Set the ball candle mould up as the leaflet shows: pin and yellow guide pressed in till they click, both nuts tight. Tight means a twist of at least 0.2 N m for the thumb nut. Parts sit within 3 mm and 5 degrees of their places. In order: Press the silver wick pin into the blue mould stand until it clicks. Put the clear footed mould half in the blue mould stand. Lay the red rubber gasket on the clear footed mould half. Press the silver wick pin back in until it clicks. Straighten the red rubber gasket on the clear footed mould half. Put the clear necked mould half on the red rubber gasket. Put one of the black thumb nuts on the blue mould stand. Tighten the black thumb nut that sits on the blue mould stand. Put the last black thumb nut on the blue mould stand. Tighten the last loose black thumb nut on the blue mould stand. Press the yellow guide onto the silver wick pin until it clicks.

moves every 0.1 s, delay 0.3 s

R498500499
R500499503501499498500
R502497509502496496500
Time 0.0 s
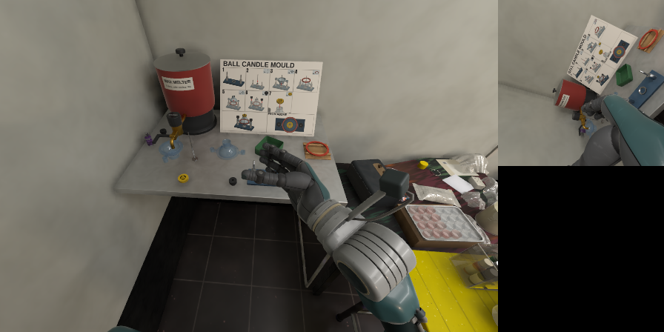C546 R508566317409485538532530590096t515488623i521606624m504606625r487607622l472604602e581629238 E524545

R505495518503493493500
R508493524504491490500
R509491528505490488500
R510490530506489486500
R510489531506489486500
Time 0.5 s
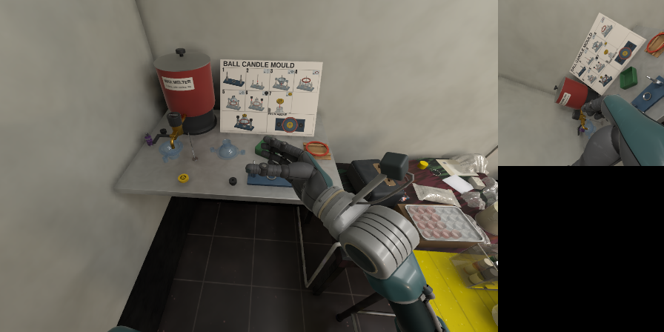C546 R510564324405492529526524593096t515488623i521606624m504606625r487607622l472604602e590621244 E524545

R511489532506489486500
R511489532505488486500
R510490532505488486500
R509490529506489487500
R507491527506490488500
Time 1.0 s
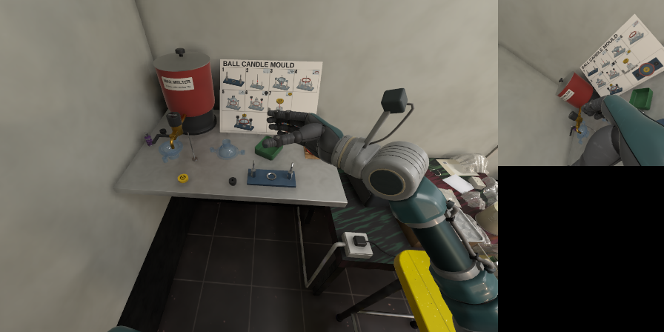C546 R516560340401514509511509599096t515488623i521606624m504606625r487607622l472604602e601601257 E524545

R506492522504492490500
R504494516503494492500
R502497509502496495500
hold
hold
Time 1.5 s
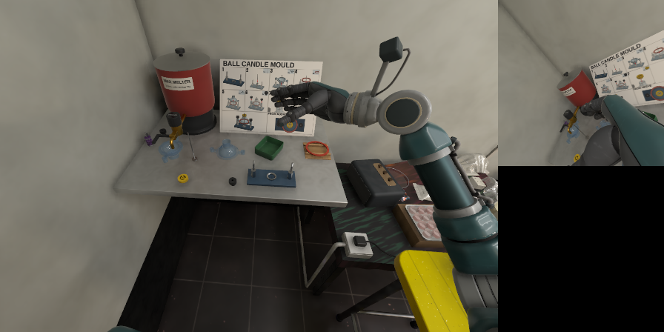C546 R520557352406533495495501600096t515488623i521606624m504606625r487607622l472604602e599589269 E524545

hold
hold
hold
R497500499
hold
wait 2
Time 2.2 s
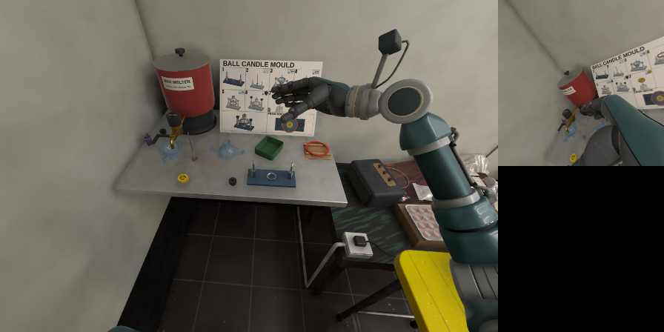C546 R521557353406534494493500600096t515488623i521606624m504606625r487607622l472604602e598589270 E524545

B500500501
B500502508
B500505520
B499510535
B498513548
B498516559
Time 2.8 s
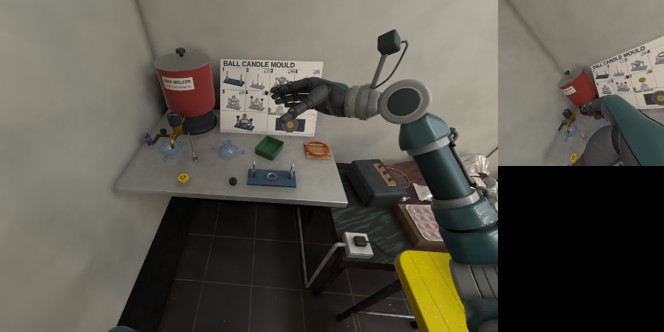C546 R520557353406534494493500600096t515488623i521606624m504606625r487607622l472604602e597589272 E524545

R497499499 B498518568
B498520574
B497521578
B497521579
B497521577
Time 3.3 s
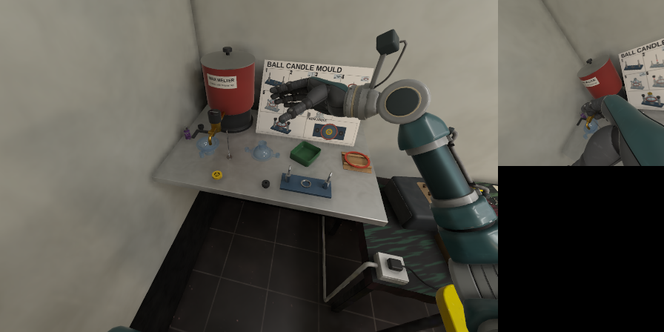C546 R520557353406534493493500600096t515488623i521606624m504606625r487607622l472604602e595589274 E524545

B497519573
B498518566
B498515557
B499512546
B499509534
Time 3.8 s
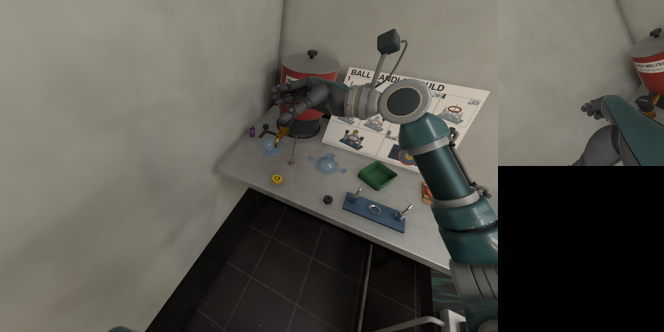C546 R520557353406534493493500600096t515488623i521606624m504606625r487607622l472604602e596589272 E524545

B500505520
hold
hold
hold
hold
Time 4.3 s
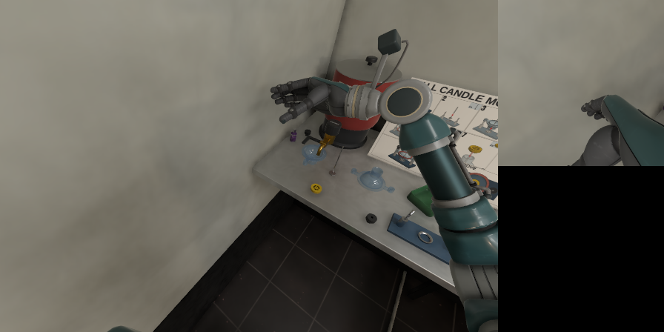C546 R521557353406534493493500600096t515488623i521606624m504606625r487607622l472604602e599589270 E524545

hold
hold
E487500
E460499
E425497
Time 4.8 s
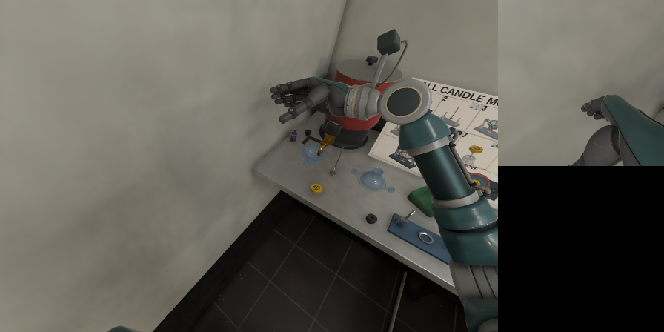C546 R520557353406534494493500600096t515488623i521606624m504606625r487607622l472604602e598589270 E524545

R499500499 E393496
E375495
E375495
E392496
E425497
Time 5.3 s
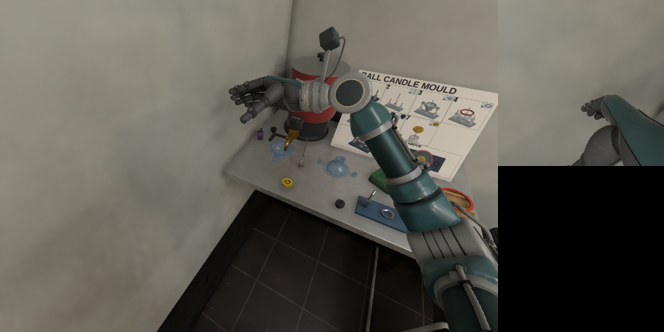C545 R482557352413534465463500593096t515488623i521606624m504606625r487607622l472604602e582589297 E506545

hold
hold
hold
hold
hold
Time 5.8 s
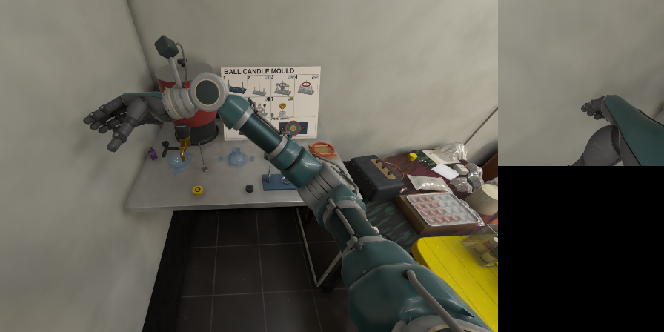C544 R431557329437534430426500567096t515488623i521606624m504606625r487607622l472604602e544589324 E480543

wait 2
Rm500498500
Ri498500500m500481499r500489501l500498501
Ri496500500m500456485r500458494l502476507
Ri495500500m502445462r502437467l506446496
Rm502459456r503449447l507439468
Ri498500500m502482469r502477457l505461455
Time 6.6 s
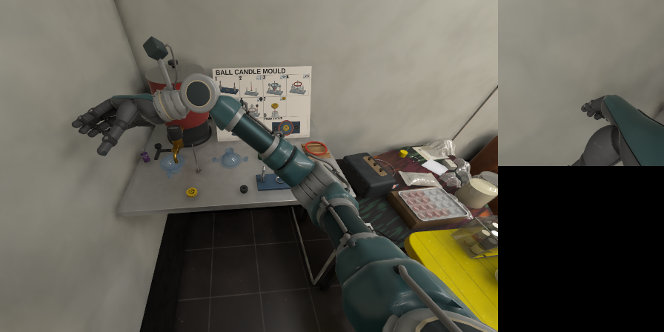C544 R430557329438534430425500566096t515488623i520606624m504594625r487600622l472602603e543589324 E480543

Rl501489465
Rm500499494r500500496l500501484
Ri500499500m500500495r500500495
R502504503500502500500t500506501i500494501l501500497
R506510509500506501500t500511501i500489501
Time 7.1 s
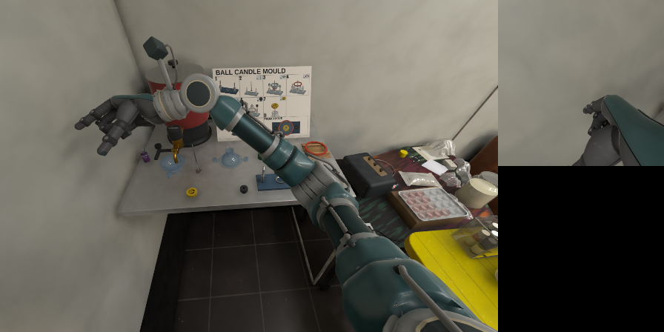C544 R430557329438534430425500567072t515488623i516605624m506543579r490540571l478538564e543589324 E480543

R512519518499510503500t500512501i500486498
R516526524499514504500t500511499i499486492
R519532530498516504500t500511494i500486485
R520534531499518504500t500513485i501488485
R521536532499519504500t500511484i501490491
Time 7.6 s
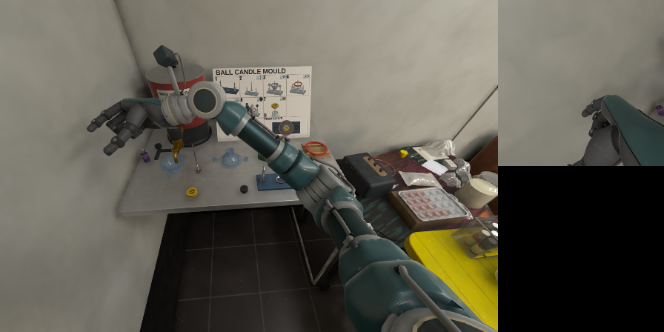C544 R433563335430532436432499574053t515499624i516590624m506544574r490540566l479539560e550595321 E480543

R521535532499519505500t500509488i501490497
R521536533498518505500t501510495i501495500
R520536533498518505500t502510498i501495500
R520535533498519504500t501504499i501494498m500500499r500501499l500500499
R520536532498519504500t500498500i500498500m500500501r500501500
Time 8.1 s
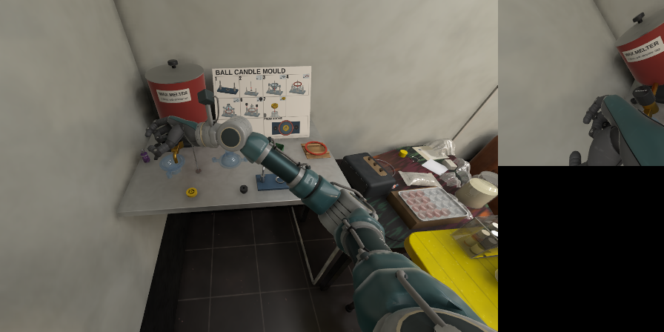C544 R443580353411524461459496591025t516517607i517571608m506544574r490540566l479539560e563606312 E480543

R520536532499519505500t500499500
R519536532499519505500t500501500i500499500m500500501
R518534532498518504500t500509497i501491496m500500497r500500498l500501499
R517532529498517504500t500502500i500501500m500500499r500499500l500500501
R514526523499514503500t500501501l500500501
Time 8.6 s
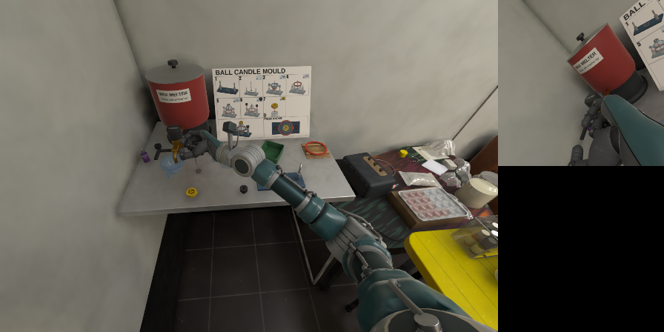C544 R453598372401515492491497600018t517523606i517568608m506543575r490540566l479539559e563619299 E480543

R510520517499511502500m500500502r500500501
R505511510499507502500
R501505504
hold
hold
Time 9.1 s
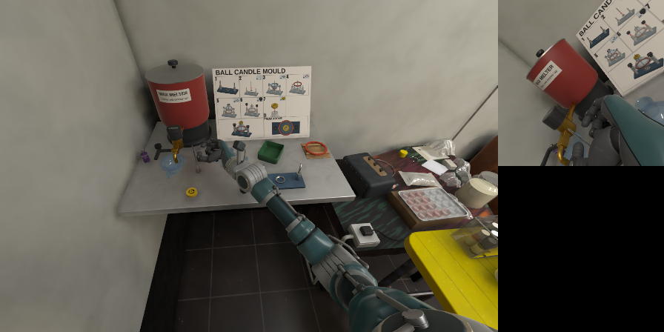C544 R461611386402509515516500599014t517526607i517568608m506543574r490540566l478539560e554628291 E480543

hold
hold
R500499498
R500498499
R500498499
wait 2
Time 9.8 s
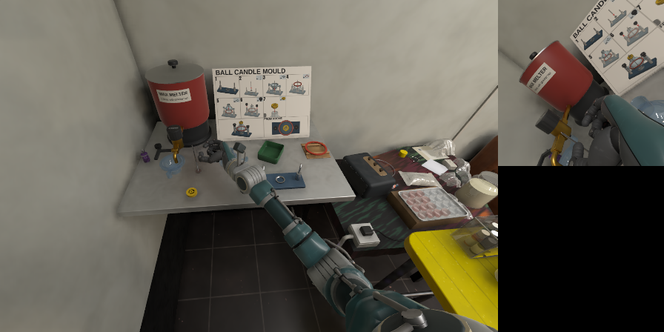C544 R461612386402509517517500599015t517526607i517568608m506543574r490540566l478539560e554629290 E480543

R491498500t500504500i500497500
R484497501t500505500i500495500
R482498502t501505500
R486500501t500501499i500498499l501500499
R489500501501501500500t501507496i501492496m500500498r500500498l501500498
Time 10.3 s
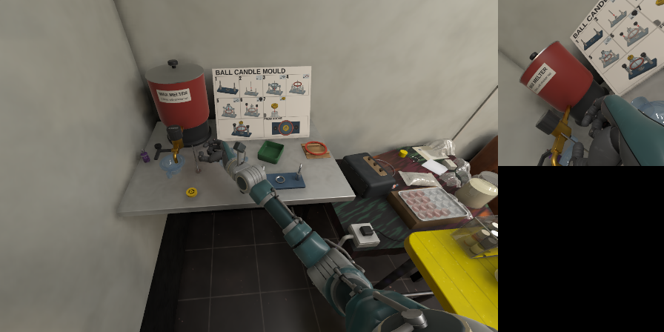C544 R459611387402509517517500599012t517528607i517567608m506543574r490540566l478539560e550629291 E480543

R491500500t500501500i500498500m500501500r500500499l501500500
R494500499t501503498i501494498m500500499r500500499l500500499
Rt500497502i500502502m500500501r500500501l500500501
Ri500502501m500500501
hold
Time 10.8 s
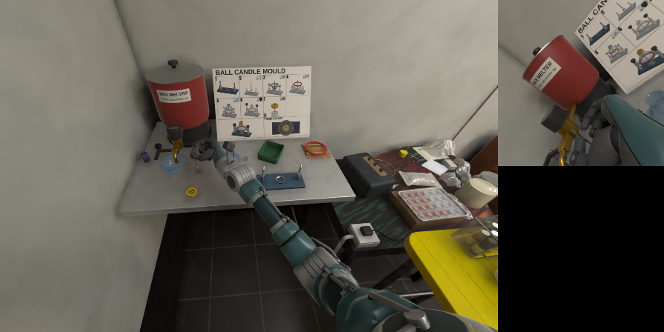C544 R453611388402508518518499598003t518534605i518561606m506543573r490540565l479539559e545629292 E480543

R499499499
hold
Rt500505500i500496500
R500499499500499500500
Ri500495500
Ri501495500
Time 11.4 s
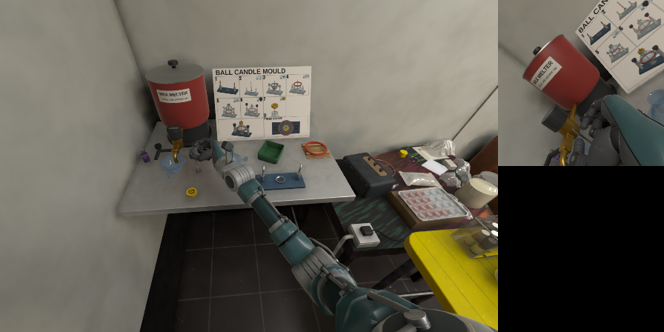C544 R453611388402508518518499598006t518532606i518562607m506543574r490540566l479539560e544629292 E480543

Ri501495500
Rt500501500i501495500
Rt500502500i500496500
Rt500503500i500497500
Rt500504500
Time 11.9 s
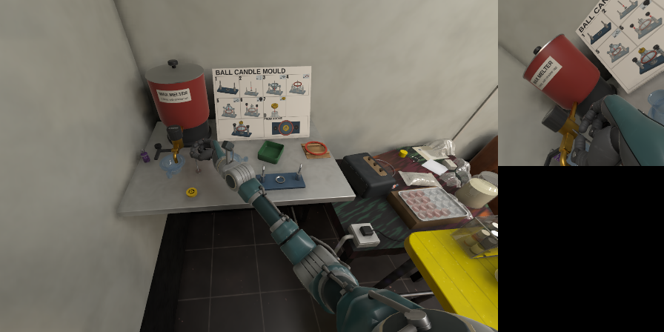C544 R453611388402508517517499599000t518537606i519555608m506543574r490540566l479539560e545628292 E480543

Rt500501499i500498499
Rt501503497i501495497m500500497r500500497l500500498
Rl501500497
Rt500504497m500500497r500500497
Rm500500497r500500497l501501497
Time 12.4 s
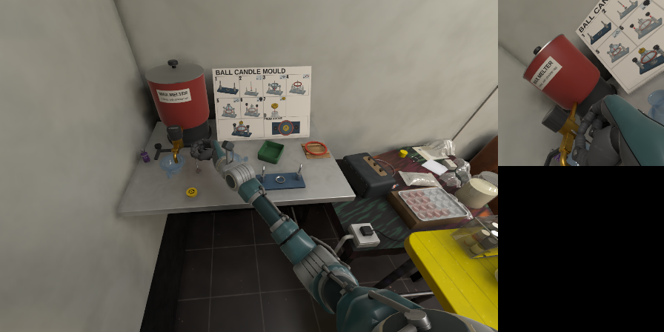C544 R453611388402508517517499599000t518539607i519552608m506543574r490540566l479539560e545628292 E480543

R500493498t500505498m500500497r500500497
R502483497m500500497r500500497l500500498
R510476490500502500500m500500497r500501497l500500498
R523477479500505500500
R535481470500507500500m500500497l500501498e512517468
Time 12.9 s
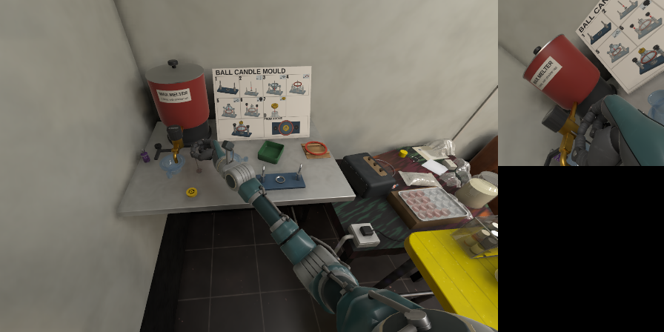C544 R453610388402509517517500599000t518538607i519551608m506544569r490540561l479540555e545628292 E480543

R542485465500508500500
R546488465501508501500m500501498r500501499l500501499
R548491468501509501500
R550493473501511501500
R553496479501512501500
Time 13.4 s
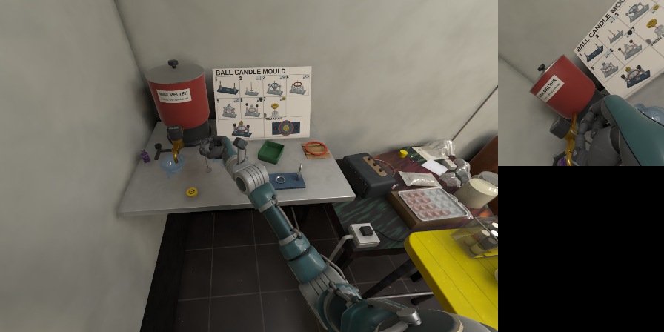C544 R469600376404508527527500596000t518538607i519552608m506544565r490541558l479541552e550636276 E480543

R555499484501513501500
R556500487501513501500
R556500491500514501500e511502470
R556500495500515501500e515499477
R553500505501515501500e514498488
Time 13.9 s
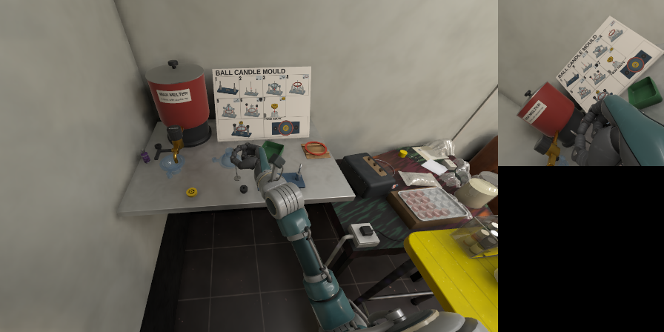C544 R496598366412506546546499589000t518538607i519552608m506545564r490542558l478541552e557641256 E480543

R548500519501515501500e503499502
R538503526501513501500
R527509524501510501500
R516515515500507500500e499501503
R507517506e505500497
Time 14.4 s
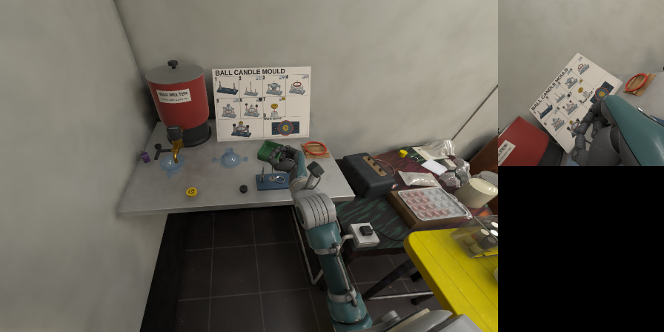C544 R524598371426504567567500574000t518538607i519551608m506545564r490542558l478541552e560640252 E480543

R501513500e504500495
R499506498
hold
hold
R499502499502500503500
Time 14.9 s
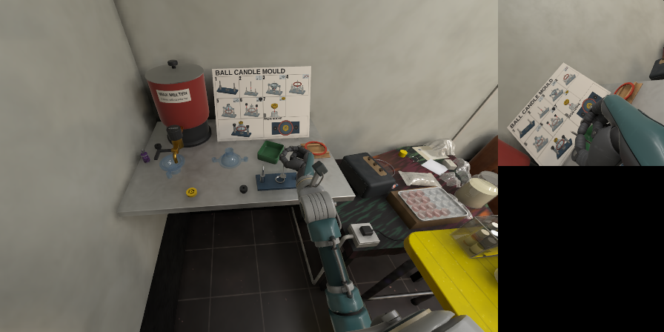C544 R530604377432504573573500568000t518538607i519551608m506545564r490542558l478541552e560640252 E480543

R498505498503500506500
R498504498503500505500
R499501498
hold
hold
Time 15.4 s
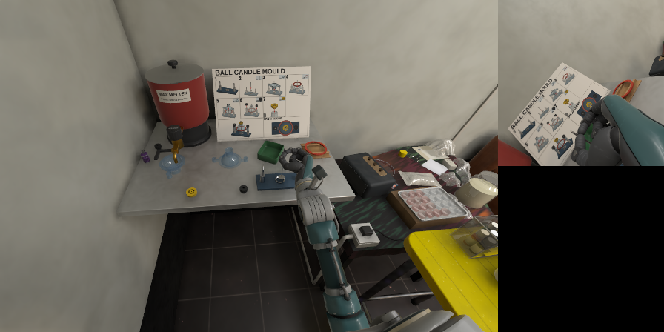C544 R530606377432499573573502568000t518538607i519551608m506545564r490542558l478541552e557641250 E480543

hold
hold
hold
R500500498
R500502498
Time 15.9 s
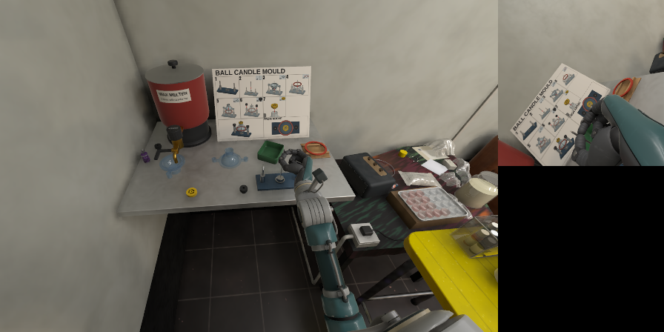C544 R530606377432498573573502568000t518538607i519551608m506545564r490542558l478541552e557641250 E480543

R500504498
R499504499
R499503499
R499502499
hold
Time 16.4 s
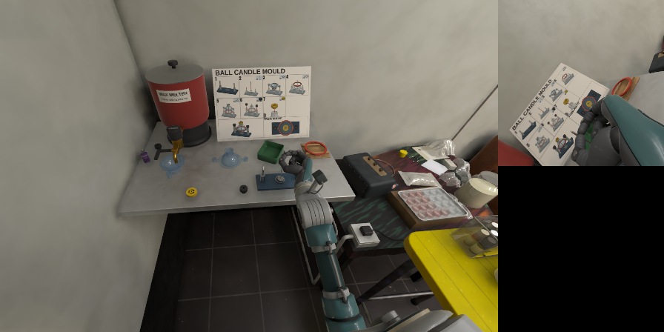C544 R530607376432498573573502568000t518538607i519551608m506545564r490542558l478541552e557641249 E480543

R500501499
R500502499
R500502498
R500502498
R499503499
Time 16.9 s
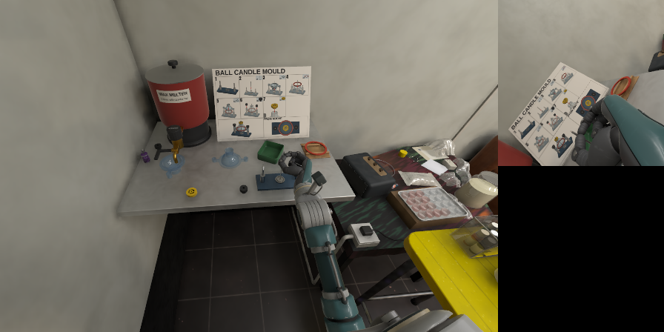C544 R530608377432497573573502569000t518538607i519551608m506545564r490542558l478541552e557641249 E480543

R500504499
R500499499
hold
hold
hold
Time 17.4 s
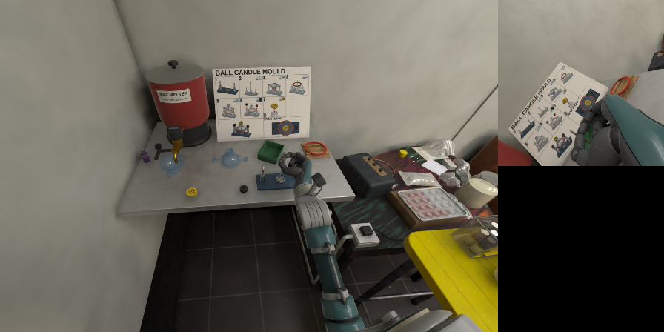C544 R530609377432498573573502569000t518538607i519551608m506545564r490542558l478541552e557641248 E480543

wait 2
Ri501497498r499501499
Rt500502499i500499500r500501500
Rt500499500i500501500r500499500
Rr500499500
Rt501498500i500502500
Rt500497500i499503500
Rt500496500i499505500r500500501
Rt500491500i499511500m500499505r500500503l500499502
Rt500490499i499513500m500497505r500499504l501497503
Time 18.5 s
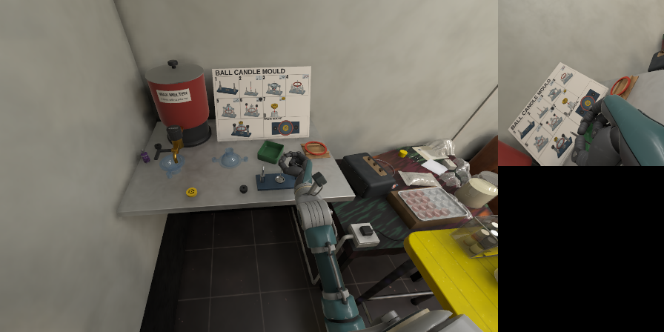C544 R530609376432497573573502568000t518536607i519553608m506545564r490541557l478541552e557641248 E480543

Rt500493500i499510500m500499507l500499505
Rt500497500m500500505r500500502
Rm500501504r500500502l500500503
Rr500500502
R504499494r500500502l501500502
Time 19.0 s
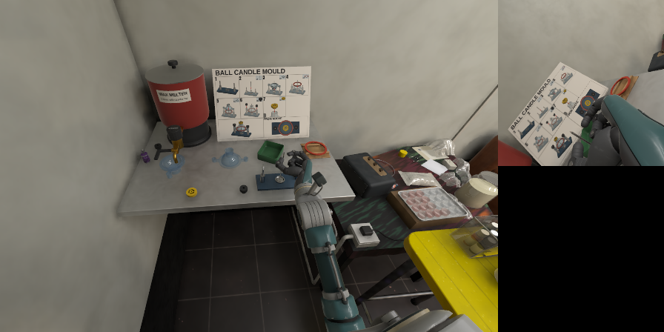C544 R530609376432498573573502568015t517526607i518568608m506543572r490540562l478539557e557641248 E480543

R510499487m500500501r500500502
R514499483r500500502
R514499484r500500502
R509499489
hold
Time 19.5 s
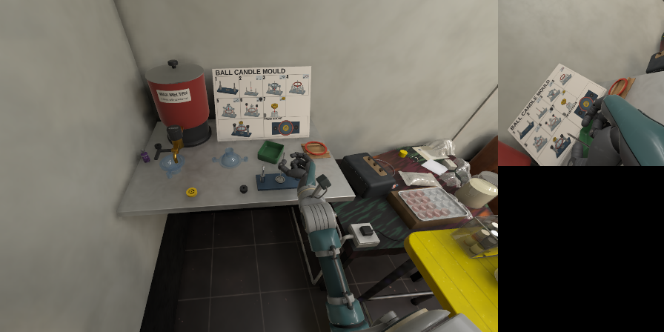C544 R534609373432498573573502568015t518526607i518568608m506543574r490540565l479539559e560640244 E480543

hold
hold
hold
hold
Rt500499502i499502503
Rt500492510i497511512
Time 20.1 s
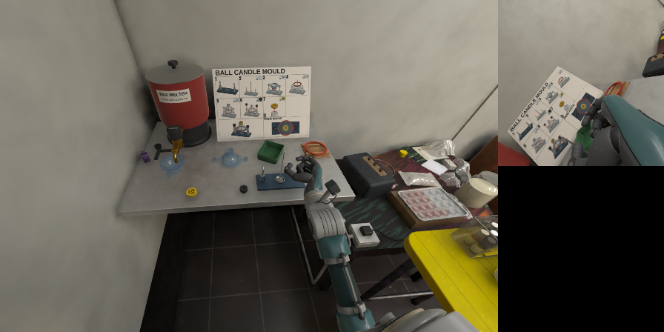C544 R536609370432498573573502569015t518525607i518568608m506543574r490540566l479539559e563640242 E480543

Rt500479517i497525517
Rt500471514i499532511
Rt501471506i501521504
Rt498482500i501512499
hold
Rt497498499
Rt499501500i500499500
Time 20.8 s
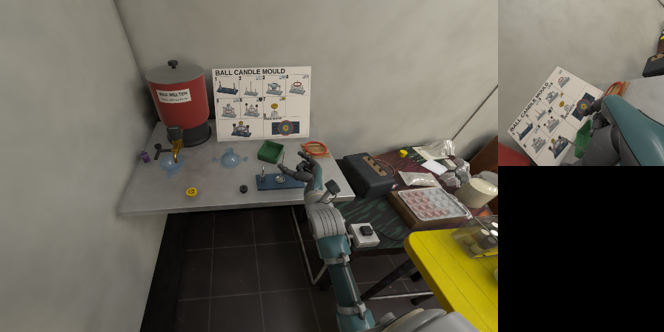C544 R536609370432498573573502569066t518492624i515603625m506543574r490540566l479539559e563640242 E480543

R499499494498501499500t499507501i500494501
R499499489495502497500t500512501i500489501
R496498483492503494500t500515501i500491500e500499492
R491497480489504492500t500513500e502499493
R480497480487506491500t500512500i500493499e499500501
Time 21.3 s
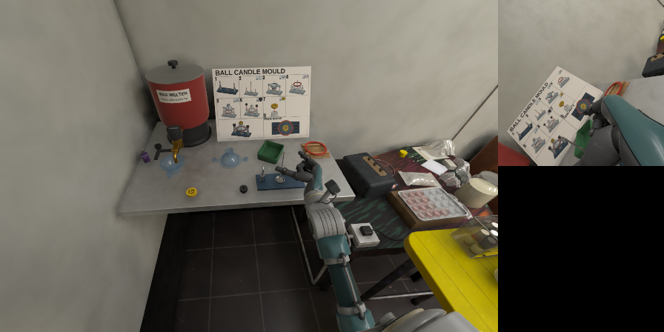C544 R536609369432500573573503568063t515492624i515597626m506543574r490540566l479539559e562640240 E480543

R467497483486506491500t500513500i500491499e494503514
R455496489487506491500t500512500i500490500e490504529
R448496495488505491500t500510500i500488500e488502543
R444497498488505492500t500508500i500488500e486499554
R443498499488504493500t500501500i500496500m500500499r500500499e483496560
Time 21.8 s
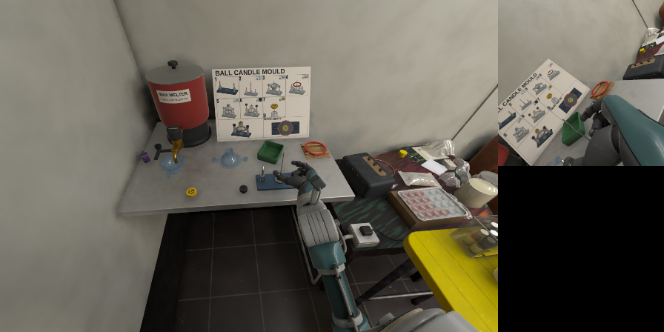C544 R527609360441525577580505560035t515513624i515583625m506543574r490540566l479539559e559641244 E480543

R444497499489504493500t500498500i500499500e478491563
R444498499489504492500t500502500i500498500m500501500r499500500e469487559
R444500500489504493500i500495499r499500500e456487545
R444502501490503494500t500501500i500499500m500500501r500500501e446488530
R444504502492502495500t500501500i500499500e445488519
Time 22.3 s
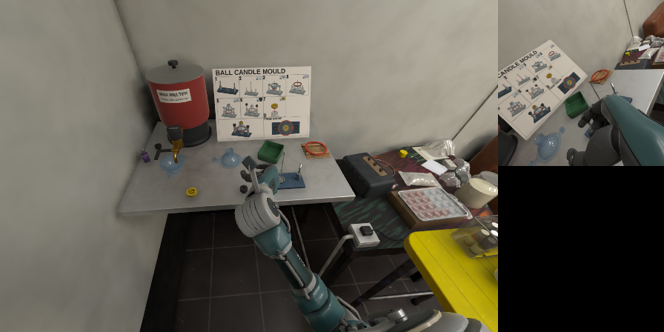C544 R500608359453547575586505551023t515520624i515573626m506543573r490540565l479539559e548638273 E480543

R445506504493502495500t500505499i500495499m500500499r500500499l500500499e449486515
R446508506493502496500t500501500i500499500m499500500r501500500l500499500e458480521
R446509508494502496500r500500501e468474530
R447509508495502496500t500499500m500500501r500500501l500500501e472469535
R447509508495502497500e470465532
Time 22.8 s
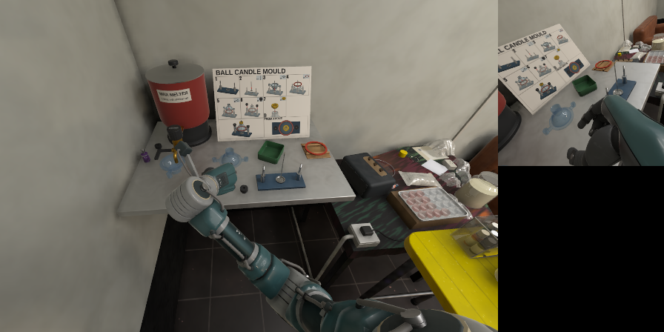C544 R472611361463562569589503545016t515525624i515568625m506544574r490540566l479539559e522630285 E480543

R450509507494501497500e469464526
R454508506494501497500e469465520
R464506504496501498500e473470514
R473504503497501499500e480475510
R485502501e489484506
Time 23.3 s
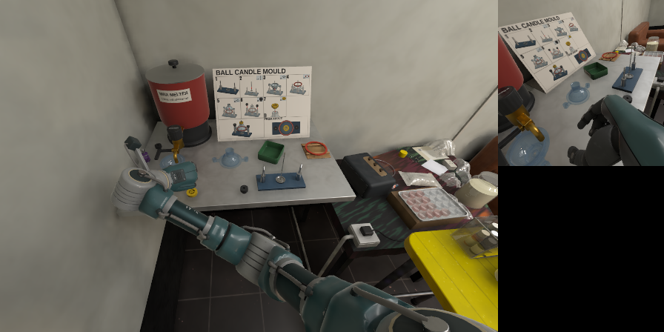C544 R446617365471571564591501541017t515524624i516570625m506543574r490540566l478539560e507613299 E480543

R494501500
hold
hold
hold
hold
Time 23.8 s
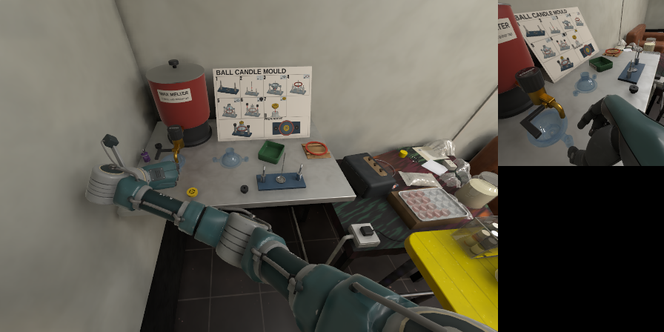C544 R436619367473574562592500540017t515524624i516570625m506543574r490540566l478539560e501606302 E480543

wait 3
R500500500
R500502501
R500504502
R500504502e500497503
R499504502e501496504
R499504503e500496503
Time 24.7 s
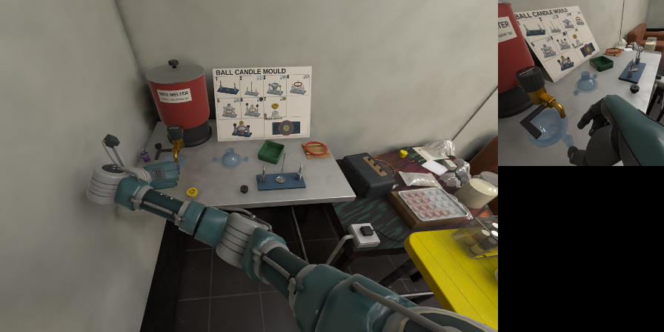C544 R436619367473574562592501540017t515524624i516570625m506543574r490540566l478539560e501606302 E480543

R499504502e499497502
R500504502501500499500e500497502
R500504502e500497502
R499504503e499497502
R499504502e499497503
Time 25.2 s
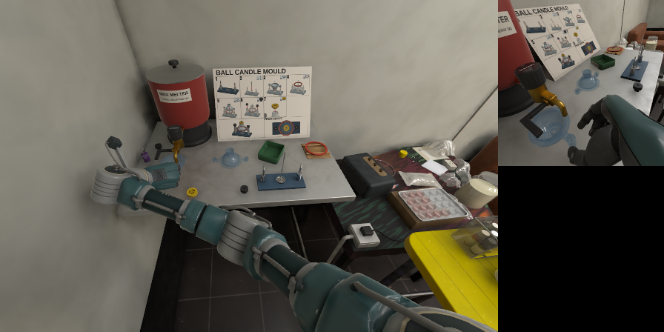C544 R436622369473574562592501540017t515524624i516570625m506543574r490540566l478539560e502605303 E480543

R499505502e499496503
R499504502e499496503
R499504502e499496502
R499504502e499496502
R499504502e499496502
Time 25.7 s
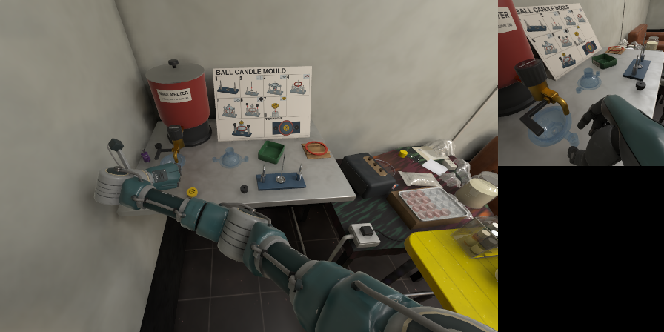C544 R435624371473573562592499540017t515524624i516570625m506543574r490540566l478539560e502603305 E480543

R499504502e499497502
R500504501e499497501
R500502500
hold
hold
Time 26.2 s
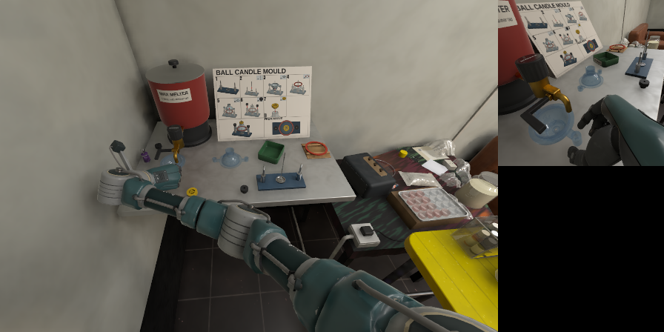C544 R435627373473573562592499540017t515524624i516570625m506543574r490540566l478539560e502602306 E480543

hold
Rt500503500i500497500
Rt500504500i500496500
Rt500504500i500495500
Rt500504500i500495500
Rt500503500i500495500
Rt500503500i500495500
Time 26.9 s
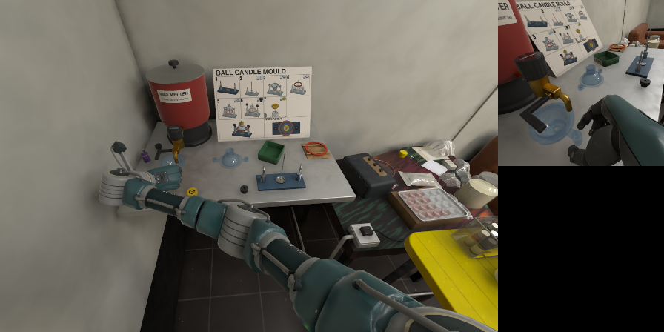C544 R435627373473573562592500540013t515527624i516567625m506543574r490540566l478539560e502602305 E480543

Rt500503500i500495500
Rt499503500i500495500
Rt499500500i500498499
Rt500506498i501493497m500500499r500500498l500500499
Rt501512497i502489496m500500497r500500497l501500497
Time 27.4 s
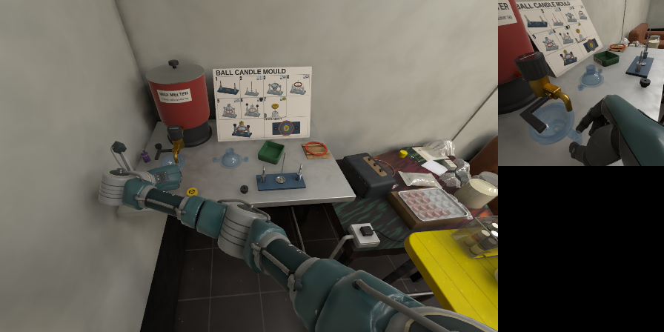C544 R435627373473573562592500540006t515531624i516560626m506544574r490540566l478539560e502602305 E480543

Rt502515496i502487496r500500497
Rm500500497r500500497l501501497
R501499499500499500500i502486496m500500497r500500497l501500497
R503499499500494500500i502486495m500500497r500500497e513501508
R505499499500489500500m500500497r500500497l500500498e524502514
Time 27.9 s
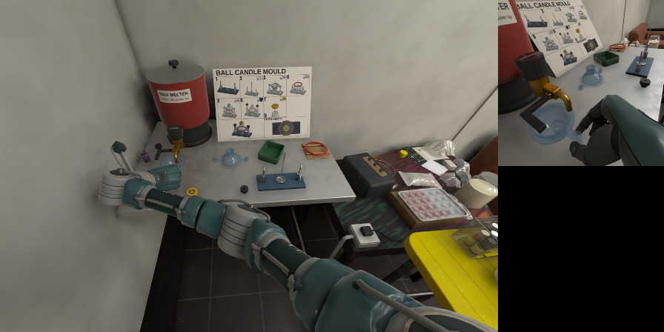C544 R435627373473574562592500540004t515532624i516559625m506544572r490540564l479539557e502602305 E480543

R507499499500486500500e529504514
R507499498500486500500m500500497r500501497l500500498e529506510
R507499498500486500500
R507499498500486500500t501514495i502487495m500500497l500501498
R507499498500486500500
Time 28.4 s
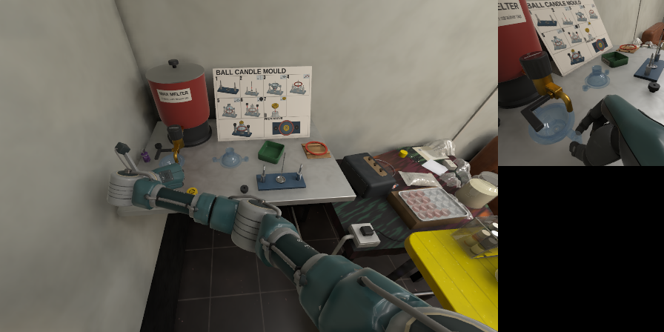C544 R436627372464574557584499554004t515532624i516558625m507544568r490540559l479540554e513603311 E480543

R506499498501485500500m500500497r499501499
R506500499500485500500
R506500499500486500500m500501498l500501499
R506499499500486501500r500501499
R506498498501486501500
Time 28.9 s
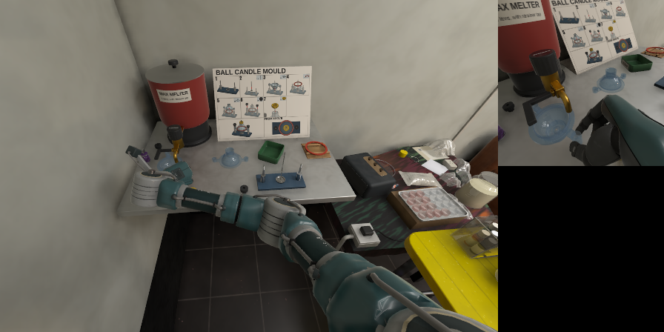C544 R439627371451574546568499573004t515532624i516558625m507544564r490541557l478541552e527606313 E480543

R506499499500485500500
R506499499500485500500
R505499499500486500500
R505499498501486500500
R505499498501486500500
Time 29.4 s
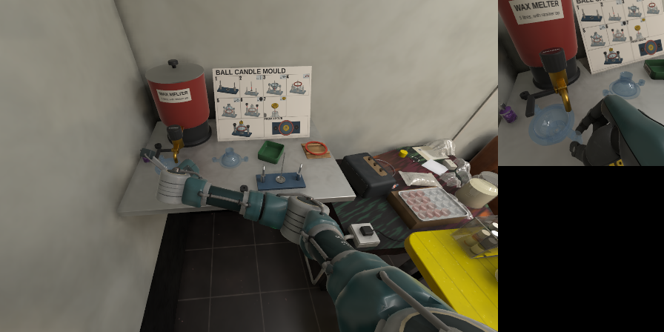C544 R442627371441574532547499588005t515532624i516558625m507545562r490542556l478542551e540606315 E480543

R506499499500486500500
R506499499500485500500
R506499499500485500500
R505499499500486500500
R505499499500486500500
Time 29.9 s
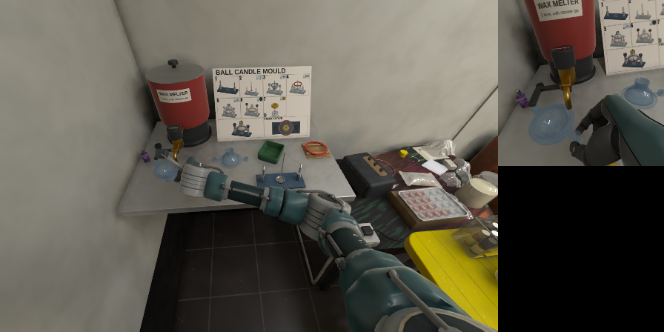C544 R445627370435574517524499597005t515532624i516558625m507545562r490542556l478542551e551604316 E480543

R505500499500486500500e517486504
R505499499500486500500
R505498499500487500500
R504499498500489500500
hold
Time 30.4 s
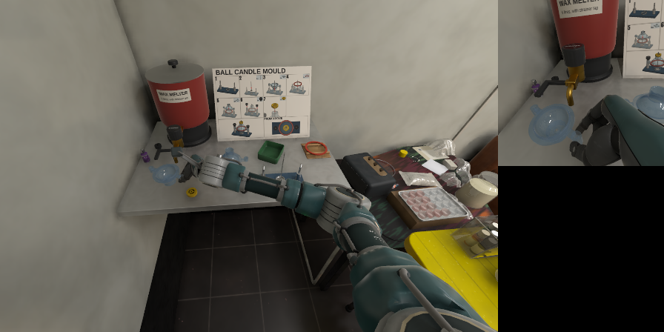C544 R448628369433574498496499600005t515532624i516558625m507545562r490542556l478542551e560598317 E480543

R500500499500498500500
hold
hold
Rt501509497i501492497
Rt500502499i500498499
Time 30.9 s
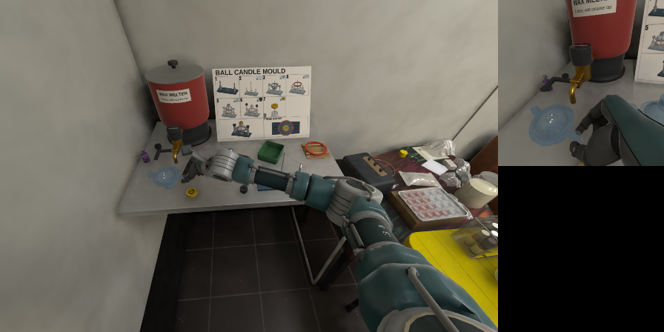C544 R449628369434574491486499599005t515532624i516558625m507545562r490542556l478542551e562596318 E480543

Rt500499500i500501500
Rt500499500i500501500
Rt500498500i500502500
Rt500498500
Rt500493500i499508500m500500502r500499502l500499501
Ri499509500m500497504r500497503l501497503
Rt500496500m500500505r500499506l501498505
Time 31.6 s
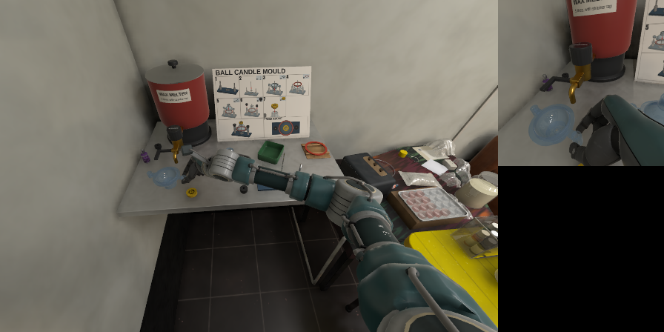C544 R449628369434574491486499599009t515529624i516561625m507545562r490542556l478542551e562596318 E480543

Ri500503500m500498505r500499504
R501497498m500500506r500500503l500500502
R504491499m500500505r500500502l500500502
R508485500m499501504r500500502
R509483500r500500502
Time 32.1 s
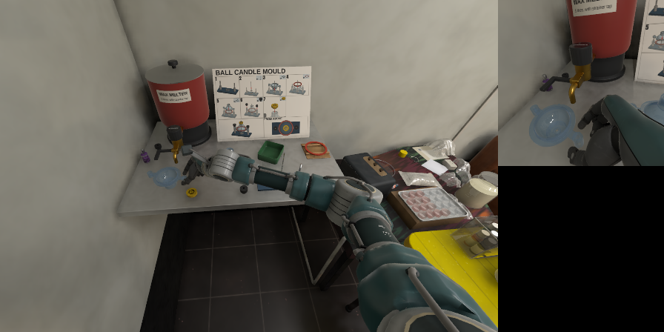C544 R449627369434574491486499599018t515524624i515570625m507543569r490540562l479539556e563596318 E480543

R508485500m500500502r500500502l500500502
R505491500r500500502
Rm500500501
Rr500500501l501500501
hold
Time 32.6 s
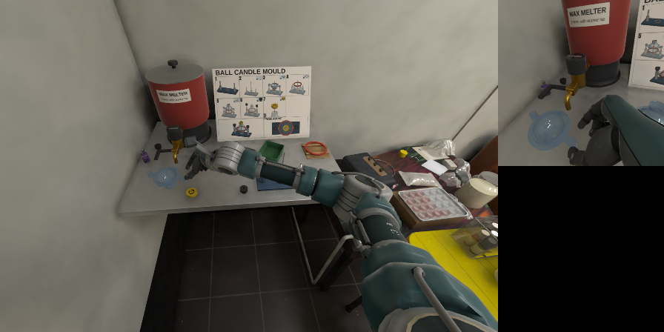C544 R453621369434574491486499599018t515524624i515570625m506543574r490540566l478539559e566593319 E480543

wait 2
Rt500498501i500503501m500500502
Rt500489502i500512502m499500514
Rt500477502i502523501m498515536
Rt500471499i505528498m498547547
Rt500475497i507522497m499560534
Ri507513498m502543514
R499499498i504505499m502523501
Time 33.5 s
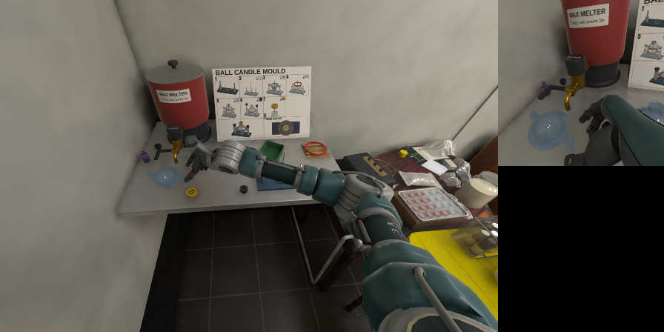C544 R453621369434574491486499599058t515502626i517593627m504558612r490540566l479539560e566593319 E480543

hold
Rt501500500i500498500m501499499
R496493497500502500500t500506501i500493501m501491500
R491483495500506499500t500512501i500488501m500488500
R484476491500511499500t500515501i500487500m500487500
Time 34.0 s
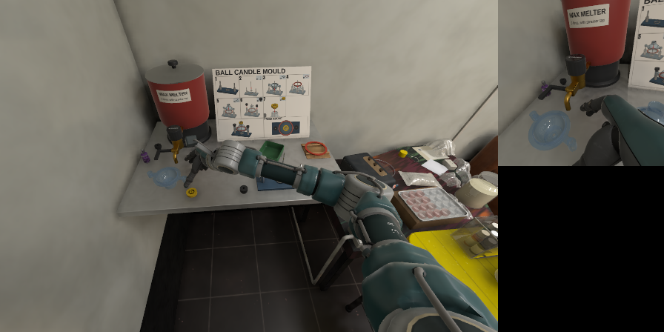C544 R453621369434574491486499599096t515488623i524605625m506605625r490540566l479539560e566593319 E480543

R478474488500515499500t500513500i500489500m500488500e472499508
R474481486500518499500t500512500i500489500m500488500e463501508
R472491486500520498500t500513500i500488500m500488500
R473503486500520498500t500513500i500488500m500488500
R475513487500518499500t500511500i500488500m500488500
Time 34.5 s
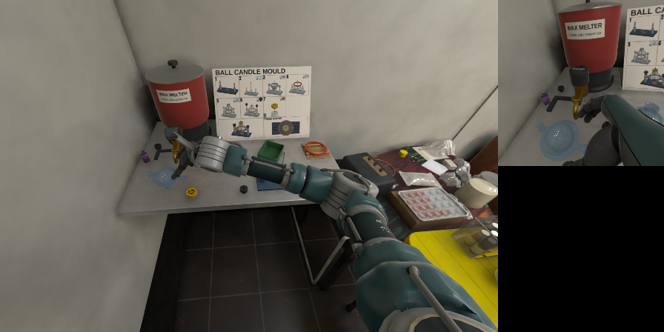C544 R445611366434575505506499600064t515507624i524586625m506585625r490540566l479539560e555592322 E480543

R479518489500515499500t500509500i500489500m500493500
R484517492500511499500t500508500i500495500m500495500
R491512494500507499500t500503500i500496500m500497500
Rt500503500
Rt500503499i500496499m500498499
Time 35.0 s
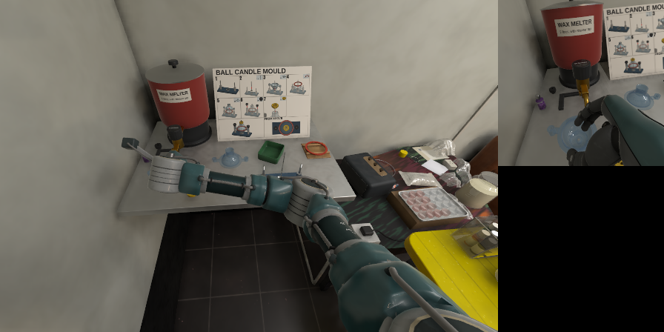C544 R434616361439576523535499594031t515523624i524569626m506570625r490540566l479539560e535598320 E480543

R499500499t500501500i500499500m500499500
Rt500501500
R497507500i500501500
R495516501e497503498
R493520501e496504497
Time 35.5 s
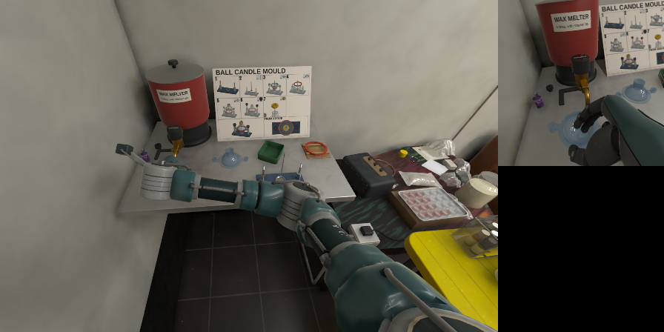C544 R433618361440576525537499593026t515526624i524567625m506567625r490540566l479539560e533599319 E480543

R493517500
R495513500
R496511500
R497507500
R499503499
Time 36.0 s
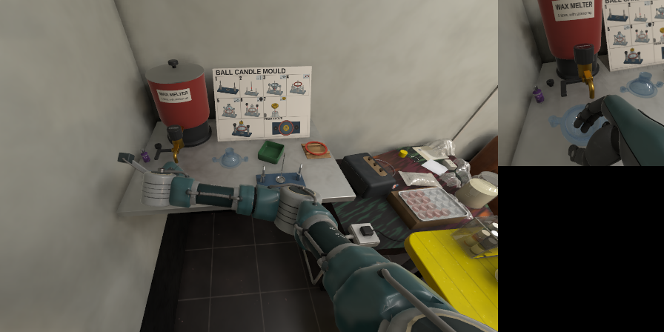C544 R431626362440576525537499593026t515526624i524567625m506567625r490540566l479539560e532601317 E480543

hold
hold
Rt500501500m500499500
Rt500505500i500496500m500495500
hold
Rt500505500i500496500m500495500
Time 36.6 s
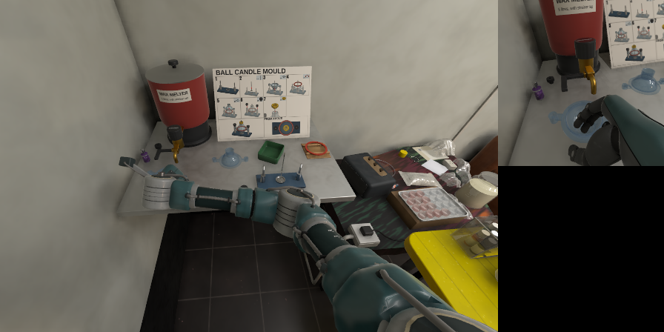C544 R430628362440576525537499593025t515527624i524567625m506567625r490540566l479539560e531602317 E480543

Rt500504500i500496500m500495500
Rt500504500i500496500m500495500
Rt500504500i500496500m500495500
Rt499500500i500496500m500499500
Ri500496500
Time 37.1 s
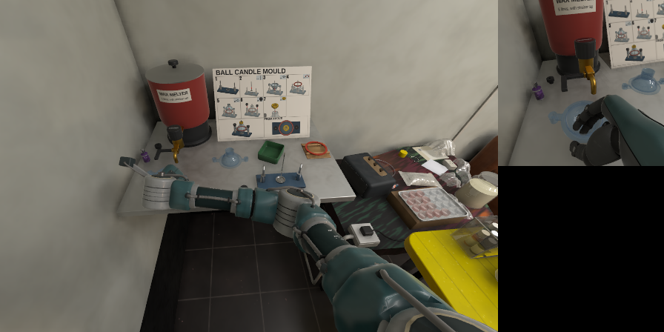C544 R430628362440576525537499593012t515533624i524561625m506560626r490540566l479539560e531602317 E480543

Rt500500499i500496500m500500499
Ri500495500
Rt501507498i500499499m500496498
Rt501513496i499497498m499493497r500500498l500500498
Rt502519494i498495497m499491496r500500497
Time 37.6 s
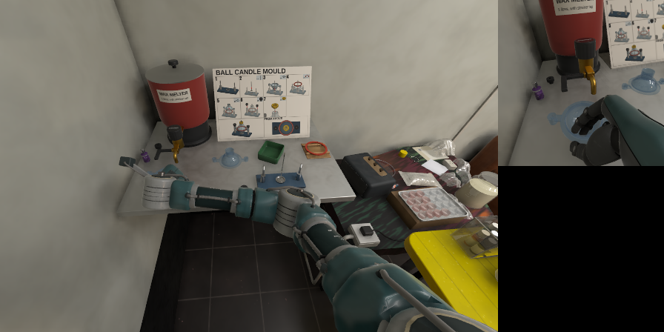C544 R430628362440576525537499593010t515532624i524555626m506559625r490540566l479539560e531602317 E480543

Ri498493497l501500497
R499498496r500500497
R500493490r500500497l501501497
R502488480
R507486468r500500497l500500498e506501500
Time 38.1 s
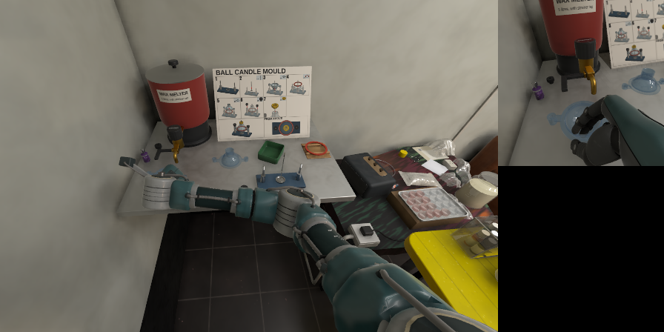C544 R430628362440576525537499593007t515535624i523556625m506558625r490540563l479539557e531602317 E480543

R514484464500499500500t501515495i499492497l500500498e512501501
R525475476500498500500r500501497l500500498e523496505
R535466492500497500500e532489508
R540461503500497500500t500515495l500501498e537484509
R541460506500497500500t498511496i499497499m500491496r499501498e539481508
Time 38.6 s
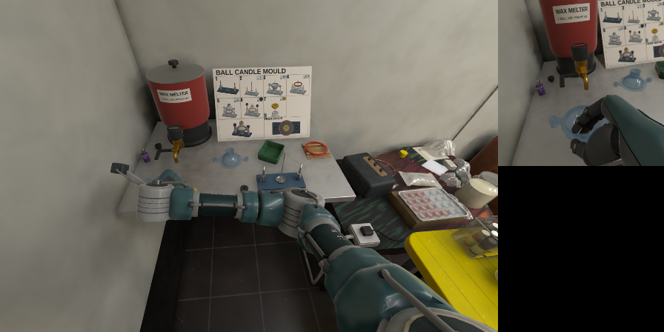C544 R436619349440576524536499593006t515536624i524556625m506557625r490540559l479540553e537602318 E480543

R541460506500497500500e540480507
R541460506500496500500e540479504
R541461506500496499500t496510496r500502499l500501500e540479501
R542463507500496499500e542478498
R545470507500496500500e547480492
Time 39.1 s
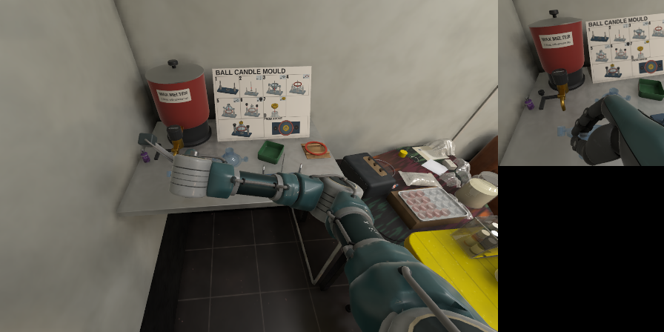C544 R457600352438576521531499595000t517539623i523552623m506557625r490541556l478541551e557593321 E480543

R550478508500496500500e554483485
R553488509501496500500e558484477
R555495509501496500500
R555498509500496500500
R555499509500496500500
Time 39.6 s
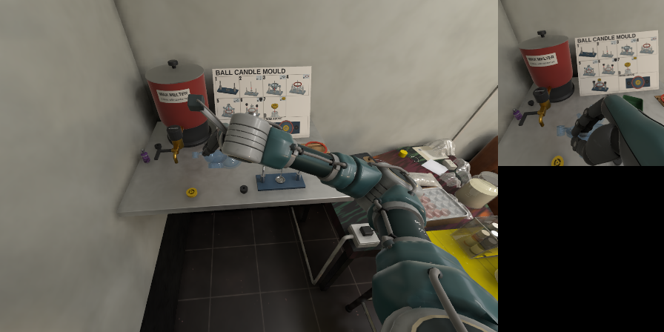C544 R482586356437576516524499597000t517539623i522551623m506557625r490543556l478542551e582583316 E480543

R554499509500495500500t495510496
R555499509501495499500
R554499509501496499500
R551499508500496500500
R543499508500497500500
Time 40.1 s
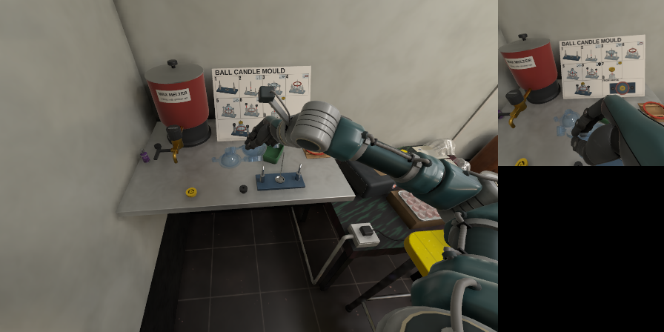C544 R510586361436576511516499599000t516539623i522551623m506557625r490543556l478542551e609571295 E480543

R533500506500498500500
R519506503
R508510500500499500500
R502508499
hold
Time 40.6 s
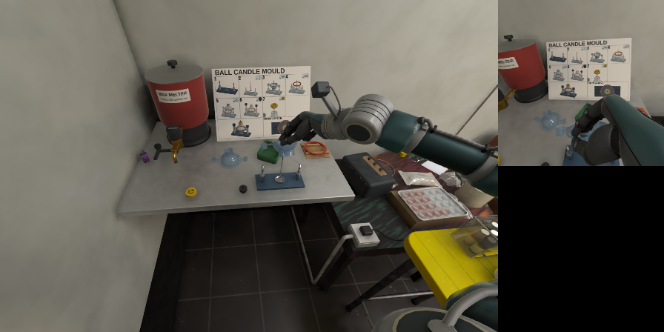C544 R530587365436576508512499599000t516539623i522551623m506557625r490543556l478542551e619557280 E480543

Rt495510497i500499500
Rt496506498i501502501m500493497
R498497499
R496486498501500500500i500501500
R489479498503500501500
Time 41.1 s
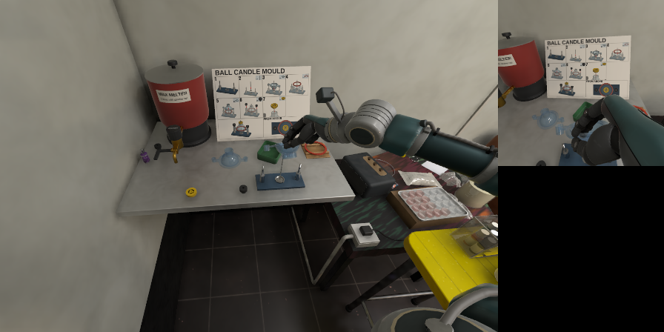C544 R531589365436576508511499599001t515538624i522551623m506557625r490543556l478542551e619556279 E480543

R474486498508500502500
R460499498512500503500t497508497i500498500m499492497
R453508497514500503500t497509497
R451511497515500504500m499491496e483530524
R451513497515500504500t498511496i500498499
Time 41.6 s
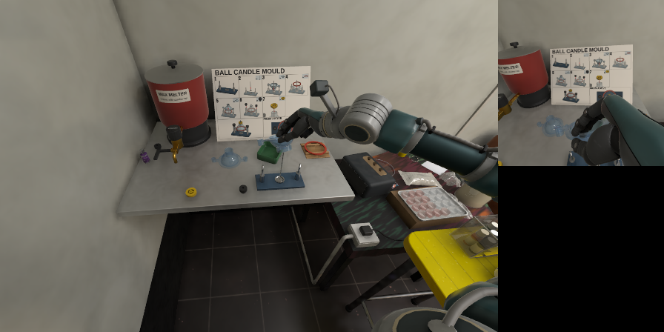C544 R522584366434574515511490599002t514537624i523551623m507557625r490543556l478542551e616562284 E480543

R453515497515500504500t498513496i499498499m499490495
R456522497514501504500
R459527498513501504500m499489495
R463532498512500503500i500498499
R466535498511500503500
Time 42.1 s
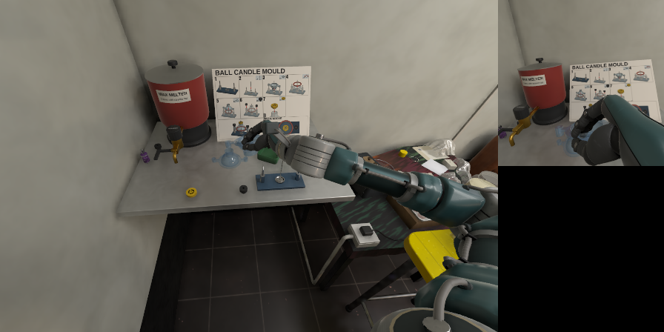C544 R497592365429563532513466593000t515538624i522549623m506557625r490543556l478542551e605583296 E480543

R467537498511500503500e469548493
R467536498511501503500e468545490
R470532498510501502500
R475527498508500502500
R482521499506500501500
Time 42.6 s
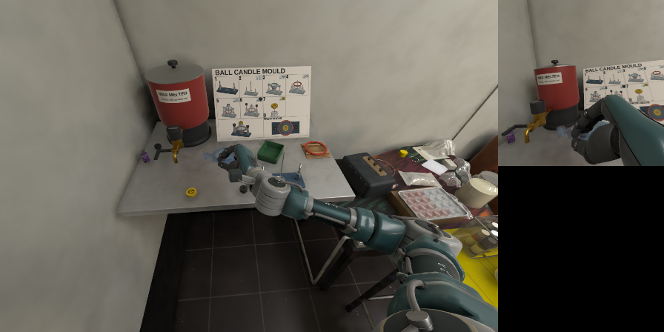C544 R479609365426551544515450585000t515538624i522549623m506557626r490543556l478542551e588608295 E480543

R488514499504500501500
R494506499
hold
hold
hold
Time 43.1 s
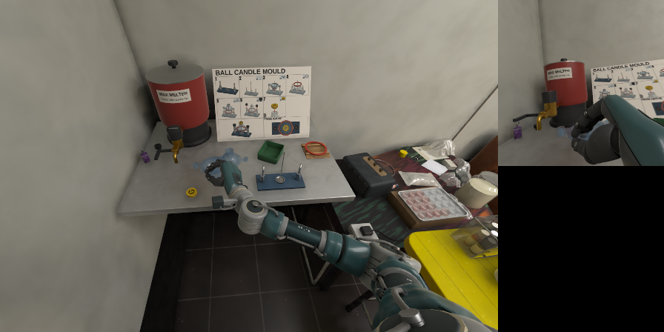C544 R471619365425545548516442580000t515538624i522549623m506557626r490543556l478542551e579619290 E480543

R498500499501500501500
R497503499502500502500
R497505499503500502500
R497505500503501502500
R497505500503501503500
R497505500503500503500
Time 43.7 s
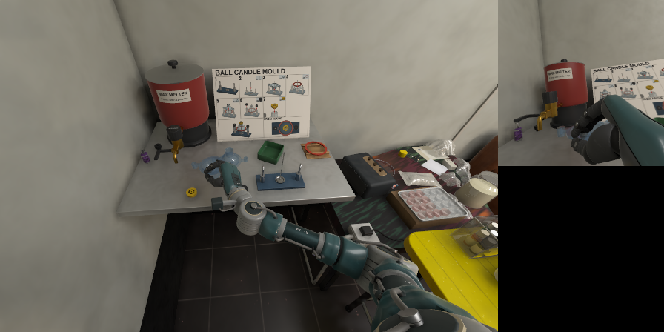C544 R470620365424543549518441579000t515538624i522549623m506557626r490543556l478542551e577622288 E480543

R498506499
R499505499501500501500
R499506499t496512495m500488494
R499505499
R499505498
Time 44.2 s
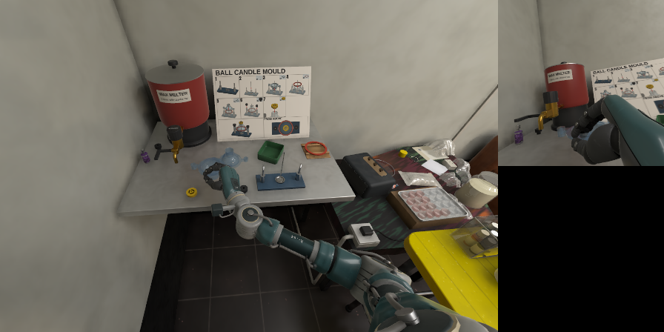C544 R469623366423538551520439577000t515538624i522549623m506557626r490543556l478542551e574626285 E480543

R500505498
R500506499e500500500
R499506499
R499505499
R499504498
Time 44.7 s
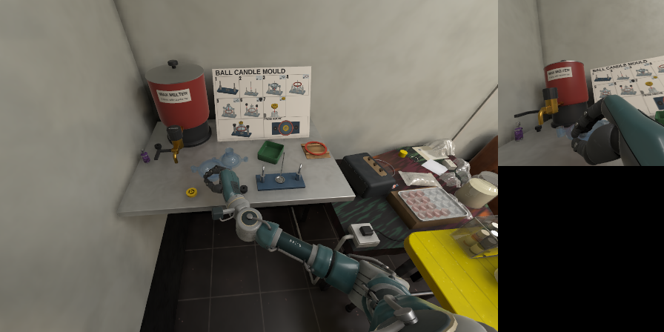C544 R469626366422538551520439577000t515538624i522549623m507557625r490543556l478542551e573627283 E480543

R500504499
R500504499
R500504499
R499499499t497511496m499489495
Rt498511496
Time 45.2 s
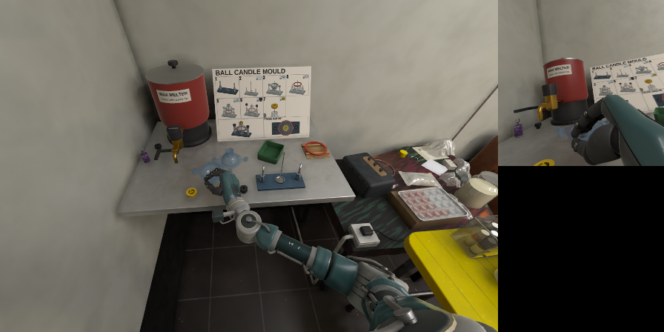C544 R469628366422538551520439576000t514538624i522549623m507557625r490543556l478542551e573627282 E480543

hold
hold
hold
hold
Rt499510497i500500501m499491496
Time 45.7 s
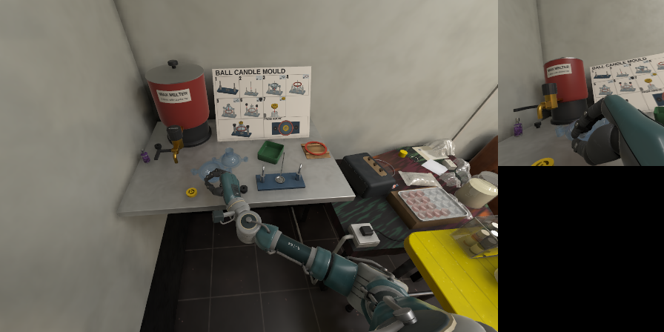C544 R469629366422538551520439576000t514537624i522548622m507557625r490543556l478542551e573627282 E480543

Rt499504499i500500501m499496498
Rt500499500i500500499m500501500
Ri500501499
Rt500498500i500503500m500502500
Rt499498500m500502500
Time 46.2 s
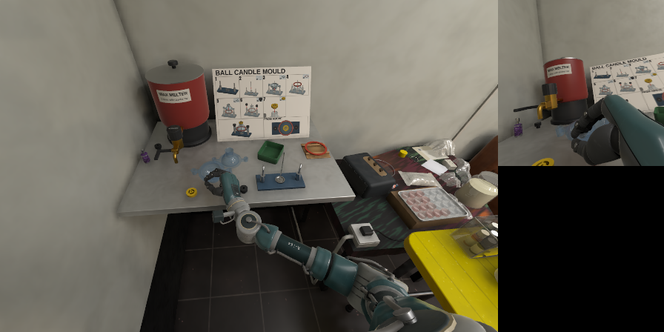C544 R469628366422538551520439576001t514536624i522548623m507557626r490543556l478542551e573627282 E480543

Rt499496500i501506501m500505500r500500501
Rt500492500i501513502m500508500r500499502l500500503
Ri501513502r500498506l500499504
Rt501495500i500510502r500499504l501498506
Ri500505501m499501500r500497504
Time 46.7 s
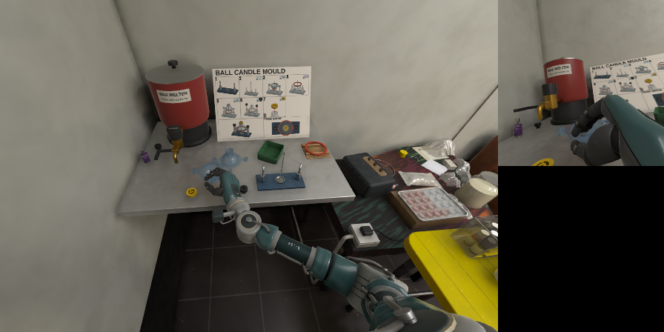C544 R469628366422538551520439576010t514533624i523553623m507562626r490543556l478542551e573627282 E480543

Ri500503500r500498504l500500502
Rl500500502
hold
Rr500501501l501499502
Rr500501501
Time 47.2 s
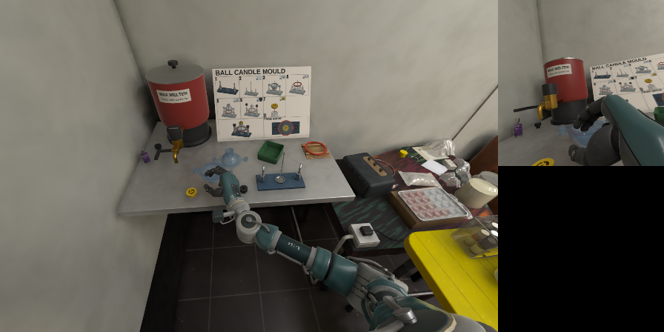C544 R469628366422538551520439576025t515527624i523566625m506567626r490539563l478540557e573627282 E480543

Rr500501501
hold
R500498499
R500496499
R500495500
R499494500
R499493500
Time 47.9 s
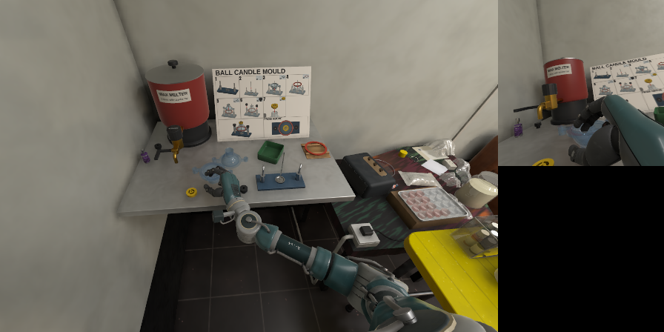C544 R469628366422538551520439576026t515526624i523567625m506567626r490540566l479539560e573627283 E480543

R500489501498500500500
R501485502496501499500
R502486501492502498500
R502491500487503497500
R502494499483503496500
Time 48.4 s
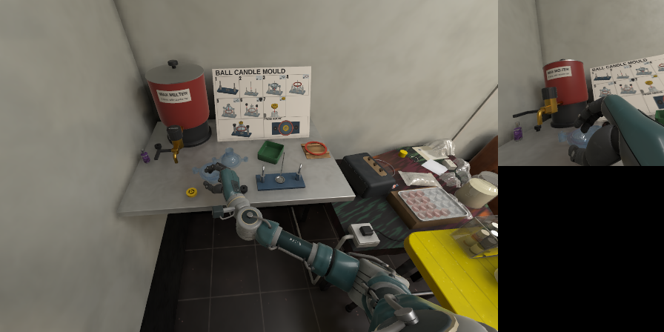C544 R469623367423539550521441578026t515526624i523567625m506567626r490540566l479539560e574625286 E480543

R501494499482503495500e505478525
R501495499482503495500e503478524
R502495499482503495500
R502495499482503496500
R502494499482503496500
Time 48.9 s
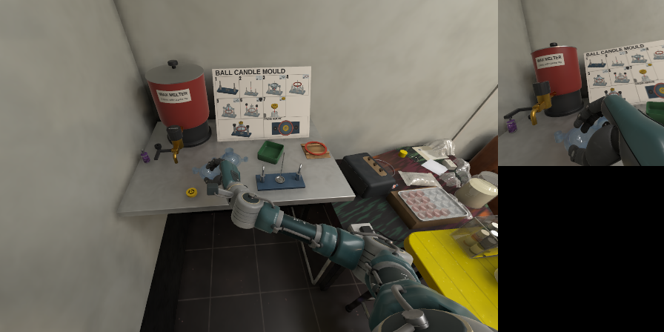C544 R471621367429557541522463590026t515526624i523567625m506567626r490540566l479539560e576616296 E480543

R501495499482502496500
R501495499483502496500
R501496500486502496500
R501496500489502497500
R500498499494501498500
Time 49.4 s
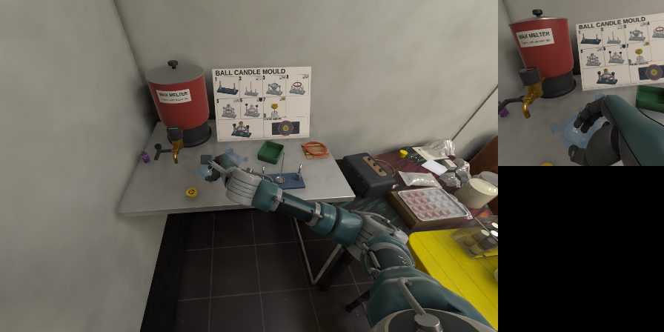C544 R472620366435572523525491596026t515526624i523567625m506567626r490540566l479539560e573609305 E480543

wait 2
R500499499
hold
R496506500500502500500
R491514501500503499500e491506501
R489518501500503499500e490506500
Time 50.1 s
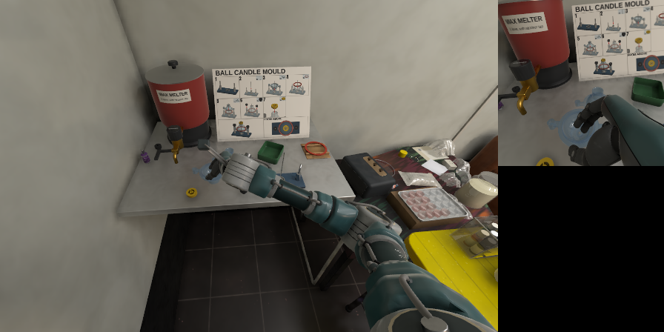C544 R473619366438576517527500596026t515526624i523567625m506567626r490540566l479539560e571607307 E480543

R493515501
R495512500
R497510500
R497506500
hold
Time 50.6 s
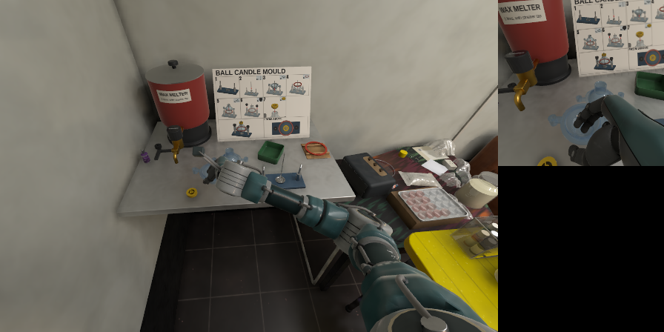C544 R469626367439577519530500595026t515526624i523567625m506567626r490540566l479539560e567610307 E480543

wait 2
Rt500504500i500497500m500495499
Rt500505500i500496500m500494499
Rt500505500i500496500m500494500
Rt500504500i500496500m500495500
Rt500504500i500496500m500495500
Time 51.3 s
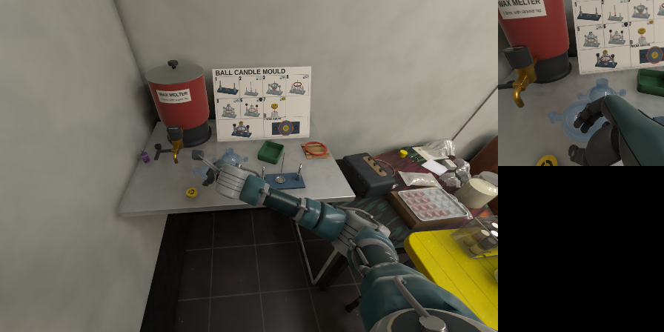C544 R469628368439577519530500595022t515528624i523566625m506565625r490540566l479539560e567611306 E480543

Rt500504500i500496500m500495500
Rt500502500i500496500m501500500
Rt500499500i500496500m500501500
Ri500495500
Ri500495500
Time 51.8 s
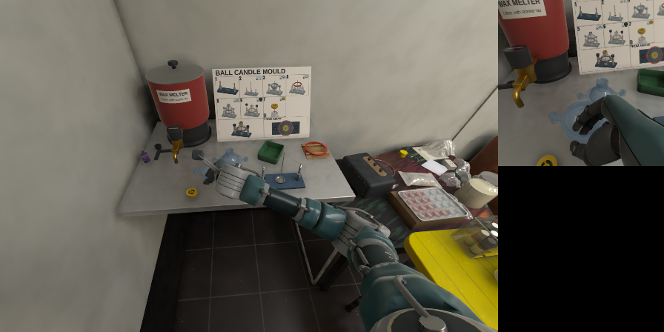C544 R469628368439577519530500595011t515533625i523559625m506558626r490540566l479539560e567611306 E480543

Rt500507498i500499499m500496498
Rt501514496i499498498m500494497r500500497l500500498
Rt502515496i499497498m500493497
Rt501512496r500500497l501500497
R500499498t501511497r500500497
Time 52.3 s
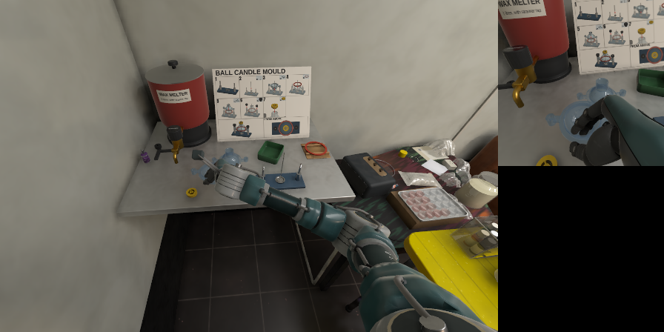C544 R469628368439577519530500595009t515533624i524555625m506559625r490540566l479539560e567611306 E480543

R500493498i499495498l501501497
R500486499r500500497
R499481499
R499481499i499494498m499495498r500501497l500500498
R499487499
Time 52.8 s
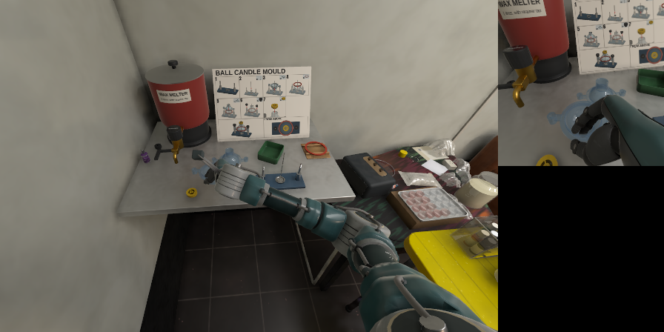C544 R469626368439577519530500595007t515535624i524556625m507558625r490540561l479540555e567610307 E480543

R499494499
Rr499501498l500501498
hold
Rt498507497m500493497
Rr500502499l500501499
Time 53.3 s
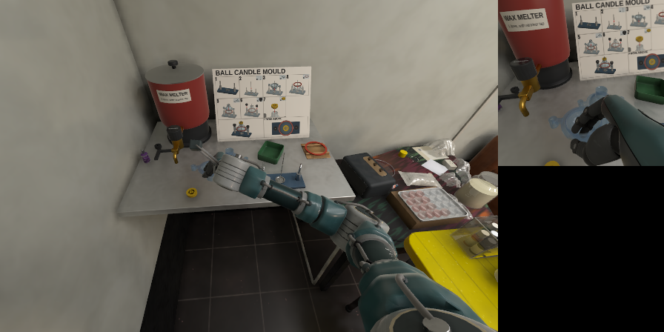C544 R469620368439577519530500595002t516539623i523553624m506558625r490541558l479540553e566609309 E480543

R500500498502500500500
R500501496504500500500
R500501494507500500500t497509497
R500501492508500500500
R500501492508500500500
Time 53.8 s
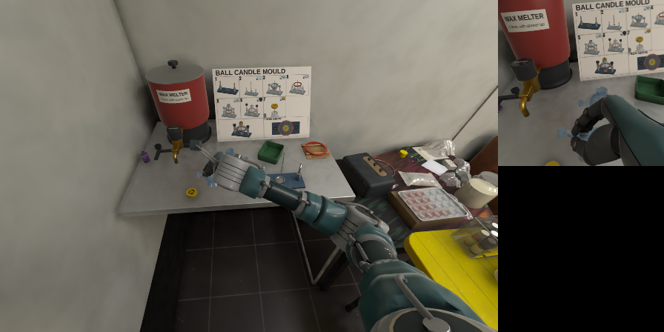C544 R469621368439577521530498595001t517539623i523552624m506557625r490543556l478542551e567609308 E480543

R500501492508500500500i499497499m499492497e506503495
R500502492508500500500t498510497
R499502492508500500500
R499502492507500500500t498512496m500492496
R499502492507500500500i500497499
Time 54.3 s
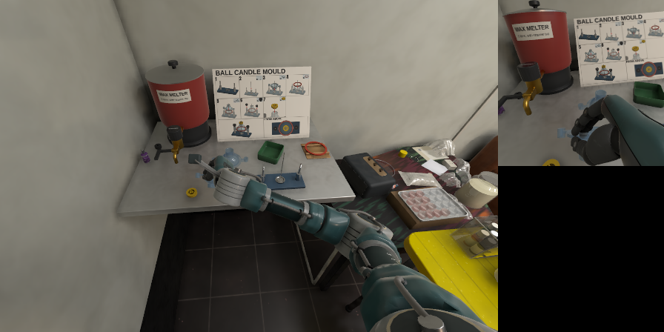C544 R469621365439573531530485594001t516539623i523552624m506557625r490543556l478542551e569612305 E480543

R499502492507500500500t497513495i500496498m500491495
R499502492506500500500
R499502493506500500500
R499502493506500500500
R500503493506500500500i499498500m500490496
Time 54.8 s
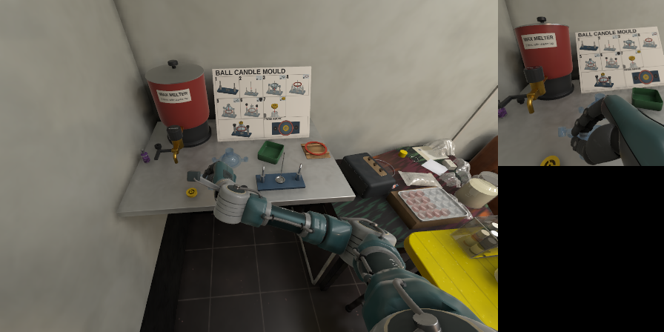C544 R469622362439568540530474592000t516539623i523551623m506557625r490543556l478542551e570615301 E480543

R500503493506500500500
R500503493505501500500
R499503493505500500500
R499503493505500500500
R499503494505500500500e503501497
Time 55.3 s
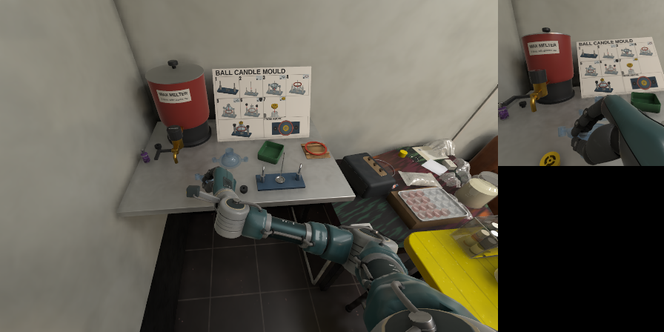C544 R469623359439564546530464589000t516539623i523551624m507557626r490543556l478542551e571618298 E480543

R499503493504500500500
R500504494504500500500
R500504493503500500500
R499504494503500500500t497512495i500499499m499489494
R499503494503500500500t496507498i500502501m499491496
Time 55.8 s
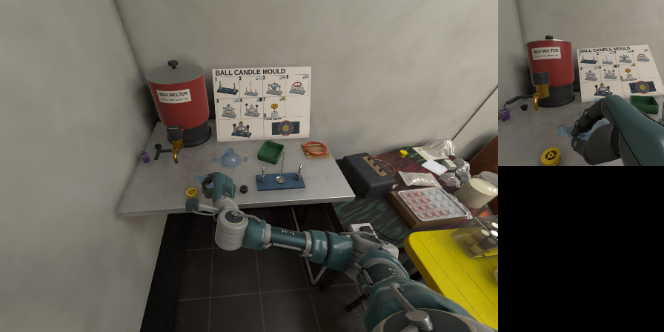C544 R469625356439560551530458585000t516539624i523550624m507558626r490543556l478542551e572619296 E480543

R499504494503500500500
R499504495t497508497
R499503496502500500500i500498499m499493497
R500502497
hold
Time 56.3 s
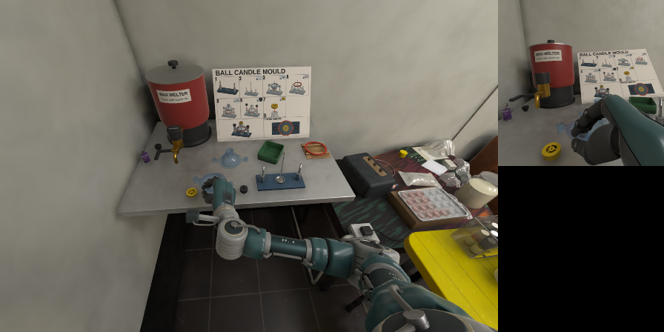C544 R469627354438557554530453583002t514537624i523552624m507557625r490543556l478542551e572621293 E480543

hold
hold
Rt499505498m500496498
Rt500501500m500499500
Rt500499500i500501500m500501500
Rt500499500i500502500m500502500
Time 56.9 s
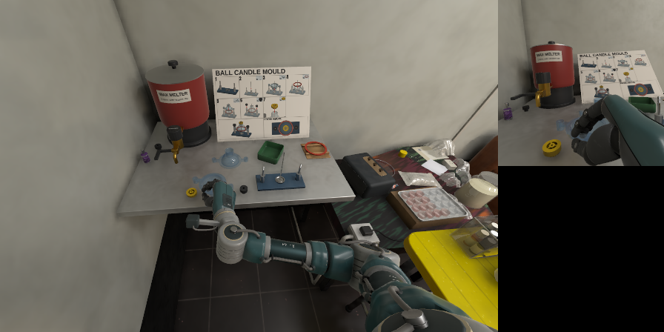C544 R469628353438556555530452582001t514537624i523550623m506557625r490543556l478542551e572621293 E480543

Rt500498500i500503501m500502500
Rt500497500i500504501m500503500
Rt500492500i501511501m500507500r500499502l500499501
Rt500487500i502517501m500512500r500498506l501498505
Rt500483500i501519501m500516500r500499504l500499504
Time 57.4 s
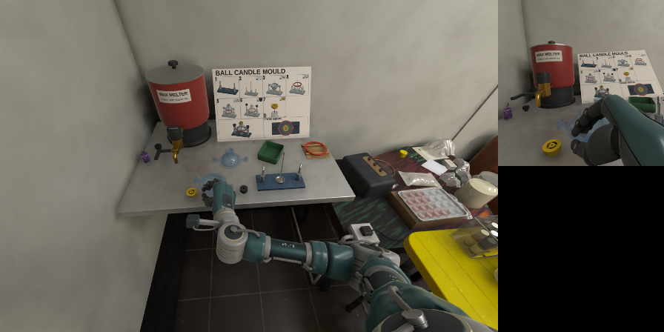C544 R469628353438556555530452583006t514535624i523552624m506560626r490543556l478542551e572621293 E480543

Rt500482500i500521501m500517500r500497504l501498504
Rt501482500i500520500m500517499r500498504l501498503
Rt501482500i500520500m500517500l501499503
Rt500482500i500518500m500518500
Rt500482499i500517500m500518500r500500502l500500501
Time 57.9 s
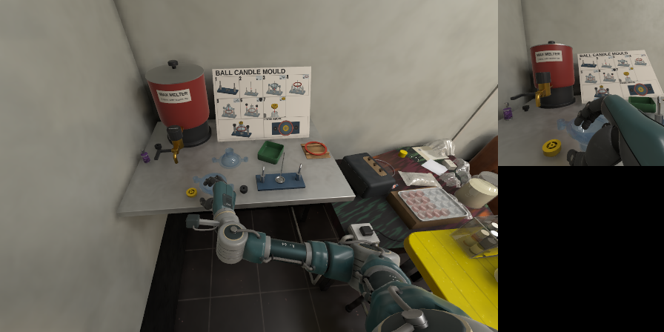C544 R469628353438556555530452583050t514514624i524578625m506580626r490540561l478539556e572621293 E480543

Ri500511499m500513500l500500501
Ri500506499r500501501l500500501
Rr500501501
hold
hold
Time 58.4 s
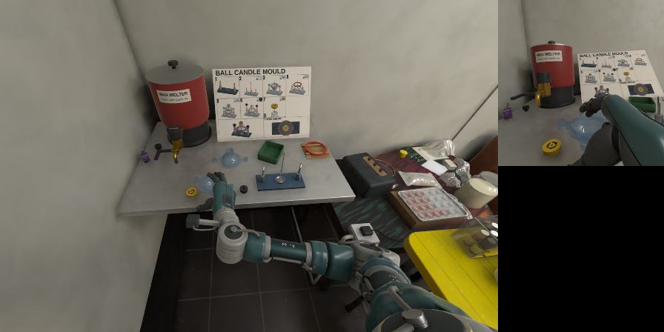C544 R469628353438556555530452583096t515489623i524604625m507605626r490539565l479539559e572621293 E480543

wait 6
R499497499
R500495499
R500492500
R501488502500500499500
R501482504498499498500
R502481506496496497500e508484515
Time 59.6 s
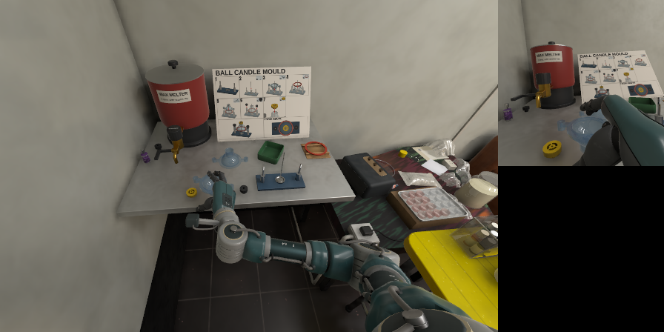C544 R469627353438556555530452583096t515488623i524606624m507606626r490540566l479539559e573621293 E480543

R503488507492492495500e513477519
R504494508489489493500
R504496509487488491500
R504495509487488491500
R504496509487488491500
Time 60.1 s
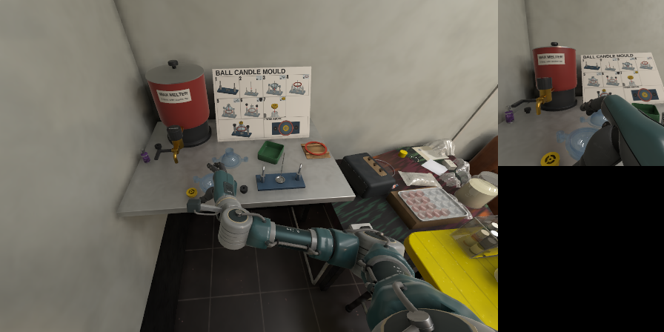C544 R470620356438564546521458588096t515488623i524606624m507606626r490540566l479539559e577612300 E480543

R504497509487488491500
R504497508487488491500
R504497508487488492500
R503497508487488492500
R502497507489490493500
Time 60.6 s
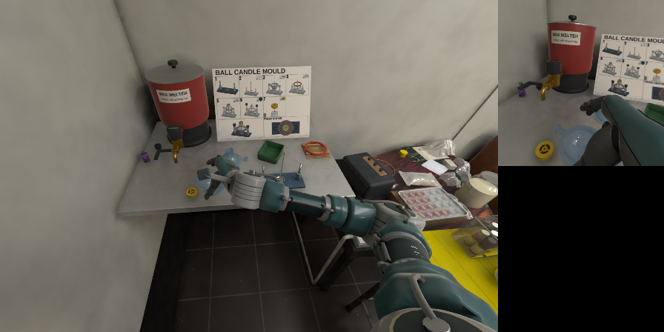C544 R473620360444581516496478597096t515488623i524606624m507606626r490540566l479539559e581598309 E480543

R501498505492492495500
R501499502494495496500e498489506
R500499500
hold
hold
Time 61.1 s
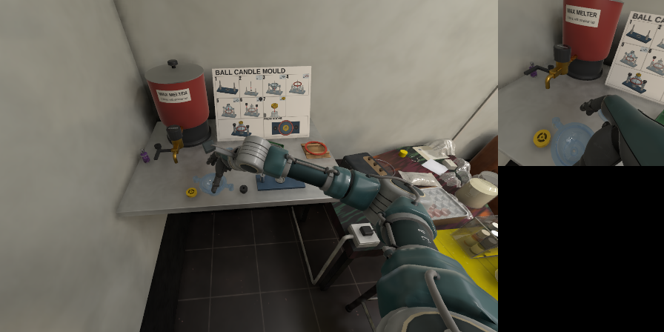C544 R475619363453588491477498597096t515488623i524606624m507606626r490540566l479539559e580589314 E480543

R500499499
Ri499500500m500499500
Ri497500500m499486500
Ri494500500m498459489
Ri493500499m499444466
Ri494500499m501455452
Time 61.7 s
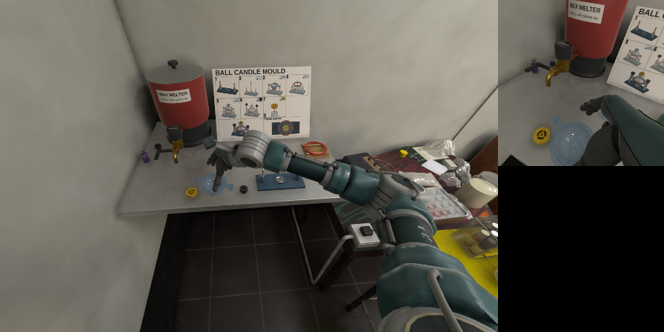C544 R475619364455588489477500597096t515488623i523606624m506603626r490540566l479539559e580588314 E480543

Rm502479462
Rm501495482
Rm500499494
hold
hold
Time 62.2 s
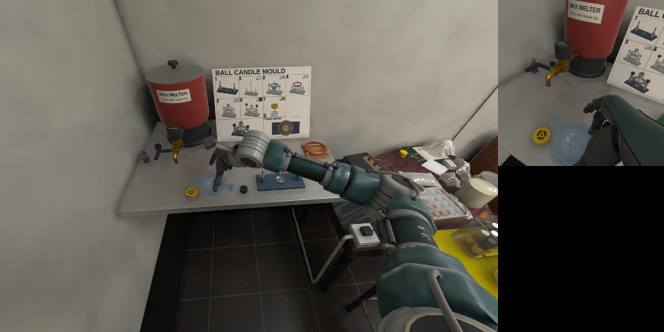C544 R475619364455588489477500597072t515488623i515605623m506544576r490540566l479539559e580588314 E480543

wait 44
R498508499
R497517499
R497519499
R498514499
R498511499
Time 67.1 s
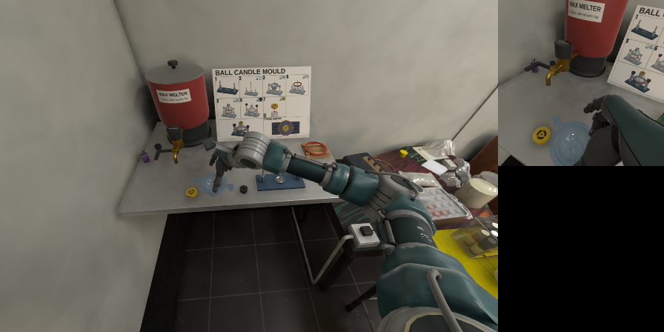C544 R475622364455588489477500597071t515488623i515605623m506543574r490540566l479539559e579590314 E480543

R498510498
hold
hold
hold
hold
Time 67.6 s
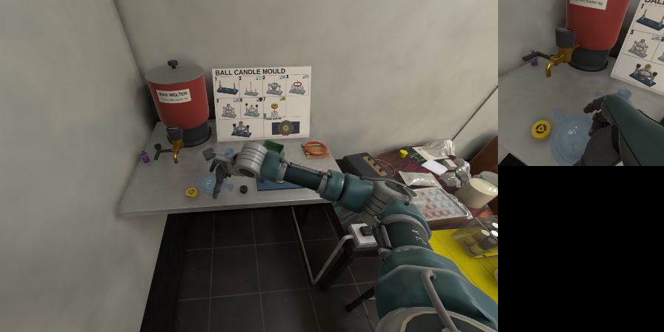C544 R474628364455588489477500597071t515488623i515605623m506543574r490540566l479539559e579592313 E480543

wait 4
Rt500508501i500490502
Rt500509501i500488502
Rt500508501
Rt500502501i500497501
Rt500508502i500494502m500500499r500500499
Rt500513502i500488502m500500497r500500497l500501498
Rt500516502i500485502l501500497
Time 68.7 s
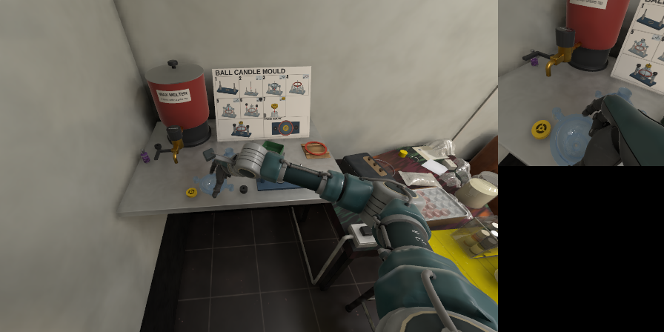C544 R474628364455588489477500597061t515494624i515597625m506543574r490540566l479539559e579592313 E480543

R499500499i501485501m500500497r500500497l501501497
Rm500500497r500500497l501501498
Rm500500497r500500497l500500498
Rm500500497r500500497l500500498
R499497499
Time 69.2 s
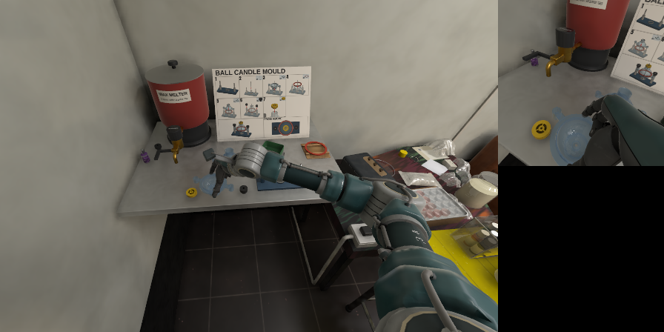C544 R474628364455588489477500597059t515495625i515596626m506543570r490540562l479540556e579592313 E480543

R500487499m500500497r500501497l500501498
R502475499501499501500
R510464500501498501500t501515502m500500497l500501498
R519458502500496500500r499501498e517475501
R526453504500495500500
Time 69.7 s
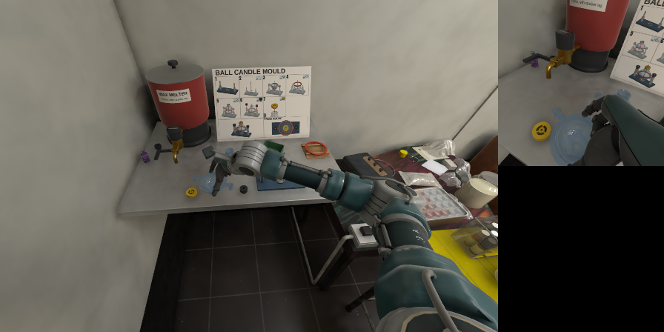C544 R474623364454588489476500597059t515495625i515596625m506544566r490541558l479541553e579591314 E480543

R529452505500494500500i500486501m500501499r499501499l500501499
R530453505500494500500
R532454505500494499500
R536458506500493499500
R541465508500492500500
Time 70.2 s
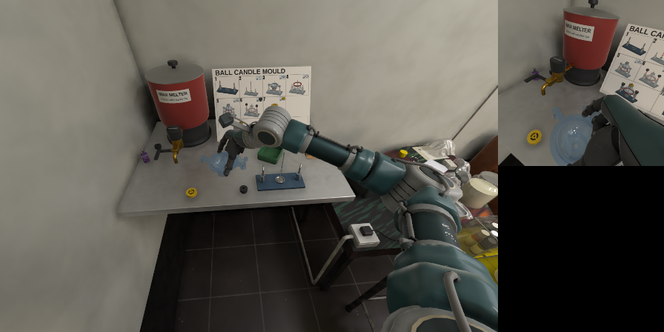C544 R487601366455588486468499595060t515495625i515596625m506544563r490542556l478542551e589578313 E480543

R548479509500491500500
R552490509500491500500
R553497509500490500500
R551499509500490500500
R544500508500492499500
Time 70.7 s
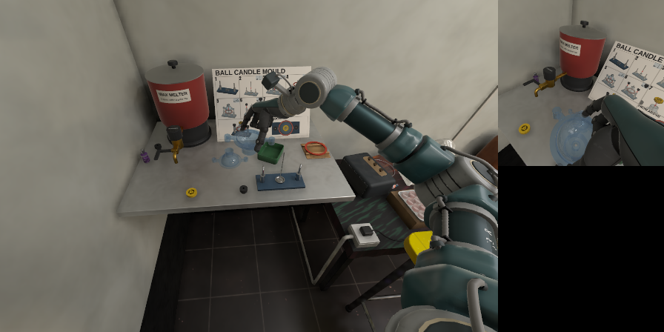C544 R510586371458588479455500589060t515495625i515596625m506544563r490542556l478542551e599571306 E480543

R534501506500494499500
R520506503500496500500
R509510501500498500500e503499497
hold
R500501499
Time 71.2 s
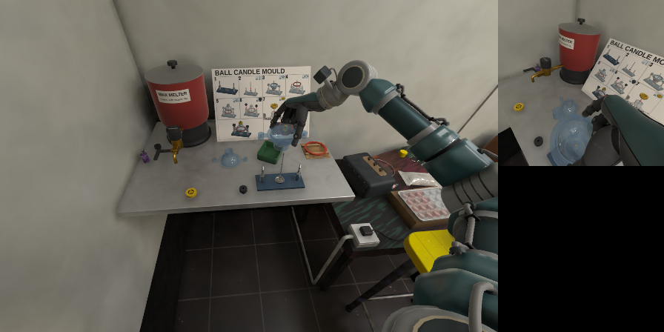C544 R530587375461588474444500583060t515495625i515596625m506544563r490542556l478542551e604569301 E480543

hold
hold
R500501498500500499500
R500502498500500498500
R500503498
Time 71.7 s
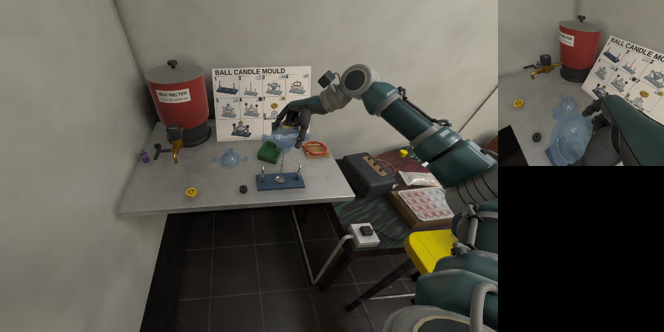C544 R531589375461588474444500583060t515495625i515596625m506544563r490542556l478542551e605569300 E480543

R499502498
R499503498
R499504498
R500505499
R500505499
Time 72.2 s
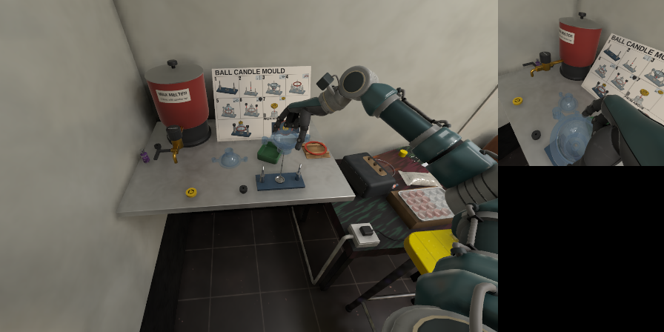C544 R531591375463589474444501583060t515495625i515596625m506544563r490542556l478542551e605569300 E480543

R500505499
R499506498
R499508498
R499510498
R499513499
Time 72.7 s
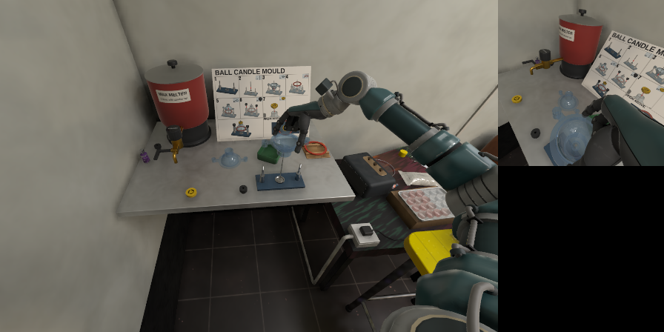C544 R531594375463589474444501583060t515495625i515596625m506544563r490542556l478542551e605570299 E480543

R499517499
R500520498
R500522498
R500520499
R499517499
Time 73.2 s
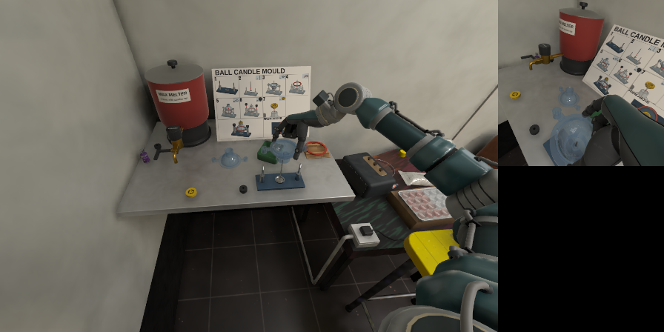C544 R531602374463589473444501583060t515495625i515596625m506544563r490542556l478542551e606571298 E480543

R499513498
R499510498
hold
hold
R499499499
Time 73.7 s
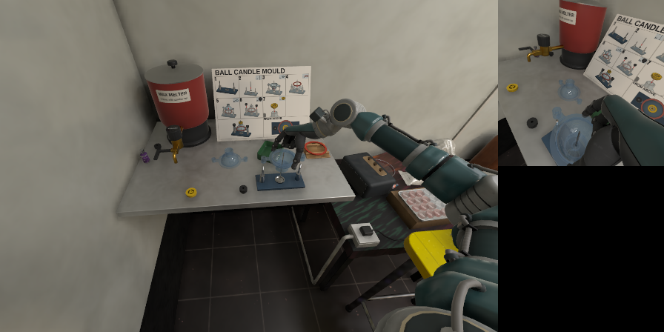C544 R531610374463589473444501583060t515495625i515596625m506544563r490542556l478542551e606574297 E480543

Rt500514502m500501499r500501500
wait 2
R499500499500499500500
R499501499
R499502499
R500503498
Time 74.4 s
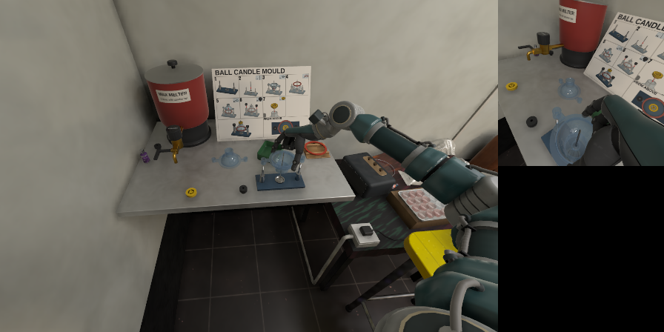C544 R531611375463589473443501582060t515495625i515595625m506545562r490543556l478542551e606574298 E480543

R500503498
R500504499
R499505499
R499505498
R499505498
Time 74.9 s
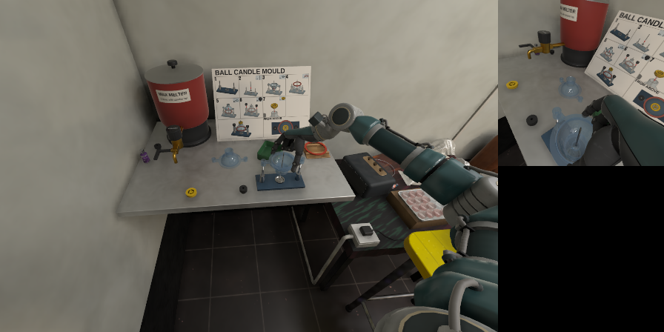C544 R531613375463589473443501582060t515495625i515595625m506545562r490543556l478542551e606574298 E480543

R500505498
R500505499
R499505499
R499505499
R499505499
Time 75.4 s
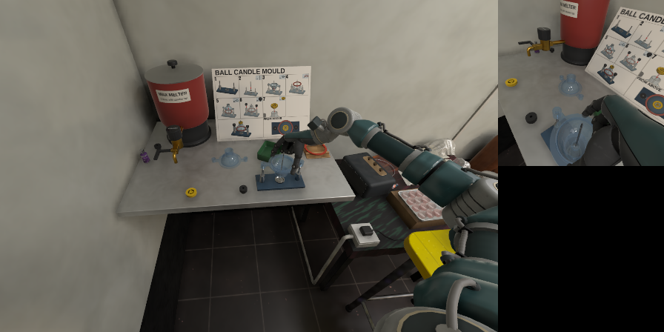C544 R531616375463589473443501582060t515495625i515595625m506545562r490543556l478542551e606575297 E480543

R499505498
R499505498
R500505498
R500505499
R499505499
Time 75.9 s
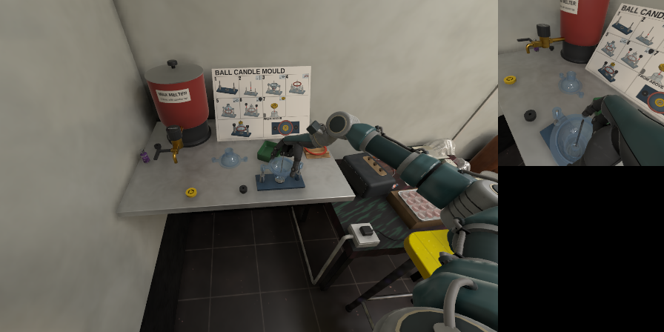C544 R531619374463589473443501582060t515495625i515595625m506545562r490543556l478542551e605576297 E480543

R499505498
R499504498
R499504498
R499505499
R500506499
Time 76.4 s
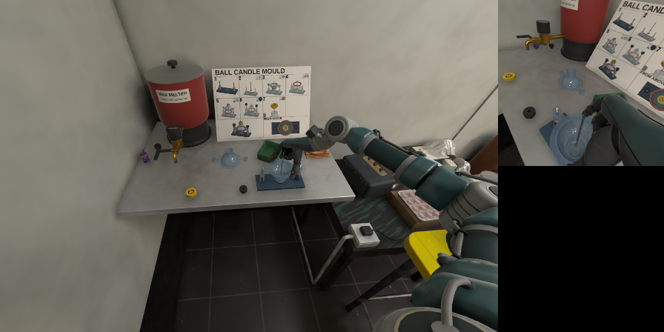C544 R531622374463589473443501582060t515495625i515596625m506545562r490543556l478542551e605577297 E480543

R500505499t499515502i501486502
R500504498
R499504498
hold
hold
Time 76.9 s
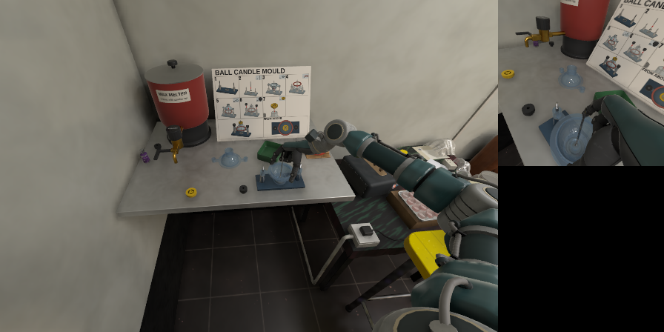C544 R531625374463589473443501582060t515496625i515596625m506545562r490543556l478542551e605578297 E480543

Rt500510501i501489501
Rt500503501i500496501
Rt500499500i500501500
Rt500499500i500501500
R500501498t500499500i500502500
Rt500498500i500502500
Rt500496499i500506499m500499502r500499501l500499501
R499499499t500496499i500506499m500499505r500499504l500500503
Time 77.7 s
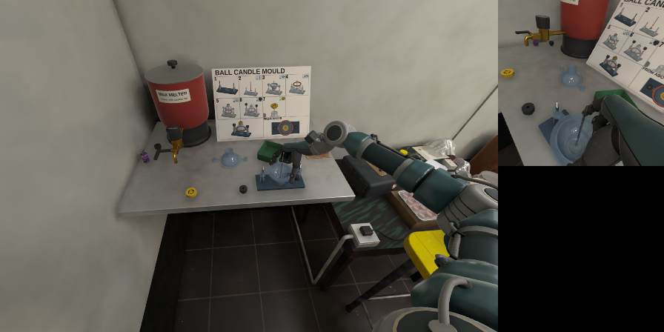C544 R531626374463589473443501582063t515494625i515598625m506545562r490543556l478542551e605579297 E480543

Rt500496499m500499506l500499504
Rm500500506r500499507l501497504
R500497499m500500506l501498505
R499488499m500499505r500499505
R499476499r500500502e502490501
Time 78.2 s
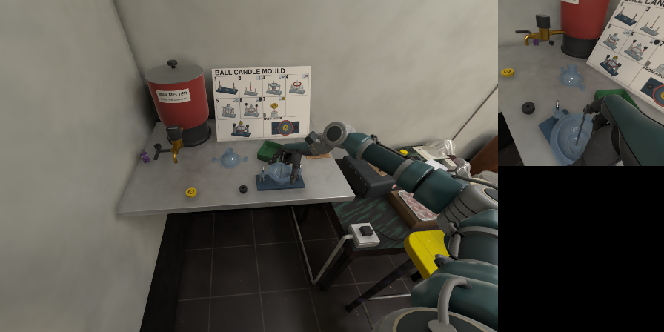C544 R531626374463589473443501582070t515489623i515604624m506544568r490541560l478541554e605579297 E480543

R499462499m500500502r500500501l500500501
R500454499500501500500r500500501
R505452504500504500500
R511458509500508501500l501500501
R517474515500514502500
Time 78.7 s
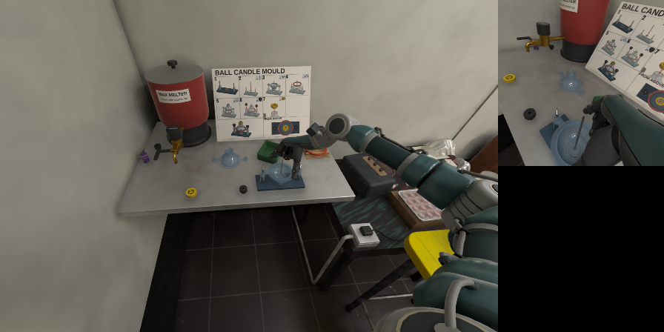C544 R531615375463589473443501582071t515488623i515604624m506544574r490540565l478539559e606574297 E480543

R522490519500517503500
R525498521501519503500
R525500521501519503500
R524500520500519503500
R524500521500520503500
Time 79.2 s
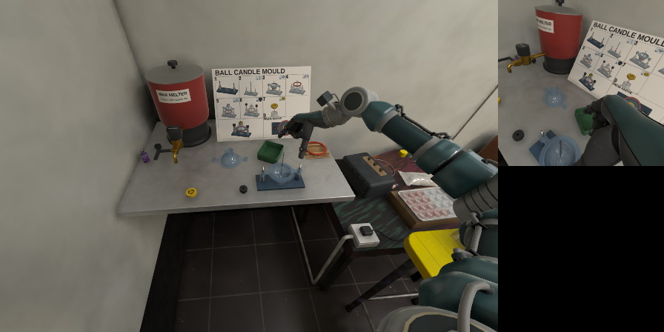C544 R539601382455588482462500592071t515488623i515604624m506544574r490540566l479539560e608570296 E480543

R524501521501520503500
R524502520501519503500
R524507520500519503500
R524512521500519503500
R523520521500519503500
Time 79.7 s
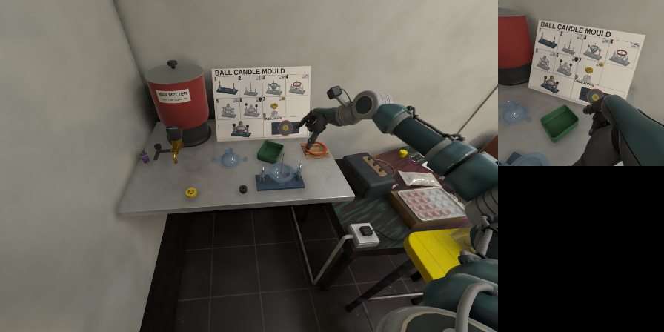C544 R552602395447585500496498600071t515488623i515604624m506544574r490540566l479539560e610569294 E480543

R523525520501520503500
R523531520501520502500e494507507
R523532520501519502500
R521531519500518503500
R519530516500516503500
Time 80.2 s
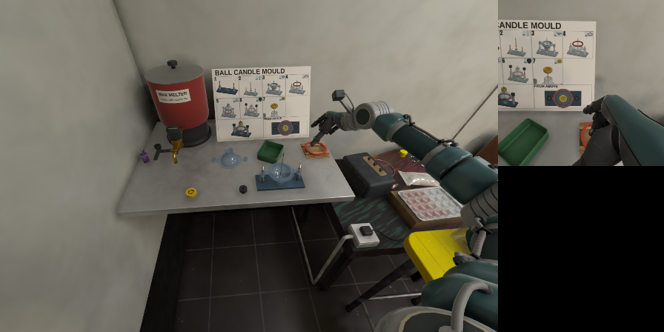C544 R564611407445582518530499595071t515488623i515604624m506544574r490540566l479539560e608572295 E480543

R515523513500513501500
R510516508500509500500
R504507503501505500500
hold
hold
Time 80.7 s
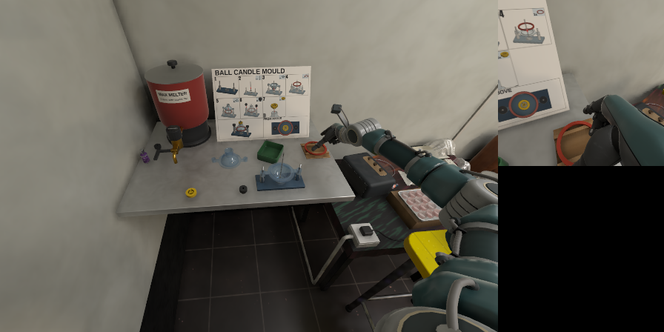C544 R574625417449580533555500584071t515488623i515604624m506544574r490540566l479539560e603577299 E480543

hold
R499499499
R498503500500501500500
R497510501500501501500
R496515501500501501500
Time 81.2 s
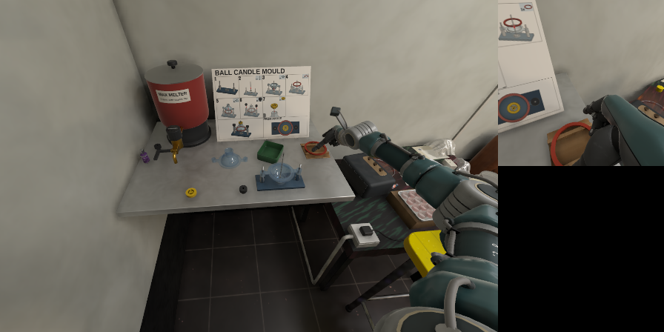C544 R576627418450579535557500582071t515488623i515604624m506544574r490540566l479539560e603578299 E480543

R498514500
R498510499
R498508499
R498506499
hold
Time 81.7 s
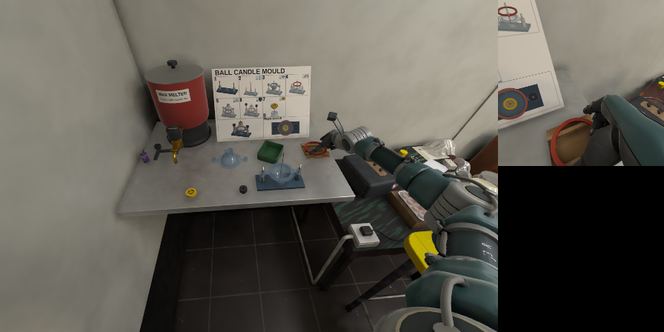C544 R575633419449579535558501582071t515488623i515604624m506544574r490540566l479539560e601581300 E480543

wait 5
R499498498
hold
hold
hold
Rt500504501i500495501
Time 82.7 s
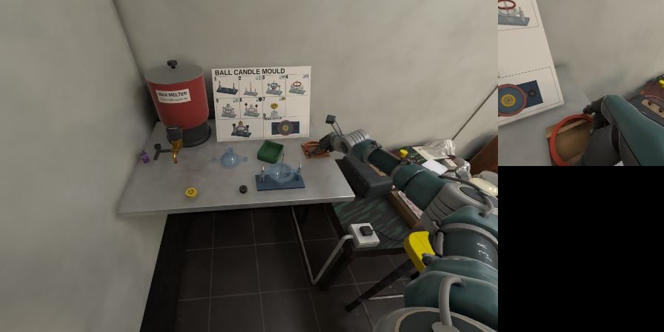C544 R574635419450579535558500581071t515488623i515604624m506544574r490540566l479539560e601582301 E480543

hold
Rt500505501i500495501
Rt500507500i500500499
Rt500504501i500504499
Rt500508502i499500500m500500498r500500498l500500499
Rt500511503i500494501m500500497r500500497l500500497
Rt500509502i500492502m500500497
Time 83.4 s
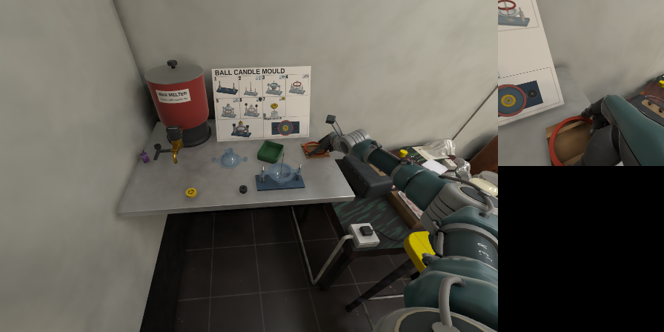C544 R574634419450579535558500581062t515493624i515596627m506544574r490540566l479539560e601582301 E480543

Ri501491502m500500497r500500497l501500497
Ri500491502m500500497r500500497l501501497
Rm500500497
R498500498m500500497r500500497l500500498
Rt499508501m500500497l500500498
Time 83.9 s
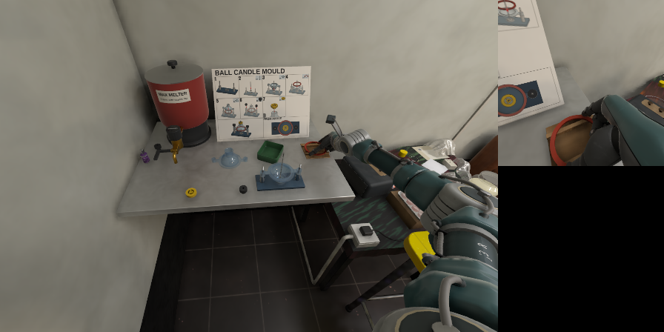C544 R574634419449579535558501581060t515495625i516597626m506544570r490540563l479539556e601582301 E480543

Rm500500497r500501497l500500498
R498493498
R498482497m500500497r500501498l500501498
R497468495
R493456491500501500500
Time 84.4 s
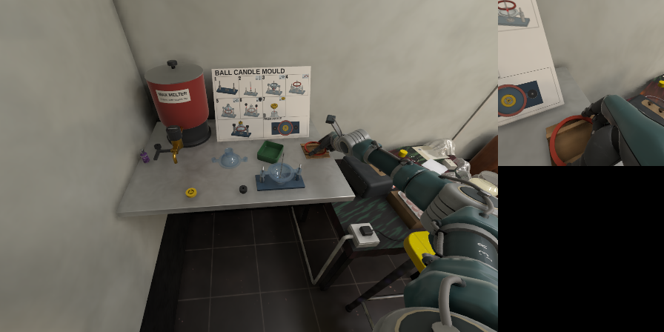C544 R574634419450579535558500581060t515495625i515597627m506544566r490541559l479540553e601581301 E480543

R488449487i500493501m500501499r500501499l500501499
R485446484500501500500
R483446483500501500500
R482445482500501500500t500511502i500496501r499501499
R478451478500501500500e507483495
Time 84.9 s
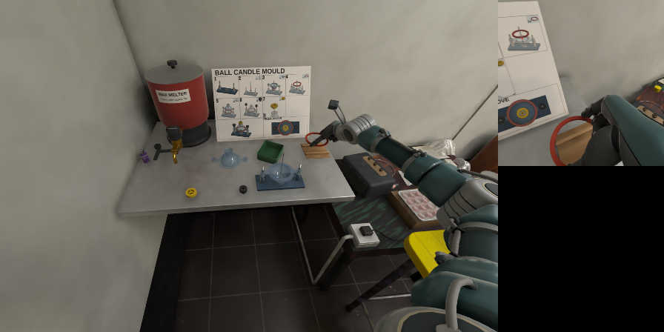C544 R571615415450579536559500581061t514494624i515595627m506545563r490542557l478541551e606574297 E480543

R472461471500502500500
R466475464500503500500
R461488459500503500500t500508501i500493501
R459498457499503500500
R459504457499503500500
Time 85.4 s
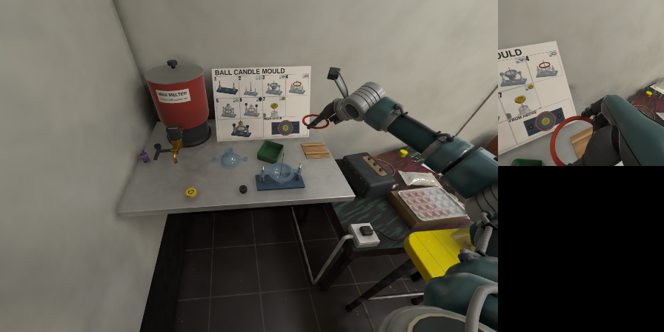C544 R560592404452579538562500578060t514495625i515596627m506545563r490543556l478542550e610566294 E480543

R459510459499503500500t501509501i500491501
R461519460499503501500
R467531466499503501500
R477542476500502500500
R486546487
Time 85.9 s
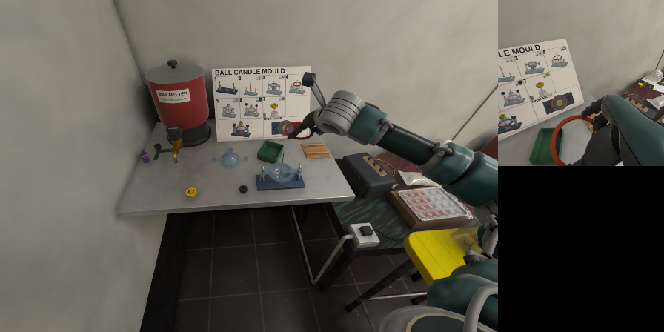C544 R540592383454579541567500574060t515495625i515596626m506545563r490543556l478542550e610568294 E480543

R494543494
R498534497
R500524498
R500515498e499500500
hold
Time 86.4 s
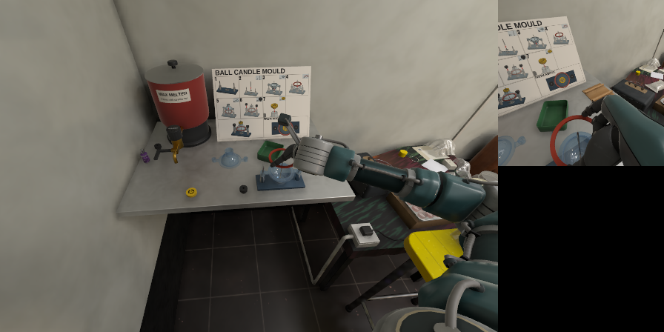C544 R532613374455579542569501573060t515495624i515596626m506545563r490543556l478542550e608575295 E480543

R499500499500500500500
hold
hold
hold
hold
R500501499499500499500t499509502i501491502
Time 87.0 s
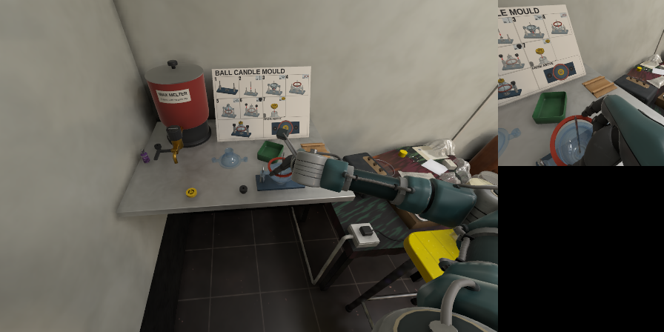C544 R532619374455579542569501573060t515495624i515596626m506545563r490543556l478542550e608576295 E480543

R500504500498500499500
R500505500498500499500
R500505499
R500504498
R499504498
R499504499t501507500i499497500
R499505499t501501499i499503499m500500501r500500501l500500501
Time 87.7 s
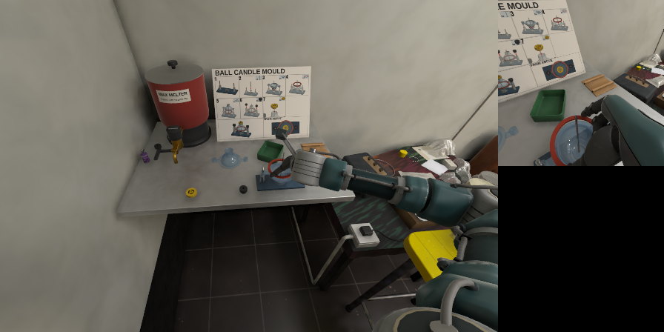C544 R532621374456580540569502573059t514496625i516595627m506545563r490543556l478542550e607576295 E480543

R499499499m500500502l501499502
Rt500502500i499500500m500499503r500500502
Rt499504500i500497500m500499502
Rt500505500i500495500m501500500
Rm500501498r500500499l500501499
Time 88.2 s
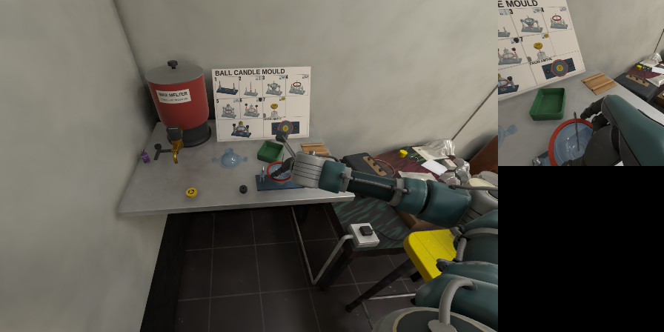C544 R532622375456580540569502573050t516504625i515591627m506545564r490542557l478541552e607577295 E480543

Rt500504500i500496500
Rt500504500i500496500r500501498
Ri500497499m500500499
Rt500495499i500510498m500499505r500499504l501498504
Rt500499499i500505498m500498511r500497510l501497508
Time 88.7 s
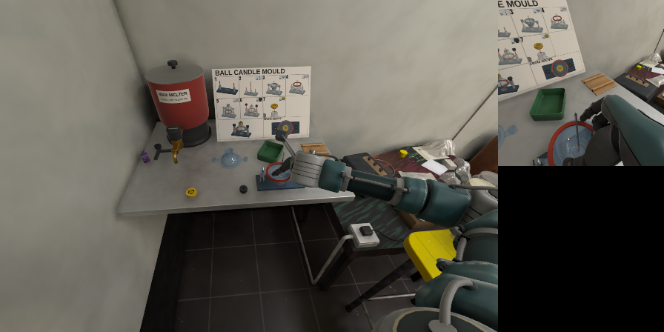C544 R532622374456580540569502573041t515509625i515585627m506545563r490542557l478542552e607577295 E480543

Rt500501499i500500499
Ri500496500m500500506
Rt500505500i500494500
Ri500495500
Rt500504500i500495500
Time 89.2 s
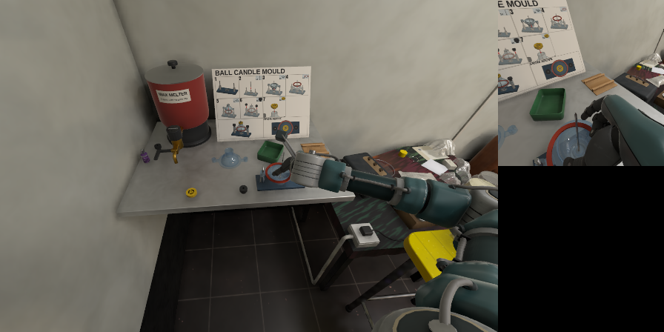C544 R532622374456580540569502573040t515510624i515587625m506543573r490540566l479539559e607577295 E480543

Ri500495500
Rt500503500i500495500
Rt500503500i499500500
Rt500503500i500501500
Rt500504500
hold
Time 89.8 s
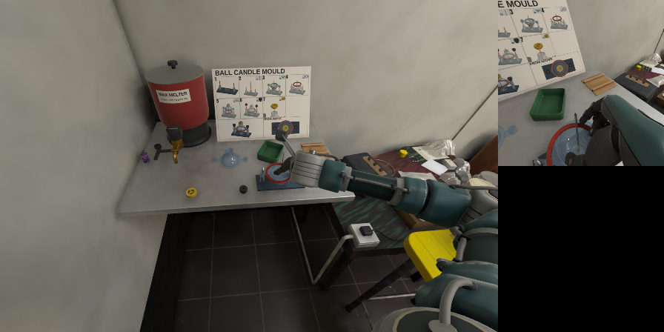C544 R532622374456580540569502573030t515517624i515580625m506544574r490540566l479539559e607577295 E480543

R499498498t500504500
R499496498t500504500
R499495500503500499500
R499497502507500497500t500503500
R499499501506500497500t500503500
Rt500503500
Rt500503500
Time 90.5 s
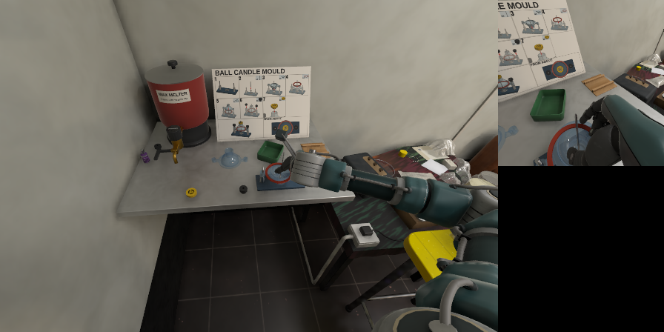C544 R532620375457579543569497573024t516524624i515581625m506544574r490540566l479539559e607577295 E480543

Rt499503500
Rt499503500
Rt500503500
Rt500504500
R500500499
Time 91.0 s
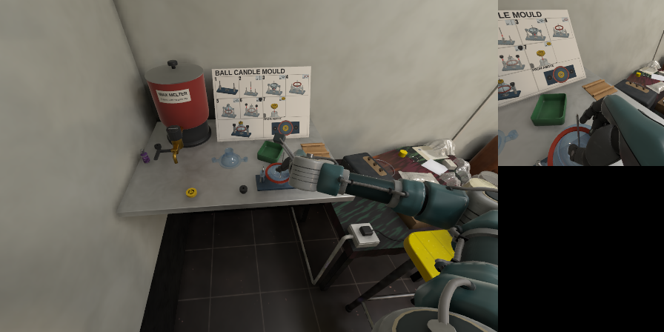C544 R532620375458579545569495573019t515529624i515581625m506544574r490540566l479539559e607578295 E480543

Rt500503500
Rt500503500
Rt500503500
Rt500503500
Rt500504500
Rt500500499i500498500
Rt500504498i500494500m500500499r500500499l500500499
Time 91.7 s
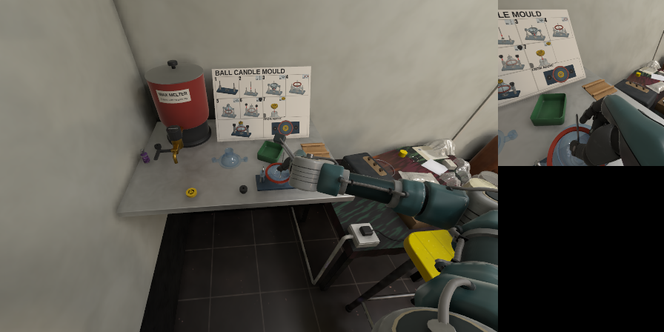C544 R532621375458579545569495573013t515535625i515581625m506544574r490540566l479539559e607578295 E480543

Rt501508497i501490499m500500497r500500497l500500497
R500500499i501491499l501500497
R500501499t500509498i500493499m500500497r500500497l501501497
R500502499t500507498i500496499m500500497r500500497l501501497
R499503499t500505499i500497500m500500497
R499503499t500504500i500497500m500500497r500500497l500500498
R499504499i500497500m500500497r500501497l500500498
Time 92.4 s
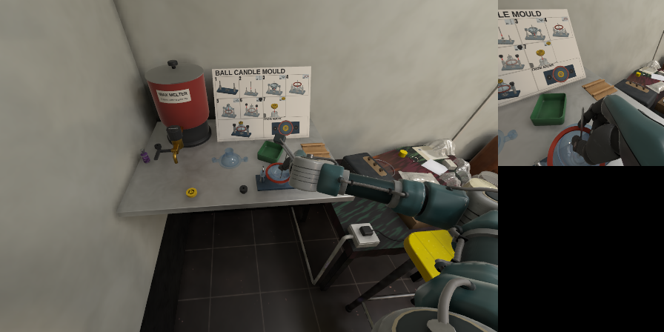C544 R532621375458579545569495573000t516543622i516570624m506544571r490540563l479539556e607578295 E480543

R499505498t499504499i500496499m500500497l500500498
R499499499500500500500t499504499i500496499m500500497r500501497l500501498
Rt499504499i500497500m500500497r500501498
Rt500502500m500501498l500501499
Rt500502500i500498500r500501499l500501499
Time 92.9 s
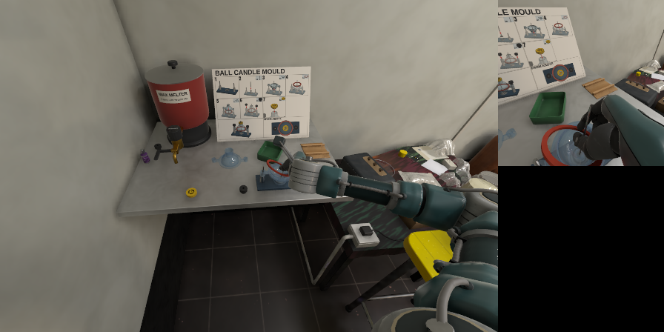C544 R532623375458579545569495573000t516548622i516565624m506544566r490541558l479540552e607578295 E480543

Rt500503499i500497499m500501499r500501499
Rt500504499r500501499
hold
hold
Rt499493503i499502502m500499512r500498510l501497509
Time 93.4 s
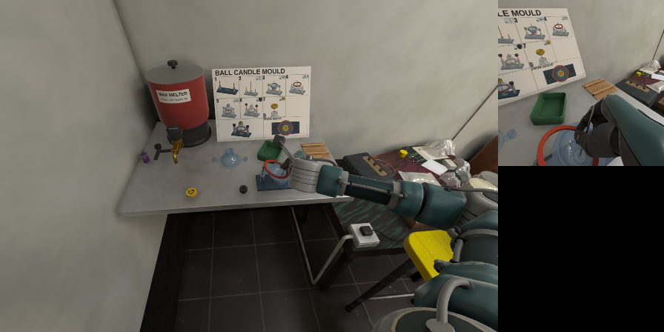C544 R532622376458579545569495572000t516550621i516563624m506545563r490542556l478542551e607578295 E480543

Ri499501502
Ri500499501
Ri501495500
Rt500499500i501494500
R499498498
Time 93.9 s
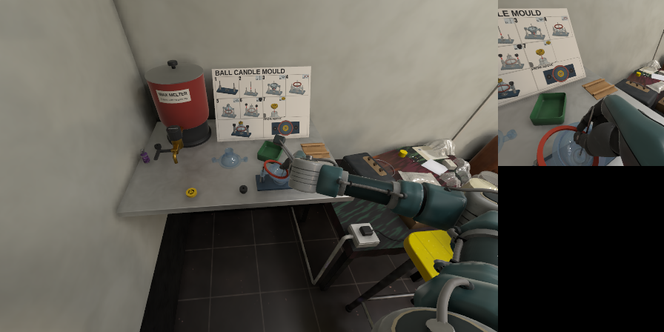C544 R532622376458579545569495572000t515545624i515565626m506543573r490540565l479538558e607578295 E480543

R499496498i500495500
R499495498504500500500i500495500
R499497498512500499500i500494500
R499499497513500499500i501494500
R498500497508500500500t501504499i501495498m500500499l500501500
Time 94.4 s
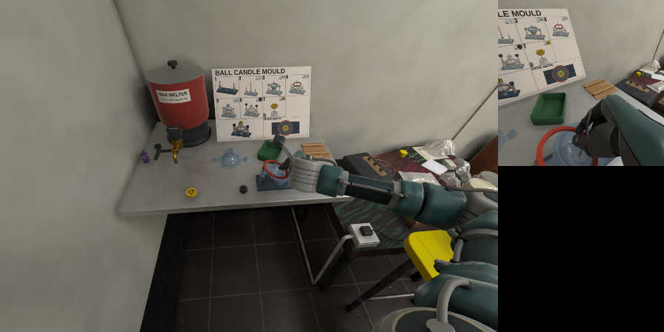C544 R532621375458578546569494572000t515543624i516558626m506544575r490540566l479538559e607578295 E480543

Rt501509497i502490496m500500497r500500498l500501498
Rr500500497l501500497
Rt501512497i501491497m500500497l501500497
Rt501511498i501495499m500500497r500500497l500500498
Rm500500497r500500497l500501498
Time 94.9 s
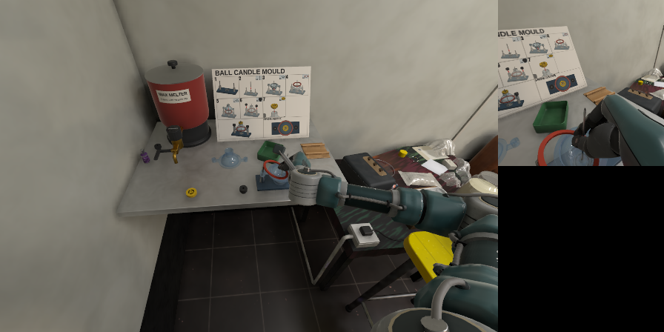C544 R532620375458572556569484571000t515541625i517551625m506544573r490541565l479539558e607580294 E480543

R500500499m500500497r500501498
R500501499t501501499i500497499m500500501r500500501l500500501
R500503499t501509497i501492497m500500501r500500501l500500501
R499503499t500501499i500497499
R499504498t501505498i501493498m500500501r499500501l500500501
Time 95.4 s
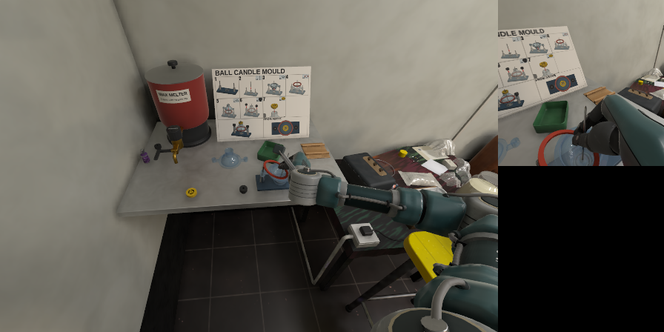C544 R532621375458572556569484571000t515543625i517554626m506544568r490541561l479540555e607580294 E480543

R499504498t501506497i501491497r499500500l501500500
R499504498m500500499r500501499l500500499
R499503499t501508497i501491497
R500502499t501512496i501488496m500500497r500501497l500501498
Ri502488496m500500497l501501498
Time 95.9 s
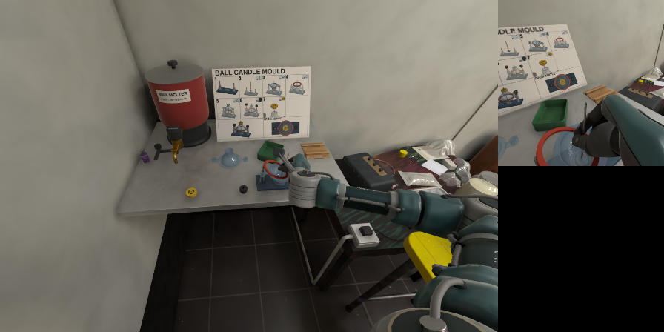C544 R532623375458572556569484571000t515542625i517552626m506544570r490541562l479540556e607581294 E480543

Ri502489496m500500497r500500497l501501498
Rt501512498i501493498m500500497r500501498l500501498
Rt501511498i500495498m500500499l500500499
Rt501506499i500498500r500500501
Rt500500499i501500500m500500501l500500501
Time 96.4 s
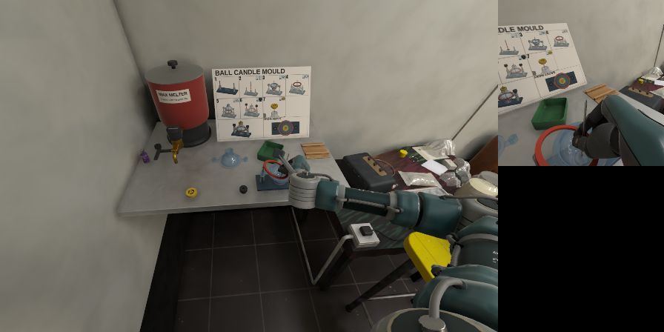C544 R532624375458572556569484571000t514541625i517550625m506544566r490542559l479541553e607581294 E480543

Rt500499499i501500500m500500501
Rt501496499i500503500m500500503r500500502l500500502
Rt501491499i499508500m500500505r500498503l500500502
Rt501487499i498513500m500500506r500498504l501498503
Rt500483500i498516500m500500505l501498504
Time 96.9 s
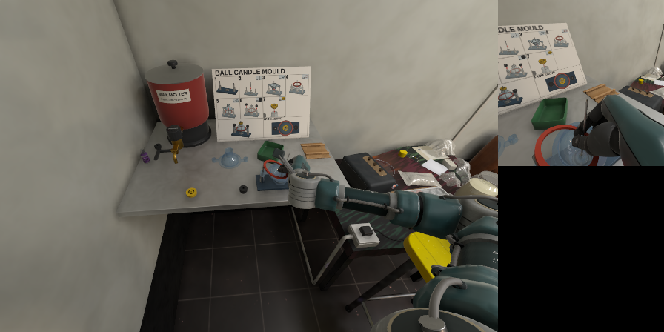C544 R532624375458572556569484571000t514540625i517553626m506544566r490542559l478541553e607581294 E480543

Rt500482500i499521499r500500502
Rt500480500i499528499m500500502r500500502l500500502
Rt500476499i499534498l500500502
Rt500472498i499540497r500500502l500500501
Rt500463495i499547494
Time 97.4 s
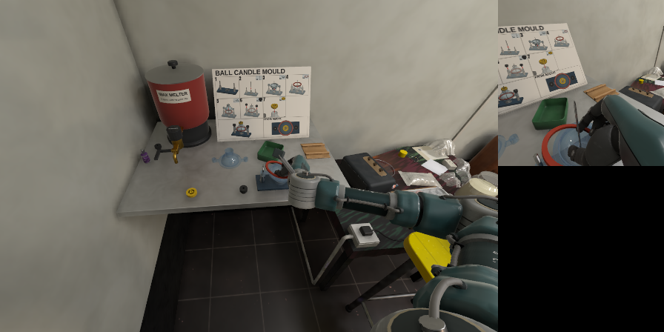C544 R532623375458572556569484571020t515520625i516567624m506544573r490540564l479539558e607581294 E480543

Rt499464493i500517498
Rt499466491i500500502
Rt499467489i500492504
Rt497465487
Rt498464485i500497501
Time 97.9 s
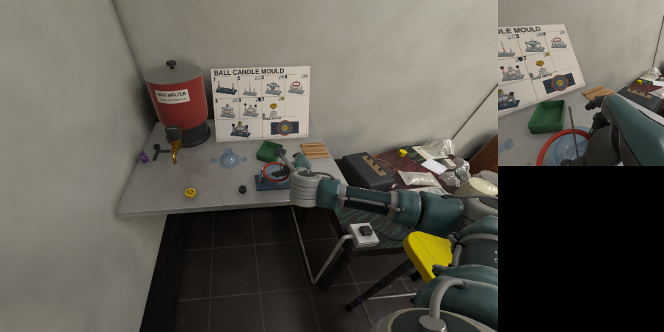C544 R533623376459571557570484570061t518503626i515614620m506544574r490540566l479539559e606580293 E480543

Rt499462484r499501500
Rt500461483
Rt498459482
Rt498458480m499500501
Rt498457479r500501501
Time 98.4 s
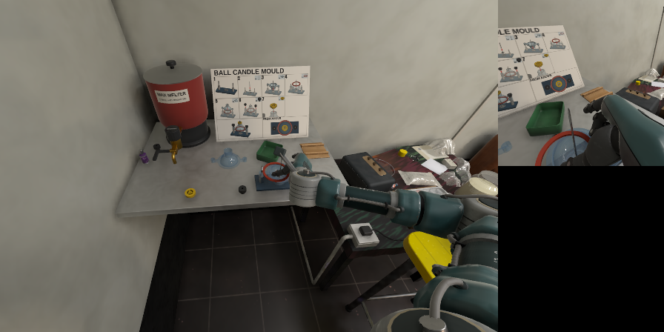C544 R533623376460571558570483569058t517502627i515605624m506544574r490540565l479539559e606580293 E480543

hold
Rt498457479r500501502
Rm501500500
hold
Rt498457479r500502502
hold
Rm500500499
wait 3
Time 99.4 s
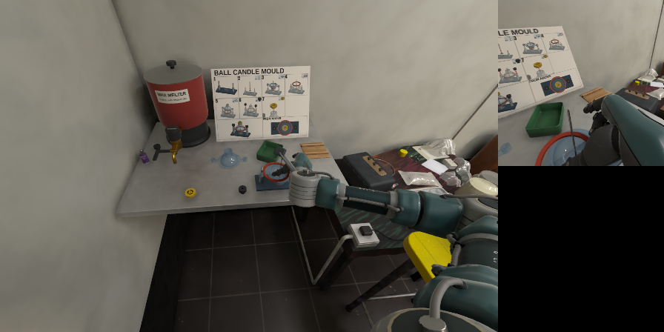C544 R533622377461571558571483568059t516501626i515605624m506544574r490540566l479539559e606580293 E480543

Rt499457479
Rr499501502
hold
Rr499501503
Rt499457479
R488504493m500500501
Rr499502502
hold
hold
Rr500502502
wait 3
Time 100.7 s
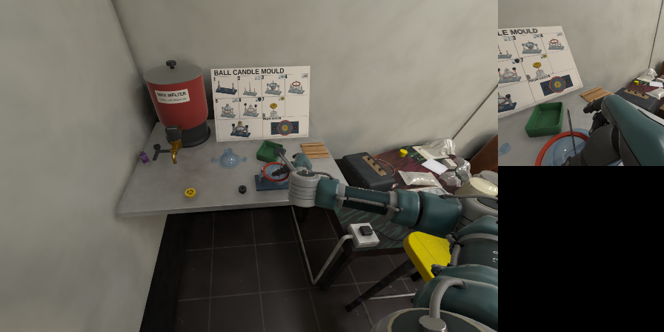C544 R533622377461571558571483568059t516501626i515605624m506544575r490540566l479539559e606581294 E480543

hold
Rm500500499
Rt498457479
Rt500457479
hold
R488499493
R488491493
R489478493
R489464493t502457479
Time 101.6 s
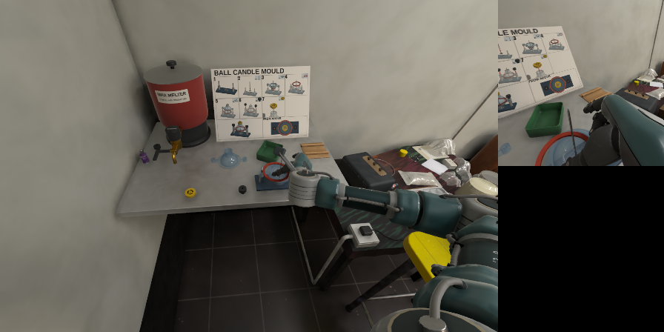C544 R533622376461571558571483568059t516501626i515605624m506544574r490540566l479539559e606581294 E480543

R495460496t501488494r499500500
R501460500t499517510r500499499
R502466500t498520511
R500473499t499516507r501499499
R498482499t500509503
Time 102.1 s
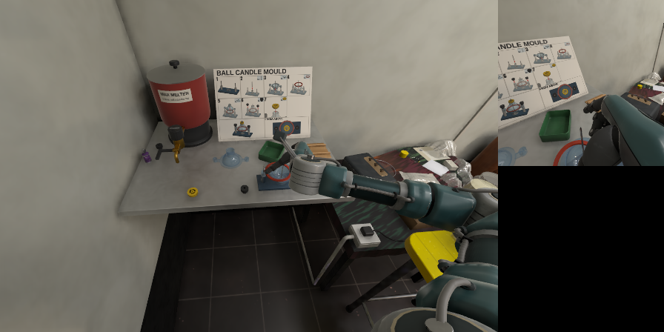C544 R532606375459572556569484571089t516471615i515605624m506544574r489541567l479539559e609576294 E480543

hold
Rt500502501
hold
R500499498
hold
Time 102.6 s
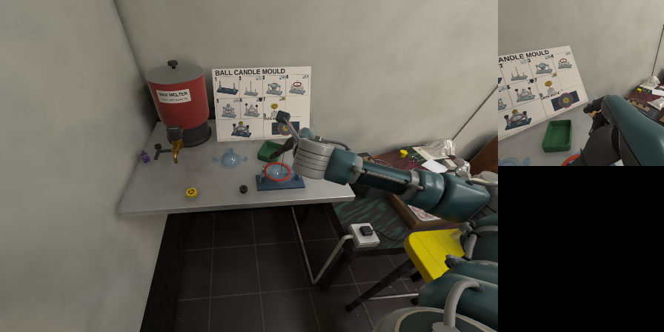C544 R532599375459572556569484571072t516488623i515605624m506544574r490540567l479539559e608574295 E480543

hold
R499500499
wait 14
Re501503498
Re499511497
Re498517496
Re498520495
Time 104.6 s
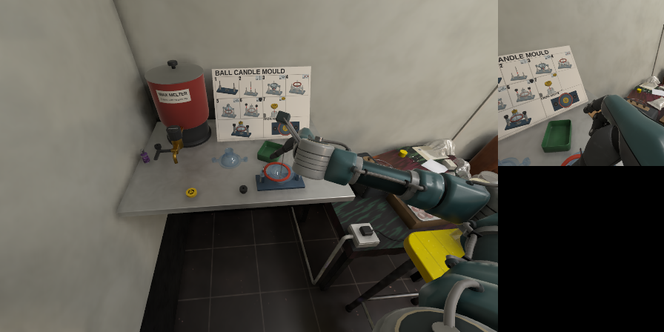C544 R532599375459572556569484571072t515488623i515605624m506544574r490540567l479539559e608574294 E480543

Re496522495
Re496524494
Re493526494
R500500499e491529493
Re488532493
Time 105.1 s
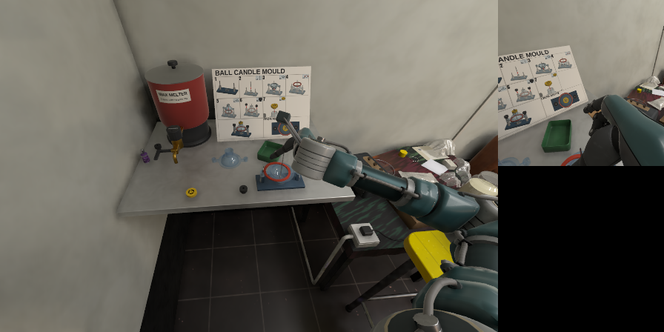C544 R532599375458572556569484571072t515488623i515605624m506544574r490540567l479539559e606585293 E480543

Re485534492
Re482535492
R500500498e478536492
R501501498501500501500t500505501i500489501e483530490
R501500497503500504500t500511501i500483499
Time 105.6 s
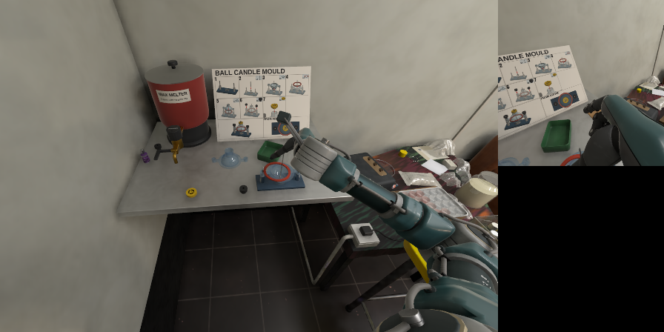C544 R532599375458572556568484571072t515488623i515605624m506544574r490540567l479539559e599602289 E480543

R502500496506500508500t500511501i500484496
R503501494508500511500t500510499i500487487
R504501493509500513500t500510495i501488485
R504501493510499515500t500512487i501490488
R504503493510499516500t500512484i501490495
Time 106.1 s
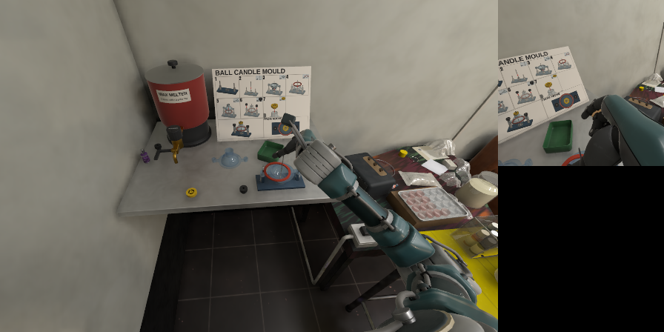C544 R532599375453565559569486571051t515499624i515587622m506544574r490540567l479539559e596611282 E480543

R505506493510499515500t501510487i501491499e498518462
R504510493510499515500t501511493i501495500e493519461
R504515493511499515500t501510498i500497500e486522459
R504519493510500515500t499501499i500497499r500500499e480524460
R504520494509500514500t500497500i500499500
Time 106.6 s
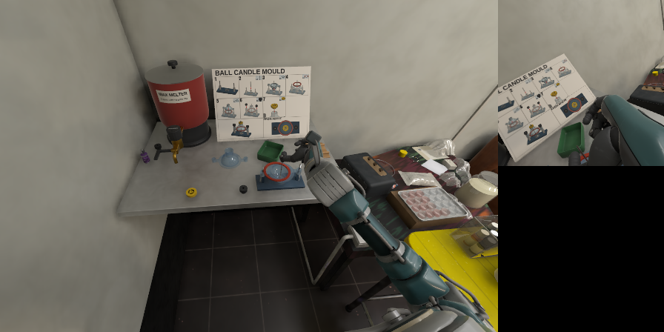C544 R534600372436537568571494570023t517518607i517569608m506544574r490540567l479539559e595620264 E480543

R503517495508500512500t501500500
R502513496506499509500t501502500
R501508497504500505500t500504500
R500504498502500502500t499501500i500499500
Rt500503499i501496499m500500498r500500498l500500499
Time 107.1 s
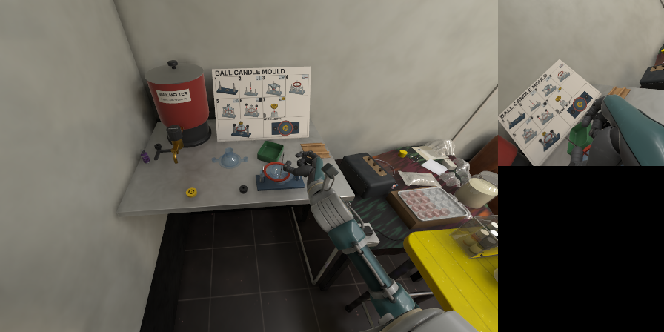C544 R536608370430512571571500570019t517522607i517568608m506544574r490540566l479539559e585631248 E480543

Rt500501500i500500499m500500501r499500500l500500501
Rt500502500i499502500m500500501r500500501
R495499502t501504501i500497501l500500501
R489498508500499500500
R486499511t501504500
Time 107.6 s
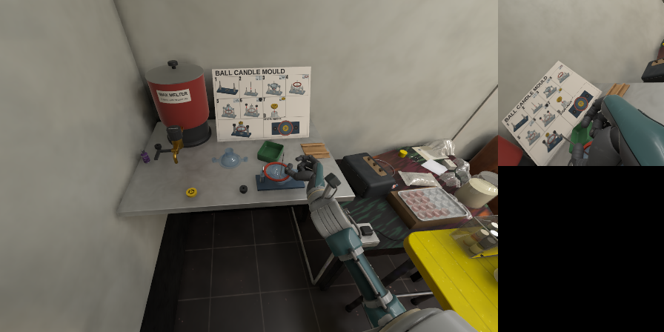C544 R536609370430508571571500571015t517525606i518566607m506543574r490540565l479539559e583632246 E480543

R487500511t500500499i500499499
R489501508500500501500t500503498i501497498m500500498r500500498l501500498
R491500507t500502500i500499500m500500501r499500500l501500500
R494500504500500500500t500500499i500498500m500500499r499500500l500500499
R497499501t500500501i500501501m500500501r500500501l500500501
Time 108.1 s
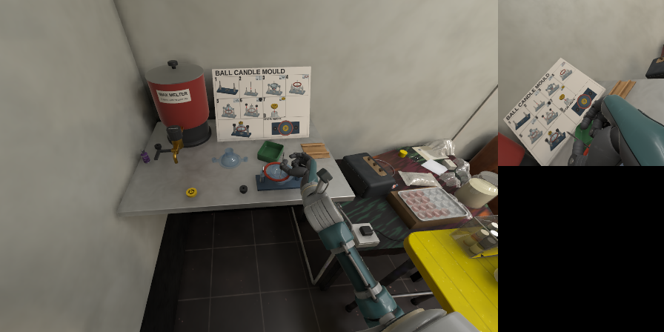C544 R531609374429508570570500571009t518529606i518563608m506544574r490540566l478539560e579634252 E480543

R499499499i500501500
Rt500501501
hold
Rt500505500i500495500
R500499499
hold
Rt500502500i501495500
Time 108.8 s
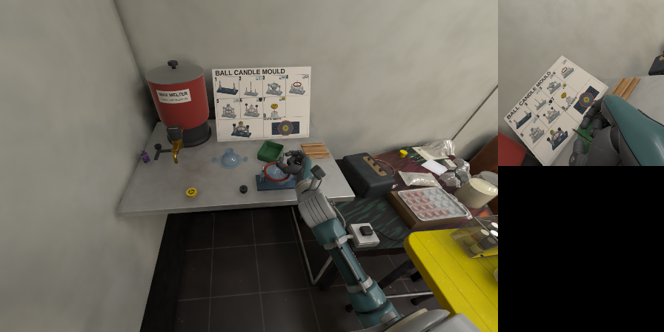C544 R529609376429508570570500571007t518531607i518563608m506543574r490540566l479539560e577634254 E480543

Ri501495500
Rt500501500i501495500
Rt500502500i500496500
Rt500503500i500497500
Rt500504500
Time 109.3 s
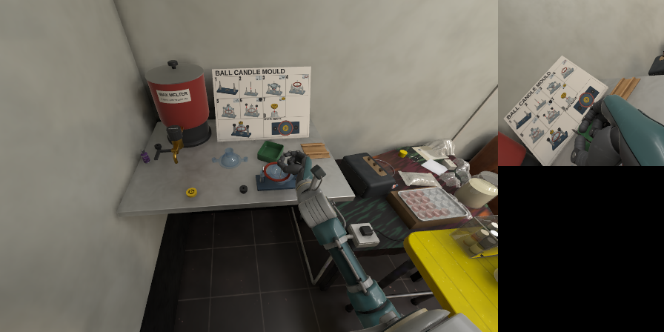C544 R529609376429508570570500571000t518537607i519554608m506543574r490540566l479539560e577634254 E480543

Rt500500499
Rt500502498i501497498m500500499r500500499l500500499
Rt500503497i501495497m500500497r500500497l500500497
Rl501500497
Rt500504498m500500497r500500497
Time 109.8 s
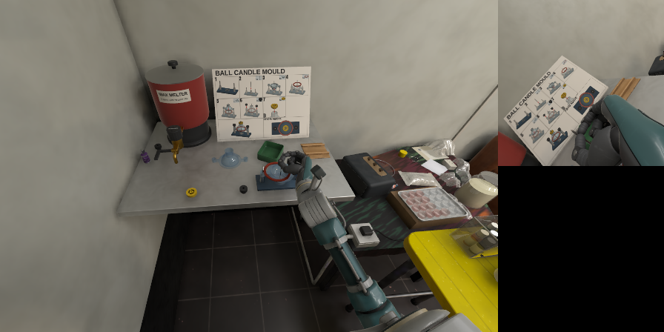C544 R529609376429508570570500571000t518538607i519552609m506543574r490540566l479539560e577634254 E480543

Rm500500497r500500497l501501497
R499500499m500500497
R499501499m500500497r500500497l500500498
R499502499m500500497r500501497l500500498
R500502499
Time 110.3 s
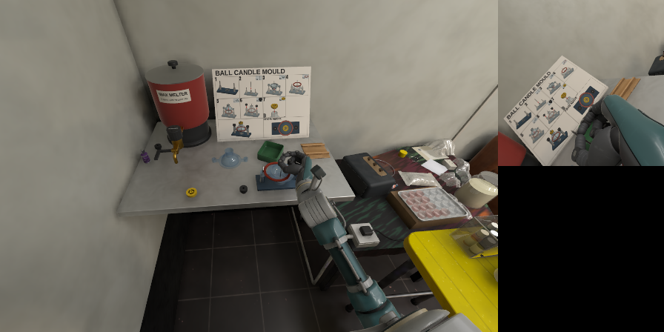C544 R529609376429508570570500571000t518538606i519551608m506544569r490540562l479540556e577634254 E480543

R500503499m500501498
Rm500501498r499501499l500501499
hold
R499499499
hold
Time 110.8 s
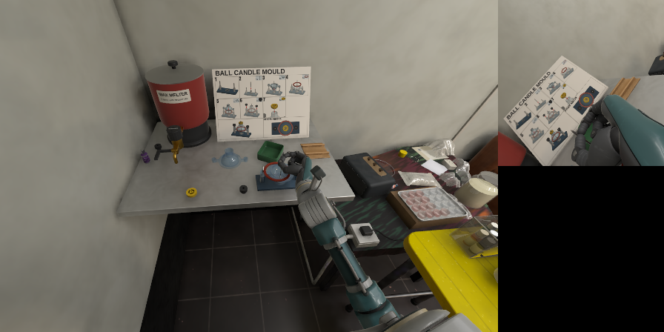C544 R529610376429508570570500571000t518538606i519552608m507544566r490541558l479540553e577634253 E480543

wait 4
Rt500502499i500498499
Rt501500500i500499500
Rt500499500i500501500
Rt500498500i500502500
Rt500497500i500503500
Rt500496500i500503500
Rt500492500i499511500m500499504r500500502l500500502
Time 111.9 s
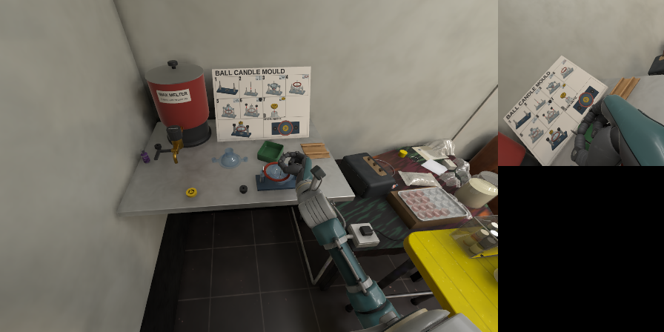C544 R529610376429508570570500571000t518537606i519552608m507545564r490541558l478541553e577634253 E480543

Rt499489501i498514499m500500506
Rm500499507r500499506l501497503
Rt499497500m500500505l501498503
Rm500500504r500499505l501499503
Rr500500502l500500502
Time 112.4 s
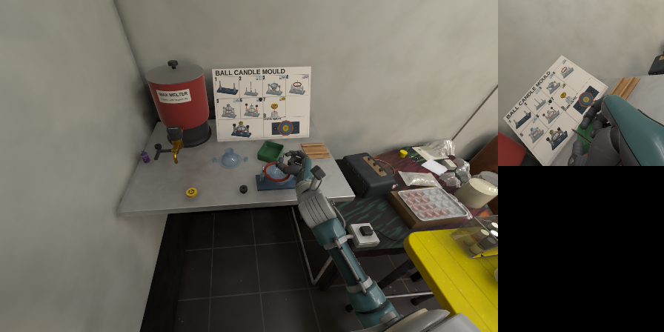C544 R529610376429508570570500571015t518526607i517567607m507544570r490541561l478540555e577634253 E480543

R503499495r500500502l500500502
R509499489
R513499485
R514499484l500500501
R510500488
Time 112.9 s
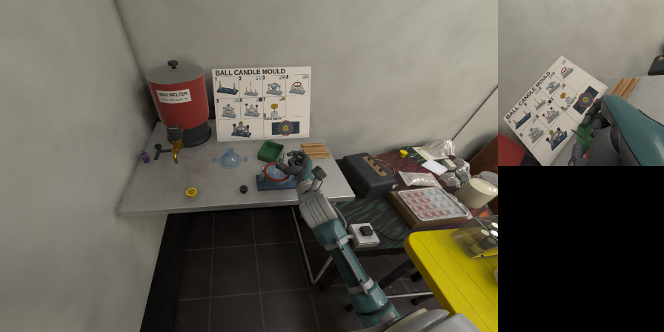C544 R531610375429508570570500571015t517526607i517568607m507544574r490540566l478539559e579634251 E480543

R505499493
hold
hold
hold
Rt500499501i499501503
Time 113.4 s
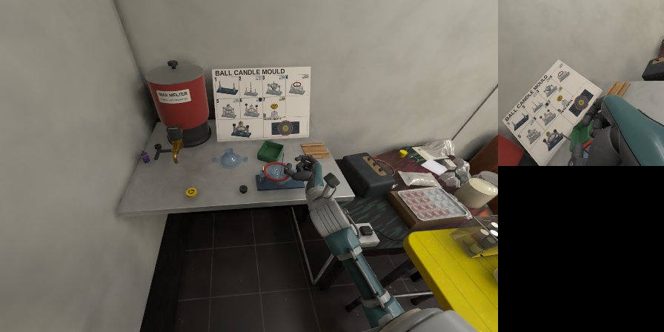C544 R535609370429508570570501571015t517526607i517568607m507544574r490540566l478539560e582632246 E480543

Rt501494508i498508511
Rt500481517i497522517
Rt500470516i499530513
Rt500471508i500524505
Rt498481500i501512500
Rt498491498i501506499
hold
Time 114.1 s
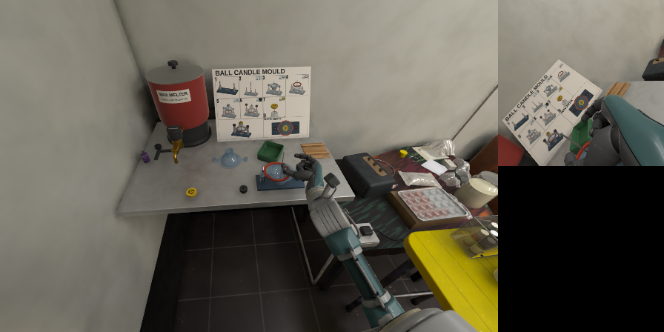C544 R535610370429508570570501571054t517502625i514597625m507544574r490540566l478539560e582632246 E480543

hold
R499498500500497497500
R499496501500492495500
R499494502500488492500
R499493503500486491500
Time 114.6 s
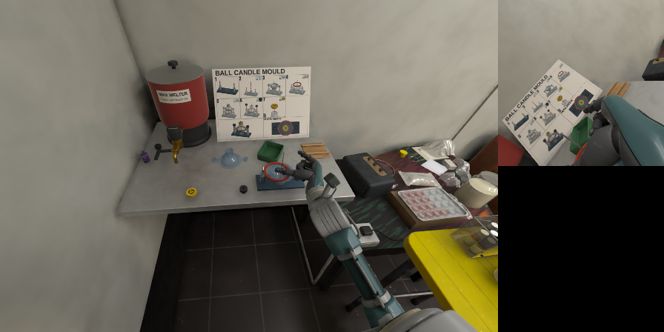C544 R535609370428509569569500572072t516488623i515606624m507544574r490540566l478539560e584631247 E480543

R497491503500484489500
R497490503499483489500
R497490504499483489500
R497491504499483489500
R496491503499482489500
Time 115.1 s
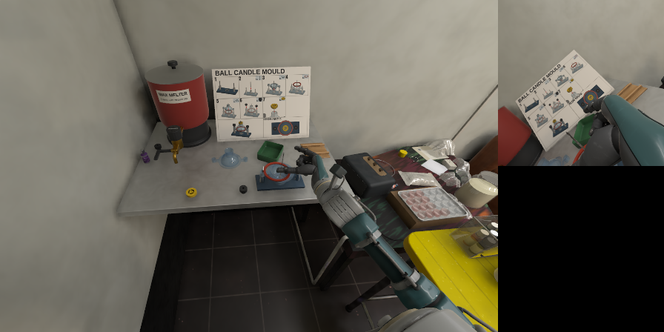C544 R534607371417521552551491586072t516488623i516606624m507544574r490540566l478539560e607610257 E480543

R496491503499482489500
R495491503500483489500
R496491503500484489500
R497492503499486490500
R496493502499487491500
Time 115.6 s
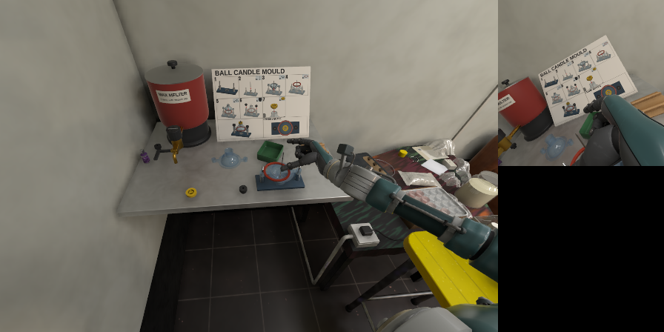C544 R533604372411538524520486597072t516488623i516606624m507544574r490540566l478539560e619573274 E480543

R496495502500488492500
R496496502500487491500
R495498503499485490500
R495503503499483489500
R494508503499483489500
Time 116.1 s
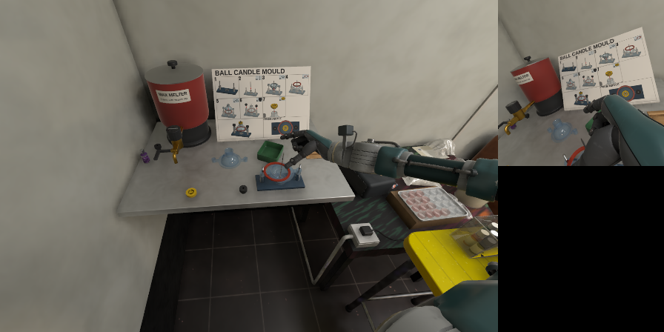C544 R532602373415553502494485599072t516488623i516606624m507544574r490540566l478539560e615546286 E480543

R495513503499483489500
R495515503500483489500
R495517502500484489500
R495516502500485490500
R496513501500488492500
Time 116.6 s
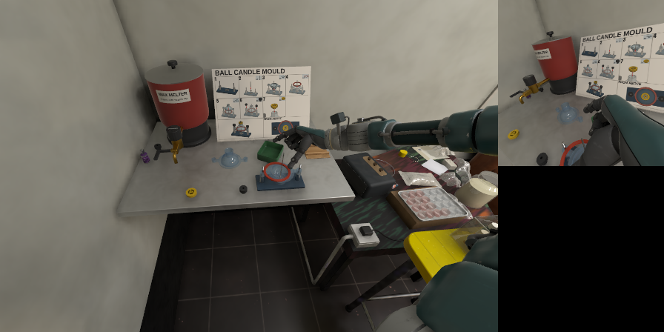C544 R530606374430568478462492592072t516488623i516606624m507544574r490540566l478539560e600532301 E480543

R497510500500491494500
R498505499
hold
R500499499500500500500
hold
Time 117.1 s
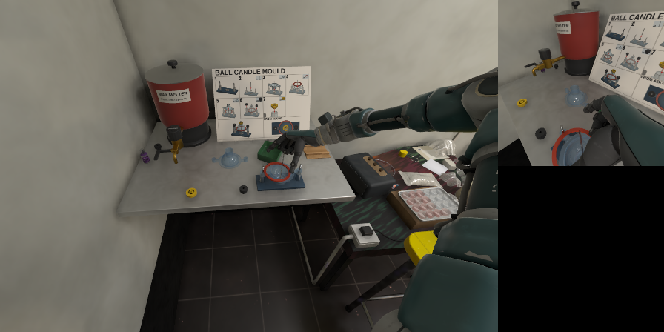C544 R529614375447577464442499582072t516488623i516606624m507544574r490540566l478539560e589531310 E480543

hold
hold
hold
hold
hold
hold
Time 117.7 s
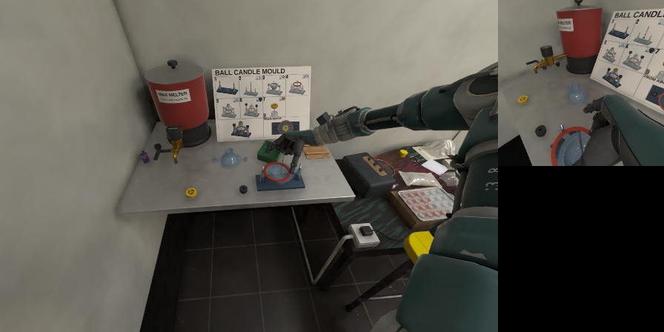C544 R529614375447577463442499582072t516488623i516606624m507544574r490540566l478539560e589531310 E480543

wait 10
R499501498
R500509496499501499500
R500517495
R500518495499501499500
R499514496
R498510497500500500500
R498508497
R498504498
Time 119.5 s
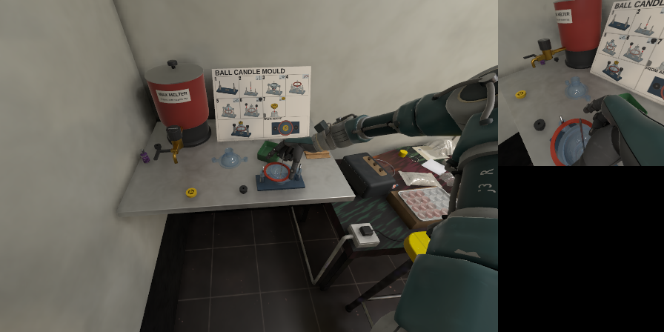C544 R529621374448577463443501582072t516488623i516606624m507544574r490540566l478539560e589534311 E480543

hold
hold
hold
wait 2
Rt500501500i500495501
Rt499504501i499489502
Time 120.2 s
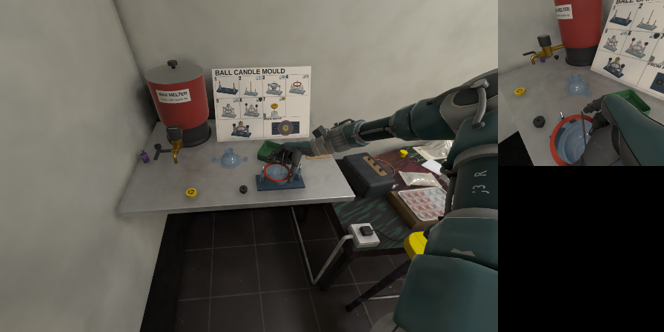C544 R529623373448577463443501582072t516488623i516606624m507544574r490540566l478539560e589536312 E480543

Rt499505501
Rt500508501i500493501
Rt500507501i500495500
Rt500503501i500498501
Rt500506502i500493501m500500499r500500499l501501499
Rt500511502i501488501m500500497r500500497l501501497
Rt500513502i501487501
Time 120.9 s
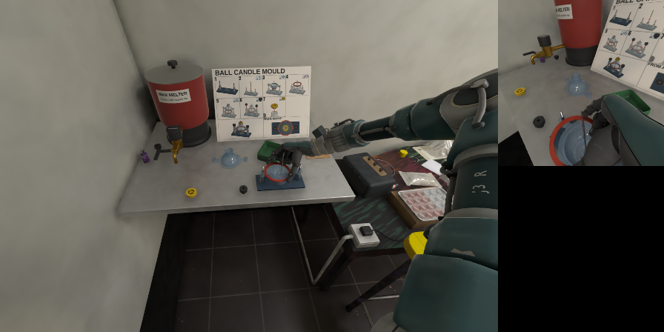C544 R529623373448577463443501582061t515493624i515596625m507544574r490540566l478539560e589536312 E480543

Rm500500497r500500497l501500497
Rm500500497r500500497l501500498
Rm500500497l501501498
Rm500500497r500500497l500500498
hold
R500498498m500500497r500501497l500500498
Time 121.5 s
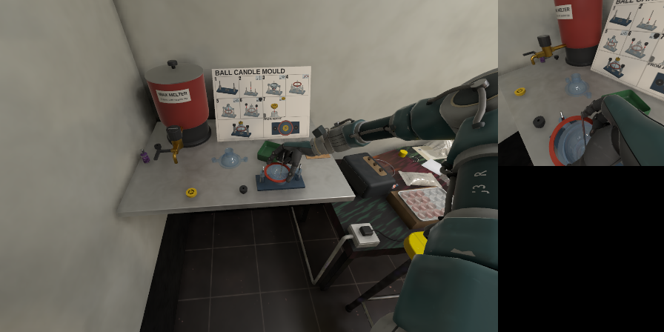C544 R529623373448577463443501582060t515494625i515594626m507544568r490540561l479540555e589536312 E480543

R500496499
R502496500499503500500m500500497r500501498l500501498
R506497501499507500500t500511501i500490501m500500497r500501498
R508498502498510500500t500506500i500495500m500501498l500501499
R508498502498509499500t499490498i499507499m500500501r500500501l500500501
R505499501499506499500t499494498i499504498m500499511r500499509l501498508
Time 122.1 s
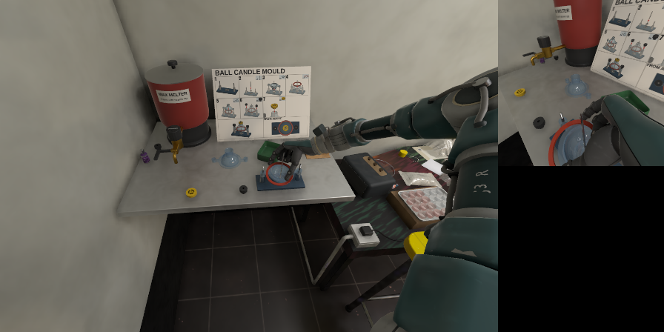C544 R530622374447576463445502584044t515505626i516584627m507544564r490541558l479540552e590535311 E480543

Ri500502499
R500500499t500501499
Rt500504500i500495500l500500502
Rt501506500i500495500
Ri500495500
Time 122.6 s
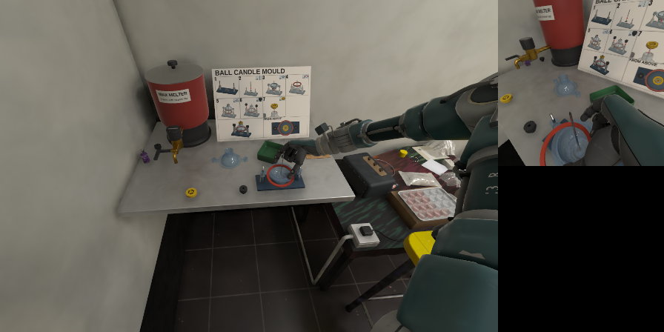C544 R532622375443576468455504589048t515502624i515585625m507543573r490540565l479539559e591534310 E480543

Rt500505500i500495500
Rt500505500i500495500
Ri499500500
Rt500504500i500502500
Rt500504500
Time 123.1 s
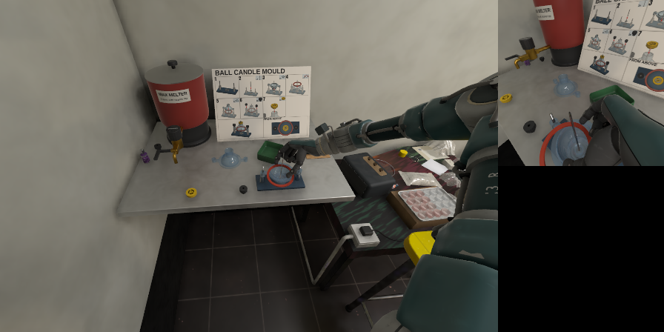C544 R532622375443576468455504589038t515508624i515579625m507543574r490541566l479539560e591534310 E480543

Rt500505500
Rt500505500
Rt500505500
Rt500504500
Rt500504500
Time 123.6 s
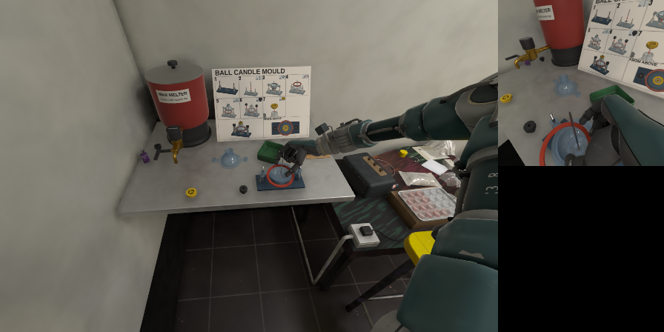C544 R532622375443576468455504589031t515515624i515579625m507543574r490541566l479539560e591534310 E480543

Rt500504500
Rt500504500
Rt500504500
Rt500504500
hold
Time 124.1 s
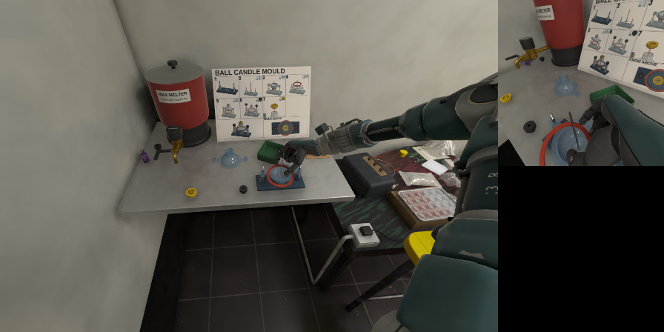C544 R532622375443576468455504589025t515521624i515579625m507543574r490541566l479539560e591534310 E480543

Rt500503500
Rt500504500
hold
Rt500504500
Rt500503500
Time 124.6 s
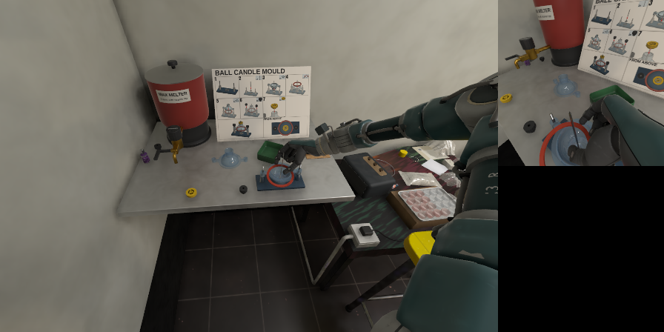C544 R532622375443576468455504589019t516527624i515579625m507543574r490541566l479539560e591534310 E480543

Rt500503500
Rt500503500
Rt499503500
Rt499503500
Rt500503500
Rt500503500
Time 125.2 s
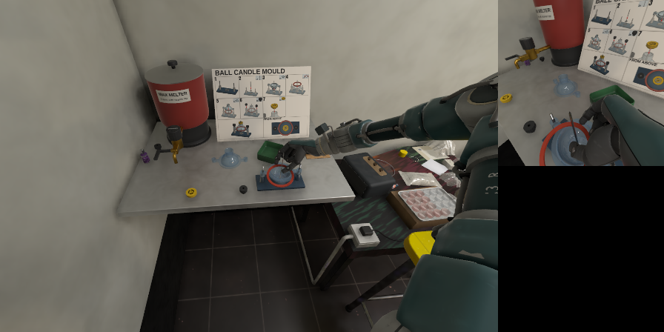C544 R532622375443576468455504589014t516532624i515579625m507543574r490541566l479539560e591534310 E480543

Rt500503500
Rt500490500i500492500
Rt500486500
Rt500487500i500494500
hold
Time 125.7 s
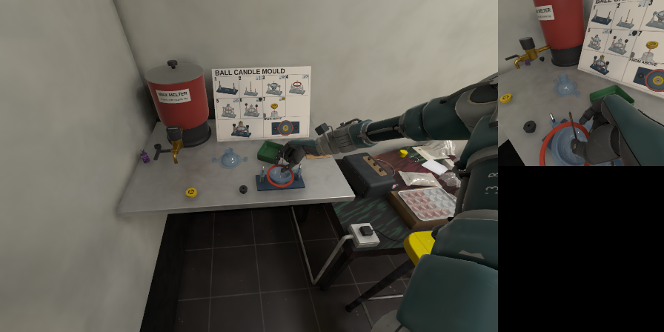C544 R532622375443576468455504589011t515535625i515578626m507543574r490541566l479539560e591534310 E480543

hold
R501496499
R503493500
R506488502
R508485504
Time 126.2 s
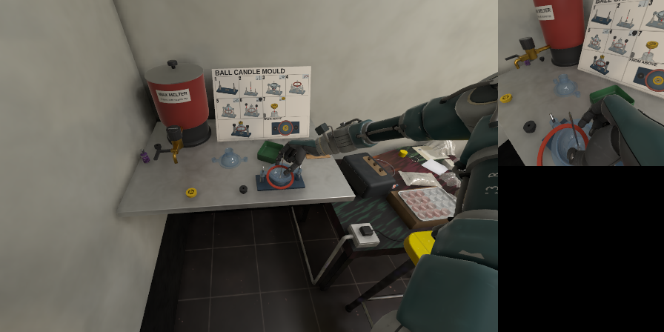C544 R533622375443576468455504589021t515522625i515572626m507543574r490541566l479539560e591534309 E480543

R509482505
R509482504
R508484503
R506488502
R503493501
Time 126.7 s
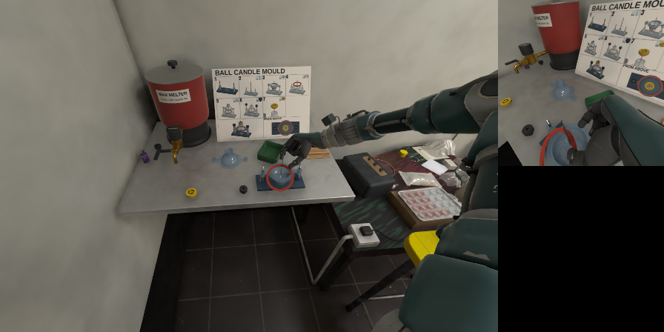C544 R537614378443576468455504589021t515522625i515572626m507543574r490541566l479539560e591530308 E480543

hold
hold
hold
hold
hold
hold
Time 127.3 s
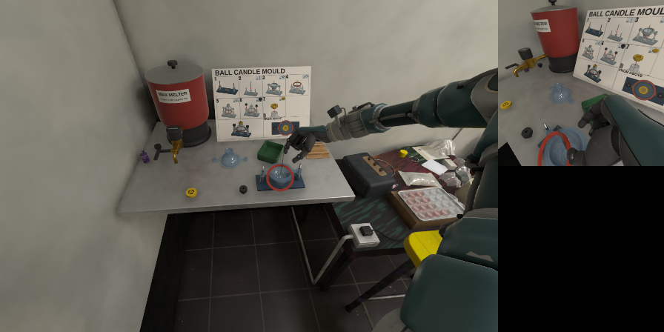C544 R539611379443576468455504589021t515522625i515572626m507543574r490541566l479539560e591529307 E480543

R499499498
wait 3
Re507508498
Re513514495
Re515517494
Re514518494
R500498498e513517494
R501498497500502502500e513515492
R502498494500505505500e514512490
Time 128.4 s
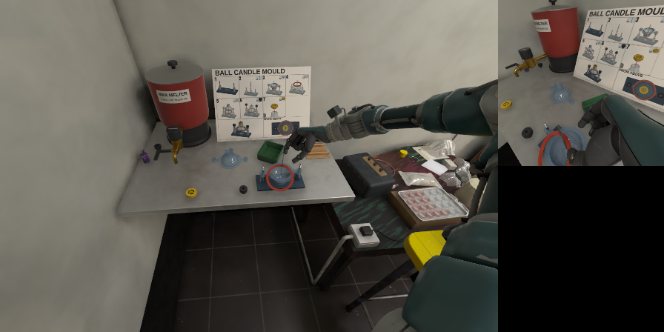C544 R538612379443576468455504589021t515522625i515572626m507543574r490541566l479539560e597534305 E480543

R505498491500508508500e518513485
R507497489499511510500e523518479
R508498487499513512500e526522473
R508498486499514514500e526525470
R508498486500515514500
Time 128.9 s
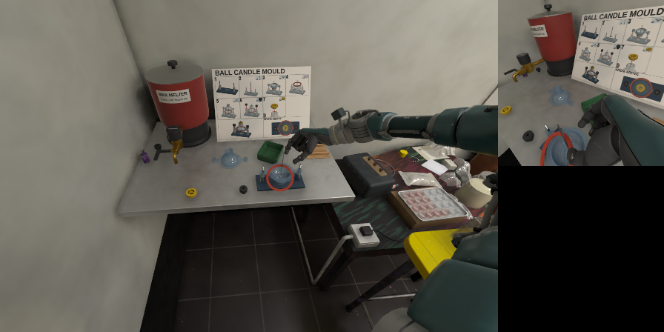C544 R540611377435571473462501592021t515522625i515572626m507543574r490541566l479539560e606541297 E480543

R508497486499515514500
R507498485499514514500
R506498485499514514500e517554457
R507499484499514514500e511545460
R508498484499514514500e507532464
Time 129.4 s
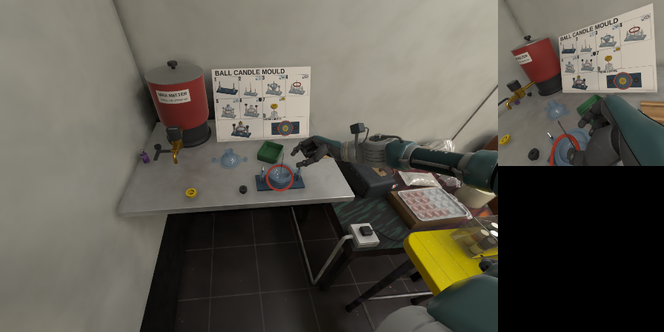C544 R543610372415552491487496599021t515522625i515572626m507543574r490541566l479539560e619559280 E480543

R506497485500515513500e505524466
R504499485499516512500e503524466
R500501485498517510500e500526468
R496502485498518508500
R492503485497519504500
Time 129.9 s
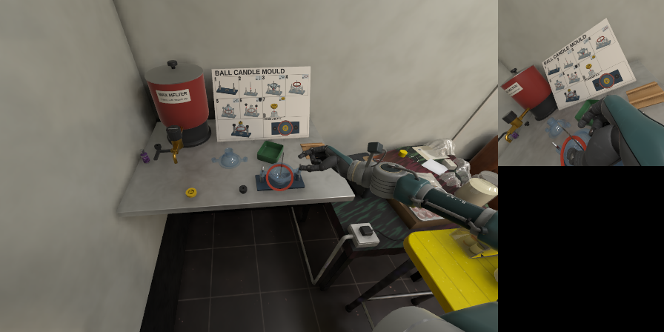C544 R546608366406530514514498599021t515522625i515572626m507543574r490541566l479539560e622576261 E480543

R489505486496519501500e492528480
R486506487495519498500e490529487
R484506488494519497500e488529495
R483506489494519496500
R483507489494519496500
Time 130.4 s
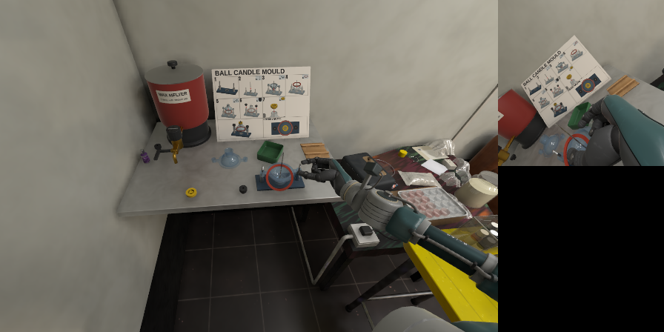C544 R543609360413524543546505589021t515522625i515572626m507543574r490541566l479539560e619590250 E480543

R484507489494519496500
R484507489494519496500e471541513
R483506490494519496500e463545515
R482507490494519496500e457545518
R483507490494519496500
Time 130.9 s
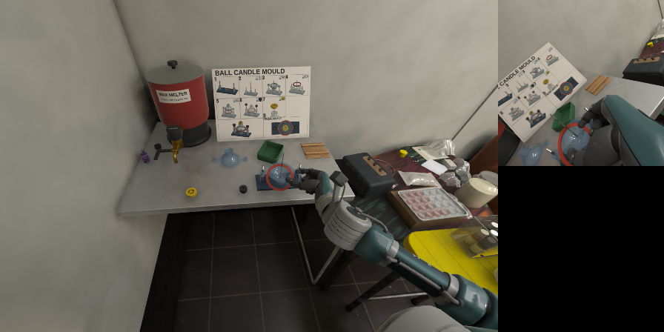C544 R536613355434535567573509568021t515522625i515572626m507543574r490541566l479539560e609608254 E480543

R484508490494519496500
R485508492494519496500
R487510494494519496500
R490512496494519496500e443525506
R492514498494519496500e438524497
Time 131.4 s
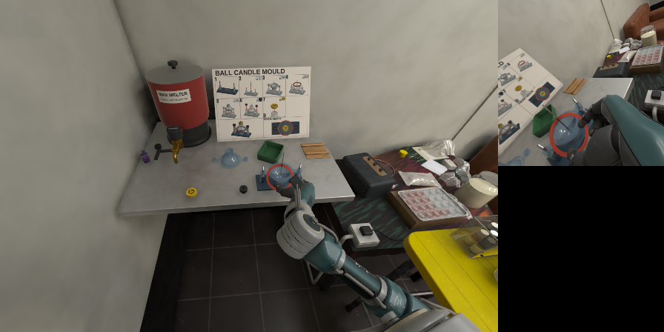C544 R529617351462546580592509538021t515522625i515572626m507543574r490541566l479539560e584629263 E480543

R494515499493519496500e437521492
R496516501494519496500e444513495
R497517503494518497500e457506502
R498516504495517497500
R499512503496514497500
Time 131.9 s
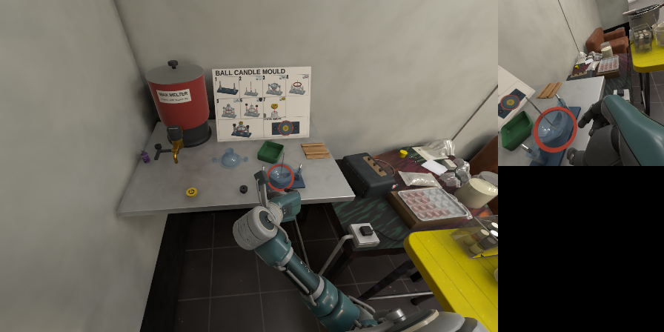C544 R526624350493556582600505505021t515522625i515572626m507543574r490541566l479539560e554640263 E480543

R499509502497510498500
R499504501498506499500
R500502499
hold
hold
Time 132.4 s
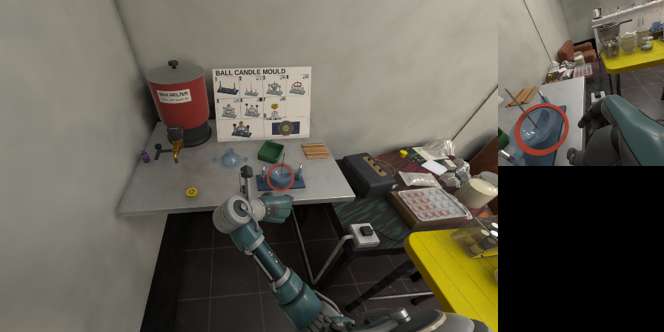C544 R526631352516562577598500480021t515522625i515572626m507543574r490541566l479539560e543640266 E480543

hold
R499499499
R499500501
R499503508
R500504514
R501501513
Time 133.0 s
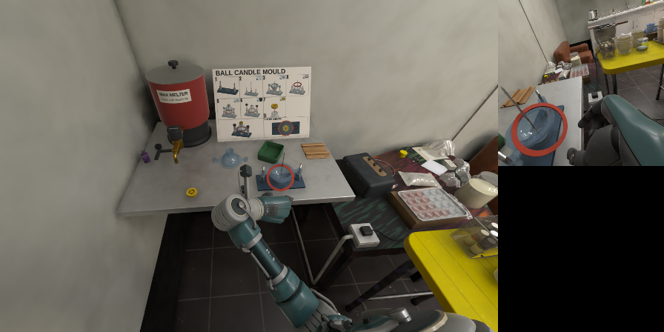C544 R526631352517563576598500479021t515522625i515572626m507543574r490541566l479539560e542640267 E480543

R501497508
R501494504
R500493502
R500493500
R499493499
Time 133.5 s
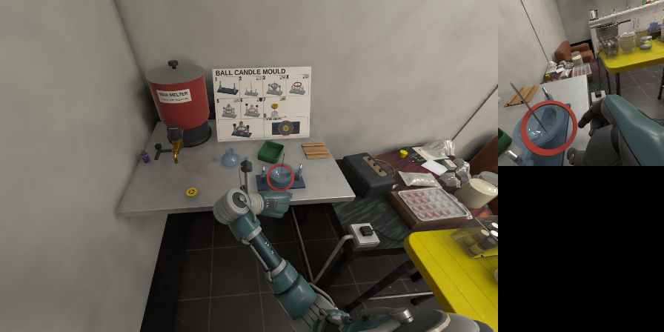C544 R527631358517563576598500479021t515522625i515572626m507543574r490541566l479539560e541639270 E480543

R499493498
R499493498
R500493499
R500493499
R500494499
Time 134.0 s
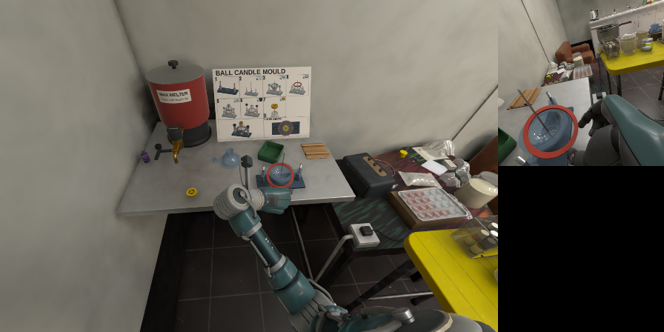C544 R527628358517562576598500479021t515522625i515572626m507543574r490541566l479539560e541639271 E480543

R499496499
hold
R499499499
hold
hold
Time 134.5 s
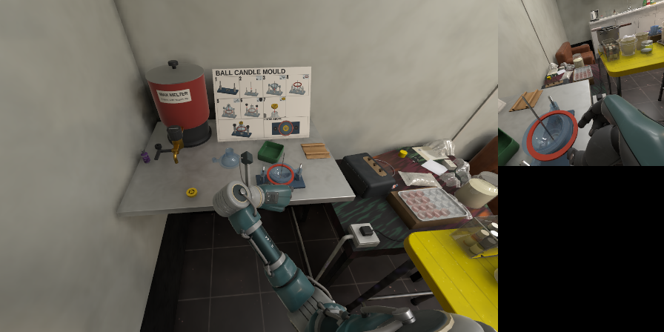C544 R527626358517562576598500479021t515522625i515572626m507543574r490541566l479539560e540638273 E480543

hold
R499498497e503500502
R499496496
R499495497
R499496499
R500497502
R501498504
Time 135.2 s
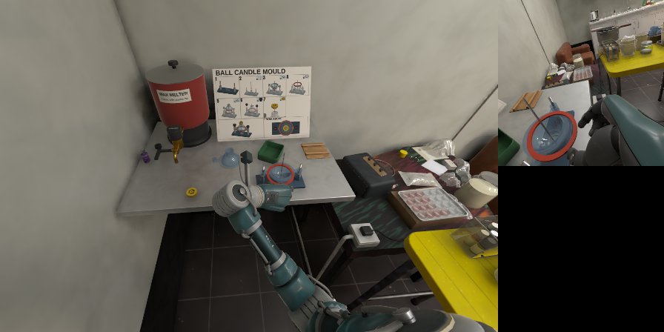C544 R527624357517562576598500479021t515522625i515572626m507543574r490541566l479539560e541638273 E480543

R501498504
R501498503
R501498503
R501498503
R501498503
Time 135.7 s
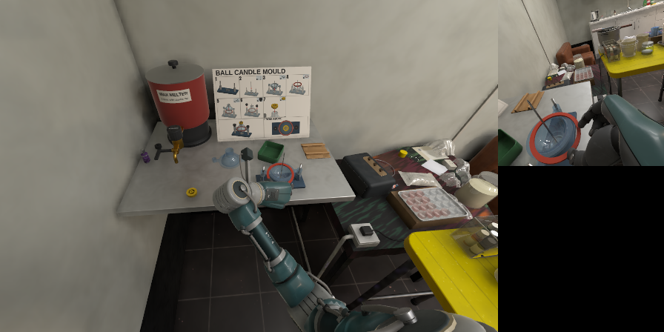C544 R527623359517562576598500479021t515522625i515572626m507543574r490541566l479539560e540637275 E480543

R501498503
R501499503
R501499502
R501499502
R500499502
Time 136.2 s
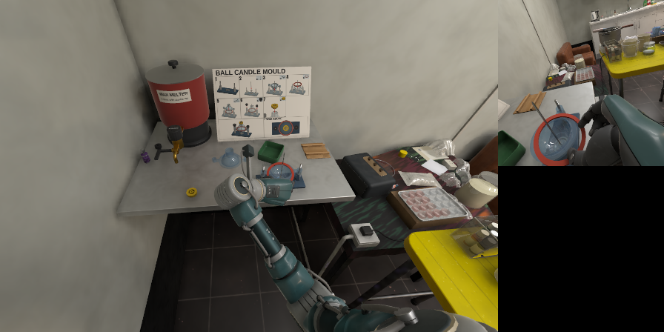C544 R528623362517563576598500479021t515522625i515572626m507543574r490541566l479539560e540637276 E480543

R500499501
R500499500
hold
hold
hold
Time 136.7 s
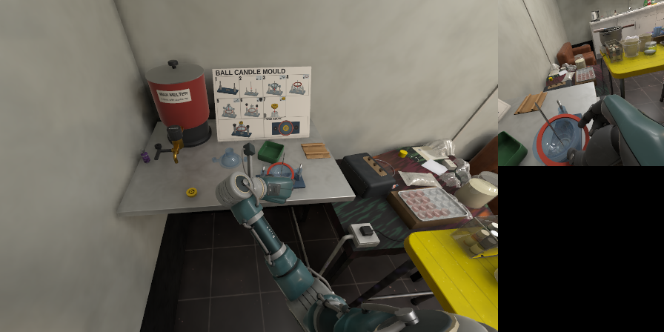C544 R529623363517562576598500479021t515522625i515572626m507543574r490541566l479539560e540637277 E480543

R499496498
R499493497
R497493494
R496496489
R495500484
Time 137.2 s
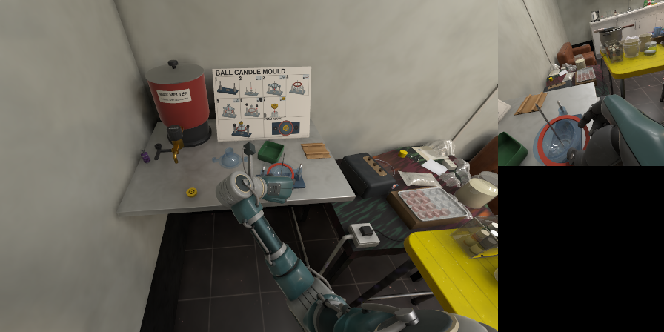C544 R529622363517562576598500479021t515522625i515572626m507543574r490541566l479539560e540636277 E480543

R495503482
R496507486
R497510490
R499511496
R500510499
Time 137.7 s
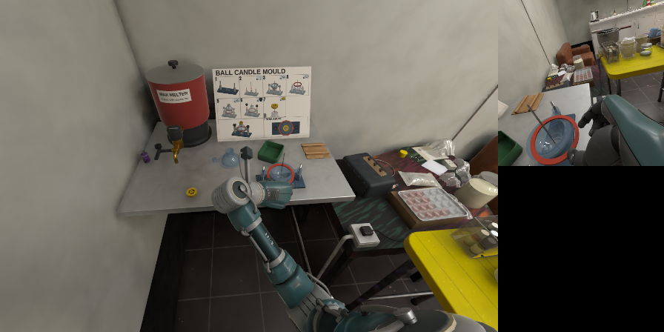C544 R527622356516562576598500479021t515522625i515572626m507543574r490541566l479539560e540638273 E480543

R500505500
hold
R499500499
hold
hold
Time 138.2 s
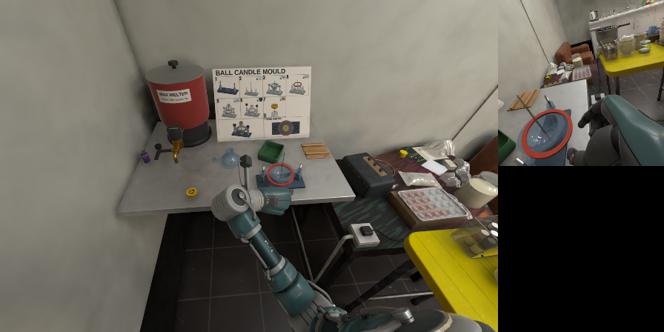C544 R526626356517562576598500479021t515522625i515572626m507543574r490541566l479539560e540639271 E480543

R500498501
R501498504
R501498505
R501498504
R501497503
R501497503
R501497503
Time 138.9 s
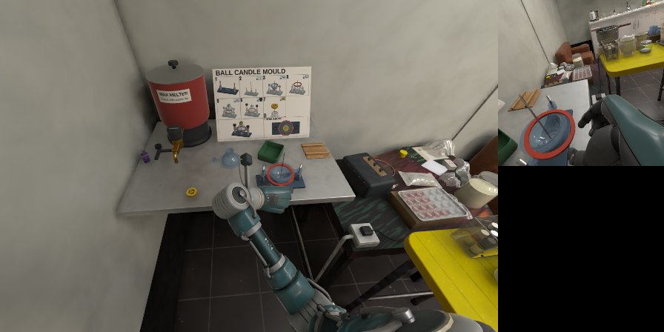C544 R527626357517563576598500479021t515522625i515572626m507543574r490541566l479539560e540638272 E480543

R501498504
R501498504
R501497503
R501497503
R500498503
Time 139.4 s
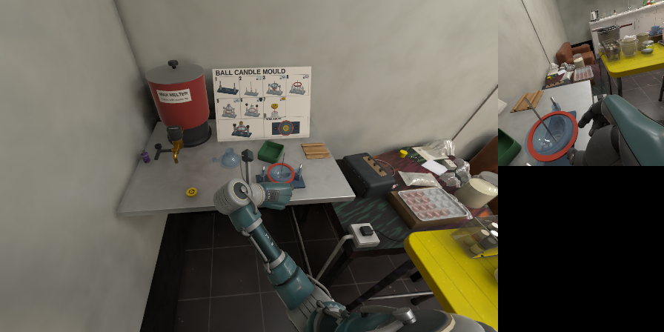C544 R528625360517562576598500479021t515522625i515572626m507543574r490541566l479539560e540638274 E480543

R500498502
R501498502
R501499503i500499500
hold
R500499500
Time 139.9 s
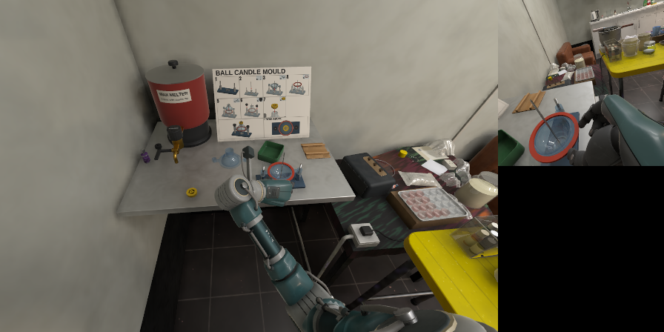C544 R528624362517562576598500479021t515522625i515572626m507543574r490541566l479539560e540637275 E480543

R500499500
hold
hold
Rt500501500
hold
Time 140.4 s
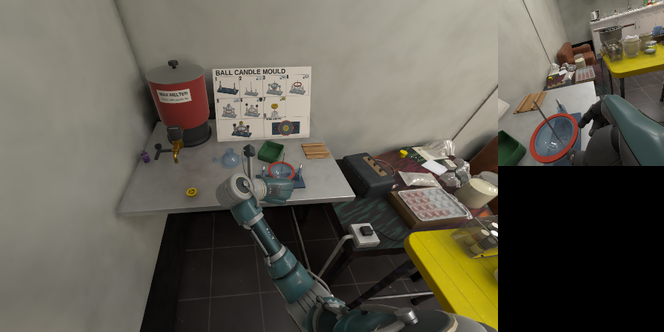C544 R529624363517562576598500479021t515522625i515571626m507543574r490541566l479539560e540637276 E480543

R500499500
hold
Rt501501500
hold
R500500500
hold
R499497497t502497500i500504500
R496491489500499500500t502491499i500510499
R492481486500496500500t502490499
R487470495500490500500t500494500i500505500
R482464509500485500500t499498500
R481463519500482500500e499489525
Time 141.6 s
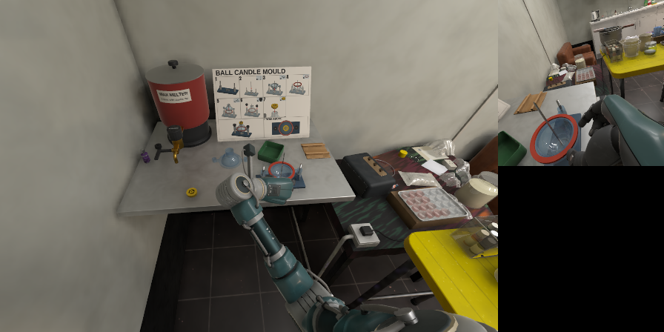C544 R528622360516563576598500480029t516517624i515578625m507543574r490541566l479539560e539637275 E480543

R480468522500480500500e502488524
R481476523501480500500e504490519
R480485523501480500500
R480493523500480500500
R480497523500479500500
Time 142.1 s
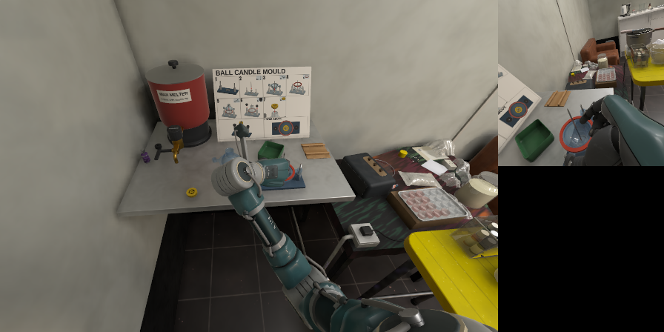C544 R518605367493563577600499509034t515513624i515581625m507543574r490541566l479539560e539632286 E480543

R481499524500479500500
R481501524500480500500e511495509
R480503524500480500500e512494510
R480507524500480500500e513495508
R480514524500480501500e513496505
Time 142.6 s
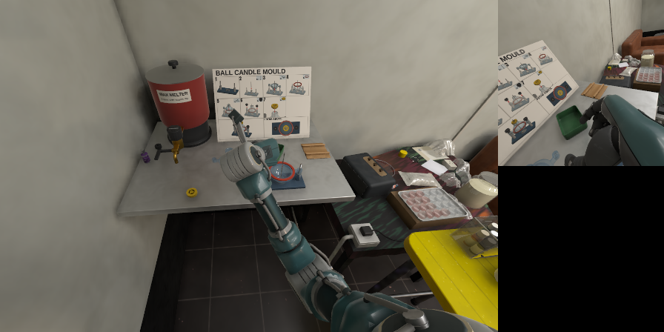C544 R507602380467563570590499544034t515513624i515581625m507543574r490541566l479539560e542630291 E480543

R481521524500480501500
R482526523500481501500
R484526520501484500500
R487521515501488500500
R492515509500492500500
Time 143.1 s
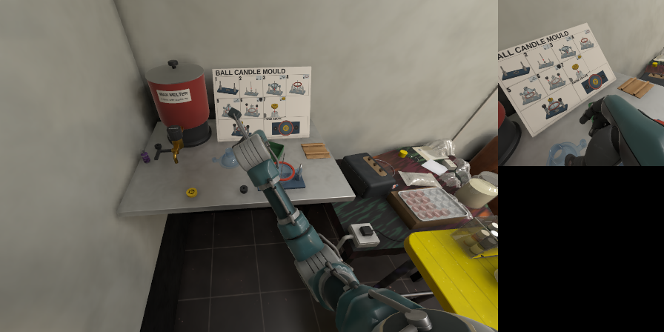C544 R496609392445564554569499572034t515513624i515581625m507543574r490541566l479539560e547627294 E480543

R496507504
hold
hold
hold
hold
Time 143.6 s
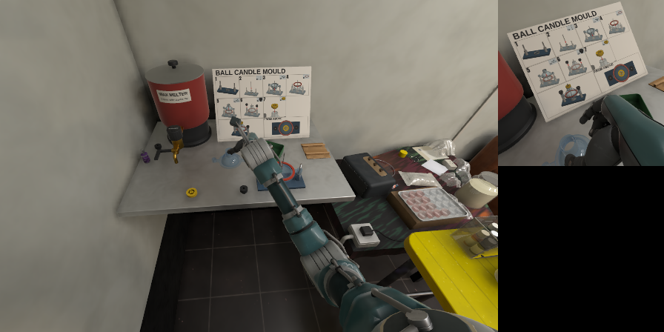C544 R491617398437564544557499582034t515513624i515581625m507543574r490541566l479539560e549626295 E480543

R496507501t500502500i500498500
R493514503t500504500i500496500
R490517505t500508500i500492500m500500498r500500498l500501498
R490515506500500501500t500502500i500498500m499500500r500499500l500501500
R490511505t500499500i500502500
R493508503500500500500l500500501
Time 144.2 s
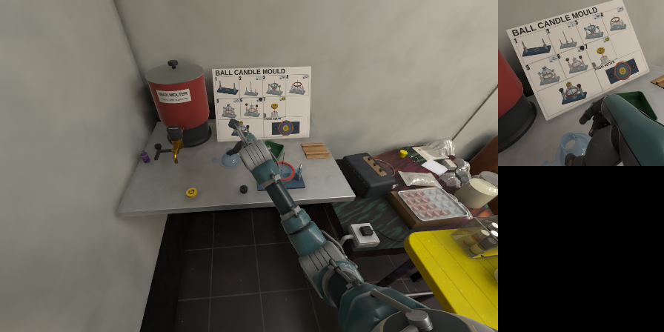C544 R489621400437564544557499582030t515515624i515578625m507543574r490541566l479539560e547627294 E480543

R495506502i500502500m500500501r500500501
R495505501
hold
R498500500
hold
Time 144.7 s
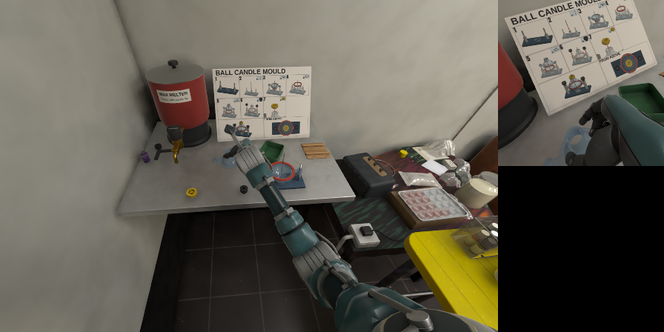C544 R485626402437564544557500582030t515516624i515578625m506543574r490540566l479539560e544627294 E480543

R500499499
Re504498502
hold
Rt500505500i500495500
hold
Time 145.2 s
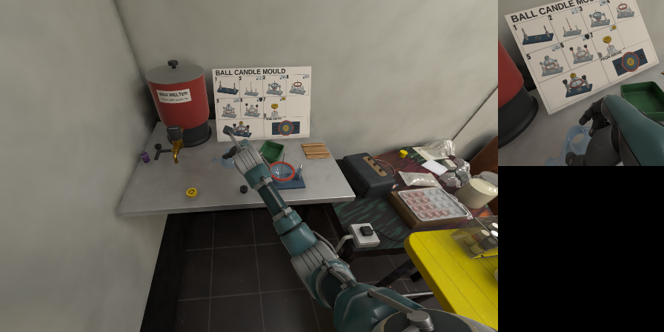C544 R485627402437564544557500582030t515516624i515578625m506543574r490540566l479539560e544627295 E480543

Ri500495500
Rt500504500i500495500
Ri500495500
Rt500503500i500495500
Rt500503500i500495500
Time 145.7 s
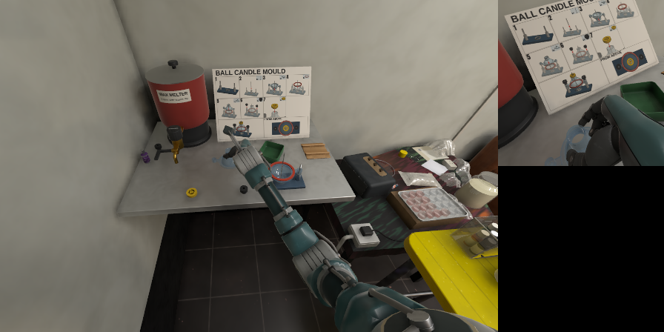C544 R485627402437564544557500582023t515520624i515573625m506543574r490540566l479539560e545626295 E480543

Rt500504500i500495500
Rt500503500i500496499
Rt500509498i501490497m500500497r500501498l500500498
Rt501515496i502484495r500500497
Rt501517495i502484495m500500497l501500497
Rt501518495i502483495m500500497r500500497
R499493499t501517496m500500497r500500497l501501498
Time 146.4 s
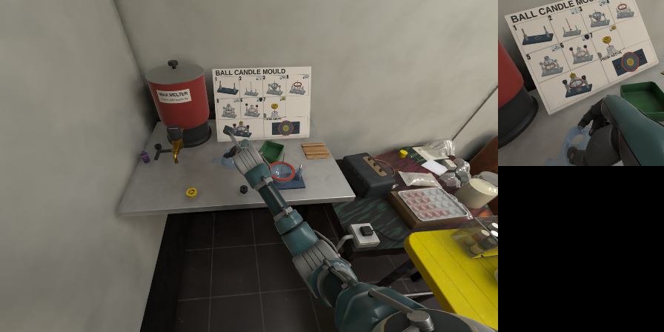C544 R485627402437564544557500582017t515524624i515567625m506543573r490540565l478540559e545626295 E480543

R500483498m500500497r500500497l501500498
R502471497m500500497r500500497l500500498
R506461495
R510453493m500500497r500500497l500500498
R513449491500499500500e509487515
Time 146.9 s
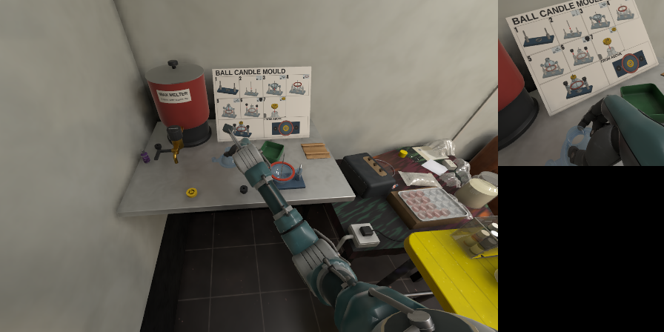C544 R485622402437564544557500582016t515524624i515567625m506543568r491540561l479540555e545625296 E480543

R515448489m500500497r499501498l500501498e510485517
R515448489e508484517
R517450488500499500500
R521453485m500502499r500501499l500501499
R530462481500499500500
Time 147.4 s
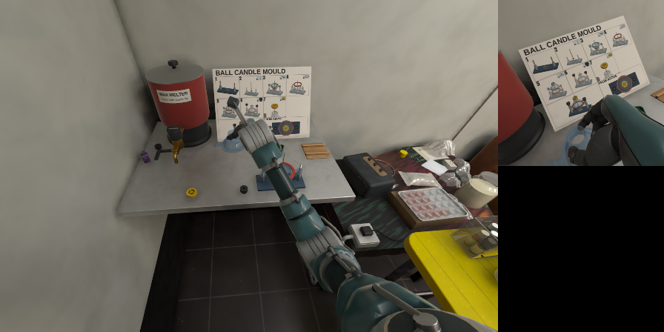C544 R491598398436563544557500582016t515524624i515567625m506543564r490540557l479540552e548619304 E480543

R538477476500498500500
R544491473r500502499
R546498471500498500500e537508481
R545504471e538510475
R544511472
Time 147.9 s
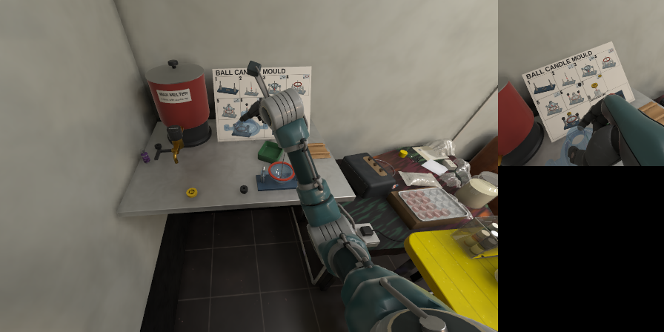C544 R507580389436564543555500584017t515524624i515567625m506545563r490541556l478542551e558616305 E480543

R539522476500499500500
R531532480
R520537486500499500500
R509535493
R502529498
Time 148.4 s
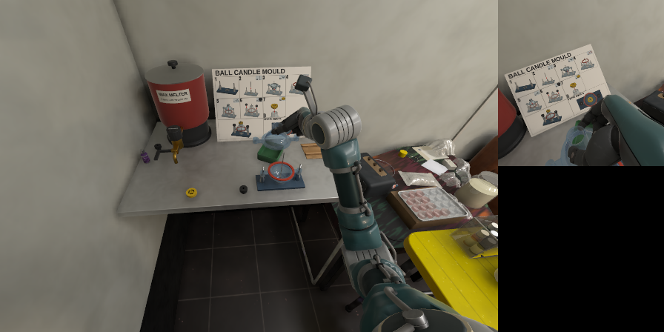C544 R528587376434563541553500585017t515524624i515567625m506545563r490543556l478542551e574624288 E480543

R500522499500500499500
R500514499
hold
hold
hold
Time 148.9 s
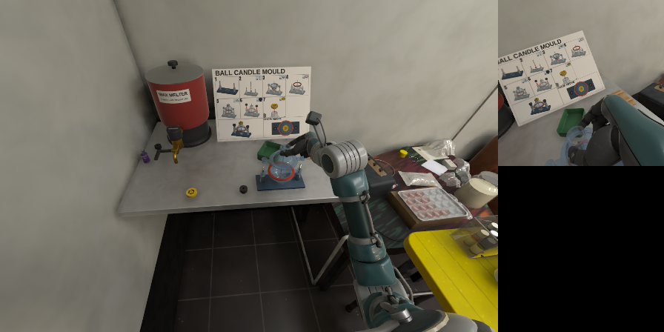C544 R532602374434564541552500585017t515524624i515567625m506545563r490543556l478542551e574630276 E480543

R498501499500502501500
R497502499500503501500
hold
R498500499500501500500
hold
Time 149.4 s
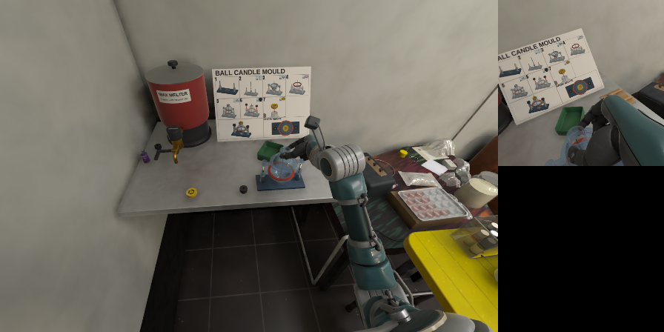C544 R532603374435563542554500584017t515524624i515567625m506545563r490543556l478542551e573630276 E480543

hold
hold
hold
hold
R499500499499499500500
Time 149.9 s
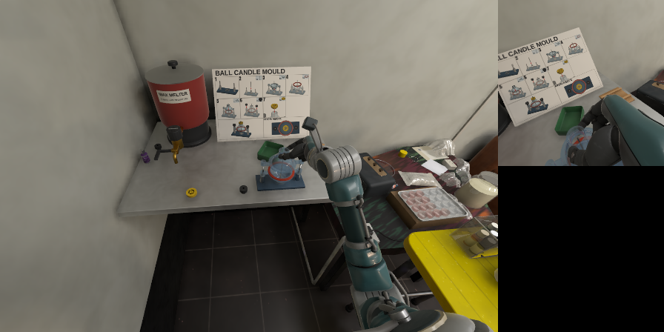C544 R532604374435563543555500583017t515524624i515567625m506545563r490543556l478542551e572631276 E480543

R499501499
R500502498500500500500
R500503498
R499504498
R499505499
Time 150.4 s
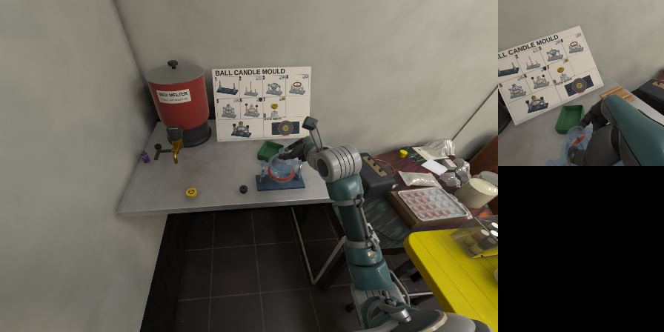C544 R532604374435563542555501584017t515524624i515567625m506545563r490543556l478542551e573631275 E480543

R499506499
R500505499
R499504498
R499504498
R499505499
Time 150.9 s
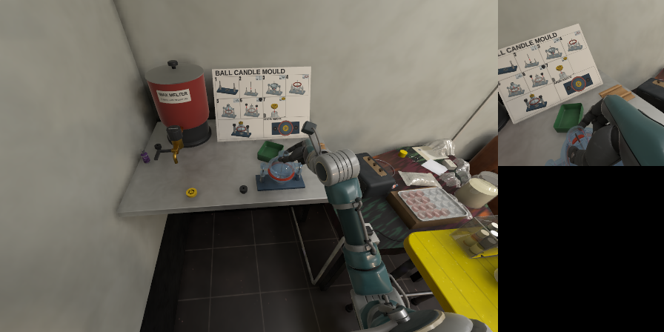C544 R532607374435563542555501584017t515524624i515567625m506545563r490543556l478542551e572632273 E480543

R500505499
R500505499
R500504498
R499504499
R499505499
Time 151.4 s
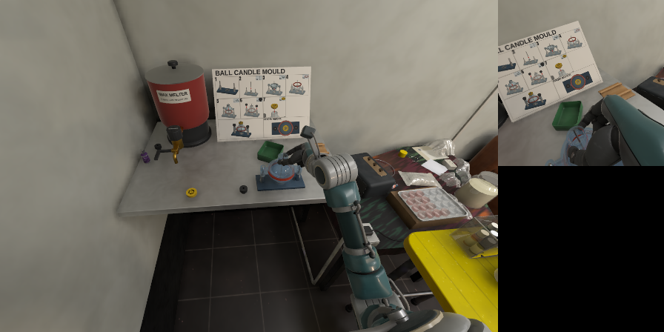C544 R532610374435563542555501584017t515524624i515567625m506545563r490543556l478542551e572632271 E480543

R499505499
R499505498
R499505498
R499499499500500500500
hold
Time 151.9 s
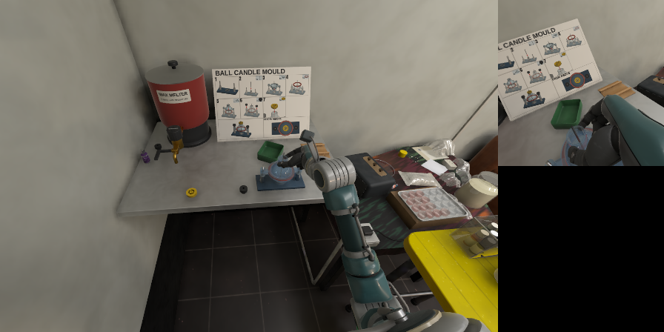C544 R532612375435563542555501584017t515525624i515567625m506545563r490543556l478542551e572633270 E480543

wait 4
Rt501514497i502487497
Rt500505499i501495499
Rt500499500i500501500
Rt500499500i500501500
Rt500498500i500501500
Rt500498500i500502500
Rt500495500i500505500m500500501r500500501l500500501
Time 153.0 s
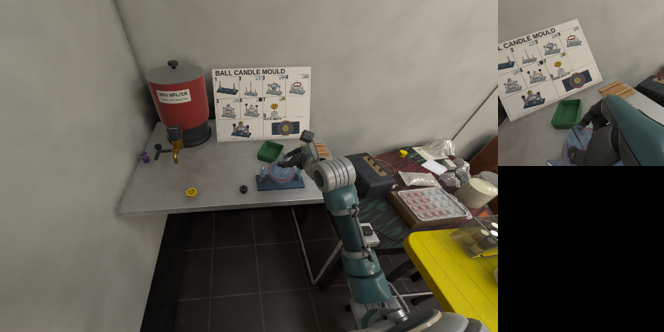C544 R531612374435563542555501584020t515522624i515569625m506545563r490543556l478542551e571633270 E480543

Rt500491500i500510500m500499505r500498504l501498503
Ri500509500m500498507r500499503l501498505
Rm500498508r500498506l500499504
Rm500500506r500499505l500499502
Rm500500504r500500504l500500502
R501498498r500500502
R506493494m500500501r500500502l500500502
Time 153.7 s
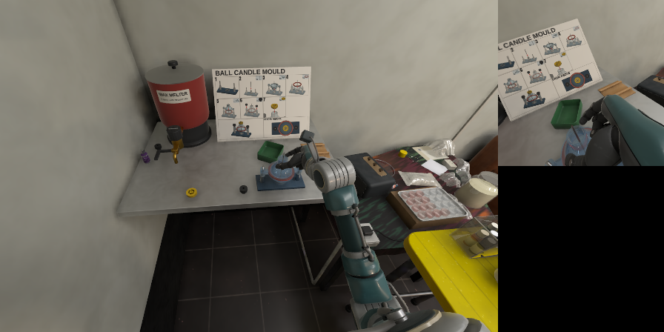C544 R531612374435563542555501584033t515513624i515580625m506543571r490541561l478540556e571633270 E480543

R512487489499500499500m500500501
R514482477498498496500r500500502l500500502
R511481466498495492500l501500501
R501485460497493489500l501500501
R490492460495492486500
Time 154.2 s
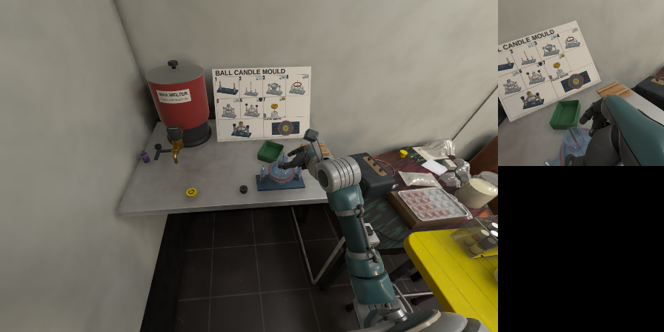C544 R535609371435564541555501584034t515513624i515580625m506543574r490541565l478539558e576632269 E480543

R481497467494491484500
R477498476494490483500
R474497486494490484500
R472497493494490484500
R470499496494491484500
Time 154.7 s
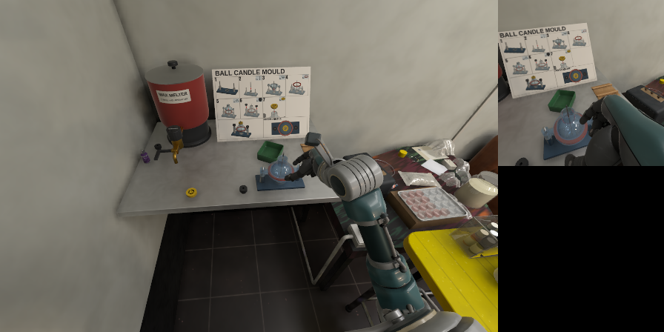C544 R533605353447580529543496590034t515513624i515580625m506543574r490541566l479539559e585626272 E480543

R469500497494491484500
R468504500494491484500
R467511506494491484500
R465521513495491485500
R464529519495491486500
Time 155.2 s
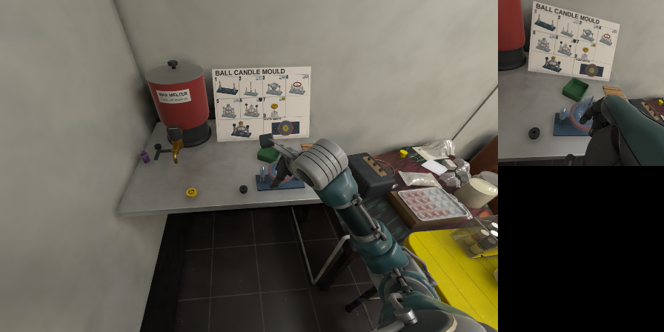C544 R519605350470594513527495596034t515513624i515580625m506543574r490541566l479539559e580617292 E480543

R467532522496493488500
R471531522497494491500
R478525517498496493500
R485518511499497495500
R491509506
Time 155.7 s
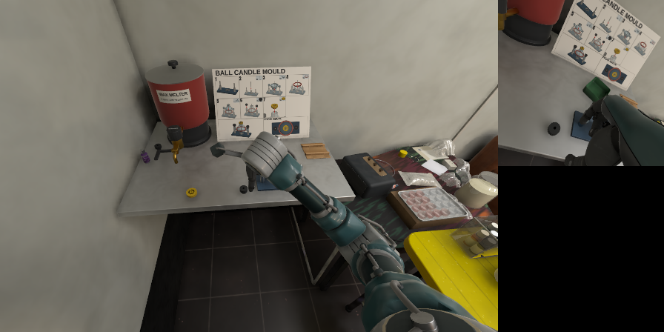C544 R504618358494600501512499599034t515513624i515580625m506543574r490541566l479539559e566615303 E480543

hold
hold
R500499499500500500500
hold
R499500499t500503500i500498500
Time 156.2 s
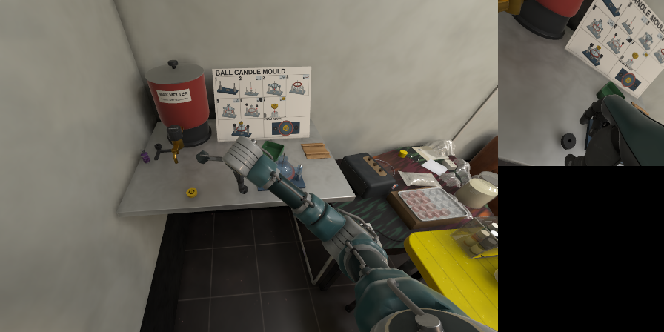C544 R498625363500600500508500600034t515513624i515580625m506543574r490541566l479539559e562615304 E480543

R500507499t500505500i500495500
R500515499501500500500t500505500
R500517499t500500501i500499500
R499514499t500504500i500495500m500500499r500500499
R500511499t500501500i500498500m500501500r500499500
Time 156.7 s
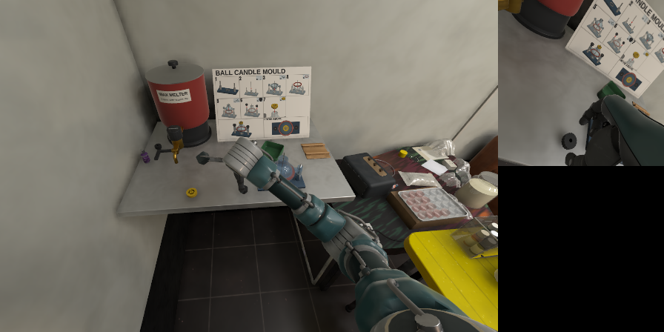C544 R498628363500600500508500600028t515517624i515576625m506543574r490541566l479539559e563616303 E480543

R500510498t500504499i500496499m500501500
Rt500501500i500501500m500500501
R499502499
hold
Rr500501500
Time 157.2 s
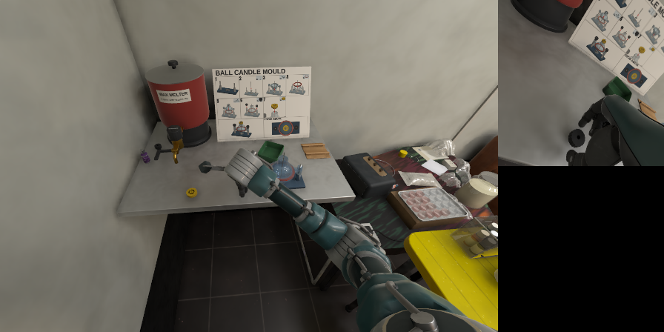C544 R499634363500600500508500600024t515520624i515573625m506544574r490540566l479539559e564618301 E480543

Rt500502500i500498500
Rt500505500i500495500
Rt500505500
Rt500505500i500495500
Rt500504500i500495500
Rt500504500i500495500
Rt500504500i500495500
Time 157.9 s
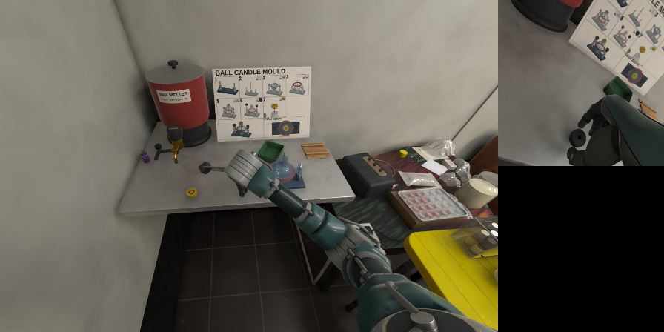C544 R498634363500600500508500600018t515524624i515570625m506543574r490540566l479539559e564618301 E480543

Rt500505500i500495500
Rt500503499i500497499
Rt500507498i501493498m500500497r500500498l500500498
Rt500509497i501491497r500500497
Rt500510498i501490498m500500497l501500497
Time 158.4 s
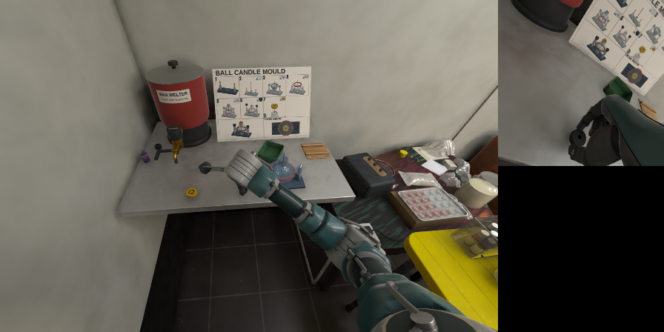C544 R498634363500600500508500600012t515528625i515566626m506543574r490540566l479539559e564618301 E480543

Rm500500497r500500497
Rt501509498m500500497r500500497l501500498
Rt501510497i501490497m500500497l500500498
R500498498m500500497r499500497l500500498
R500489498i502490497m500500497l500500498e502495505
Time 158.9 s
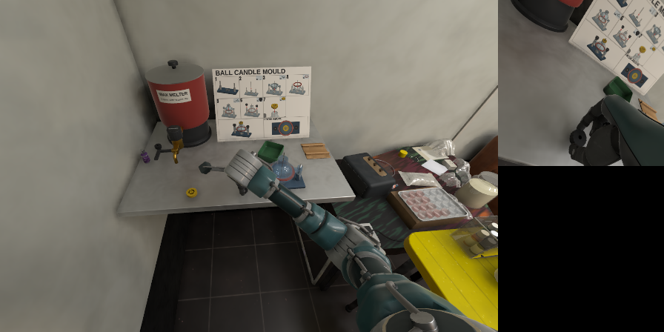C544 R498634363500600500508500600011t515529624i515565626m506544570r491540562l479539556e564618301 E480543

R502479497m500500497r500500497l500501498e502491508
R509468492500499500500
R518463486500498500500m500500497r500501498l500501498
R526460480500497500500
R531461477500497500500
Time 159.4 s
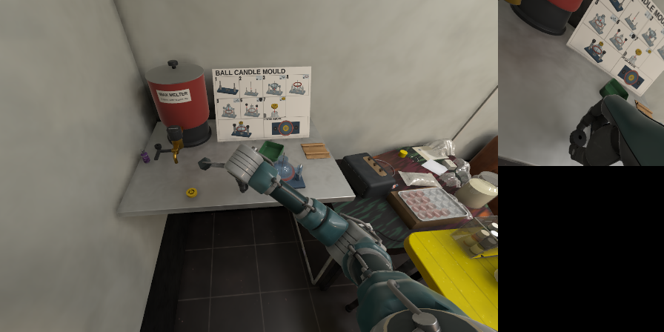C544 R500627361500600500508500600011t515529624i516564626m507544565r490540558l479540553e565615303 E480543

R536464479500496500500m500501499r500501499l500501499e536481498
R541468485500495500500e552467496
R547478495499493500500e563459487
R551488505499492500500r499501499e561464475
R551495515500492500500
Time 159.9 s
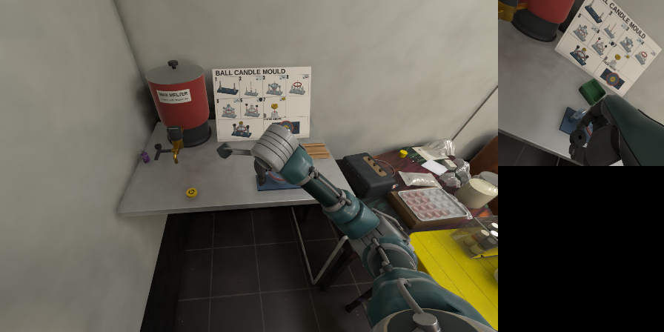C544 R517608352499600501501499600011t515529624i516564625m507545563r490542557l478542551e582606303 E480543

R547497524500492500500
R537499535500493500500
R526500543501494500500
R516502541501496500500
R510505532501497500500
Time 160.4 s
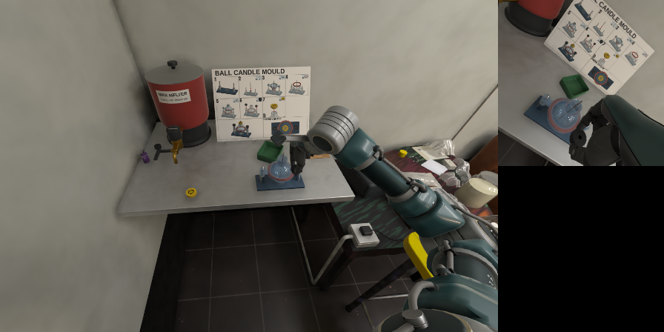C544 R541605362499600499487501599011t515529624i516564625m507545563r490542556l478542551e603592292 E480543

R505510517
R502513506
R499510500500500499500
R499504499
R499500499501500500500
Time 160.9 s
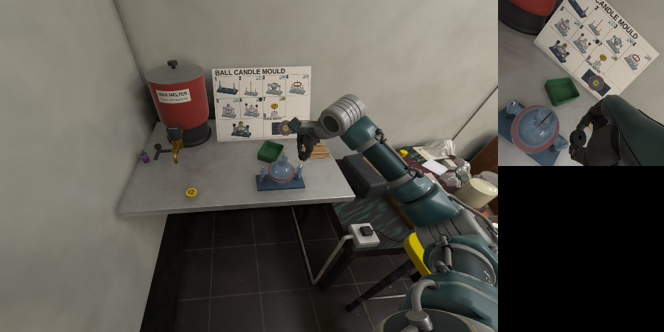C544 R546609376499600500482500598011t515529624i516564625m507545563r490542556l478542551e601593294 E480543

Rt502510498i501490497r500501500
hold
R499499498
R499501497
R499503497
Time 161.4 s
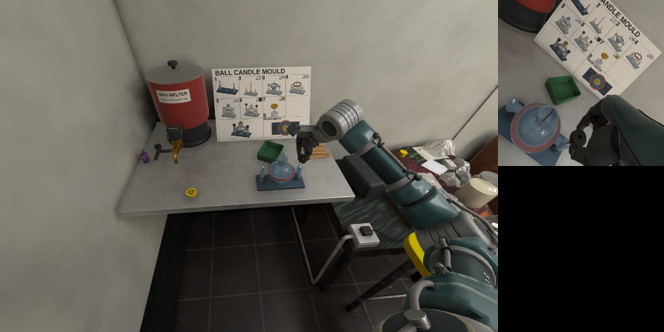C544 R546610376500600500482500598011t516528624i515564625m507545563r490543556l478542551e601593294 E480543

R500504497
R499505498
R499505498
R499504499
R500504499
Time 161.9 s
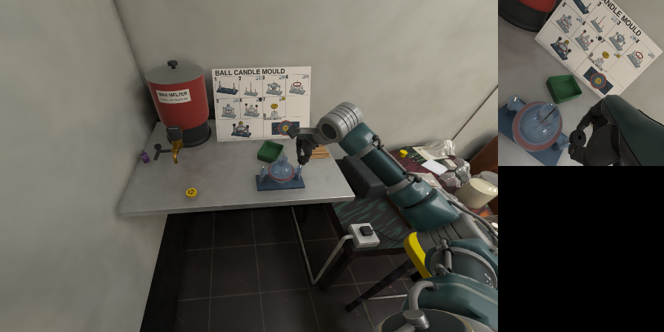C544 R546612376500600500482500598011t516528624i515564625m507545563r490543556l478542551e601594293 E480543

R499504499
R499504498
R499503499
R500503499
R499504499
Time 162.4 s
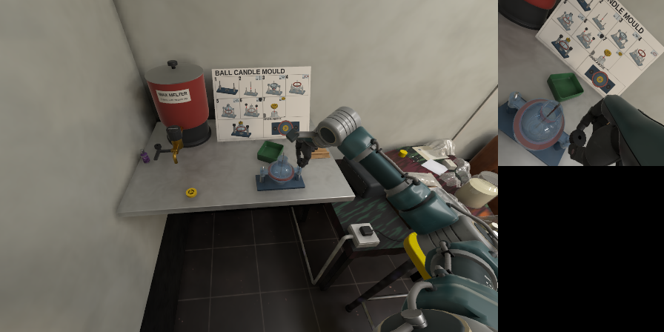C544 R546615376500600500482500598011t516528624i515564625m507545563r490543556l478542551e602595292 E480543

R499499499
hold
hold
hold
hold
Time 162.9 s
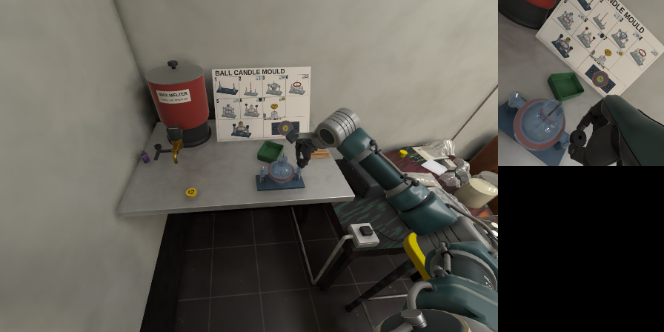C544 R546615376500600500482500598011t516528624i515564625m507545563r490543556l478542551e601595292 E480543

hold
Rt500507498i501493498m500500501r500500501l500500501
Rt500497500i500503500m500500502
Rt500495500i501505500m500500503r500499502l500499502
Rt495497500i505504500r500499502
Rt489500500i511500500m500500502r500499502l501499502
Rt485505500i514495500m500500502r500500502
Rt487507500i511493500r500500502l501500502
Rt495508500i504492500m500500502
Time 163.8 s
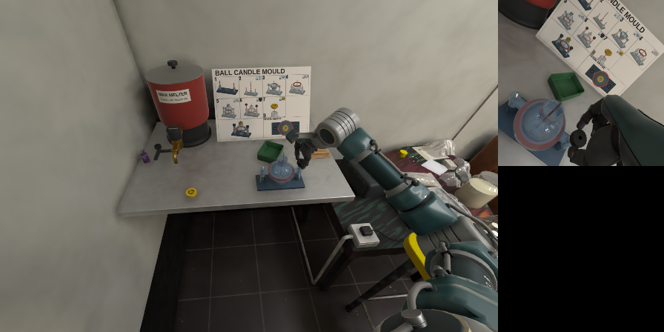C544 R546615376500600500482500598017t511524624i521568625m507545566r490542559l478541553e602595292 E480543

Rt503510500i497491499r500500501
Rt508511499i494489497
Rt510508500i495492498r500500501
R499499499t509507499i496495498
Rt510507499m500500501
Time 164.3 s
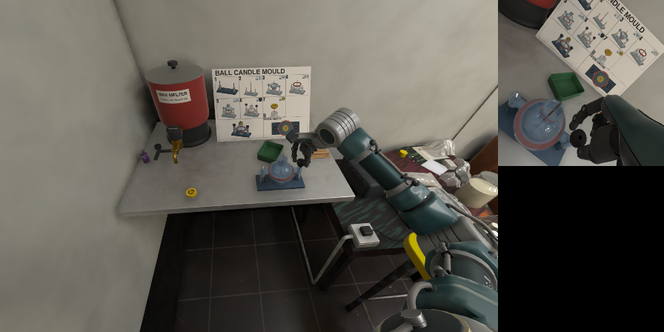C544 R546615376500600500482500598003t501532625i528557625m507545568r490542561l479541555e601595292 E480543

Rt510507498i495496497l500500501
Rt511508498i494496497
Rt511508498i493495498
Rt512509498i494494498
Rt511510497i495492498
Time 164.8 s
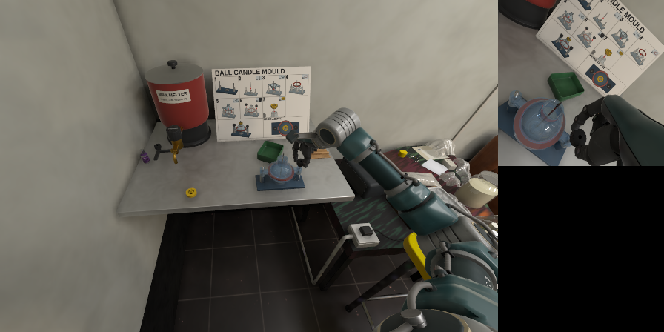C544 R546615376500600500482500598008t506530625i524560625m507545569r490542562l478541556e601595292 E480543

hold
Rt504500499i497501500
Rt503497500i499503500
Rt502496500i499505500
Rt498496500i501503500
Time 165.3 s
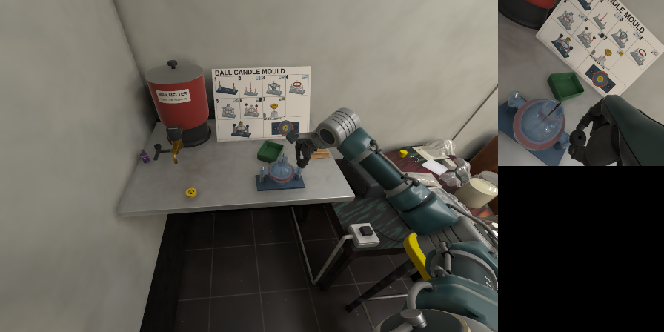C544 R546615376500600500482499598011t516528625i515564626m507545569r490542562l478541556e602595292 E480543

Rt491499500i508501500
Rt485503500i514496500
Rt485507500i515493500
Rt491508499i508492499
Rt499509499i500492498
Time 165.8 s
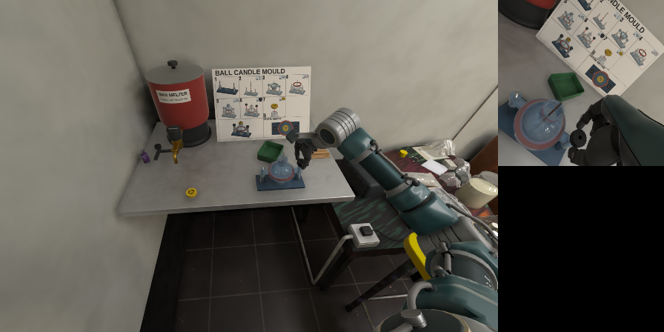C544 R546615376500600500482500598016t509525625i523567626m507545569r490542562l478541556e602595292 E480543

Rt506511499i495490497
Rt508511499i494490497
Rt509507500i496494499
Ri496495499
Rt510506499i495496498
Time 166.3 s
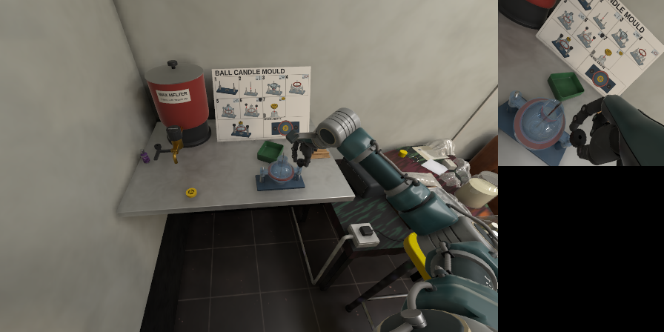C544 R546615376500600500482500598002t502533624i528557624m507545569r490542562l478541556e602595292 E480543

Rt511506498i494495497
Rt512507498i494495497
Rt512508497i494494497
Rt511509497i494493497
Rt510510497i495492498
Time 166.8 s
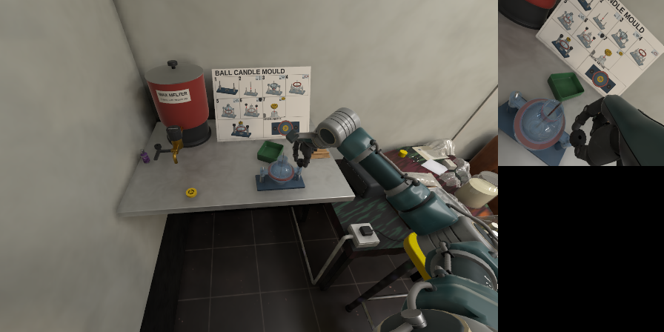C544 R546615376499600500482500598008t507530625i523561625m507545569r490542562l478541556e602595292 E480543

hold
Rt504498500i498502500
Rt503495500i499504500
Rt501495500
Rt494497500i506502500
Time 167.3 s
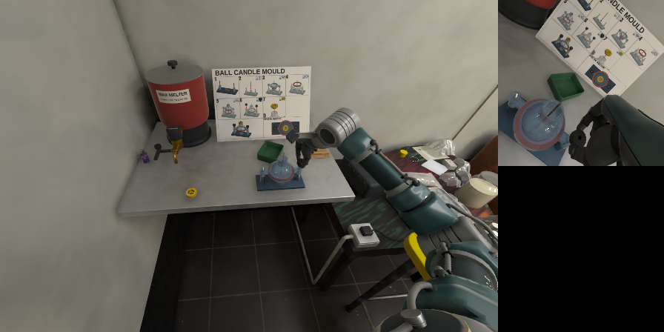C544 R546615376499600501482499598011t516528625i515565626m507545569r490542562l478541556e602595292 E480543

Rt487502500i512498500
Rt483506500i515495500
Rt488508500i511493500
Rt496509500i504492499
Rt504510499i497490498
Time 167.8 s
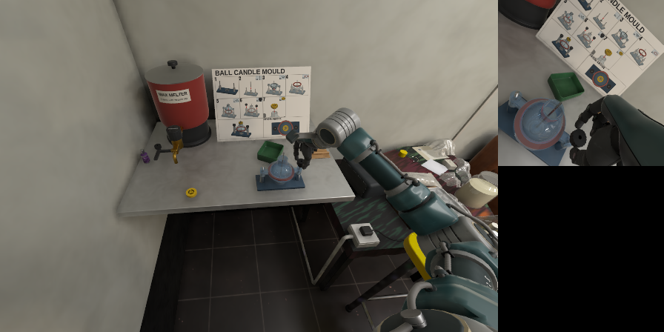C544 R546615376500600500482500598014t505526625i526566626m507545569r490542562l478541556e602595292 E480543

Rt508511499i494489497
Rt509507499i495493498
Ri496495498
Rt509506499i495495498
Rt510506499i494495498
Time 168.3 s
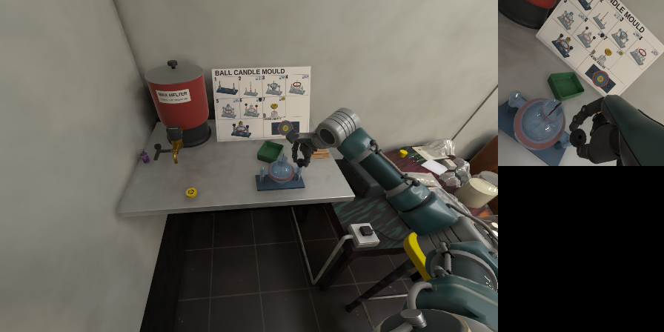C544 R546615376500600500482500598003t502533625i528557625m507545569r490542562l478541556e602595292 E480543

Rt511507498i493495497
Rt512508497i493494497
Rt511509497i494493497
Rt510510497i496492497
Rt508511497
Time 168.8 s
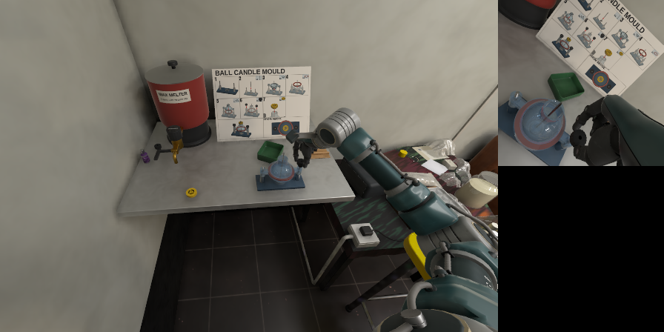C544 R546615376499600500482500598009t509529625i521562625m507545569r490542562l478541556e602595292 E480543

Rt504500500i498501500
Rt502496500i498504500
Rt500495500i498505500
Rt496496500i502503500
Rt489500500i509500500
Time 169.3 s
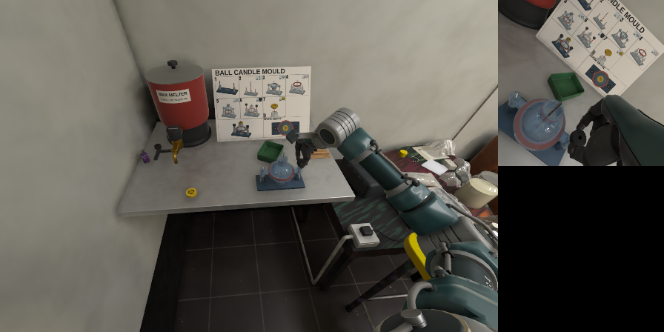C544 R546615376499600500482499598013t518528625i515566625m507545569r490542562l478541556e602595292 E480543

Rt484504500i515495500
Rt485507500i514493500
Rt493508500i507492500
Rt502510500i499491499
Rt507511499i494489498
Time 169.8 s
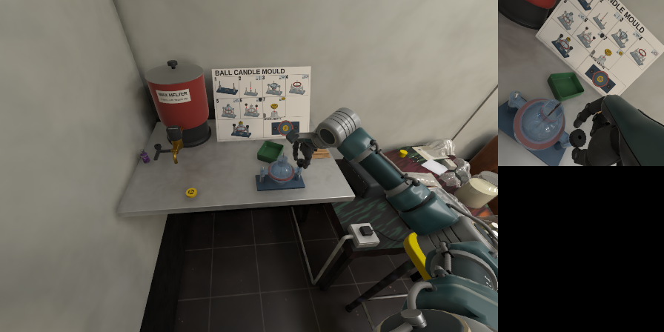C544 R546615376500600500482500598010t500529625i531563625m507545569r490542562l478541556e602595292 E480543

Rt509508499
Rt509507499i496495498
Rt509506499i496495497
Rt510506498i495496497
Rt511507498i494496497
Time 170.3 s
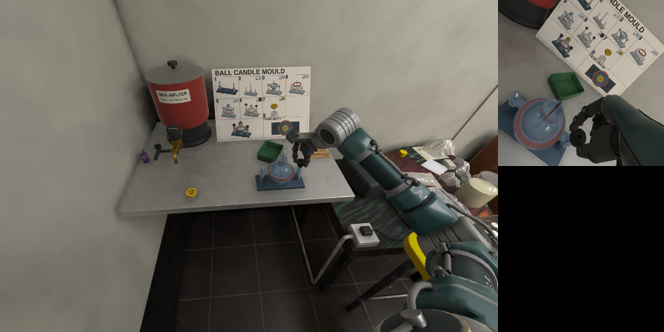C544 R546615376500600500482500598003t503533625i528557625m507545569r490542562l478541556e602595292 E480543

Rt511508498i493495498
Rt511509498i493494498
Rt510510497i494493497
Rt509511497i497492497
Rt504500499i497501500
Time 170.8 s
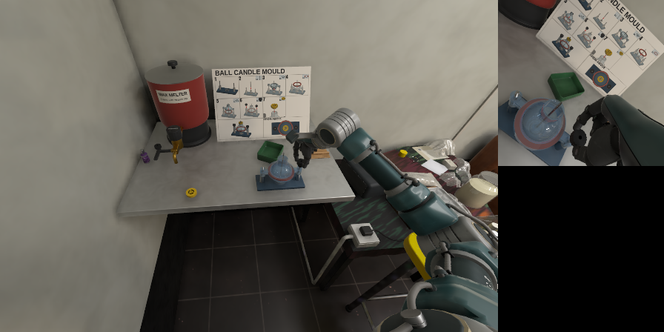C544 R546615376499600500482500598010t511529625i520562625m507545569r490542562l478541556e602595292 E480543

Rt502497500i499503501
Rt501495500i499505500
Rt498496500i500504500
Rt491498500i506502500
R499500499t485502500i512497500
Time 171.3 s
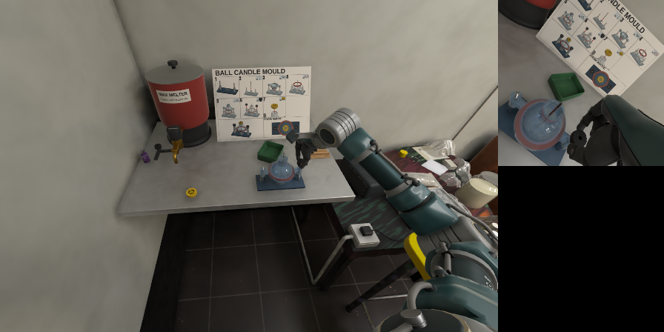C544 R546615376500600500482500598014t518526625i515566626m507545569r490542562l478541556e602595292 E480543

Rt484506500i515493500
Rt490508500i510492499
Rt498509500i502492499
Rt505511499i496490498
Rt508511499i494490498
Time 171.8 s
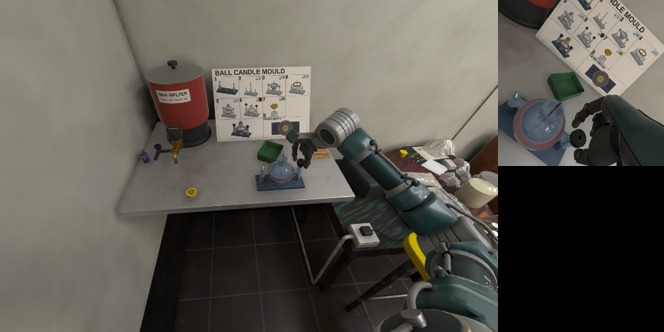C544 R546615376500600500482500598010t500529625i531562625m507545569r490542562l478541556e602595292 E480543

Rt509508499i496494498
Rt509507499i496495498
Rt510507499i496496498
Rt511507498i495496497
Rt512508498i494496498
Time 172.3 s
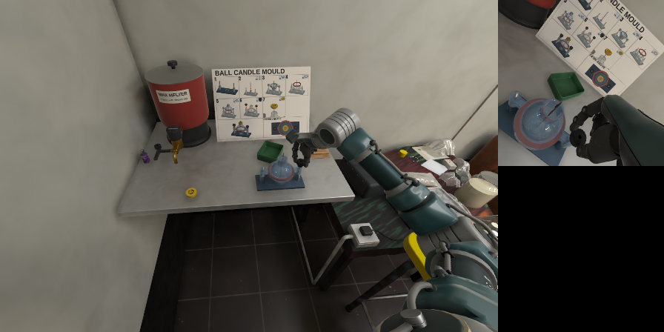C544 R546615376500600500482500598004t502532625i527557625m507545569r490542562l478541556e602595292 E480543

Rt512508497i493495497
Rt511510497i493494497
Rt510511497i495492497
Rt508511497i498491498
Rt504499500i499502501
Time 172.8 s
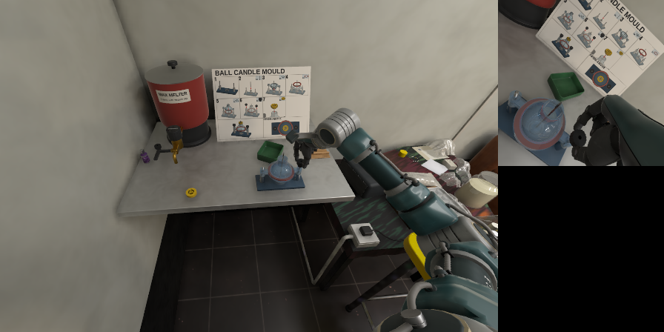C544 R546615376500600500482500598011t512528625i519563625m507545569r490542562l478541556e601595292 E480543

Rt503496500i499505501
Rt501496500i499505500
Rt495497500i503503500
Rt488501500i511499500
Rt484505500i515495500
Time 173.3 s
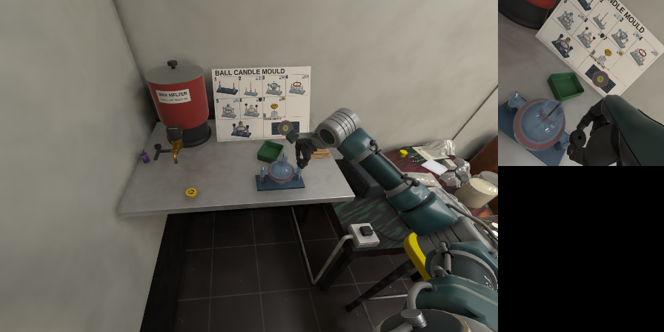C544 R546615376500600500482499598017t517525625i515568626m507545569r490542562l478541556e602595292 E480543

Rt486507499i513493499
Rt494508500i505492499
Rt503510499i498491498
Rt508511499i494489497
Rt510508499i495492498
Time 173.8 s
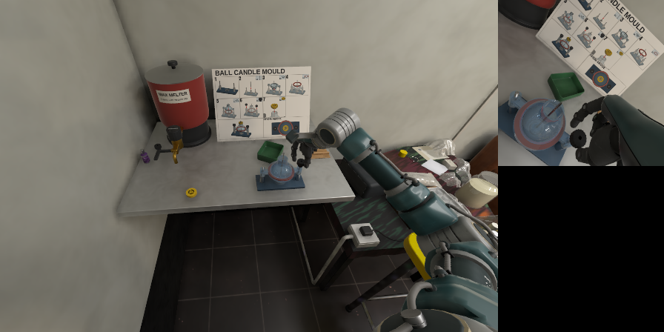C544 R546615376500600500482500598006t500531625i531560625m507545569r490542562l478541556e602595292 E480543

Ri496495499
Rt509506499i495495498
Rt510506499i495495498
Rt511507498i494495497
Rt512508498i494495497
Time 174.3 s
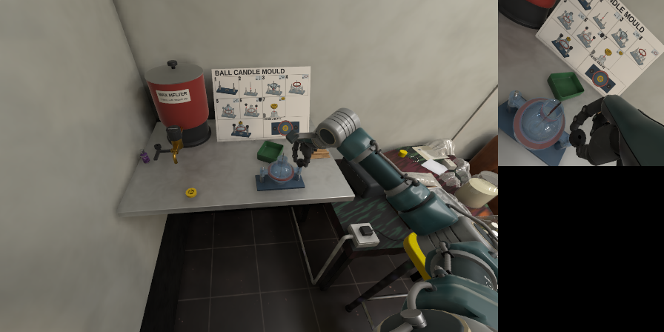C544 R546615376500600500482500598004t503532625i527558625m507545569r490542562l478541556e601595292 E480543

Rt512509497i494494497
Rt511510497i494493497
Rt510510497i497491498
Rt505500500i497501500
Rt504497500i499503500
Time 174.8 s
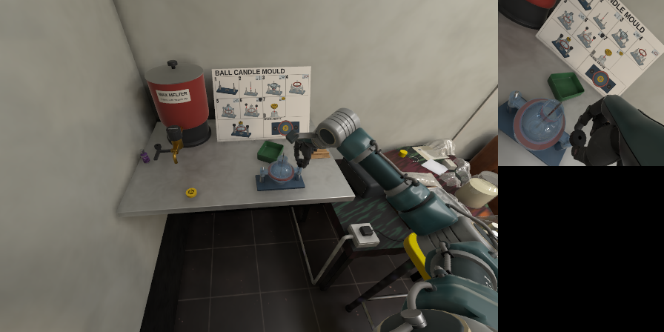C544 R546615376499600500482500598011t512528625i518563625m507545569r490542562l478541556e601595292 E480543

Rt502495500i499504500
Rt498496500i501503500
Rt491499500i508501500
Rt485504500i514497500
Rt484507500i515493500
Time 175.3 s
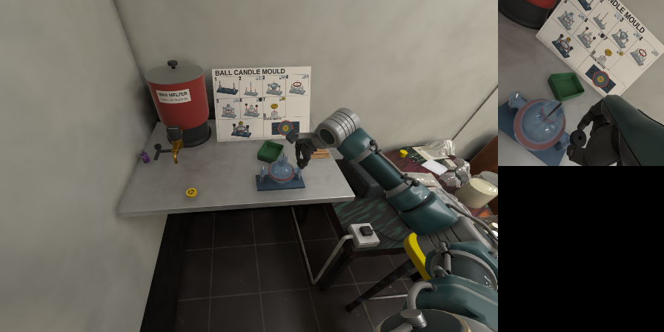C544 R546615376500600500482500598017t517524625i515568625m507545569r490542562l478541556e602595292 E480543

Rt491508500i509492500
Rt500509500i501491499
Rt507511499i495490498
Rt508511499i493490497
Rt509507499i495494498
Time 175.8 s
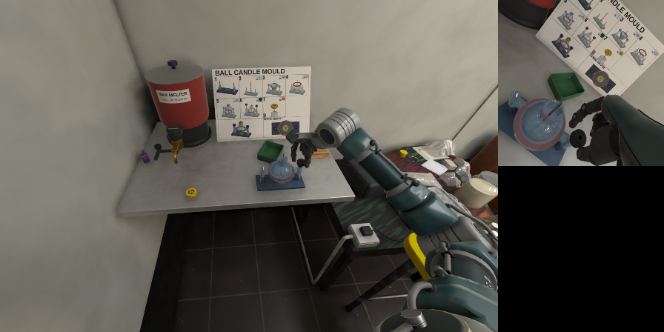C544 R546615376500600500482500598005t500532625i531560625m507545569r490542562l478541556e602595292 E480543

Rt509506499i495495498
Rt510506499i495495498
Rt511507498i494495497
Rt512508498i494495497
Rt512508497i494494497
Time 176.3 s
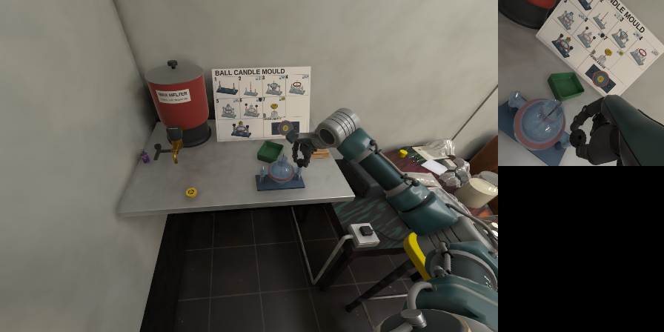C544 R546615376500600500482500598006t504531625i526559625m507545569r490542562l478541556e602595292 E480543

Rt511510497i494493497
Rt509510497
Rt507511497i498491498
Rt502498499i498502500
Rt501495500i498505500
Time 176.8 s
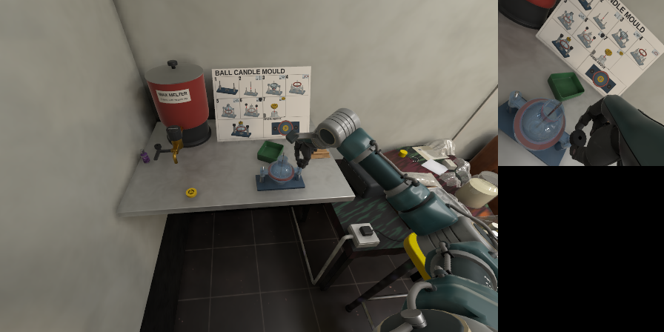C544 R546615376499600500482500598011t515528625i517564625m507545569r490542562l478541556e602595292 E480543

Rt499495500i499504500
Rt493497500i505502500
Rt487502500i512498500
Rt483506500i515494500
Rt488508500i511493500
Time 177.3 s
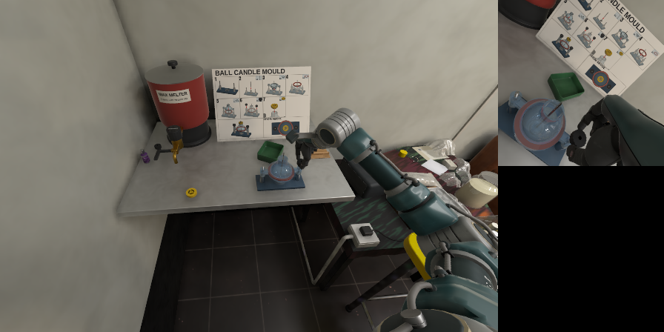C544 R546615376500600500482500598017t516524624i516568625m507545569r490542562l478541556e602595292 E480543

Rt496509500i504492499
Rt504510499i497491498
Rt508511499i494490497
Rt509508499i495493498
Rt509507499i496495498
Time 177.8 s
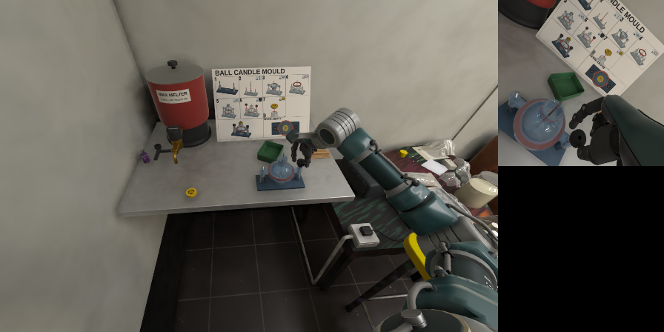C544 R546615376500600500482500598004t500532625i530558625m507545569r490542562l478541556e602595292 E480543

Rt510506499i496495498
Rt511507499i495496498
Rt511507498i494496498
Rt512508498i494495498
Rt511509497i493494497
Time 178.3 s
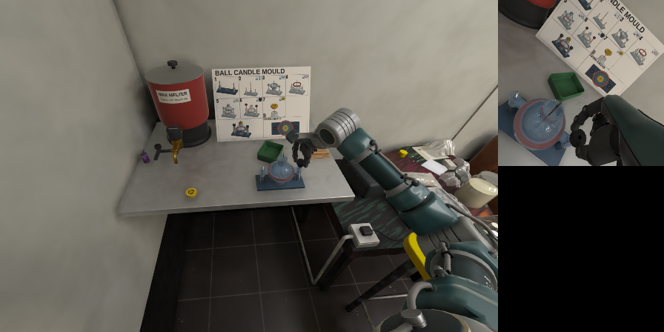C544 R546615376500600500482500598006t505530625i526559625m507545569r490542562l478541556e602595292 E480543

Rt510510497
Rt508511497i497492498
Rt503500500i498502501
Rt501496500i498505501
Rt500495500i499505500
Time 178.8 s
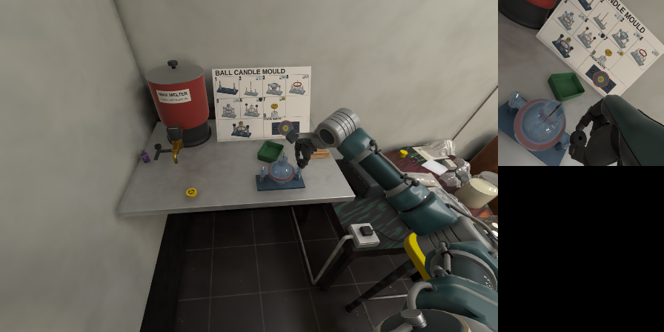C544 R546615376499600500482500598010t517529625i516563625m507545569r490542562l478541556e602595292 E480543

Rt496496499i503503499
Rt489500500i509500500
Rt484504500i514496500
Rt485507500i514493500
Rt493508500i507492499
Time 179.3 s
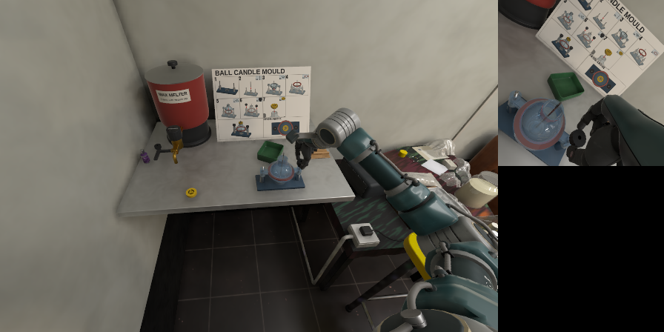C544 R546615376500600500482500598017t513524624i519568625m507545569r490542562l478541556e602595292 E480543

Rt501510500i499491499
Rt507511499i494490497
Rt510508500
R499500499t509507499i496495498
Rt509507499i496495498
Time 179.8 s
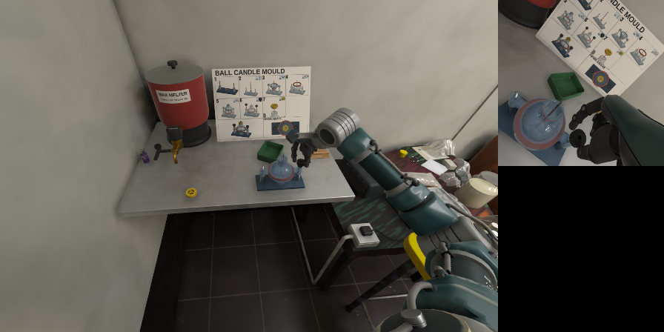C544 R546615376500600500482500598003t501532625i529557625m507545569r490542562l478541556e602595292 E480543

Rt510507498i495496498
Rt511507498i494496498
Rt512508498i494495498
Rt512509498i494494498
Rt511510497i494493497
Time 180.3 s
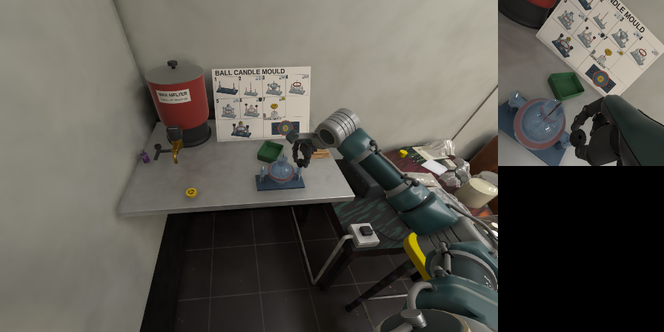C544 R546615376500600500482500598007t505530625i525560625m507545569r490542562l478541556e602595292 E480543

Rt510511497i496492497
Rt505500499i497501500
Rt503498499i499503500
Rt502496500i499505500
Rt499496500i500504500
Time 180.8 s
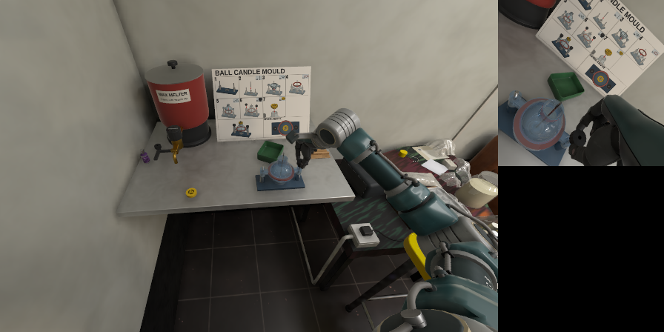C544 R546615376500600500482499598011t516528625i516564625m507545569r490542562l478541556e602595292 E480543

Rt492498500i506502500
Rt486502500i513497500
Rt484507500i515493500
Rt490508500i510492500
Rt498509500i502492499
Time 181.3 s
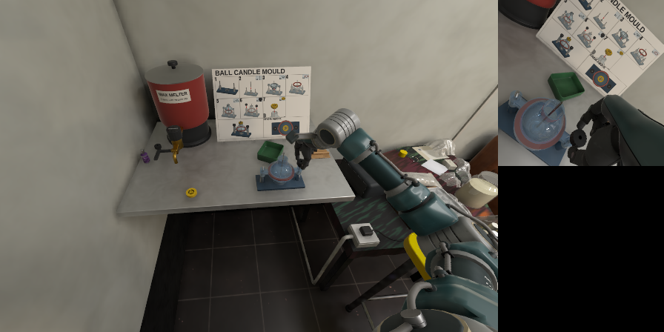C544 R546615376500600500482500598017t510524624i522568625m507545569r490542562l478541556e602595292 E480543

Rt506510499i496490498
Rt508511499i494490497
Rt509507499i496494498
Ri496495498
Rt510506499i495495498
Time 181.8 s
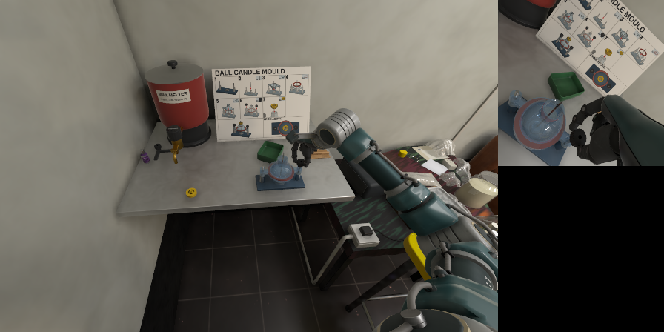C544 R546615376500600500482500598002t502533625i529557625m507545569r490542562l478541556e602595292 E480543

Rt510506499i494496498
Rt511507498i493495497
Rt512508497i494494497
Rt512509497i494493497
hold
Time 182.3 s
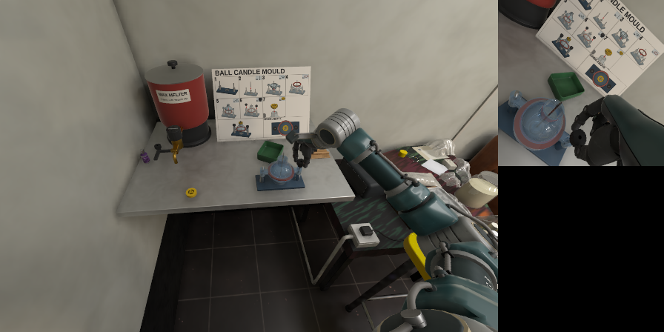C544 R546615376500600500482500598008t506530625i523561625m507545569r490542562l478541556e602595292 E480543

Rt508511498i497491498
Rt504499500i498502500
Rt503496500i498504500
Rt502495500i499504500
Rt496497500i504502500
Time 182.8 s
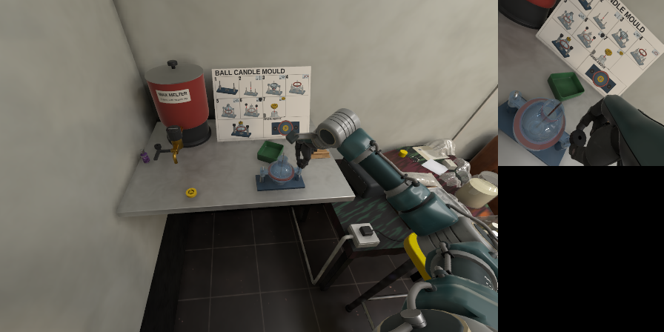C544 R546615376499600501482499598011t516528625i515565626m507545569r490542562l478541556e602595292 E480543

Rt488501500i511499500
Rt484505500i515495500
Rt486507500i513493500
Rt494508499i505492499
Rt503510499i498491498
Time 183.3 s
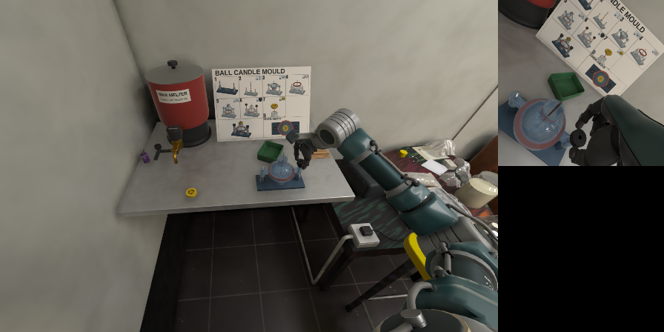C544 R546615376500600500482500598015t506526625i525566626m507545569r490542562l478541556e602595292 E480543

Rt508511499i494489497
Rt510507500i495493498
hold
Rt509506499i495495498
Rt510506499i494495498
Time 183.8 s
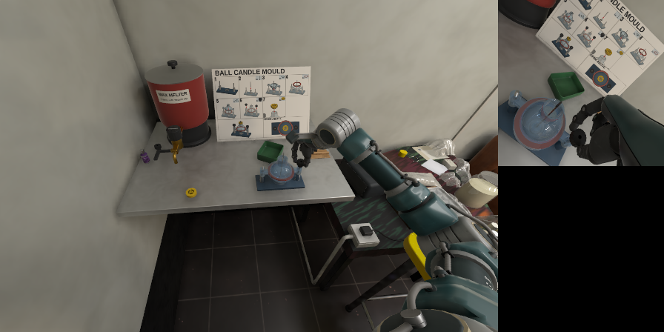C544 R546615376500600500482500598003t502533625i529557625m507545569r490542562l478541556e602595292 E480543

Rt511506498i493495497
Rt512507498i493494497
Rt512509497i494493497
Rt511510497i495492497
Ri497491498
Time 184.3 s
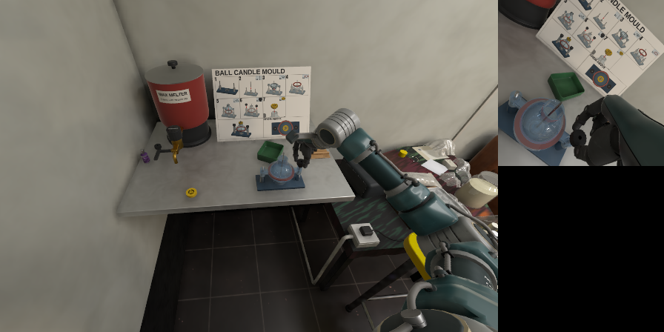C544 R546615376500600500482500598009t508529625i522562625m507545569r490542562l478541556e602595292 E480543

Rt504500499i498501500
Rt502497500i499503500
Rt501495500i499504500
Rt497496500i501503500
Rt491499500i508501500
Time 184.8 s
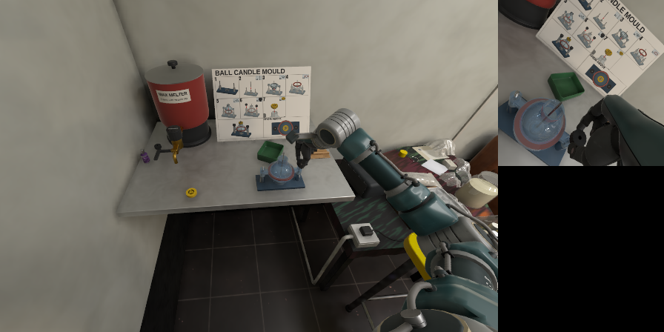C544 R546615376499600500482499598013t517527624i515566625m507545569r490542562l478541556e602595292 E480543

Rt485503500i514497500
Rt484507500i514493500
Rt490508500i508492499
Rt499509500i500491499
Rt507511499i495490498
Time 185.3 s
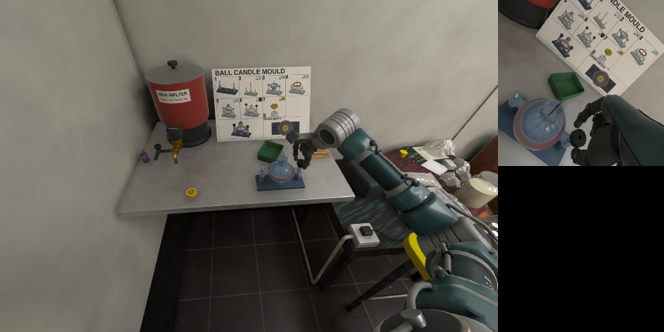C544 R546615376500600500482500598013t503527625i528565626m507545569r490542562l478541556e602595292 E480543

Rt509511499i494490498
Rt509507499i496494498
Rt509506499i496495498
Rt510506499i495495498
Rt511507498i494496497
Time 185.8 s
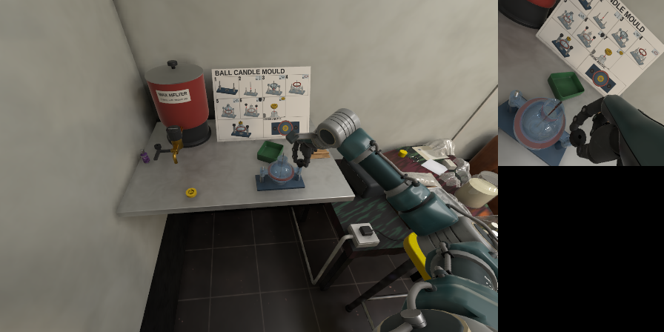C544 R546615376500600500482500598003t502533625i528557625m507545569r490542562l478541556e602595292 E480543

Rt512508498i494495497
Rt512509497i494494497
Rt511510497i494493497
Rt509510497i495492498
Rt507511497
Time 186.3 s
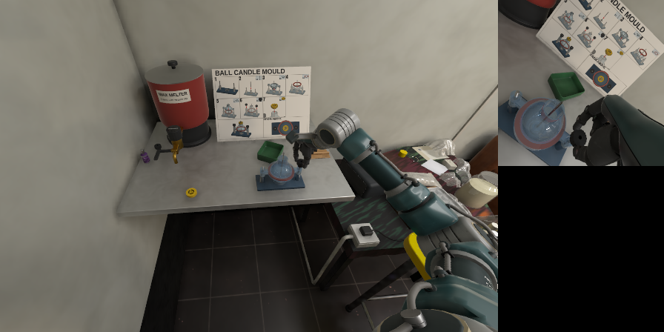C544 R546615376499600500482500598010t510529625i521562625m507545569r490542562l478541556e602595292 E480543

Rt502498500i498502500
Rt500495500i499505500
Rt499495500i500505500
Rt493497500i505503500
Rt487501500i512498500
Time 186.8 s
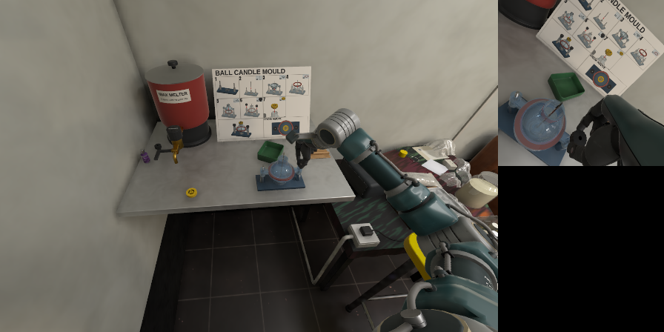C544 R546615376499600500482499598013t518527625i515565625m507545569r490542562l478541556e602595292 E480543

Rt483506500i515494500
Rt488508500i512492500
Rt496509500i504492499
Rt504510499i496491498
Rt508511499i493490497
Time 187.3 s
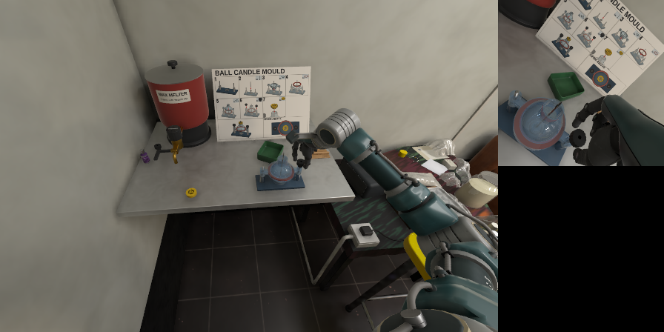C544 R546615376500600500482500598010t501529625i530563626m507545569r490542562l478541556e602595292 E480543

Rt509508499i495493498
Rt509507499i496495498
Rt510507499i496495498
Rt511507499i495496498
Rt511508498i494495498
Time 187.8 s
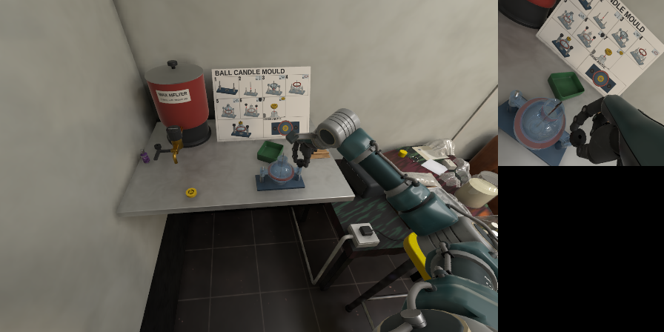C544 R546615376500600500482500598004t502532625i527557625m507545569r490542562l478541556e602595292 E480543

Rt512508497i494495497
Rt512509497i494493497
Rt510510497i495492497
Rt508511497
Rt504500500i498502500
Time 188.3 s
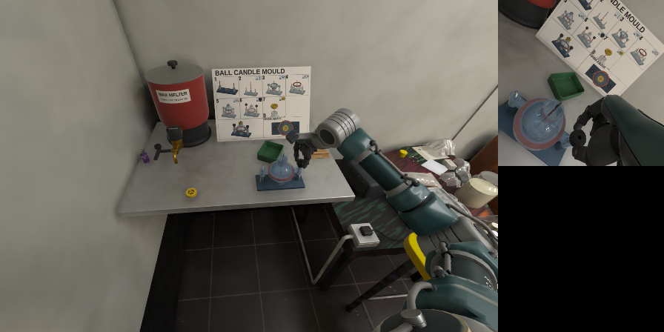C544 R546615376500600500482500598010t511528625i520562625m507545569r490542562l478541556e602595292 E480543

Rt503497500i499504500
Rt502496500i499505500
Rt497496500i503503500
Rt489499500i509500500
Rt484504500i514496500
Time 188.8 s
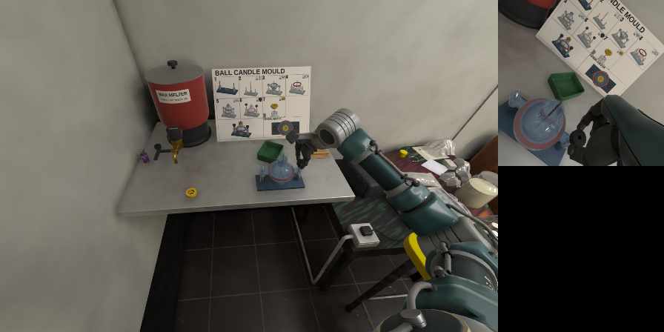C544 R546615376499600500482499598015t518526625i515567625m507545569r490542562l478541556e602595292 E480543

Rt485507500i514493500
Rt493509500i507492500
Rt501510499i499491498
Rt508511499i494489498
Rt510508499
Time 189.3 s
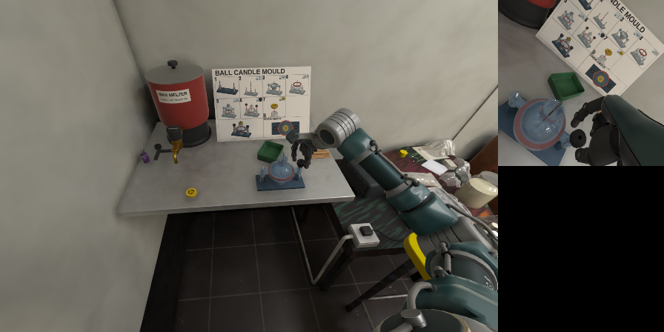C544 R546615376500600500482500598009t499530625i532562625m507545569r490542562l478541556e602595292 E480543

Ri496495499
Rt509506499i495495498
Rt510506499i495495497
Rt511507498i494495497
Rt512507498i494495497
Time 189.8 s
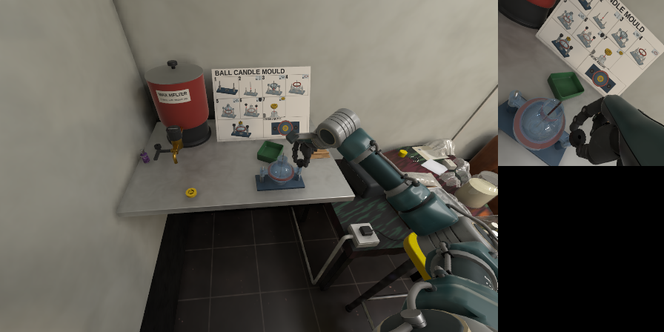C544 R546615376499600500482500598004t503532625i527558625m507545569r490542562l478541556e602595292 E480543

Rt512508497i494494497
Rt511509497i494493497
Rt510510497
Rt506500500i497501500
Rt504498500i499503500
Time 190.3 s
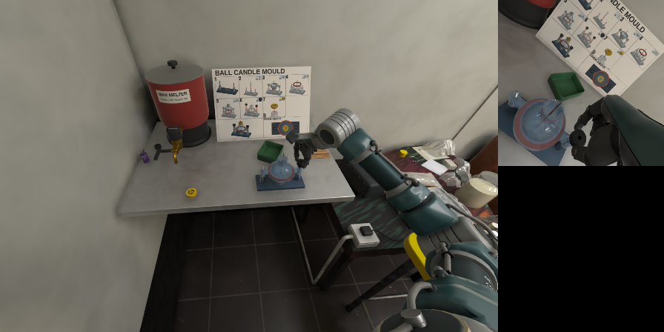C544 R546615376499600500482500598011t512528625i518563625m507545569r490542562l478541556e602595292 E480543

Rt502495500i499504500
Rt499496500i500503500
Rt492498500i506501500
Rt486503500i513497500
Rt484507500i515493500
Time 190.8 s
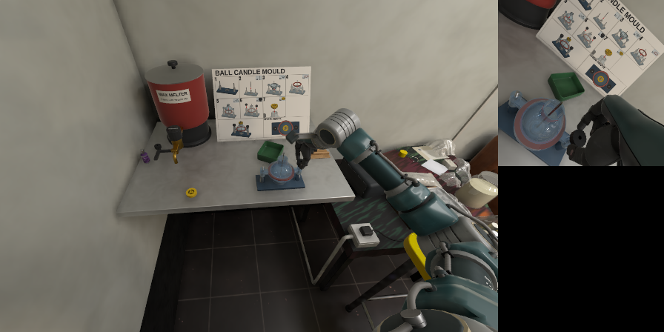C544 R546615376500600500482500598017t518524625i515568625m507545569r490542562l478541556e602595292 E480543

Rt489508500i510492500
Rt498509500i502492499
Rt505510499i496490498
Rt508511499i494490498
Rt509507499i495494498
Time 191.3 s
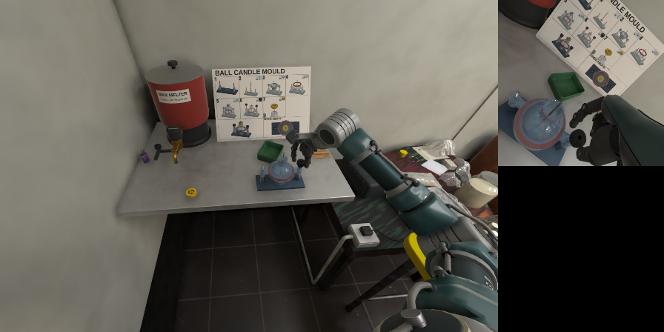C544 R546615376500600500482500598006t500532625i531560625m507545569r490542562l478541556e602595292 E480543

Rt509506499
Rt510506499i495495498
Rt510506498i494495497
Rt511507498i493495497
Rt512508498i494494497
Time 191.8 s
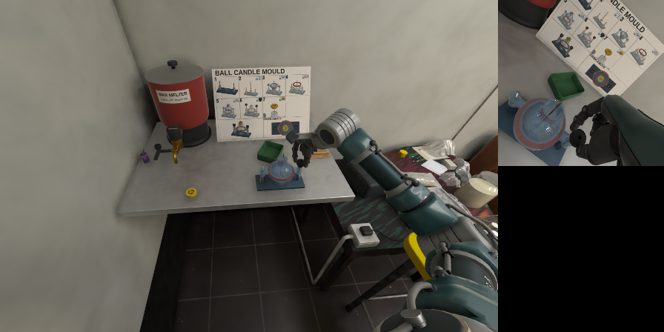C544 R546615376500600500482500598005t503532625i527558625m507545569r490542562l478541556e602595292 E480543

Rt511509497i494493497
Rt510510497
Rt508511497
Rt503499500i498501500
Rt501496500i498504500
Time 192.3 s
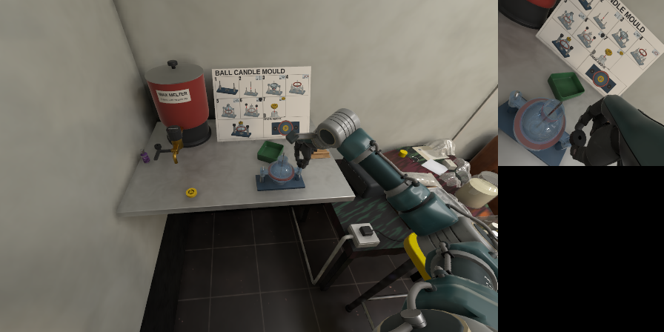C544 R546615376499600500482500598011t515528625i517564625m507545569r490542562l478541556e602595292 E480543

Rt500495500i498504500
Rt495496500i504503500
Rt488500500i511499500
Rt484505500i515495500
Rt486508500i513493500
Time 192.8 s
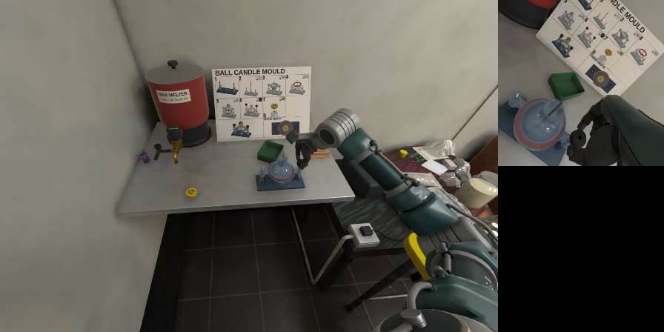C544 R546615376500600500482500598017t516524625i515568625m507545569r490542562l478541556e602595292 E480543

Rt494509500i505492500
Rt503510499i498491498
Rt508511499i493489498
Rt510508499
Rt509506499i496495498
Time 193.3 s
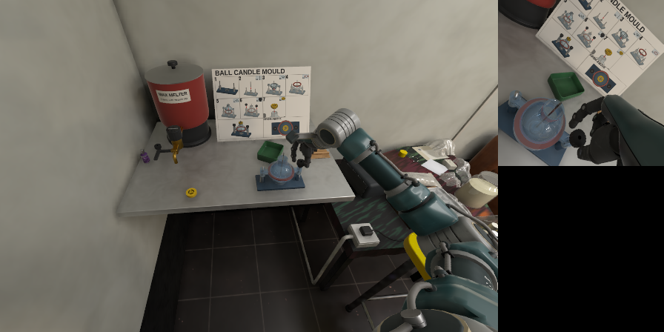C544 R546615376500600500482500598004t500532625i530559625m507545569r490542562l478541556e602595292 E480543

Rt510506499i496495497
Rt510507498i495496497
Rt511507498i494496497
Rt511508498i493495498
Rt511509498i494494498
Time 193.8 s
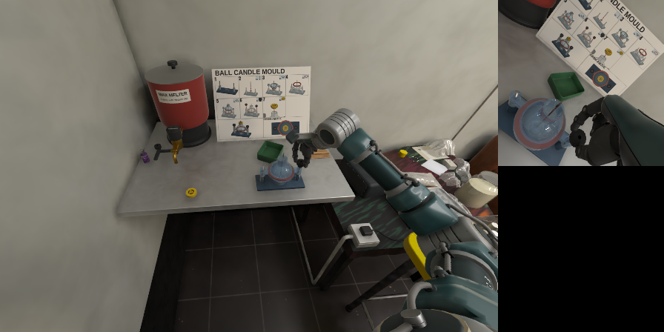C544 R546615376500600500482500598007t505530625i525560625m507545569r490542562l478541556e602595292 E480543

Rt510510497i495492498
Rt508511497
Rt503500499i497501500
Rt501496500i498504500
Rt501495500i499505500
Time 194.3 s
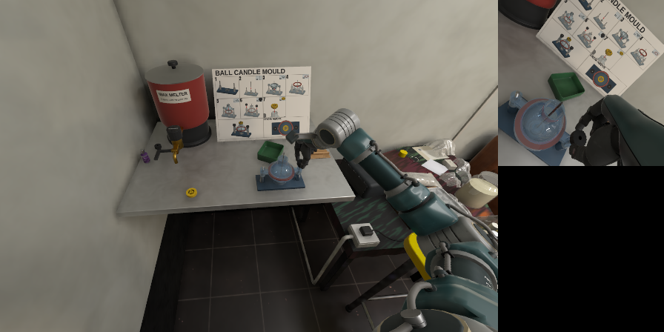C544 R546615376499600500482500598010t516529625i516563625m507545569r490542562l478541556e602595292 E480543

Rt497496500i501504500
Rt491499500i508501500
R499500499t485504500i514496500
Rt485507500i515493500
Rt491508500i508492499
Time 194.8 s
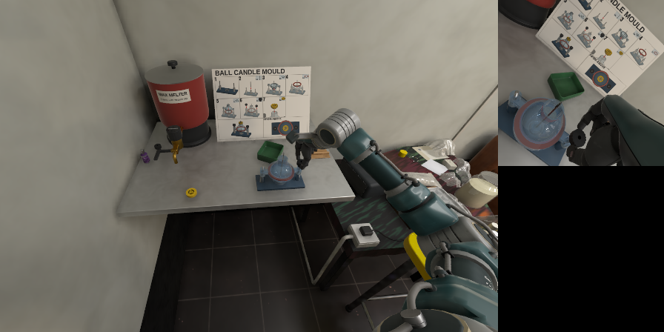C544 R546615376500600500482500598018t514524625i517568626m507545569r490542562l478541556e602595292 E480543

Rt499509500i500491499
Rt506511499i495490498
Rt508511499i494490498
Rt509507499i496495498
Rt509507499i496495498
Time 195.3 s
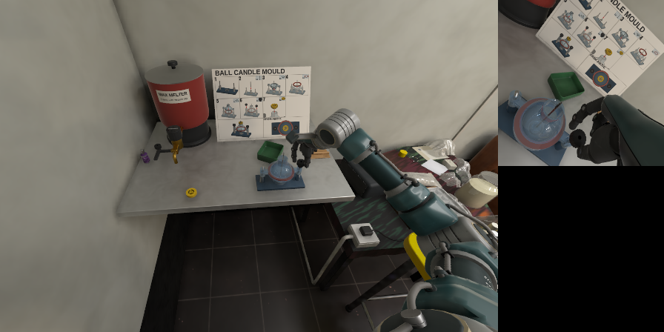C544 R546615376500600500482500598003t501532625i529557625m507545569r490542562l478541556e602595292 E480543

Rt510507499i495496498
Rt511507498i494496497
Rt512508497i494496497
Rt512509497i494494497
Rt511510497i494493498
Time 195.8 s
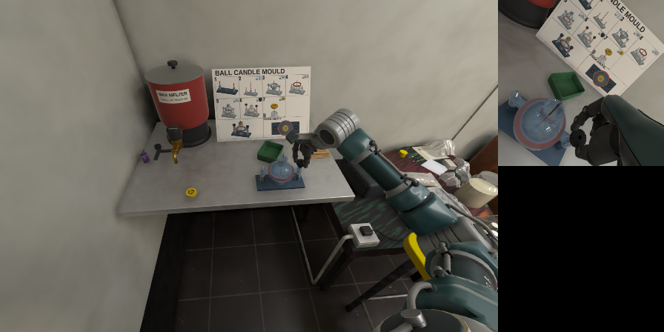C544 R546615376500600500482500598007t505530625i525559625m507545569r490542562l478541556e602595292 E480543

Rt510511497
hold
Rt503499500i498502500
Rt502496500i499505500
Rt500496500
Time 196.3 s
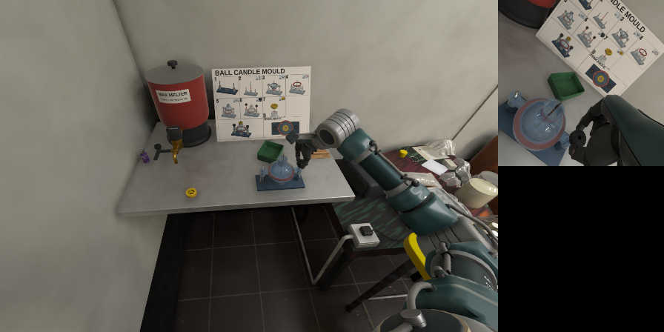C544 R546616376500600500482499598011t516528625i516563625m507545569r490542562l478541556e601595292 E480543

Rt494497500i505503500
Rt487501500i512499500
Rt484506500i515494500
Rt488508500i511492500
Rt496509500i504492499
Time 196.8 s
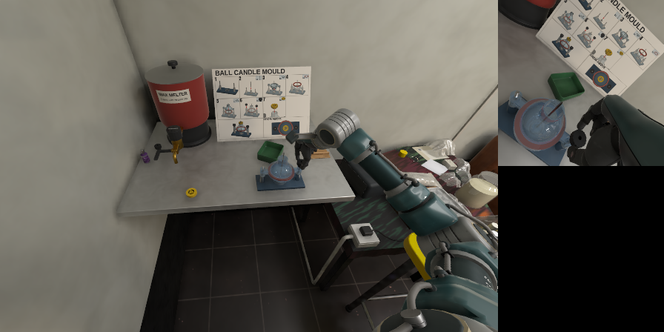C544 R546615376500600500482500598017t511524625i520568626m507545569r490542562l478541556e602595292 E480543

Rt504510499i497491498
Rt508511499i494490497
Rt509508499i495493498
Rt509506499i496495498
R499499499t510506499i496495498
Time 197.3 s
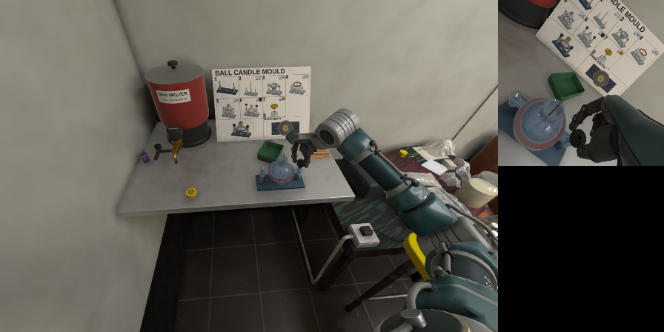C544 R546616376500600500482500598003t502533625i528557624m507545569r490542562l478541556e601595292 E480543

Rt510506499i495495498
Rt511507498i494495498
Rt512508497i493495497
Rt512509497i494494497
Rt511510497i495492497
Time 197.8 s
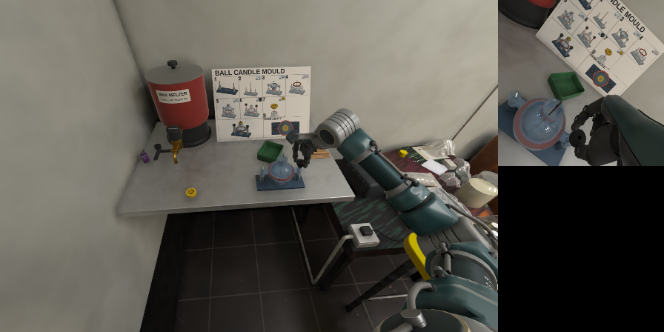C544 R546615376499600500482500598007t506530625i524560625m507545569r490542562l478541556e602595292 E480543

Ri497491498
Rt505500500i498501500
Rt503496500i499504500
Rt502495500i499504500
Rt497496500i503503500
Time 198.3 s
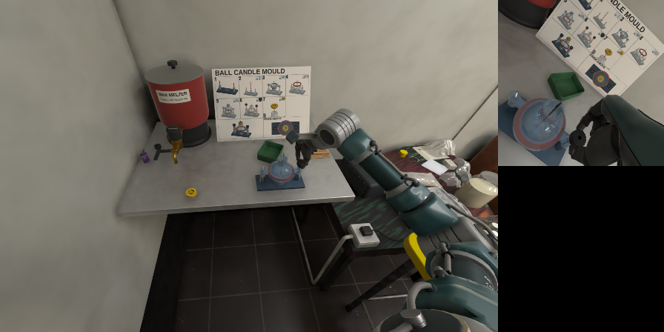C544 R546615376499600501482499598011t516528625i515565626m507545569r490542562l478541556e602595291 E480543

Rt489500500i509500500
Rt484505500i514496500
Rt485507500i514493500
Rt493508499i507492499
Rt501510499i499491498
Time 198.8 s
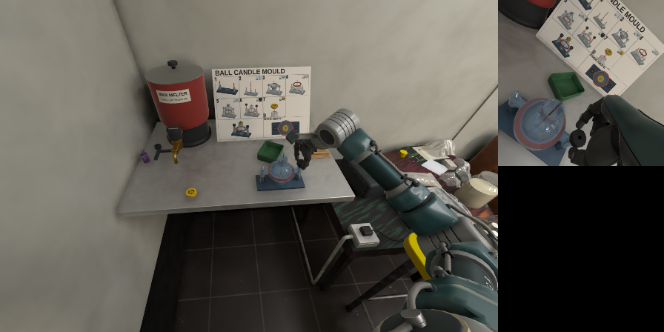C544 R546615376500600500482500598016t507525625i524567626m507545569r490542562l478541556e602595292 E480543

Rt507511499i494489497
Rt509508500i494492498
Rt509507500
Rt509506499
Rt510506499i495495498
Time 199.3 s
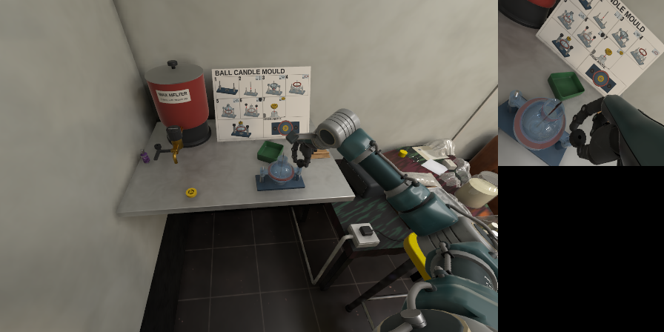C544 R546615376500600500482500598003t502533625i528557625m507545569r490542562l478541556e602595292 E480543

Rt511506498i494495497
Rt512507498i493495497
Rt512508497i493494497
Rt511509497i494492497
Rt509510497i496491498
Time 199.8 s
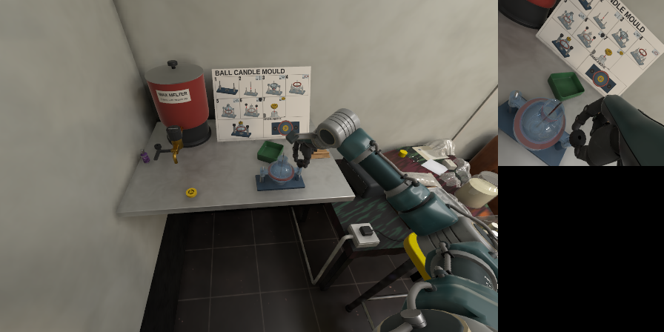C544 R546615376500600500482500598009t507529625i523562625m507545569r490542562l478541556e602595292 E480543

Rt505500500i498500500
Rt503498500i499502500
Rt501495500i499504500
Rt498496500i500503500
Rt492498500i506502500
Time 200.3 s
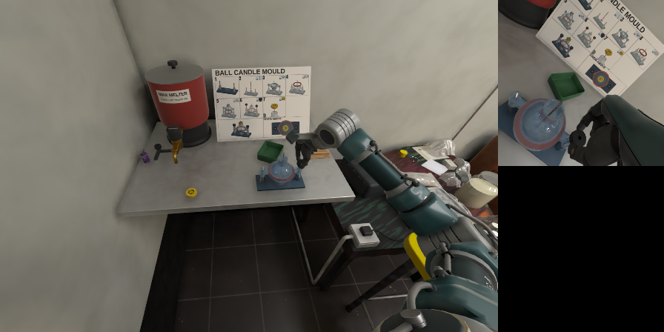C544 R546615376499600500482499598013t518527625i515566625m507545569r490542562l478541556e602595292 E480543

Rt486503500i513498500
Rt484507500i515494500
Rt489508500i510492500
Rt498509500i502491499
Rt506510499i496490498
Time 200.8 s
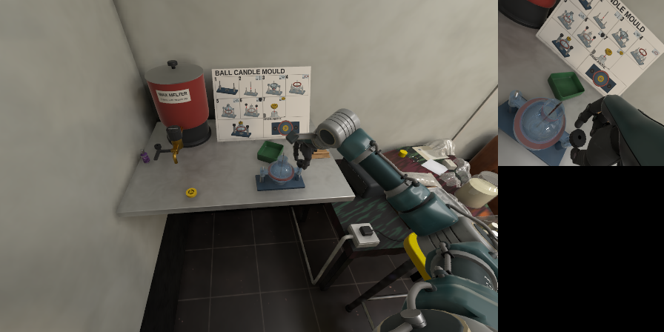C544 R546615376500600500482500598012t502528625i529564626m507545569r490542562l478541556e602595292 E480543

Rt509511499i494490497
Rt509507499i495494498
Rt509506499
Rt509506499i495495498
Rt511507499i495496498
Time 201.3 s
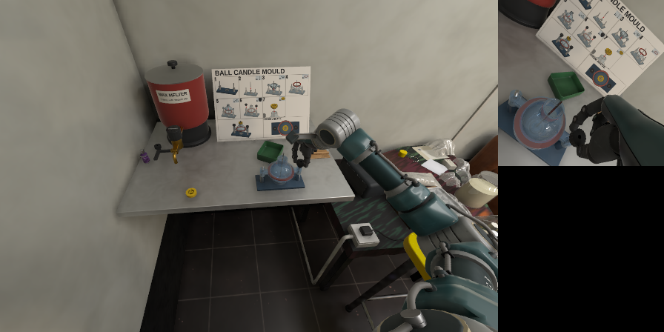C544 R546616376500600500482500598003t502533625i528557625m507545569r490542562l478541556e602595292 E480543

Rt511508498i494495497
Rt512508497i494495497
Rt511509497i493493497
Rt510510497
hold
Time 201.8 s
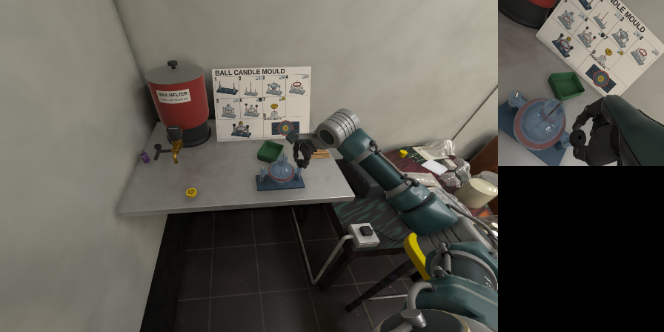C544 R546616376499600500482500598009t509529625i522562625m507545569r490542562l478541556e602595292 E480543

Rt502499500i498502501
Rt501496500i499505501
Rt500495500i499505500
Rt495497500i504503500
Rt488500500i511500500
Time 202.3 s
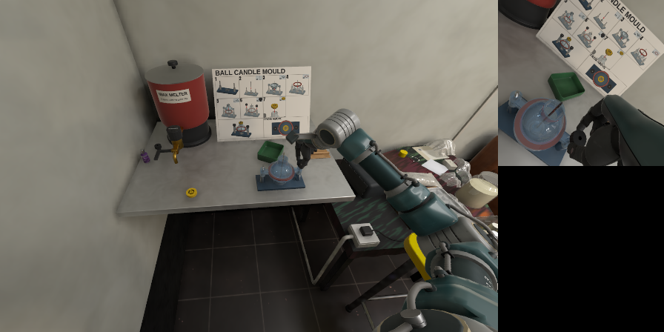C544 R546615376499600500482499598013t518527625i515565626m507545569r490542562l478541556e602595292 E480543

Rt483505500i515495500
Rt486507499i513493499
Rt494509500i505492499
Rt503510499i498491498
Rt508511499i494489497
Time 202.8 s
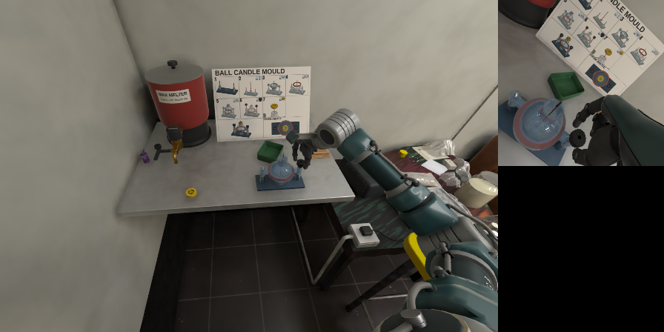C544 R546615376500600500482500598011t501528625i530564626m507545569r490542562l478541556e602595292 E480543

Rt510508499i495492498
Ri496495499
Rt509506499i495495498
Rt510507499i494496498
Rt511507498i494496497
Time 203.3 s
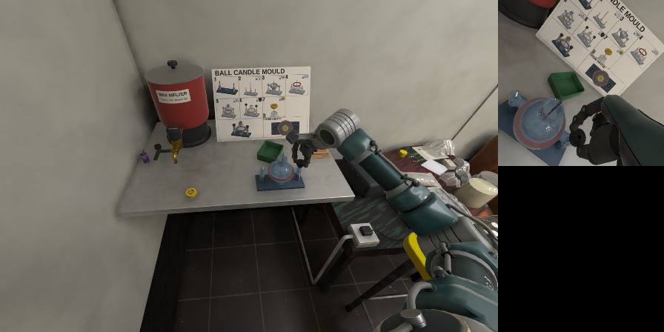C544 R546615376500600500482500598004t503532625i528557625m507545569r490542562l478541556e602595292 E480543

Rt512508498i494495498
Rt512509497i494494497
Rt511510497i494493497
Rt509511497i496492497
R499499498t505500500i498501501
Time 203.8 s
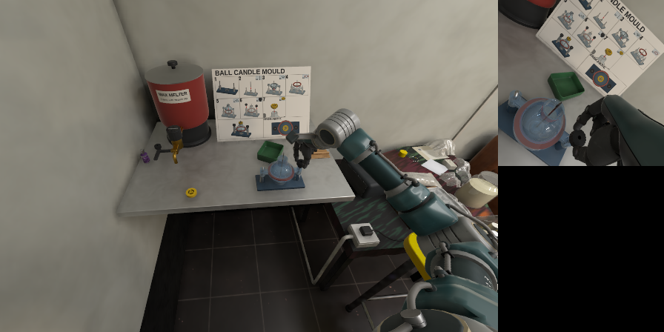C544 R546615376499600500482500598010t510528625i520562625m507545569r490542562l478541556e602595292 E480543

Rt503497500i499503501
Rt502495500i499505500
Rt498496500i502503500
Rt490499500i508501500
Rt485504500i514496500
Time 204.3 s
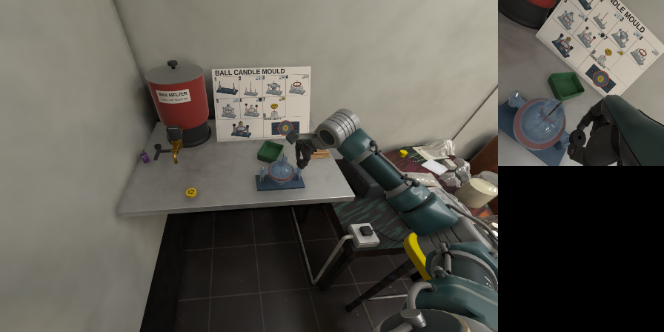C544 R546615376500600500482499598016t518525625i515567625m507545569r490542562l478541556e602595292 E480543

Rt484507500i514493500
Rt491508500i508492499
Rt500509499i501492498
Rt507511499i495490498
Rt508510499i494490498
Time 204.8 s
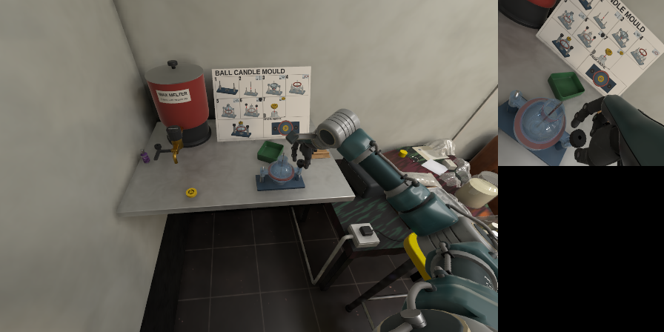C544 R546616376500600500482500598009t500529625i531562626m507545569r490542562l478541556e602595292 E480543

Rt509506500i496494499
Rt509506499i496495498
Rt510506499i495495498
Rt511506498i494496497
Rt511507498i493495497
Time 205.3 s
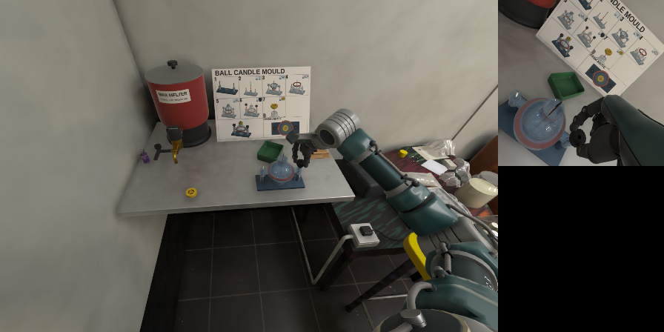C544 R546615376500600500482500598004t503532625i528557625m507545569r490542562l478541556e602595292 E480543

Rt512508498i493494497
Rt511509497i494493497
Rt510510497
Rt508511497
Rt504498500i498502500
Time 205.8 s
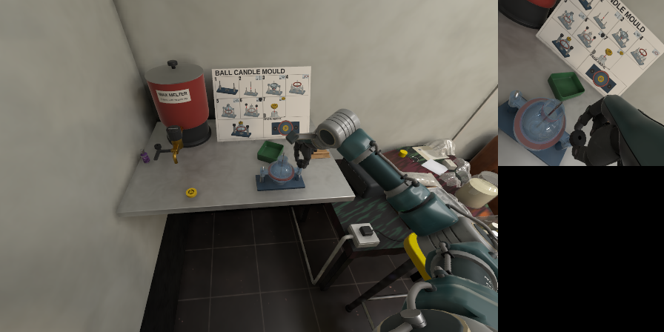C544 R546616376499600500482499598011t511529625i518563625m507545569r490542562l478541556e602595291 E480543

Rt503495500i499504500
Rt500495500
Rt494497500i505502500
Rt487502500i512498500
Rt484506500i515494500
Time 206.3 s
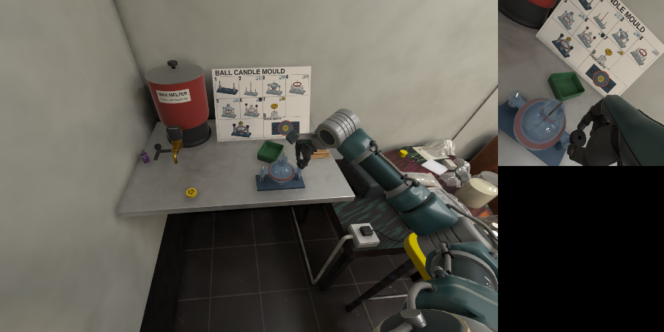C544 R546615376500600500482500598016t517525625i515568625m507545569r490542562l478541556e602595292 E480543

Rt488508500i511492500
Rt496509499i503492499
Rt504510499i497491498
Rt508511499i494490498
Rt509507500i495493499
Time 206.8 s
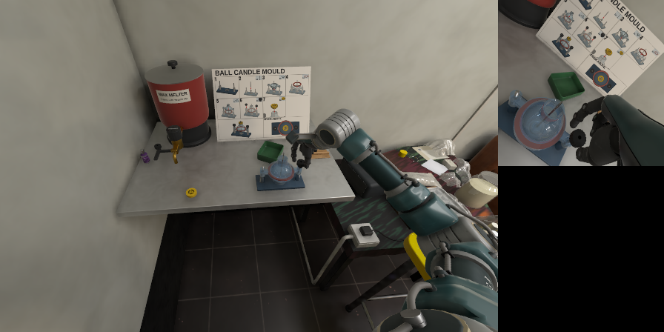C544 R546616376500600500482500598006t500531625i531560625m507545569r490542562l478541556e602595292 E480543

Ri496494498
Rt510506499i496495497
Rt511506498i495495497
Rt512507498i494495497
Rt512507498i493494498
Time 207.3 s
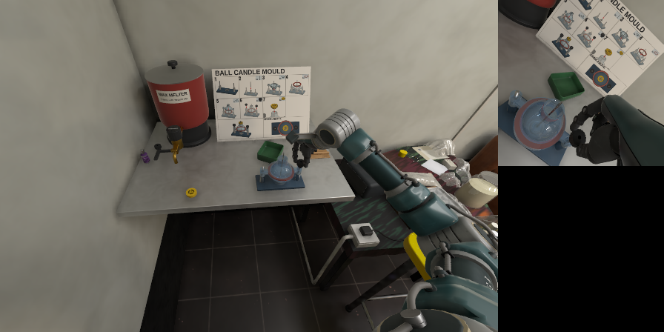C544 R546615376500600500482500598004t503532625i527558625m507545569r490542562l478541556e602595292 E480543

Rt511509497i493493497
Rt510510497i494492497
Rt508511497i497491497
Rt504499500i498501500
Rt502496500i499504500
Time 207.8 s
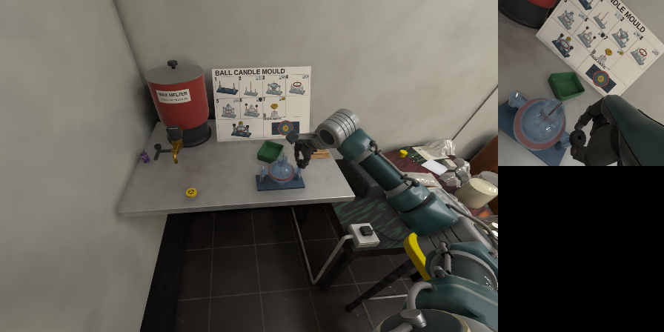C544 R546616376500600500482500598011t514528625i517564625m507545569r490542562l478541556e602595292 E480543

Rt500495500i499504500
Rt496496500i503503500
Rt489500500i509500500
Rt484504500i514496500
R499500499t485507500i514493500
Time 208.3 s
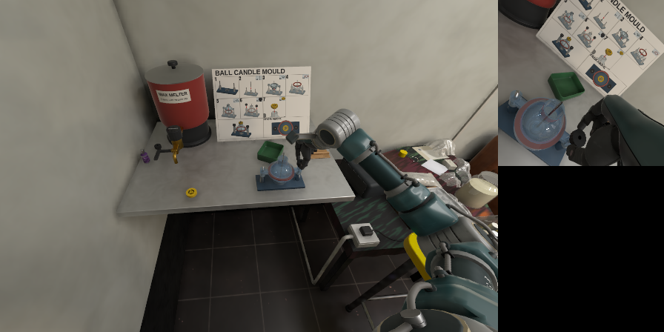C544 R546615376500600500482500598017t517524625i515568625m507545569r490542562l478541556e602595292 E480543

Rt493508500i507492500
Rt501510499i499491498
Rt507511499i494489498
Rt510508500
Rt509507499i496495498
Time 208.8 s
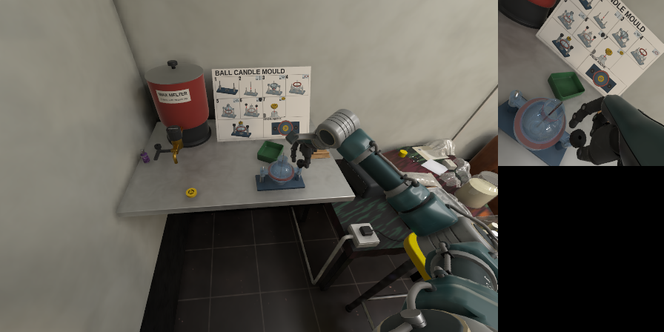C544 R546616376500600500482500598004t501532625i529558625m507545569r490542562l478541556e602595292 E480543

Rt509507499i496495498
Rt510507498i495496497
Rt511507498i494496498
Rt511508498i493495498
Rt511509497i493494497
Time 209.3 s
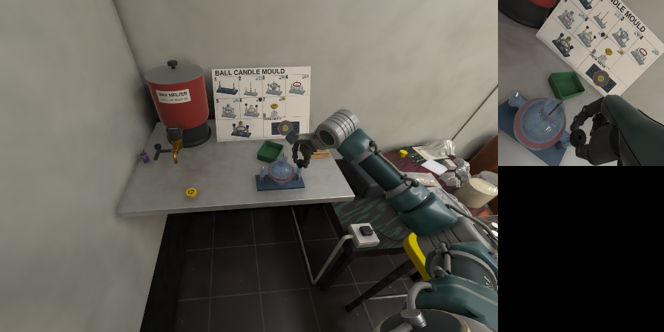C544 R546616376500600500482500598005t504531625i526558625m507545569r490542562l478541556e602595292 E480543

Rt510510497i494493497
Rt509511497
Rt504500500i498501500
Rt502497500i499503501
Rt501495500i499505500
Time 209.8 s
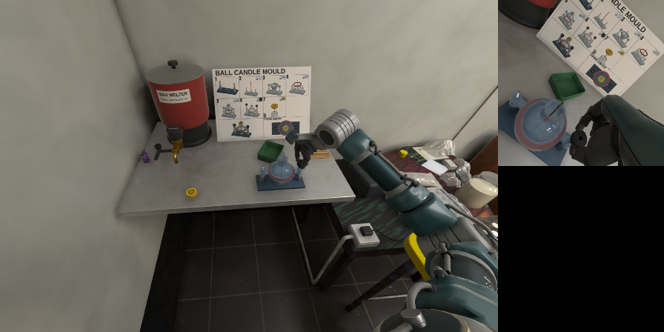C544 R546616376499600500482500598010t517529625i516563625m507545569r490542562l478541556e602595292 E480543

Rt498496500i500504500
Rt492498500i507502500
Rt485503500i513498500
Rt484507500i515494500
Rt489508499i509492499
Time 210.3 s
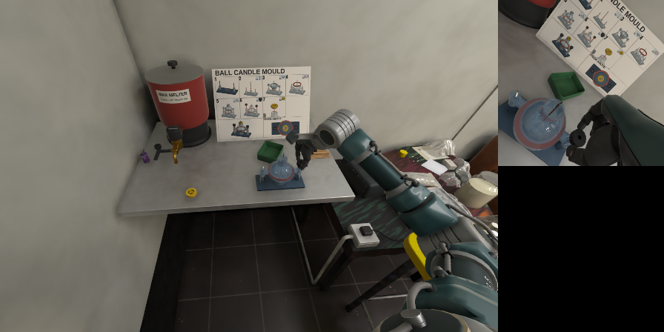C544 R546616376500600500482500598018t515524625i517568626m507545569r490542562l478541556e602595292 E480543

Rt498509499i502491499
Rt505510499i496490498
Rt508511499i494490497
Rt509508500i495494499
Rt509507499i496495498
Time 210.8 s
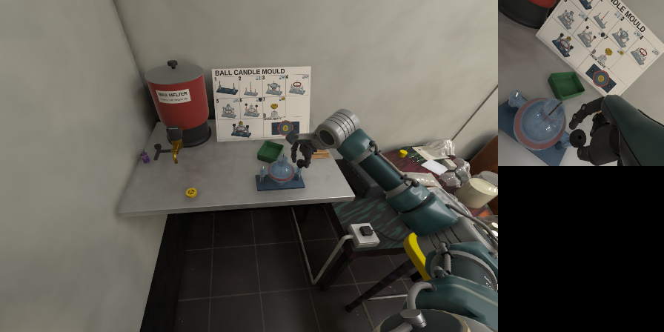C544 R546616376500600500482500598004t501532624i529557625m507545569r490542562l478541556e602595292 E480543

Rt510507499i496496498
Rt511507498i495496497
Rt512508498i494496498
Rt512508498i493495498
Rt511510497i493493497
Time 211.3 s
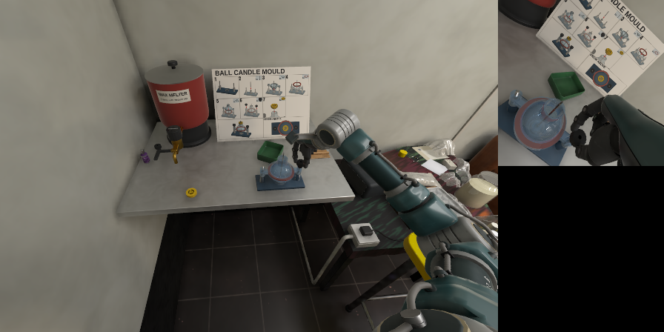C544 R546616376500600500482500598007t505530625i525559625m507545569r490542562l478541556e602595292 E480543

Rt510510497i495492497
Rt508511497
Rt504499499i499502500
Rt502496500i499505500
Rt501496500
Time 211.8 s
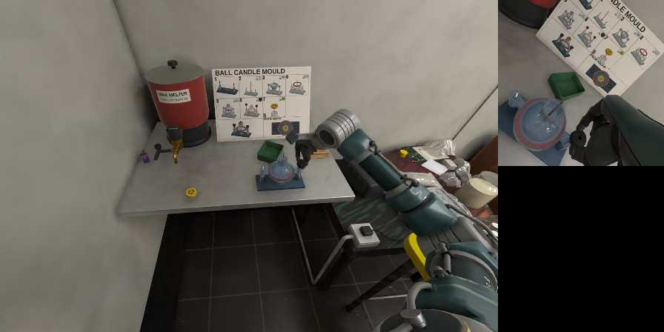C544 R546616376500600500482499598011t516528625i515563625m507545569r490542562l478541556e601595291 E480543

Rt495497500i504503500
Rt488500500i511499500
Rt484505500i515495500
Rt486507500i513493500
Rt494509500i505492500
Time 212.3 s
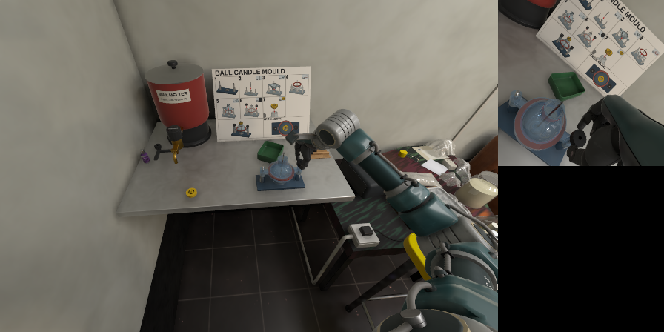C544 R546616376500600500482500598017t512524625i520568625m507545569r490542562l478541556e602595292 E480543

Rt503510499i498491498
Rt508511499i494489497
Rt510507500
Rt509506500i496495499
Rt509506499i495495498
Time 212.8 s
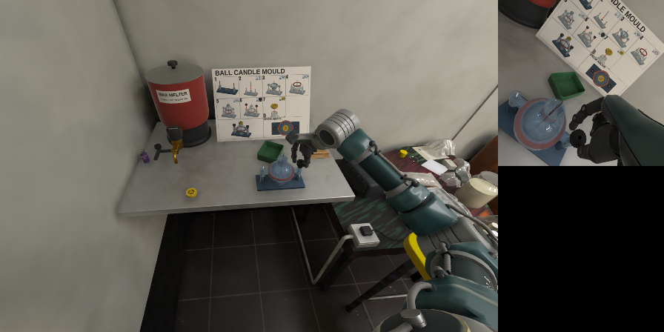C544 R546616376500600500482500598002t501533625i529557624m507545569r490542562l478541556e602595292 E480543

Rt510506499i494495498
Rt511507498i494495497
Rt512507497i494495497
Rt512509497i494494497
Rt511509497i494492497
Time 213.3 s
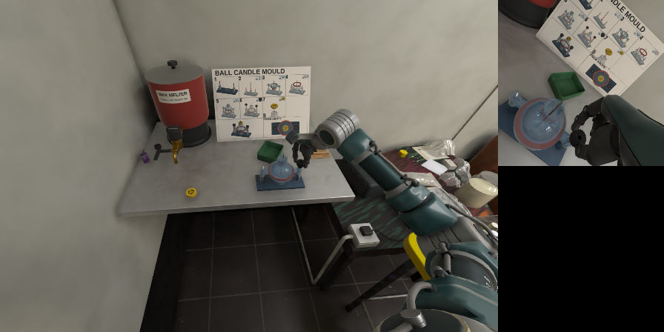C544 R546616376500600500482500598007t505530625i524560625m507545569r490542562l478541556e602595292 E480543

Rt510510498i496491498
Rt506500500i497501500
Rt504497500i499503500
Rt502495500i499504500
Rt498496500i502503500
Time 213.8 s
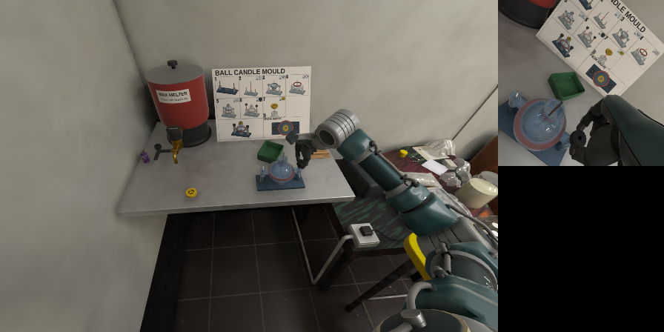C544 R546616376499600501482499598011t516528625i515564625m507545569r490542562l478541556e602595291 E480543

Rt491499500i508501500
Rt485504500i514497500
Rt484507500i514493500
Rt491508500i508492500
Rt500509500i501491499
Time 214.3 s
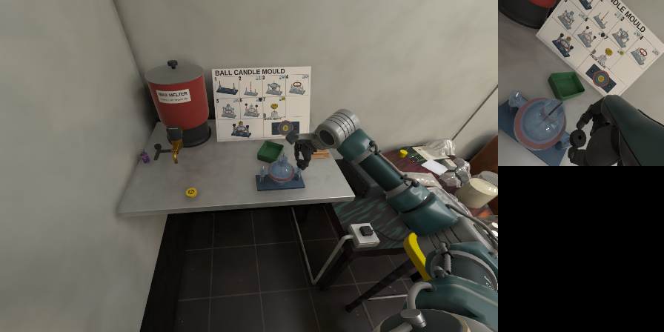C544 R546616376500600500482500598016t509525625i523568625m507545569r490542562l478541556e602595292 E480543

Rt507511499i495490498
Rt508511499i494490497
Rt509507499i496494498
Rt509506499i496495498
Rt510506499i495495498
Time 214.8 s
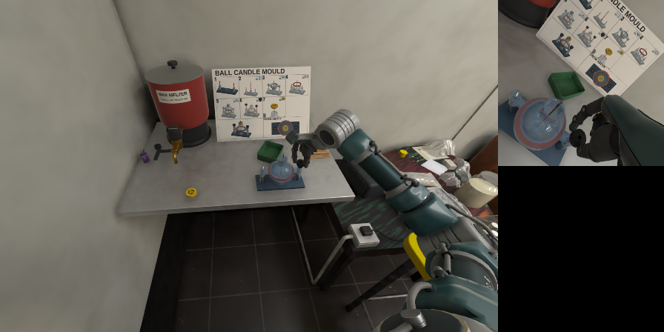C544 R546616376500600500482500598003t502533625i528557625m507545569r490542562l478541556e602595292 E480543

Rt511506498i494495497
Rt512507498i493495497
Rt513508498i493494497
Rt513509498i494493498
Rt512510497
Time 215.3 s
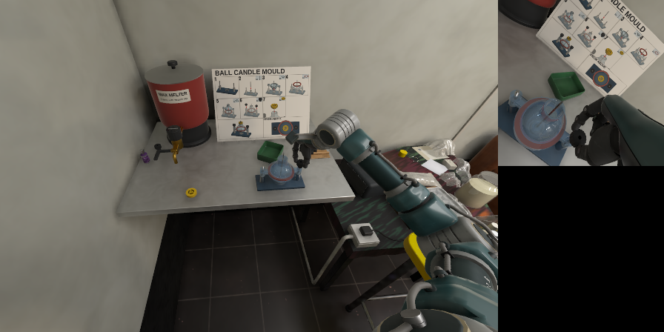C544 R546616376499600500482500598008t505530624i523561625m507545569r490542562l478541556e602595292 E480543

Ri498491497
Rt505507498i499494498
Rt504500499i498500499
Rt504495500i498505500
hold
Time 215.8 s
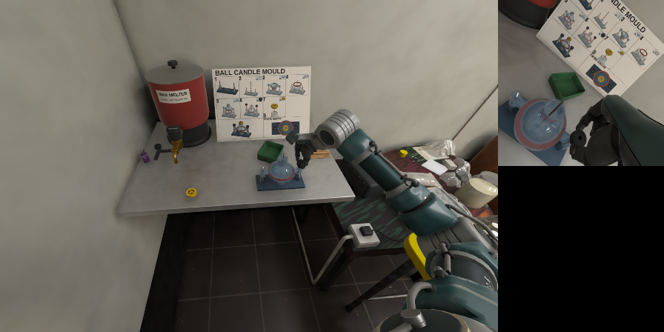C544 R546616376499600500482499598011t514528624i516564625m507545569r490542562l478541556e602595291 E480543

hold
Rt499499500i500501500
hold
Rt501500500
Rt499500500i500501500m500500502r500499501l500500501
Rt498500500r500498504l501498503
hold
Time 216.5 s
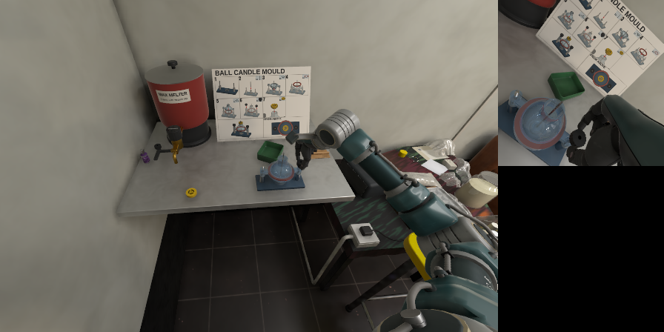C544 R546616376500600500482500598018t517524624i515569625m507545570r490542562l478541556e602595292 E480543

Ri500502500m500499502r500501501l500500501
Rt499493501i500510501m499498511r500501499
Rt499480502i501519502m498510535r500501500
Rt500474500i505527500m497537548r500500501
Rt501473498i508523499m499558540r500499501l501499501
Ri506516497m501545519r500499501
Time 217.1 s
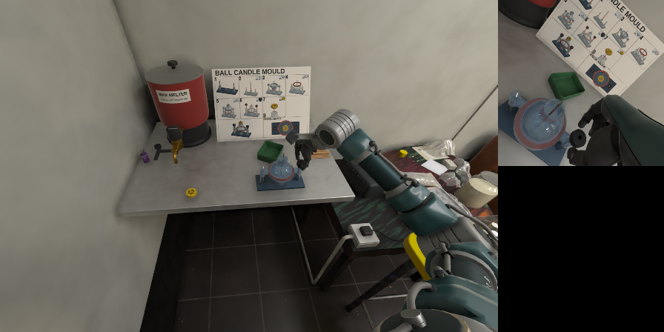C544 R546616376500600500482500598030t515516626i515580627m506543586r490541564l478540558e602595292 E480543

Rt500489498i504509498m502525504
Ri502504499m502513500
hold
hold
R501500499500499500500t500505501i500495501m500493499
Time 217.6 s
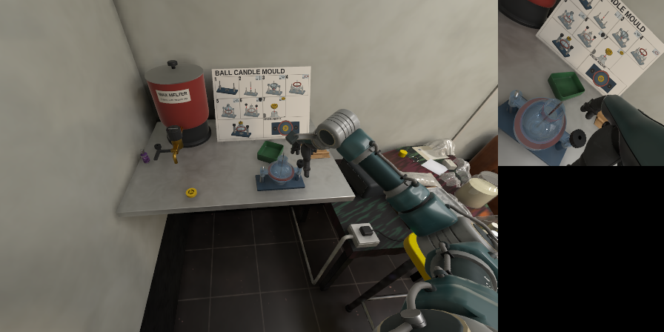C544 R546616376500600500482500598096t515488623i523606624m506601626r490540566l479539559e602595292 E480543

R502500500t500511501i500490501m500488499
R502500500500498500500t500515501i500488500
R500499499500496500500t500514500i500488500m500489500
R500499498500495500500t500513500i500488500m500487500
R500499499500494500500t500514500i500487500m500488500
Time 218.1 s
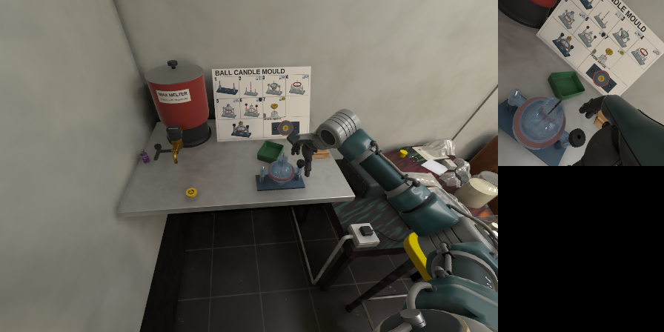C544 R547616376499600500481500598082t515498624i524596625m506595625r490540566l479539559e602595291 E480543

R499499499500493500500t500514500i500488500m500488500
R499499499501493500500t500501500i500497500m500496500
R499499499501493500500t500504500i500499500m500498500r500500499
R499499499500492500500t500499500i500498500m500498500r500500501
R499499499500491500500t500503500i500495500m500495500
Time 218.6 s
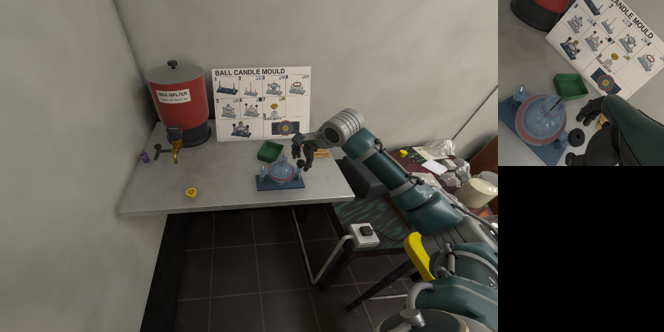C544 R547616376499600500470500595046t515517624i524578625m506579625r490540566l479539559e603594291 E480543

R499499499500491500500t500503500i500495500r500500501
R500499499500490500500i500499500m500499500
R499499499501490500500t500508499i500497499m500498499r500500498l500500499
R499499499501489500500t500501500i500499500m500499500r500500499l500500501
R499499498500489500500t500503500i500497500m500497500r500500499l500500499
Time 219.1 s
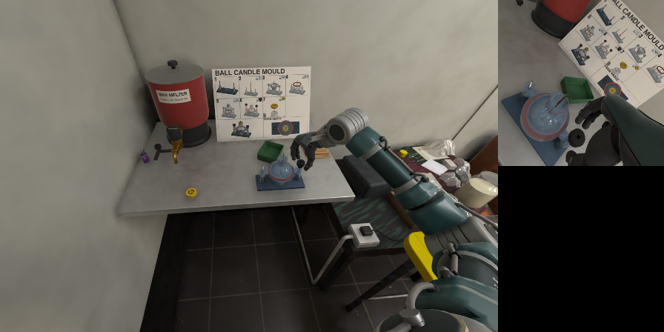C544 R547616376500600500455500589041t515519624i524575625m506575625r490540566l479539559e604593291 E480543

R500499499500488500500t500497501i500500501m500500501r500500501l500500501
R499500499500488500500t500498500
R499499499500487500500i500501500
R499499499500487500500
R499499499500487500500
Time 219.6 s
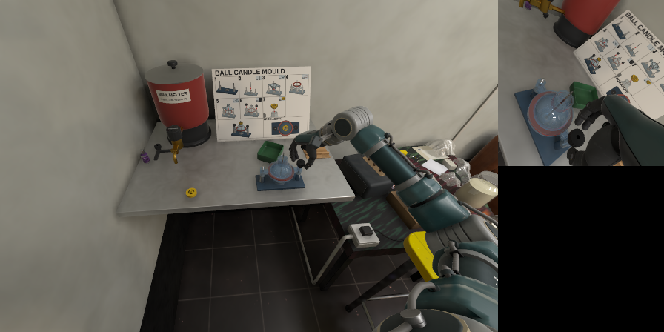C544 R547616376500600500438500578037t515521625i524573626m506573625r490540566l479539560e604592291 E480543

R499500498500486500500
R499499498501486500500
R499499499501487500500
R499499499500491500500
hold
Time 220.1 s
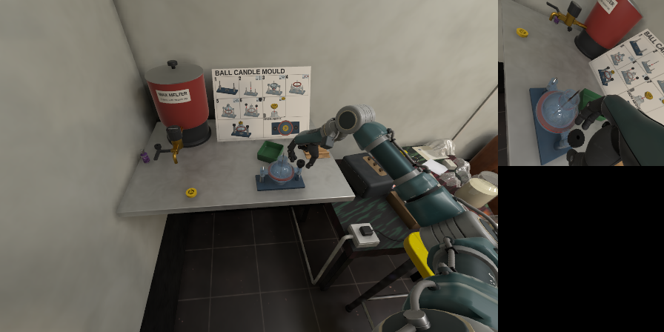C544 R547616376500600500421499561039t515520624i524573625m506574625r490540566l479539560e602592293 E480543

hold
hold
R500500498t500505500i500495500m500495500
R500501498
Ri500495500m500495500
Rt500504500i500495500m500495500
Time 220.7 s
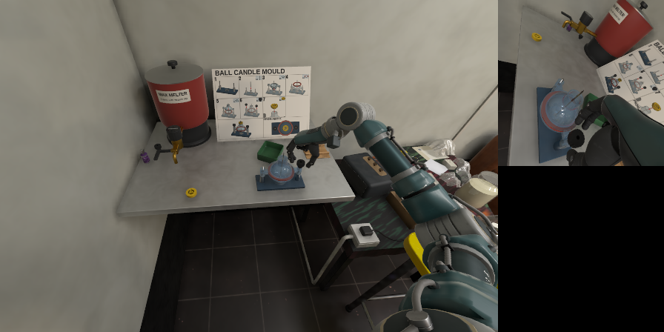C544 R547616376500600500416500554037t515521624i524572625m506573625r490540566l479539560e601592295 E480543

Ri500495500m500495500
Rt500504500i500495500m500495500
Rt500504500i500495500m500495500
Rt500499500i500497500m500495500
Rt500501500i500498500m500499500
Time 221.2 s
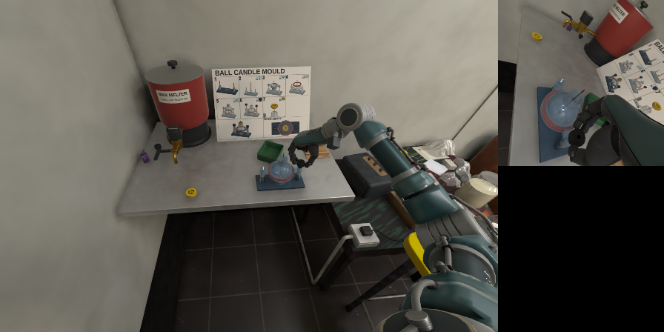C544 R547616376500600500416500554022t515527624i524564626m506563626r490540566l479539560e601592294 E480543

Rt501514496i499493498m500494497r500500498l500500499
Rt503528490i498487495m499489494r500500497l501500497
Rt504536485i497483493m499484492
Rt504534486i497483493r500500497l501501497
Ri497482493r500500497l501500497
Rr500500497
Rr500500497l500500498
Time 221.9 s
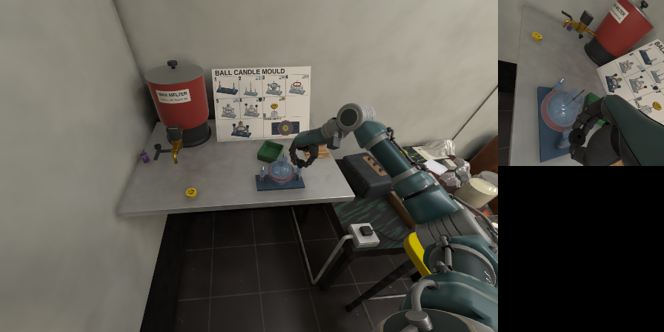C544 R547617376500600500416500554017t515529624i524562625m506561625r490540563l479539557e601593294 E480543

hold
R498498499r500501497l500500498
hold
R498498498500500500500l500501498
hold
Rt504534485r499501499
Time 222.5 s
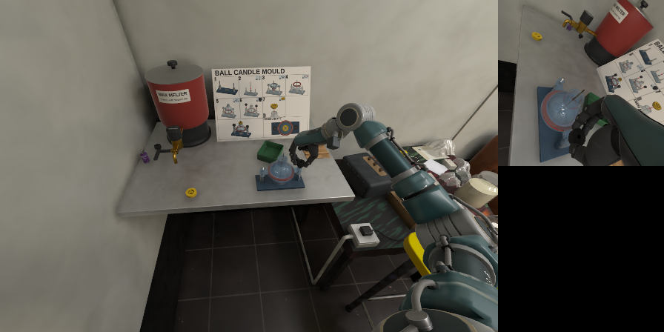C544 R547616376500600500416500554016t515529624i525561625m506560625r491541558l479539553e601593294 E480543

R499498498500503500500
R499498499500509500500l500501499
R499498499500513500500r500501499
R499498499500514500500
R499498499500515500500
R500498499500515500500
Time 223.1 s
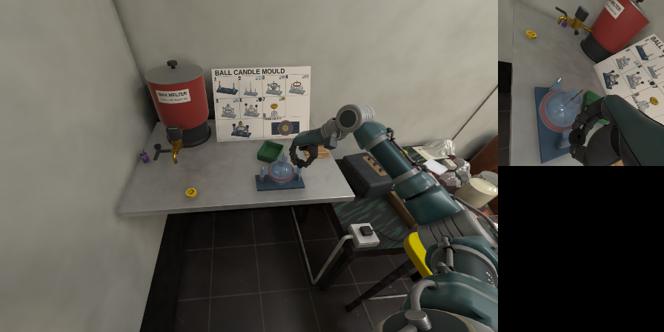C544 R547616376500600500422500563016t513529624i525561625m506561625r490542556l478541551e602592293 E480543

R500498499501515500500t509534485r500501500
R500497499501515500500
R500497499500515500500
R500497499500515500500
R500497499500515499500t510534485
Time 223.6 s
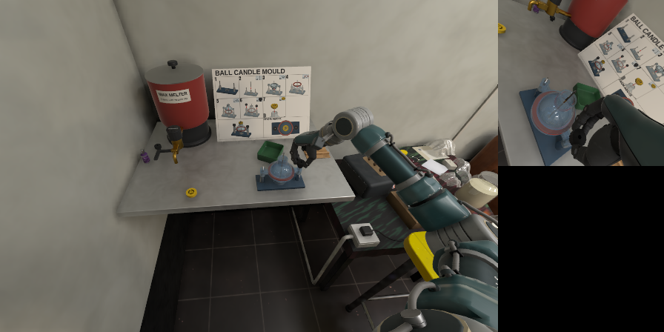C544 R547616376499600500441500581016t512530624i525560625m506561625r490543556l478541551e604592291 E480543

R500497499500515499500
R500497499500514500500
R500497499500514500500
R500497499500513500500t511534485i495483493m499484492
R499497499500510499500
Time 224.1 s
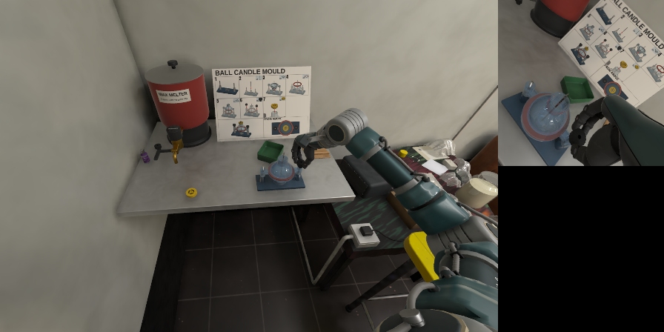C544 R547616376499600500464500593016t512530624i525560625m506561625r490543556l478541551e604593290 E480543

R500497499500507499500
R500497499500505500500
R500497498500505500500
R500497498500505500500
R499497498500505500500t512534485i498481492m501486493
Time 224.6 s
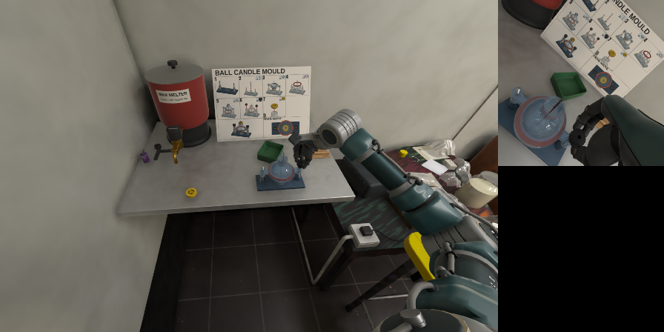C544 R547616376500600500479500598016t512529624i523561625m504560625r490543556l478541551e603594291 E480543

R499497498500505500500
R499497498500506500500
R499497498500505499500
R499497498500505499500
R499497498500505500500
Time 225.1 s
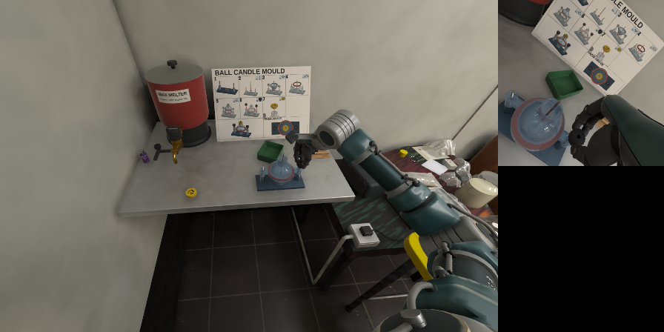C544 R547616376499600500488500599016t513530624i525561625m506560625r490543556l478541551e602595291 E480543

R499497498500506500500t513534485i495481492
R499497498500506500500
R499497498500505500500
R499497498500505500500t514535484
R499497498500506500500
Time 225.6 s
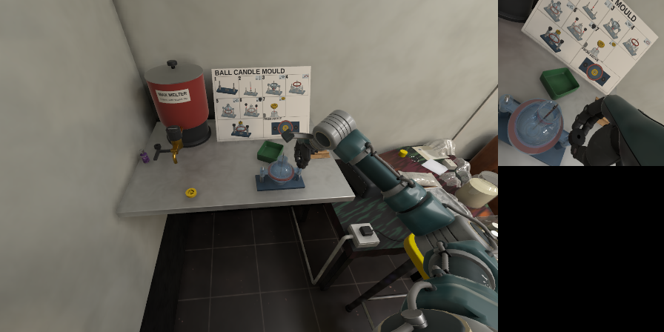C544 R547616376500600500496500600016t512530624i524561625m506560625r490543556l478541551e601595292 E480543

R499497498500506500500
R499497498500505500500
R499497498499505499500t515535484
R499497498499506499500
R499497498500506500500
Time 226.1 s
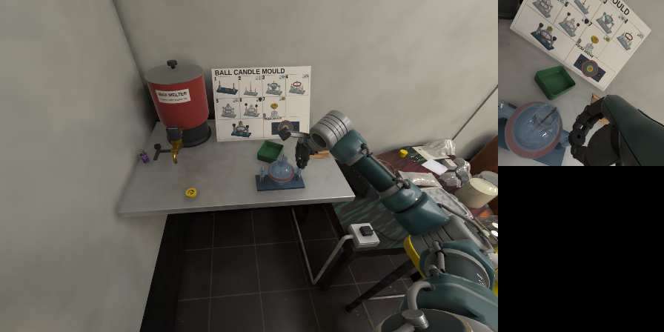C544 R547616376499600500505500600016t512530624i524561625m506560625r490543556l478541551e599596293 E480543

R499497498500506500500
R499497498500506500500
R499497498500506500500
R499497498500505500500t516535484
R499497498500505500500
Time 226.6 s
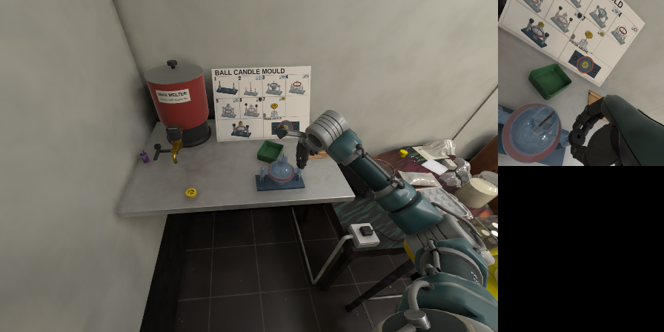C544 R547616376500600500514500599016t513530624i524561625m506560625r490543556l478541551e597597294 E480543

R499497498500506500500
R498497498500506500500
R498497498499506500500
R499499498500500500500
hold
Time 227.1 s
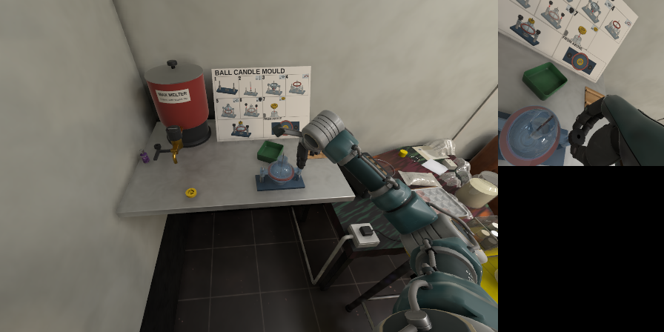C544 R547616376499600500522500598016t513530624i524561625m506561625r490543556l478541551e596598295 E480543

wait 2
Rt516535484i497479491
Rt515534485i497480492m499486493
Rt508517495i498490497m500493497
Rt499500500i499500500m500501500
Rt499499500i499501500
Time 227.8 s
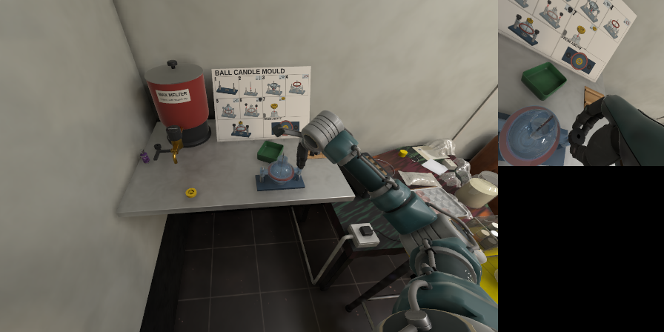C544 R547616376499600501521499598016t514530624i525562625m506560625r490543556l478541551e596598295 E480543

Rt500499500i499502500m500502500
Rt501498500i499502500m500502500
Rt501497500i499503500m500503500
Rt502493500i499508500m500509500r500498504l501498502
Rt502495500i500506500r500499504l501498505
Rm500505500r500497504l500499504
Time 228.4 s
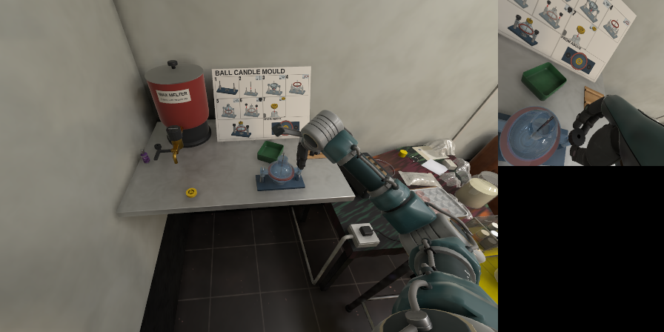C544 R547616376499600501522500598024t513526624i524565626m506564625r490543556l478541551e596598296 E480543

R500499499t501500500r500499505l500499503
R500494499r500499505
R500487499l500500502
R499482499l501500502
R499481499r500500501
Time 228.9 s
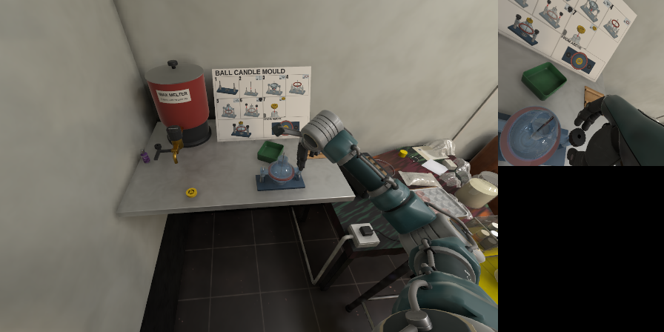C544 R547615376499600500522500598035t515522624i524571626m506572625r490540563l478539556e596598296 E480543

R499486498r500500501l500500502
Rl500500502
hold
hold
R499499499
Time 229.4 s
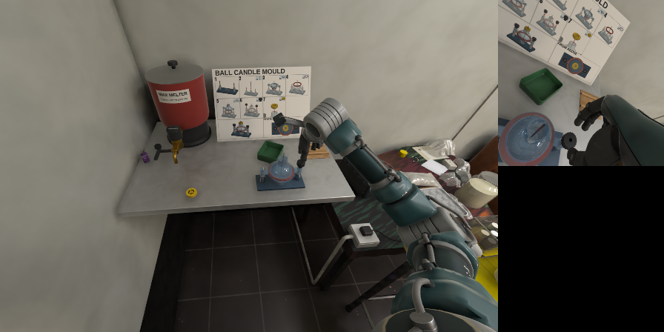C544 R547609376499600500522500598035t515522624i524571626m506572625r490540566l479539559e595596298 E480543

hold
R505499501500501500500
R514499504500502500500
R524499508500504500500
R531499510500506500500
R531499510501506500500
R526499508501504500500
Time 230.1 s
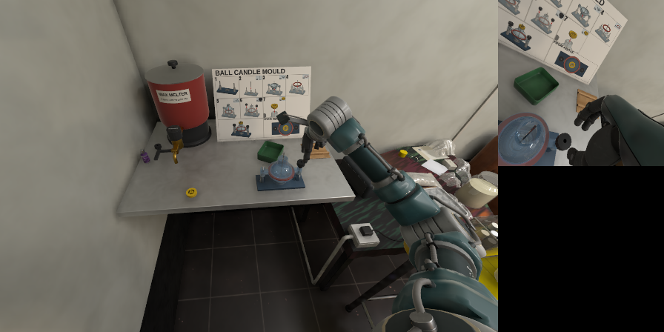C544 R552609378499600500525500597035t515522624i524571626m506572625r490540566l479539559e597595297 E480543

R516499504
R506499501500501499500
hold
hold
hold
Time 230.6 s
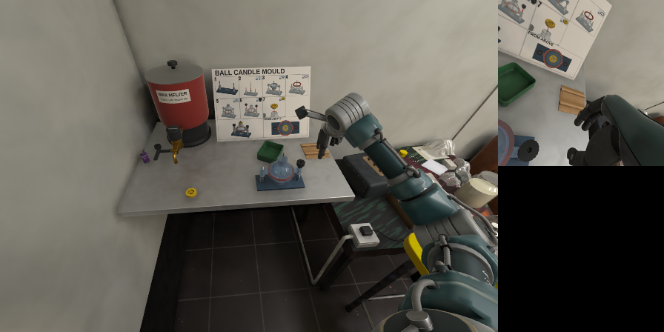C544 R563609382499600500531500595035t515522624i524571626m506572625r490540566l479539559e600593295 E480543

B503500503
B512500511
B524500521
B536500532
B544500539
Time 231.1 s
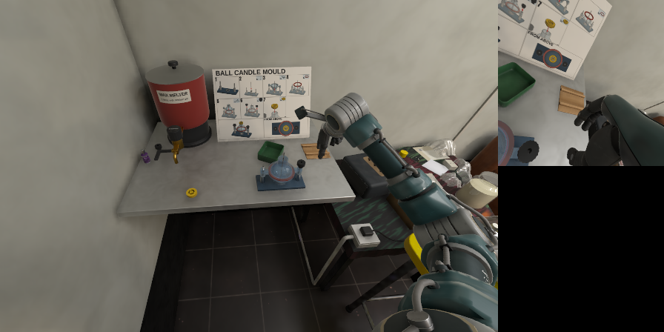C544 R563608382500600501531499595035t515522624i524571626m506572625r490540566l479539559e600593296 E480543

B550501544
B551501546
B549501545
B544501540
B537500532
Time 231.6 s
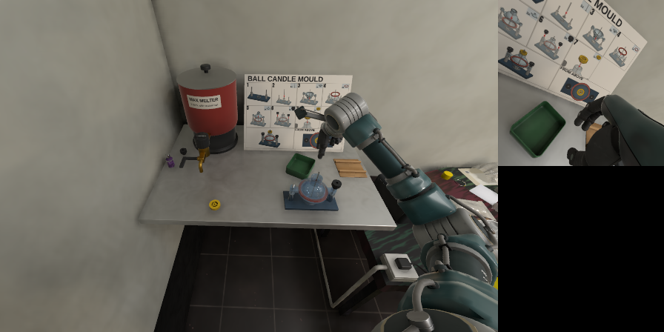C544 R563609382500600500531500595035t515522624i524571626m506572625r490540566l479539559e600593295 E480543

R501498497 B526500524
B514500513
hold
hold
hold
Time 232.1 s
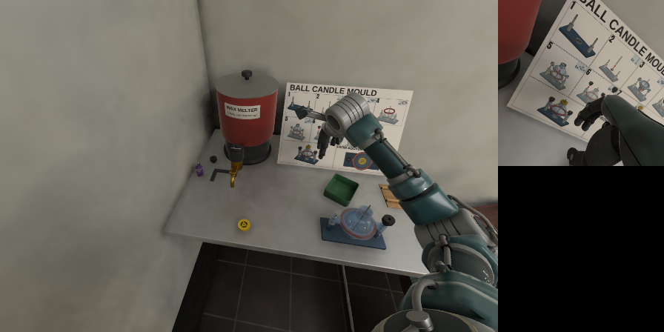C544 R564609381500600500531500595035t515522624i524571626m506572625r490540566l479539559e601592293 E480543

hold
hold
hold
hold
hold
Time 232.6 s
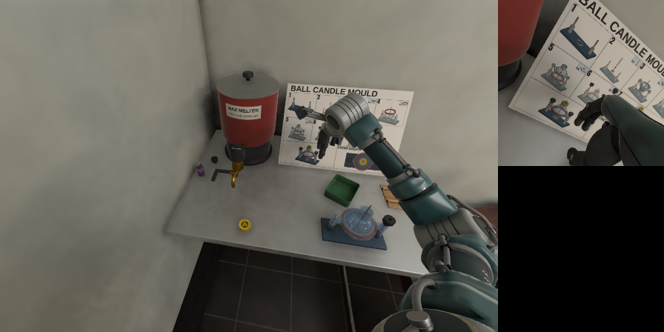C544 R563609382500600500531500595035t515522624i524571626m506572625r490540566l479539559e600593295 E480543

hold
Rt500497501i499505501m500496498
Rt500486502i497517502m499483487
Rt500475501i496527500m499474469
Rt500471498i495527497m500477460
Rt500479497i494517496m501490468
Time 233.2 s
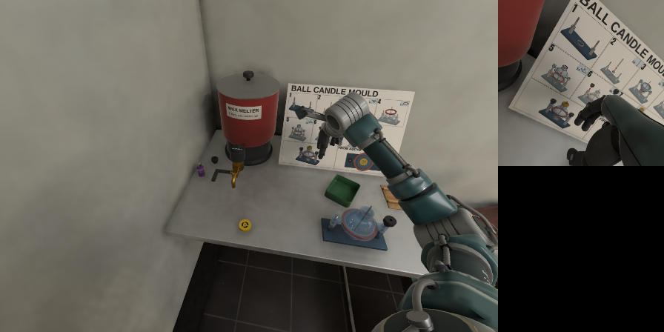C544 R564609382500600500531500595043t515514626i522583628m505560617r490540566l479539559e600593295 E480543

Rm501498481
Rm501500491
Rm500500495
R498498498t500507501i500497501
R491493495500497499500t500513501i500492501
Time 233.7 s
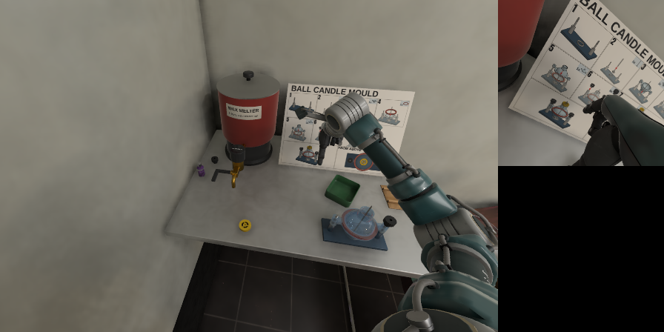C544 R564609382500600500531500595071t515488623i515605624m506544576r490540566l479539559e600593295 E480543

R481485492500494498500t500515501i500488501
R471477487500491498500t500513500i500488500
R463471484501488498500t500513500i500488500
R458467482501486497500t500514500i500487500
R456467482500486496500t500507500i500487500
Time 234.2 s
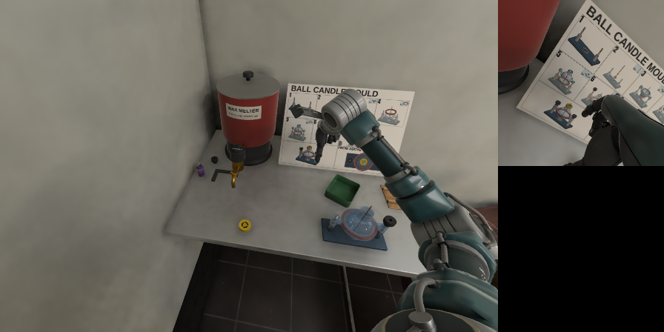C544 R557603379502600501524499597049t515504624i515592625m506544574r490540566l479539559e598592298 E480543

R454469484500485496500t500504500i500495500
R451472486500484497500t500498500e476488525
R447478490500484497500t500508499i500492499m500500499r500500499l500500499e478484524
R445485494500484497500t500501500i500498500m501500500r499500500l500501500e476480524
R443492499500484496500t500506500i500494500r500501500l500501500e472488522
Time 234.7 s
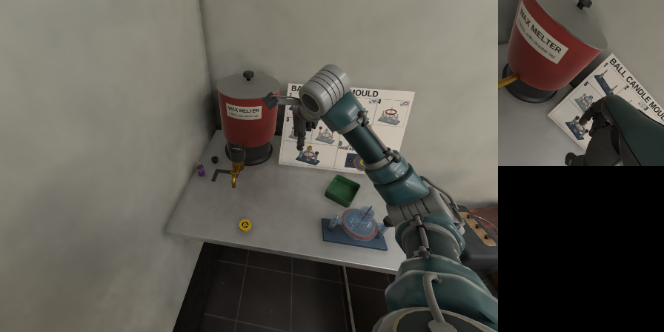C544 R535588371508600503498497600031t515515624i515579625m506544574r490540566l479539559e588589309 E480543

R442497502501483497500t500499500i500502500m500500501r500500501l500500501e465495520
R441499503501483497500t500499500e461498518
R442500503501484497500
R443501504501484497500
R444505505501484497500
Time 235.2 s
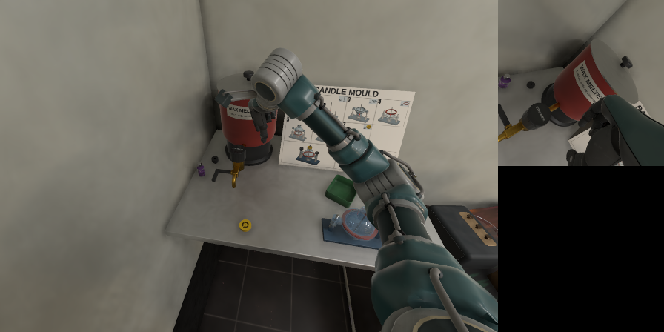C544 R506584371513599506469498595026t515519624i515575625m506544574r490540566l478539560e571583321 E480543

R448515509501486497500
R456527512501489498500
R470539516500493499500
R482548518
R490553520
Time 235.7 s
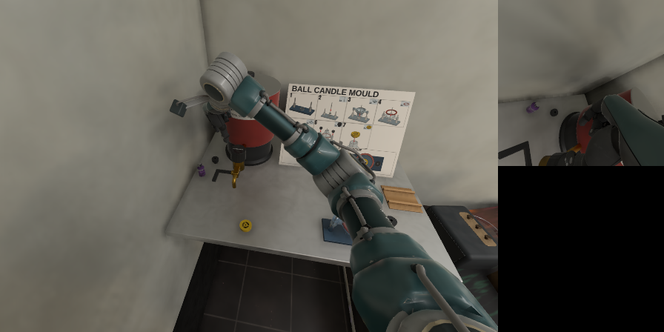C544 R479590376517598511446500584027t515518624i515576625m506544574r490540566l478539560e552583326 E480543

R492554519501500500500
R494550518
R495545516
R496535512
R498525508
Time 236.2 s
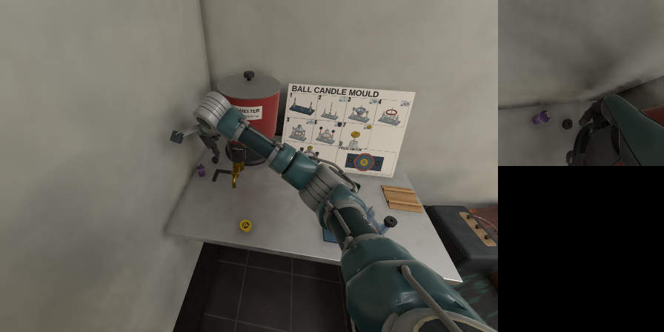C544 R472615386518598511443501582027t515518624i515576625m506544574r490540566l478539560e547592322 E480543

R499513504
hold
hold
hold
hold
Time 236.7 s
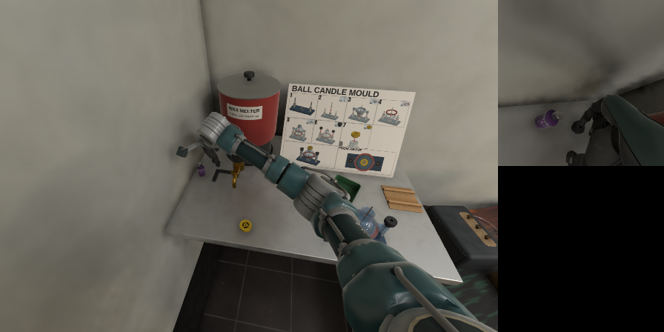C544 R471626390518598512443500582027t515518624i515576625m506544574r490540566l478539560e545596321 E480543

hold
R500500498
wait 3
Re502496502
Re506488506
Re509481508
R500498499e509477509
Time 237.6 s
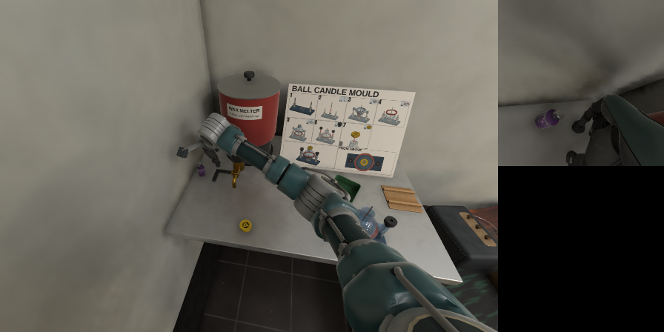C544 R471626390517598512443500582027t515518624i515576625m506544574r490540566l478539560e545596321 E480543

Re508476509
R499499499e507476508
Re505476507
Re504480505
hold
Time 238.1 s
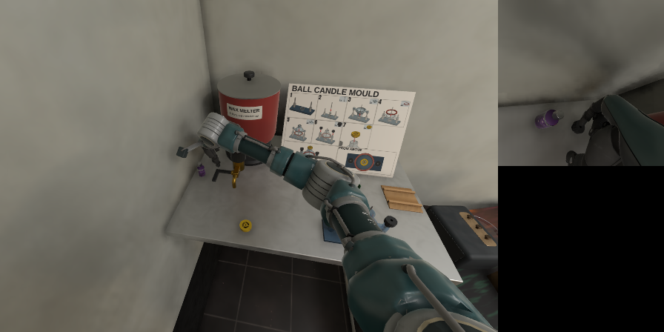C544 R471626390518598512443500582027t515518624i515576625m506544574r490540566l478539560e550584325 E480543

hold
hold
R499499500
R499498502
R499498503
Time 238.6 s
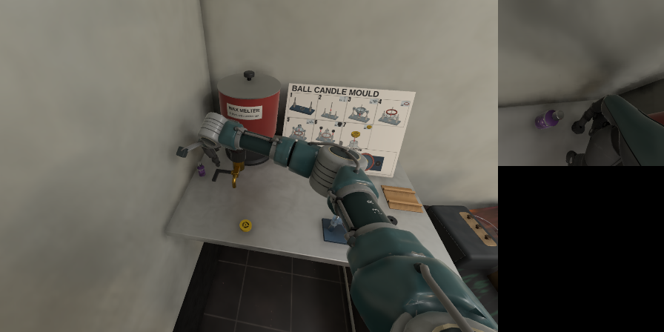C544 R471626390517598512443500582027t515518624i515576625m506544574r490540566l478539560e551579327 E480543

R499498504501500501500
R499498504
R499498505
R498498505
R498498504
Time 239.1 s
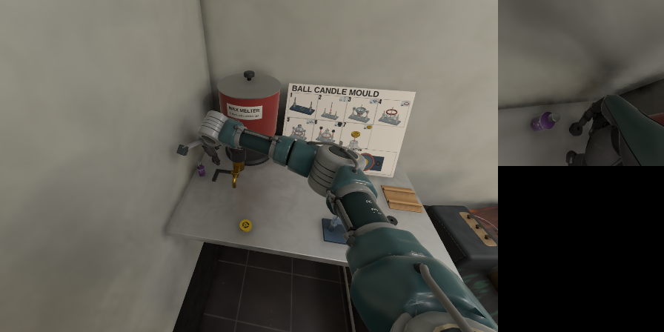C544 R471626393517598512443500582027t515518624i515576625m506544574r490540566l478539560e550579327 E480543

R499499504
R499499504
R499499505
R498499505
R498500505
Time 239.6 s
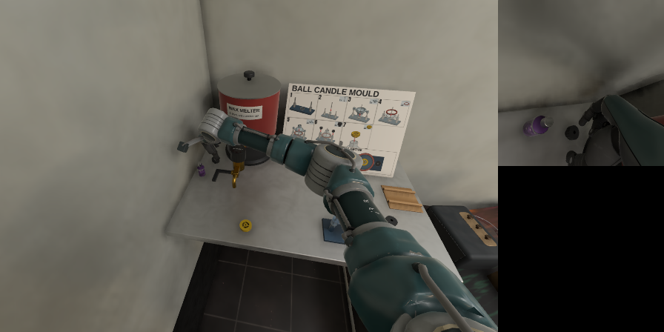C544 R470625396517598512443499582027t515518624i515576625m506544574r490540566l478539560e548578327 E480543

R498500504
R499499504
R499499504
R498499504
R498500503
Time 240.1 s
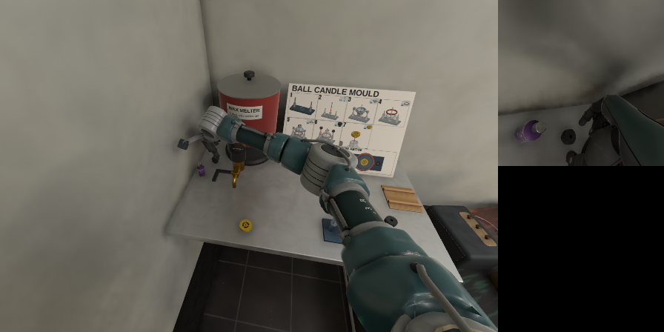C544 R470625399517598512443499582027t515518624i515576625m506544574r490540566l478539560e546578327 E480543

hold
hold
R500499498
Rt500501500
R500506499t500505500i500496500m500500499r500500499l501500499
R501514499499500499500t500501500i500500501m500500499l501500500
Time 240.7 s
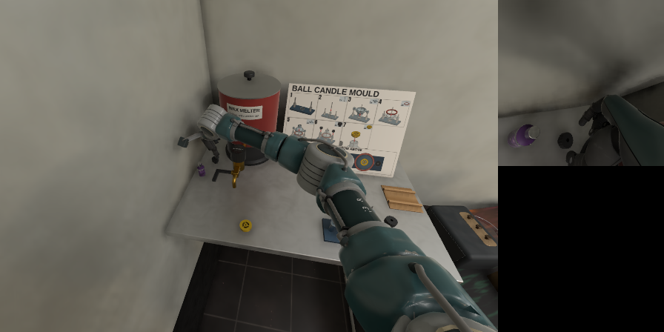C544 R469625401517598512443499582027t515518624i515576625m506544574r490540566l478539560e544578327 E480543

R501518499t500506500i500495500
R500514499t500499500i499500500m500500501
R500511498m500500501
R500509498i500502500
R499506499
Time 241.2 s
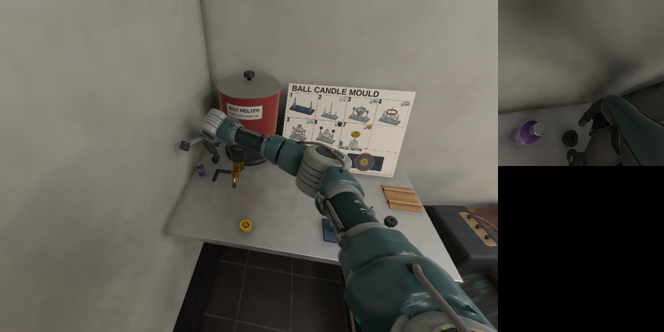C544 R470631401517598511443501582022t515522624i515573625m506544574r490540566l479539560e543580327 E480543

hold
R499499498
hold
Rt500502500i500499500
Rt500505500i500496500
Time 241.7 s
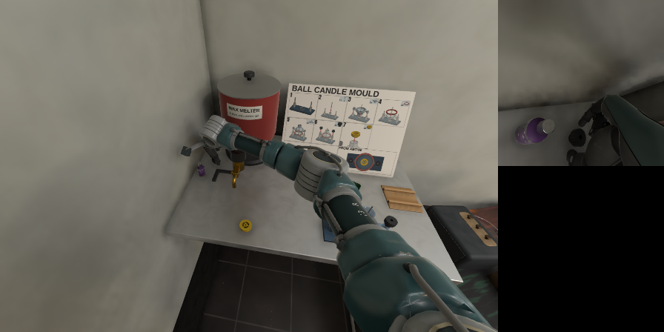C544 R470634401517598511443501582025t515519624i515575625m506544574r490540566l479539560e543582326 E480543

hold
Rt500504500i500496500
Rt500504500i500496500
Ri500496500
Rt500503500i500496500
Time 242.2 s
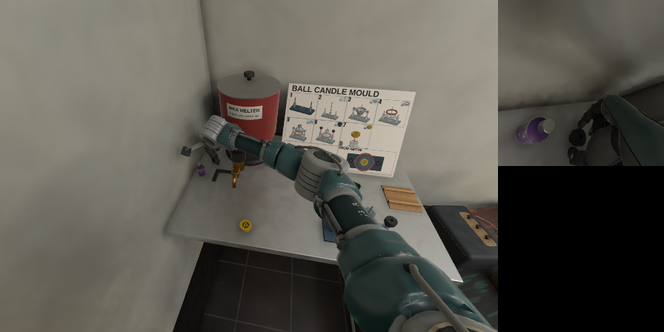C544 R470634401517598511443501582017t515525624i516570625m506544574r490540566l479539560e543582326 E480543

Rt500504500i500496500
Ri500495500
Rt500501500i500499500
Rt500504499i500495499m500500499r500500499l500500499
Rt501508498i501492498m500500497r500500497l500500497
hold
Rt500510498i501490498m500500497r500500497l501500497
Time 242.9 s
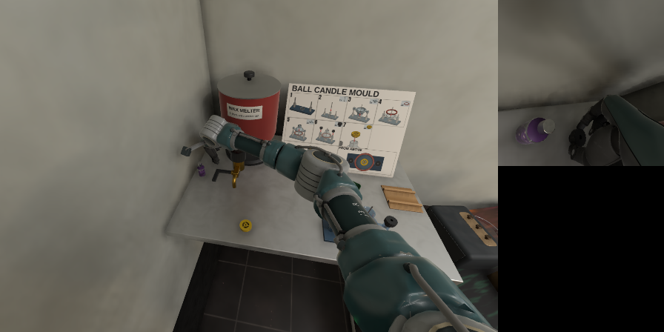C544 R470634401517598511443501582012t515528625i515566626m506544574r490540566l479539560e543582326 E480543

Ri501490497m500500497r500500497l501501497
Rm500500497
Rt501510497i501490497m500500497r500500497l500500498
Rm500500497r500501497l500500498
R500492499m500500497l500500498
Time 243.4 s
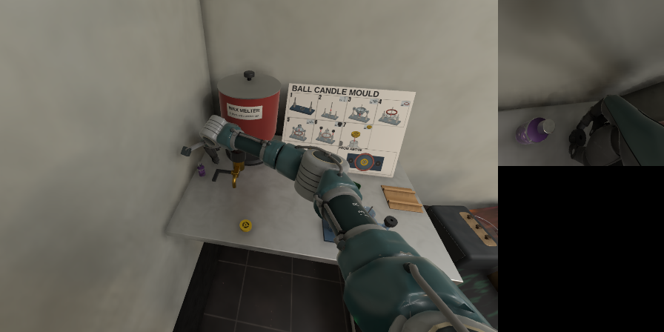C544 R470634401517598511443501582010t515529624i515565626m506544570r490540561l479540555e543582326 E480543

R500484498
R501478492m500500497r500501498l500501498e508490502
R503478483e514490502
R513484480500502500500
R525492483500503500500m500501498r499501499l500501499
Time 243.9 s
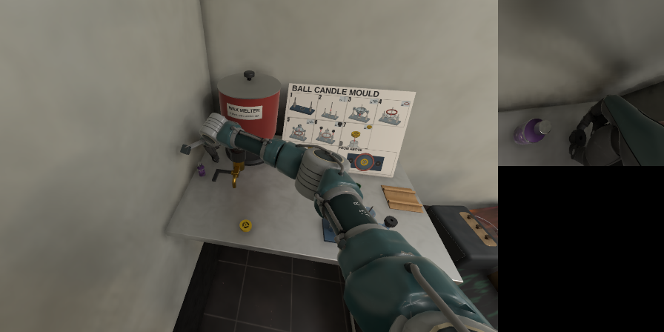C544 R470630400517598511443500582010t515529624i515565625m507544566r490541558l479540552e545580327 E480543

R532499493500505500500
R533500504500505500500
R527500508499505500500
R527500511499505500500
R524500512499505501500
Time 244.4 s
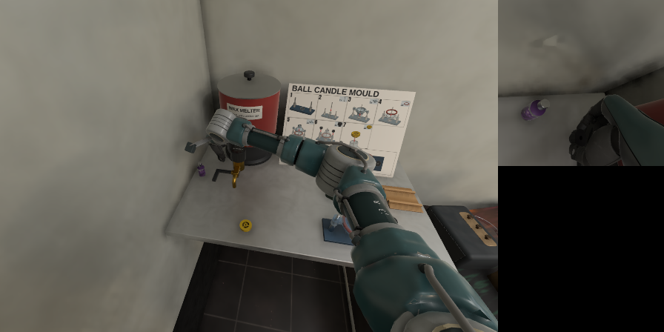C544 R480625394517598511447500585011t515529624i515565625m507545562r490542556l478542551e557579326 E480543

hold
hold
hold
R519499510
B499499497
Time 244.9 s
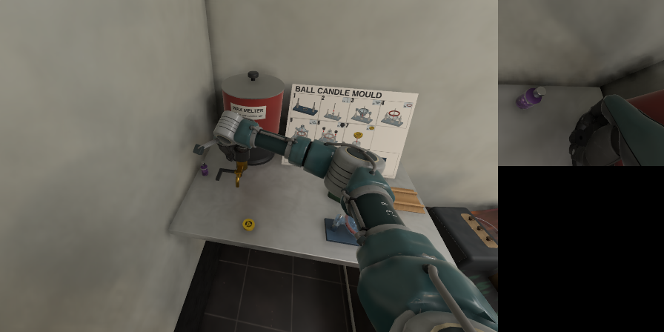C544 R485625396523596515448499585011t515529624i515565625m507545562r490542556l478542550e561579327 E480543

B498500497
B497500497
B495501497
B494501497
B492501497
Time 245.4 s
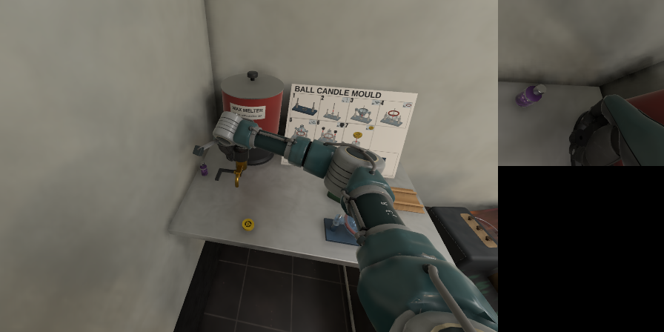C544 R486625396524596516448499585011t515529624i515565625m507545562r490542556l479542550e561579327 E480543

B491501498
B490501499
B490501499
B490501499
B489501499
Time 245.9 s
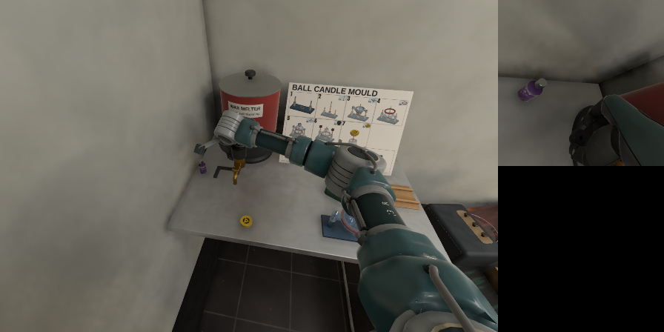C544 R486625396523596515449499586011t515529624i515565625m507545562r490542556l478542550e561578326 E480543

B489501500
B489501501
B490501501
B490502501
B491502500
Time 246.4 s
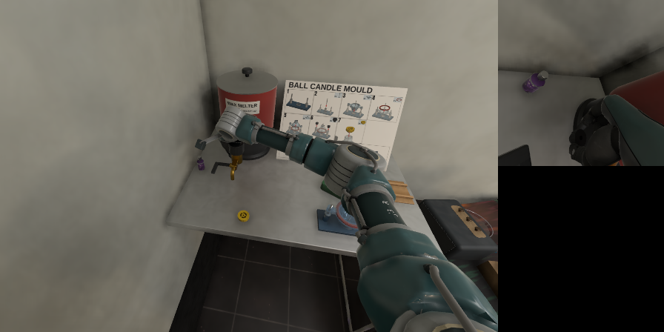C544 R487624397522597511451501587010t515530624i515565625m507545562r490542556l478542550e560578326 E480543

B491501500
B492500500
B493500500
B495501499
R507502487507498504500
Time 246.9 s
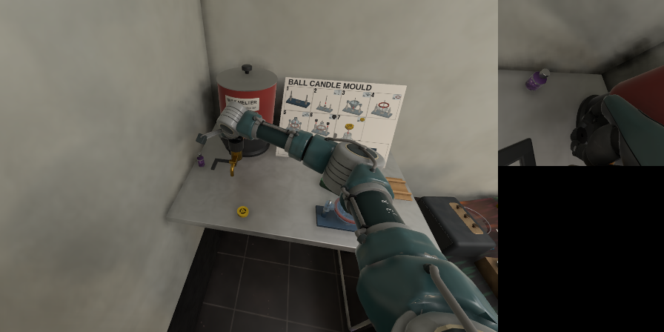C545 R488624397522598504453507588007t514536624i514570626m507545562r490542556l478542550e559576323 E480543

hold
hold
hold
R501497495501500500500 B500500500
hold
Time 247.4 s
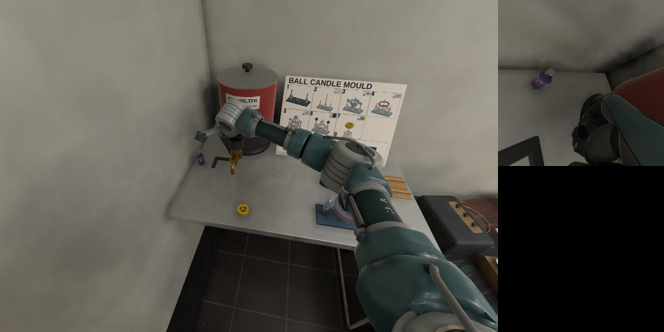C545 R488624396523597502453509588005t514539623i514573626m507545562r490542556l478542550e559576323 E480543

hold
hold
hold
hold
hold
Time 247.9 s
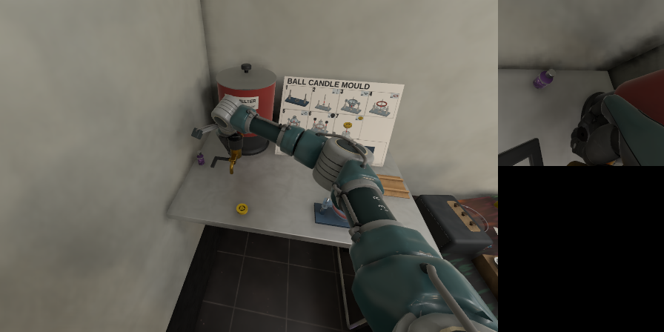C544 R487624397526597499454513588006t516536623i514570626m507545562r490542556l478542550e554575326 E480543

hold
hold
hold
R500499498500500500500
hold
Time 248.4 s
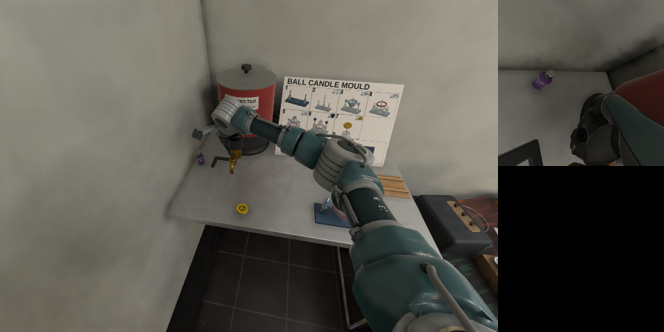C544 R487624398525597500454512588007t516535624i514569626m507545562r490542556l478542550e554575326 E480543

hold
hold
hold
R498491490
R493481481
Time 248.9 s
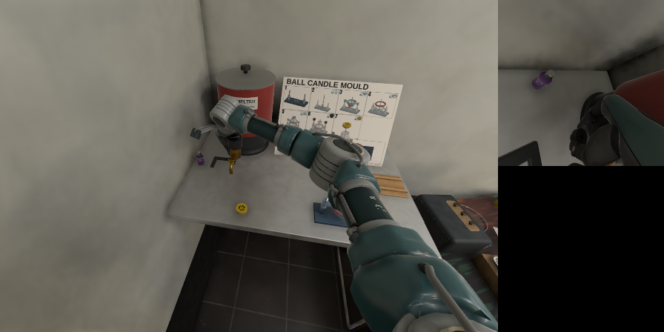C544 R486624399526597499455513588008t516533624i515567626m507545562r490542556l478542550e551575327 E480543

R487468471
R485458465
R482459463
R482463463t500509498i501491498r500501500
R492466459500504500500i501492498e505486501
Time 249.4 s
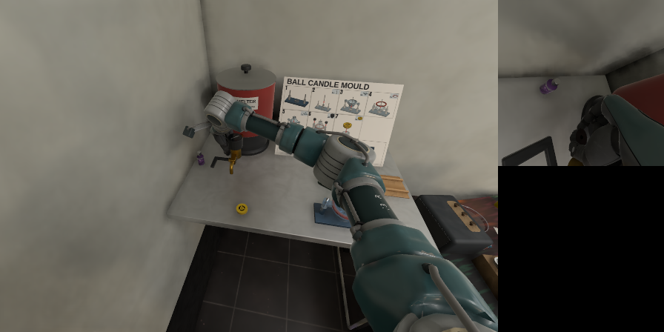C544 R481613389525597500454511588009t516531624i515565625m507545562r490542556l478542550e553572328 E480543

R508472456501508500500i501491498
R527483457501512500500t501509498
R539494461501515501500
R545500463501517501500
R546501464501517500500
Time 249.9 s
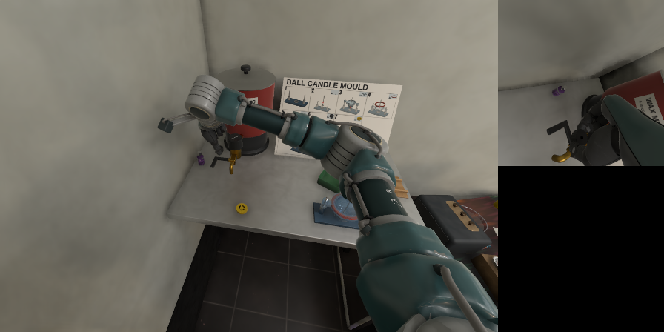C544 R485598367524597499466509593009t516531624i515565626m507545562r490543556l478542550e559567328 E480543

R546501464501516499500e539494486
R546501464502516500500e539481484
R548501466502517500500e540479481
R549503469501517500500e542483477
R552506479501517500500e541487473
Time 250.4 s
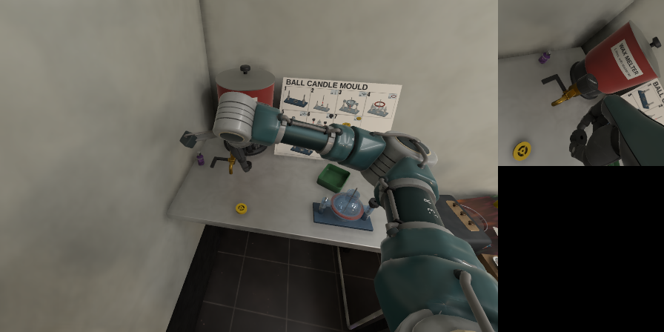C544 R506599351522598497491505599009t516531624i515566626m507545562r490543556l478542550e579566321 E480543

R555508488501516500500e543493467
R557509495501515500500e543499462
R557509499501515500500t501508498i501492498e542497459
R557511500501514500500t502505499i501495499m500500501l500500501
R554510500502514500500t501503499i500496499m500500503r500499502l501499502
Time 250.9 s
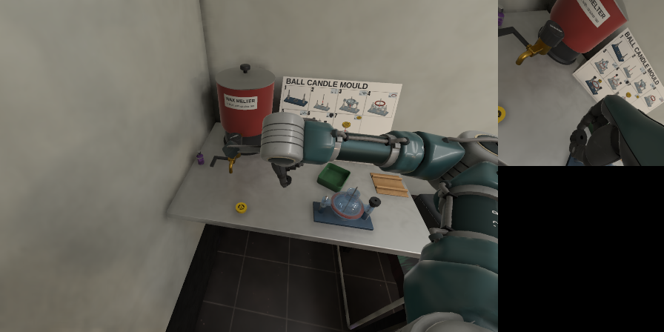C544 R533602342519598494520502598009t516531624i515566626m507545562r490543556l478542550e601560306 E480543

R546511499502512500500m500499504r500499503l501499503
R534512499501509500500
R519514500m500500503r500500502l500499502
R506515500
R500509500501501499500
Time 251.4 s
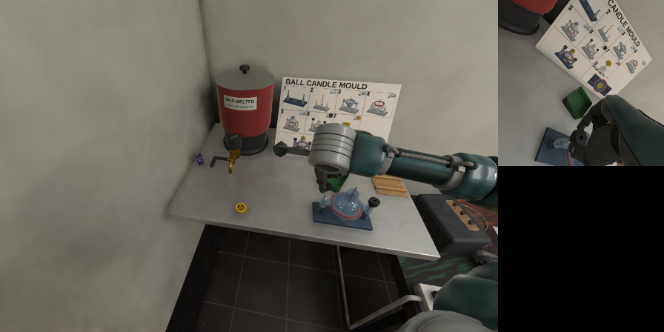C544 R558608342517598492541500591009t517531624i515566626m507544566r490542559l479541553e615559287 E480543

R499503499
hold
hold
R498499498
R496499497499500499500
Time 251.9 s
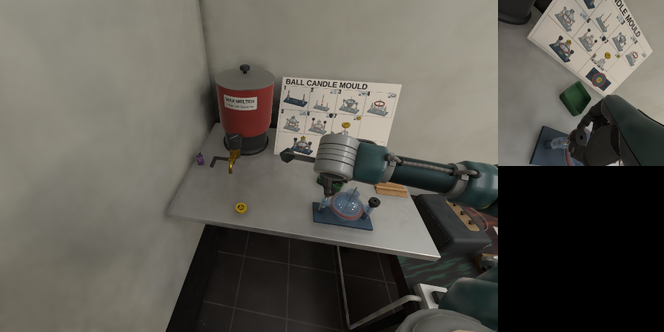C544 R560612343517598492543500590010t517531624i515566626m507544567r490542560l478540554e616559286 E480543

R494499496
R493500496499500498500
hold
R498502498
R499503499
R499504499
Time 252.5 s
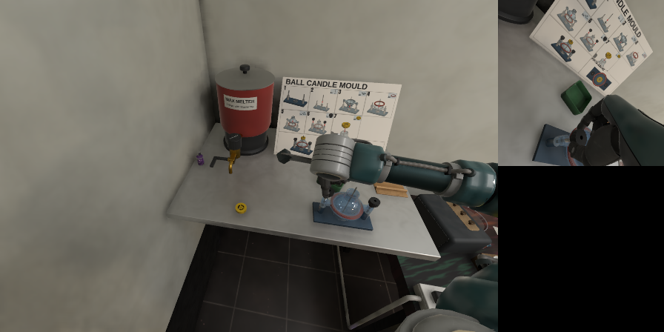C544 R558612341519598491543500590010t517531624i515566626m507544567r490542560l478540554e614560289 E480543

R499504499
R499504498
R499504498
R499503499
R500503499
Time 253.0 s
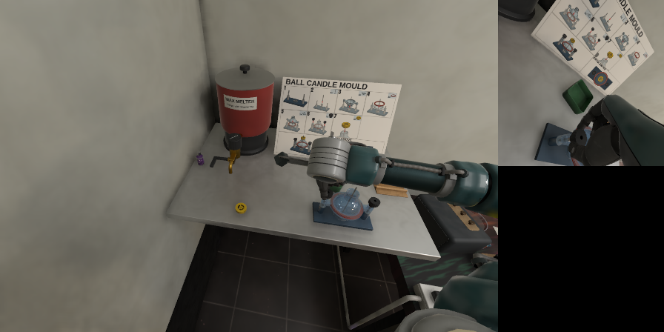C544 R558614341519598491543500590010t517531624i515566626m507544567r490542560l478540554e614560289 E480543

R500504499
Rt500505499
R500498499t500506499i501494499m500500499r500500499
Rl500501499
Rt500507498
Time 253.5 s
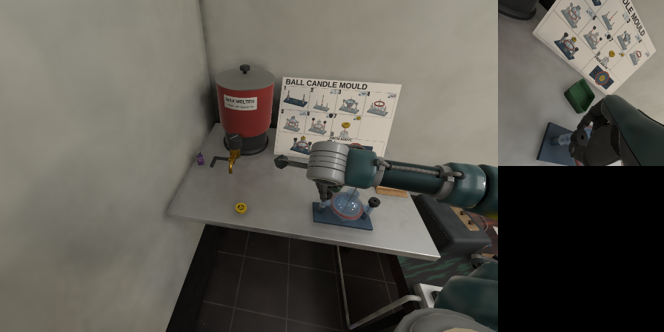C544 R558616342519598491543500590009t517531624i515566625m507544567r490542560l478540554e614561289 E480543

Rm500500499r500500499
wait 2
Rt500503499i500497499
Rt500500501i499500500
Rt500499500i500501500
Rt500499500i500502500
Rt500498499i501503500
Rt499497500i500503500
Rt499492500i500506500m500499503r500500502l500499502
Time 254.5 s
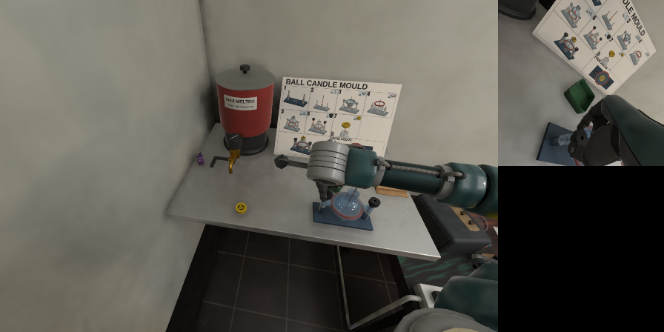C544 R558615341519598491543500590011t518529624i515567626m507544566r490542559l478541553e614561289 E480543

Rt498493500m500500506r500500503l501499504
Rm500500506r500500504l500500503
Rm499500505r500500503l500500503
hold
Rr500500502
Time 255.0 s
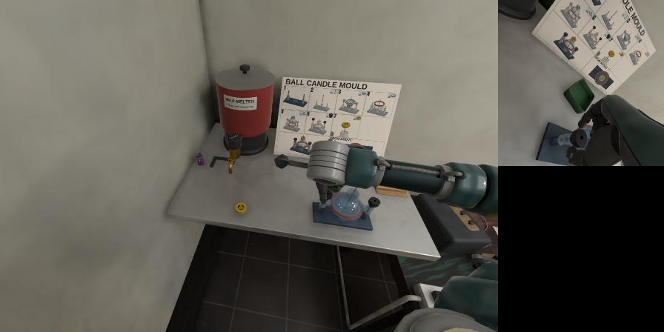C544 R558615342519598491543500590022t516522624i515573626m507544571r490542562l478540556e614561289 E480543

R499494498m500500501l501500501
R499485498500499501500
R500480498501496502500r500499501
R501482498502491505500l500499501
R502488498502488507500r500499501
R503495498502486509500r500499501
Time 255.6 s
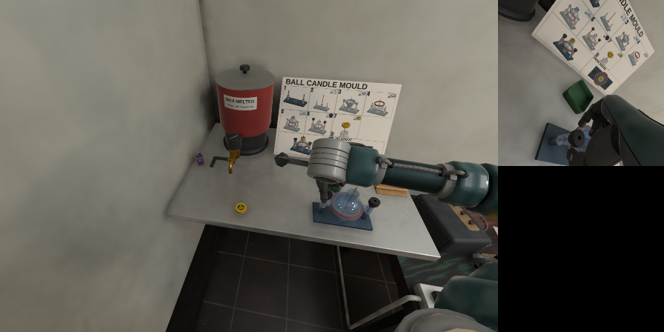C544 R558612341518598491542500591022t516521624i515574626m506543574r490542565l479540558e615560288 E480543

R502498498502485509500
R502499497503486509500
R501499498503488507500
R501500498502491505500
R500500499501495504500
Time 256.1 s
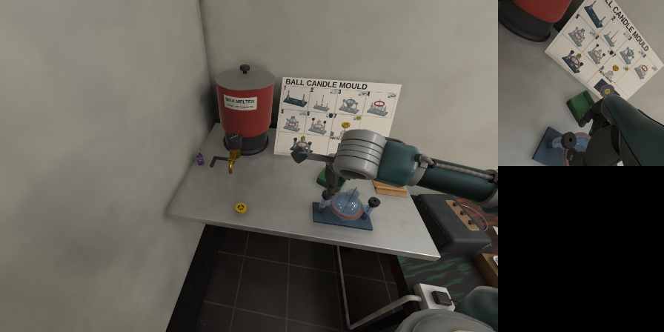C544 R559608341507600497520501598022t516521624i515574626m506543574r490540566l478539559e622556272 E480543

hold
R500499499
hold
hold
R499506499500499500500
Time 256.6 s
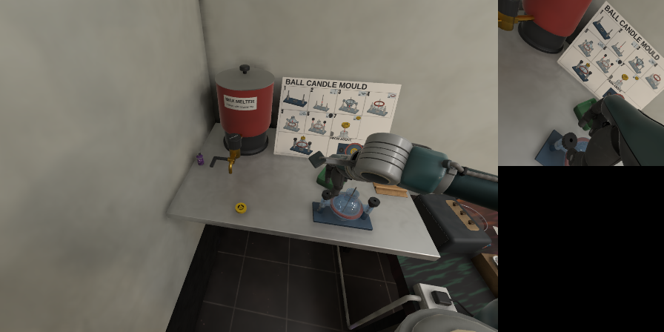C544 R559608341499600500509500600022t516521624i515574626m506543574r490540566l478539559e623555266 E480543

R498513499
R499514499
R499511499
R499508499
R499508498
hold
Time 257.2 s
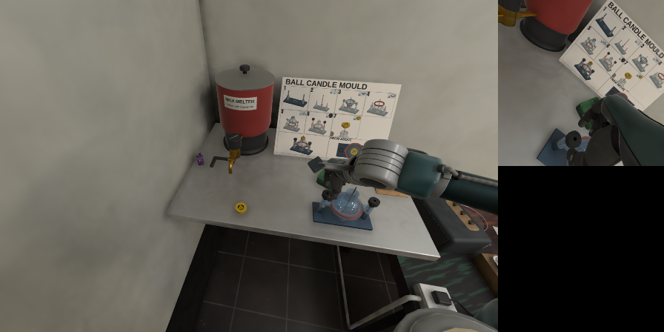C544 R559612341499600500508500600022t516521624i515574626m506543574r490540566l478539559e623555266 E480543

hold
hold
Rt500504500i500494499
hold
hold
Rt499503500i499496500
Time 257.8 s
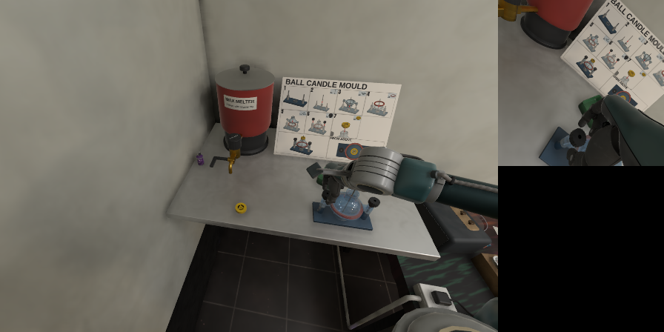C544 R559615341499600500508500600022t516521624i515574626m506543574r490540566l478539559e623555267 E480543

Rt499503500
Ri500497500
Rt500503500i500496500
Rt500503500i500496500
Rt500504500i500501500
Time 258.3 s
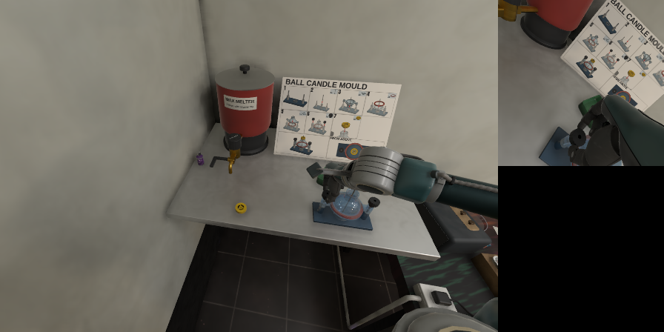C544 R559615341499600500508500600013t515527624i515567625m506543574r490540566l478539559e623555267 E480543

R499500499t500502499i500497499
Rt501506498i502492498m500500498r500500498l501501498
Rt501507498i502491498m500500497r500500497
Ri501492498m500500497r500500497l501501497
Rm500500497r500500497
Rm500500497r500500497l500500498
Rm500500497r500500497l500500498
hold
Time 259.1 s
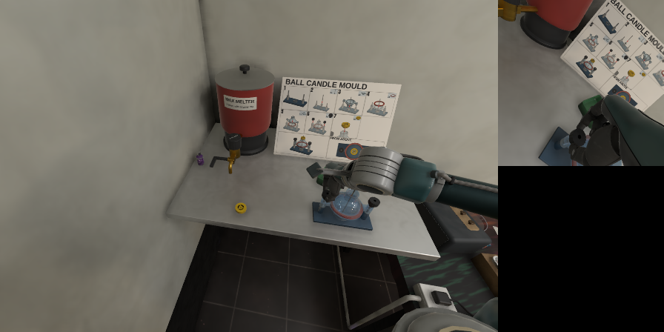C544 R559615341499600500508500600010t515529624i515564625m506543571r490540563l479540556e623555267 E480543

Rm500500497r500500497l500501498
hold
hold
Rm500500497r500501498l500501498
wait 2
Rt501504499i501496499m500500503r500499502l500499502
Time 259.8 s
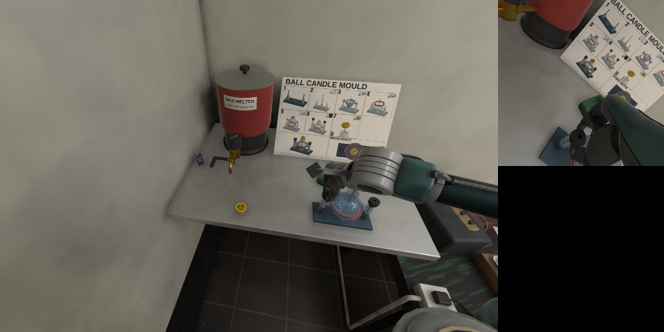C544 R559615341499600500508500600010t515529624i515564625m506544566r490540558l478541553e623555267 E480543

Rt500496500i500504500m500500504r500499503
Rt498495500i501505500m500500504r500499504l500499503
Rt493497500i507503500m500500503l501500502
Rt487502500i512498500m500500503r500500502l501500502
Rt485507500i514493500r500500502
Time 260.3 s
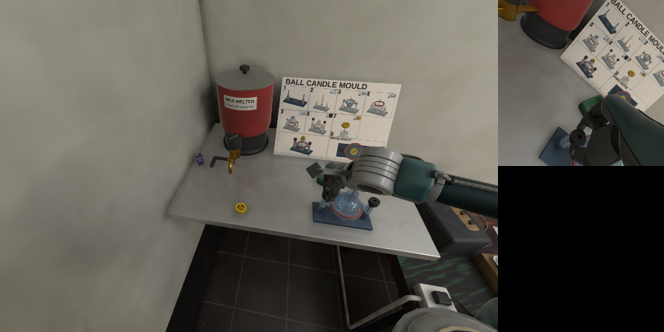C544 R559615341499600500508500600013t515527624i515567625m506543567r490540559l478541553e623555267 E480543

Rt490508500i509492500m500500502l500500502
Rt498509500i502492499
Rt505510499i496491498m500500501r500500501
Rt508510499i494490497
Rt509506500i496494499m500500501r500500501
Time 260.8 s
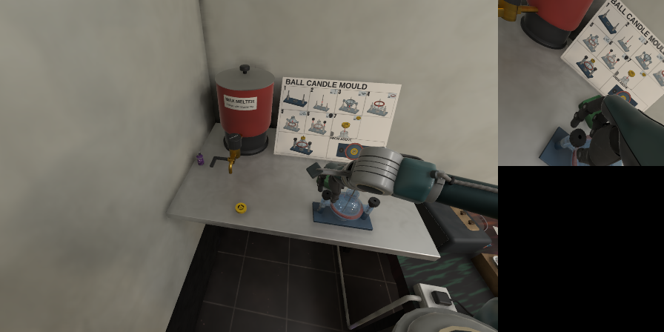C544 R559615341499600500508500600006t498531624i531562625m506543570r491540563l479541556e623555267 E480543

Ri496494498
Rt509505499i495495498l500500501
Rt510505498i494495497r500500501
Rt511506498i494495497
Rt512507498i494494497
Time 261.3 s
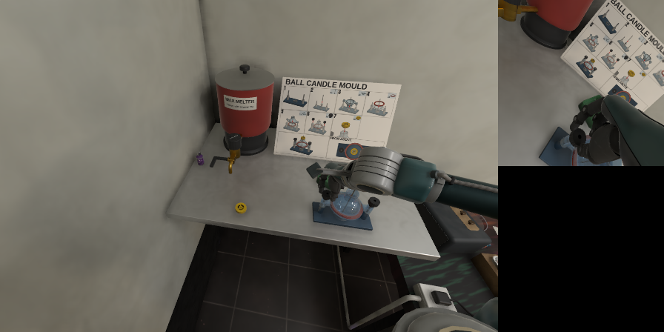C544 R559615341499600500508500600002t502534624i527558625m506543572r491540564l479541557e623555267 E480543

Rt512508498i495493498
Rt511509497i495492497m500500501
R499499499t509510497
Rt504499500i497501500
Rt502496500i499504500
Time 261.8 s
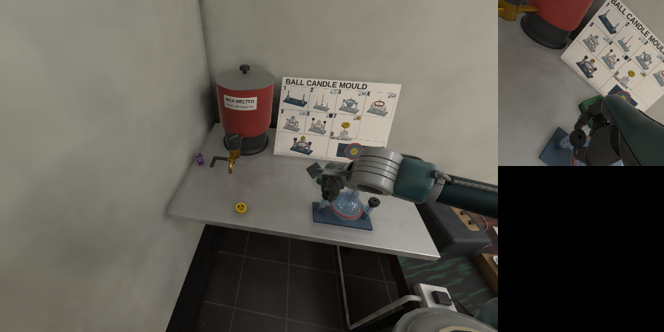C544 R559615341499600500508500600010t510529624i519564625m506543572r491540564l478541558e623555267 E480543

Ri500505500
Rt496498500i504503500
Rt490501500i510499500
Rt486505500i514495500
Rt487508500i512493500
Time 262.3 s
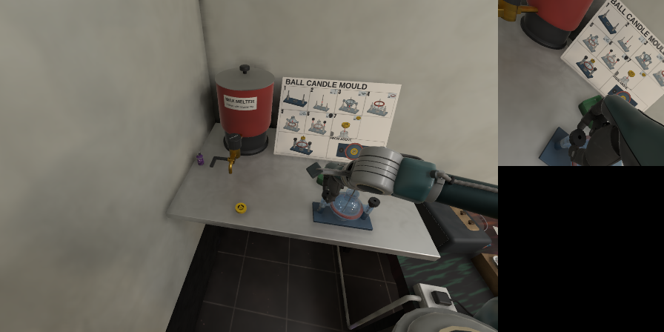C544 R559615341499600500508500600016t514525624i516568625m506543573r491540564l478541558e623555267 E480543

Rt494508499i505492499
Rt502510499i498491499
Rt508511499i494489498
Rt510507500
Ri496494498
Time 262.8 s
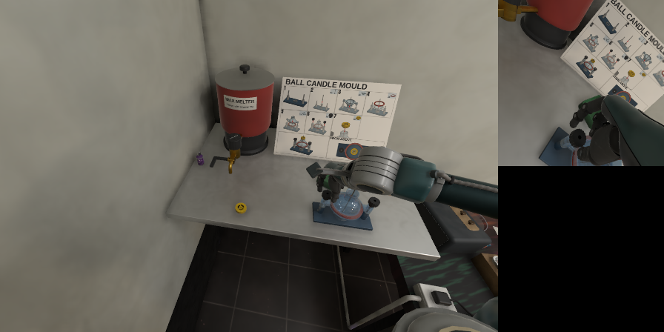C544 R559615341499600500508500600004t499533624i531561625m506543573r491540564l478541558e623555267 E480543

Rt509506499
Rt510506498i495495497
Rt511506498i494495497
Rt512506498i493495497
Rt512507498i493494497
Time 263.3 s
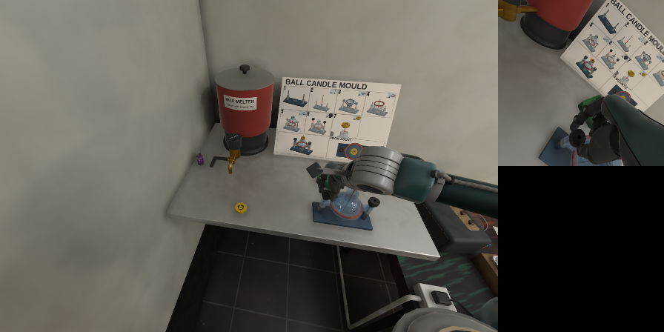C544 R559615341499600500508500600003t502533624i527559625m506543573r491540564l478541558e623555267 E480543

Rt512509498
Ri496491497
Rt506500500i497500500
Rt503498499i498503500
Rt502496499i500504500
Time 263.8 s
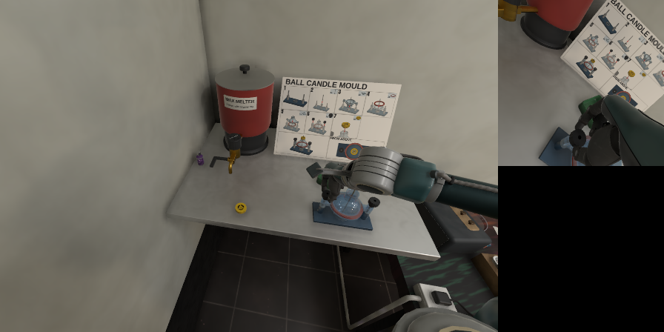C544 R559615341499600500508500600011t511528624i518564625m506543573r491540564l478541558e623555267 E480543

Rt498497500i502503500
Rt492499500i508501500
Rt486504500i512496500
Rt485508500i513493500
Rt491508500i508492500
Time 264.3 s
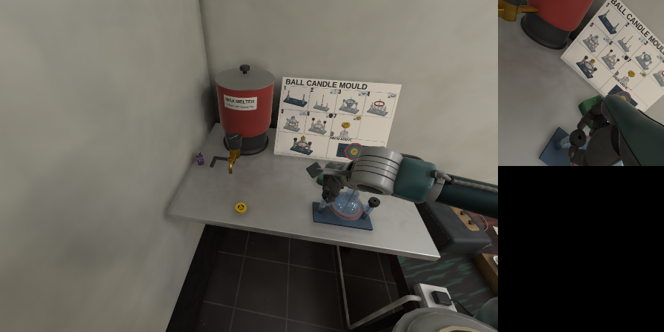C544 R559615341499600500508500600017t514524624i517569625m506543573r491540564l478541558e623555267 E480543

Rt500509500i501492499
Rt507510499i496490498
Rt509510499i494490497
Rt509507499i495494498
Rt509506499
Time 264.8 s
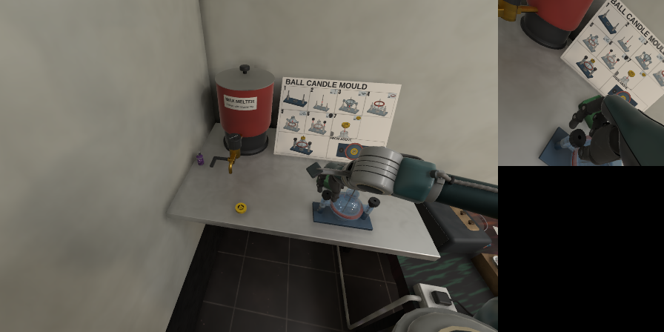C544 R559615341499600500508500600003t499533624i530559625m506543573r491540564l478541558e623555267 E480543

Rt510506499i495495498
Rt511506498i495495497
Rt512507498i494495497
Rt512508498i494494497
Rt511509497i494493497
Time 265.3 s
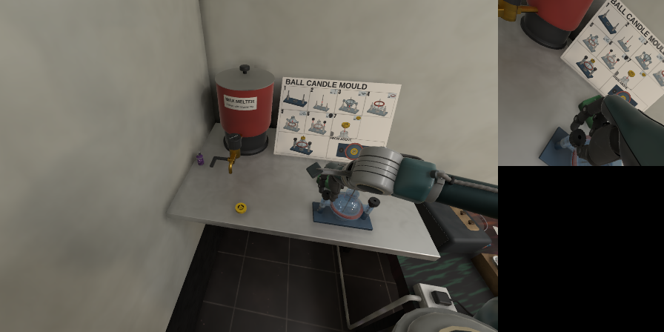C544 R559615341499600500508500600006t504531624i526560625m506543573r491540564l478541558e623555267 E480543

Rt510510497i495492497
Ri496491498
Rt503499500i497502500
Rt501496500i499505500
Rt499496500i501505500
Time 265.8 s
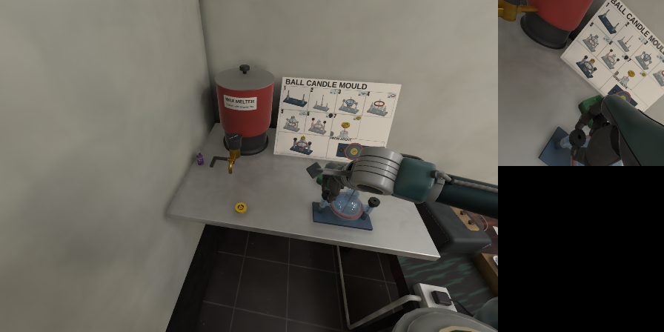C544 R559615341499600500508500600011t514528624i516564625m506543573r491540564l478541558e623555267 E480543

Rt495498500i506502500
Rt488502500i511498500
Rt486506500i514494500
Rt489509500i511492500
Rt496509499i503492499
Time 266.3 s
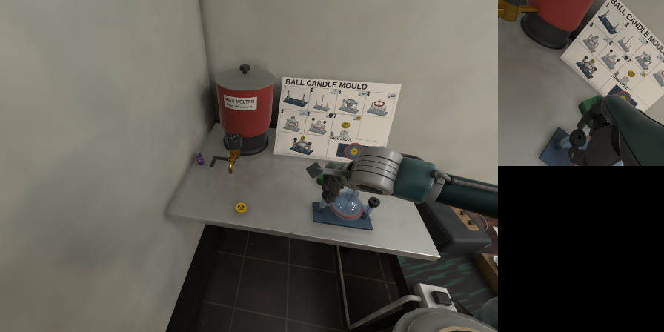C544 R559615341499600500508500600016t509525624i521568625m506543573r491540564l478541558e623555267 E480543

Rt504510499i497491498
Rt508510499i494490498
Rt509507500i495493499
Rt509506499i496495498
Rt509506499i495495498
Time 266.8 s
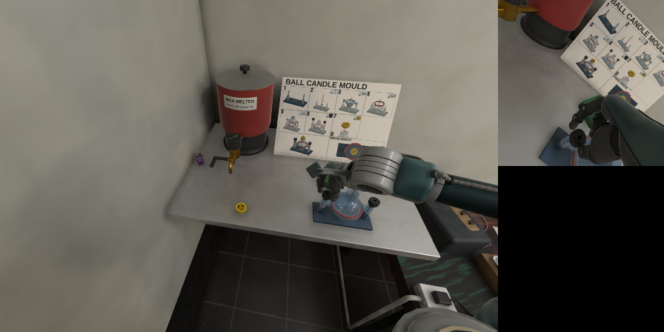C544 R559615341499600500508500600001t500534624i529557624m506543573r491540564l478541558e623555267 E480543

Rt510506498i495495497
R499500499t510506498i494495497
Rt511507498i494495497
Rt511508498i494494498
Rt510509498i495493498
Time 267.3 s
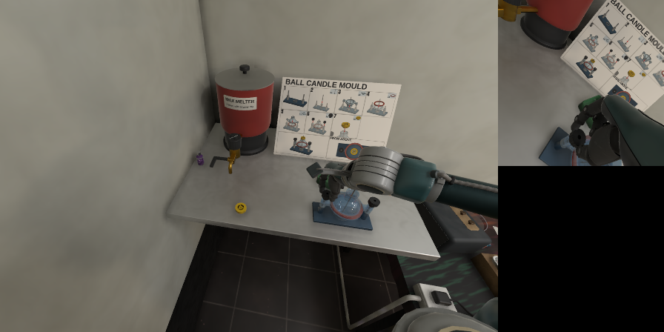C544 R559615341499600500508500600005t504531624i525560625m506543573r491540564l478541558e623555267 E480543

Rt509510497
Rt504499500i497501500
Rt503497500i499504500
Rt501496500i499505500
Rt497497500i503504500
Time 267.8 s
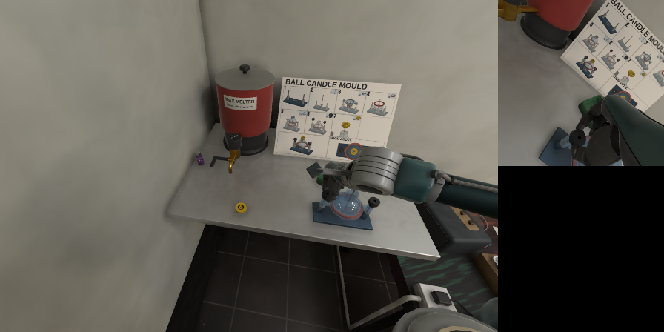C544 R559615341499600500508500600010t513529624i516564625m506543573r491540564l478541558e623555267 E480543

Rt491500500i509500500
Rt486504500i514496500
Rt486508500i513493500
Rt493508499i507492499
Rt501510499i499491499
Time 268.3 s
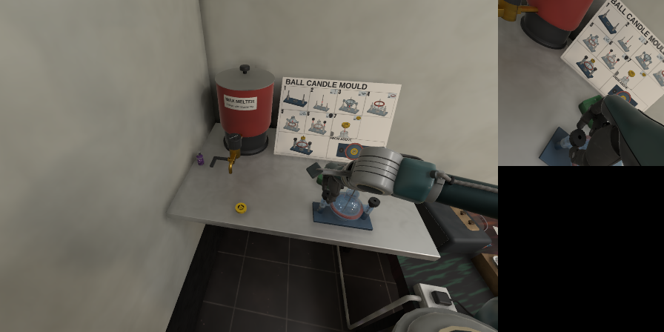C544 R559615341499600500508500600016t509525625i521568625m506543573r491540564l478541558e623555267 E480543

Rt508510499i495490498
Rt508509499i494491498
Rt509506499i496494498
Rt509505499i496495498
Rt510505499i495495498
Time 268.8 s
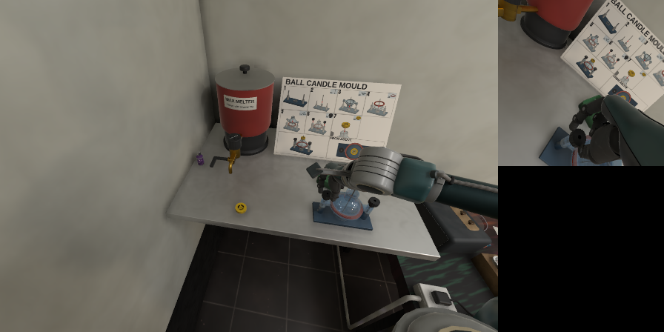C544 R559615341499600500508500600001t501535624i529557625m506543573r491540564l478541558e623555267 E480543

Rt510505499i494495498
Rt511506498i493495497
Rt512507498i494494497
Rt512508497i495493497
Ri496492497
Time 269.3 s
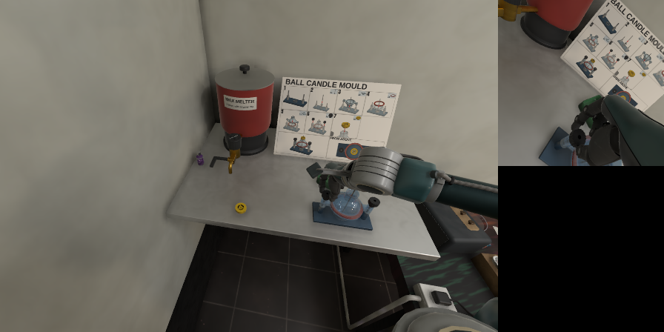C544 R559615341499600500508500600006t504531624i524561626m506543573r491540564l478541558e623555267 E480543

Rt508510497
Rt503498500i498503500
Rt502496500i499505500
Rt499496500i501505500
Rt494498500i507502500
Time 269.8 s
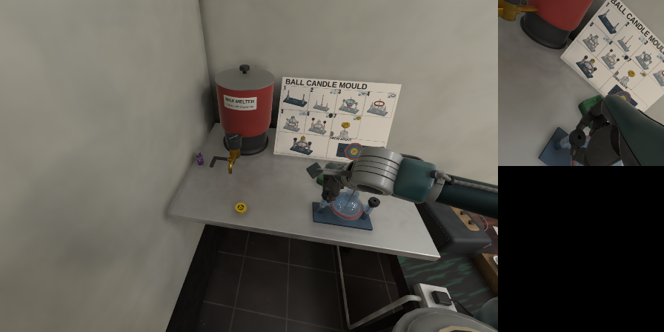C544 R559615341499600500508500600011t514528624i515564625m506543573r491540564l478541558e623555267 E480543

Rt487503500i512497500
Rt485507500i514493500
Rt490508500i509492500
Rt498509499i502492499
Rt505510499i496491498
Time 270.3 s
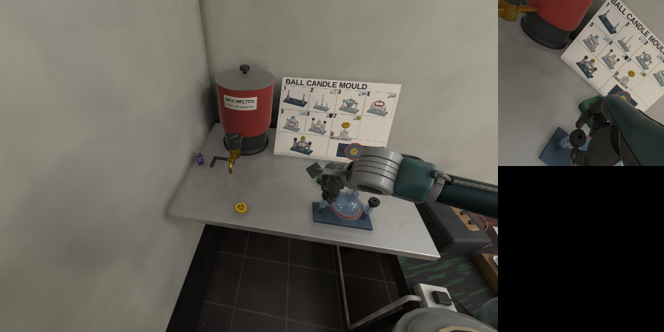C544 R559615341499600500508500600014t505526624i525567625m506543573r491540564l478541558e623555267 E480543

Rt508510499i494490497
Rt509506500i495494498
hold
Rt510506499i496495498
Rt510506499i495495498
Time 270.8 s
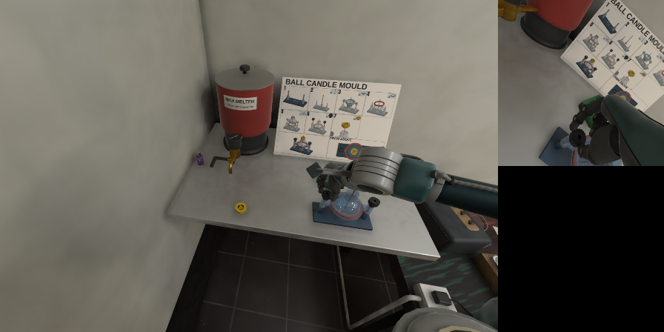C544 R559615341499600500508500600001t501534624i528558625m506543573r491540564l478541558e623555267 E480543

Rt511506498i494495497
Rt512507498i494494497
Rt512508497i494493497
Rt511509497i495492497
Rt510510497
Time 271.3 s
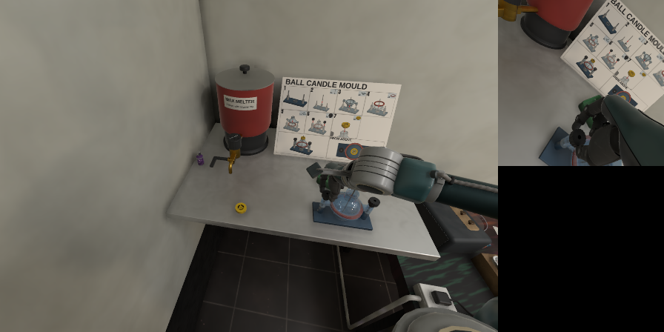C544 R559615341499600500508500600007t505531624i523562625m506543573r491540564l478541558e623555267 E480543

Rt505500500i498501500
Rt503497500i499504500
Rt501496500i500505500
Rt496498500i504503500
Rt489501500i510499500
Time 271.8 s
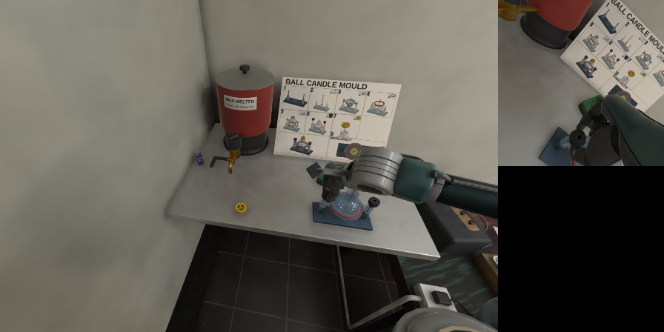C544 R559615341499600500508500600012t514527624i516565625m506543573r491540564l478541558e623555267 E480543

Rt485505500i513494500
Rt487507500i512492500
Rt495508500i505492500
Rt503510499i498491499
Rt508511499i494490498
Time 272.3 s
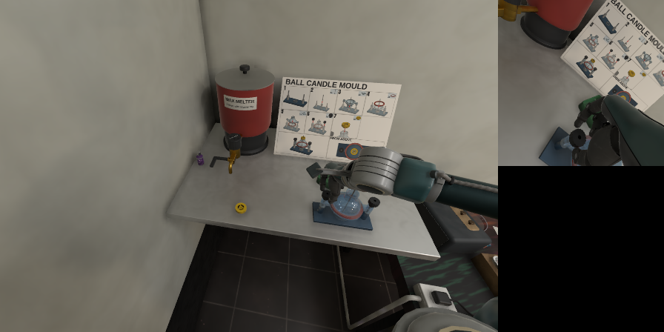C544 R559615341499600500508500600012t502527624i528565625m506543573r491540564l478541558e623555267 E480543

Rt509507500
Ri496494498
Rt509506499i495494497
Rt510506498i495495497
Rt511506498i494495497
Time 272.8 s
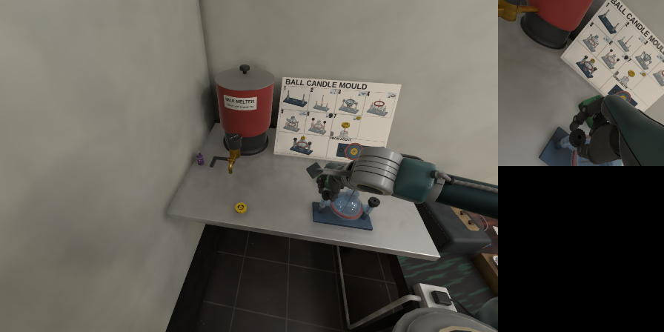C544 R559615341499600500508500600002t501533625i528558625m506543573r491540564l478541558e623555267 E480543

Rt512507498i494494497
Rt512508498i494493498
Rt511509497i494492497
Rt509510497i495491497
Rt504501499i496501499
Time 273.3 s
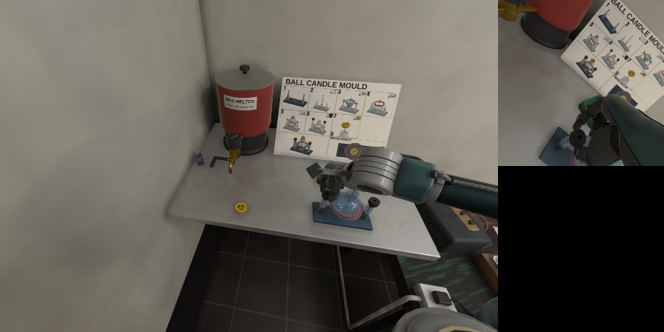C544 R559615341499600500508500600009t508529624i521563625m506543573r491540564l478541558e623555267 E480543

Rt502498500i498503500
Rt501497500i500505500
Rt499497500i503503500
Rt492500500i508501500
Rt487504500i513496500
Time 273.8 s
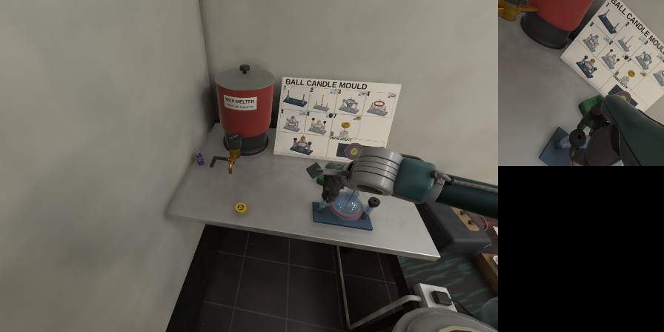C544 R559615341499600500508500600015t514526624i515567625m506543573r491540564l478541558e623555267 E480543

Rt485507500i513493500
Rt492508500i508492500
Rt500509499i501492499
Rt506510499i495490498
Rt509510498i494490497
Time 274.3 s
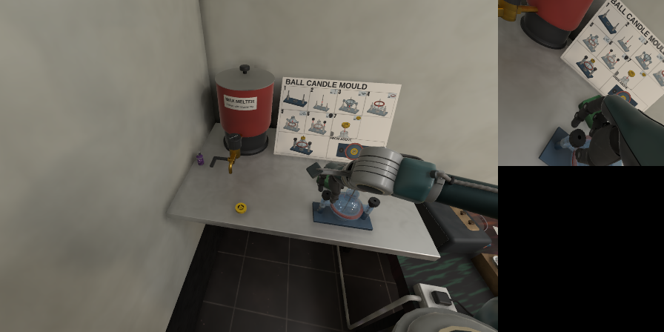C544 R559615341499600500508500600008t499530625i531562625m506543573r491540564l478541558e623555267 E480543

Rt509507499i495494498
Rt509506499i496495498
Rt510506499i495495498
Rt511506499i495495498
Rt511507498i494495497
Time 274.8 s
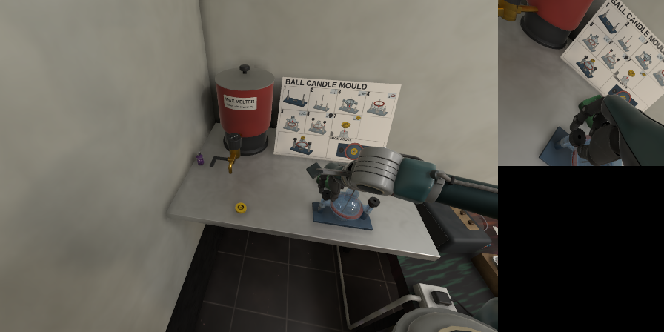C544 R559615341499600500508500600003t502533624i527558625m506543573r491540564l478541558e623555267 E480543

Rt511508498i494494497
Rt511509497i494493497
Ri495492497
Rt508510497i497492498
Rt503499500i498502500
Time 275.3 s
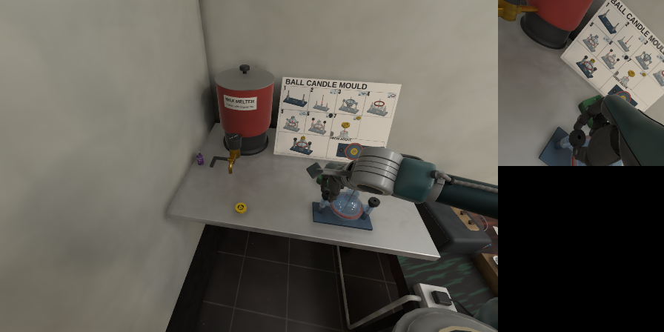C544 R559615341499600500508500600009t510529624i519563625m506543573r491540564l478541558e623555267 E480543

Rt501496500i499505500
Ri501505500
Rt495498500i506503500
Rt489502500i511499500
Rt485506500i514494500
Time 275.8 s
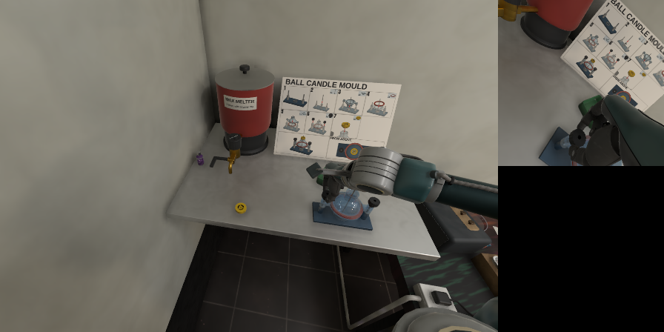C544 R559615341499600500508500600015t514525624i515568625m506543573r491540564l478541558e623555267 E480543

Rt488508500i510492500
Rt496508499i504492499
Rt504510499i497491498
Rt508510499i494490498
Rt509506500i495493499
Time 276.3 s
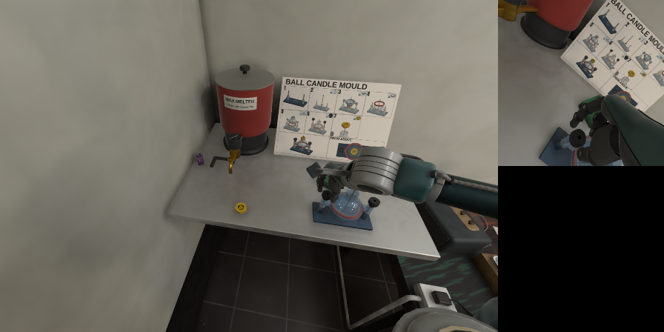C544 R559615341499600500508500600005t498532624i531561625m506543573r491540564l478541558e623555267 E480543

Rt509505500
R499500499i496495498
Rt510505498i495495497
Rt511506498i494496497
Rt512506497i494495497
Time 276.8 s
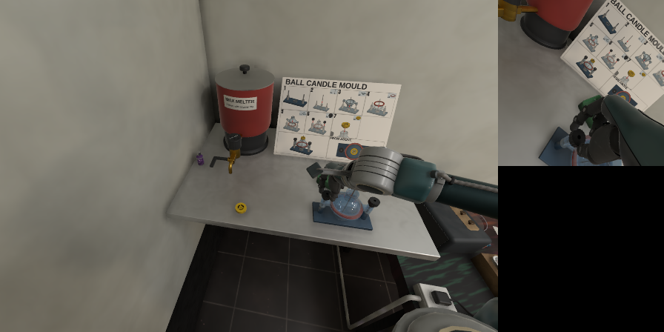C544 R559615341499600500508500600002t502533624i527558625m506543573r491540564l478541558e623555267 E480543

Rt512507498i494494498
Rt511509498i495493498
Ri496492498
Rt504499500i496501500
Rt503497500i498504500
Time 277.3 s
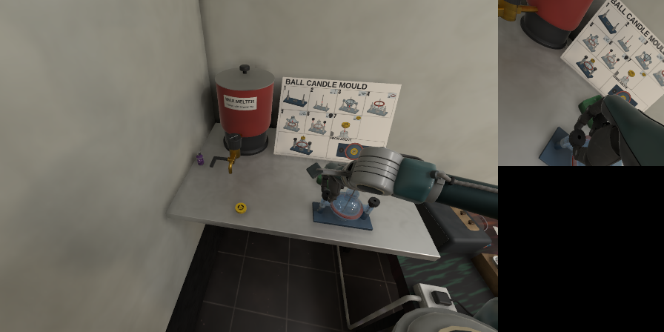C544 R559615341499600500508500600009t511529624i519563625m506543573r491540564l478541558e623555267 E480543

Rt502496499i500505499
Rt498497499i504503499
Rt491500500i509500500
Rt486504500i513496500
Rt486507500i513493500
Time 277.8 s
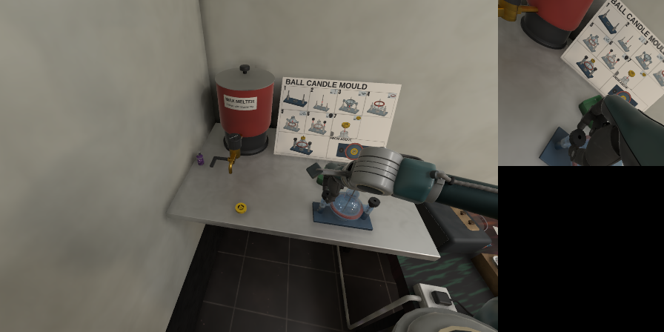C544 R559615341499600500508500600016t514525624i516568625m506543573r491540564l478541558e623555267 E480543

Rt493508500i507492500
Rt501509500i499491499
Rt507511499i494490498
Rt508510499i494490498
Rt509506499i496494498
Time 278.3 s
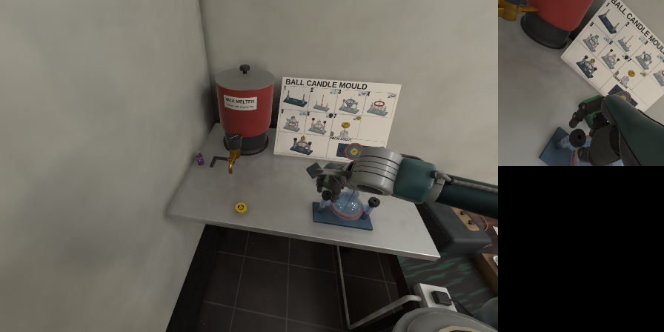C544 R559615341499600500508500600003t499533624i531559625m506543573r491540564l478541558e623555267 E480543

Ri496495498
Rt510505499i495495497
Rt510506498i494495497
Rt511506498i493495497
Rt512507498i494494498
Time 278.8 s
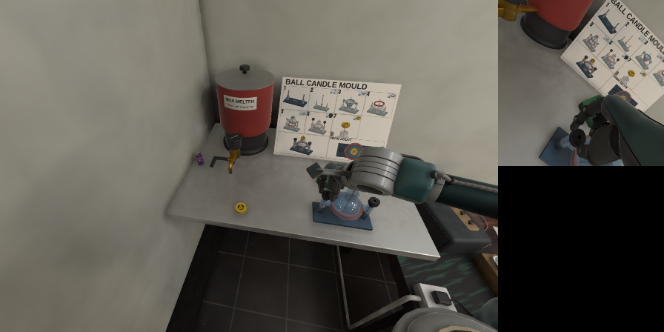C544 R559615341499600500508500600003t503533624i527559625m506543573r491540564l478541558e623555267 E480543

Rt511508498i494493498
Rt510510497
hold
Rt503498500i498502500
Rt502496500i499505500
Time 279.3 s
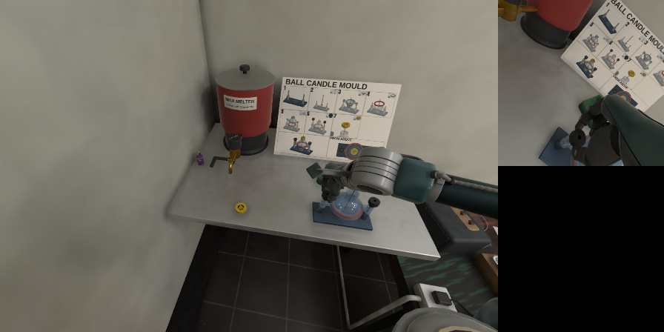C544 R559615341499600500508500600010t512528624i517564625m506543573r491540564l478541558e623555267 E480543

Rt500496500i501504500
Rt494498500i507502500
Rt487503500i512497500
Rt485507500i514494500
Rt490508499i509492499
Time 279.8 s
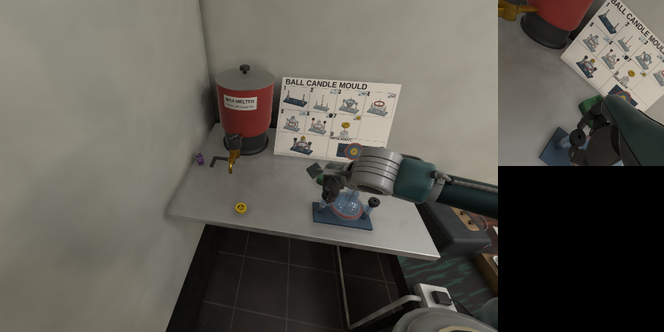C544 R559615341499600500508500600017t513524624i518569626m506543573r491540564l478541558e623555267 E480543

Rt498509500i502492499
Rt505510499i496490498
Rt508510499i494490497
Rt509506499i495493498
Ri496494498
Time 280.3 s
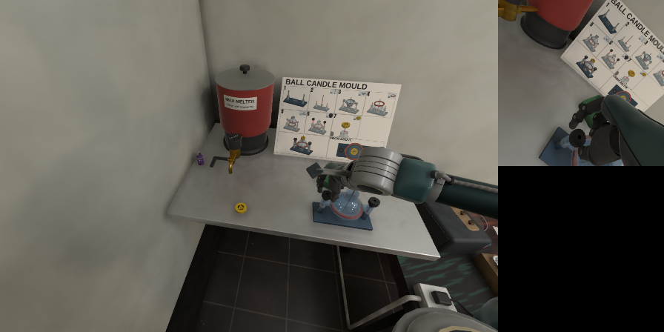C544 R559615341499600500508500600002t500534624i530558625m506543573r491540564l478541558e623555267 E480543

Rt509506499i495495498
Rt510506499i494495498
Rt512506498i494495497
Rt512507498i494494497
Rt512508498i494493497
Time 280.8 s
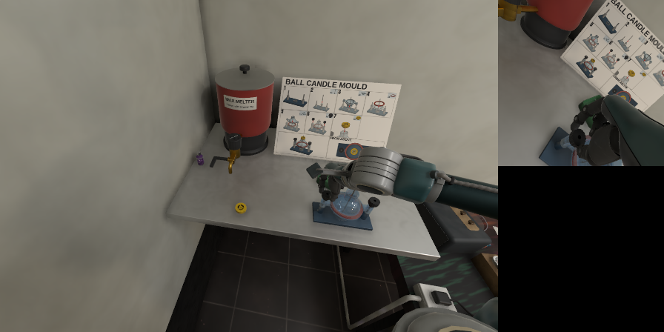C544 R559615341499600500508500600005t503532624i525560625m506543573r491540564l478541558e623555267 E480543

Rt511509497i495492497
hold
Rt504500499i498501500
Rt502497500i499504500
Rt500497500i499504500
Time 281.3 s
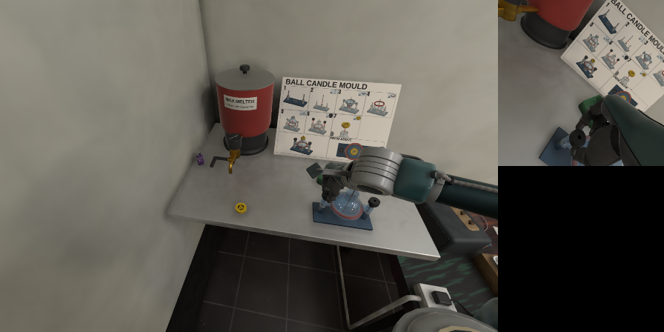C544 R559615341499600500508500600011t513528624i517564625m506543573r491540564l478541558e623555267 E480543

Rt496498500i504502500
Rt490501500i510499500
Rt486505500i514495500
Rt487508500i512493500
Rt494508500i505492500
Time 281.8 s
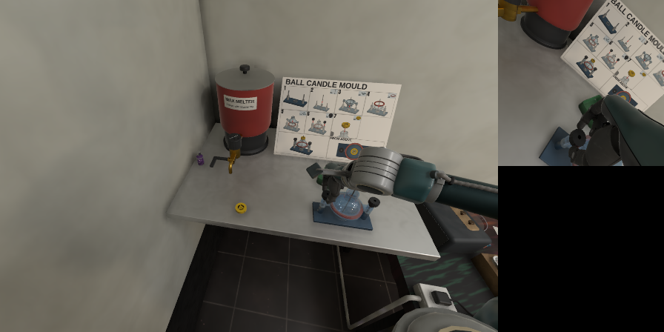C544 R559615341499600500508500600016t510525624i520568625m506543573r491540564l478541558e623555267 E480543

Rt502510499i498491498
Rt508511499i494490497
Rt510507500
Ri496494499
Rt509506499i495495498
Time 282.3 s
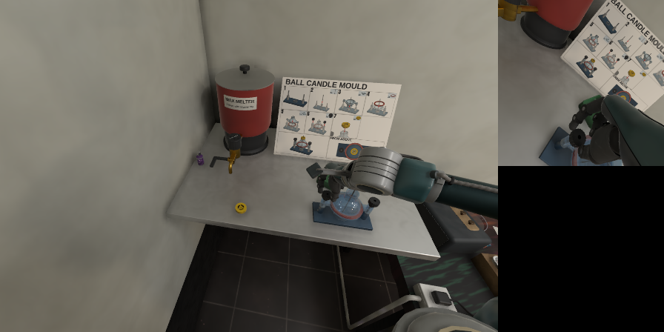C544 R559615341499600500508500600001t500534624i529558624m506543573r491540564l478541558e623555267 E480543

Rt510506499
Rt511506498i494495497
Rt511507497i494494497
R499500499t511508497i493494497
Rt510509497i494493497
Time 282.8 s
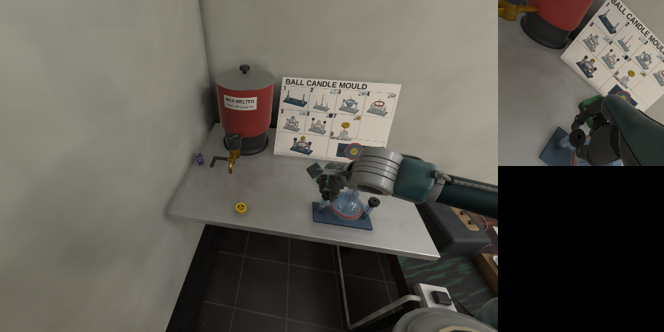C544 R559615341499600500508500600006t505531625i525560625m506543573r491540564l478541558e623555267 E480543

Rt509510498i496492498
Rt504500500i497501500
Rt502498499i499503500
Rt501496500i500505500
Rt498497500i502504500
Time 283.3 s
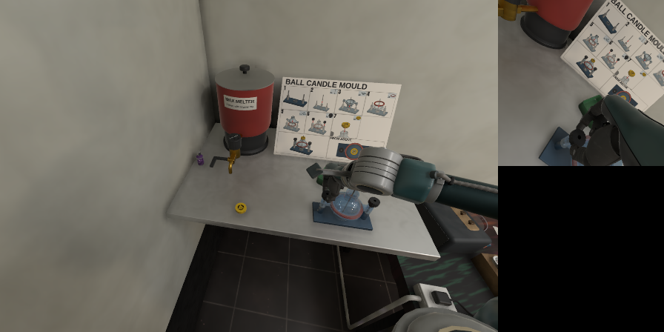C544 R559615341499600500508500600011t514528624i516564625m506543573r491540564l478541558e623555267 E480543

Rt492499500i508501500
Rt487504500i513496500
Rt486507500i514493500
Rt492508500i508492500
Rt499509499i500492499
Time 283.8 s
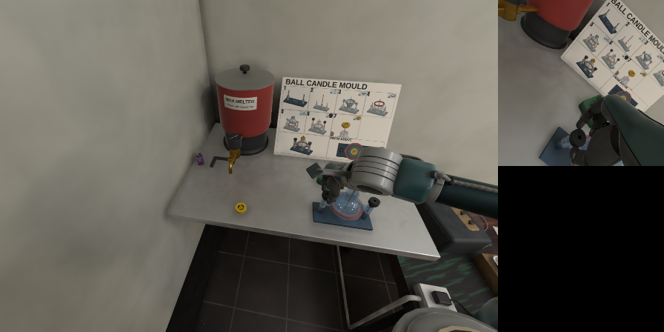C544 R559615341499600500508500600015t507525624i524568625m506543573r491540564l478541558e623555267 E480543

Rt506510499i495490498
Rt508510499i494490497
Rt509506500i496494499
Ri496495498
Rt510505499i495495498
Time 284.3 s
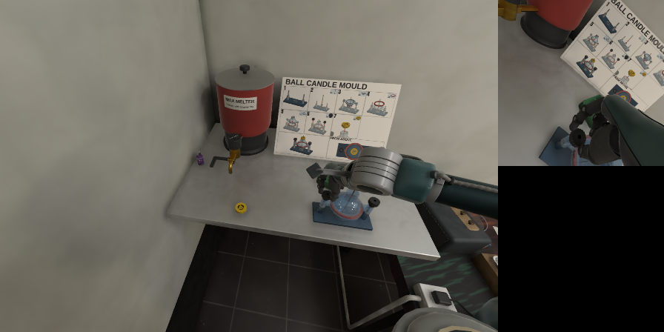C544 R559616341499600500508500600001t501535624i529557625m506543573r491540564l478541558e623555267 E480543

Rt510505498i494495497
Rt511506498i494495497
Rt511507498i494494497
Rt511508498i494494498
Rt510509497
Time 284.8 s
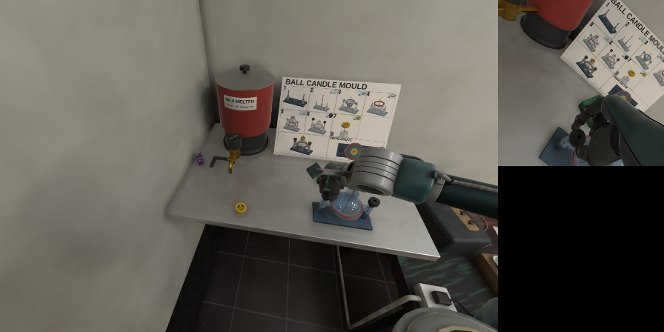C544 R559615341499600500508500600006t505531624i523561625m506543573r491540564l478541558e623555267 E480543

Rt509510497i497492497
Rt504499500i498502500
Rt502496500i499505500
Rt500496500i500505500
Rt494498500i505502500
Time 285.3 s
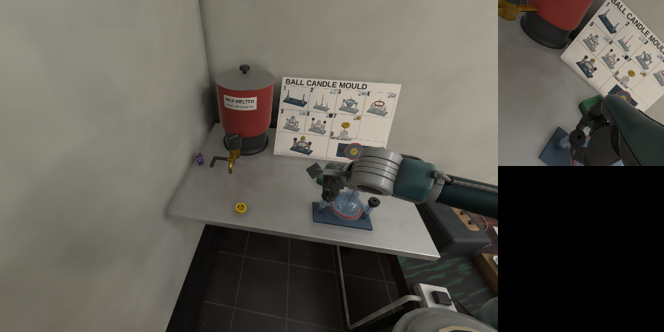C544 R559616341499600500508500600011t514528624i516564625m506543573r491540564l478541558e623555267 E480543

Rt488502500i511498500
Rt485506500i514494500
Rt489508500i511492500
Rt497508499i504492499
Rt504510499i497491498
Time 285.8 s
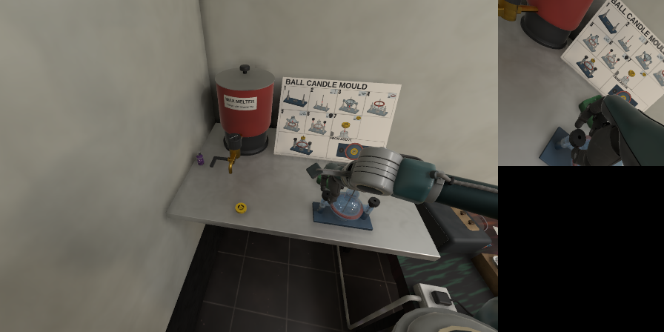C544 R559615341499600500508500600013t504527624i526566625m506543573r491540564l478541558e623555267 E480543

Rt508510499i494490498
Rt509506500i495493499
Ri496495498
Rt509505499i495495497
Rt510505498i494495497
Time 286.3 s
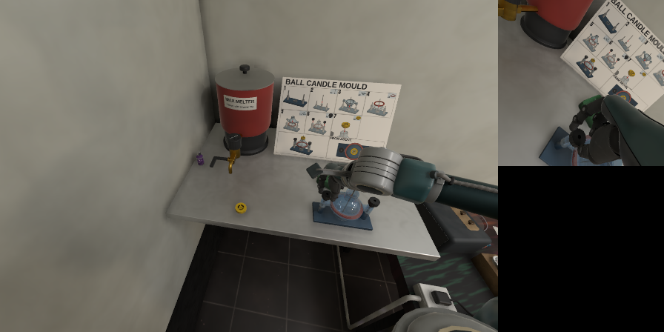C544 R559615341499600500508500600001t501534624i528557625m506543573r491540564l478541558e623555267 E480543

Rt511506498i494495497
Rt512507498i494494498
Rt511508498i494494498
Rt511509497i495493497
Ri496492497
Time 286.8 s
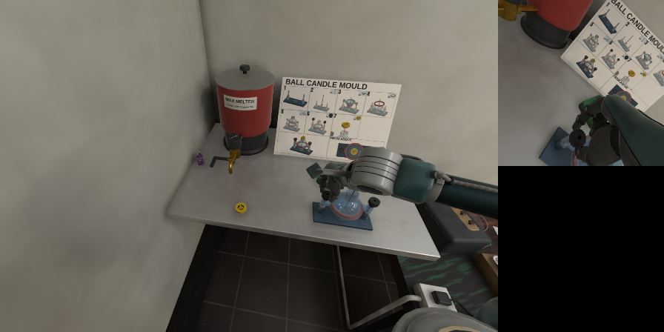C544 R559616341499600500508500600008t506530624i522562625m506543573r491540564l478541558e623555267 E480543

Rt505500500i497501500
Rt503497500i499504500
Rt502496500i500505500
Rt497497500i503503500
Rt491500500i509500500
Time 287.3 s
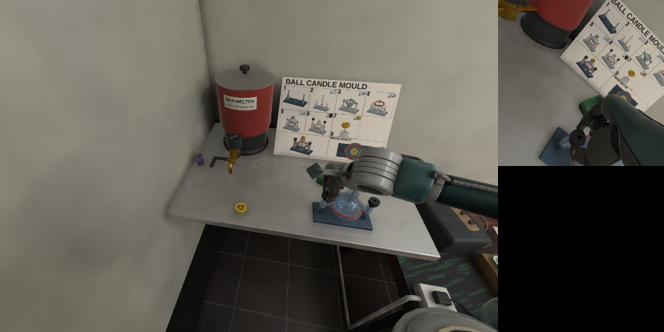C544 R559615341499600500508500600013t514527624i515566625m506543573r491540564l478541558e623555267 E480543

Rt485505500i513495500
Rt486508500i513493500
Rt493508499i507492499
Rt501509499i499491498
Rt507510499i494490498
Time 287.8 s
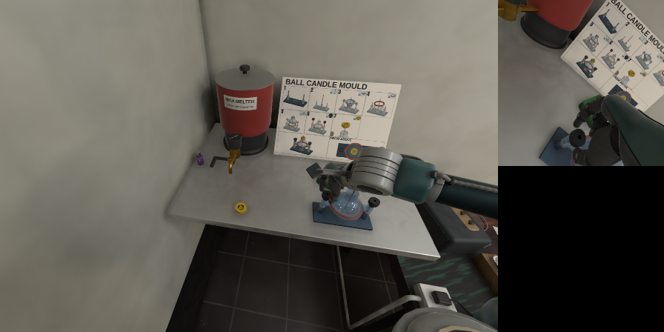C544 R559615341499600500508500600011t501528624i529565625m506543573r491540564l478541558e623555267 E480543

Rt508510499i494491498
Rt509506500i496494499
Rt509506499i496494498
Rt510506499i495495498
Rt511506498i494495497
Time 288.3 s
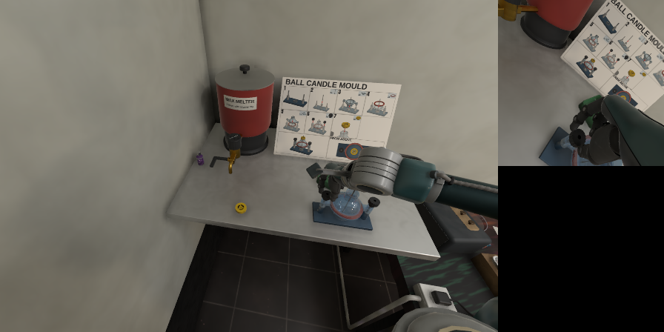C544 R559615341499600500508500600002t501534624i528558625m506543573r491540564l478541558e623555267 E480543

Rt512506498i494495497
Rt512507498i494494497
Rt511509497i494493497
Rt510510497
Rt509511497
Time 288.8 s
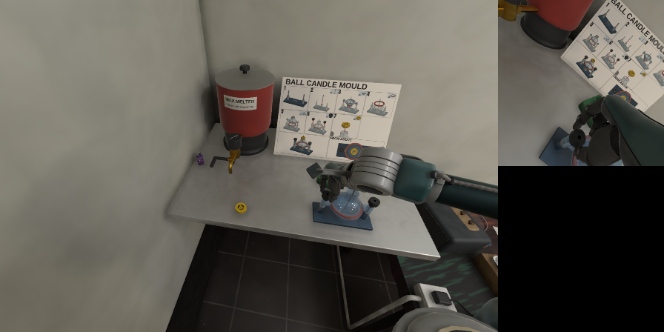C544 R559615341499600500508500600009t507529624i521563625m506543573r491540564l478541558e623555267 E480543

Rt503499500i498502500
Rt502496500i499505500
Rt499496500i501504500
Rt494499500i507501500
Rt487503500i512497500
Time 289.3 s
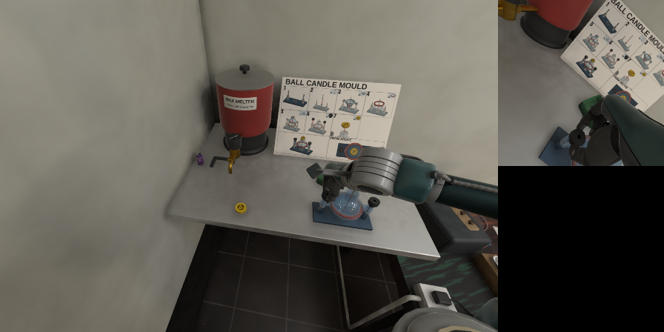C544 R559616341499600500508500600014t514526624i515567625m506543573r491540564l478541558e623555267 E480543

Rt485507500i513493500
Rt490508500i509492500
Rt498509499i502492499
Rt505510499i496491498
Rt508510499i494490498
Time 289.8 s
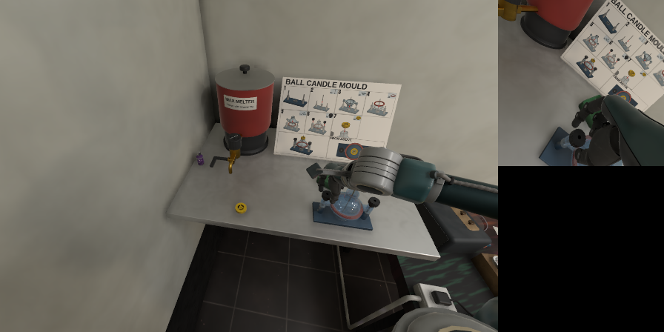C544 R559615341499600500508500600008t499530624i530563625m506543573r491540564l478541558e623555267 E480543

Rt509507500i495494499
Rt509506499
Rt510506499i496495497
Rt510506498i495495497
R499500499t511507498i494495497
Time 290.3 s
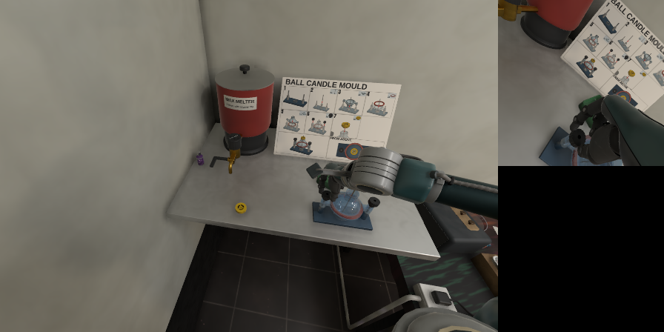C544 R559615341499600500508500600003t502533624i527559626m506543573r491540564l478541558e623555267 E480543

Rt512507498i494494498
Rt511508497i494493497
Rt510509497i495492497
Rt508510497
Rt503499500i498502500
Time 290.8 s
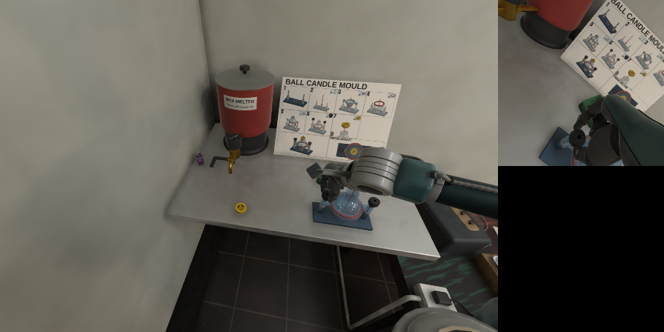C544 R559616341499600500508500600009t510529624i520563625m506543573r491540564l478541558e623555267 E480543

Rt501496500i499505500
Ri500505500
Rt496497500i504503500
Rt490501500i510499500
Rt486505500i514495500
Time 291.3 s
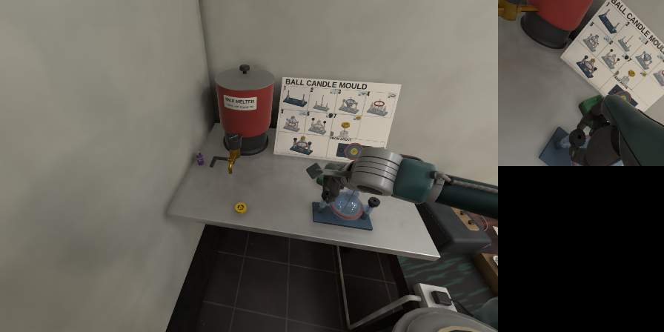C544 R559616341499600500508500600015t514525624i515567625m506543573r491540564l478541558e623555267 E480543

Rt487508500i512493500
Rt494509500i505492500
Rt502510500i498491499
Rt508511499i494489498
Rt510507500i495493498
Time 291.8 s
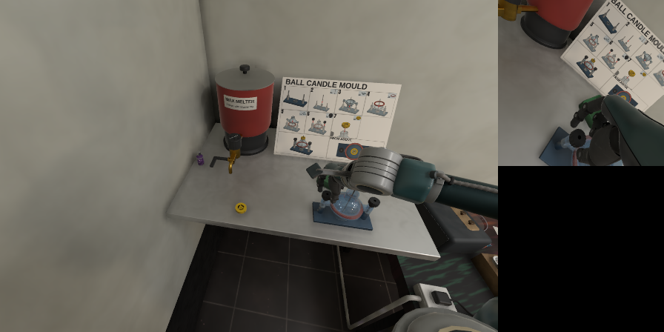C544 R559616341499600500508500600006t498531624i531562625m506543573r491540564l478541558e623555267 E480543

Rt509505499
Rt509505499i496495498
Rt510505498i495495497
Rt510506498i494495497
Rt511506498i494495497
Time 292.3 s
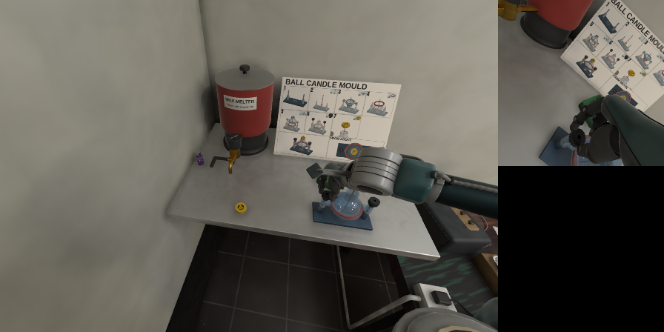C544 R559616341499600500508500600002t502534624i527558625m506543573r491540564l478541558e623555267 E480543

Rt511507498i494494498
Rt511508498i494493498
Rt510509497
Rt505500500i497501500
Rt503497500i499503500
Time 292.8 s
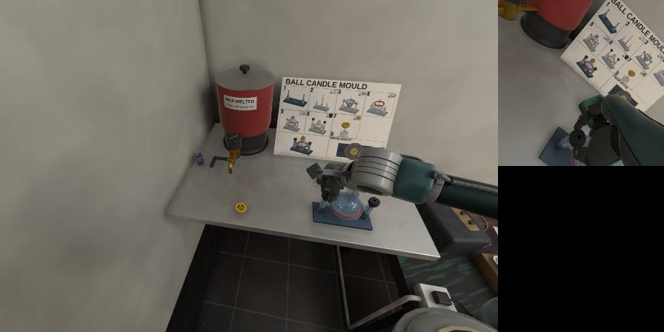C544 R559616341499600500508500600009t510529624i519563625m506543573r491540564l478541558e623555267 E480543

Rt501496500i499505500
Rt498497499i502504499
Rt492499500i508501500
Rt487504500i513497500
Rt486507500i513493500
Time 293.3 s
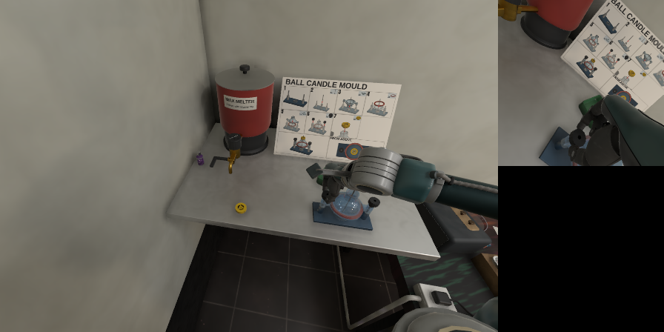C544 R559616341499600500508500600016t514525624i516568625m506543573r491540564l478541558e623555267 E480543

Rt492508500i508492500
Rt500509500i501491499
Rt506510499i495490498
Rt508510499i494490497
Rt508506499i495494498
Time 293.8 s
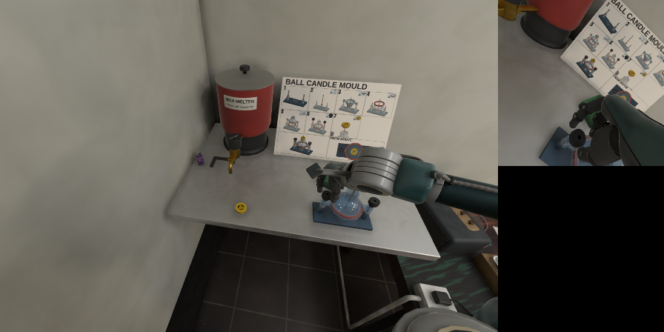C544 R559616341499600500508500600002t500534624i530558625m506543573r491540564l478541558e623555267 E480543

Rt509506499i496495498
Rt509505499i495495498
Rt510506499i494495498
Rt511506498i494495497
Rt512507498i494494497
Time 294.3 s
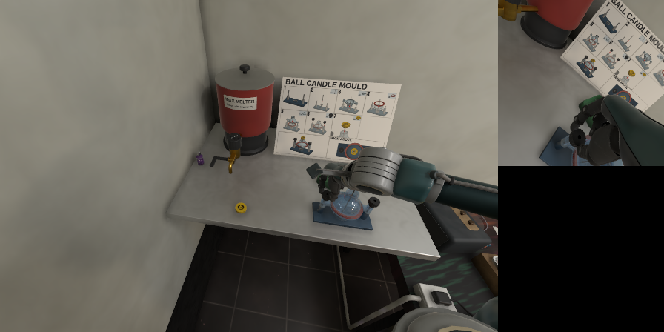C544 R559616341499600500508500600003t503533624i527559625m506543573r491540564l478541558e623555267 E480543

Rt512508497i495493497
Ri495492497
Rt508510497
Rt504499500i498502500
Rt502496500i499505500
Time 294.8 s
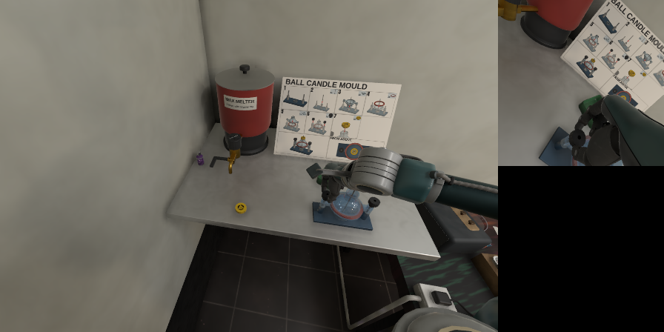C544 R559616341499600500508500600010t512528624i518564625m506543573r491540564l478541558e623555267 E480543

Rt500496500i501505500
Rt494498500i505502500
Rt488502500i511498500
Rt485506500i514494500
Rt489508500i511492500
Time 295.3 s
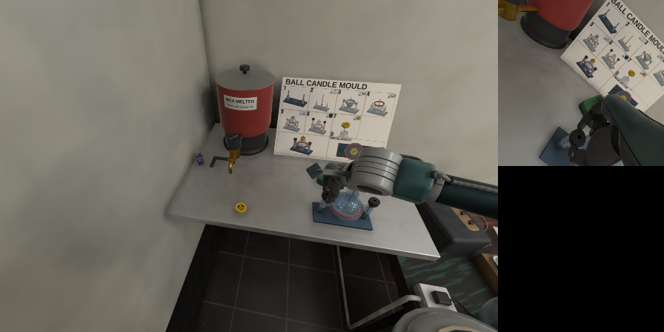C544 R559616341499600500508500600017t513524624i517569625m506543573r491540564l478541558e623555267 E480543

Rt497509499i504492499
Rt504510499i497491498
Rt508511499i494490498
Rt509507500i495493499
hold
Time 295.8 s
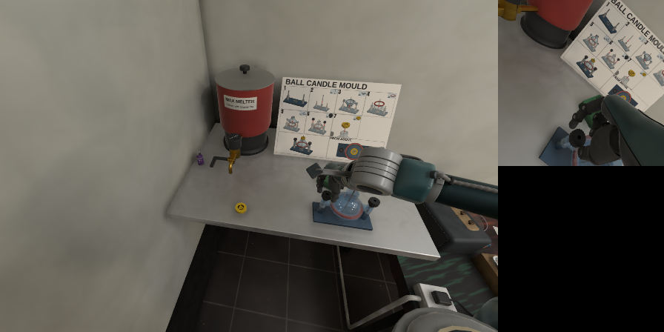C544 R559616341499600500508500600002t500534624i530558624m506543573r491540564l478541558e623555267 E480543

Rt509506499i495494498
Rt510506498i494495497
Rt511506498i493495497
Rt512507498i494494497
Rt512508498i494493497
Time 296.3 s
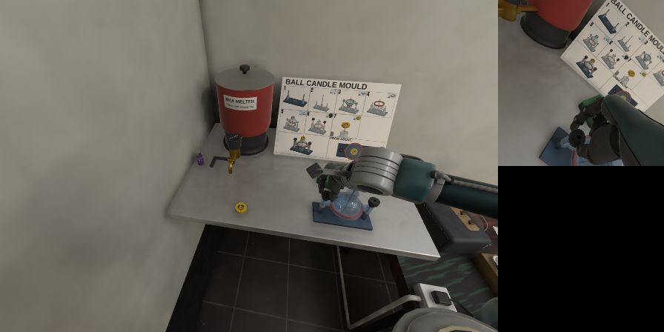C544 R559615341499600500508500600004t503532624i526560626m506543573r491540564l478541558e623555267 E480543

Rt511509497i495492497
Rt510510497
Rt504500500i497501500
Rt502498500i499503500
Rt501497500i500505500
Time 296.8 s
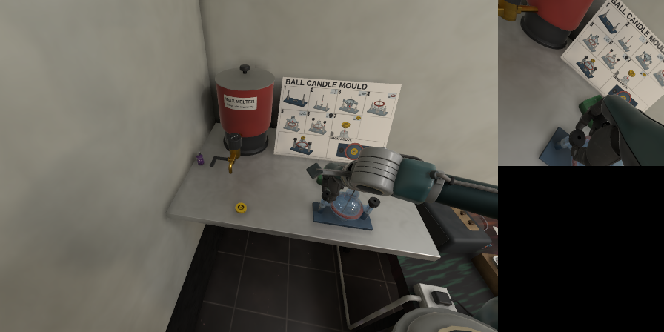C544 R559616341499600500508500600011t513528624i516564625m506543573r491540564l478541558e623555267 E480543

Rt497498499i503503499
R499500499t491500500i509500500
Rt486504500i513495500
Rt486507500i513493500
Rt493508500i507492500
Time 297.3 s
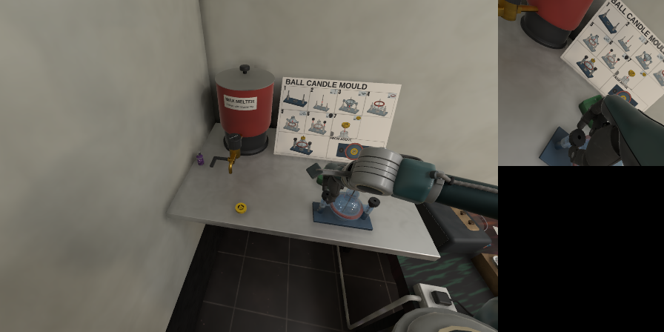C544 R559616341499600500508500600016t511525624i519569625m506543573r491540564l478541558e623555267 E480543

Rt501510499i499492499
Rt507511499i494490498
Rt508510498i494490497
Rt509506499i496494498
Rt510505500i496495498
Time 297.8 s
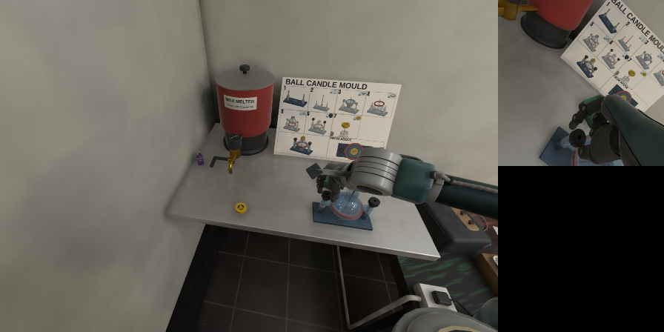C544 R559616341499600500508500600001t500534624i529558625m506543573r491540564l478541558e623555267 E480543

Rt511506500i495495498
Rt511506499i494495498
Rt511507498i494494497
Rt511508497i494494497
Rt511509497i495493497
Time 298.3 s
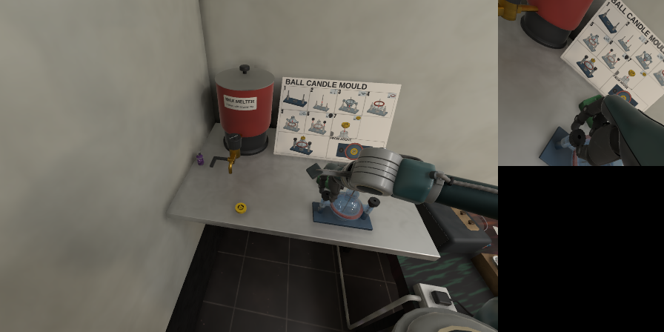C544 R559616341499600500508500600007t505531625i524561626m506543573r491540564l478541558e623555267 E480543

Ri496492497
Rt508510497
Rt503498500i498503500
Rt501495500i499505500
Rt499496500i501505500
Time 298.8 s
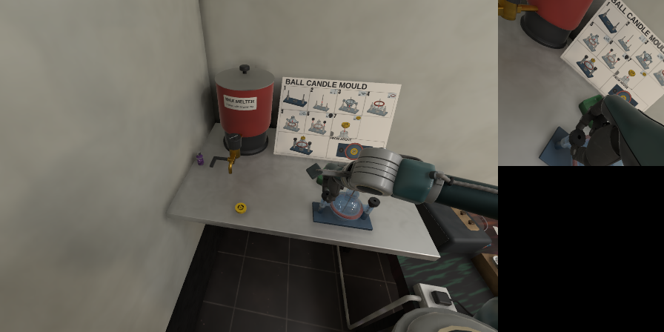C544 R559616341499600500508500600010t514529624i516564625m506543573r491540564l478541558e623555267 E480543

Rt493498500i506502500
Rt488503500i512498500
Rt486507500i514493500
Rt490508500i510492500
Rt498509499i502492499
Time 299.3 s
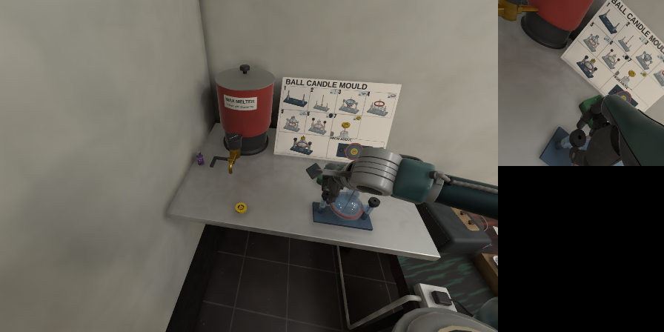C544 R559616341499600500508500600016t508525624i522568625m506543573r491540564l478541558e623555267 E480543

Rt505510499i496491498
Rt509510499i494490498
Rt509506500i496494499
Ri496495498
Rt509505499i495495498
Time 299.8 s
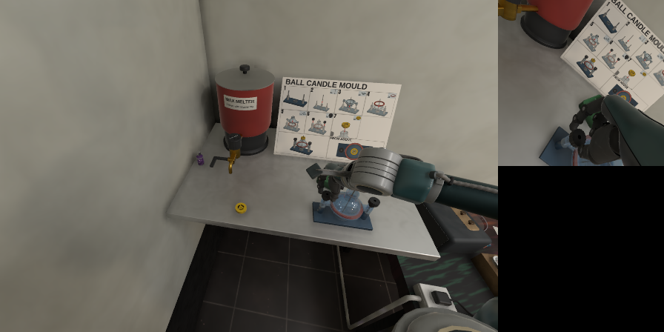C544 R559616341499600500508500600001t501535624i528557625m506543573r491540564l478541558e623555267 E480543

Rt510506498i495495497
Rt511506498i494495497
Rt511507497i494495497
Rt511508498i494494498
Rt510509498i495493498
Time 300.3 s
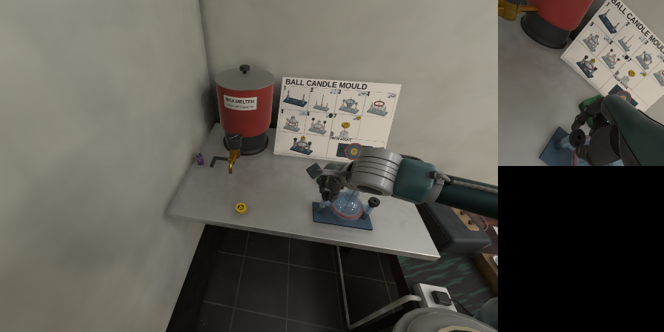C544 R559616341499600500508500600006t505531624i524561625m506543573r491540564l478541558e623555267 E480543

Rt509510498
Rt504499500i497502500
Rt503496500i499504500
Rt501496500i500505500
Rt496497500i504503500
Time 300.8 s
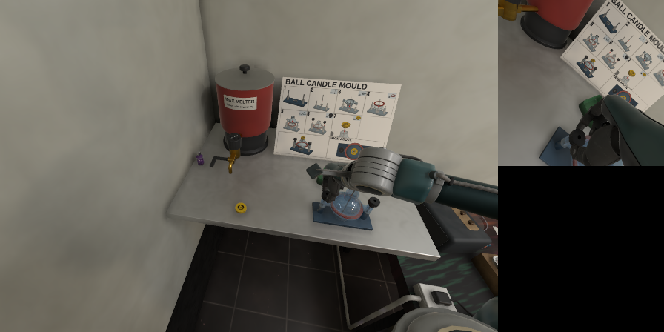C544 R559616341499600500508500600012t514528625i515565625m506543573r491540564l478541558e623555267 E480543

Rt489501500i510499500
Rt486505500i514495500
Rt487508499i512493499
Rt494508499i505492499
Rt502509499i498491499
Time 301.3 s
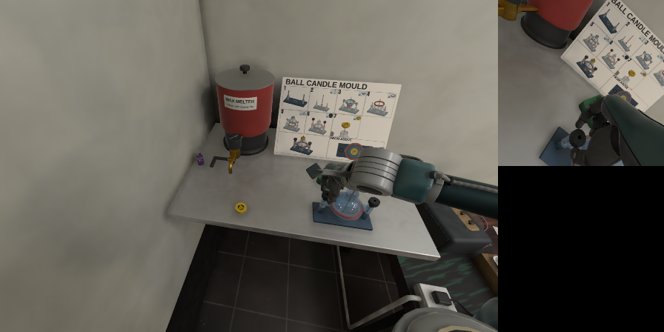C544 R559616341499600500508500600014t505526625i525567625m506543573r491540564l478541558e623555267 E480543

Rt508510499i494490498
Rt510507500
hold
Rt509505499i496495498
Rt510505499i495495498
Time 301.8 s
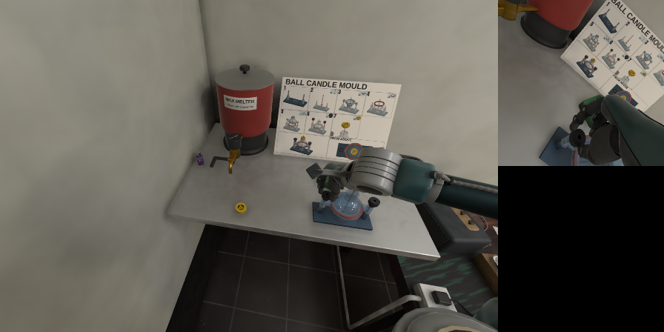C544 R559616341499600500508500600001t501535624i528558625m506543573r491540564l478541558e623555267 E480543

Rt511505498i494495497
Rt512506498i494495497
Rt512507498i494494497
Rt511509498i494493498
Rt510510498
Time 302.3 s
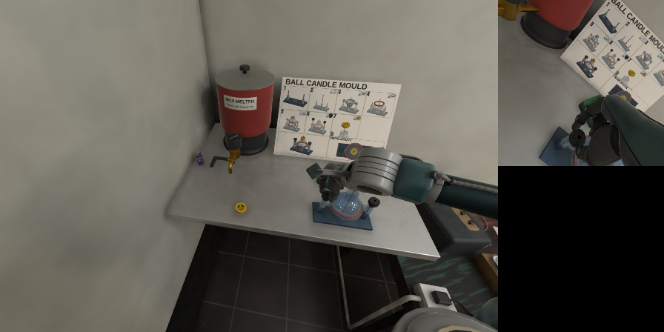C544 R559616341499600500508500600007t506530624i523562625m506543573r491540564l478541558e623555267 E480543

Rt505500500i496501500
Rt503497500i498503500
Rt502496499i499504499
Rt498497500i502503500
Rt492499500i508501500
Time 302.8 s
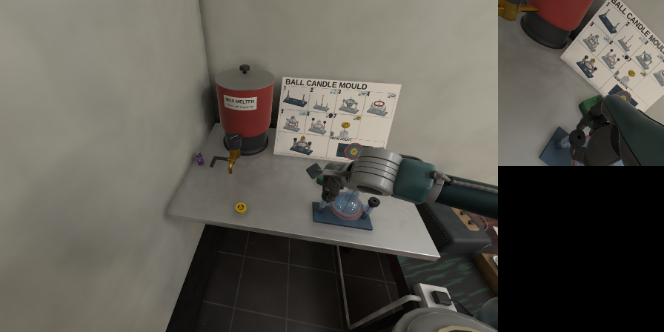C544 R559616341499600500508500600012t514527624i515566625m506543573r491540564l478541558e623555267 E480543

Rt487504500i513497500
Rt486507500i514493500
Rt491508500i508492500
Rt500509499i501491499
Rt506510499i495490498
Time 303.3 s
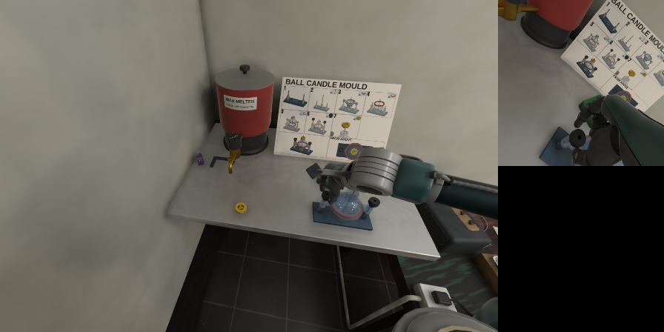C544 R559616341499600500508500600012t502528624i528565625m506543573r491540564l478541558e623555267 E480543

Rt509510499i494490498
Rt509506500i495494498
hold
Rt509506499i495495497
Rt511506498i495495497
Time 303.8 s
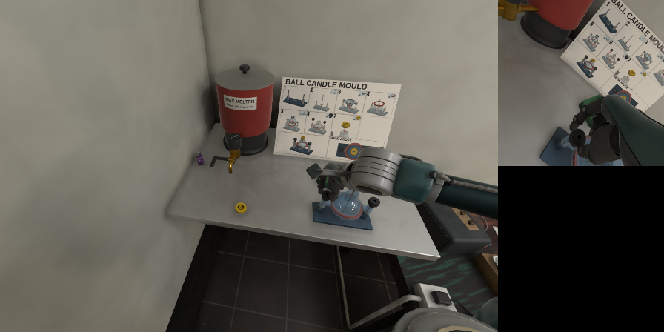C544 R559616341499600500508500600002t501534624i528558625m506543573r491540564l478541558e623555267 E480543

Rt512506498i494495497
Rt512507498i493494498
Rt512508498i494493498
Rt511509497i495492497
hold
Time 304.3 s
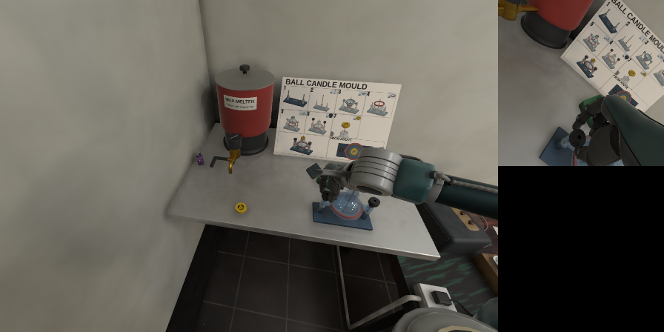C544 R559616341499600500508500600008t507530624i522563625m506543573r491540564l478541558e623555267 E480543

Rt504499499i498501499
Rt501496500i499504500
Rt499496500i500504500
Rt494498500i505502500
Rt488502500i511498500
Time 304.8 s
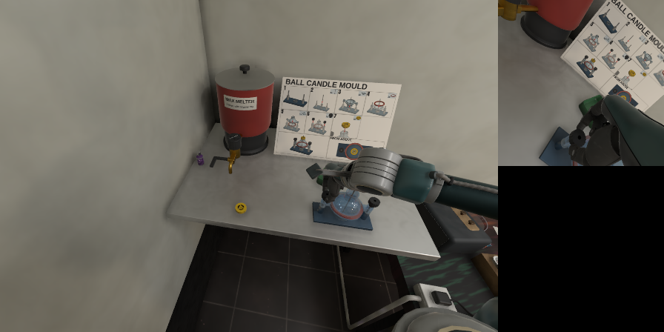C544 R559616341499600500508500600013t515526624i516566625m506543573r491540564l478541558e623555267 E480543

Rt485506500i514494500
Rt489508500i511492500
Rt497509499i504492499
Rt504510499i497491498
Rt508511499i494490498
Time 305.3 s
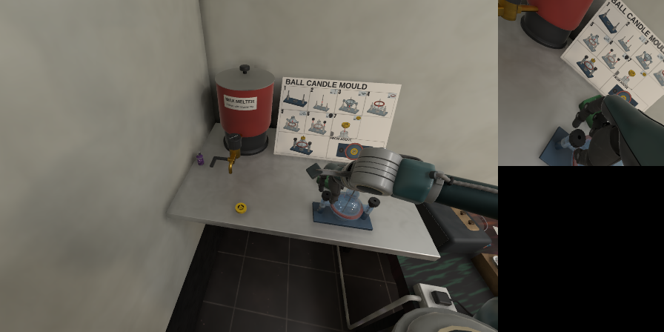C544 R559616341499600500508500600009t500529624i530563625m506543573r491540564l478541558e623555267 E480543

Rt509507500i495493499
Ri496494498
Rt509506499i495495497
Rt510506498i494495497
Rt511507498i494495497
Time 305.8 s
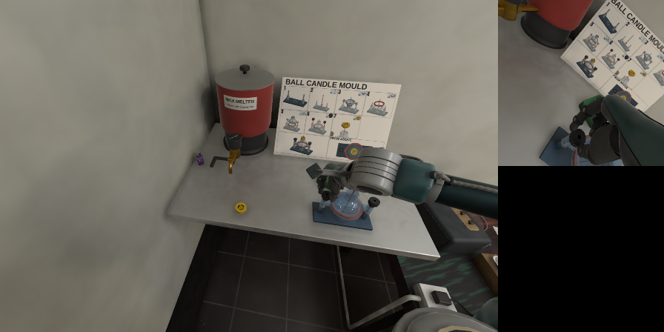C544 R559616341499600500508500600002t501533624i528558625m506543573r491540564l478541558e623555267 E480543

Rt512508498i494494498
Rt511509497i494493497
Rt510510497i494493497
Rt509511497
Rt503500500i497501500
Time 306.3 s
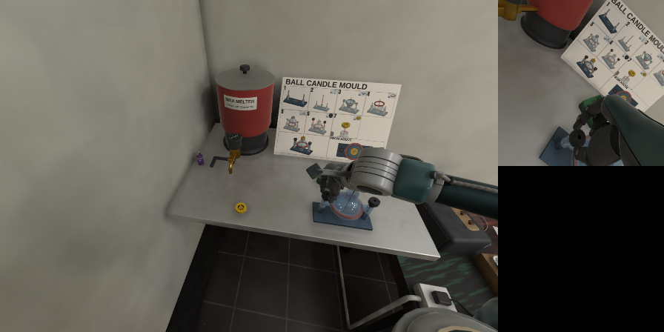C544 R559616341499600500508500600010t509529624i520563625m506543573r491540564l478541558e623555267 E480543

Rt501497499i499504500
Rt501496499i500505500
Rt497497500i503503500
Rt491500500i509500500
Rt486505500i514495500
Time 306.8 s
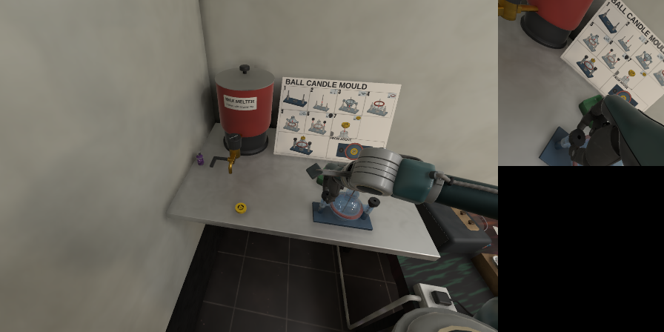C544 R559616341499600500508500600014t515526624i515567625m506543573r491540564l478541558e623555267 E480543

Rt486508500i513493500
Rt493508500i507492500
Rt501509500i499492499
Rt507510499i494490498
Rt508510499i494490497
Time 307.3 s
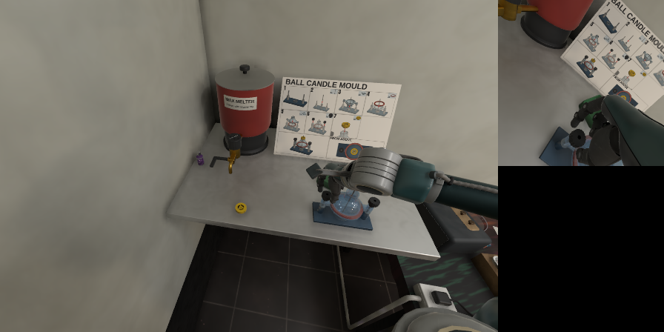C544 R559616341499600500508500600007t498531624i531562625m506543573r491540564l478541558e623555267 E480543

Rt509506499i496494498
Ri496495498
Rt510505499i495496498
Rt510506499i494496498
R499500499t511506498i494495497
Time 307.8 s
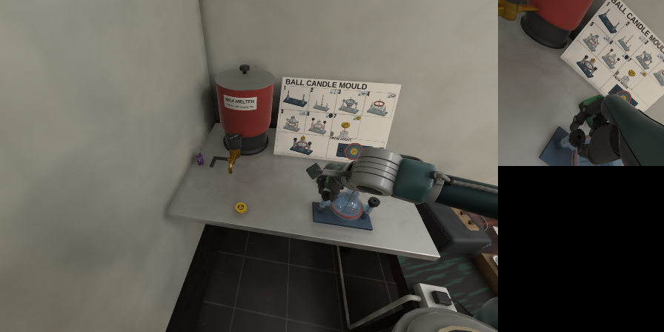C544 R559616341499600500508500600003t502533624i527558625m506543573r491540564l478541558e623555267 E480543

Rt511507497i494494497
Rt511508497i495493497
Rt510509498i496492498
Rt508510498
Rt503498500i498503500
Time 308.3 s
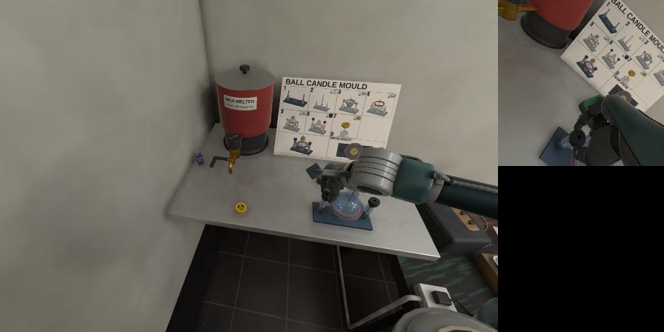C544 R559616341499600500508500600010t511529624i518563625m506543573r491540564l478541558e623555267 E480543

Rt502495500i499505500
Rt499496500i501505500
Rt493498500i506502500
Rt487503500i512498500
Rt486507500i514494500
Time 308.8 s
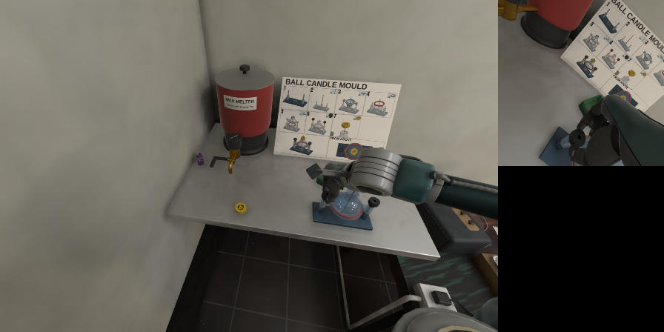C544 R559616341499600500508500600016t515525624i516568625m506543573r491540564l478541558e623555267 E480543

Rt491508500i510492500
Rt498509499i502492499
Rt505510499i496490498
Rt508510499i494490497
Rt509506500i496494499
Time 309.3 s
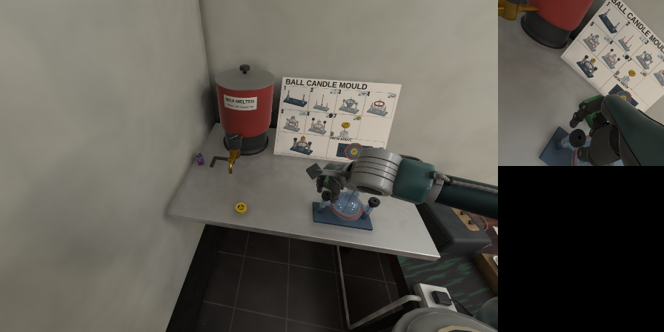C544 R559616341499600500508500600005t499532624i531561625m506543573r491540564l478541558e623555267 E480543

Ri496495498
Rt509505499i495495498
Rt510505498i494495497
Rt511506498i494495497
Rt511507498i494494497
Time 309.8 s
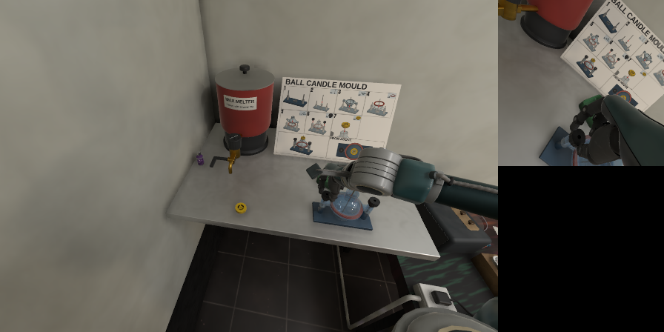C544 R559616341499600500508500600003t502533624i527559625m506543573r491540564l478541558e623555267 E480543

Rt511508498i494494498
Rt510509497
Rt509510497i497492497
Rt504499500i497501500
Rt503496500i498504500
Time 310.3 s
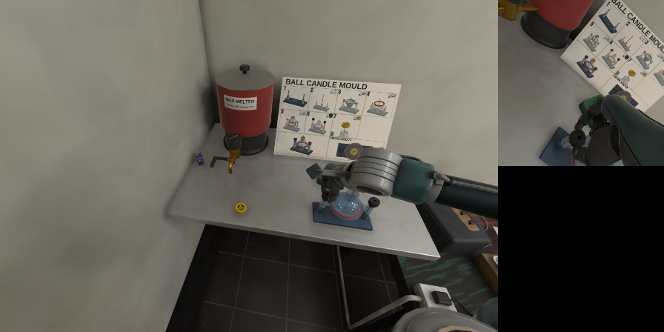C544 R559616341499600500508500600010t511529624i518564625m506543573r491540564l478541558e623555267 E480543

Rt501496500i500505500
Rt496497500i504503500
Rt489501500i510499500
Rt486506500i514495500
Rt487508500i512493500
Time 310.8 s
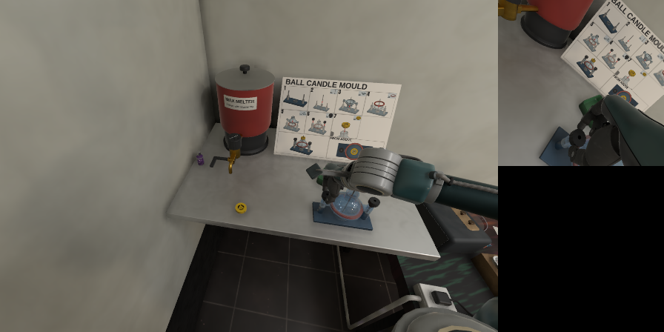C544 R559616341499600500508500600017t512524624i518569625m506543573r491540564l478541558e623555267 E480543

Rt495509499i505492499
Rt503509499i498491498
Rt508510499i494490498
Rt509507500
Rt509506500
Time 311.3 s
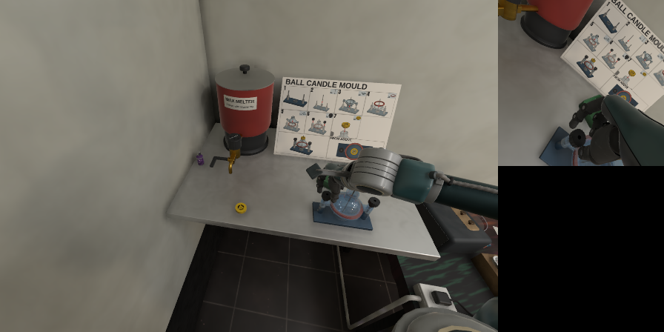C544 R559616341499600500508500600002t499534624i530559624m506543573r491540564l478541558e623555267 E480543

Rt509506499i496495498
Rt510506499i495495498
Rt511505498i494495497
Rt512506498i494495497
Rt513507498i494494497
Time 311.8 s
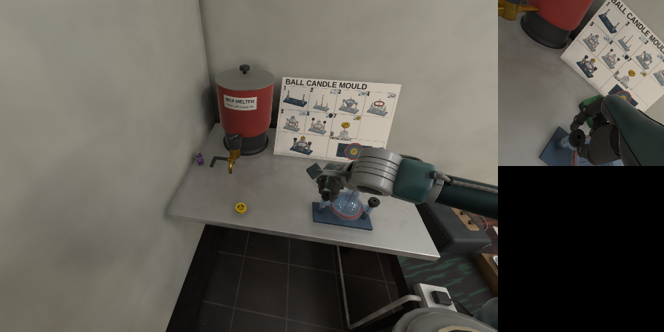C544 R559616341499600500508500600003t502533624i526559625m506543573r491540564l478541558e623555267 E480543

Ri494493498
Rt511510497
Rt506500500i496501500
Rt504497500i498503500
Rt503495500i499505500
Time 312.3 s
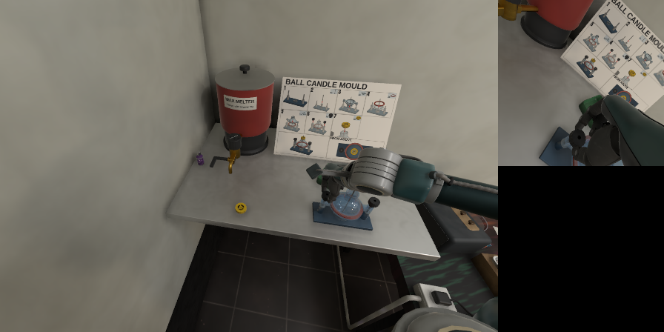C544 R559616341499600500508500600010t512529624i516564626m506543573r491540564l478541558e623555267 E480543

Rt499497500i502504500
Rt492499500i508501500
Rt486504500i513496500
Rt486507500i514493500
Rt491508499i508492499
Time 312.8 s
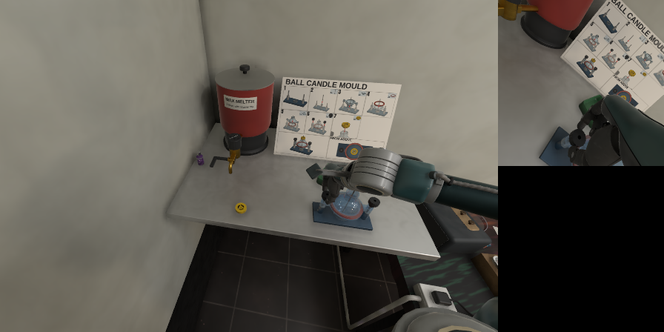C544 R559616341499600500508500600017t512524624i518569626m506543573r491540564l478541558e623555267 E480543

Rt500509499i501492498
Rt506510499i495490498
Rt509510499i494490498
Rt509506500i496494499
Ri496495498
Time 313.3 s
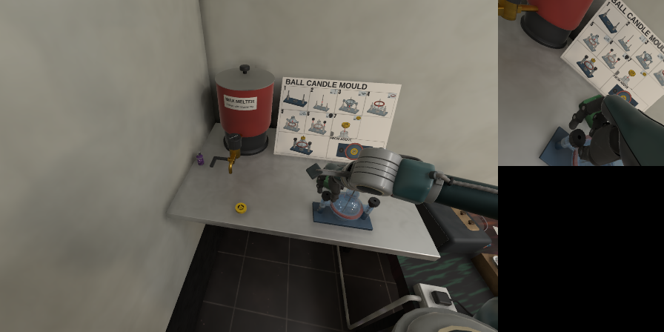C544 R559616341499600500508500600001t500534624i529557624m506543573r491540564l478541558e623555267 E480543

Rt509505499i495495497
Rt510505498i494496497
Rt512505498i494496497
Rt513506498i494495498
Rt513507498i494494498
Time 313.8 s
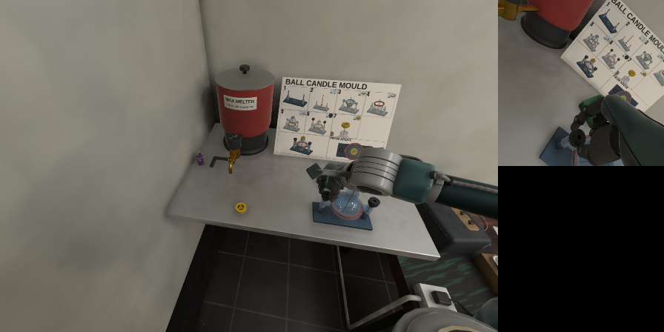C544 R559616341499600500508500600004t503532623i524560625m506543573r491540564l478541558e623555267 E480543

Rt513508498i495493498
hold
Rt507507498i498494498
Rt506501499i499501499
Rt505496500i499506500
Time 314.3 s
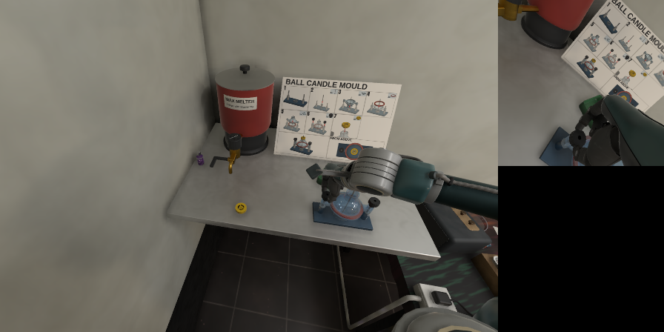C544 R559616341499600500508500600009t510529624i517563625m506543573r491540564l478541558e623555267 E480543

Rt504496500
hold
hold
hold
hold
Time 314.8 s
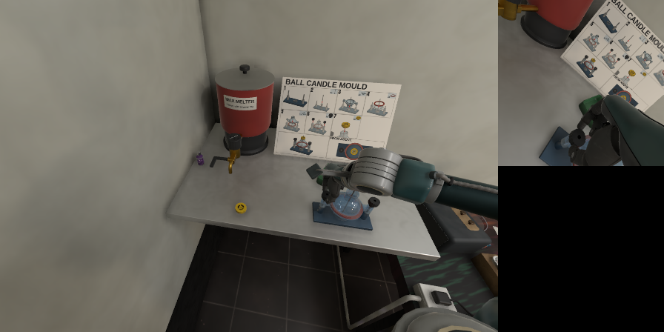C544 R559616341499600500508500600017t515524623i516569625m506543573r491540564l478541558e623555267 E480543

Rm500500501
Rt500500501m500500502r500501502l500499501
Rl500498502
Rt500500501i499502501
Rt500494502i500508502m499500507
Rt500483502i500519502m498508527
Rt501472500i504525500m498533546
Rt501471497i505521499m499552541
Ri506515498m500548522
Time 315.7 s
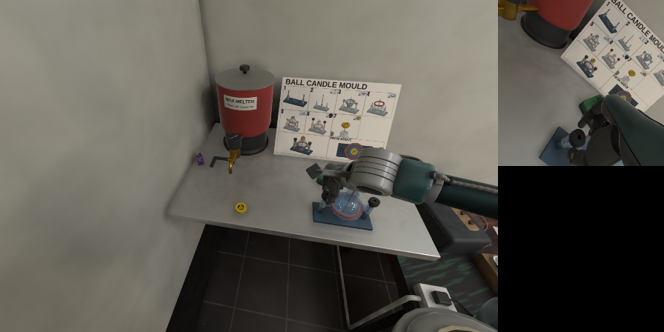C544 R559616341499600500508500600028t514517626i515579627m506543584r491540566l478539560e623555267 E480543

Rt500490498i505509498m503528505
Rt500496499i504506498m502515500
Rm501509500
hold
R500500499500500499500t500504501i500497500m500493500
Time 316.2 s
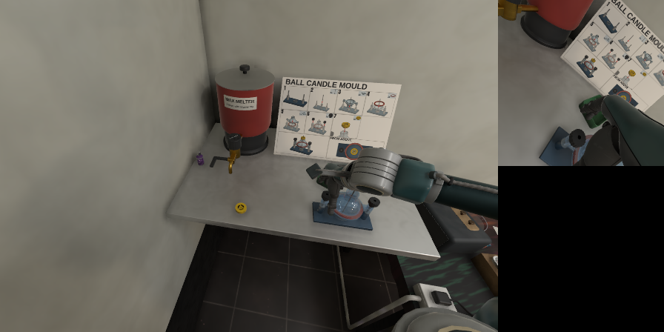C544 R559616341499600500508500600096t515488623i523603625m506600625r491540566l478539560e623555267 E480543

R501500499500499499500t500510501i500492500m500489500
R501500499500498499500t500514501i500491500m500489500
R500500499500496500500t500513501m500489500
R500500499500494500500t500512500i500493499m500488500
R500499499501493500500t500512500i500491500m500488500
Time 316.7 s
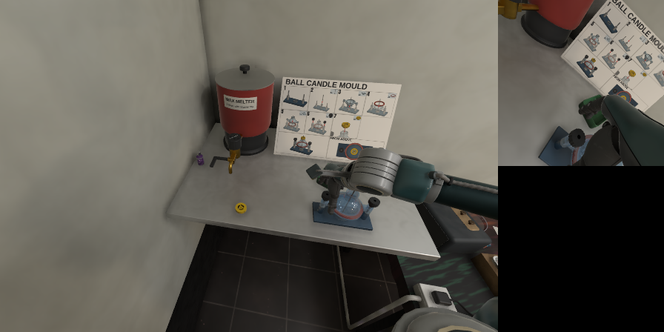C544 R560616341500600500507500600082t515497624i524594626m506595625r491540566l478539560e623554267 E480543

R499499499501492500500t500511500i500490500m500488500
R499499499500491500500t500511500i500489500m500490500
R499500499500491500500t500508500i500490500m500495500
R499500499500490500500t500502500i500495500m500497500
R499499499500489500500t500502500i500496500
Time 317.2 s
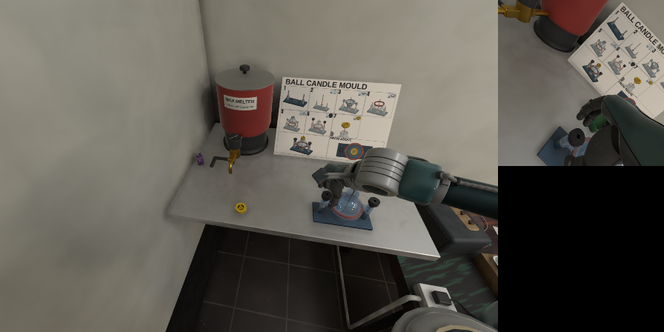C544 R560616341500600500492500600046t515517625i524579626m506576626r491540566l478539560e624554264 E480543

R499499500500488500500t500503499i500497499m500497499r500500499l501500499
R499499500500487500500t500501500i500499500m500499500l501500500e501501494
R499499499500486500500
R500499499500486500500t500499500r499500500
R500500499500486500500
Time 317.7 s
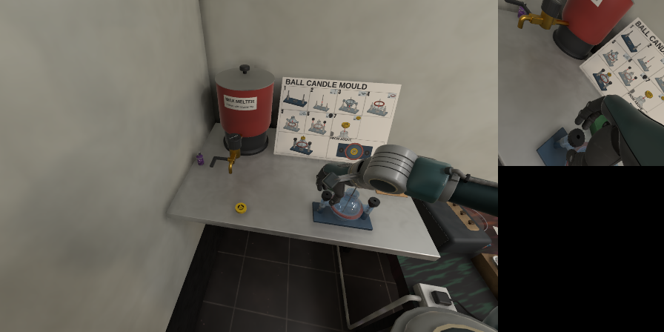C544 R559616342500600500474501596037t515521624i523573625m506573625r491540566l479539559e624553261 E480543

R499500500500485500500
R498499500501484500500
R498499499500483501500
R499499499500483500500
R499500499500482500500
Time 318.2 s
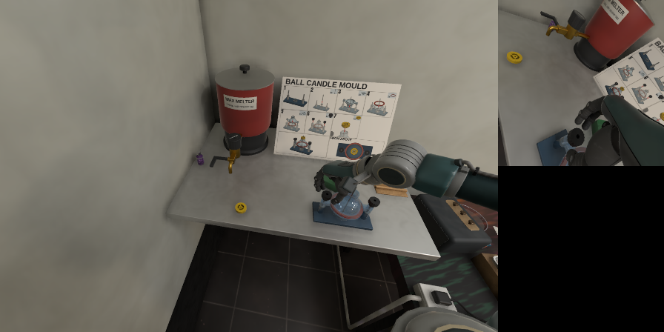C544 R559616342500600500449500586039t515520624i524574626m506573625r490540566l479539560e624552260 E480543

R499500499500482500500
R499500499500481500500
R498499499500481500500
R498499499500483500500
R499499499500490500500
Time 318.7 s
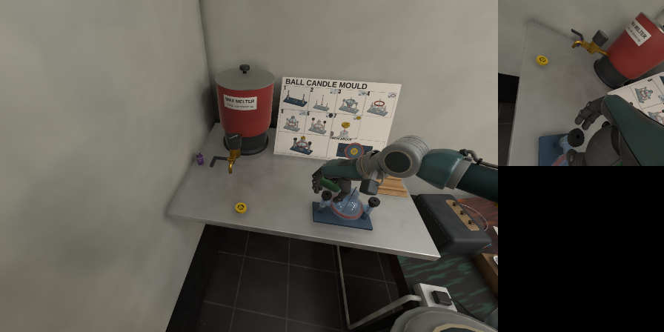C544 R559616342500600500425500566039t515520624i524574626m506573625r490540566l479539560e624552261 E480543

R499500499
hold
hold
hold
R500500498t500501500i500497500m500498500
R500501498t500505500i500494500m500495500
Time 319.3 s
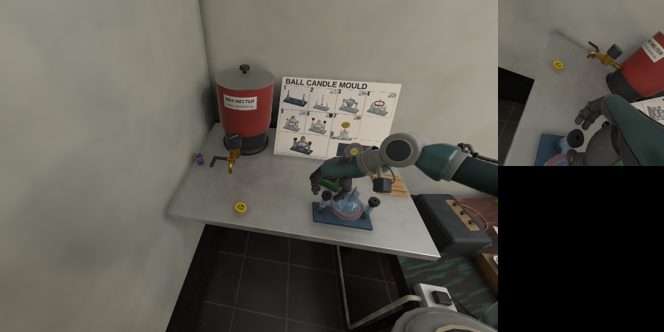C544 R559616342500600500415500553039t515520624i524574626m506573625r490540566l479539560e624553264 E480543

Ri500494500m500495500
Ri500493500m500495500
Rt500503501i500493500m500495500
Rt500503501i500493500m500495500
Rt500504500i500493500m500494500
Rt499507499i500499499m500494499
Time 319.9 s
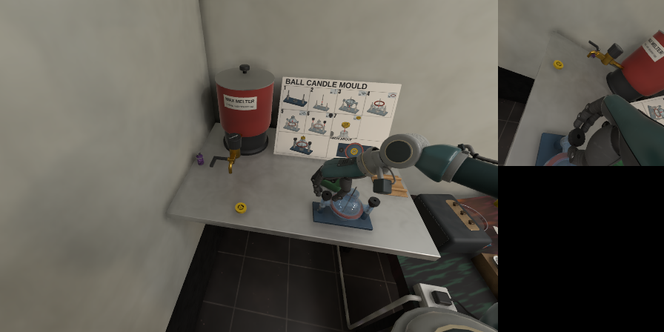C544 R559616341500600500415500553026t515525624i524565626m506567626r490540566l479539560e624553263 E480543

Rt499502499m500494500
Rt500508498i499492498m500497499
Rt502520494i498485496m500492496r500500498l500500498
Rt503527491i497483495m500489494r500500497l501500497
hold
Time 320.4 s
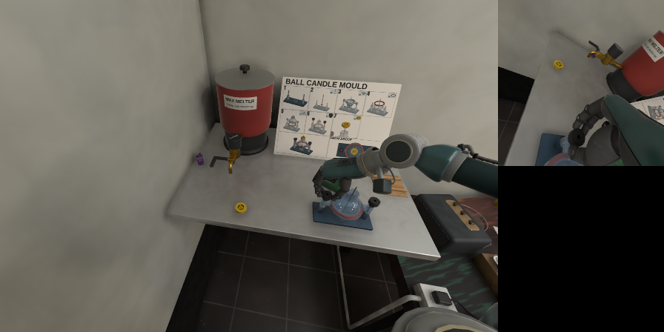C544 R559616342500600500415500553019t515527625i524562626m506561626r490540566l479539560e624553263 E480543

Rr500500497l501501497
Rt502526491r500500497
Ri497484494l500500498
Rr500501497l500500498
hold
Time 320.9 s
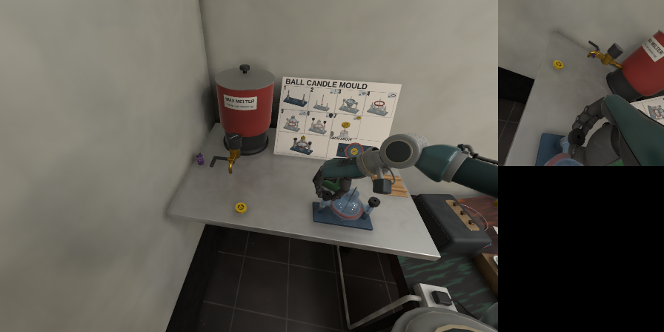C544 R559616342500600500415500553017t516528624i524561626m506560625r490540562l479540556e624553263 E480543

Rr500501497l500501498
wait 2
R499499498500506500500r500501498l500501498
R500499498500511500500
R500499498500514500500
R500499499500515500500t505527490i497484494m499488494r500501499l500501500
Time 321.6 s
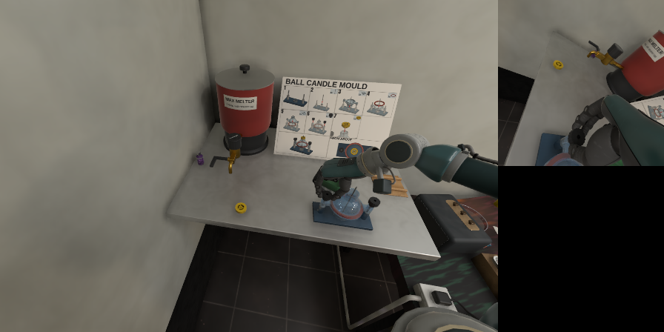C544 R559616342500600500416500554017t515528624i524561626m506560625r490541557l478540553e624553263 E480543

R500499499501515499500t506526491e501499494
R500498499501515499500t508529489i496483494m499486493
R500498500500515500500t509532487i495482493m499485493
R501499500500515500500t509535485i495480492m499483492
R501498499500515500500t510535485
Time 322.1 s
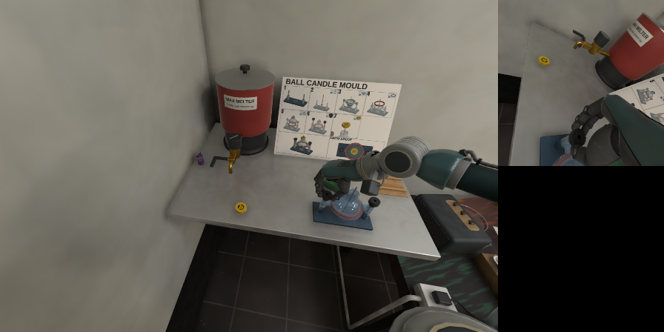C544 R559616341500600500432500573017t512529624i525560626m506561625r490543556l478542551e625552260 E480543

R501498499500515499500m499484492
R501499499500515499500t511535485
R501498499501515499500
R501498499501515499500
R501498499500514500500
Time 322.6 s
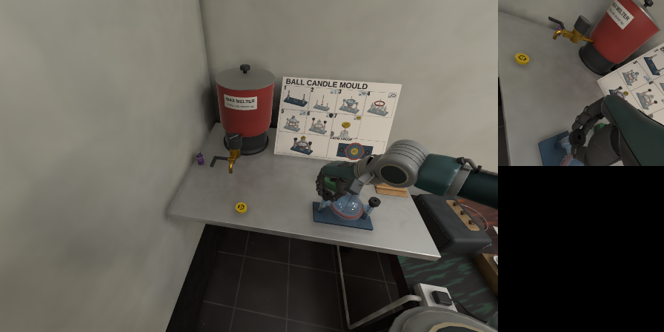C544 R559616341500600499453500588016t512529624i524561626m505560625r490543556l478542551e625551260 E480543

R501498499500511500500t512535485i496478491
R500498499500508499500
R500498499500506499500
R499498499500505500500t513534484
R499498499500505500500t514534484i491479490
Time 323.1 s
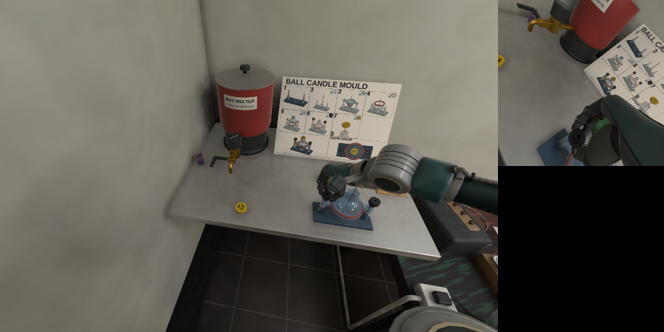C544 R560616341499600500474500596015t511530624i527560626m505559625r490543556l478542551e624552260 E480543

R499498499500506500500
R499498499500505499500i489478490
R498498499500505499500t506532486i489484494m501488494
R498498499500505500500
R498498499500505500500i492480492
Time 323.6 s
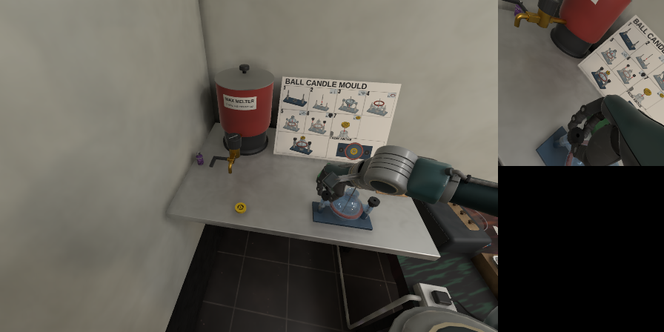C544 R560616341500600500483500598011t513532624i532558625m504557624r490543556l478542551e624552262 E480543

R498498499500505500500
R497498499500506500500
R498498499500509500500
R498498499500512500500
R498498499500514500500
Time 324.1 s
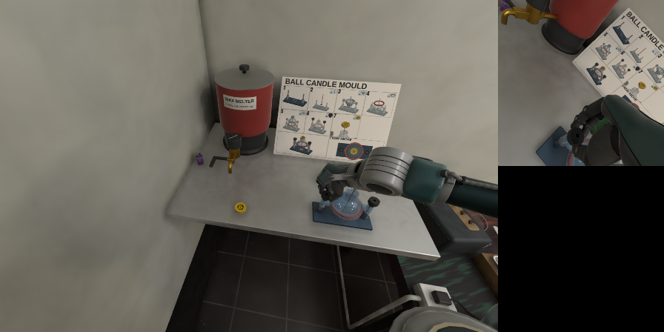C544 R560616341500600500491500600013t510532623i526561626m506557624r490543556l478542551e624553263 E480543

R498498498499515500500t512531486i495481492m499487493
R498498498499515499500
R498498498500515499500
R498498498500515500500t515531487i494484493
R499497498500514500500
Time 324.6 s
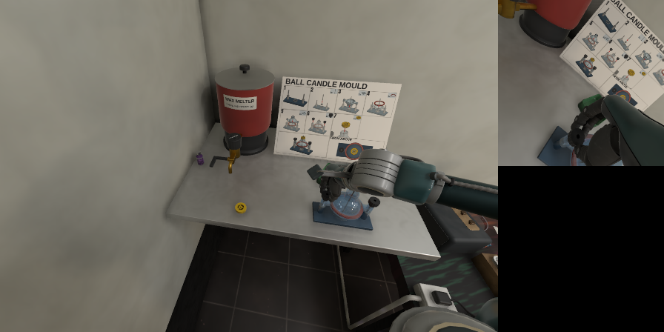C544 R560616341500600500514500599011t506533623i527559626m505558624r490543556l478542551e622554268 E480543

R499497499499509500500t518530487
hold
hold
R499497499500501499500t514523492i496487495m501490495
Rt505508499i498495499m500496499
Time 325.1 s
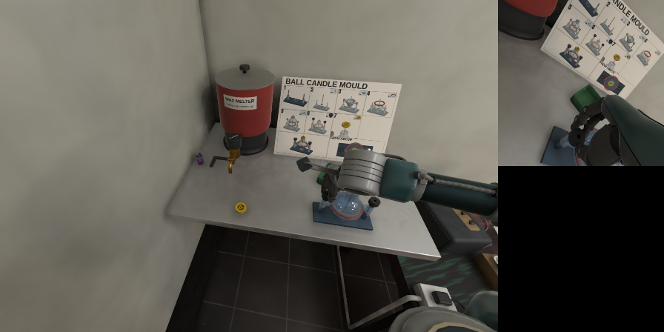C544 R560616341500600500533500594010t505533622i526559626m504558624r490543556l478542551e621556273 E480543

Rt500499500i500501500m500501500
R499498498t500499500i500502500
Rt501499499i500502499m500502499
Rt501498500i500502500
Rt503495500i500506499m500505500r500499502l500499501
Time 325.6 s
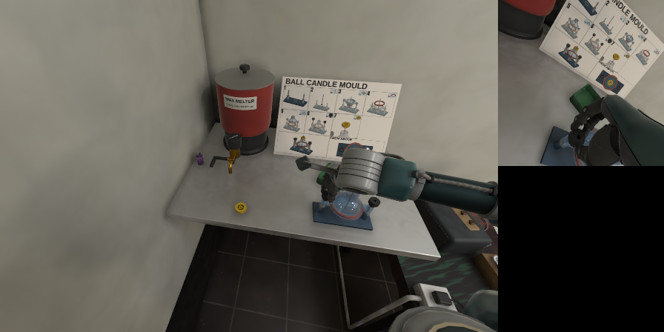C544 R560616341500600500534500594014t504531623i527560626m504560625r490543556l478542551e621556273 E480543

Rt507489501i499512499m501512500r500497503l500500503
Rt508492502i498509500m501511501r500499505l500499504
Rt507496501i497504500m501505501r500499504l501498506
Rt504500501m501500501r500500506
Rl501500502
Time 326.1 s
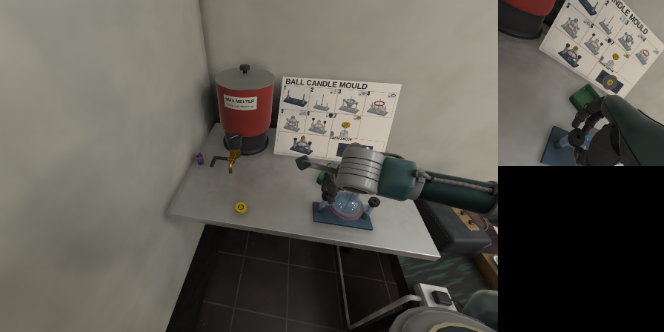C544 R560616341500600500534500594031t509524623i526570625m505569624r490541558l478542553e621556274 E480543

Rr500500504l500500502
Rt501500500
hold
R499498499l501499501
R499492499
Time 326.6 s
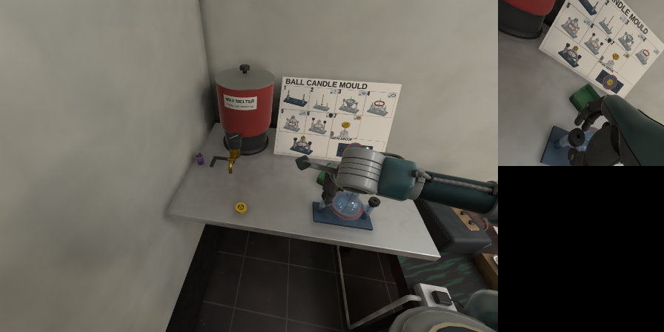C544 R560616341500600500534500594035t514522624i524572625m506571625r490540566l478540559e621556274 E480543

R499485499
R500481499
R499482498
R499489498
hold
hold
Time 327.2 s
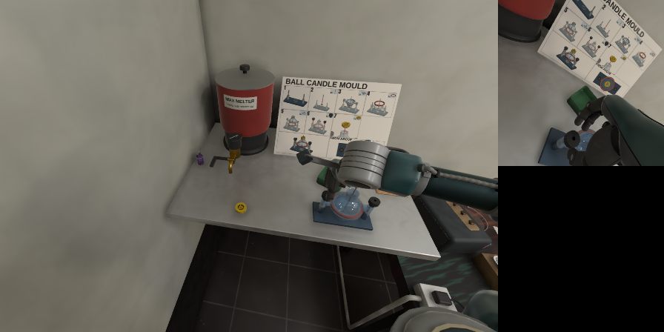C544 R560610341500600500534500594035t515522624i524572625m506571625r490540566l479539560e621556273 E480543

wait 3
R499500499
hold
hold
R499499499
hold
Ri499502501
Rt500492501i498510502m499491494
Rt500480502i496522502m499480479
Rt500472500i493528498m500474461
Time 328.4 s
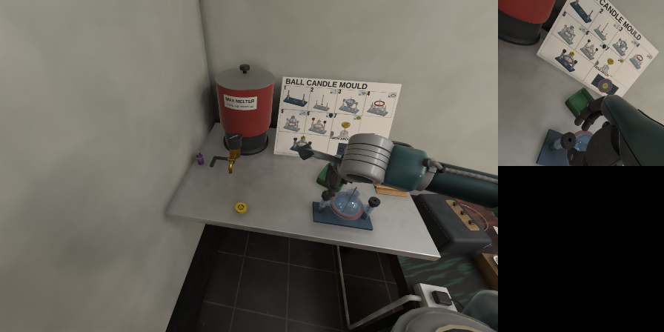C544 R560609341500600500534500594035t515522624i524572625m506571625r490540566l479539560e621556273 E480543

Rt500474497i494523496m501483458
hold
Rm501499491
Ri499501500m500500496
Rm500500498
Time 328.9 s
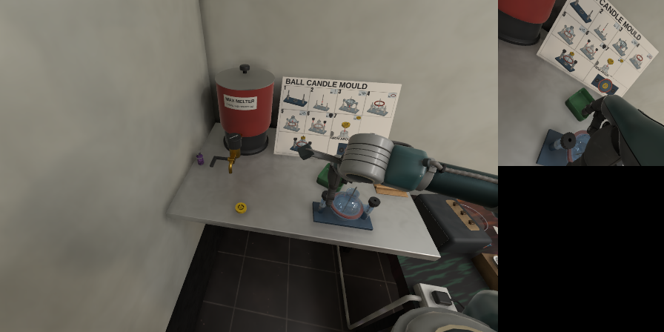C544 R560609341500600500534500594069t515490624i516605624m506544578r490540566l479539560e621556273 E480543

hold
hold
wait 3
R491502499500498503500t501510502i500496501
R482505500501496507500t501516502i500490501
R473509501501493510500t501516501i500488500
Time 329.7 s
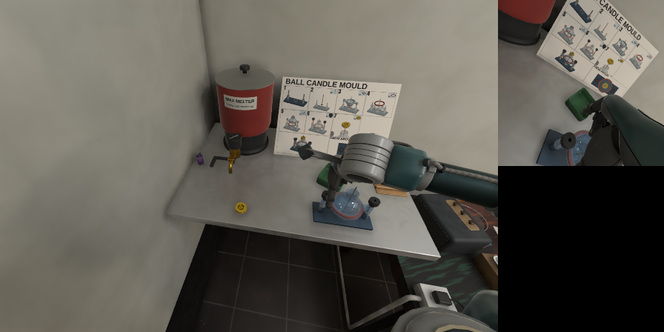C544 R560609341500600500534500594071t514488623i515604624m506543574r490540566l479539560e621556273 E480543

R466510501501491513500t500512500
R461512501502490515500t500510500i500491500
R459513501502490516500t499507500
R459514501502490516500i500494500
R458514502502490516500i500496500
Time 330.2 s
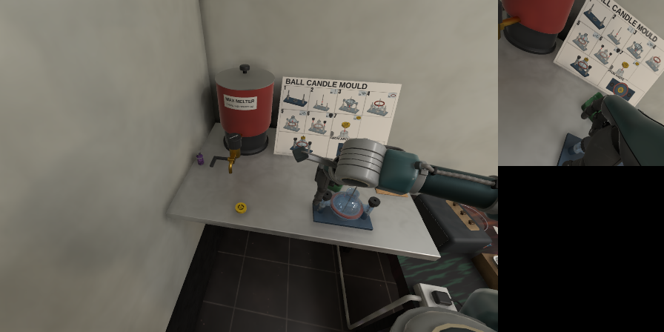C544 R547612342485599500524504597046t516506624i515590625m506543574r490540566l479539560e620557276 E480543

R458515502501490517500t500499500i500501500
R458515502501489517500t501508500i500493500m500500499r500500499l500500499
R458514502502489516500t500501500i499498500m500500499r499500500e492507518
R458514501502490516500t500508499i500491499r500500499
R460513502502491516500t500496500i500502500m500500501r500500501
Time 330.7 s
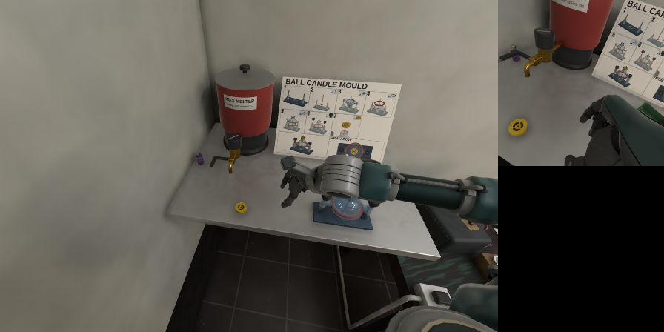C544 R525620343458590497504506600037t515512624i515584626m506543574r490540566l479539560e617561284 E480543

R465514501502491514500m500500501l500500501
R472509501502493511500
R480506500501495508500t500498500
R489503500
R496501499
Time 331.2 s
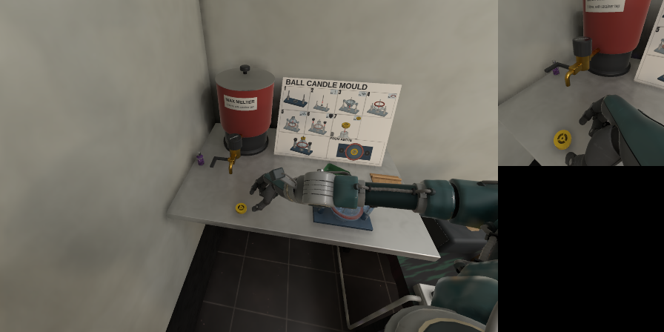C544 R504627344437577489485502599034t515513624i515581626m506543574r490540566l479539560e611567293 E480543

hold
hold
hold
R497508499500500501500t500502500i500498500
R495515499t500507500i500494500m500500499r500500499l500500499
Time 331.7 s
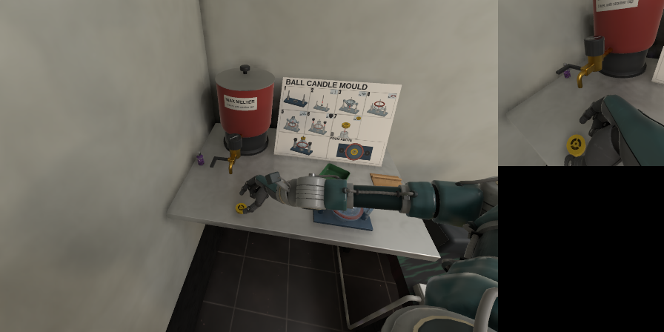C544 R500628344433573488483501598035t515512624i515581626m506543575r490540566l479539560e609569295 E480543

R495517499t500502500i500498500m500500499
R496513499m500500499
R497510498m500500501
R497508498m500500501l501500500
R498505499e498502502
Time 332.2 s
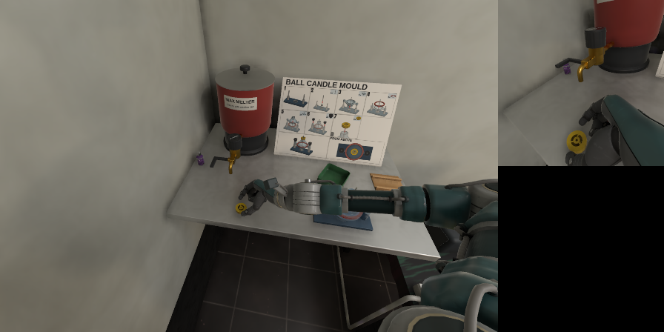C544 R499634344432573488482501598030t515516624i515578626m506544574r490540566l478539559e608573296 E480543

Rr500500501e500499501
hold
hold
hold
hold
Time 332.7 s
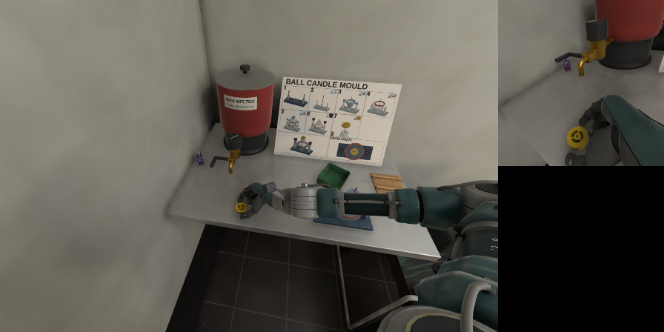C544 R498636344432573488482500598032t515515624i515579626m506544575r490540566l479539559e607573297 E480543

Rt500505500i500495500
hold
Rt500505500i500494500
Rt500504500i500494500
Rt500504500i500494500
Rt500504500i500494500
Rt500501500i500496500
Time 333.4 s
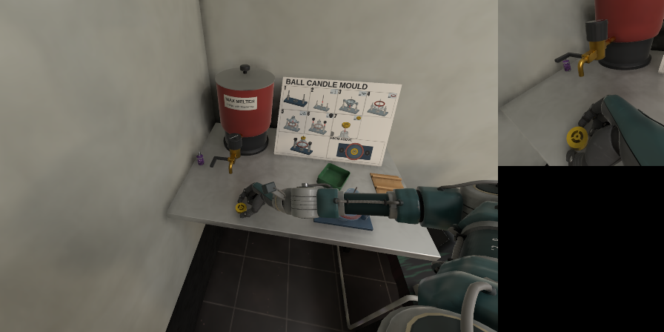C544 R498636344432573488482500598023t515520624i515572626m506544575r490540566l479539559e607573297 E480543

Rt500506499i500493498m500500499r500500499
Rt501513497i502487496m500500497r500500497l500500498
Rt501518496i502483495
Rm500500497r500500497l501500497
Rt501518496i502483496m500500497r500500497
Rt501515497i502486497m500500497r500500497l501501497
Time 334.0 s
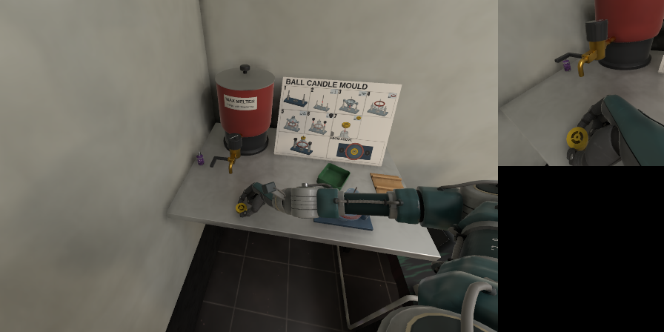C544 R498636344432573488482500598018t515522624i515568625m506544573r490540565l479539558e607573297 E480543

Rt501510498i501491498m500500497r500500497
Rt501508498i501493498m500500497r500500497l500500498
R499494498m500500497r500500497l500500498
R500484498m500500497r500501498
R506473498501501500500l500501499
R515465497501503500500
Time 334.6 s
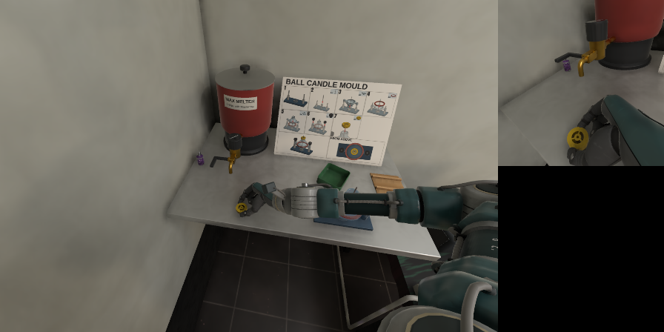C544 R498636344432573488482501598019t515522624i515568625m506544567r491540559l479540554e607573297 E480543

R525462496500504500500m500501499r499501499l500501499
R531460496500505500500
R534460496500505500500i501491498m500501499r499501499l500501499
R535460495500505500500r500501499
R536461495500505500500t500511498i501489498m500500499
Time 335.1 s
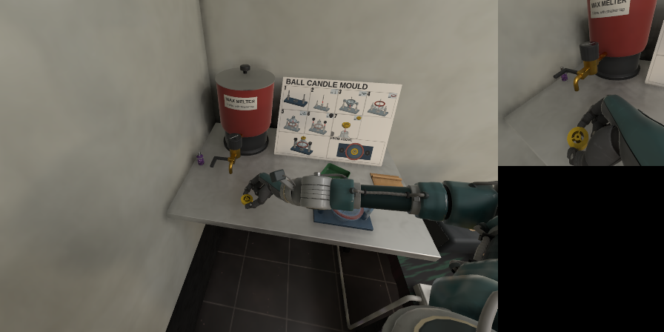C544 R508619344432573492488500599019t515523624i515569625m506545564r490541557l479541552e615563287 E480543

R537461495500505500500t501512498i502488497r500501499
R539466495500506500500t501514497i502486496r500501499e513487454
R544474495500507500500t501516497i502484496
R548483494500507500500t502518496i502483495
R551492494499508500500t501512497i501489497
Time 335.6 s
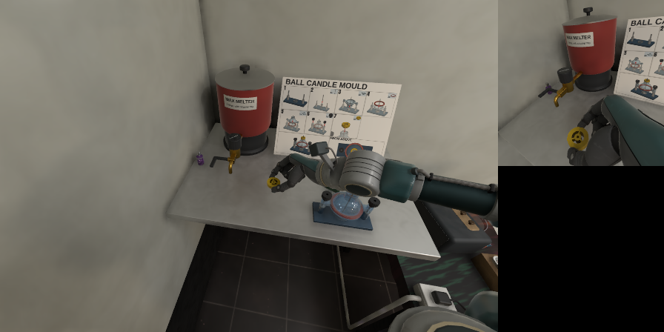C544 R525600342431573498497500600019t515523624i515568625m506545563r490542556l478542551e624554265 E480543

R552498494499508500500t501507499i501493499e501491455
R552500494500508500500
R551500494500508500500
R550500494500508500500i501492498
R545501495500507500500
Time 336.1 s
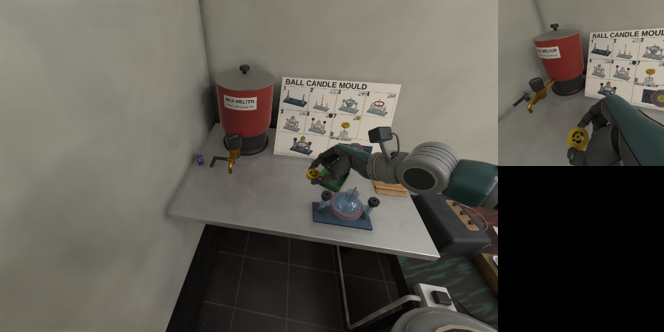C544 R551595340432573507511501599019t515522624i515568625m506545563r490543556l478542551e625548241 E480543

R537502496500506500500
R525506498
R512510499500502499500
R502510500
R499506500
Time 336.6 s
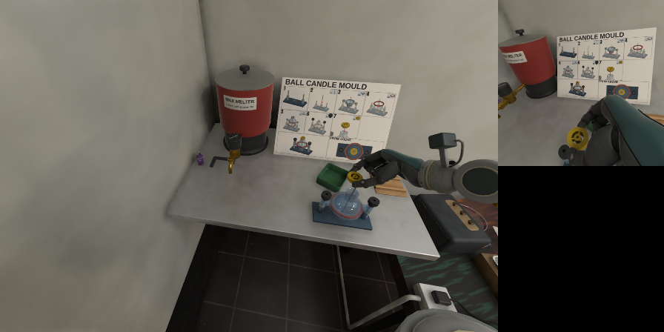C544 R574595339433572516524500597019t515522624i515568625m506545563r490543556l478542551e623550228 E480543

hold
hold
hold
hold
hold
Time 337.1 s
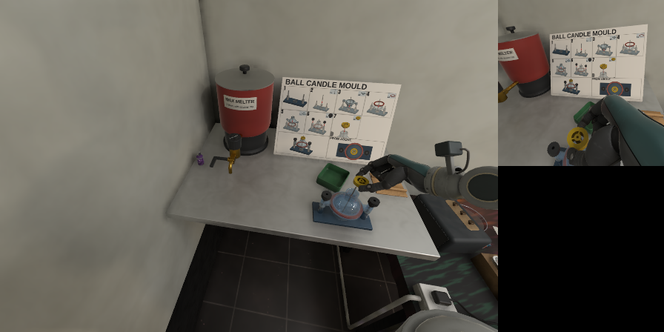C544 R576599338433573517524500597019t515522624i515568625m506545563r490543556l478542551e623550228 E480543

R498500501
hold
R498499501
R498499500
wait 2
R496500500
R494501499499500500500
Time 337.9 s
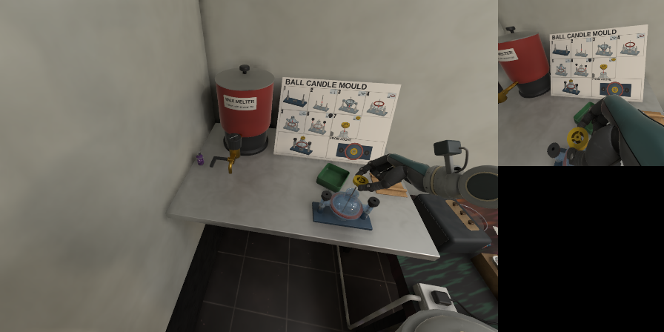C544 R576599339433573517524500597019t515522624i515568625m506545563r490543556l478542551e624550228 E480543

R495502499
R497504500
R499505500
R499506500
R499506500
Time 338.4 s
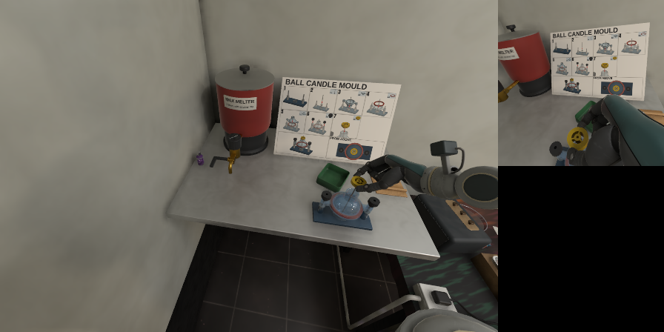C544 R575600339433573516524501597019t515522624i515568625m506545563r490543556l478542551e624549229 E480543

R498506500
R498505500
R499505500e501506499
R499506499
R499506499t500509498m500500501r500500501
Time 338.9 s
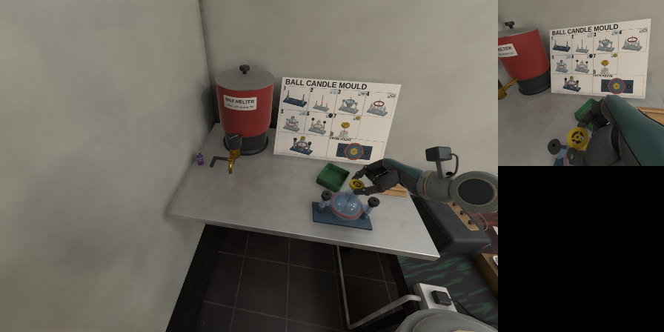C544 R575603339433573516524501597019t515522624i515568625m506545563r490543556l478542551e624549230 E480543

R498506500
R498506500
R498505500
R498505500
R498504499
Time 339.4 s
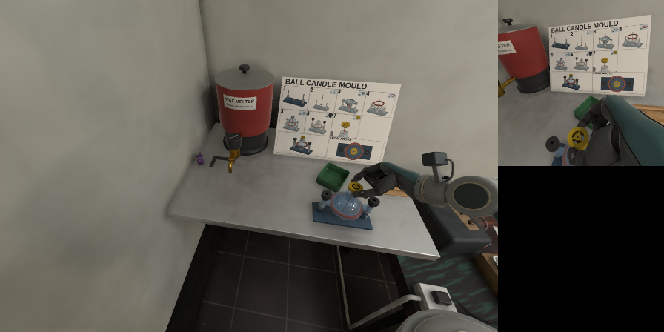C544 R575606339433573516524501597019t515523624i515569625m506545564r490543557l478542551e624550231 E480543

R498504499
R498504500
R498504500
R498504500
R498503500
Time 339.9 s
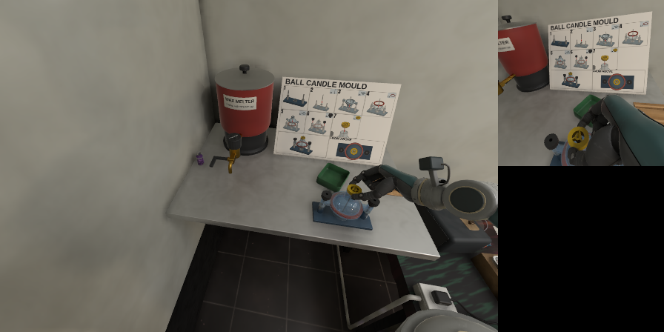C544 R575608339433573516524501597019t515523624i515569625m506545564r490543557l478542551e624550231 E480543

R498503500
R498504499t500509499i501490498m500500499
Rt500511498i501488497r499500499
R498500500500500500500t501512498i502486497
Rt501514497i502484496
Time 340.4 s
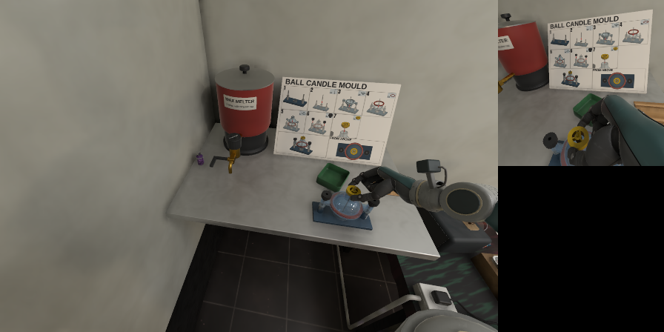C544 R575609339433573516524501597018t515523624i515569625m506545564r490543557l478542551e624551232 E480543

Rr500501499
hold
Ri502485496
hold
Rt501513497i502487496
R498500499t500506499i500494499
Rt500499500i499500500
Ri500501500
Rt500498500i500501500
Rt500497500i501501500
Rt500496500i500503500
Rt500491500i500511500m500499505r500498503l500500503
Rt500487500i500514500m500498507r500499503l500499503
Rt500490500m500498507r500498506l501498506
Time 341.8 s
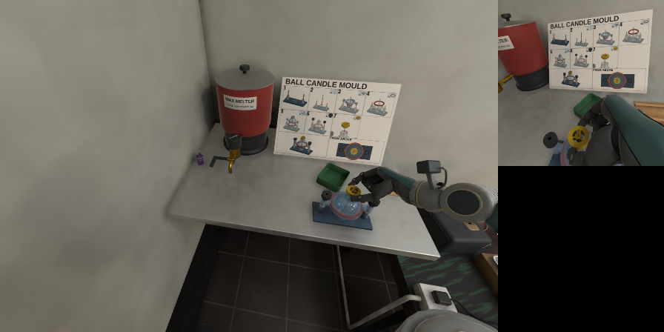C544 R575609339433572516524501597022t515521624i515572626m506545563r490543556l478542551e624551231 E480543

Rm500500506r500499504
Rm500501504l500500503
Rm500501503r500500502l500500502
Rr500500502l500500502e500508500
Rr500500502e500517497
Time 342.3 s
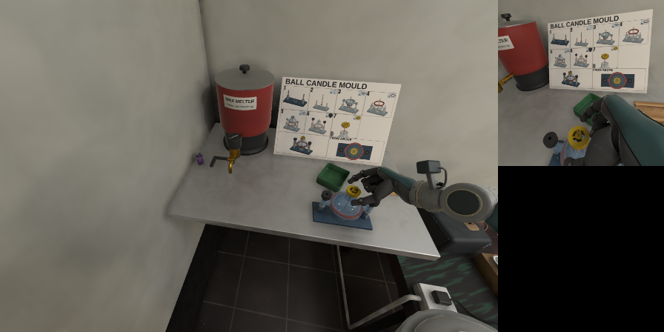C544 R575609339433572516524501597041t515508624i515586626m506543572r490541562l479540557e624551232 E480543

Rr500500502e500525494
Re498530492
R499499499e498530492
Rr500499501e497529494
Re496530496
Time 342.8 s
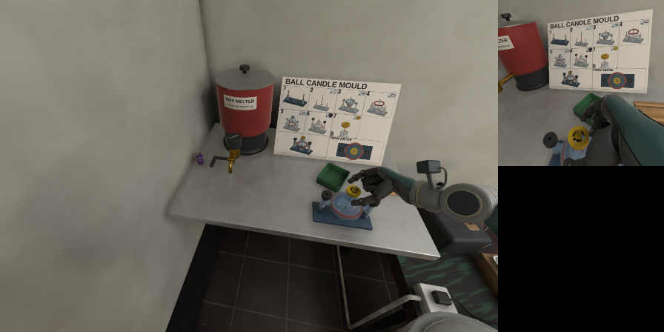C544 R575609339433572516524501597042t515508624i515586626m506544574r490541565l478540559e624559229 E480543

R499500500e495532496
Re493534498
Re492534499
Re491533500
Re490533501
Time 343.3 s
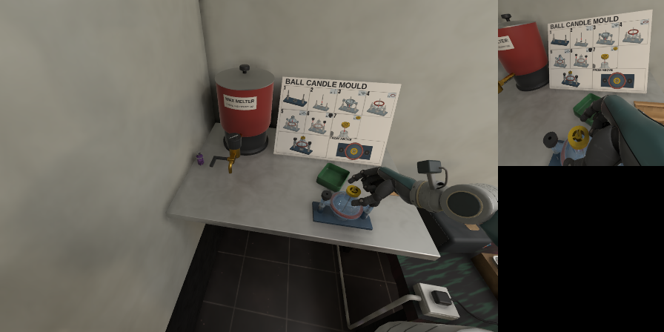C544 R575609339433572516524501597042t515508624i515586626m506544574r490540566l478540559e622575227 E480543

R500499499e489532502
R505491498e492521502
R511483496e497507499
R518473488e498500493
R522469478e496500485
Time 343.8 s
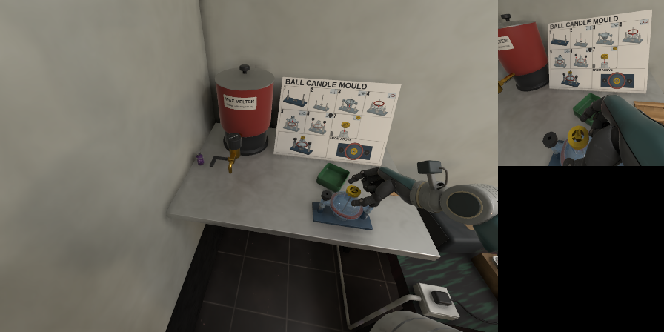C544 R575609339433572516524501597042t515508624i515586626m506544574r490540566l478540559e617590227 E480543

R524469466500500501500e491502476
R522474457e487505469
R520478454500500501500e485505469
R518480458500500501500e484513478
R512485471500499501500e482538507
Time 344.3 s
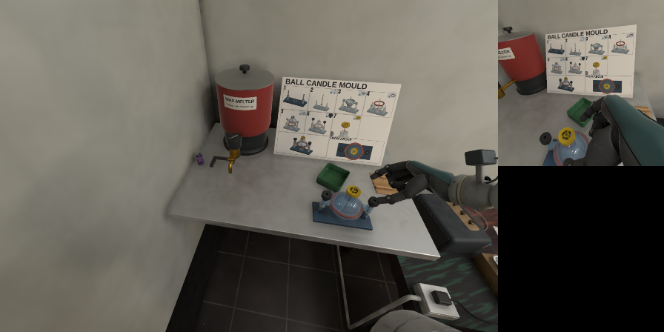C544 R586595328433572517525501597042t515508624i515586626m506544574r490540566l478540559e613591217 E480543

R507492485e479560540
R504497493499499501500e476563561
R503497494e476551566
R502497493499500501500e477537565
R500497495e485521548
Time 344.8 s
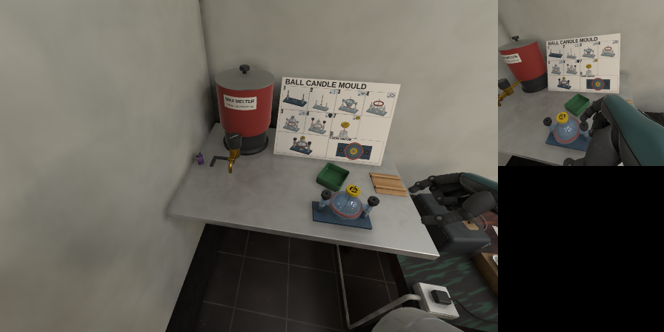C544 R593588313432571517524500597042t515508624i515586626m506544574r490540566l478540559e603612225 E480543

Re494508524
R499499500
hold
hold
hold
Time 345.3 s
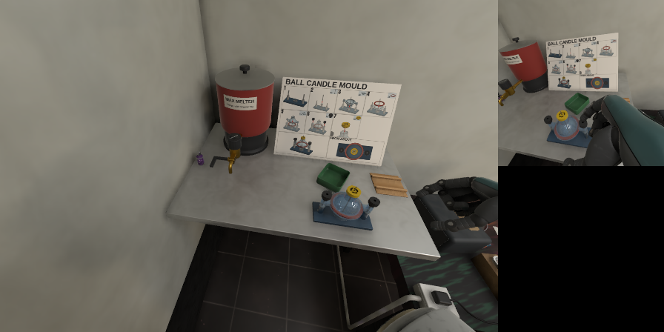C544 R594587310431570517524501597042t515508624i515586626m506544574r490540566l478540559e596622243 E480543

hold
hold
hold
hold
hold
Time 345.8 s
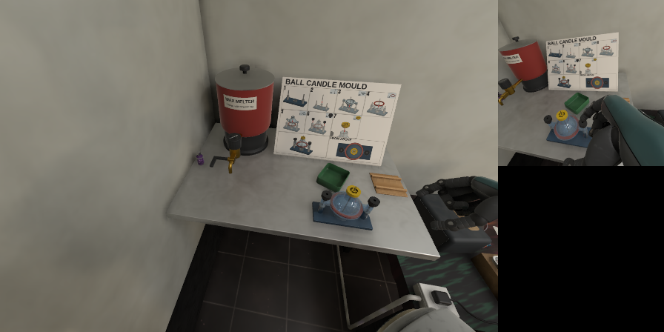C544 R594587310431571516524501597042t515508624i515586626m506544574r490540566l478540559e596622243 E480543

hold
hold
hold
hold
hold
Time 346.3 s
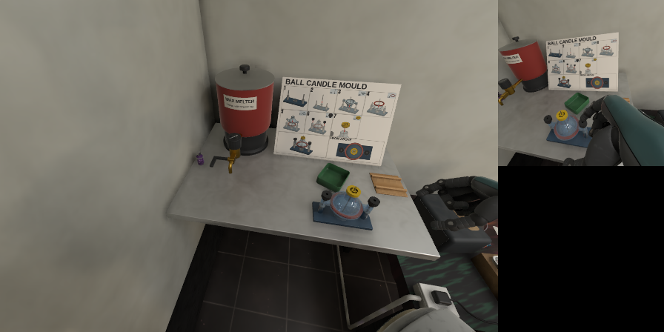C544 R594587310431571516524501597042t515508624i515586626m506544574r490540566l478540559e596622243 E480543

done
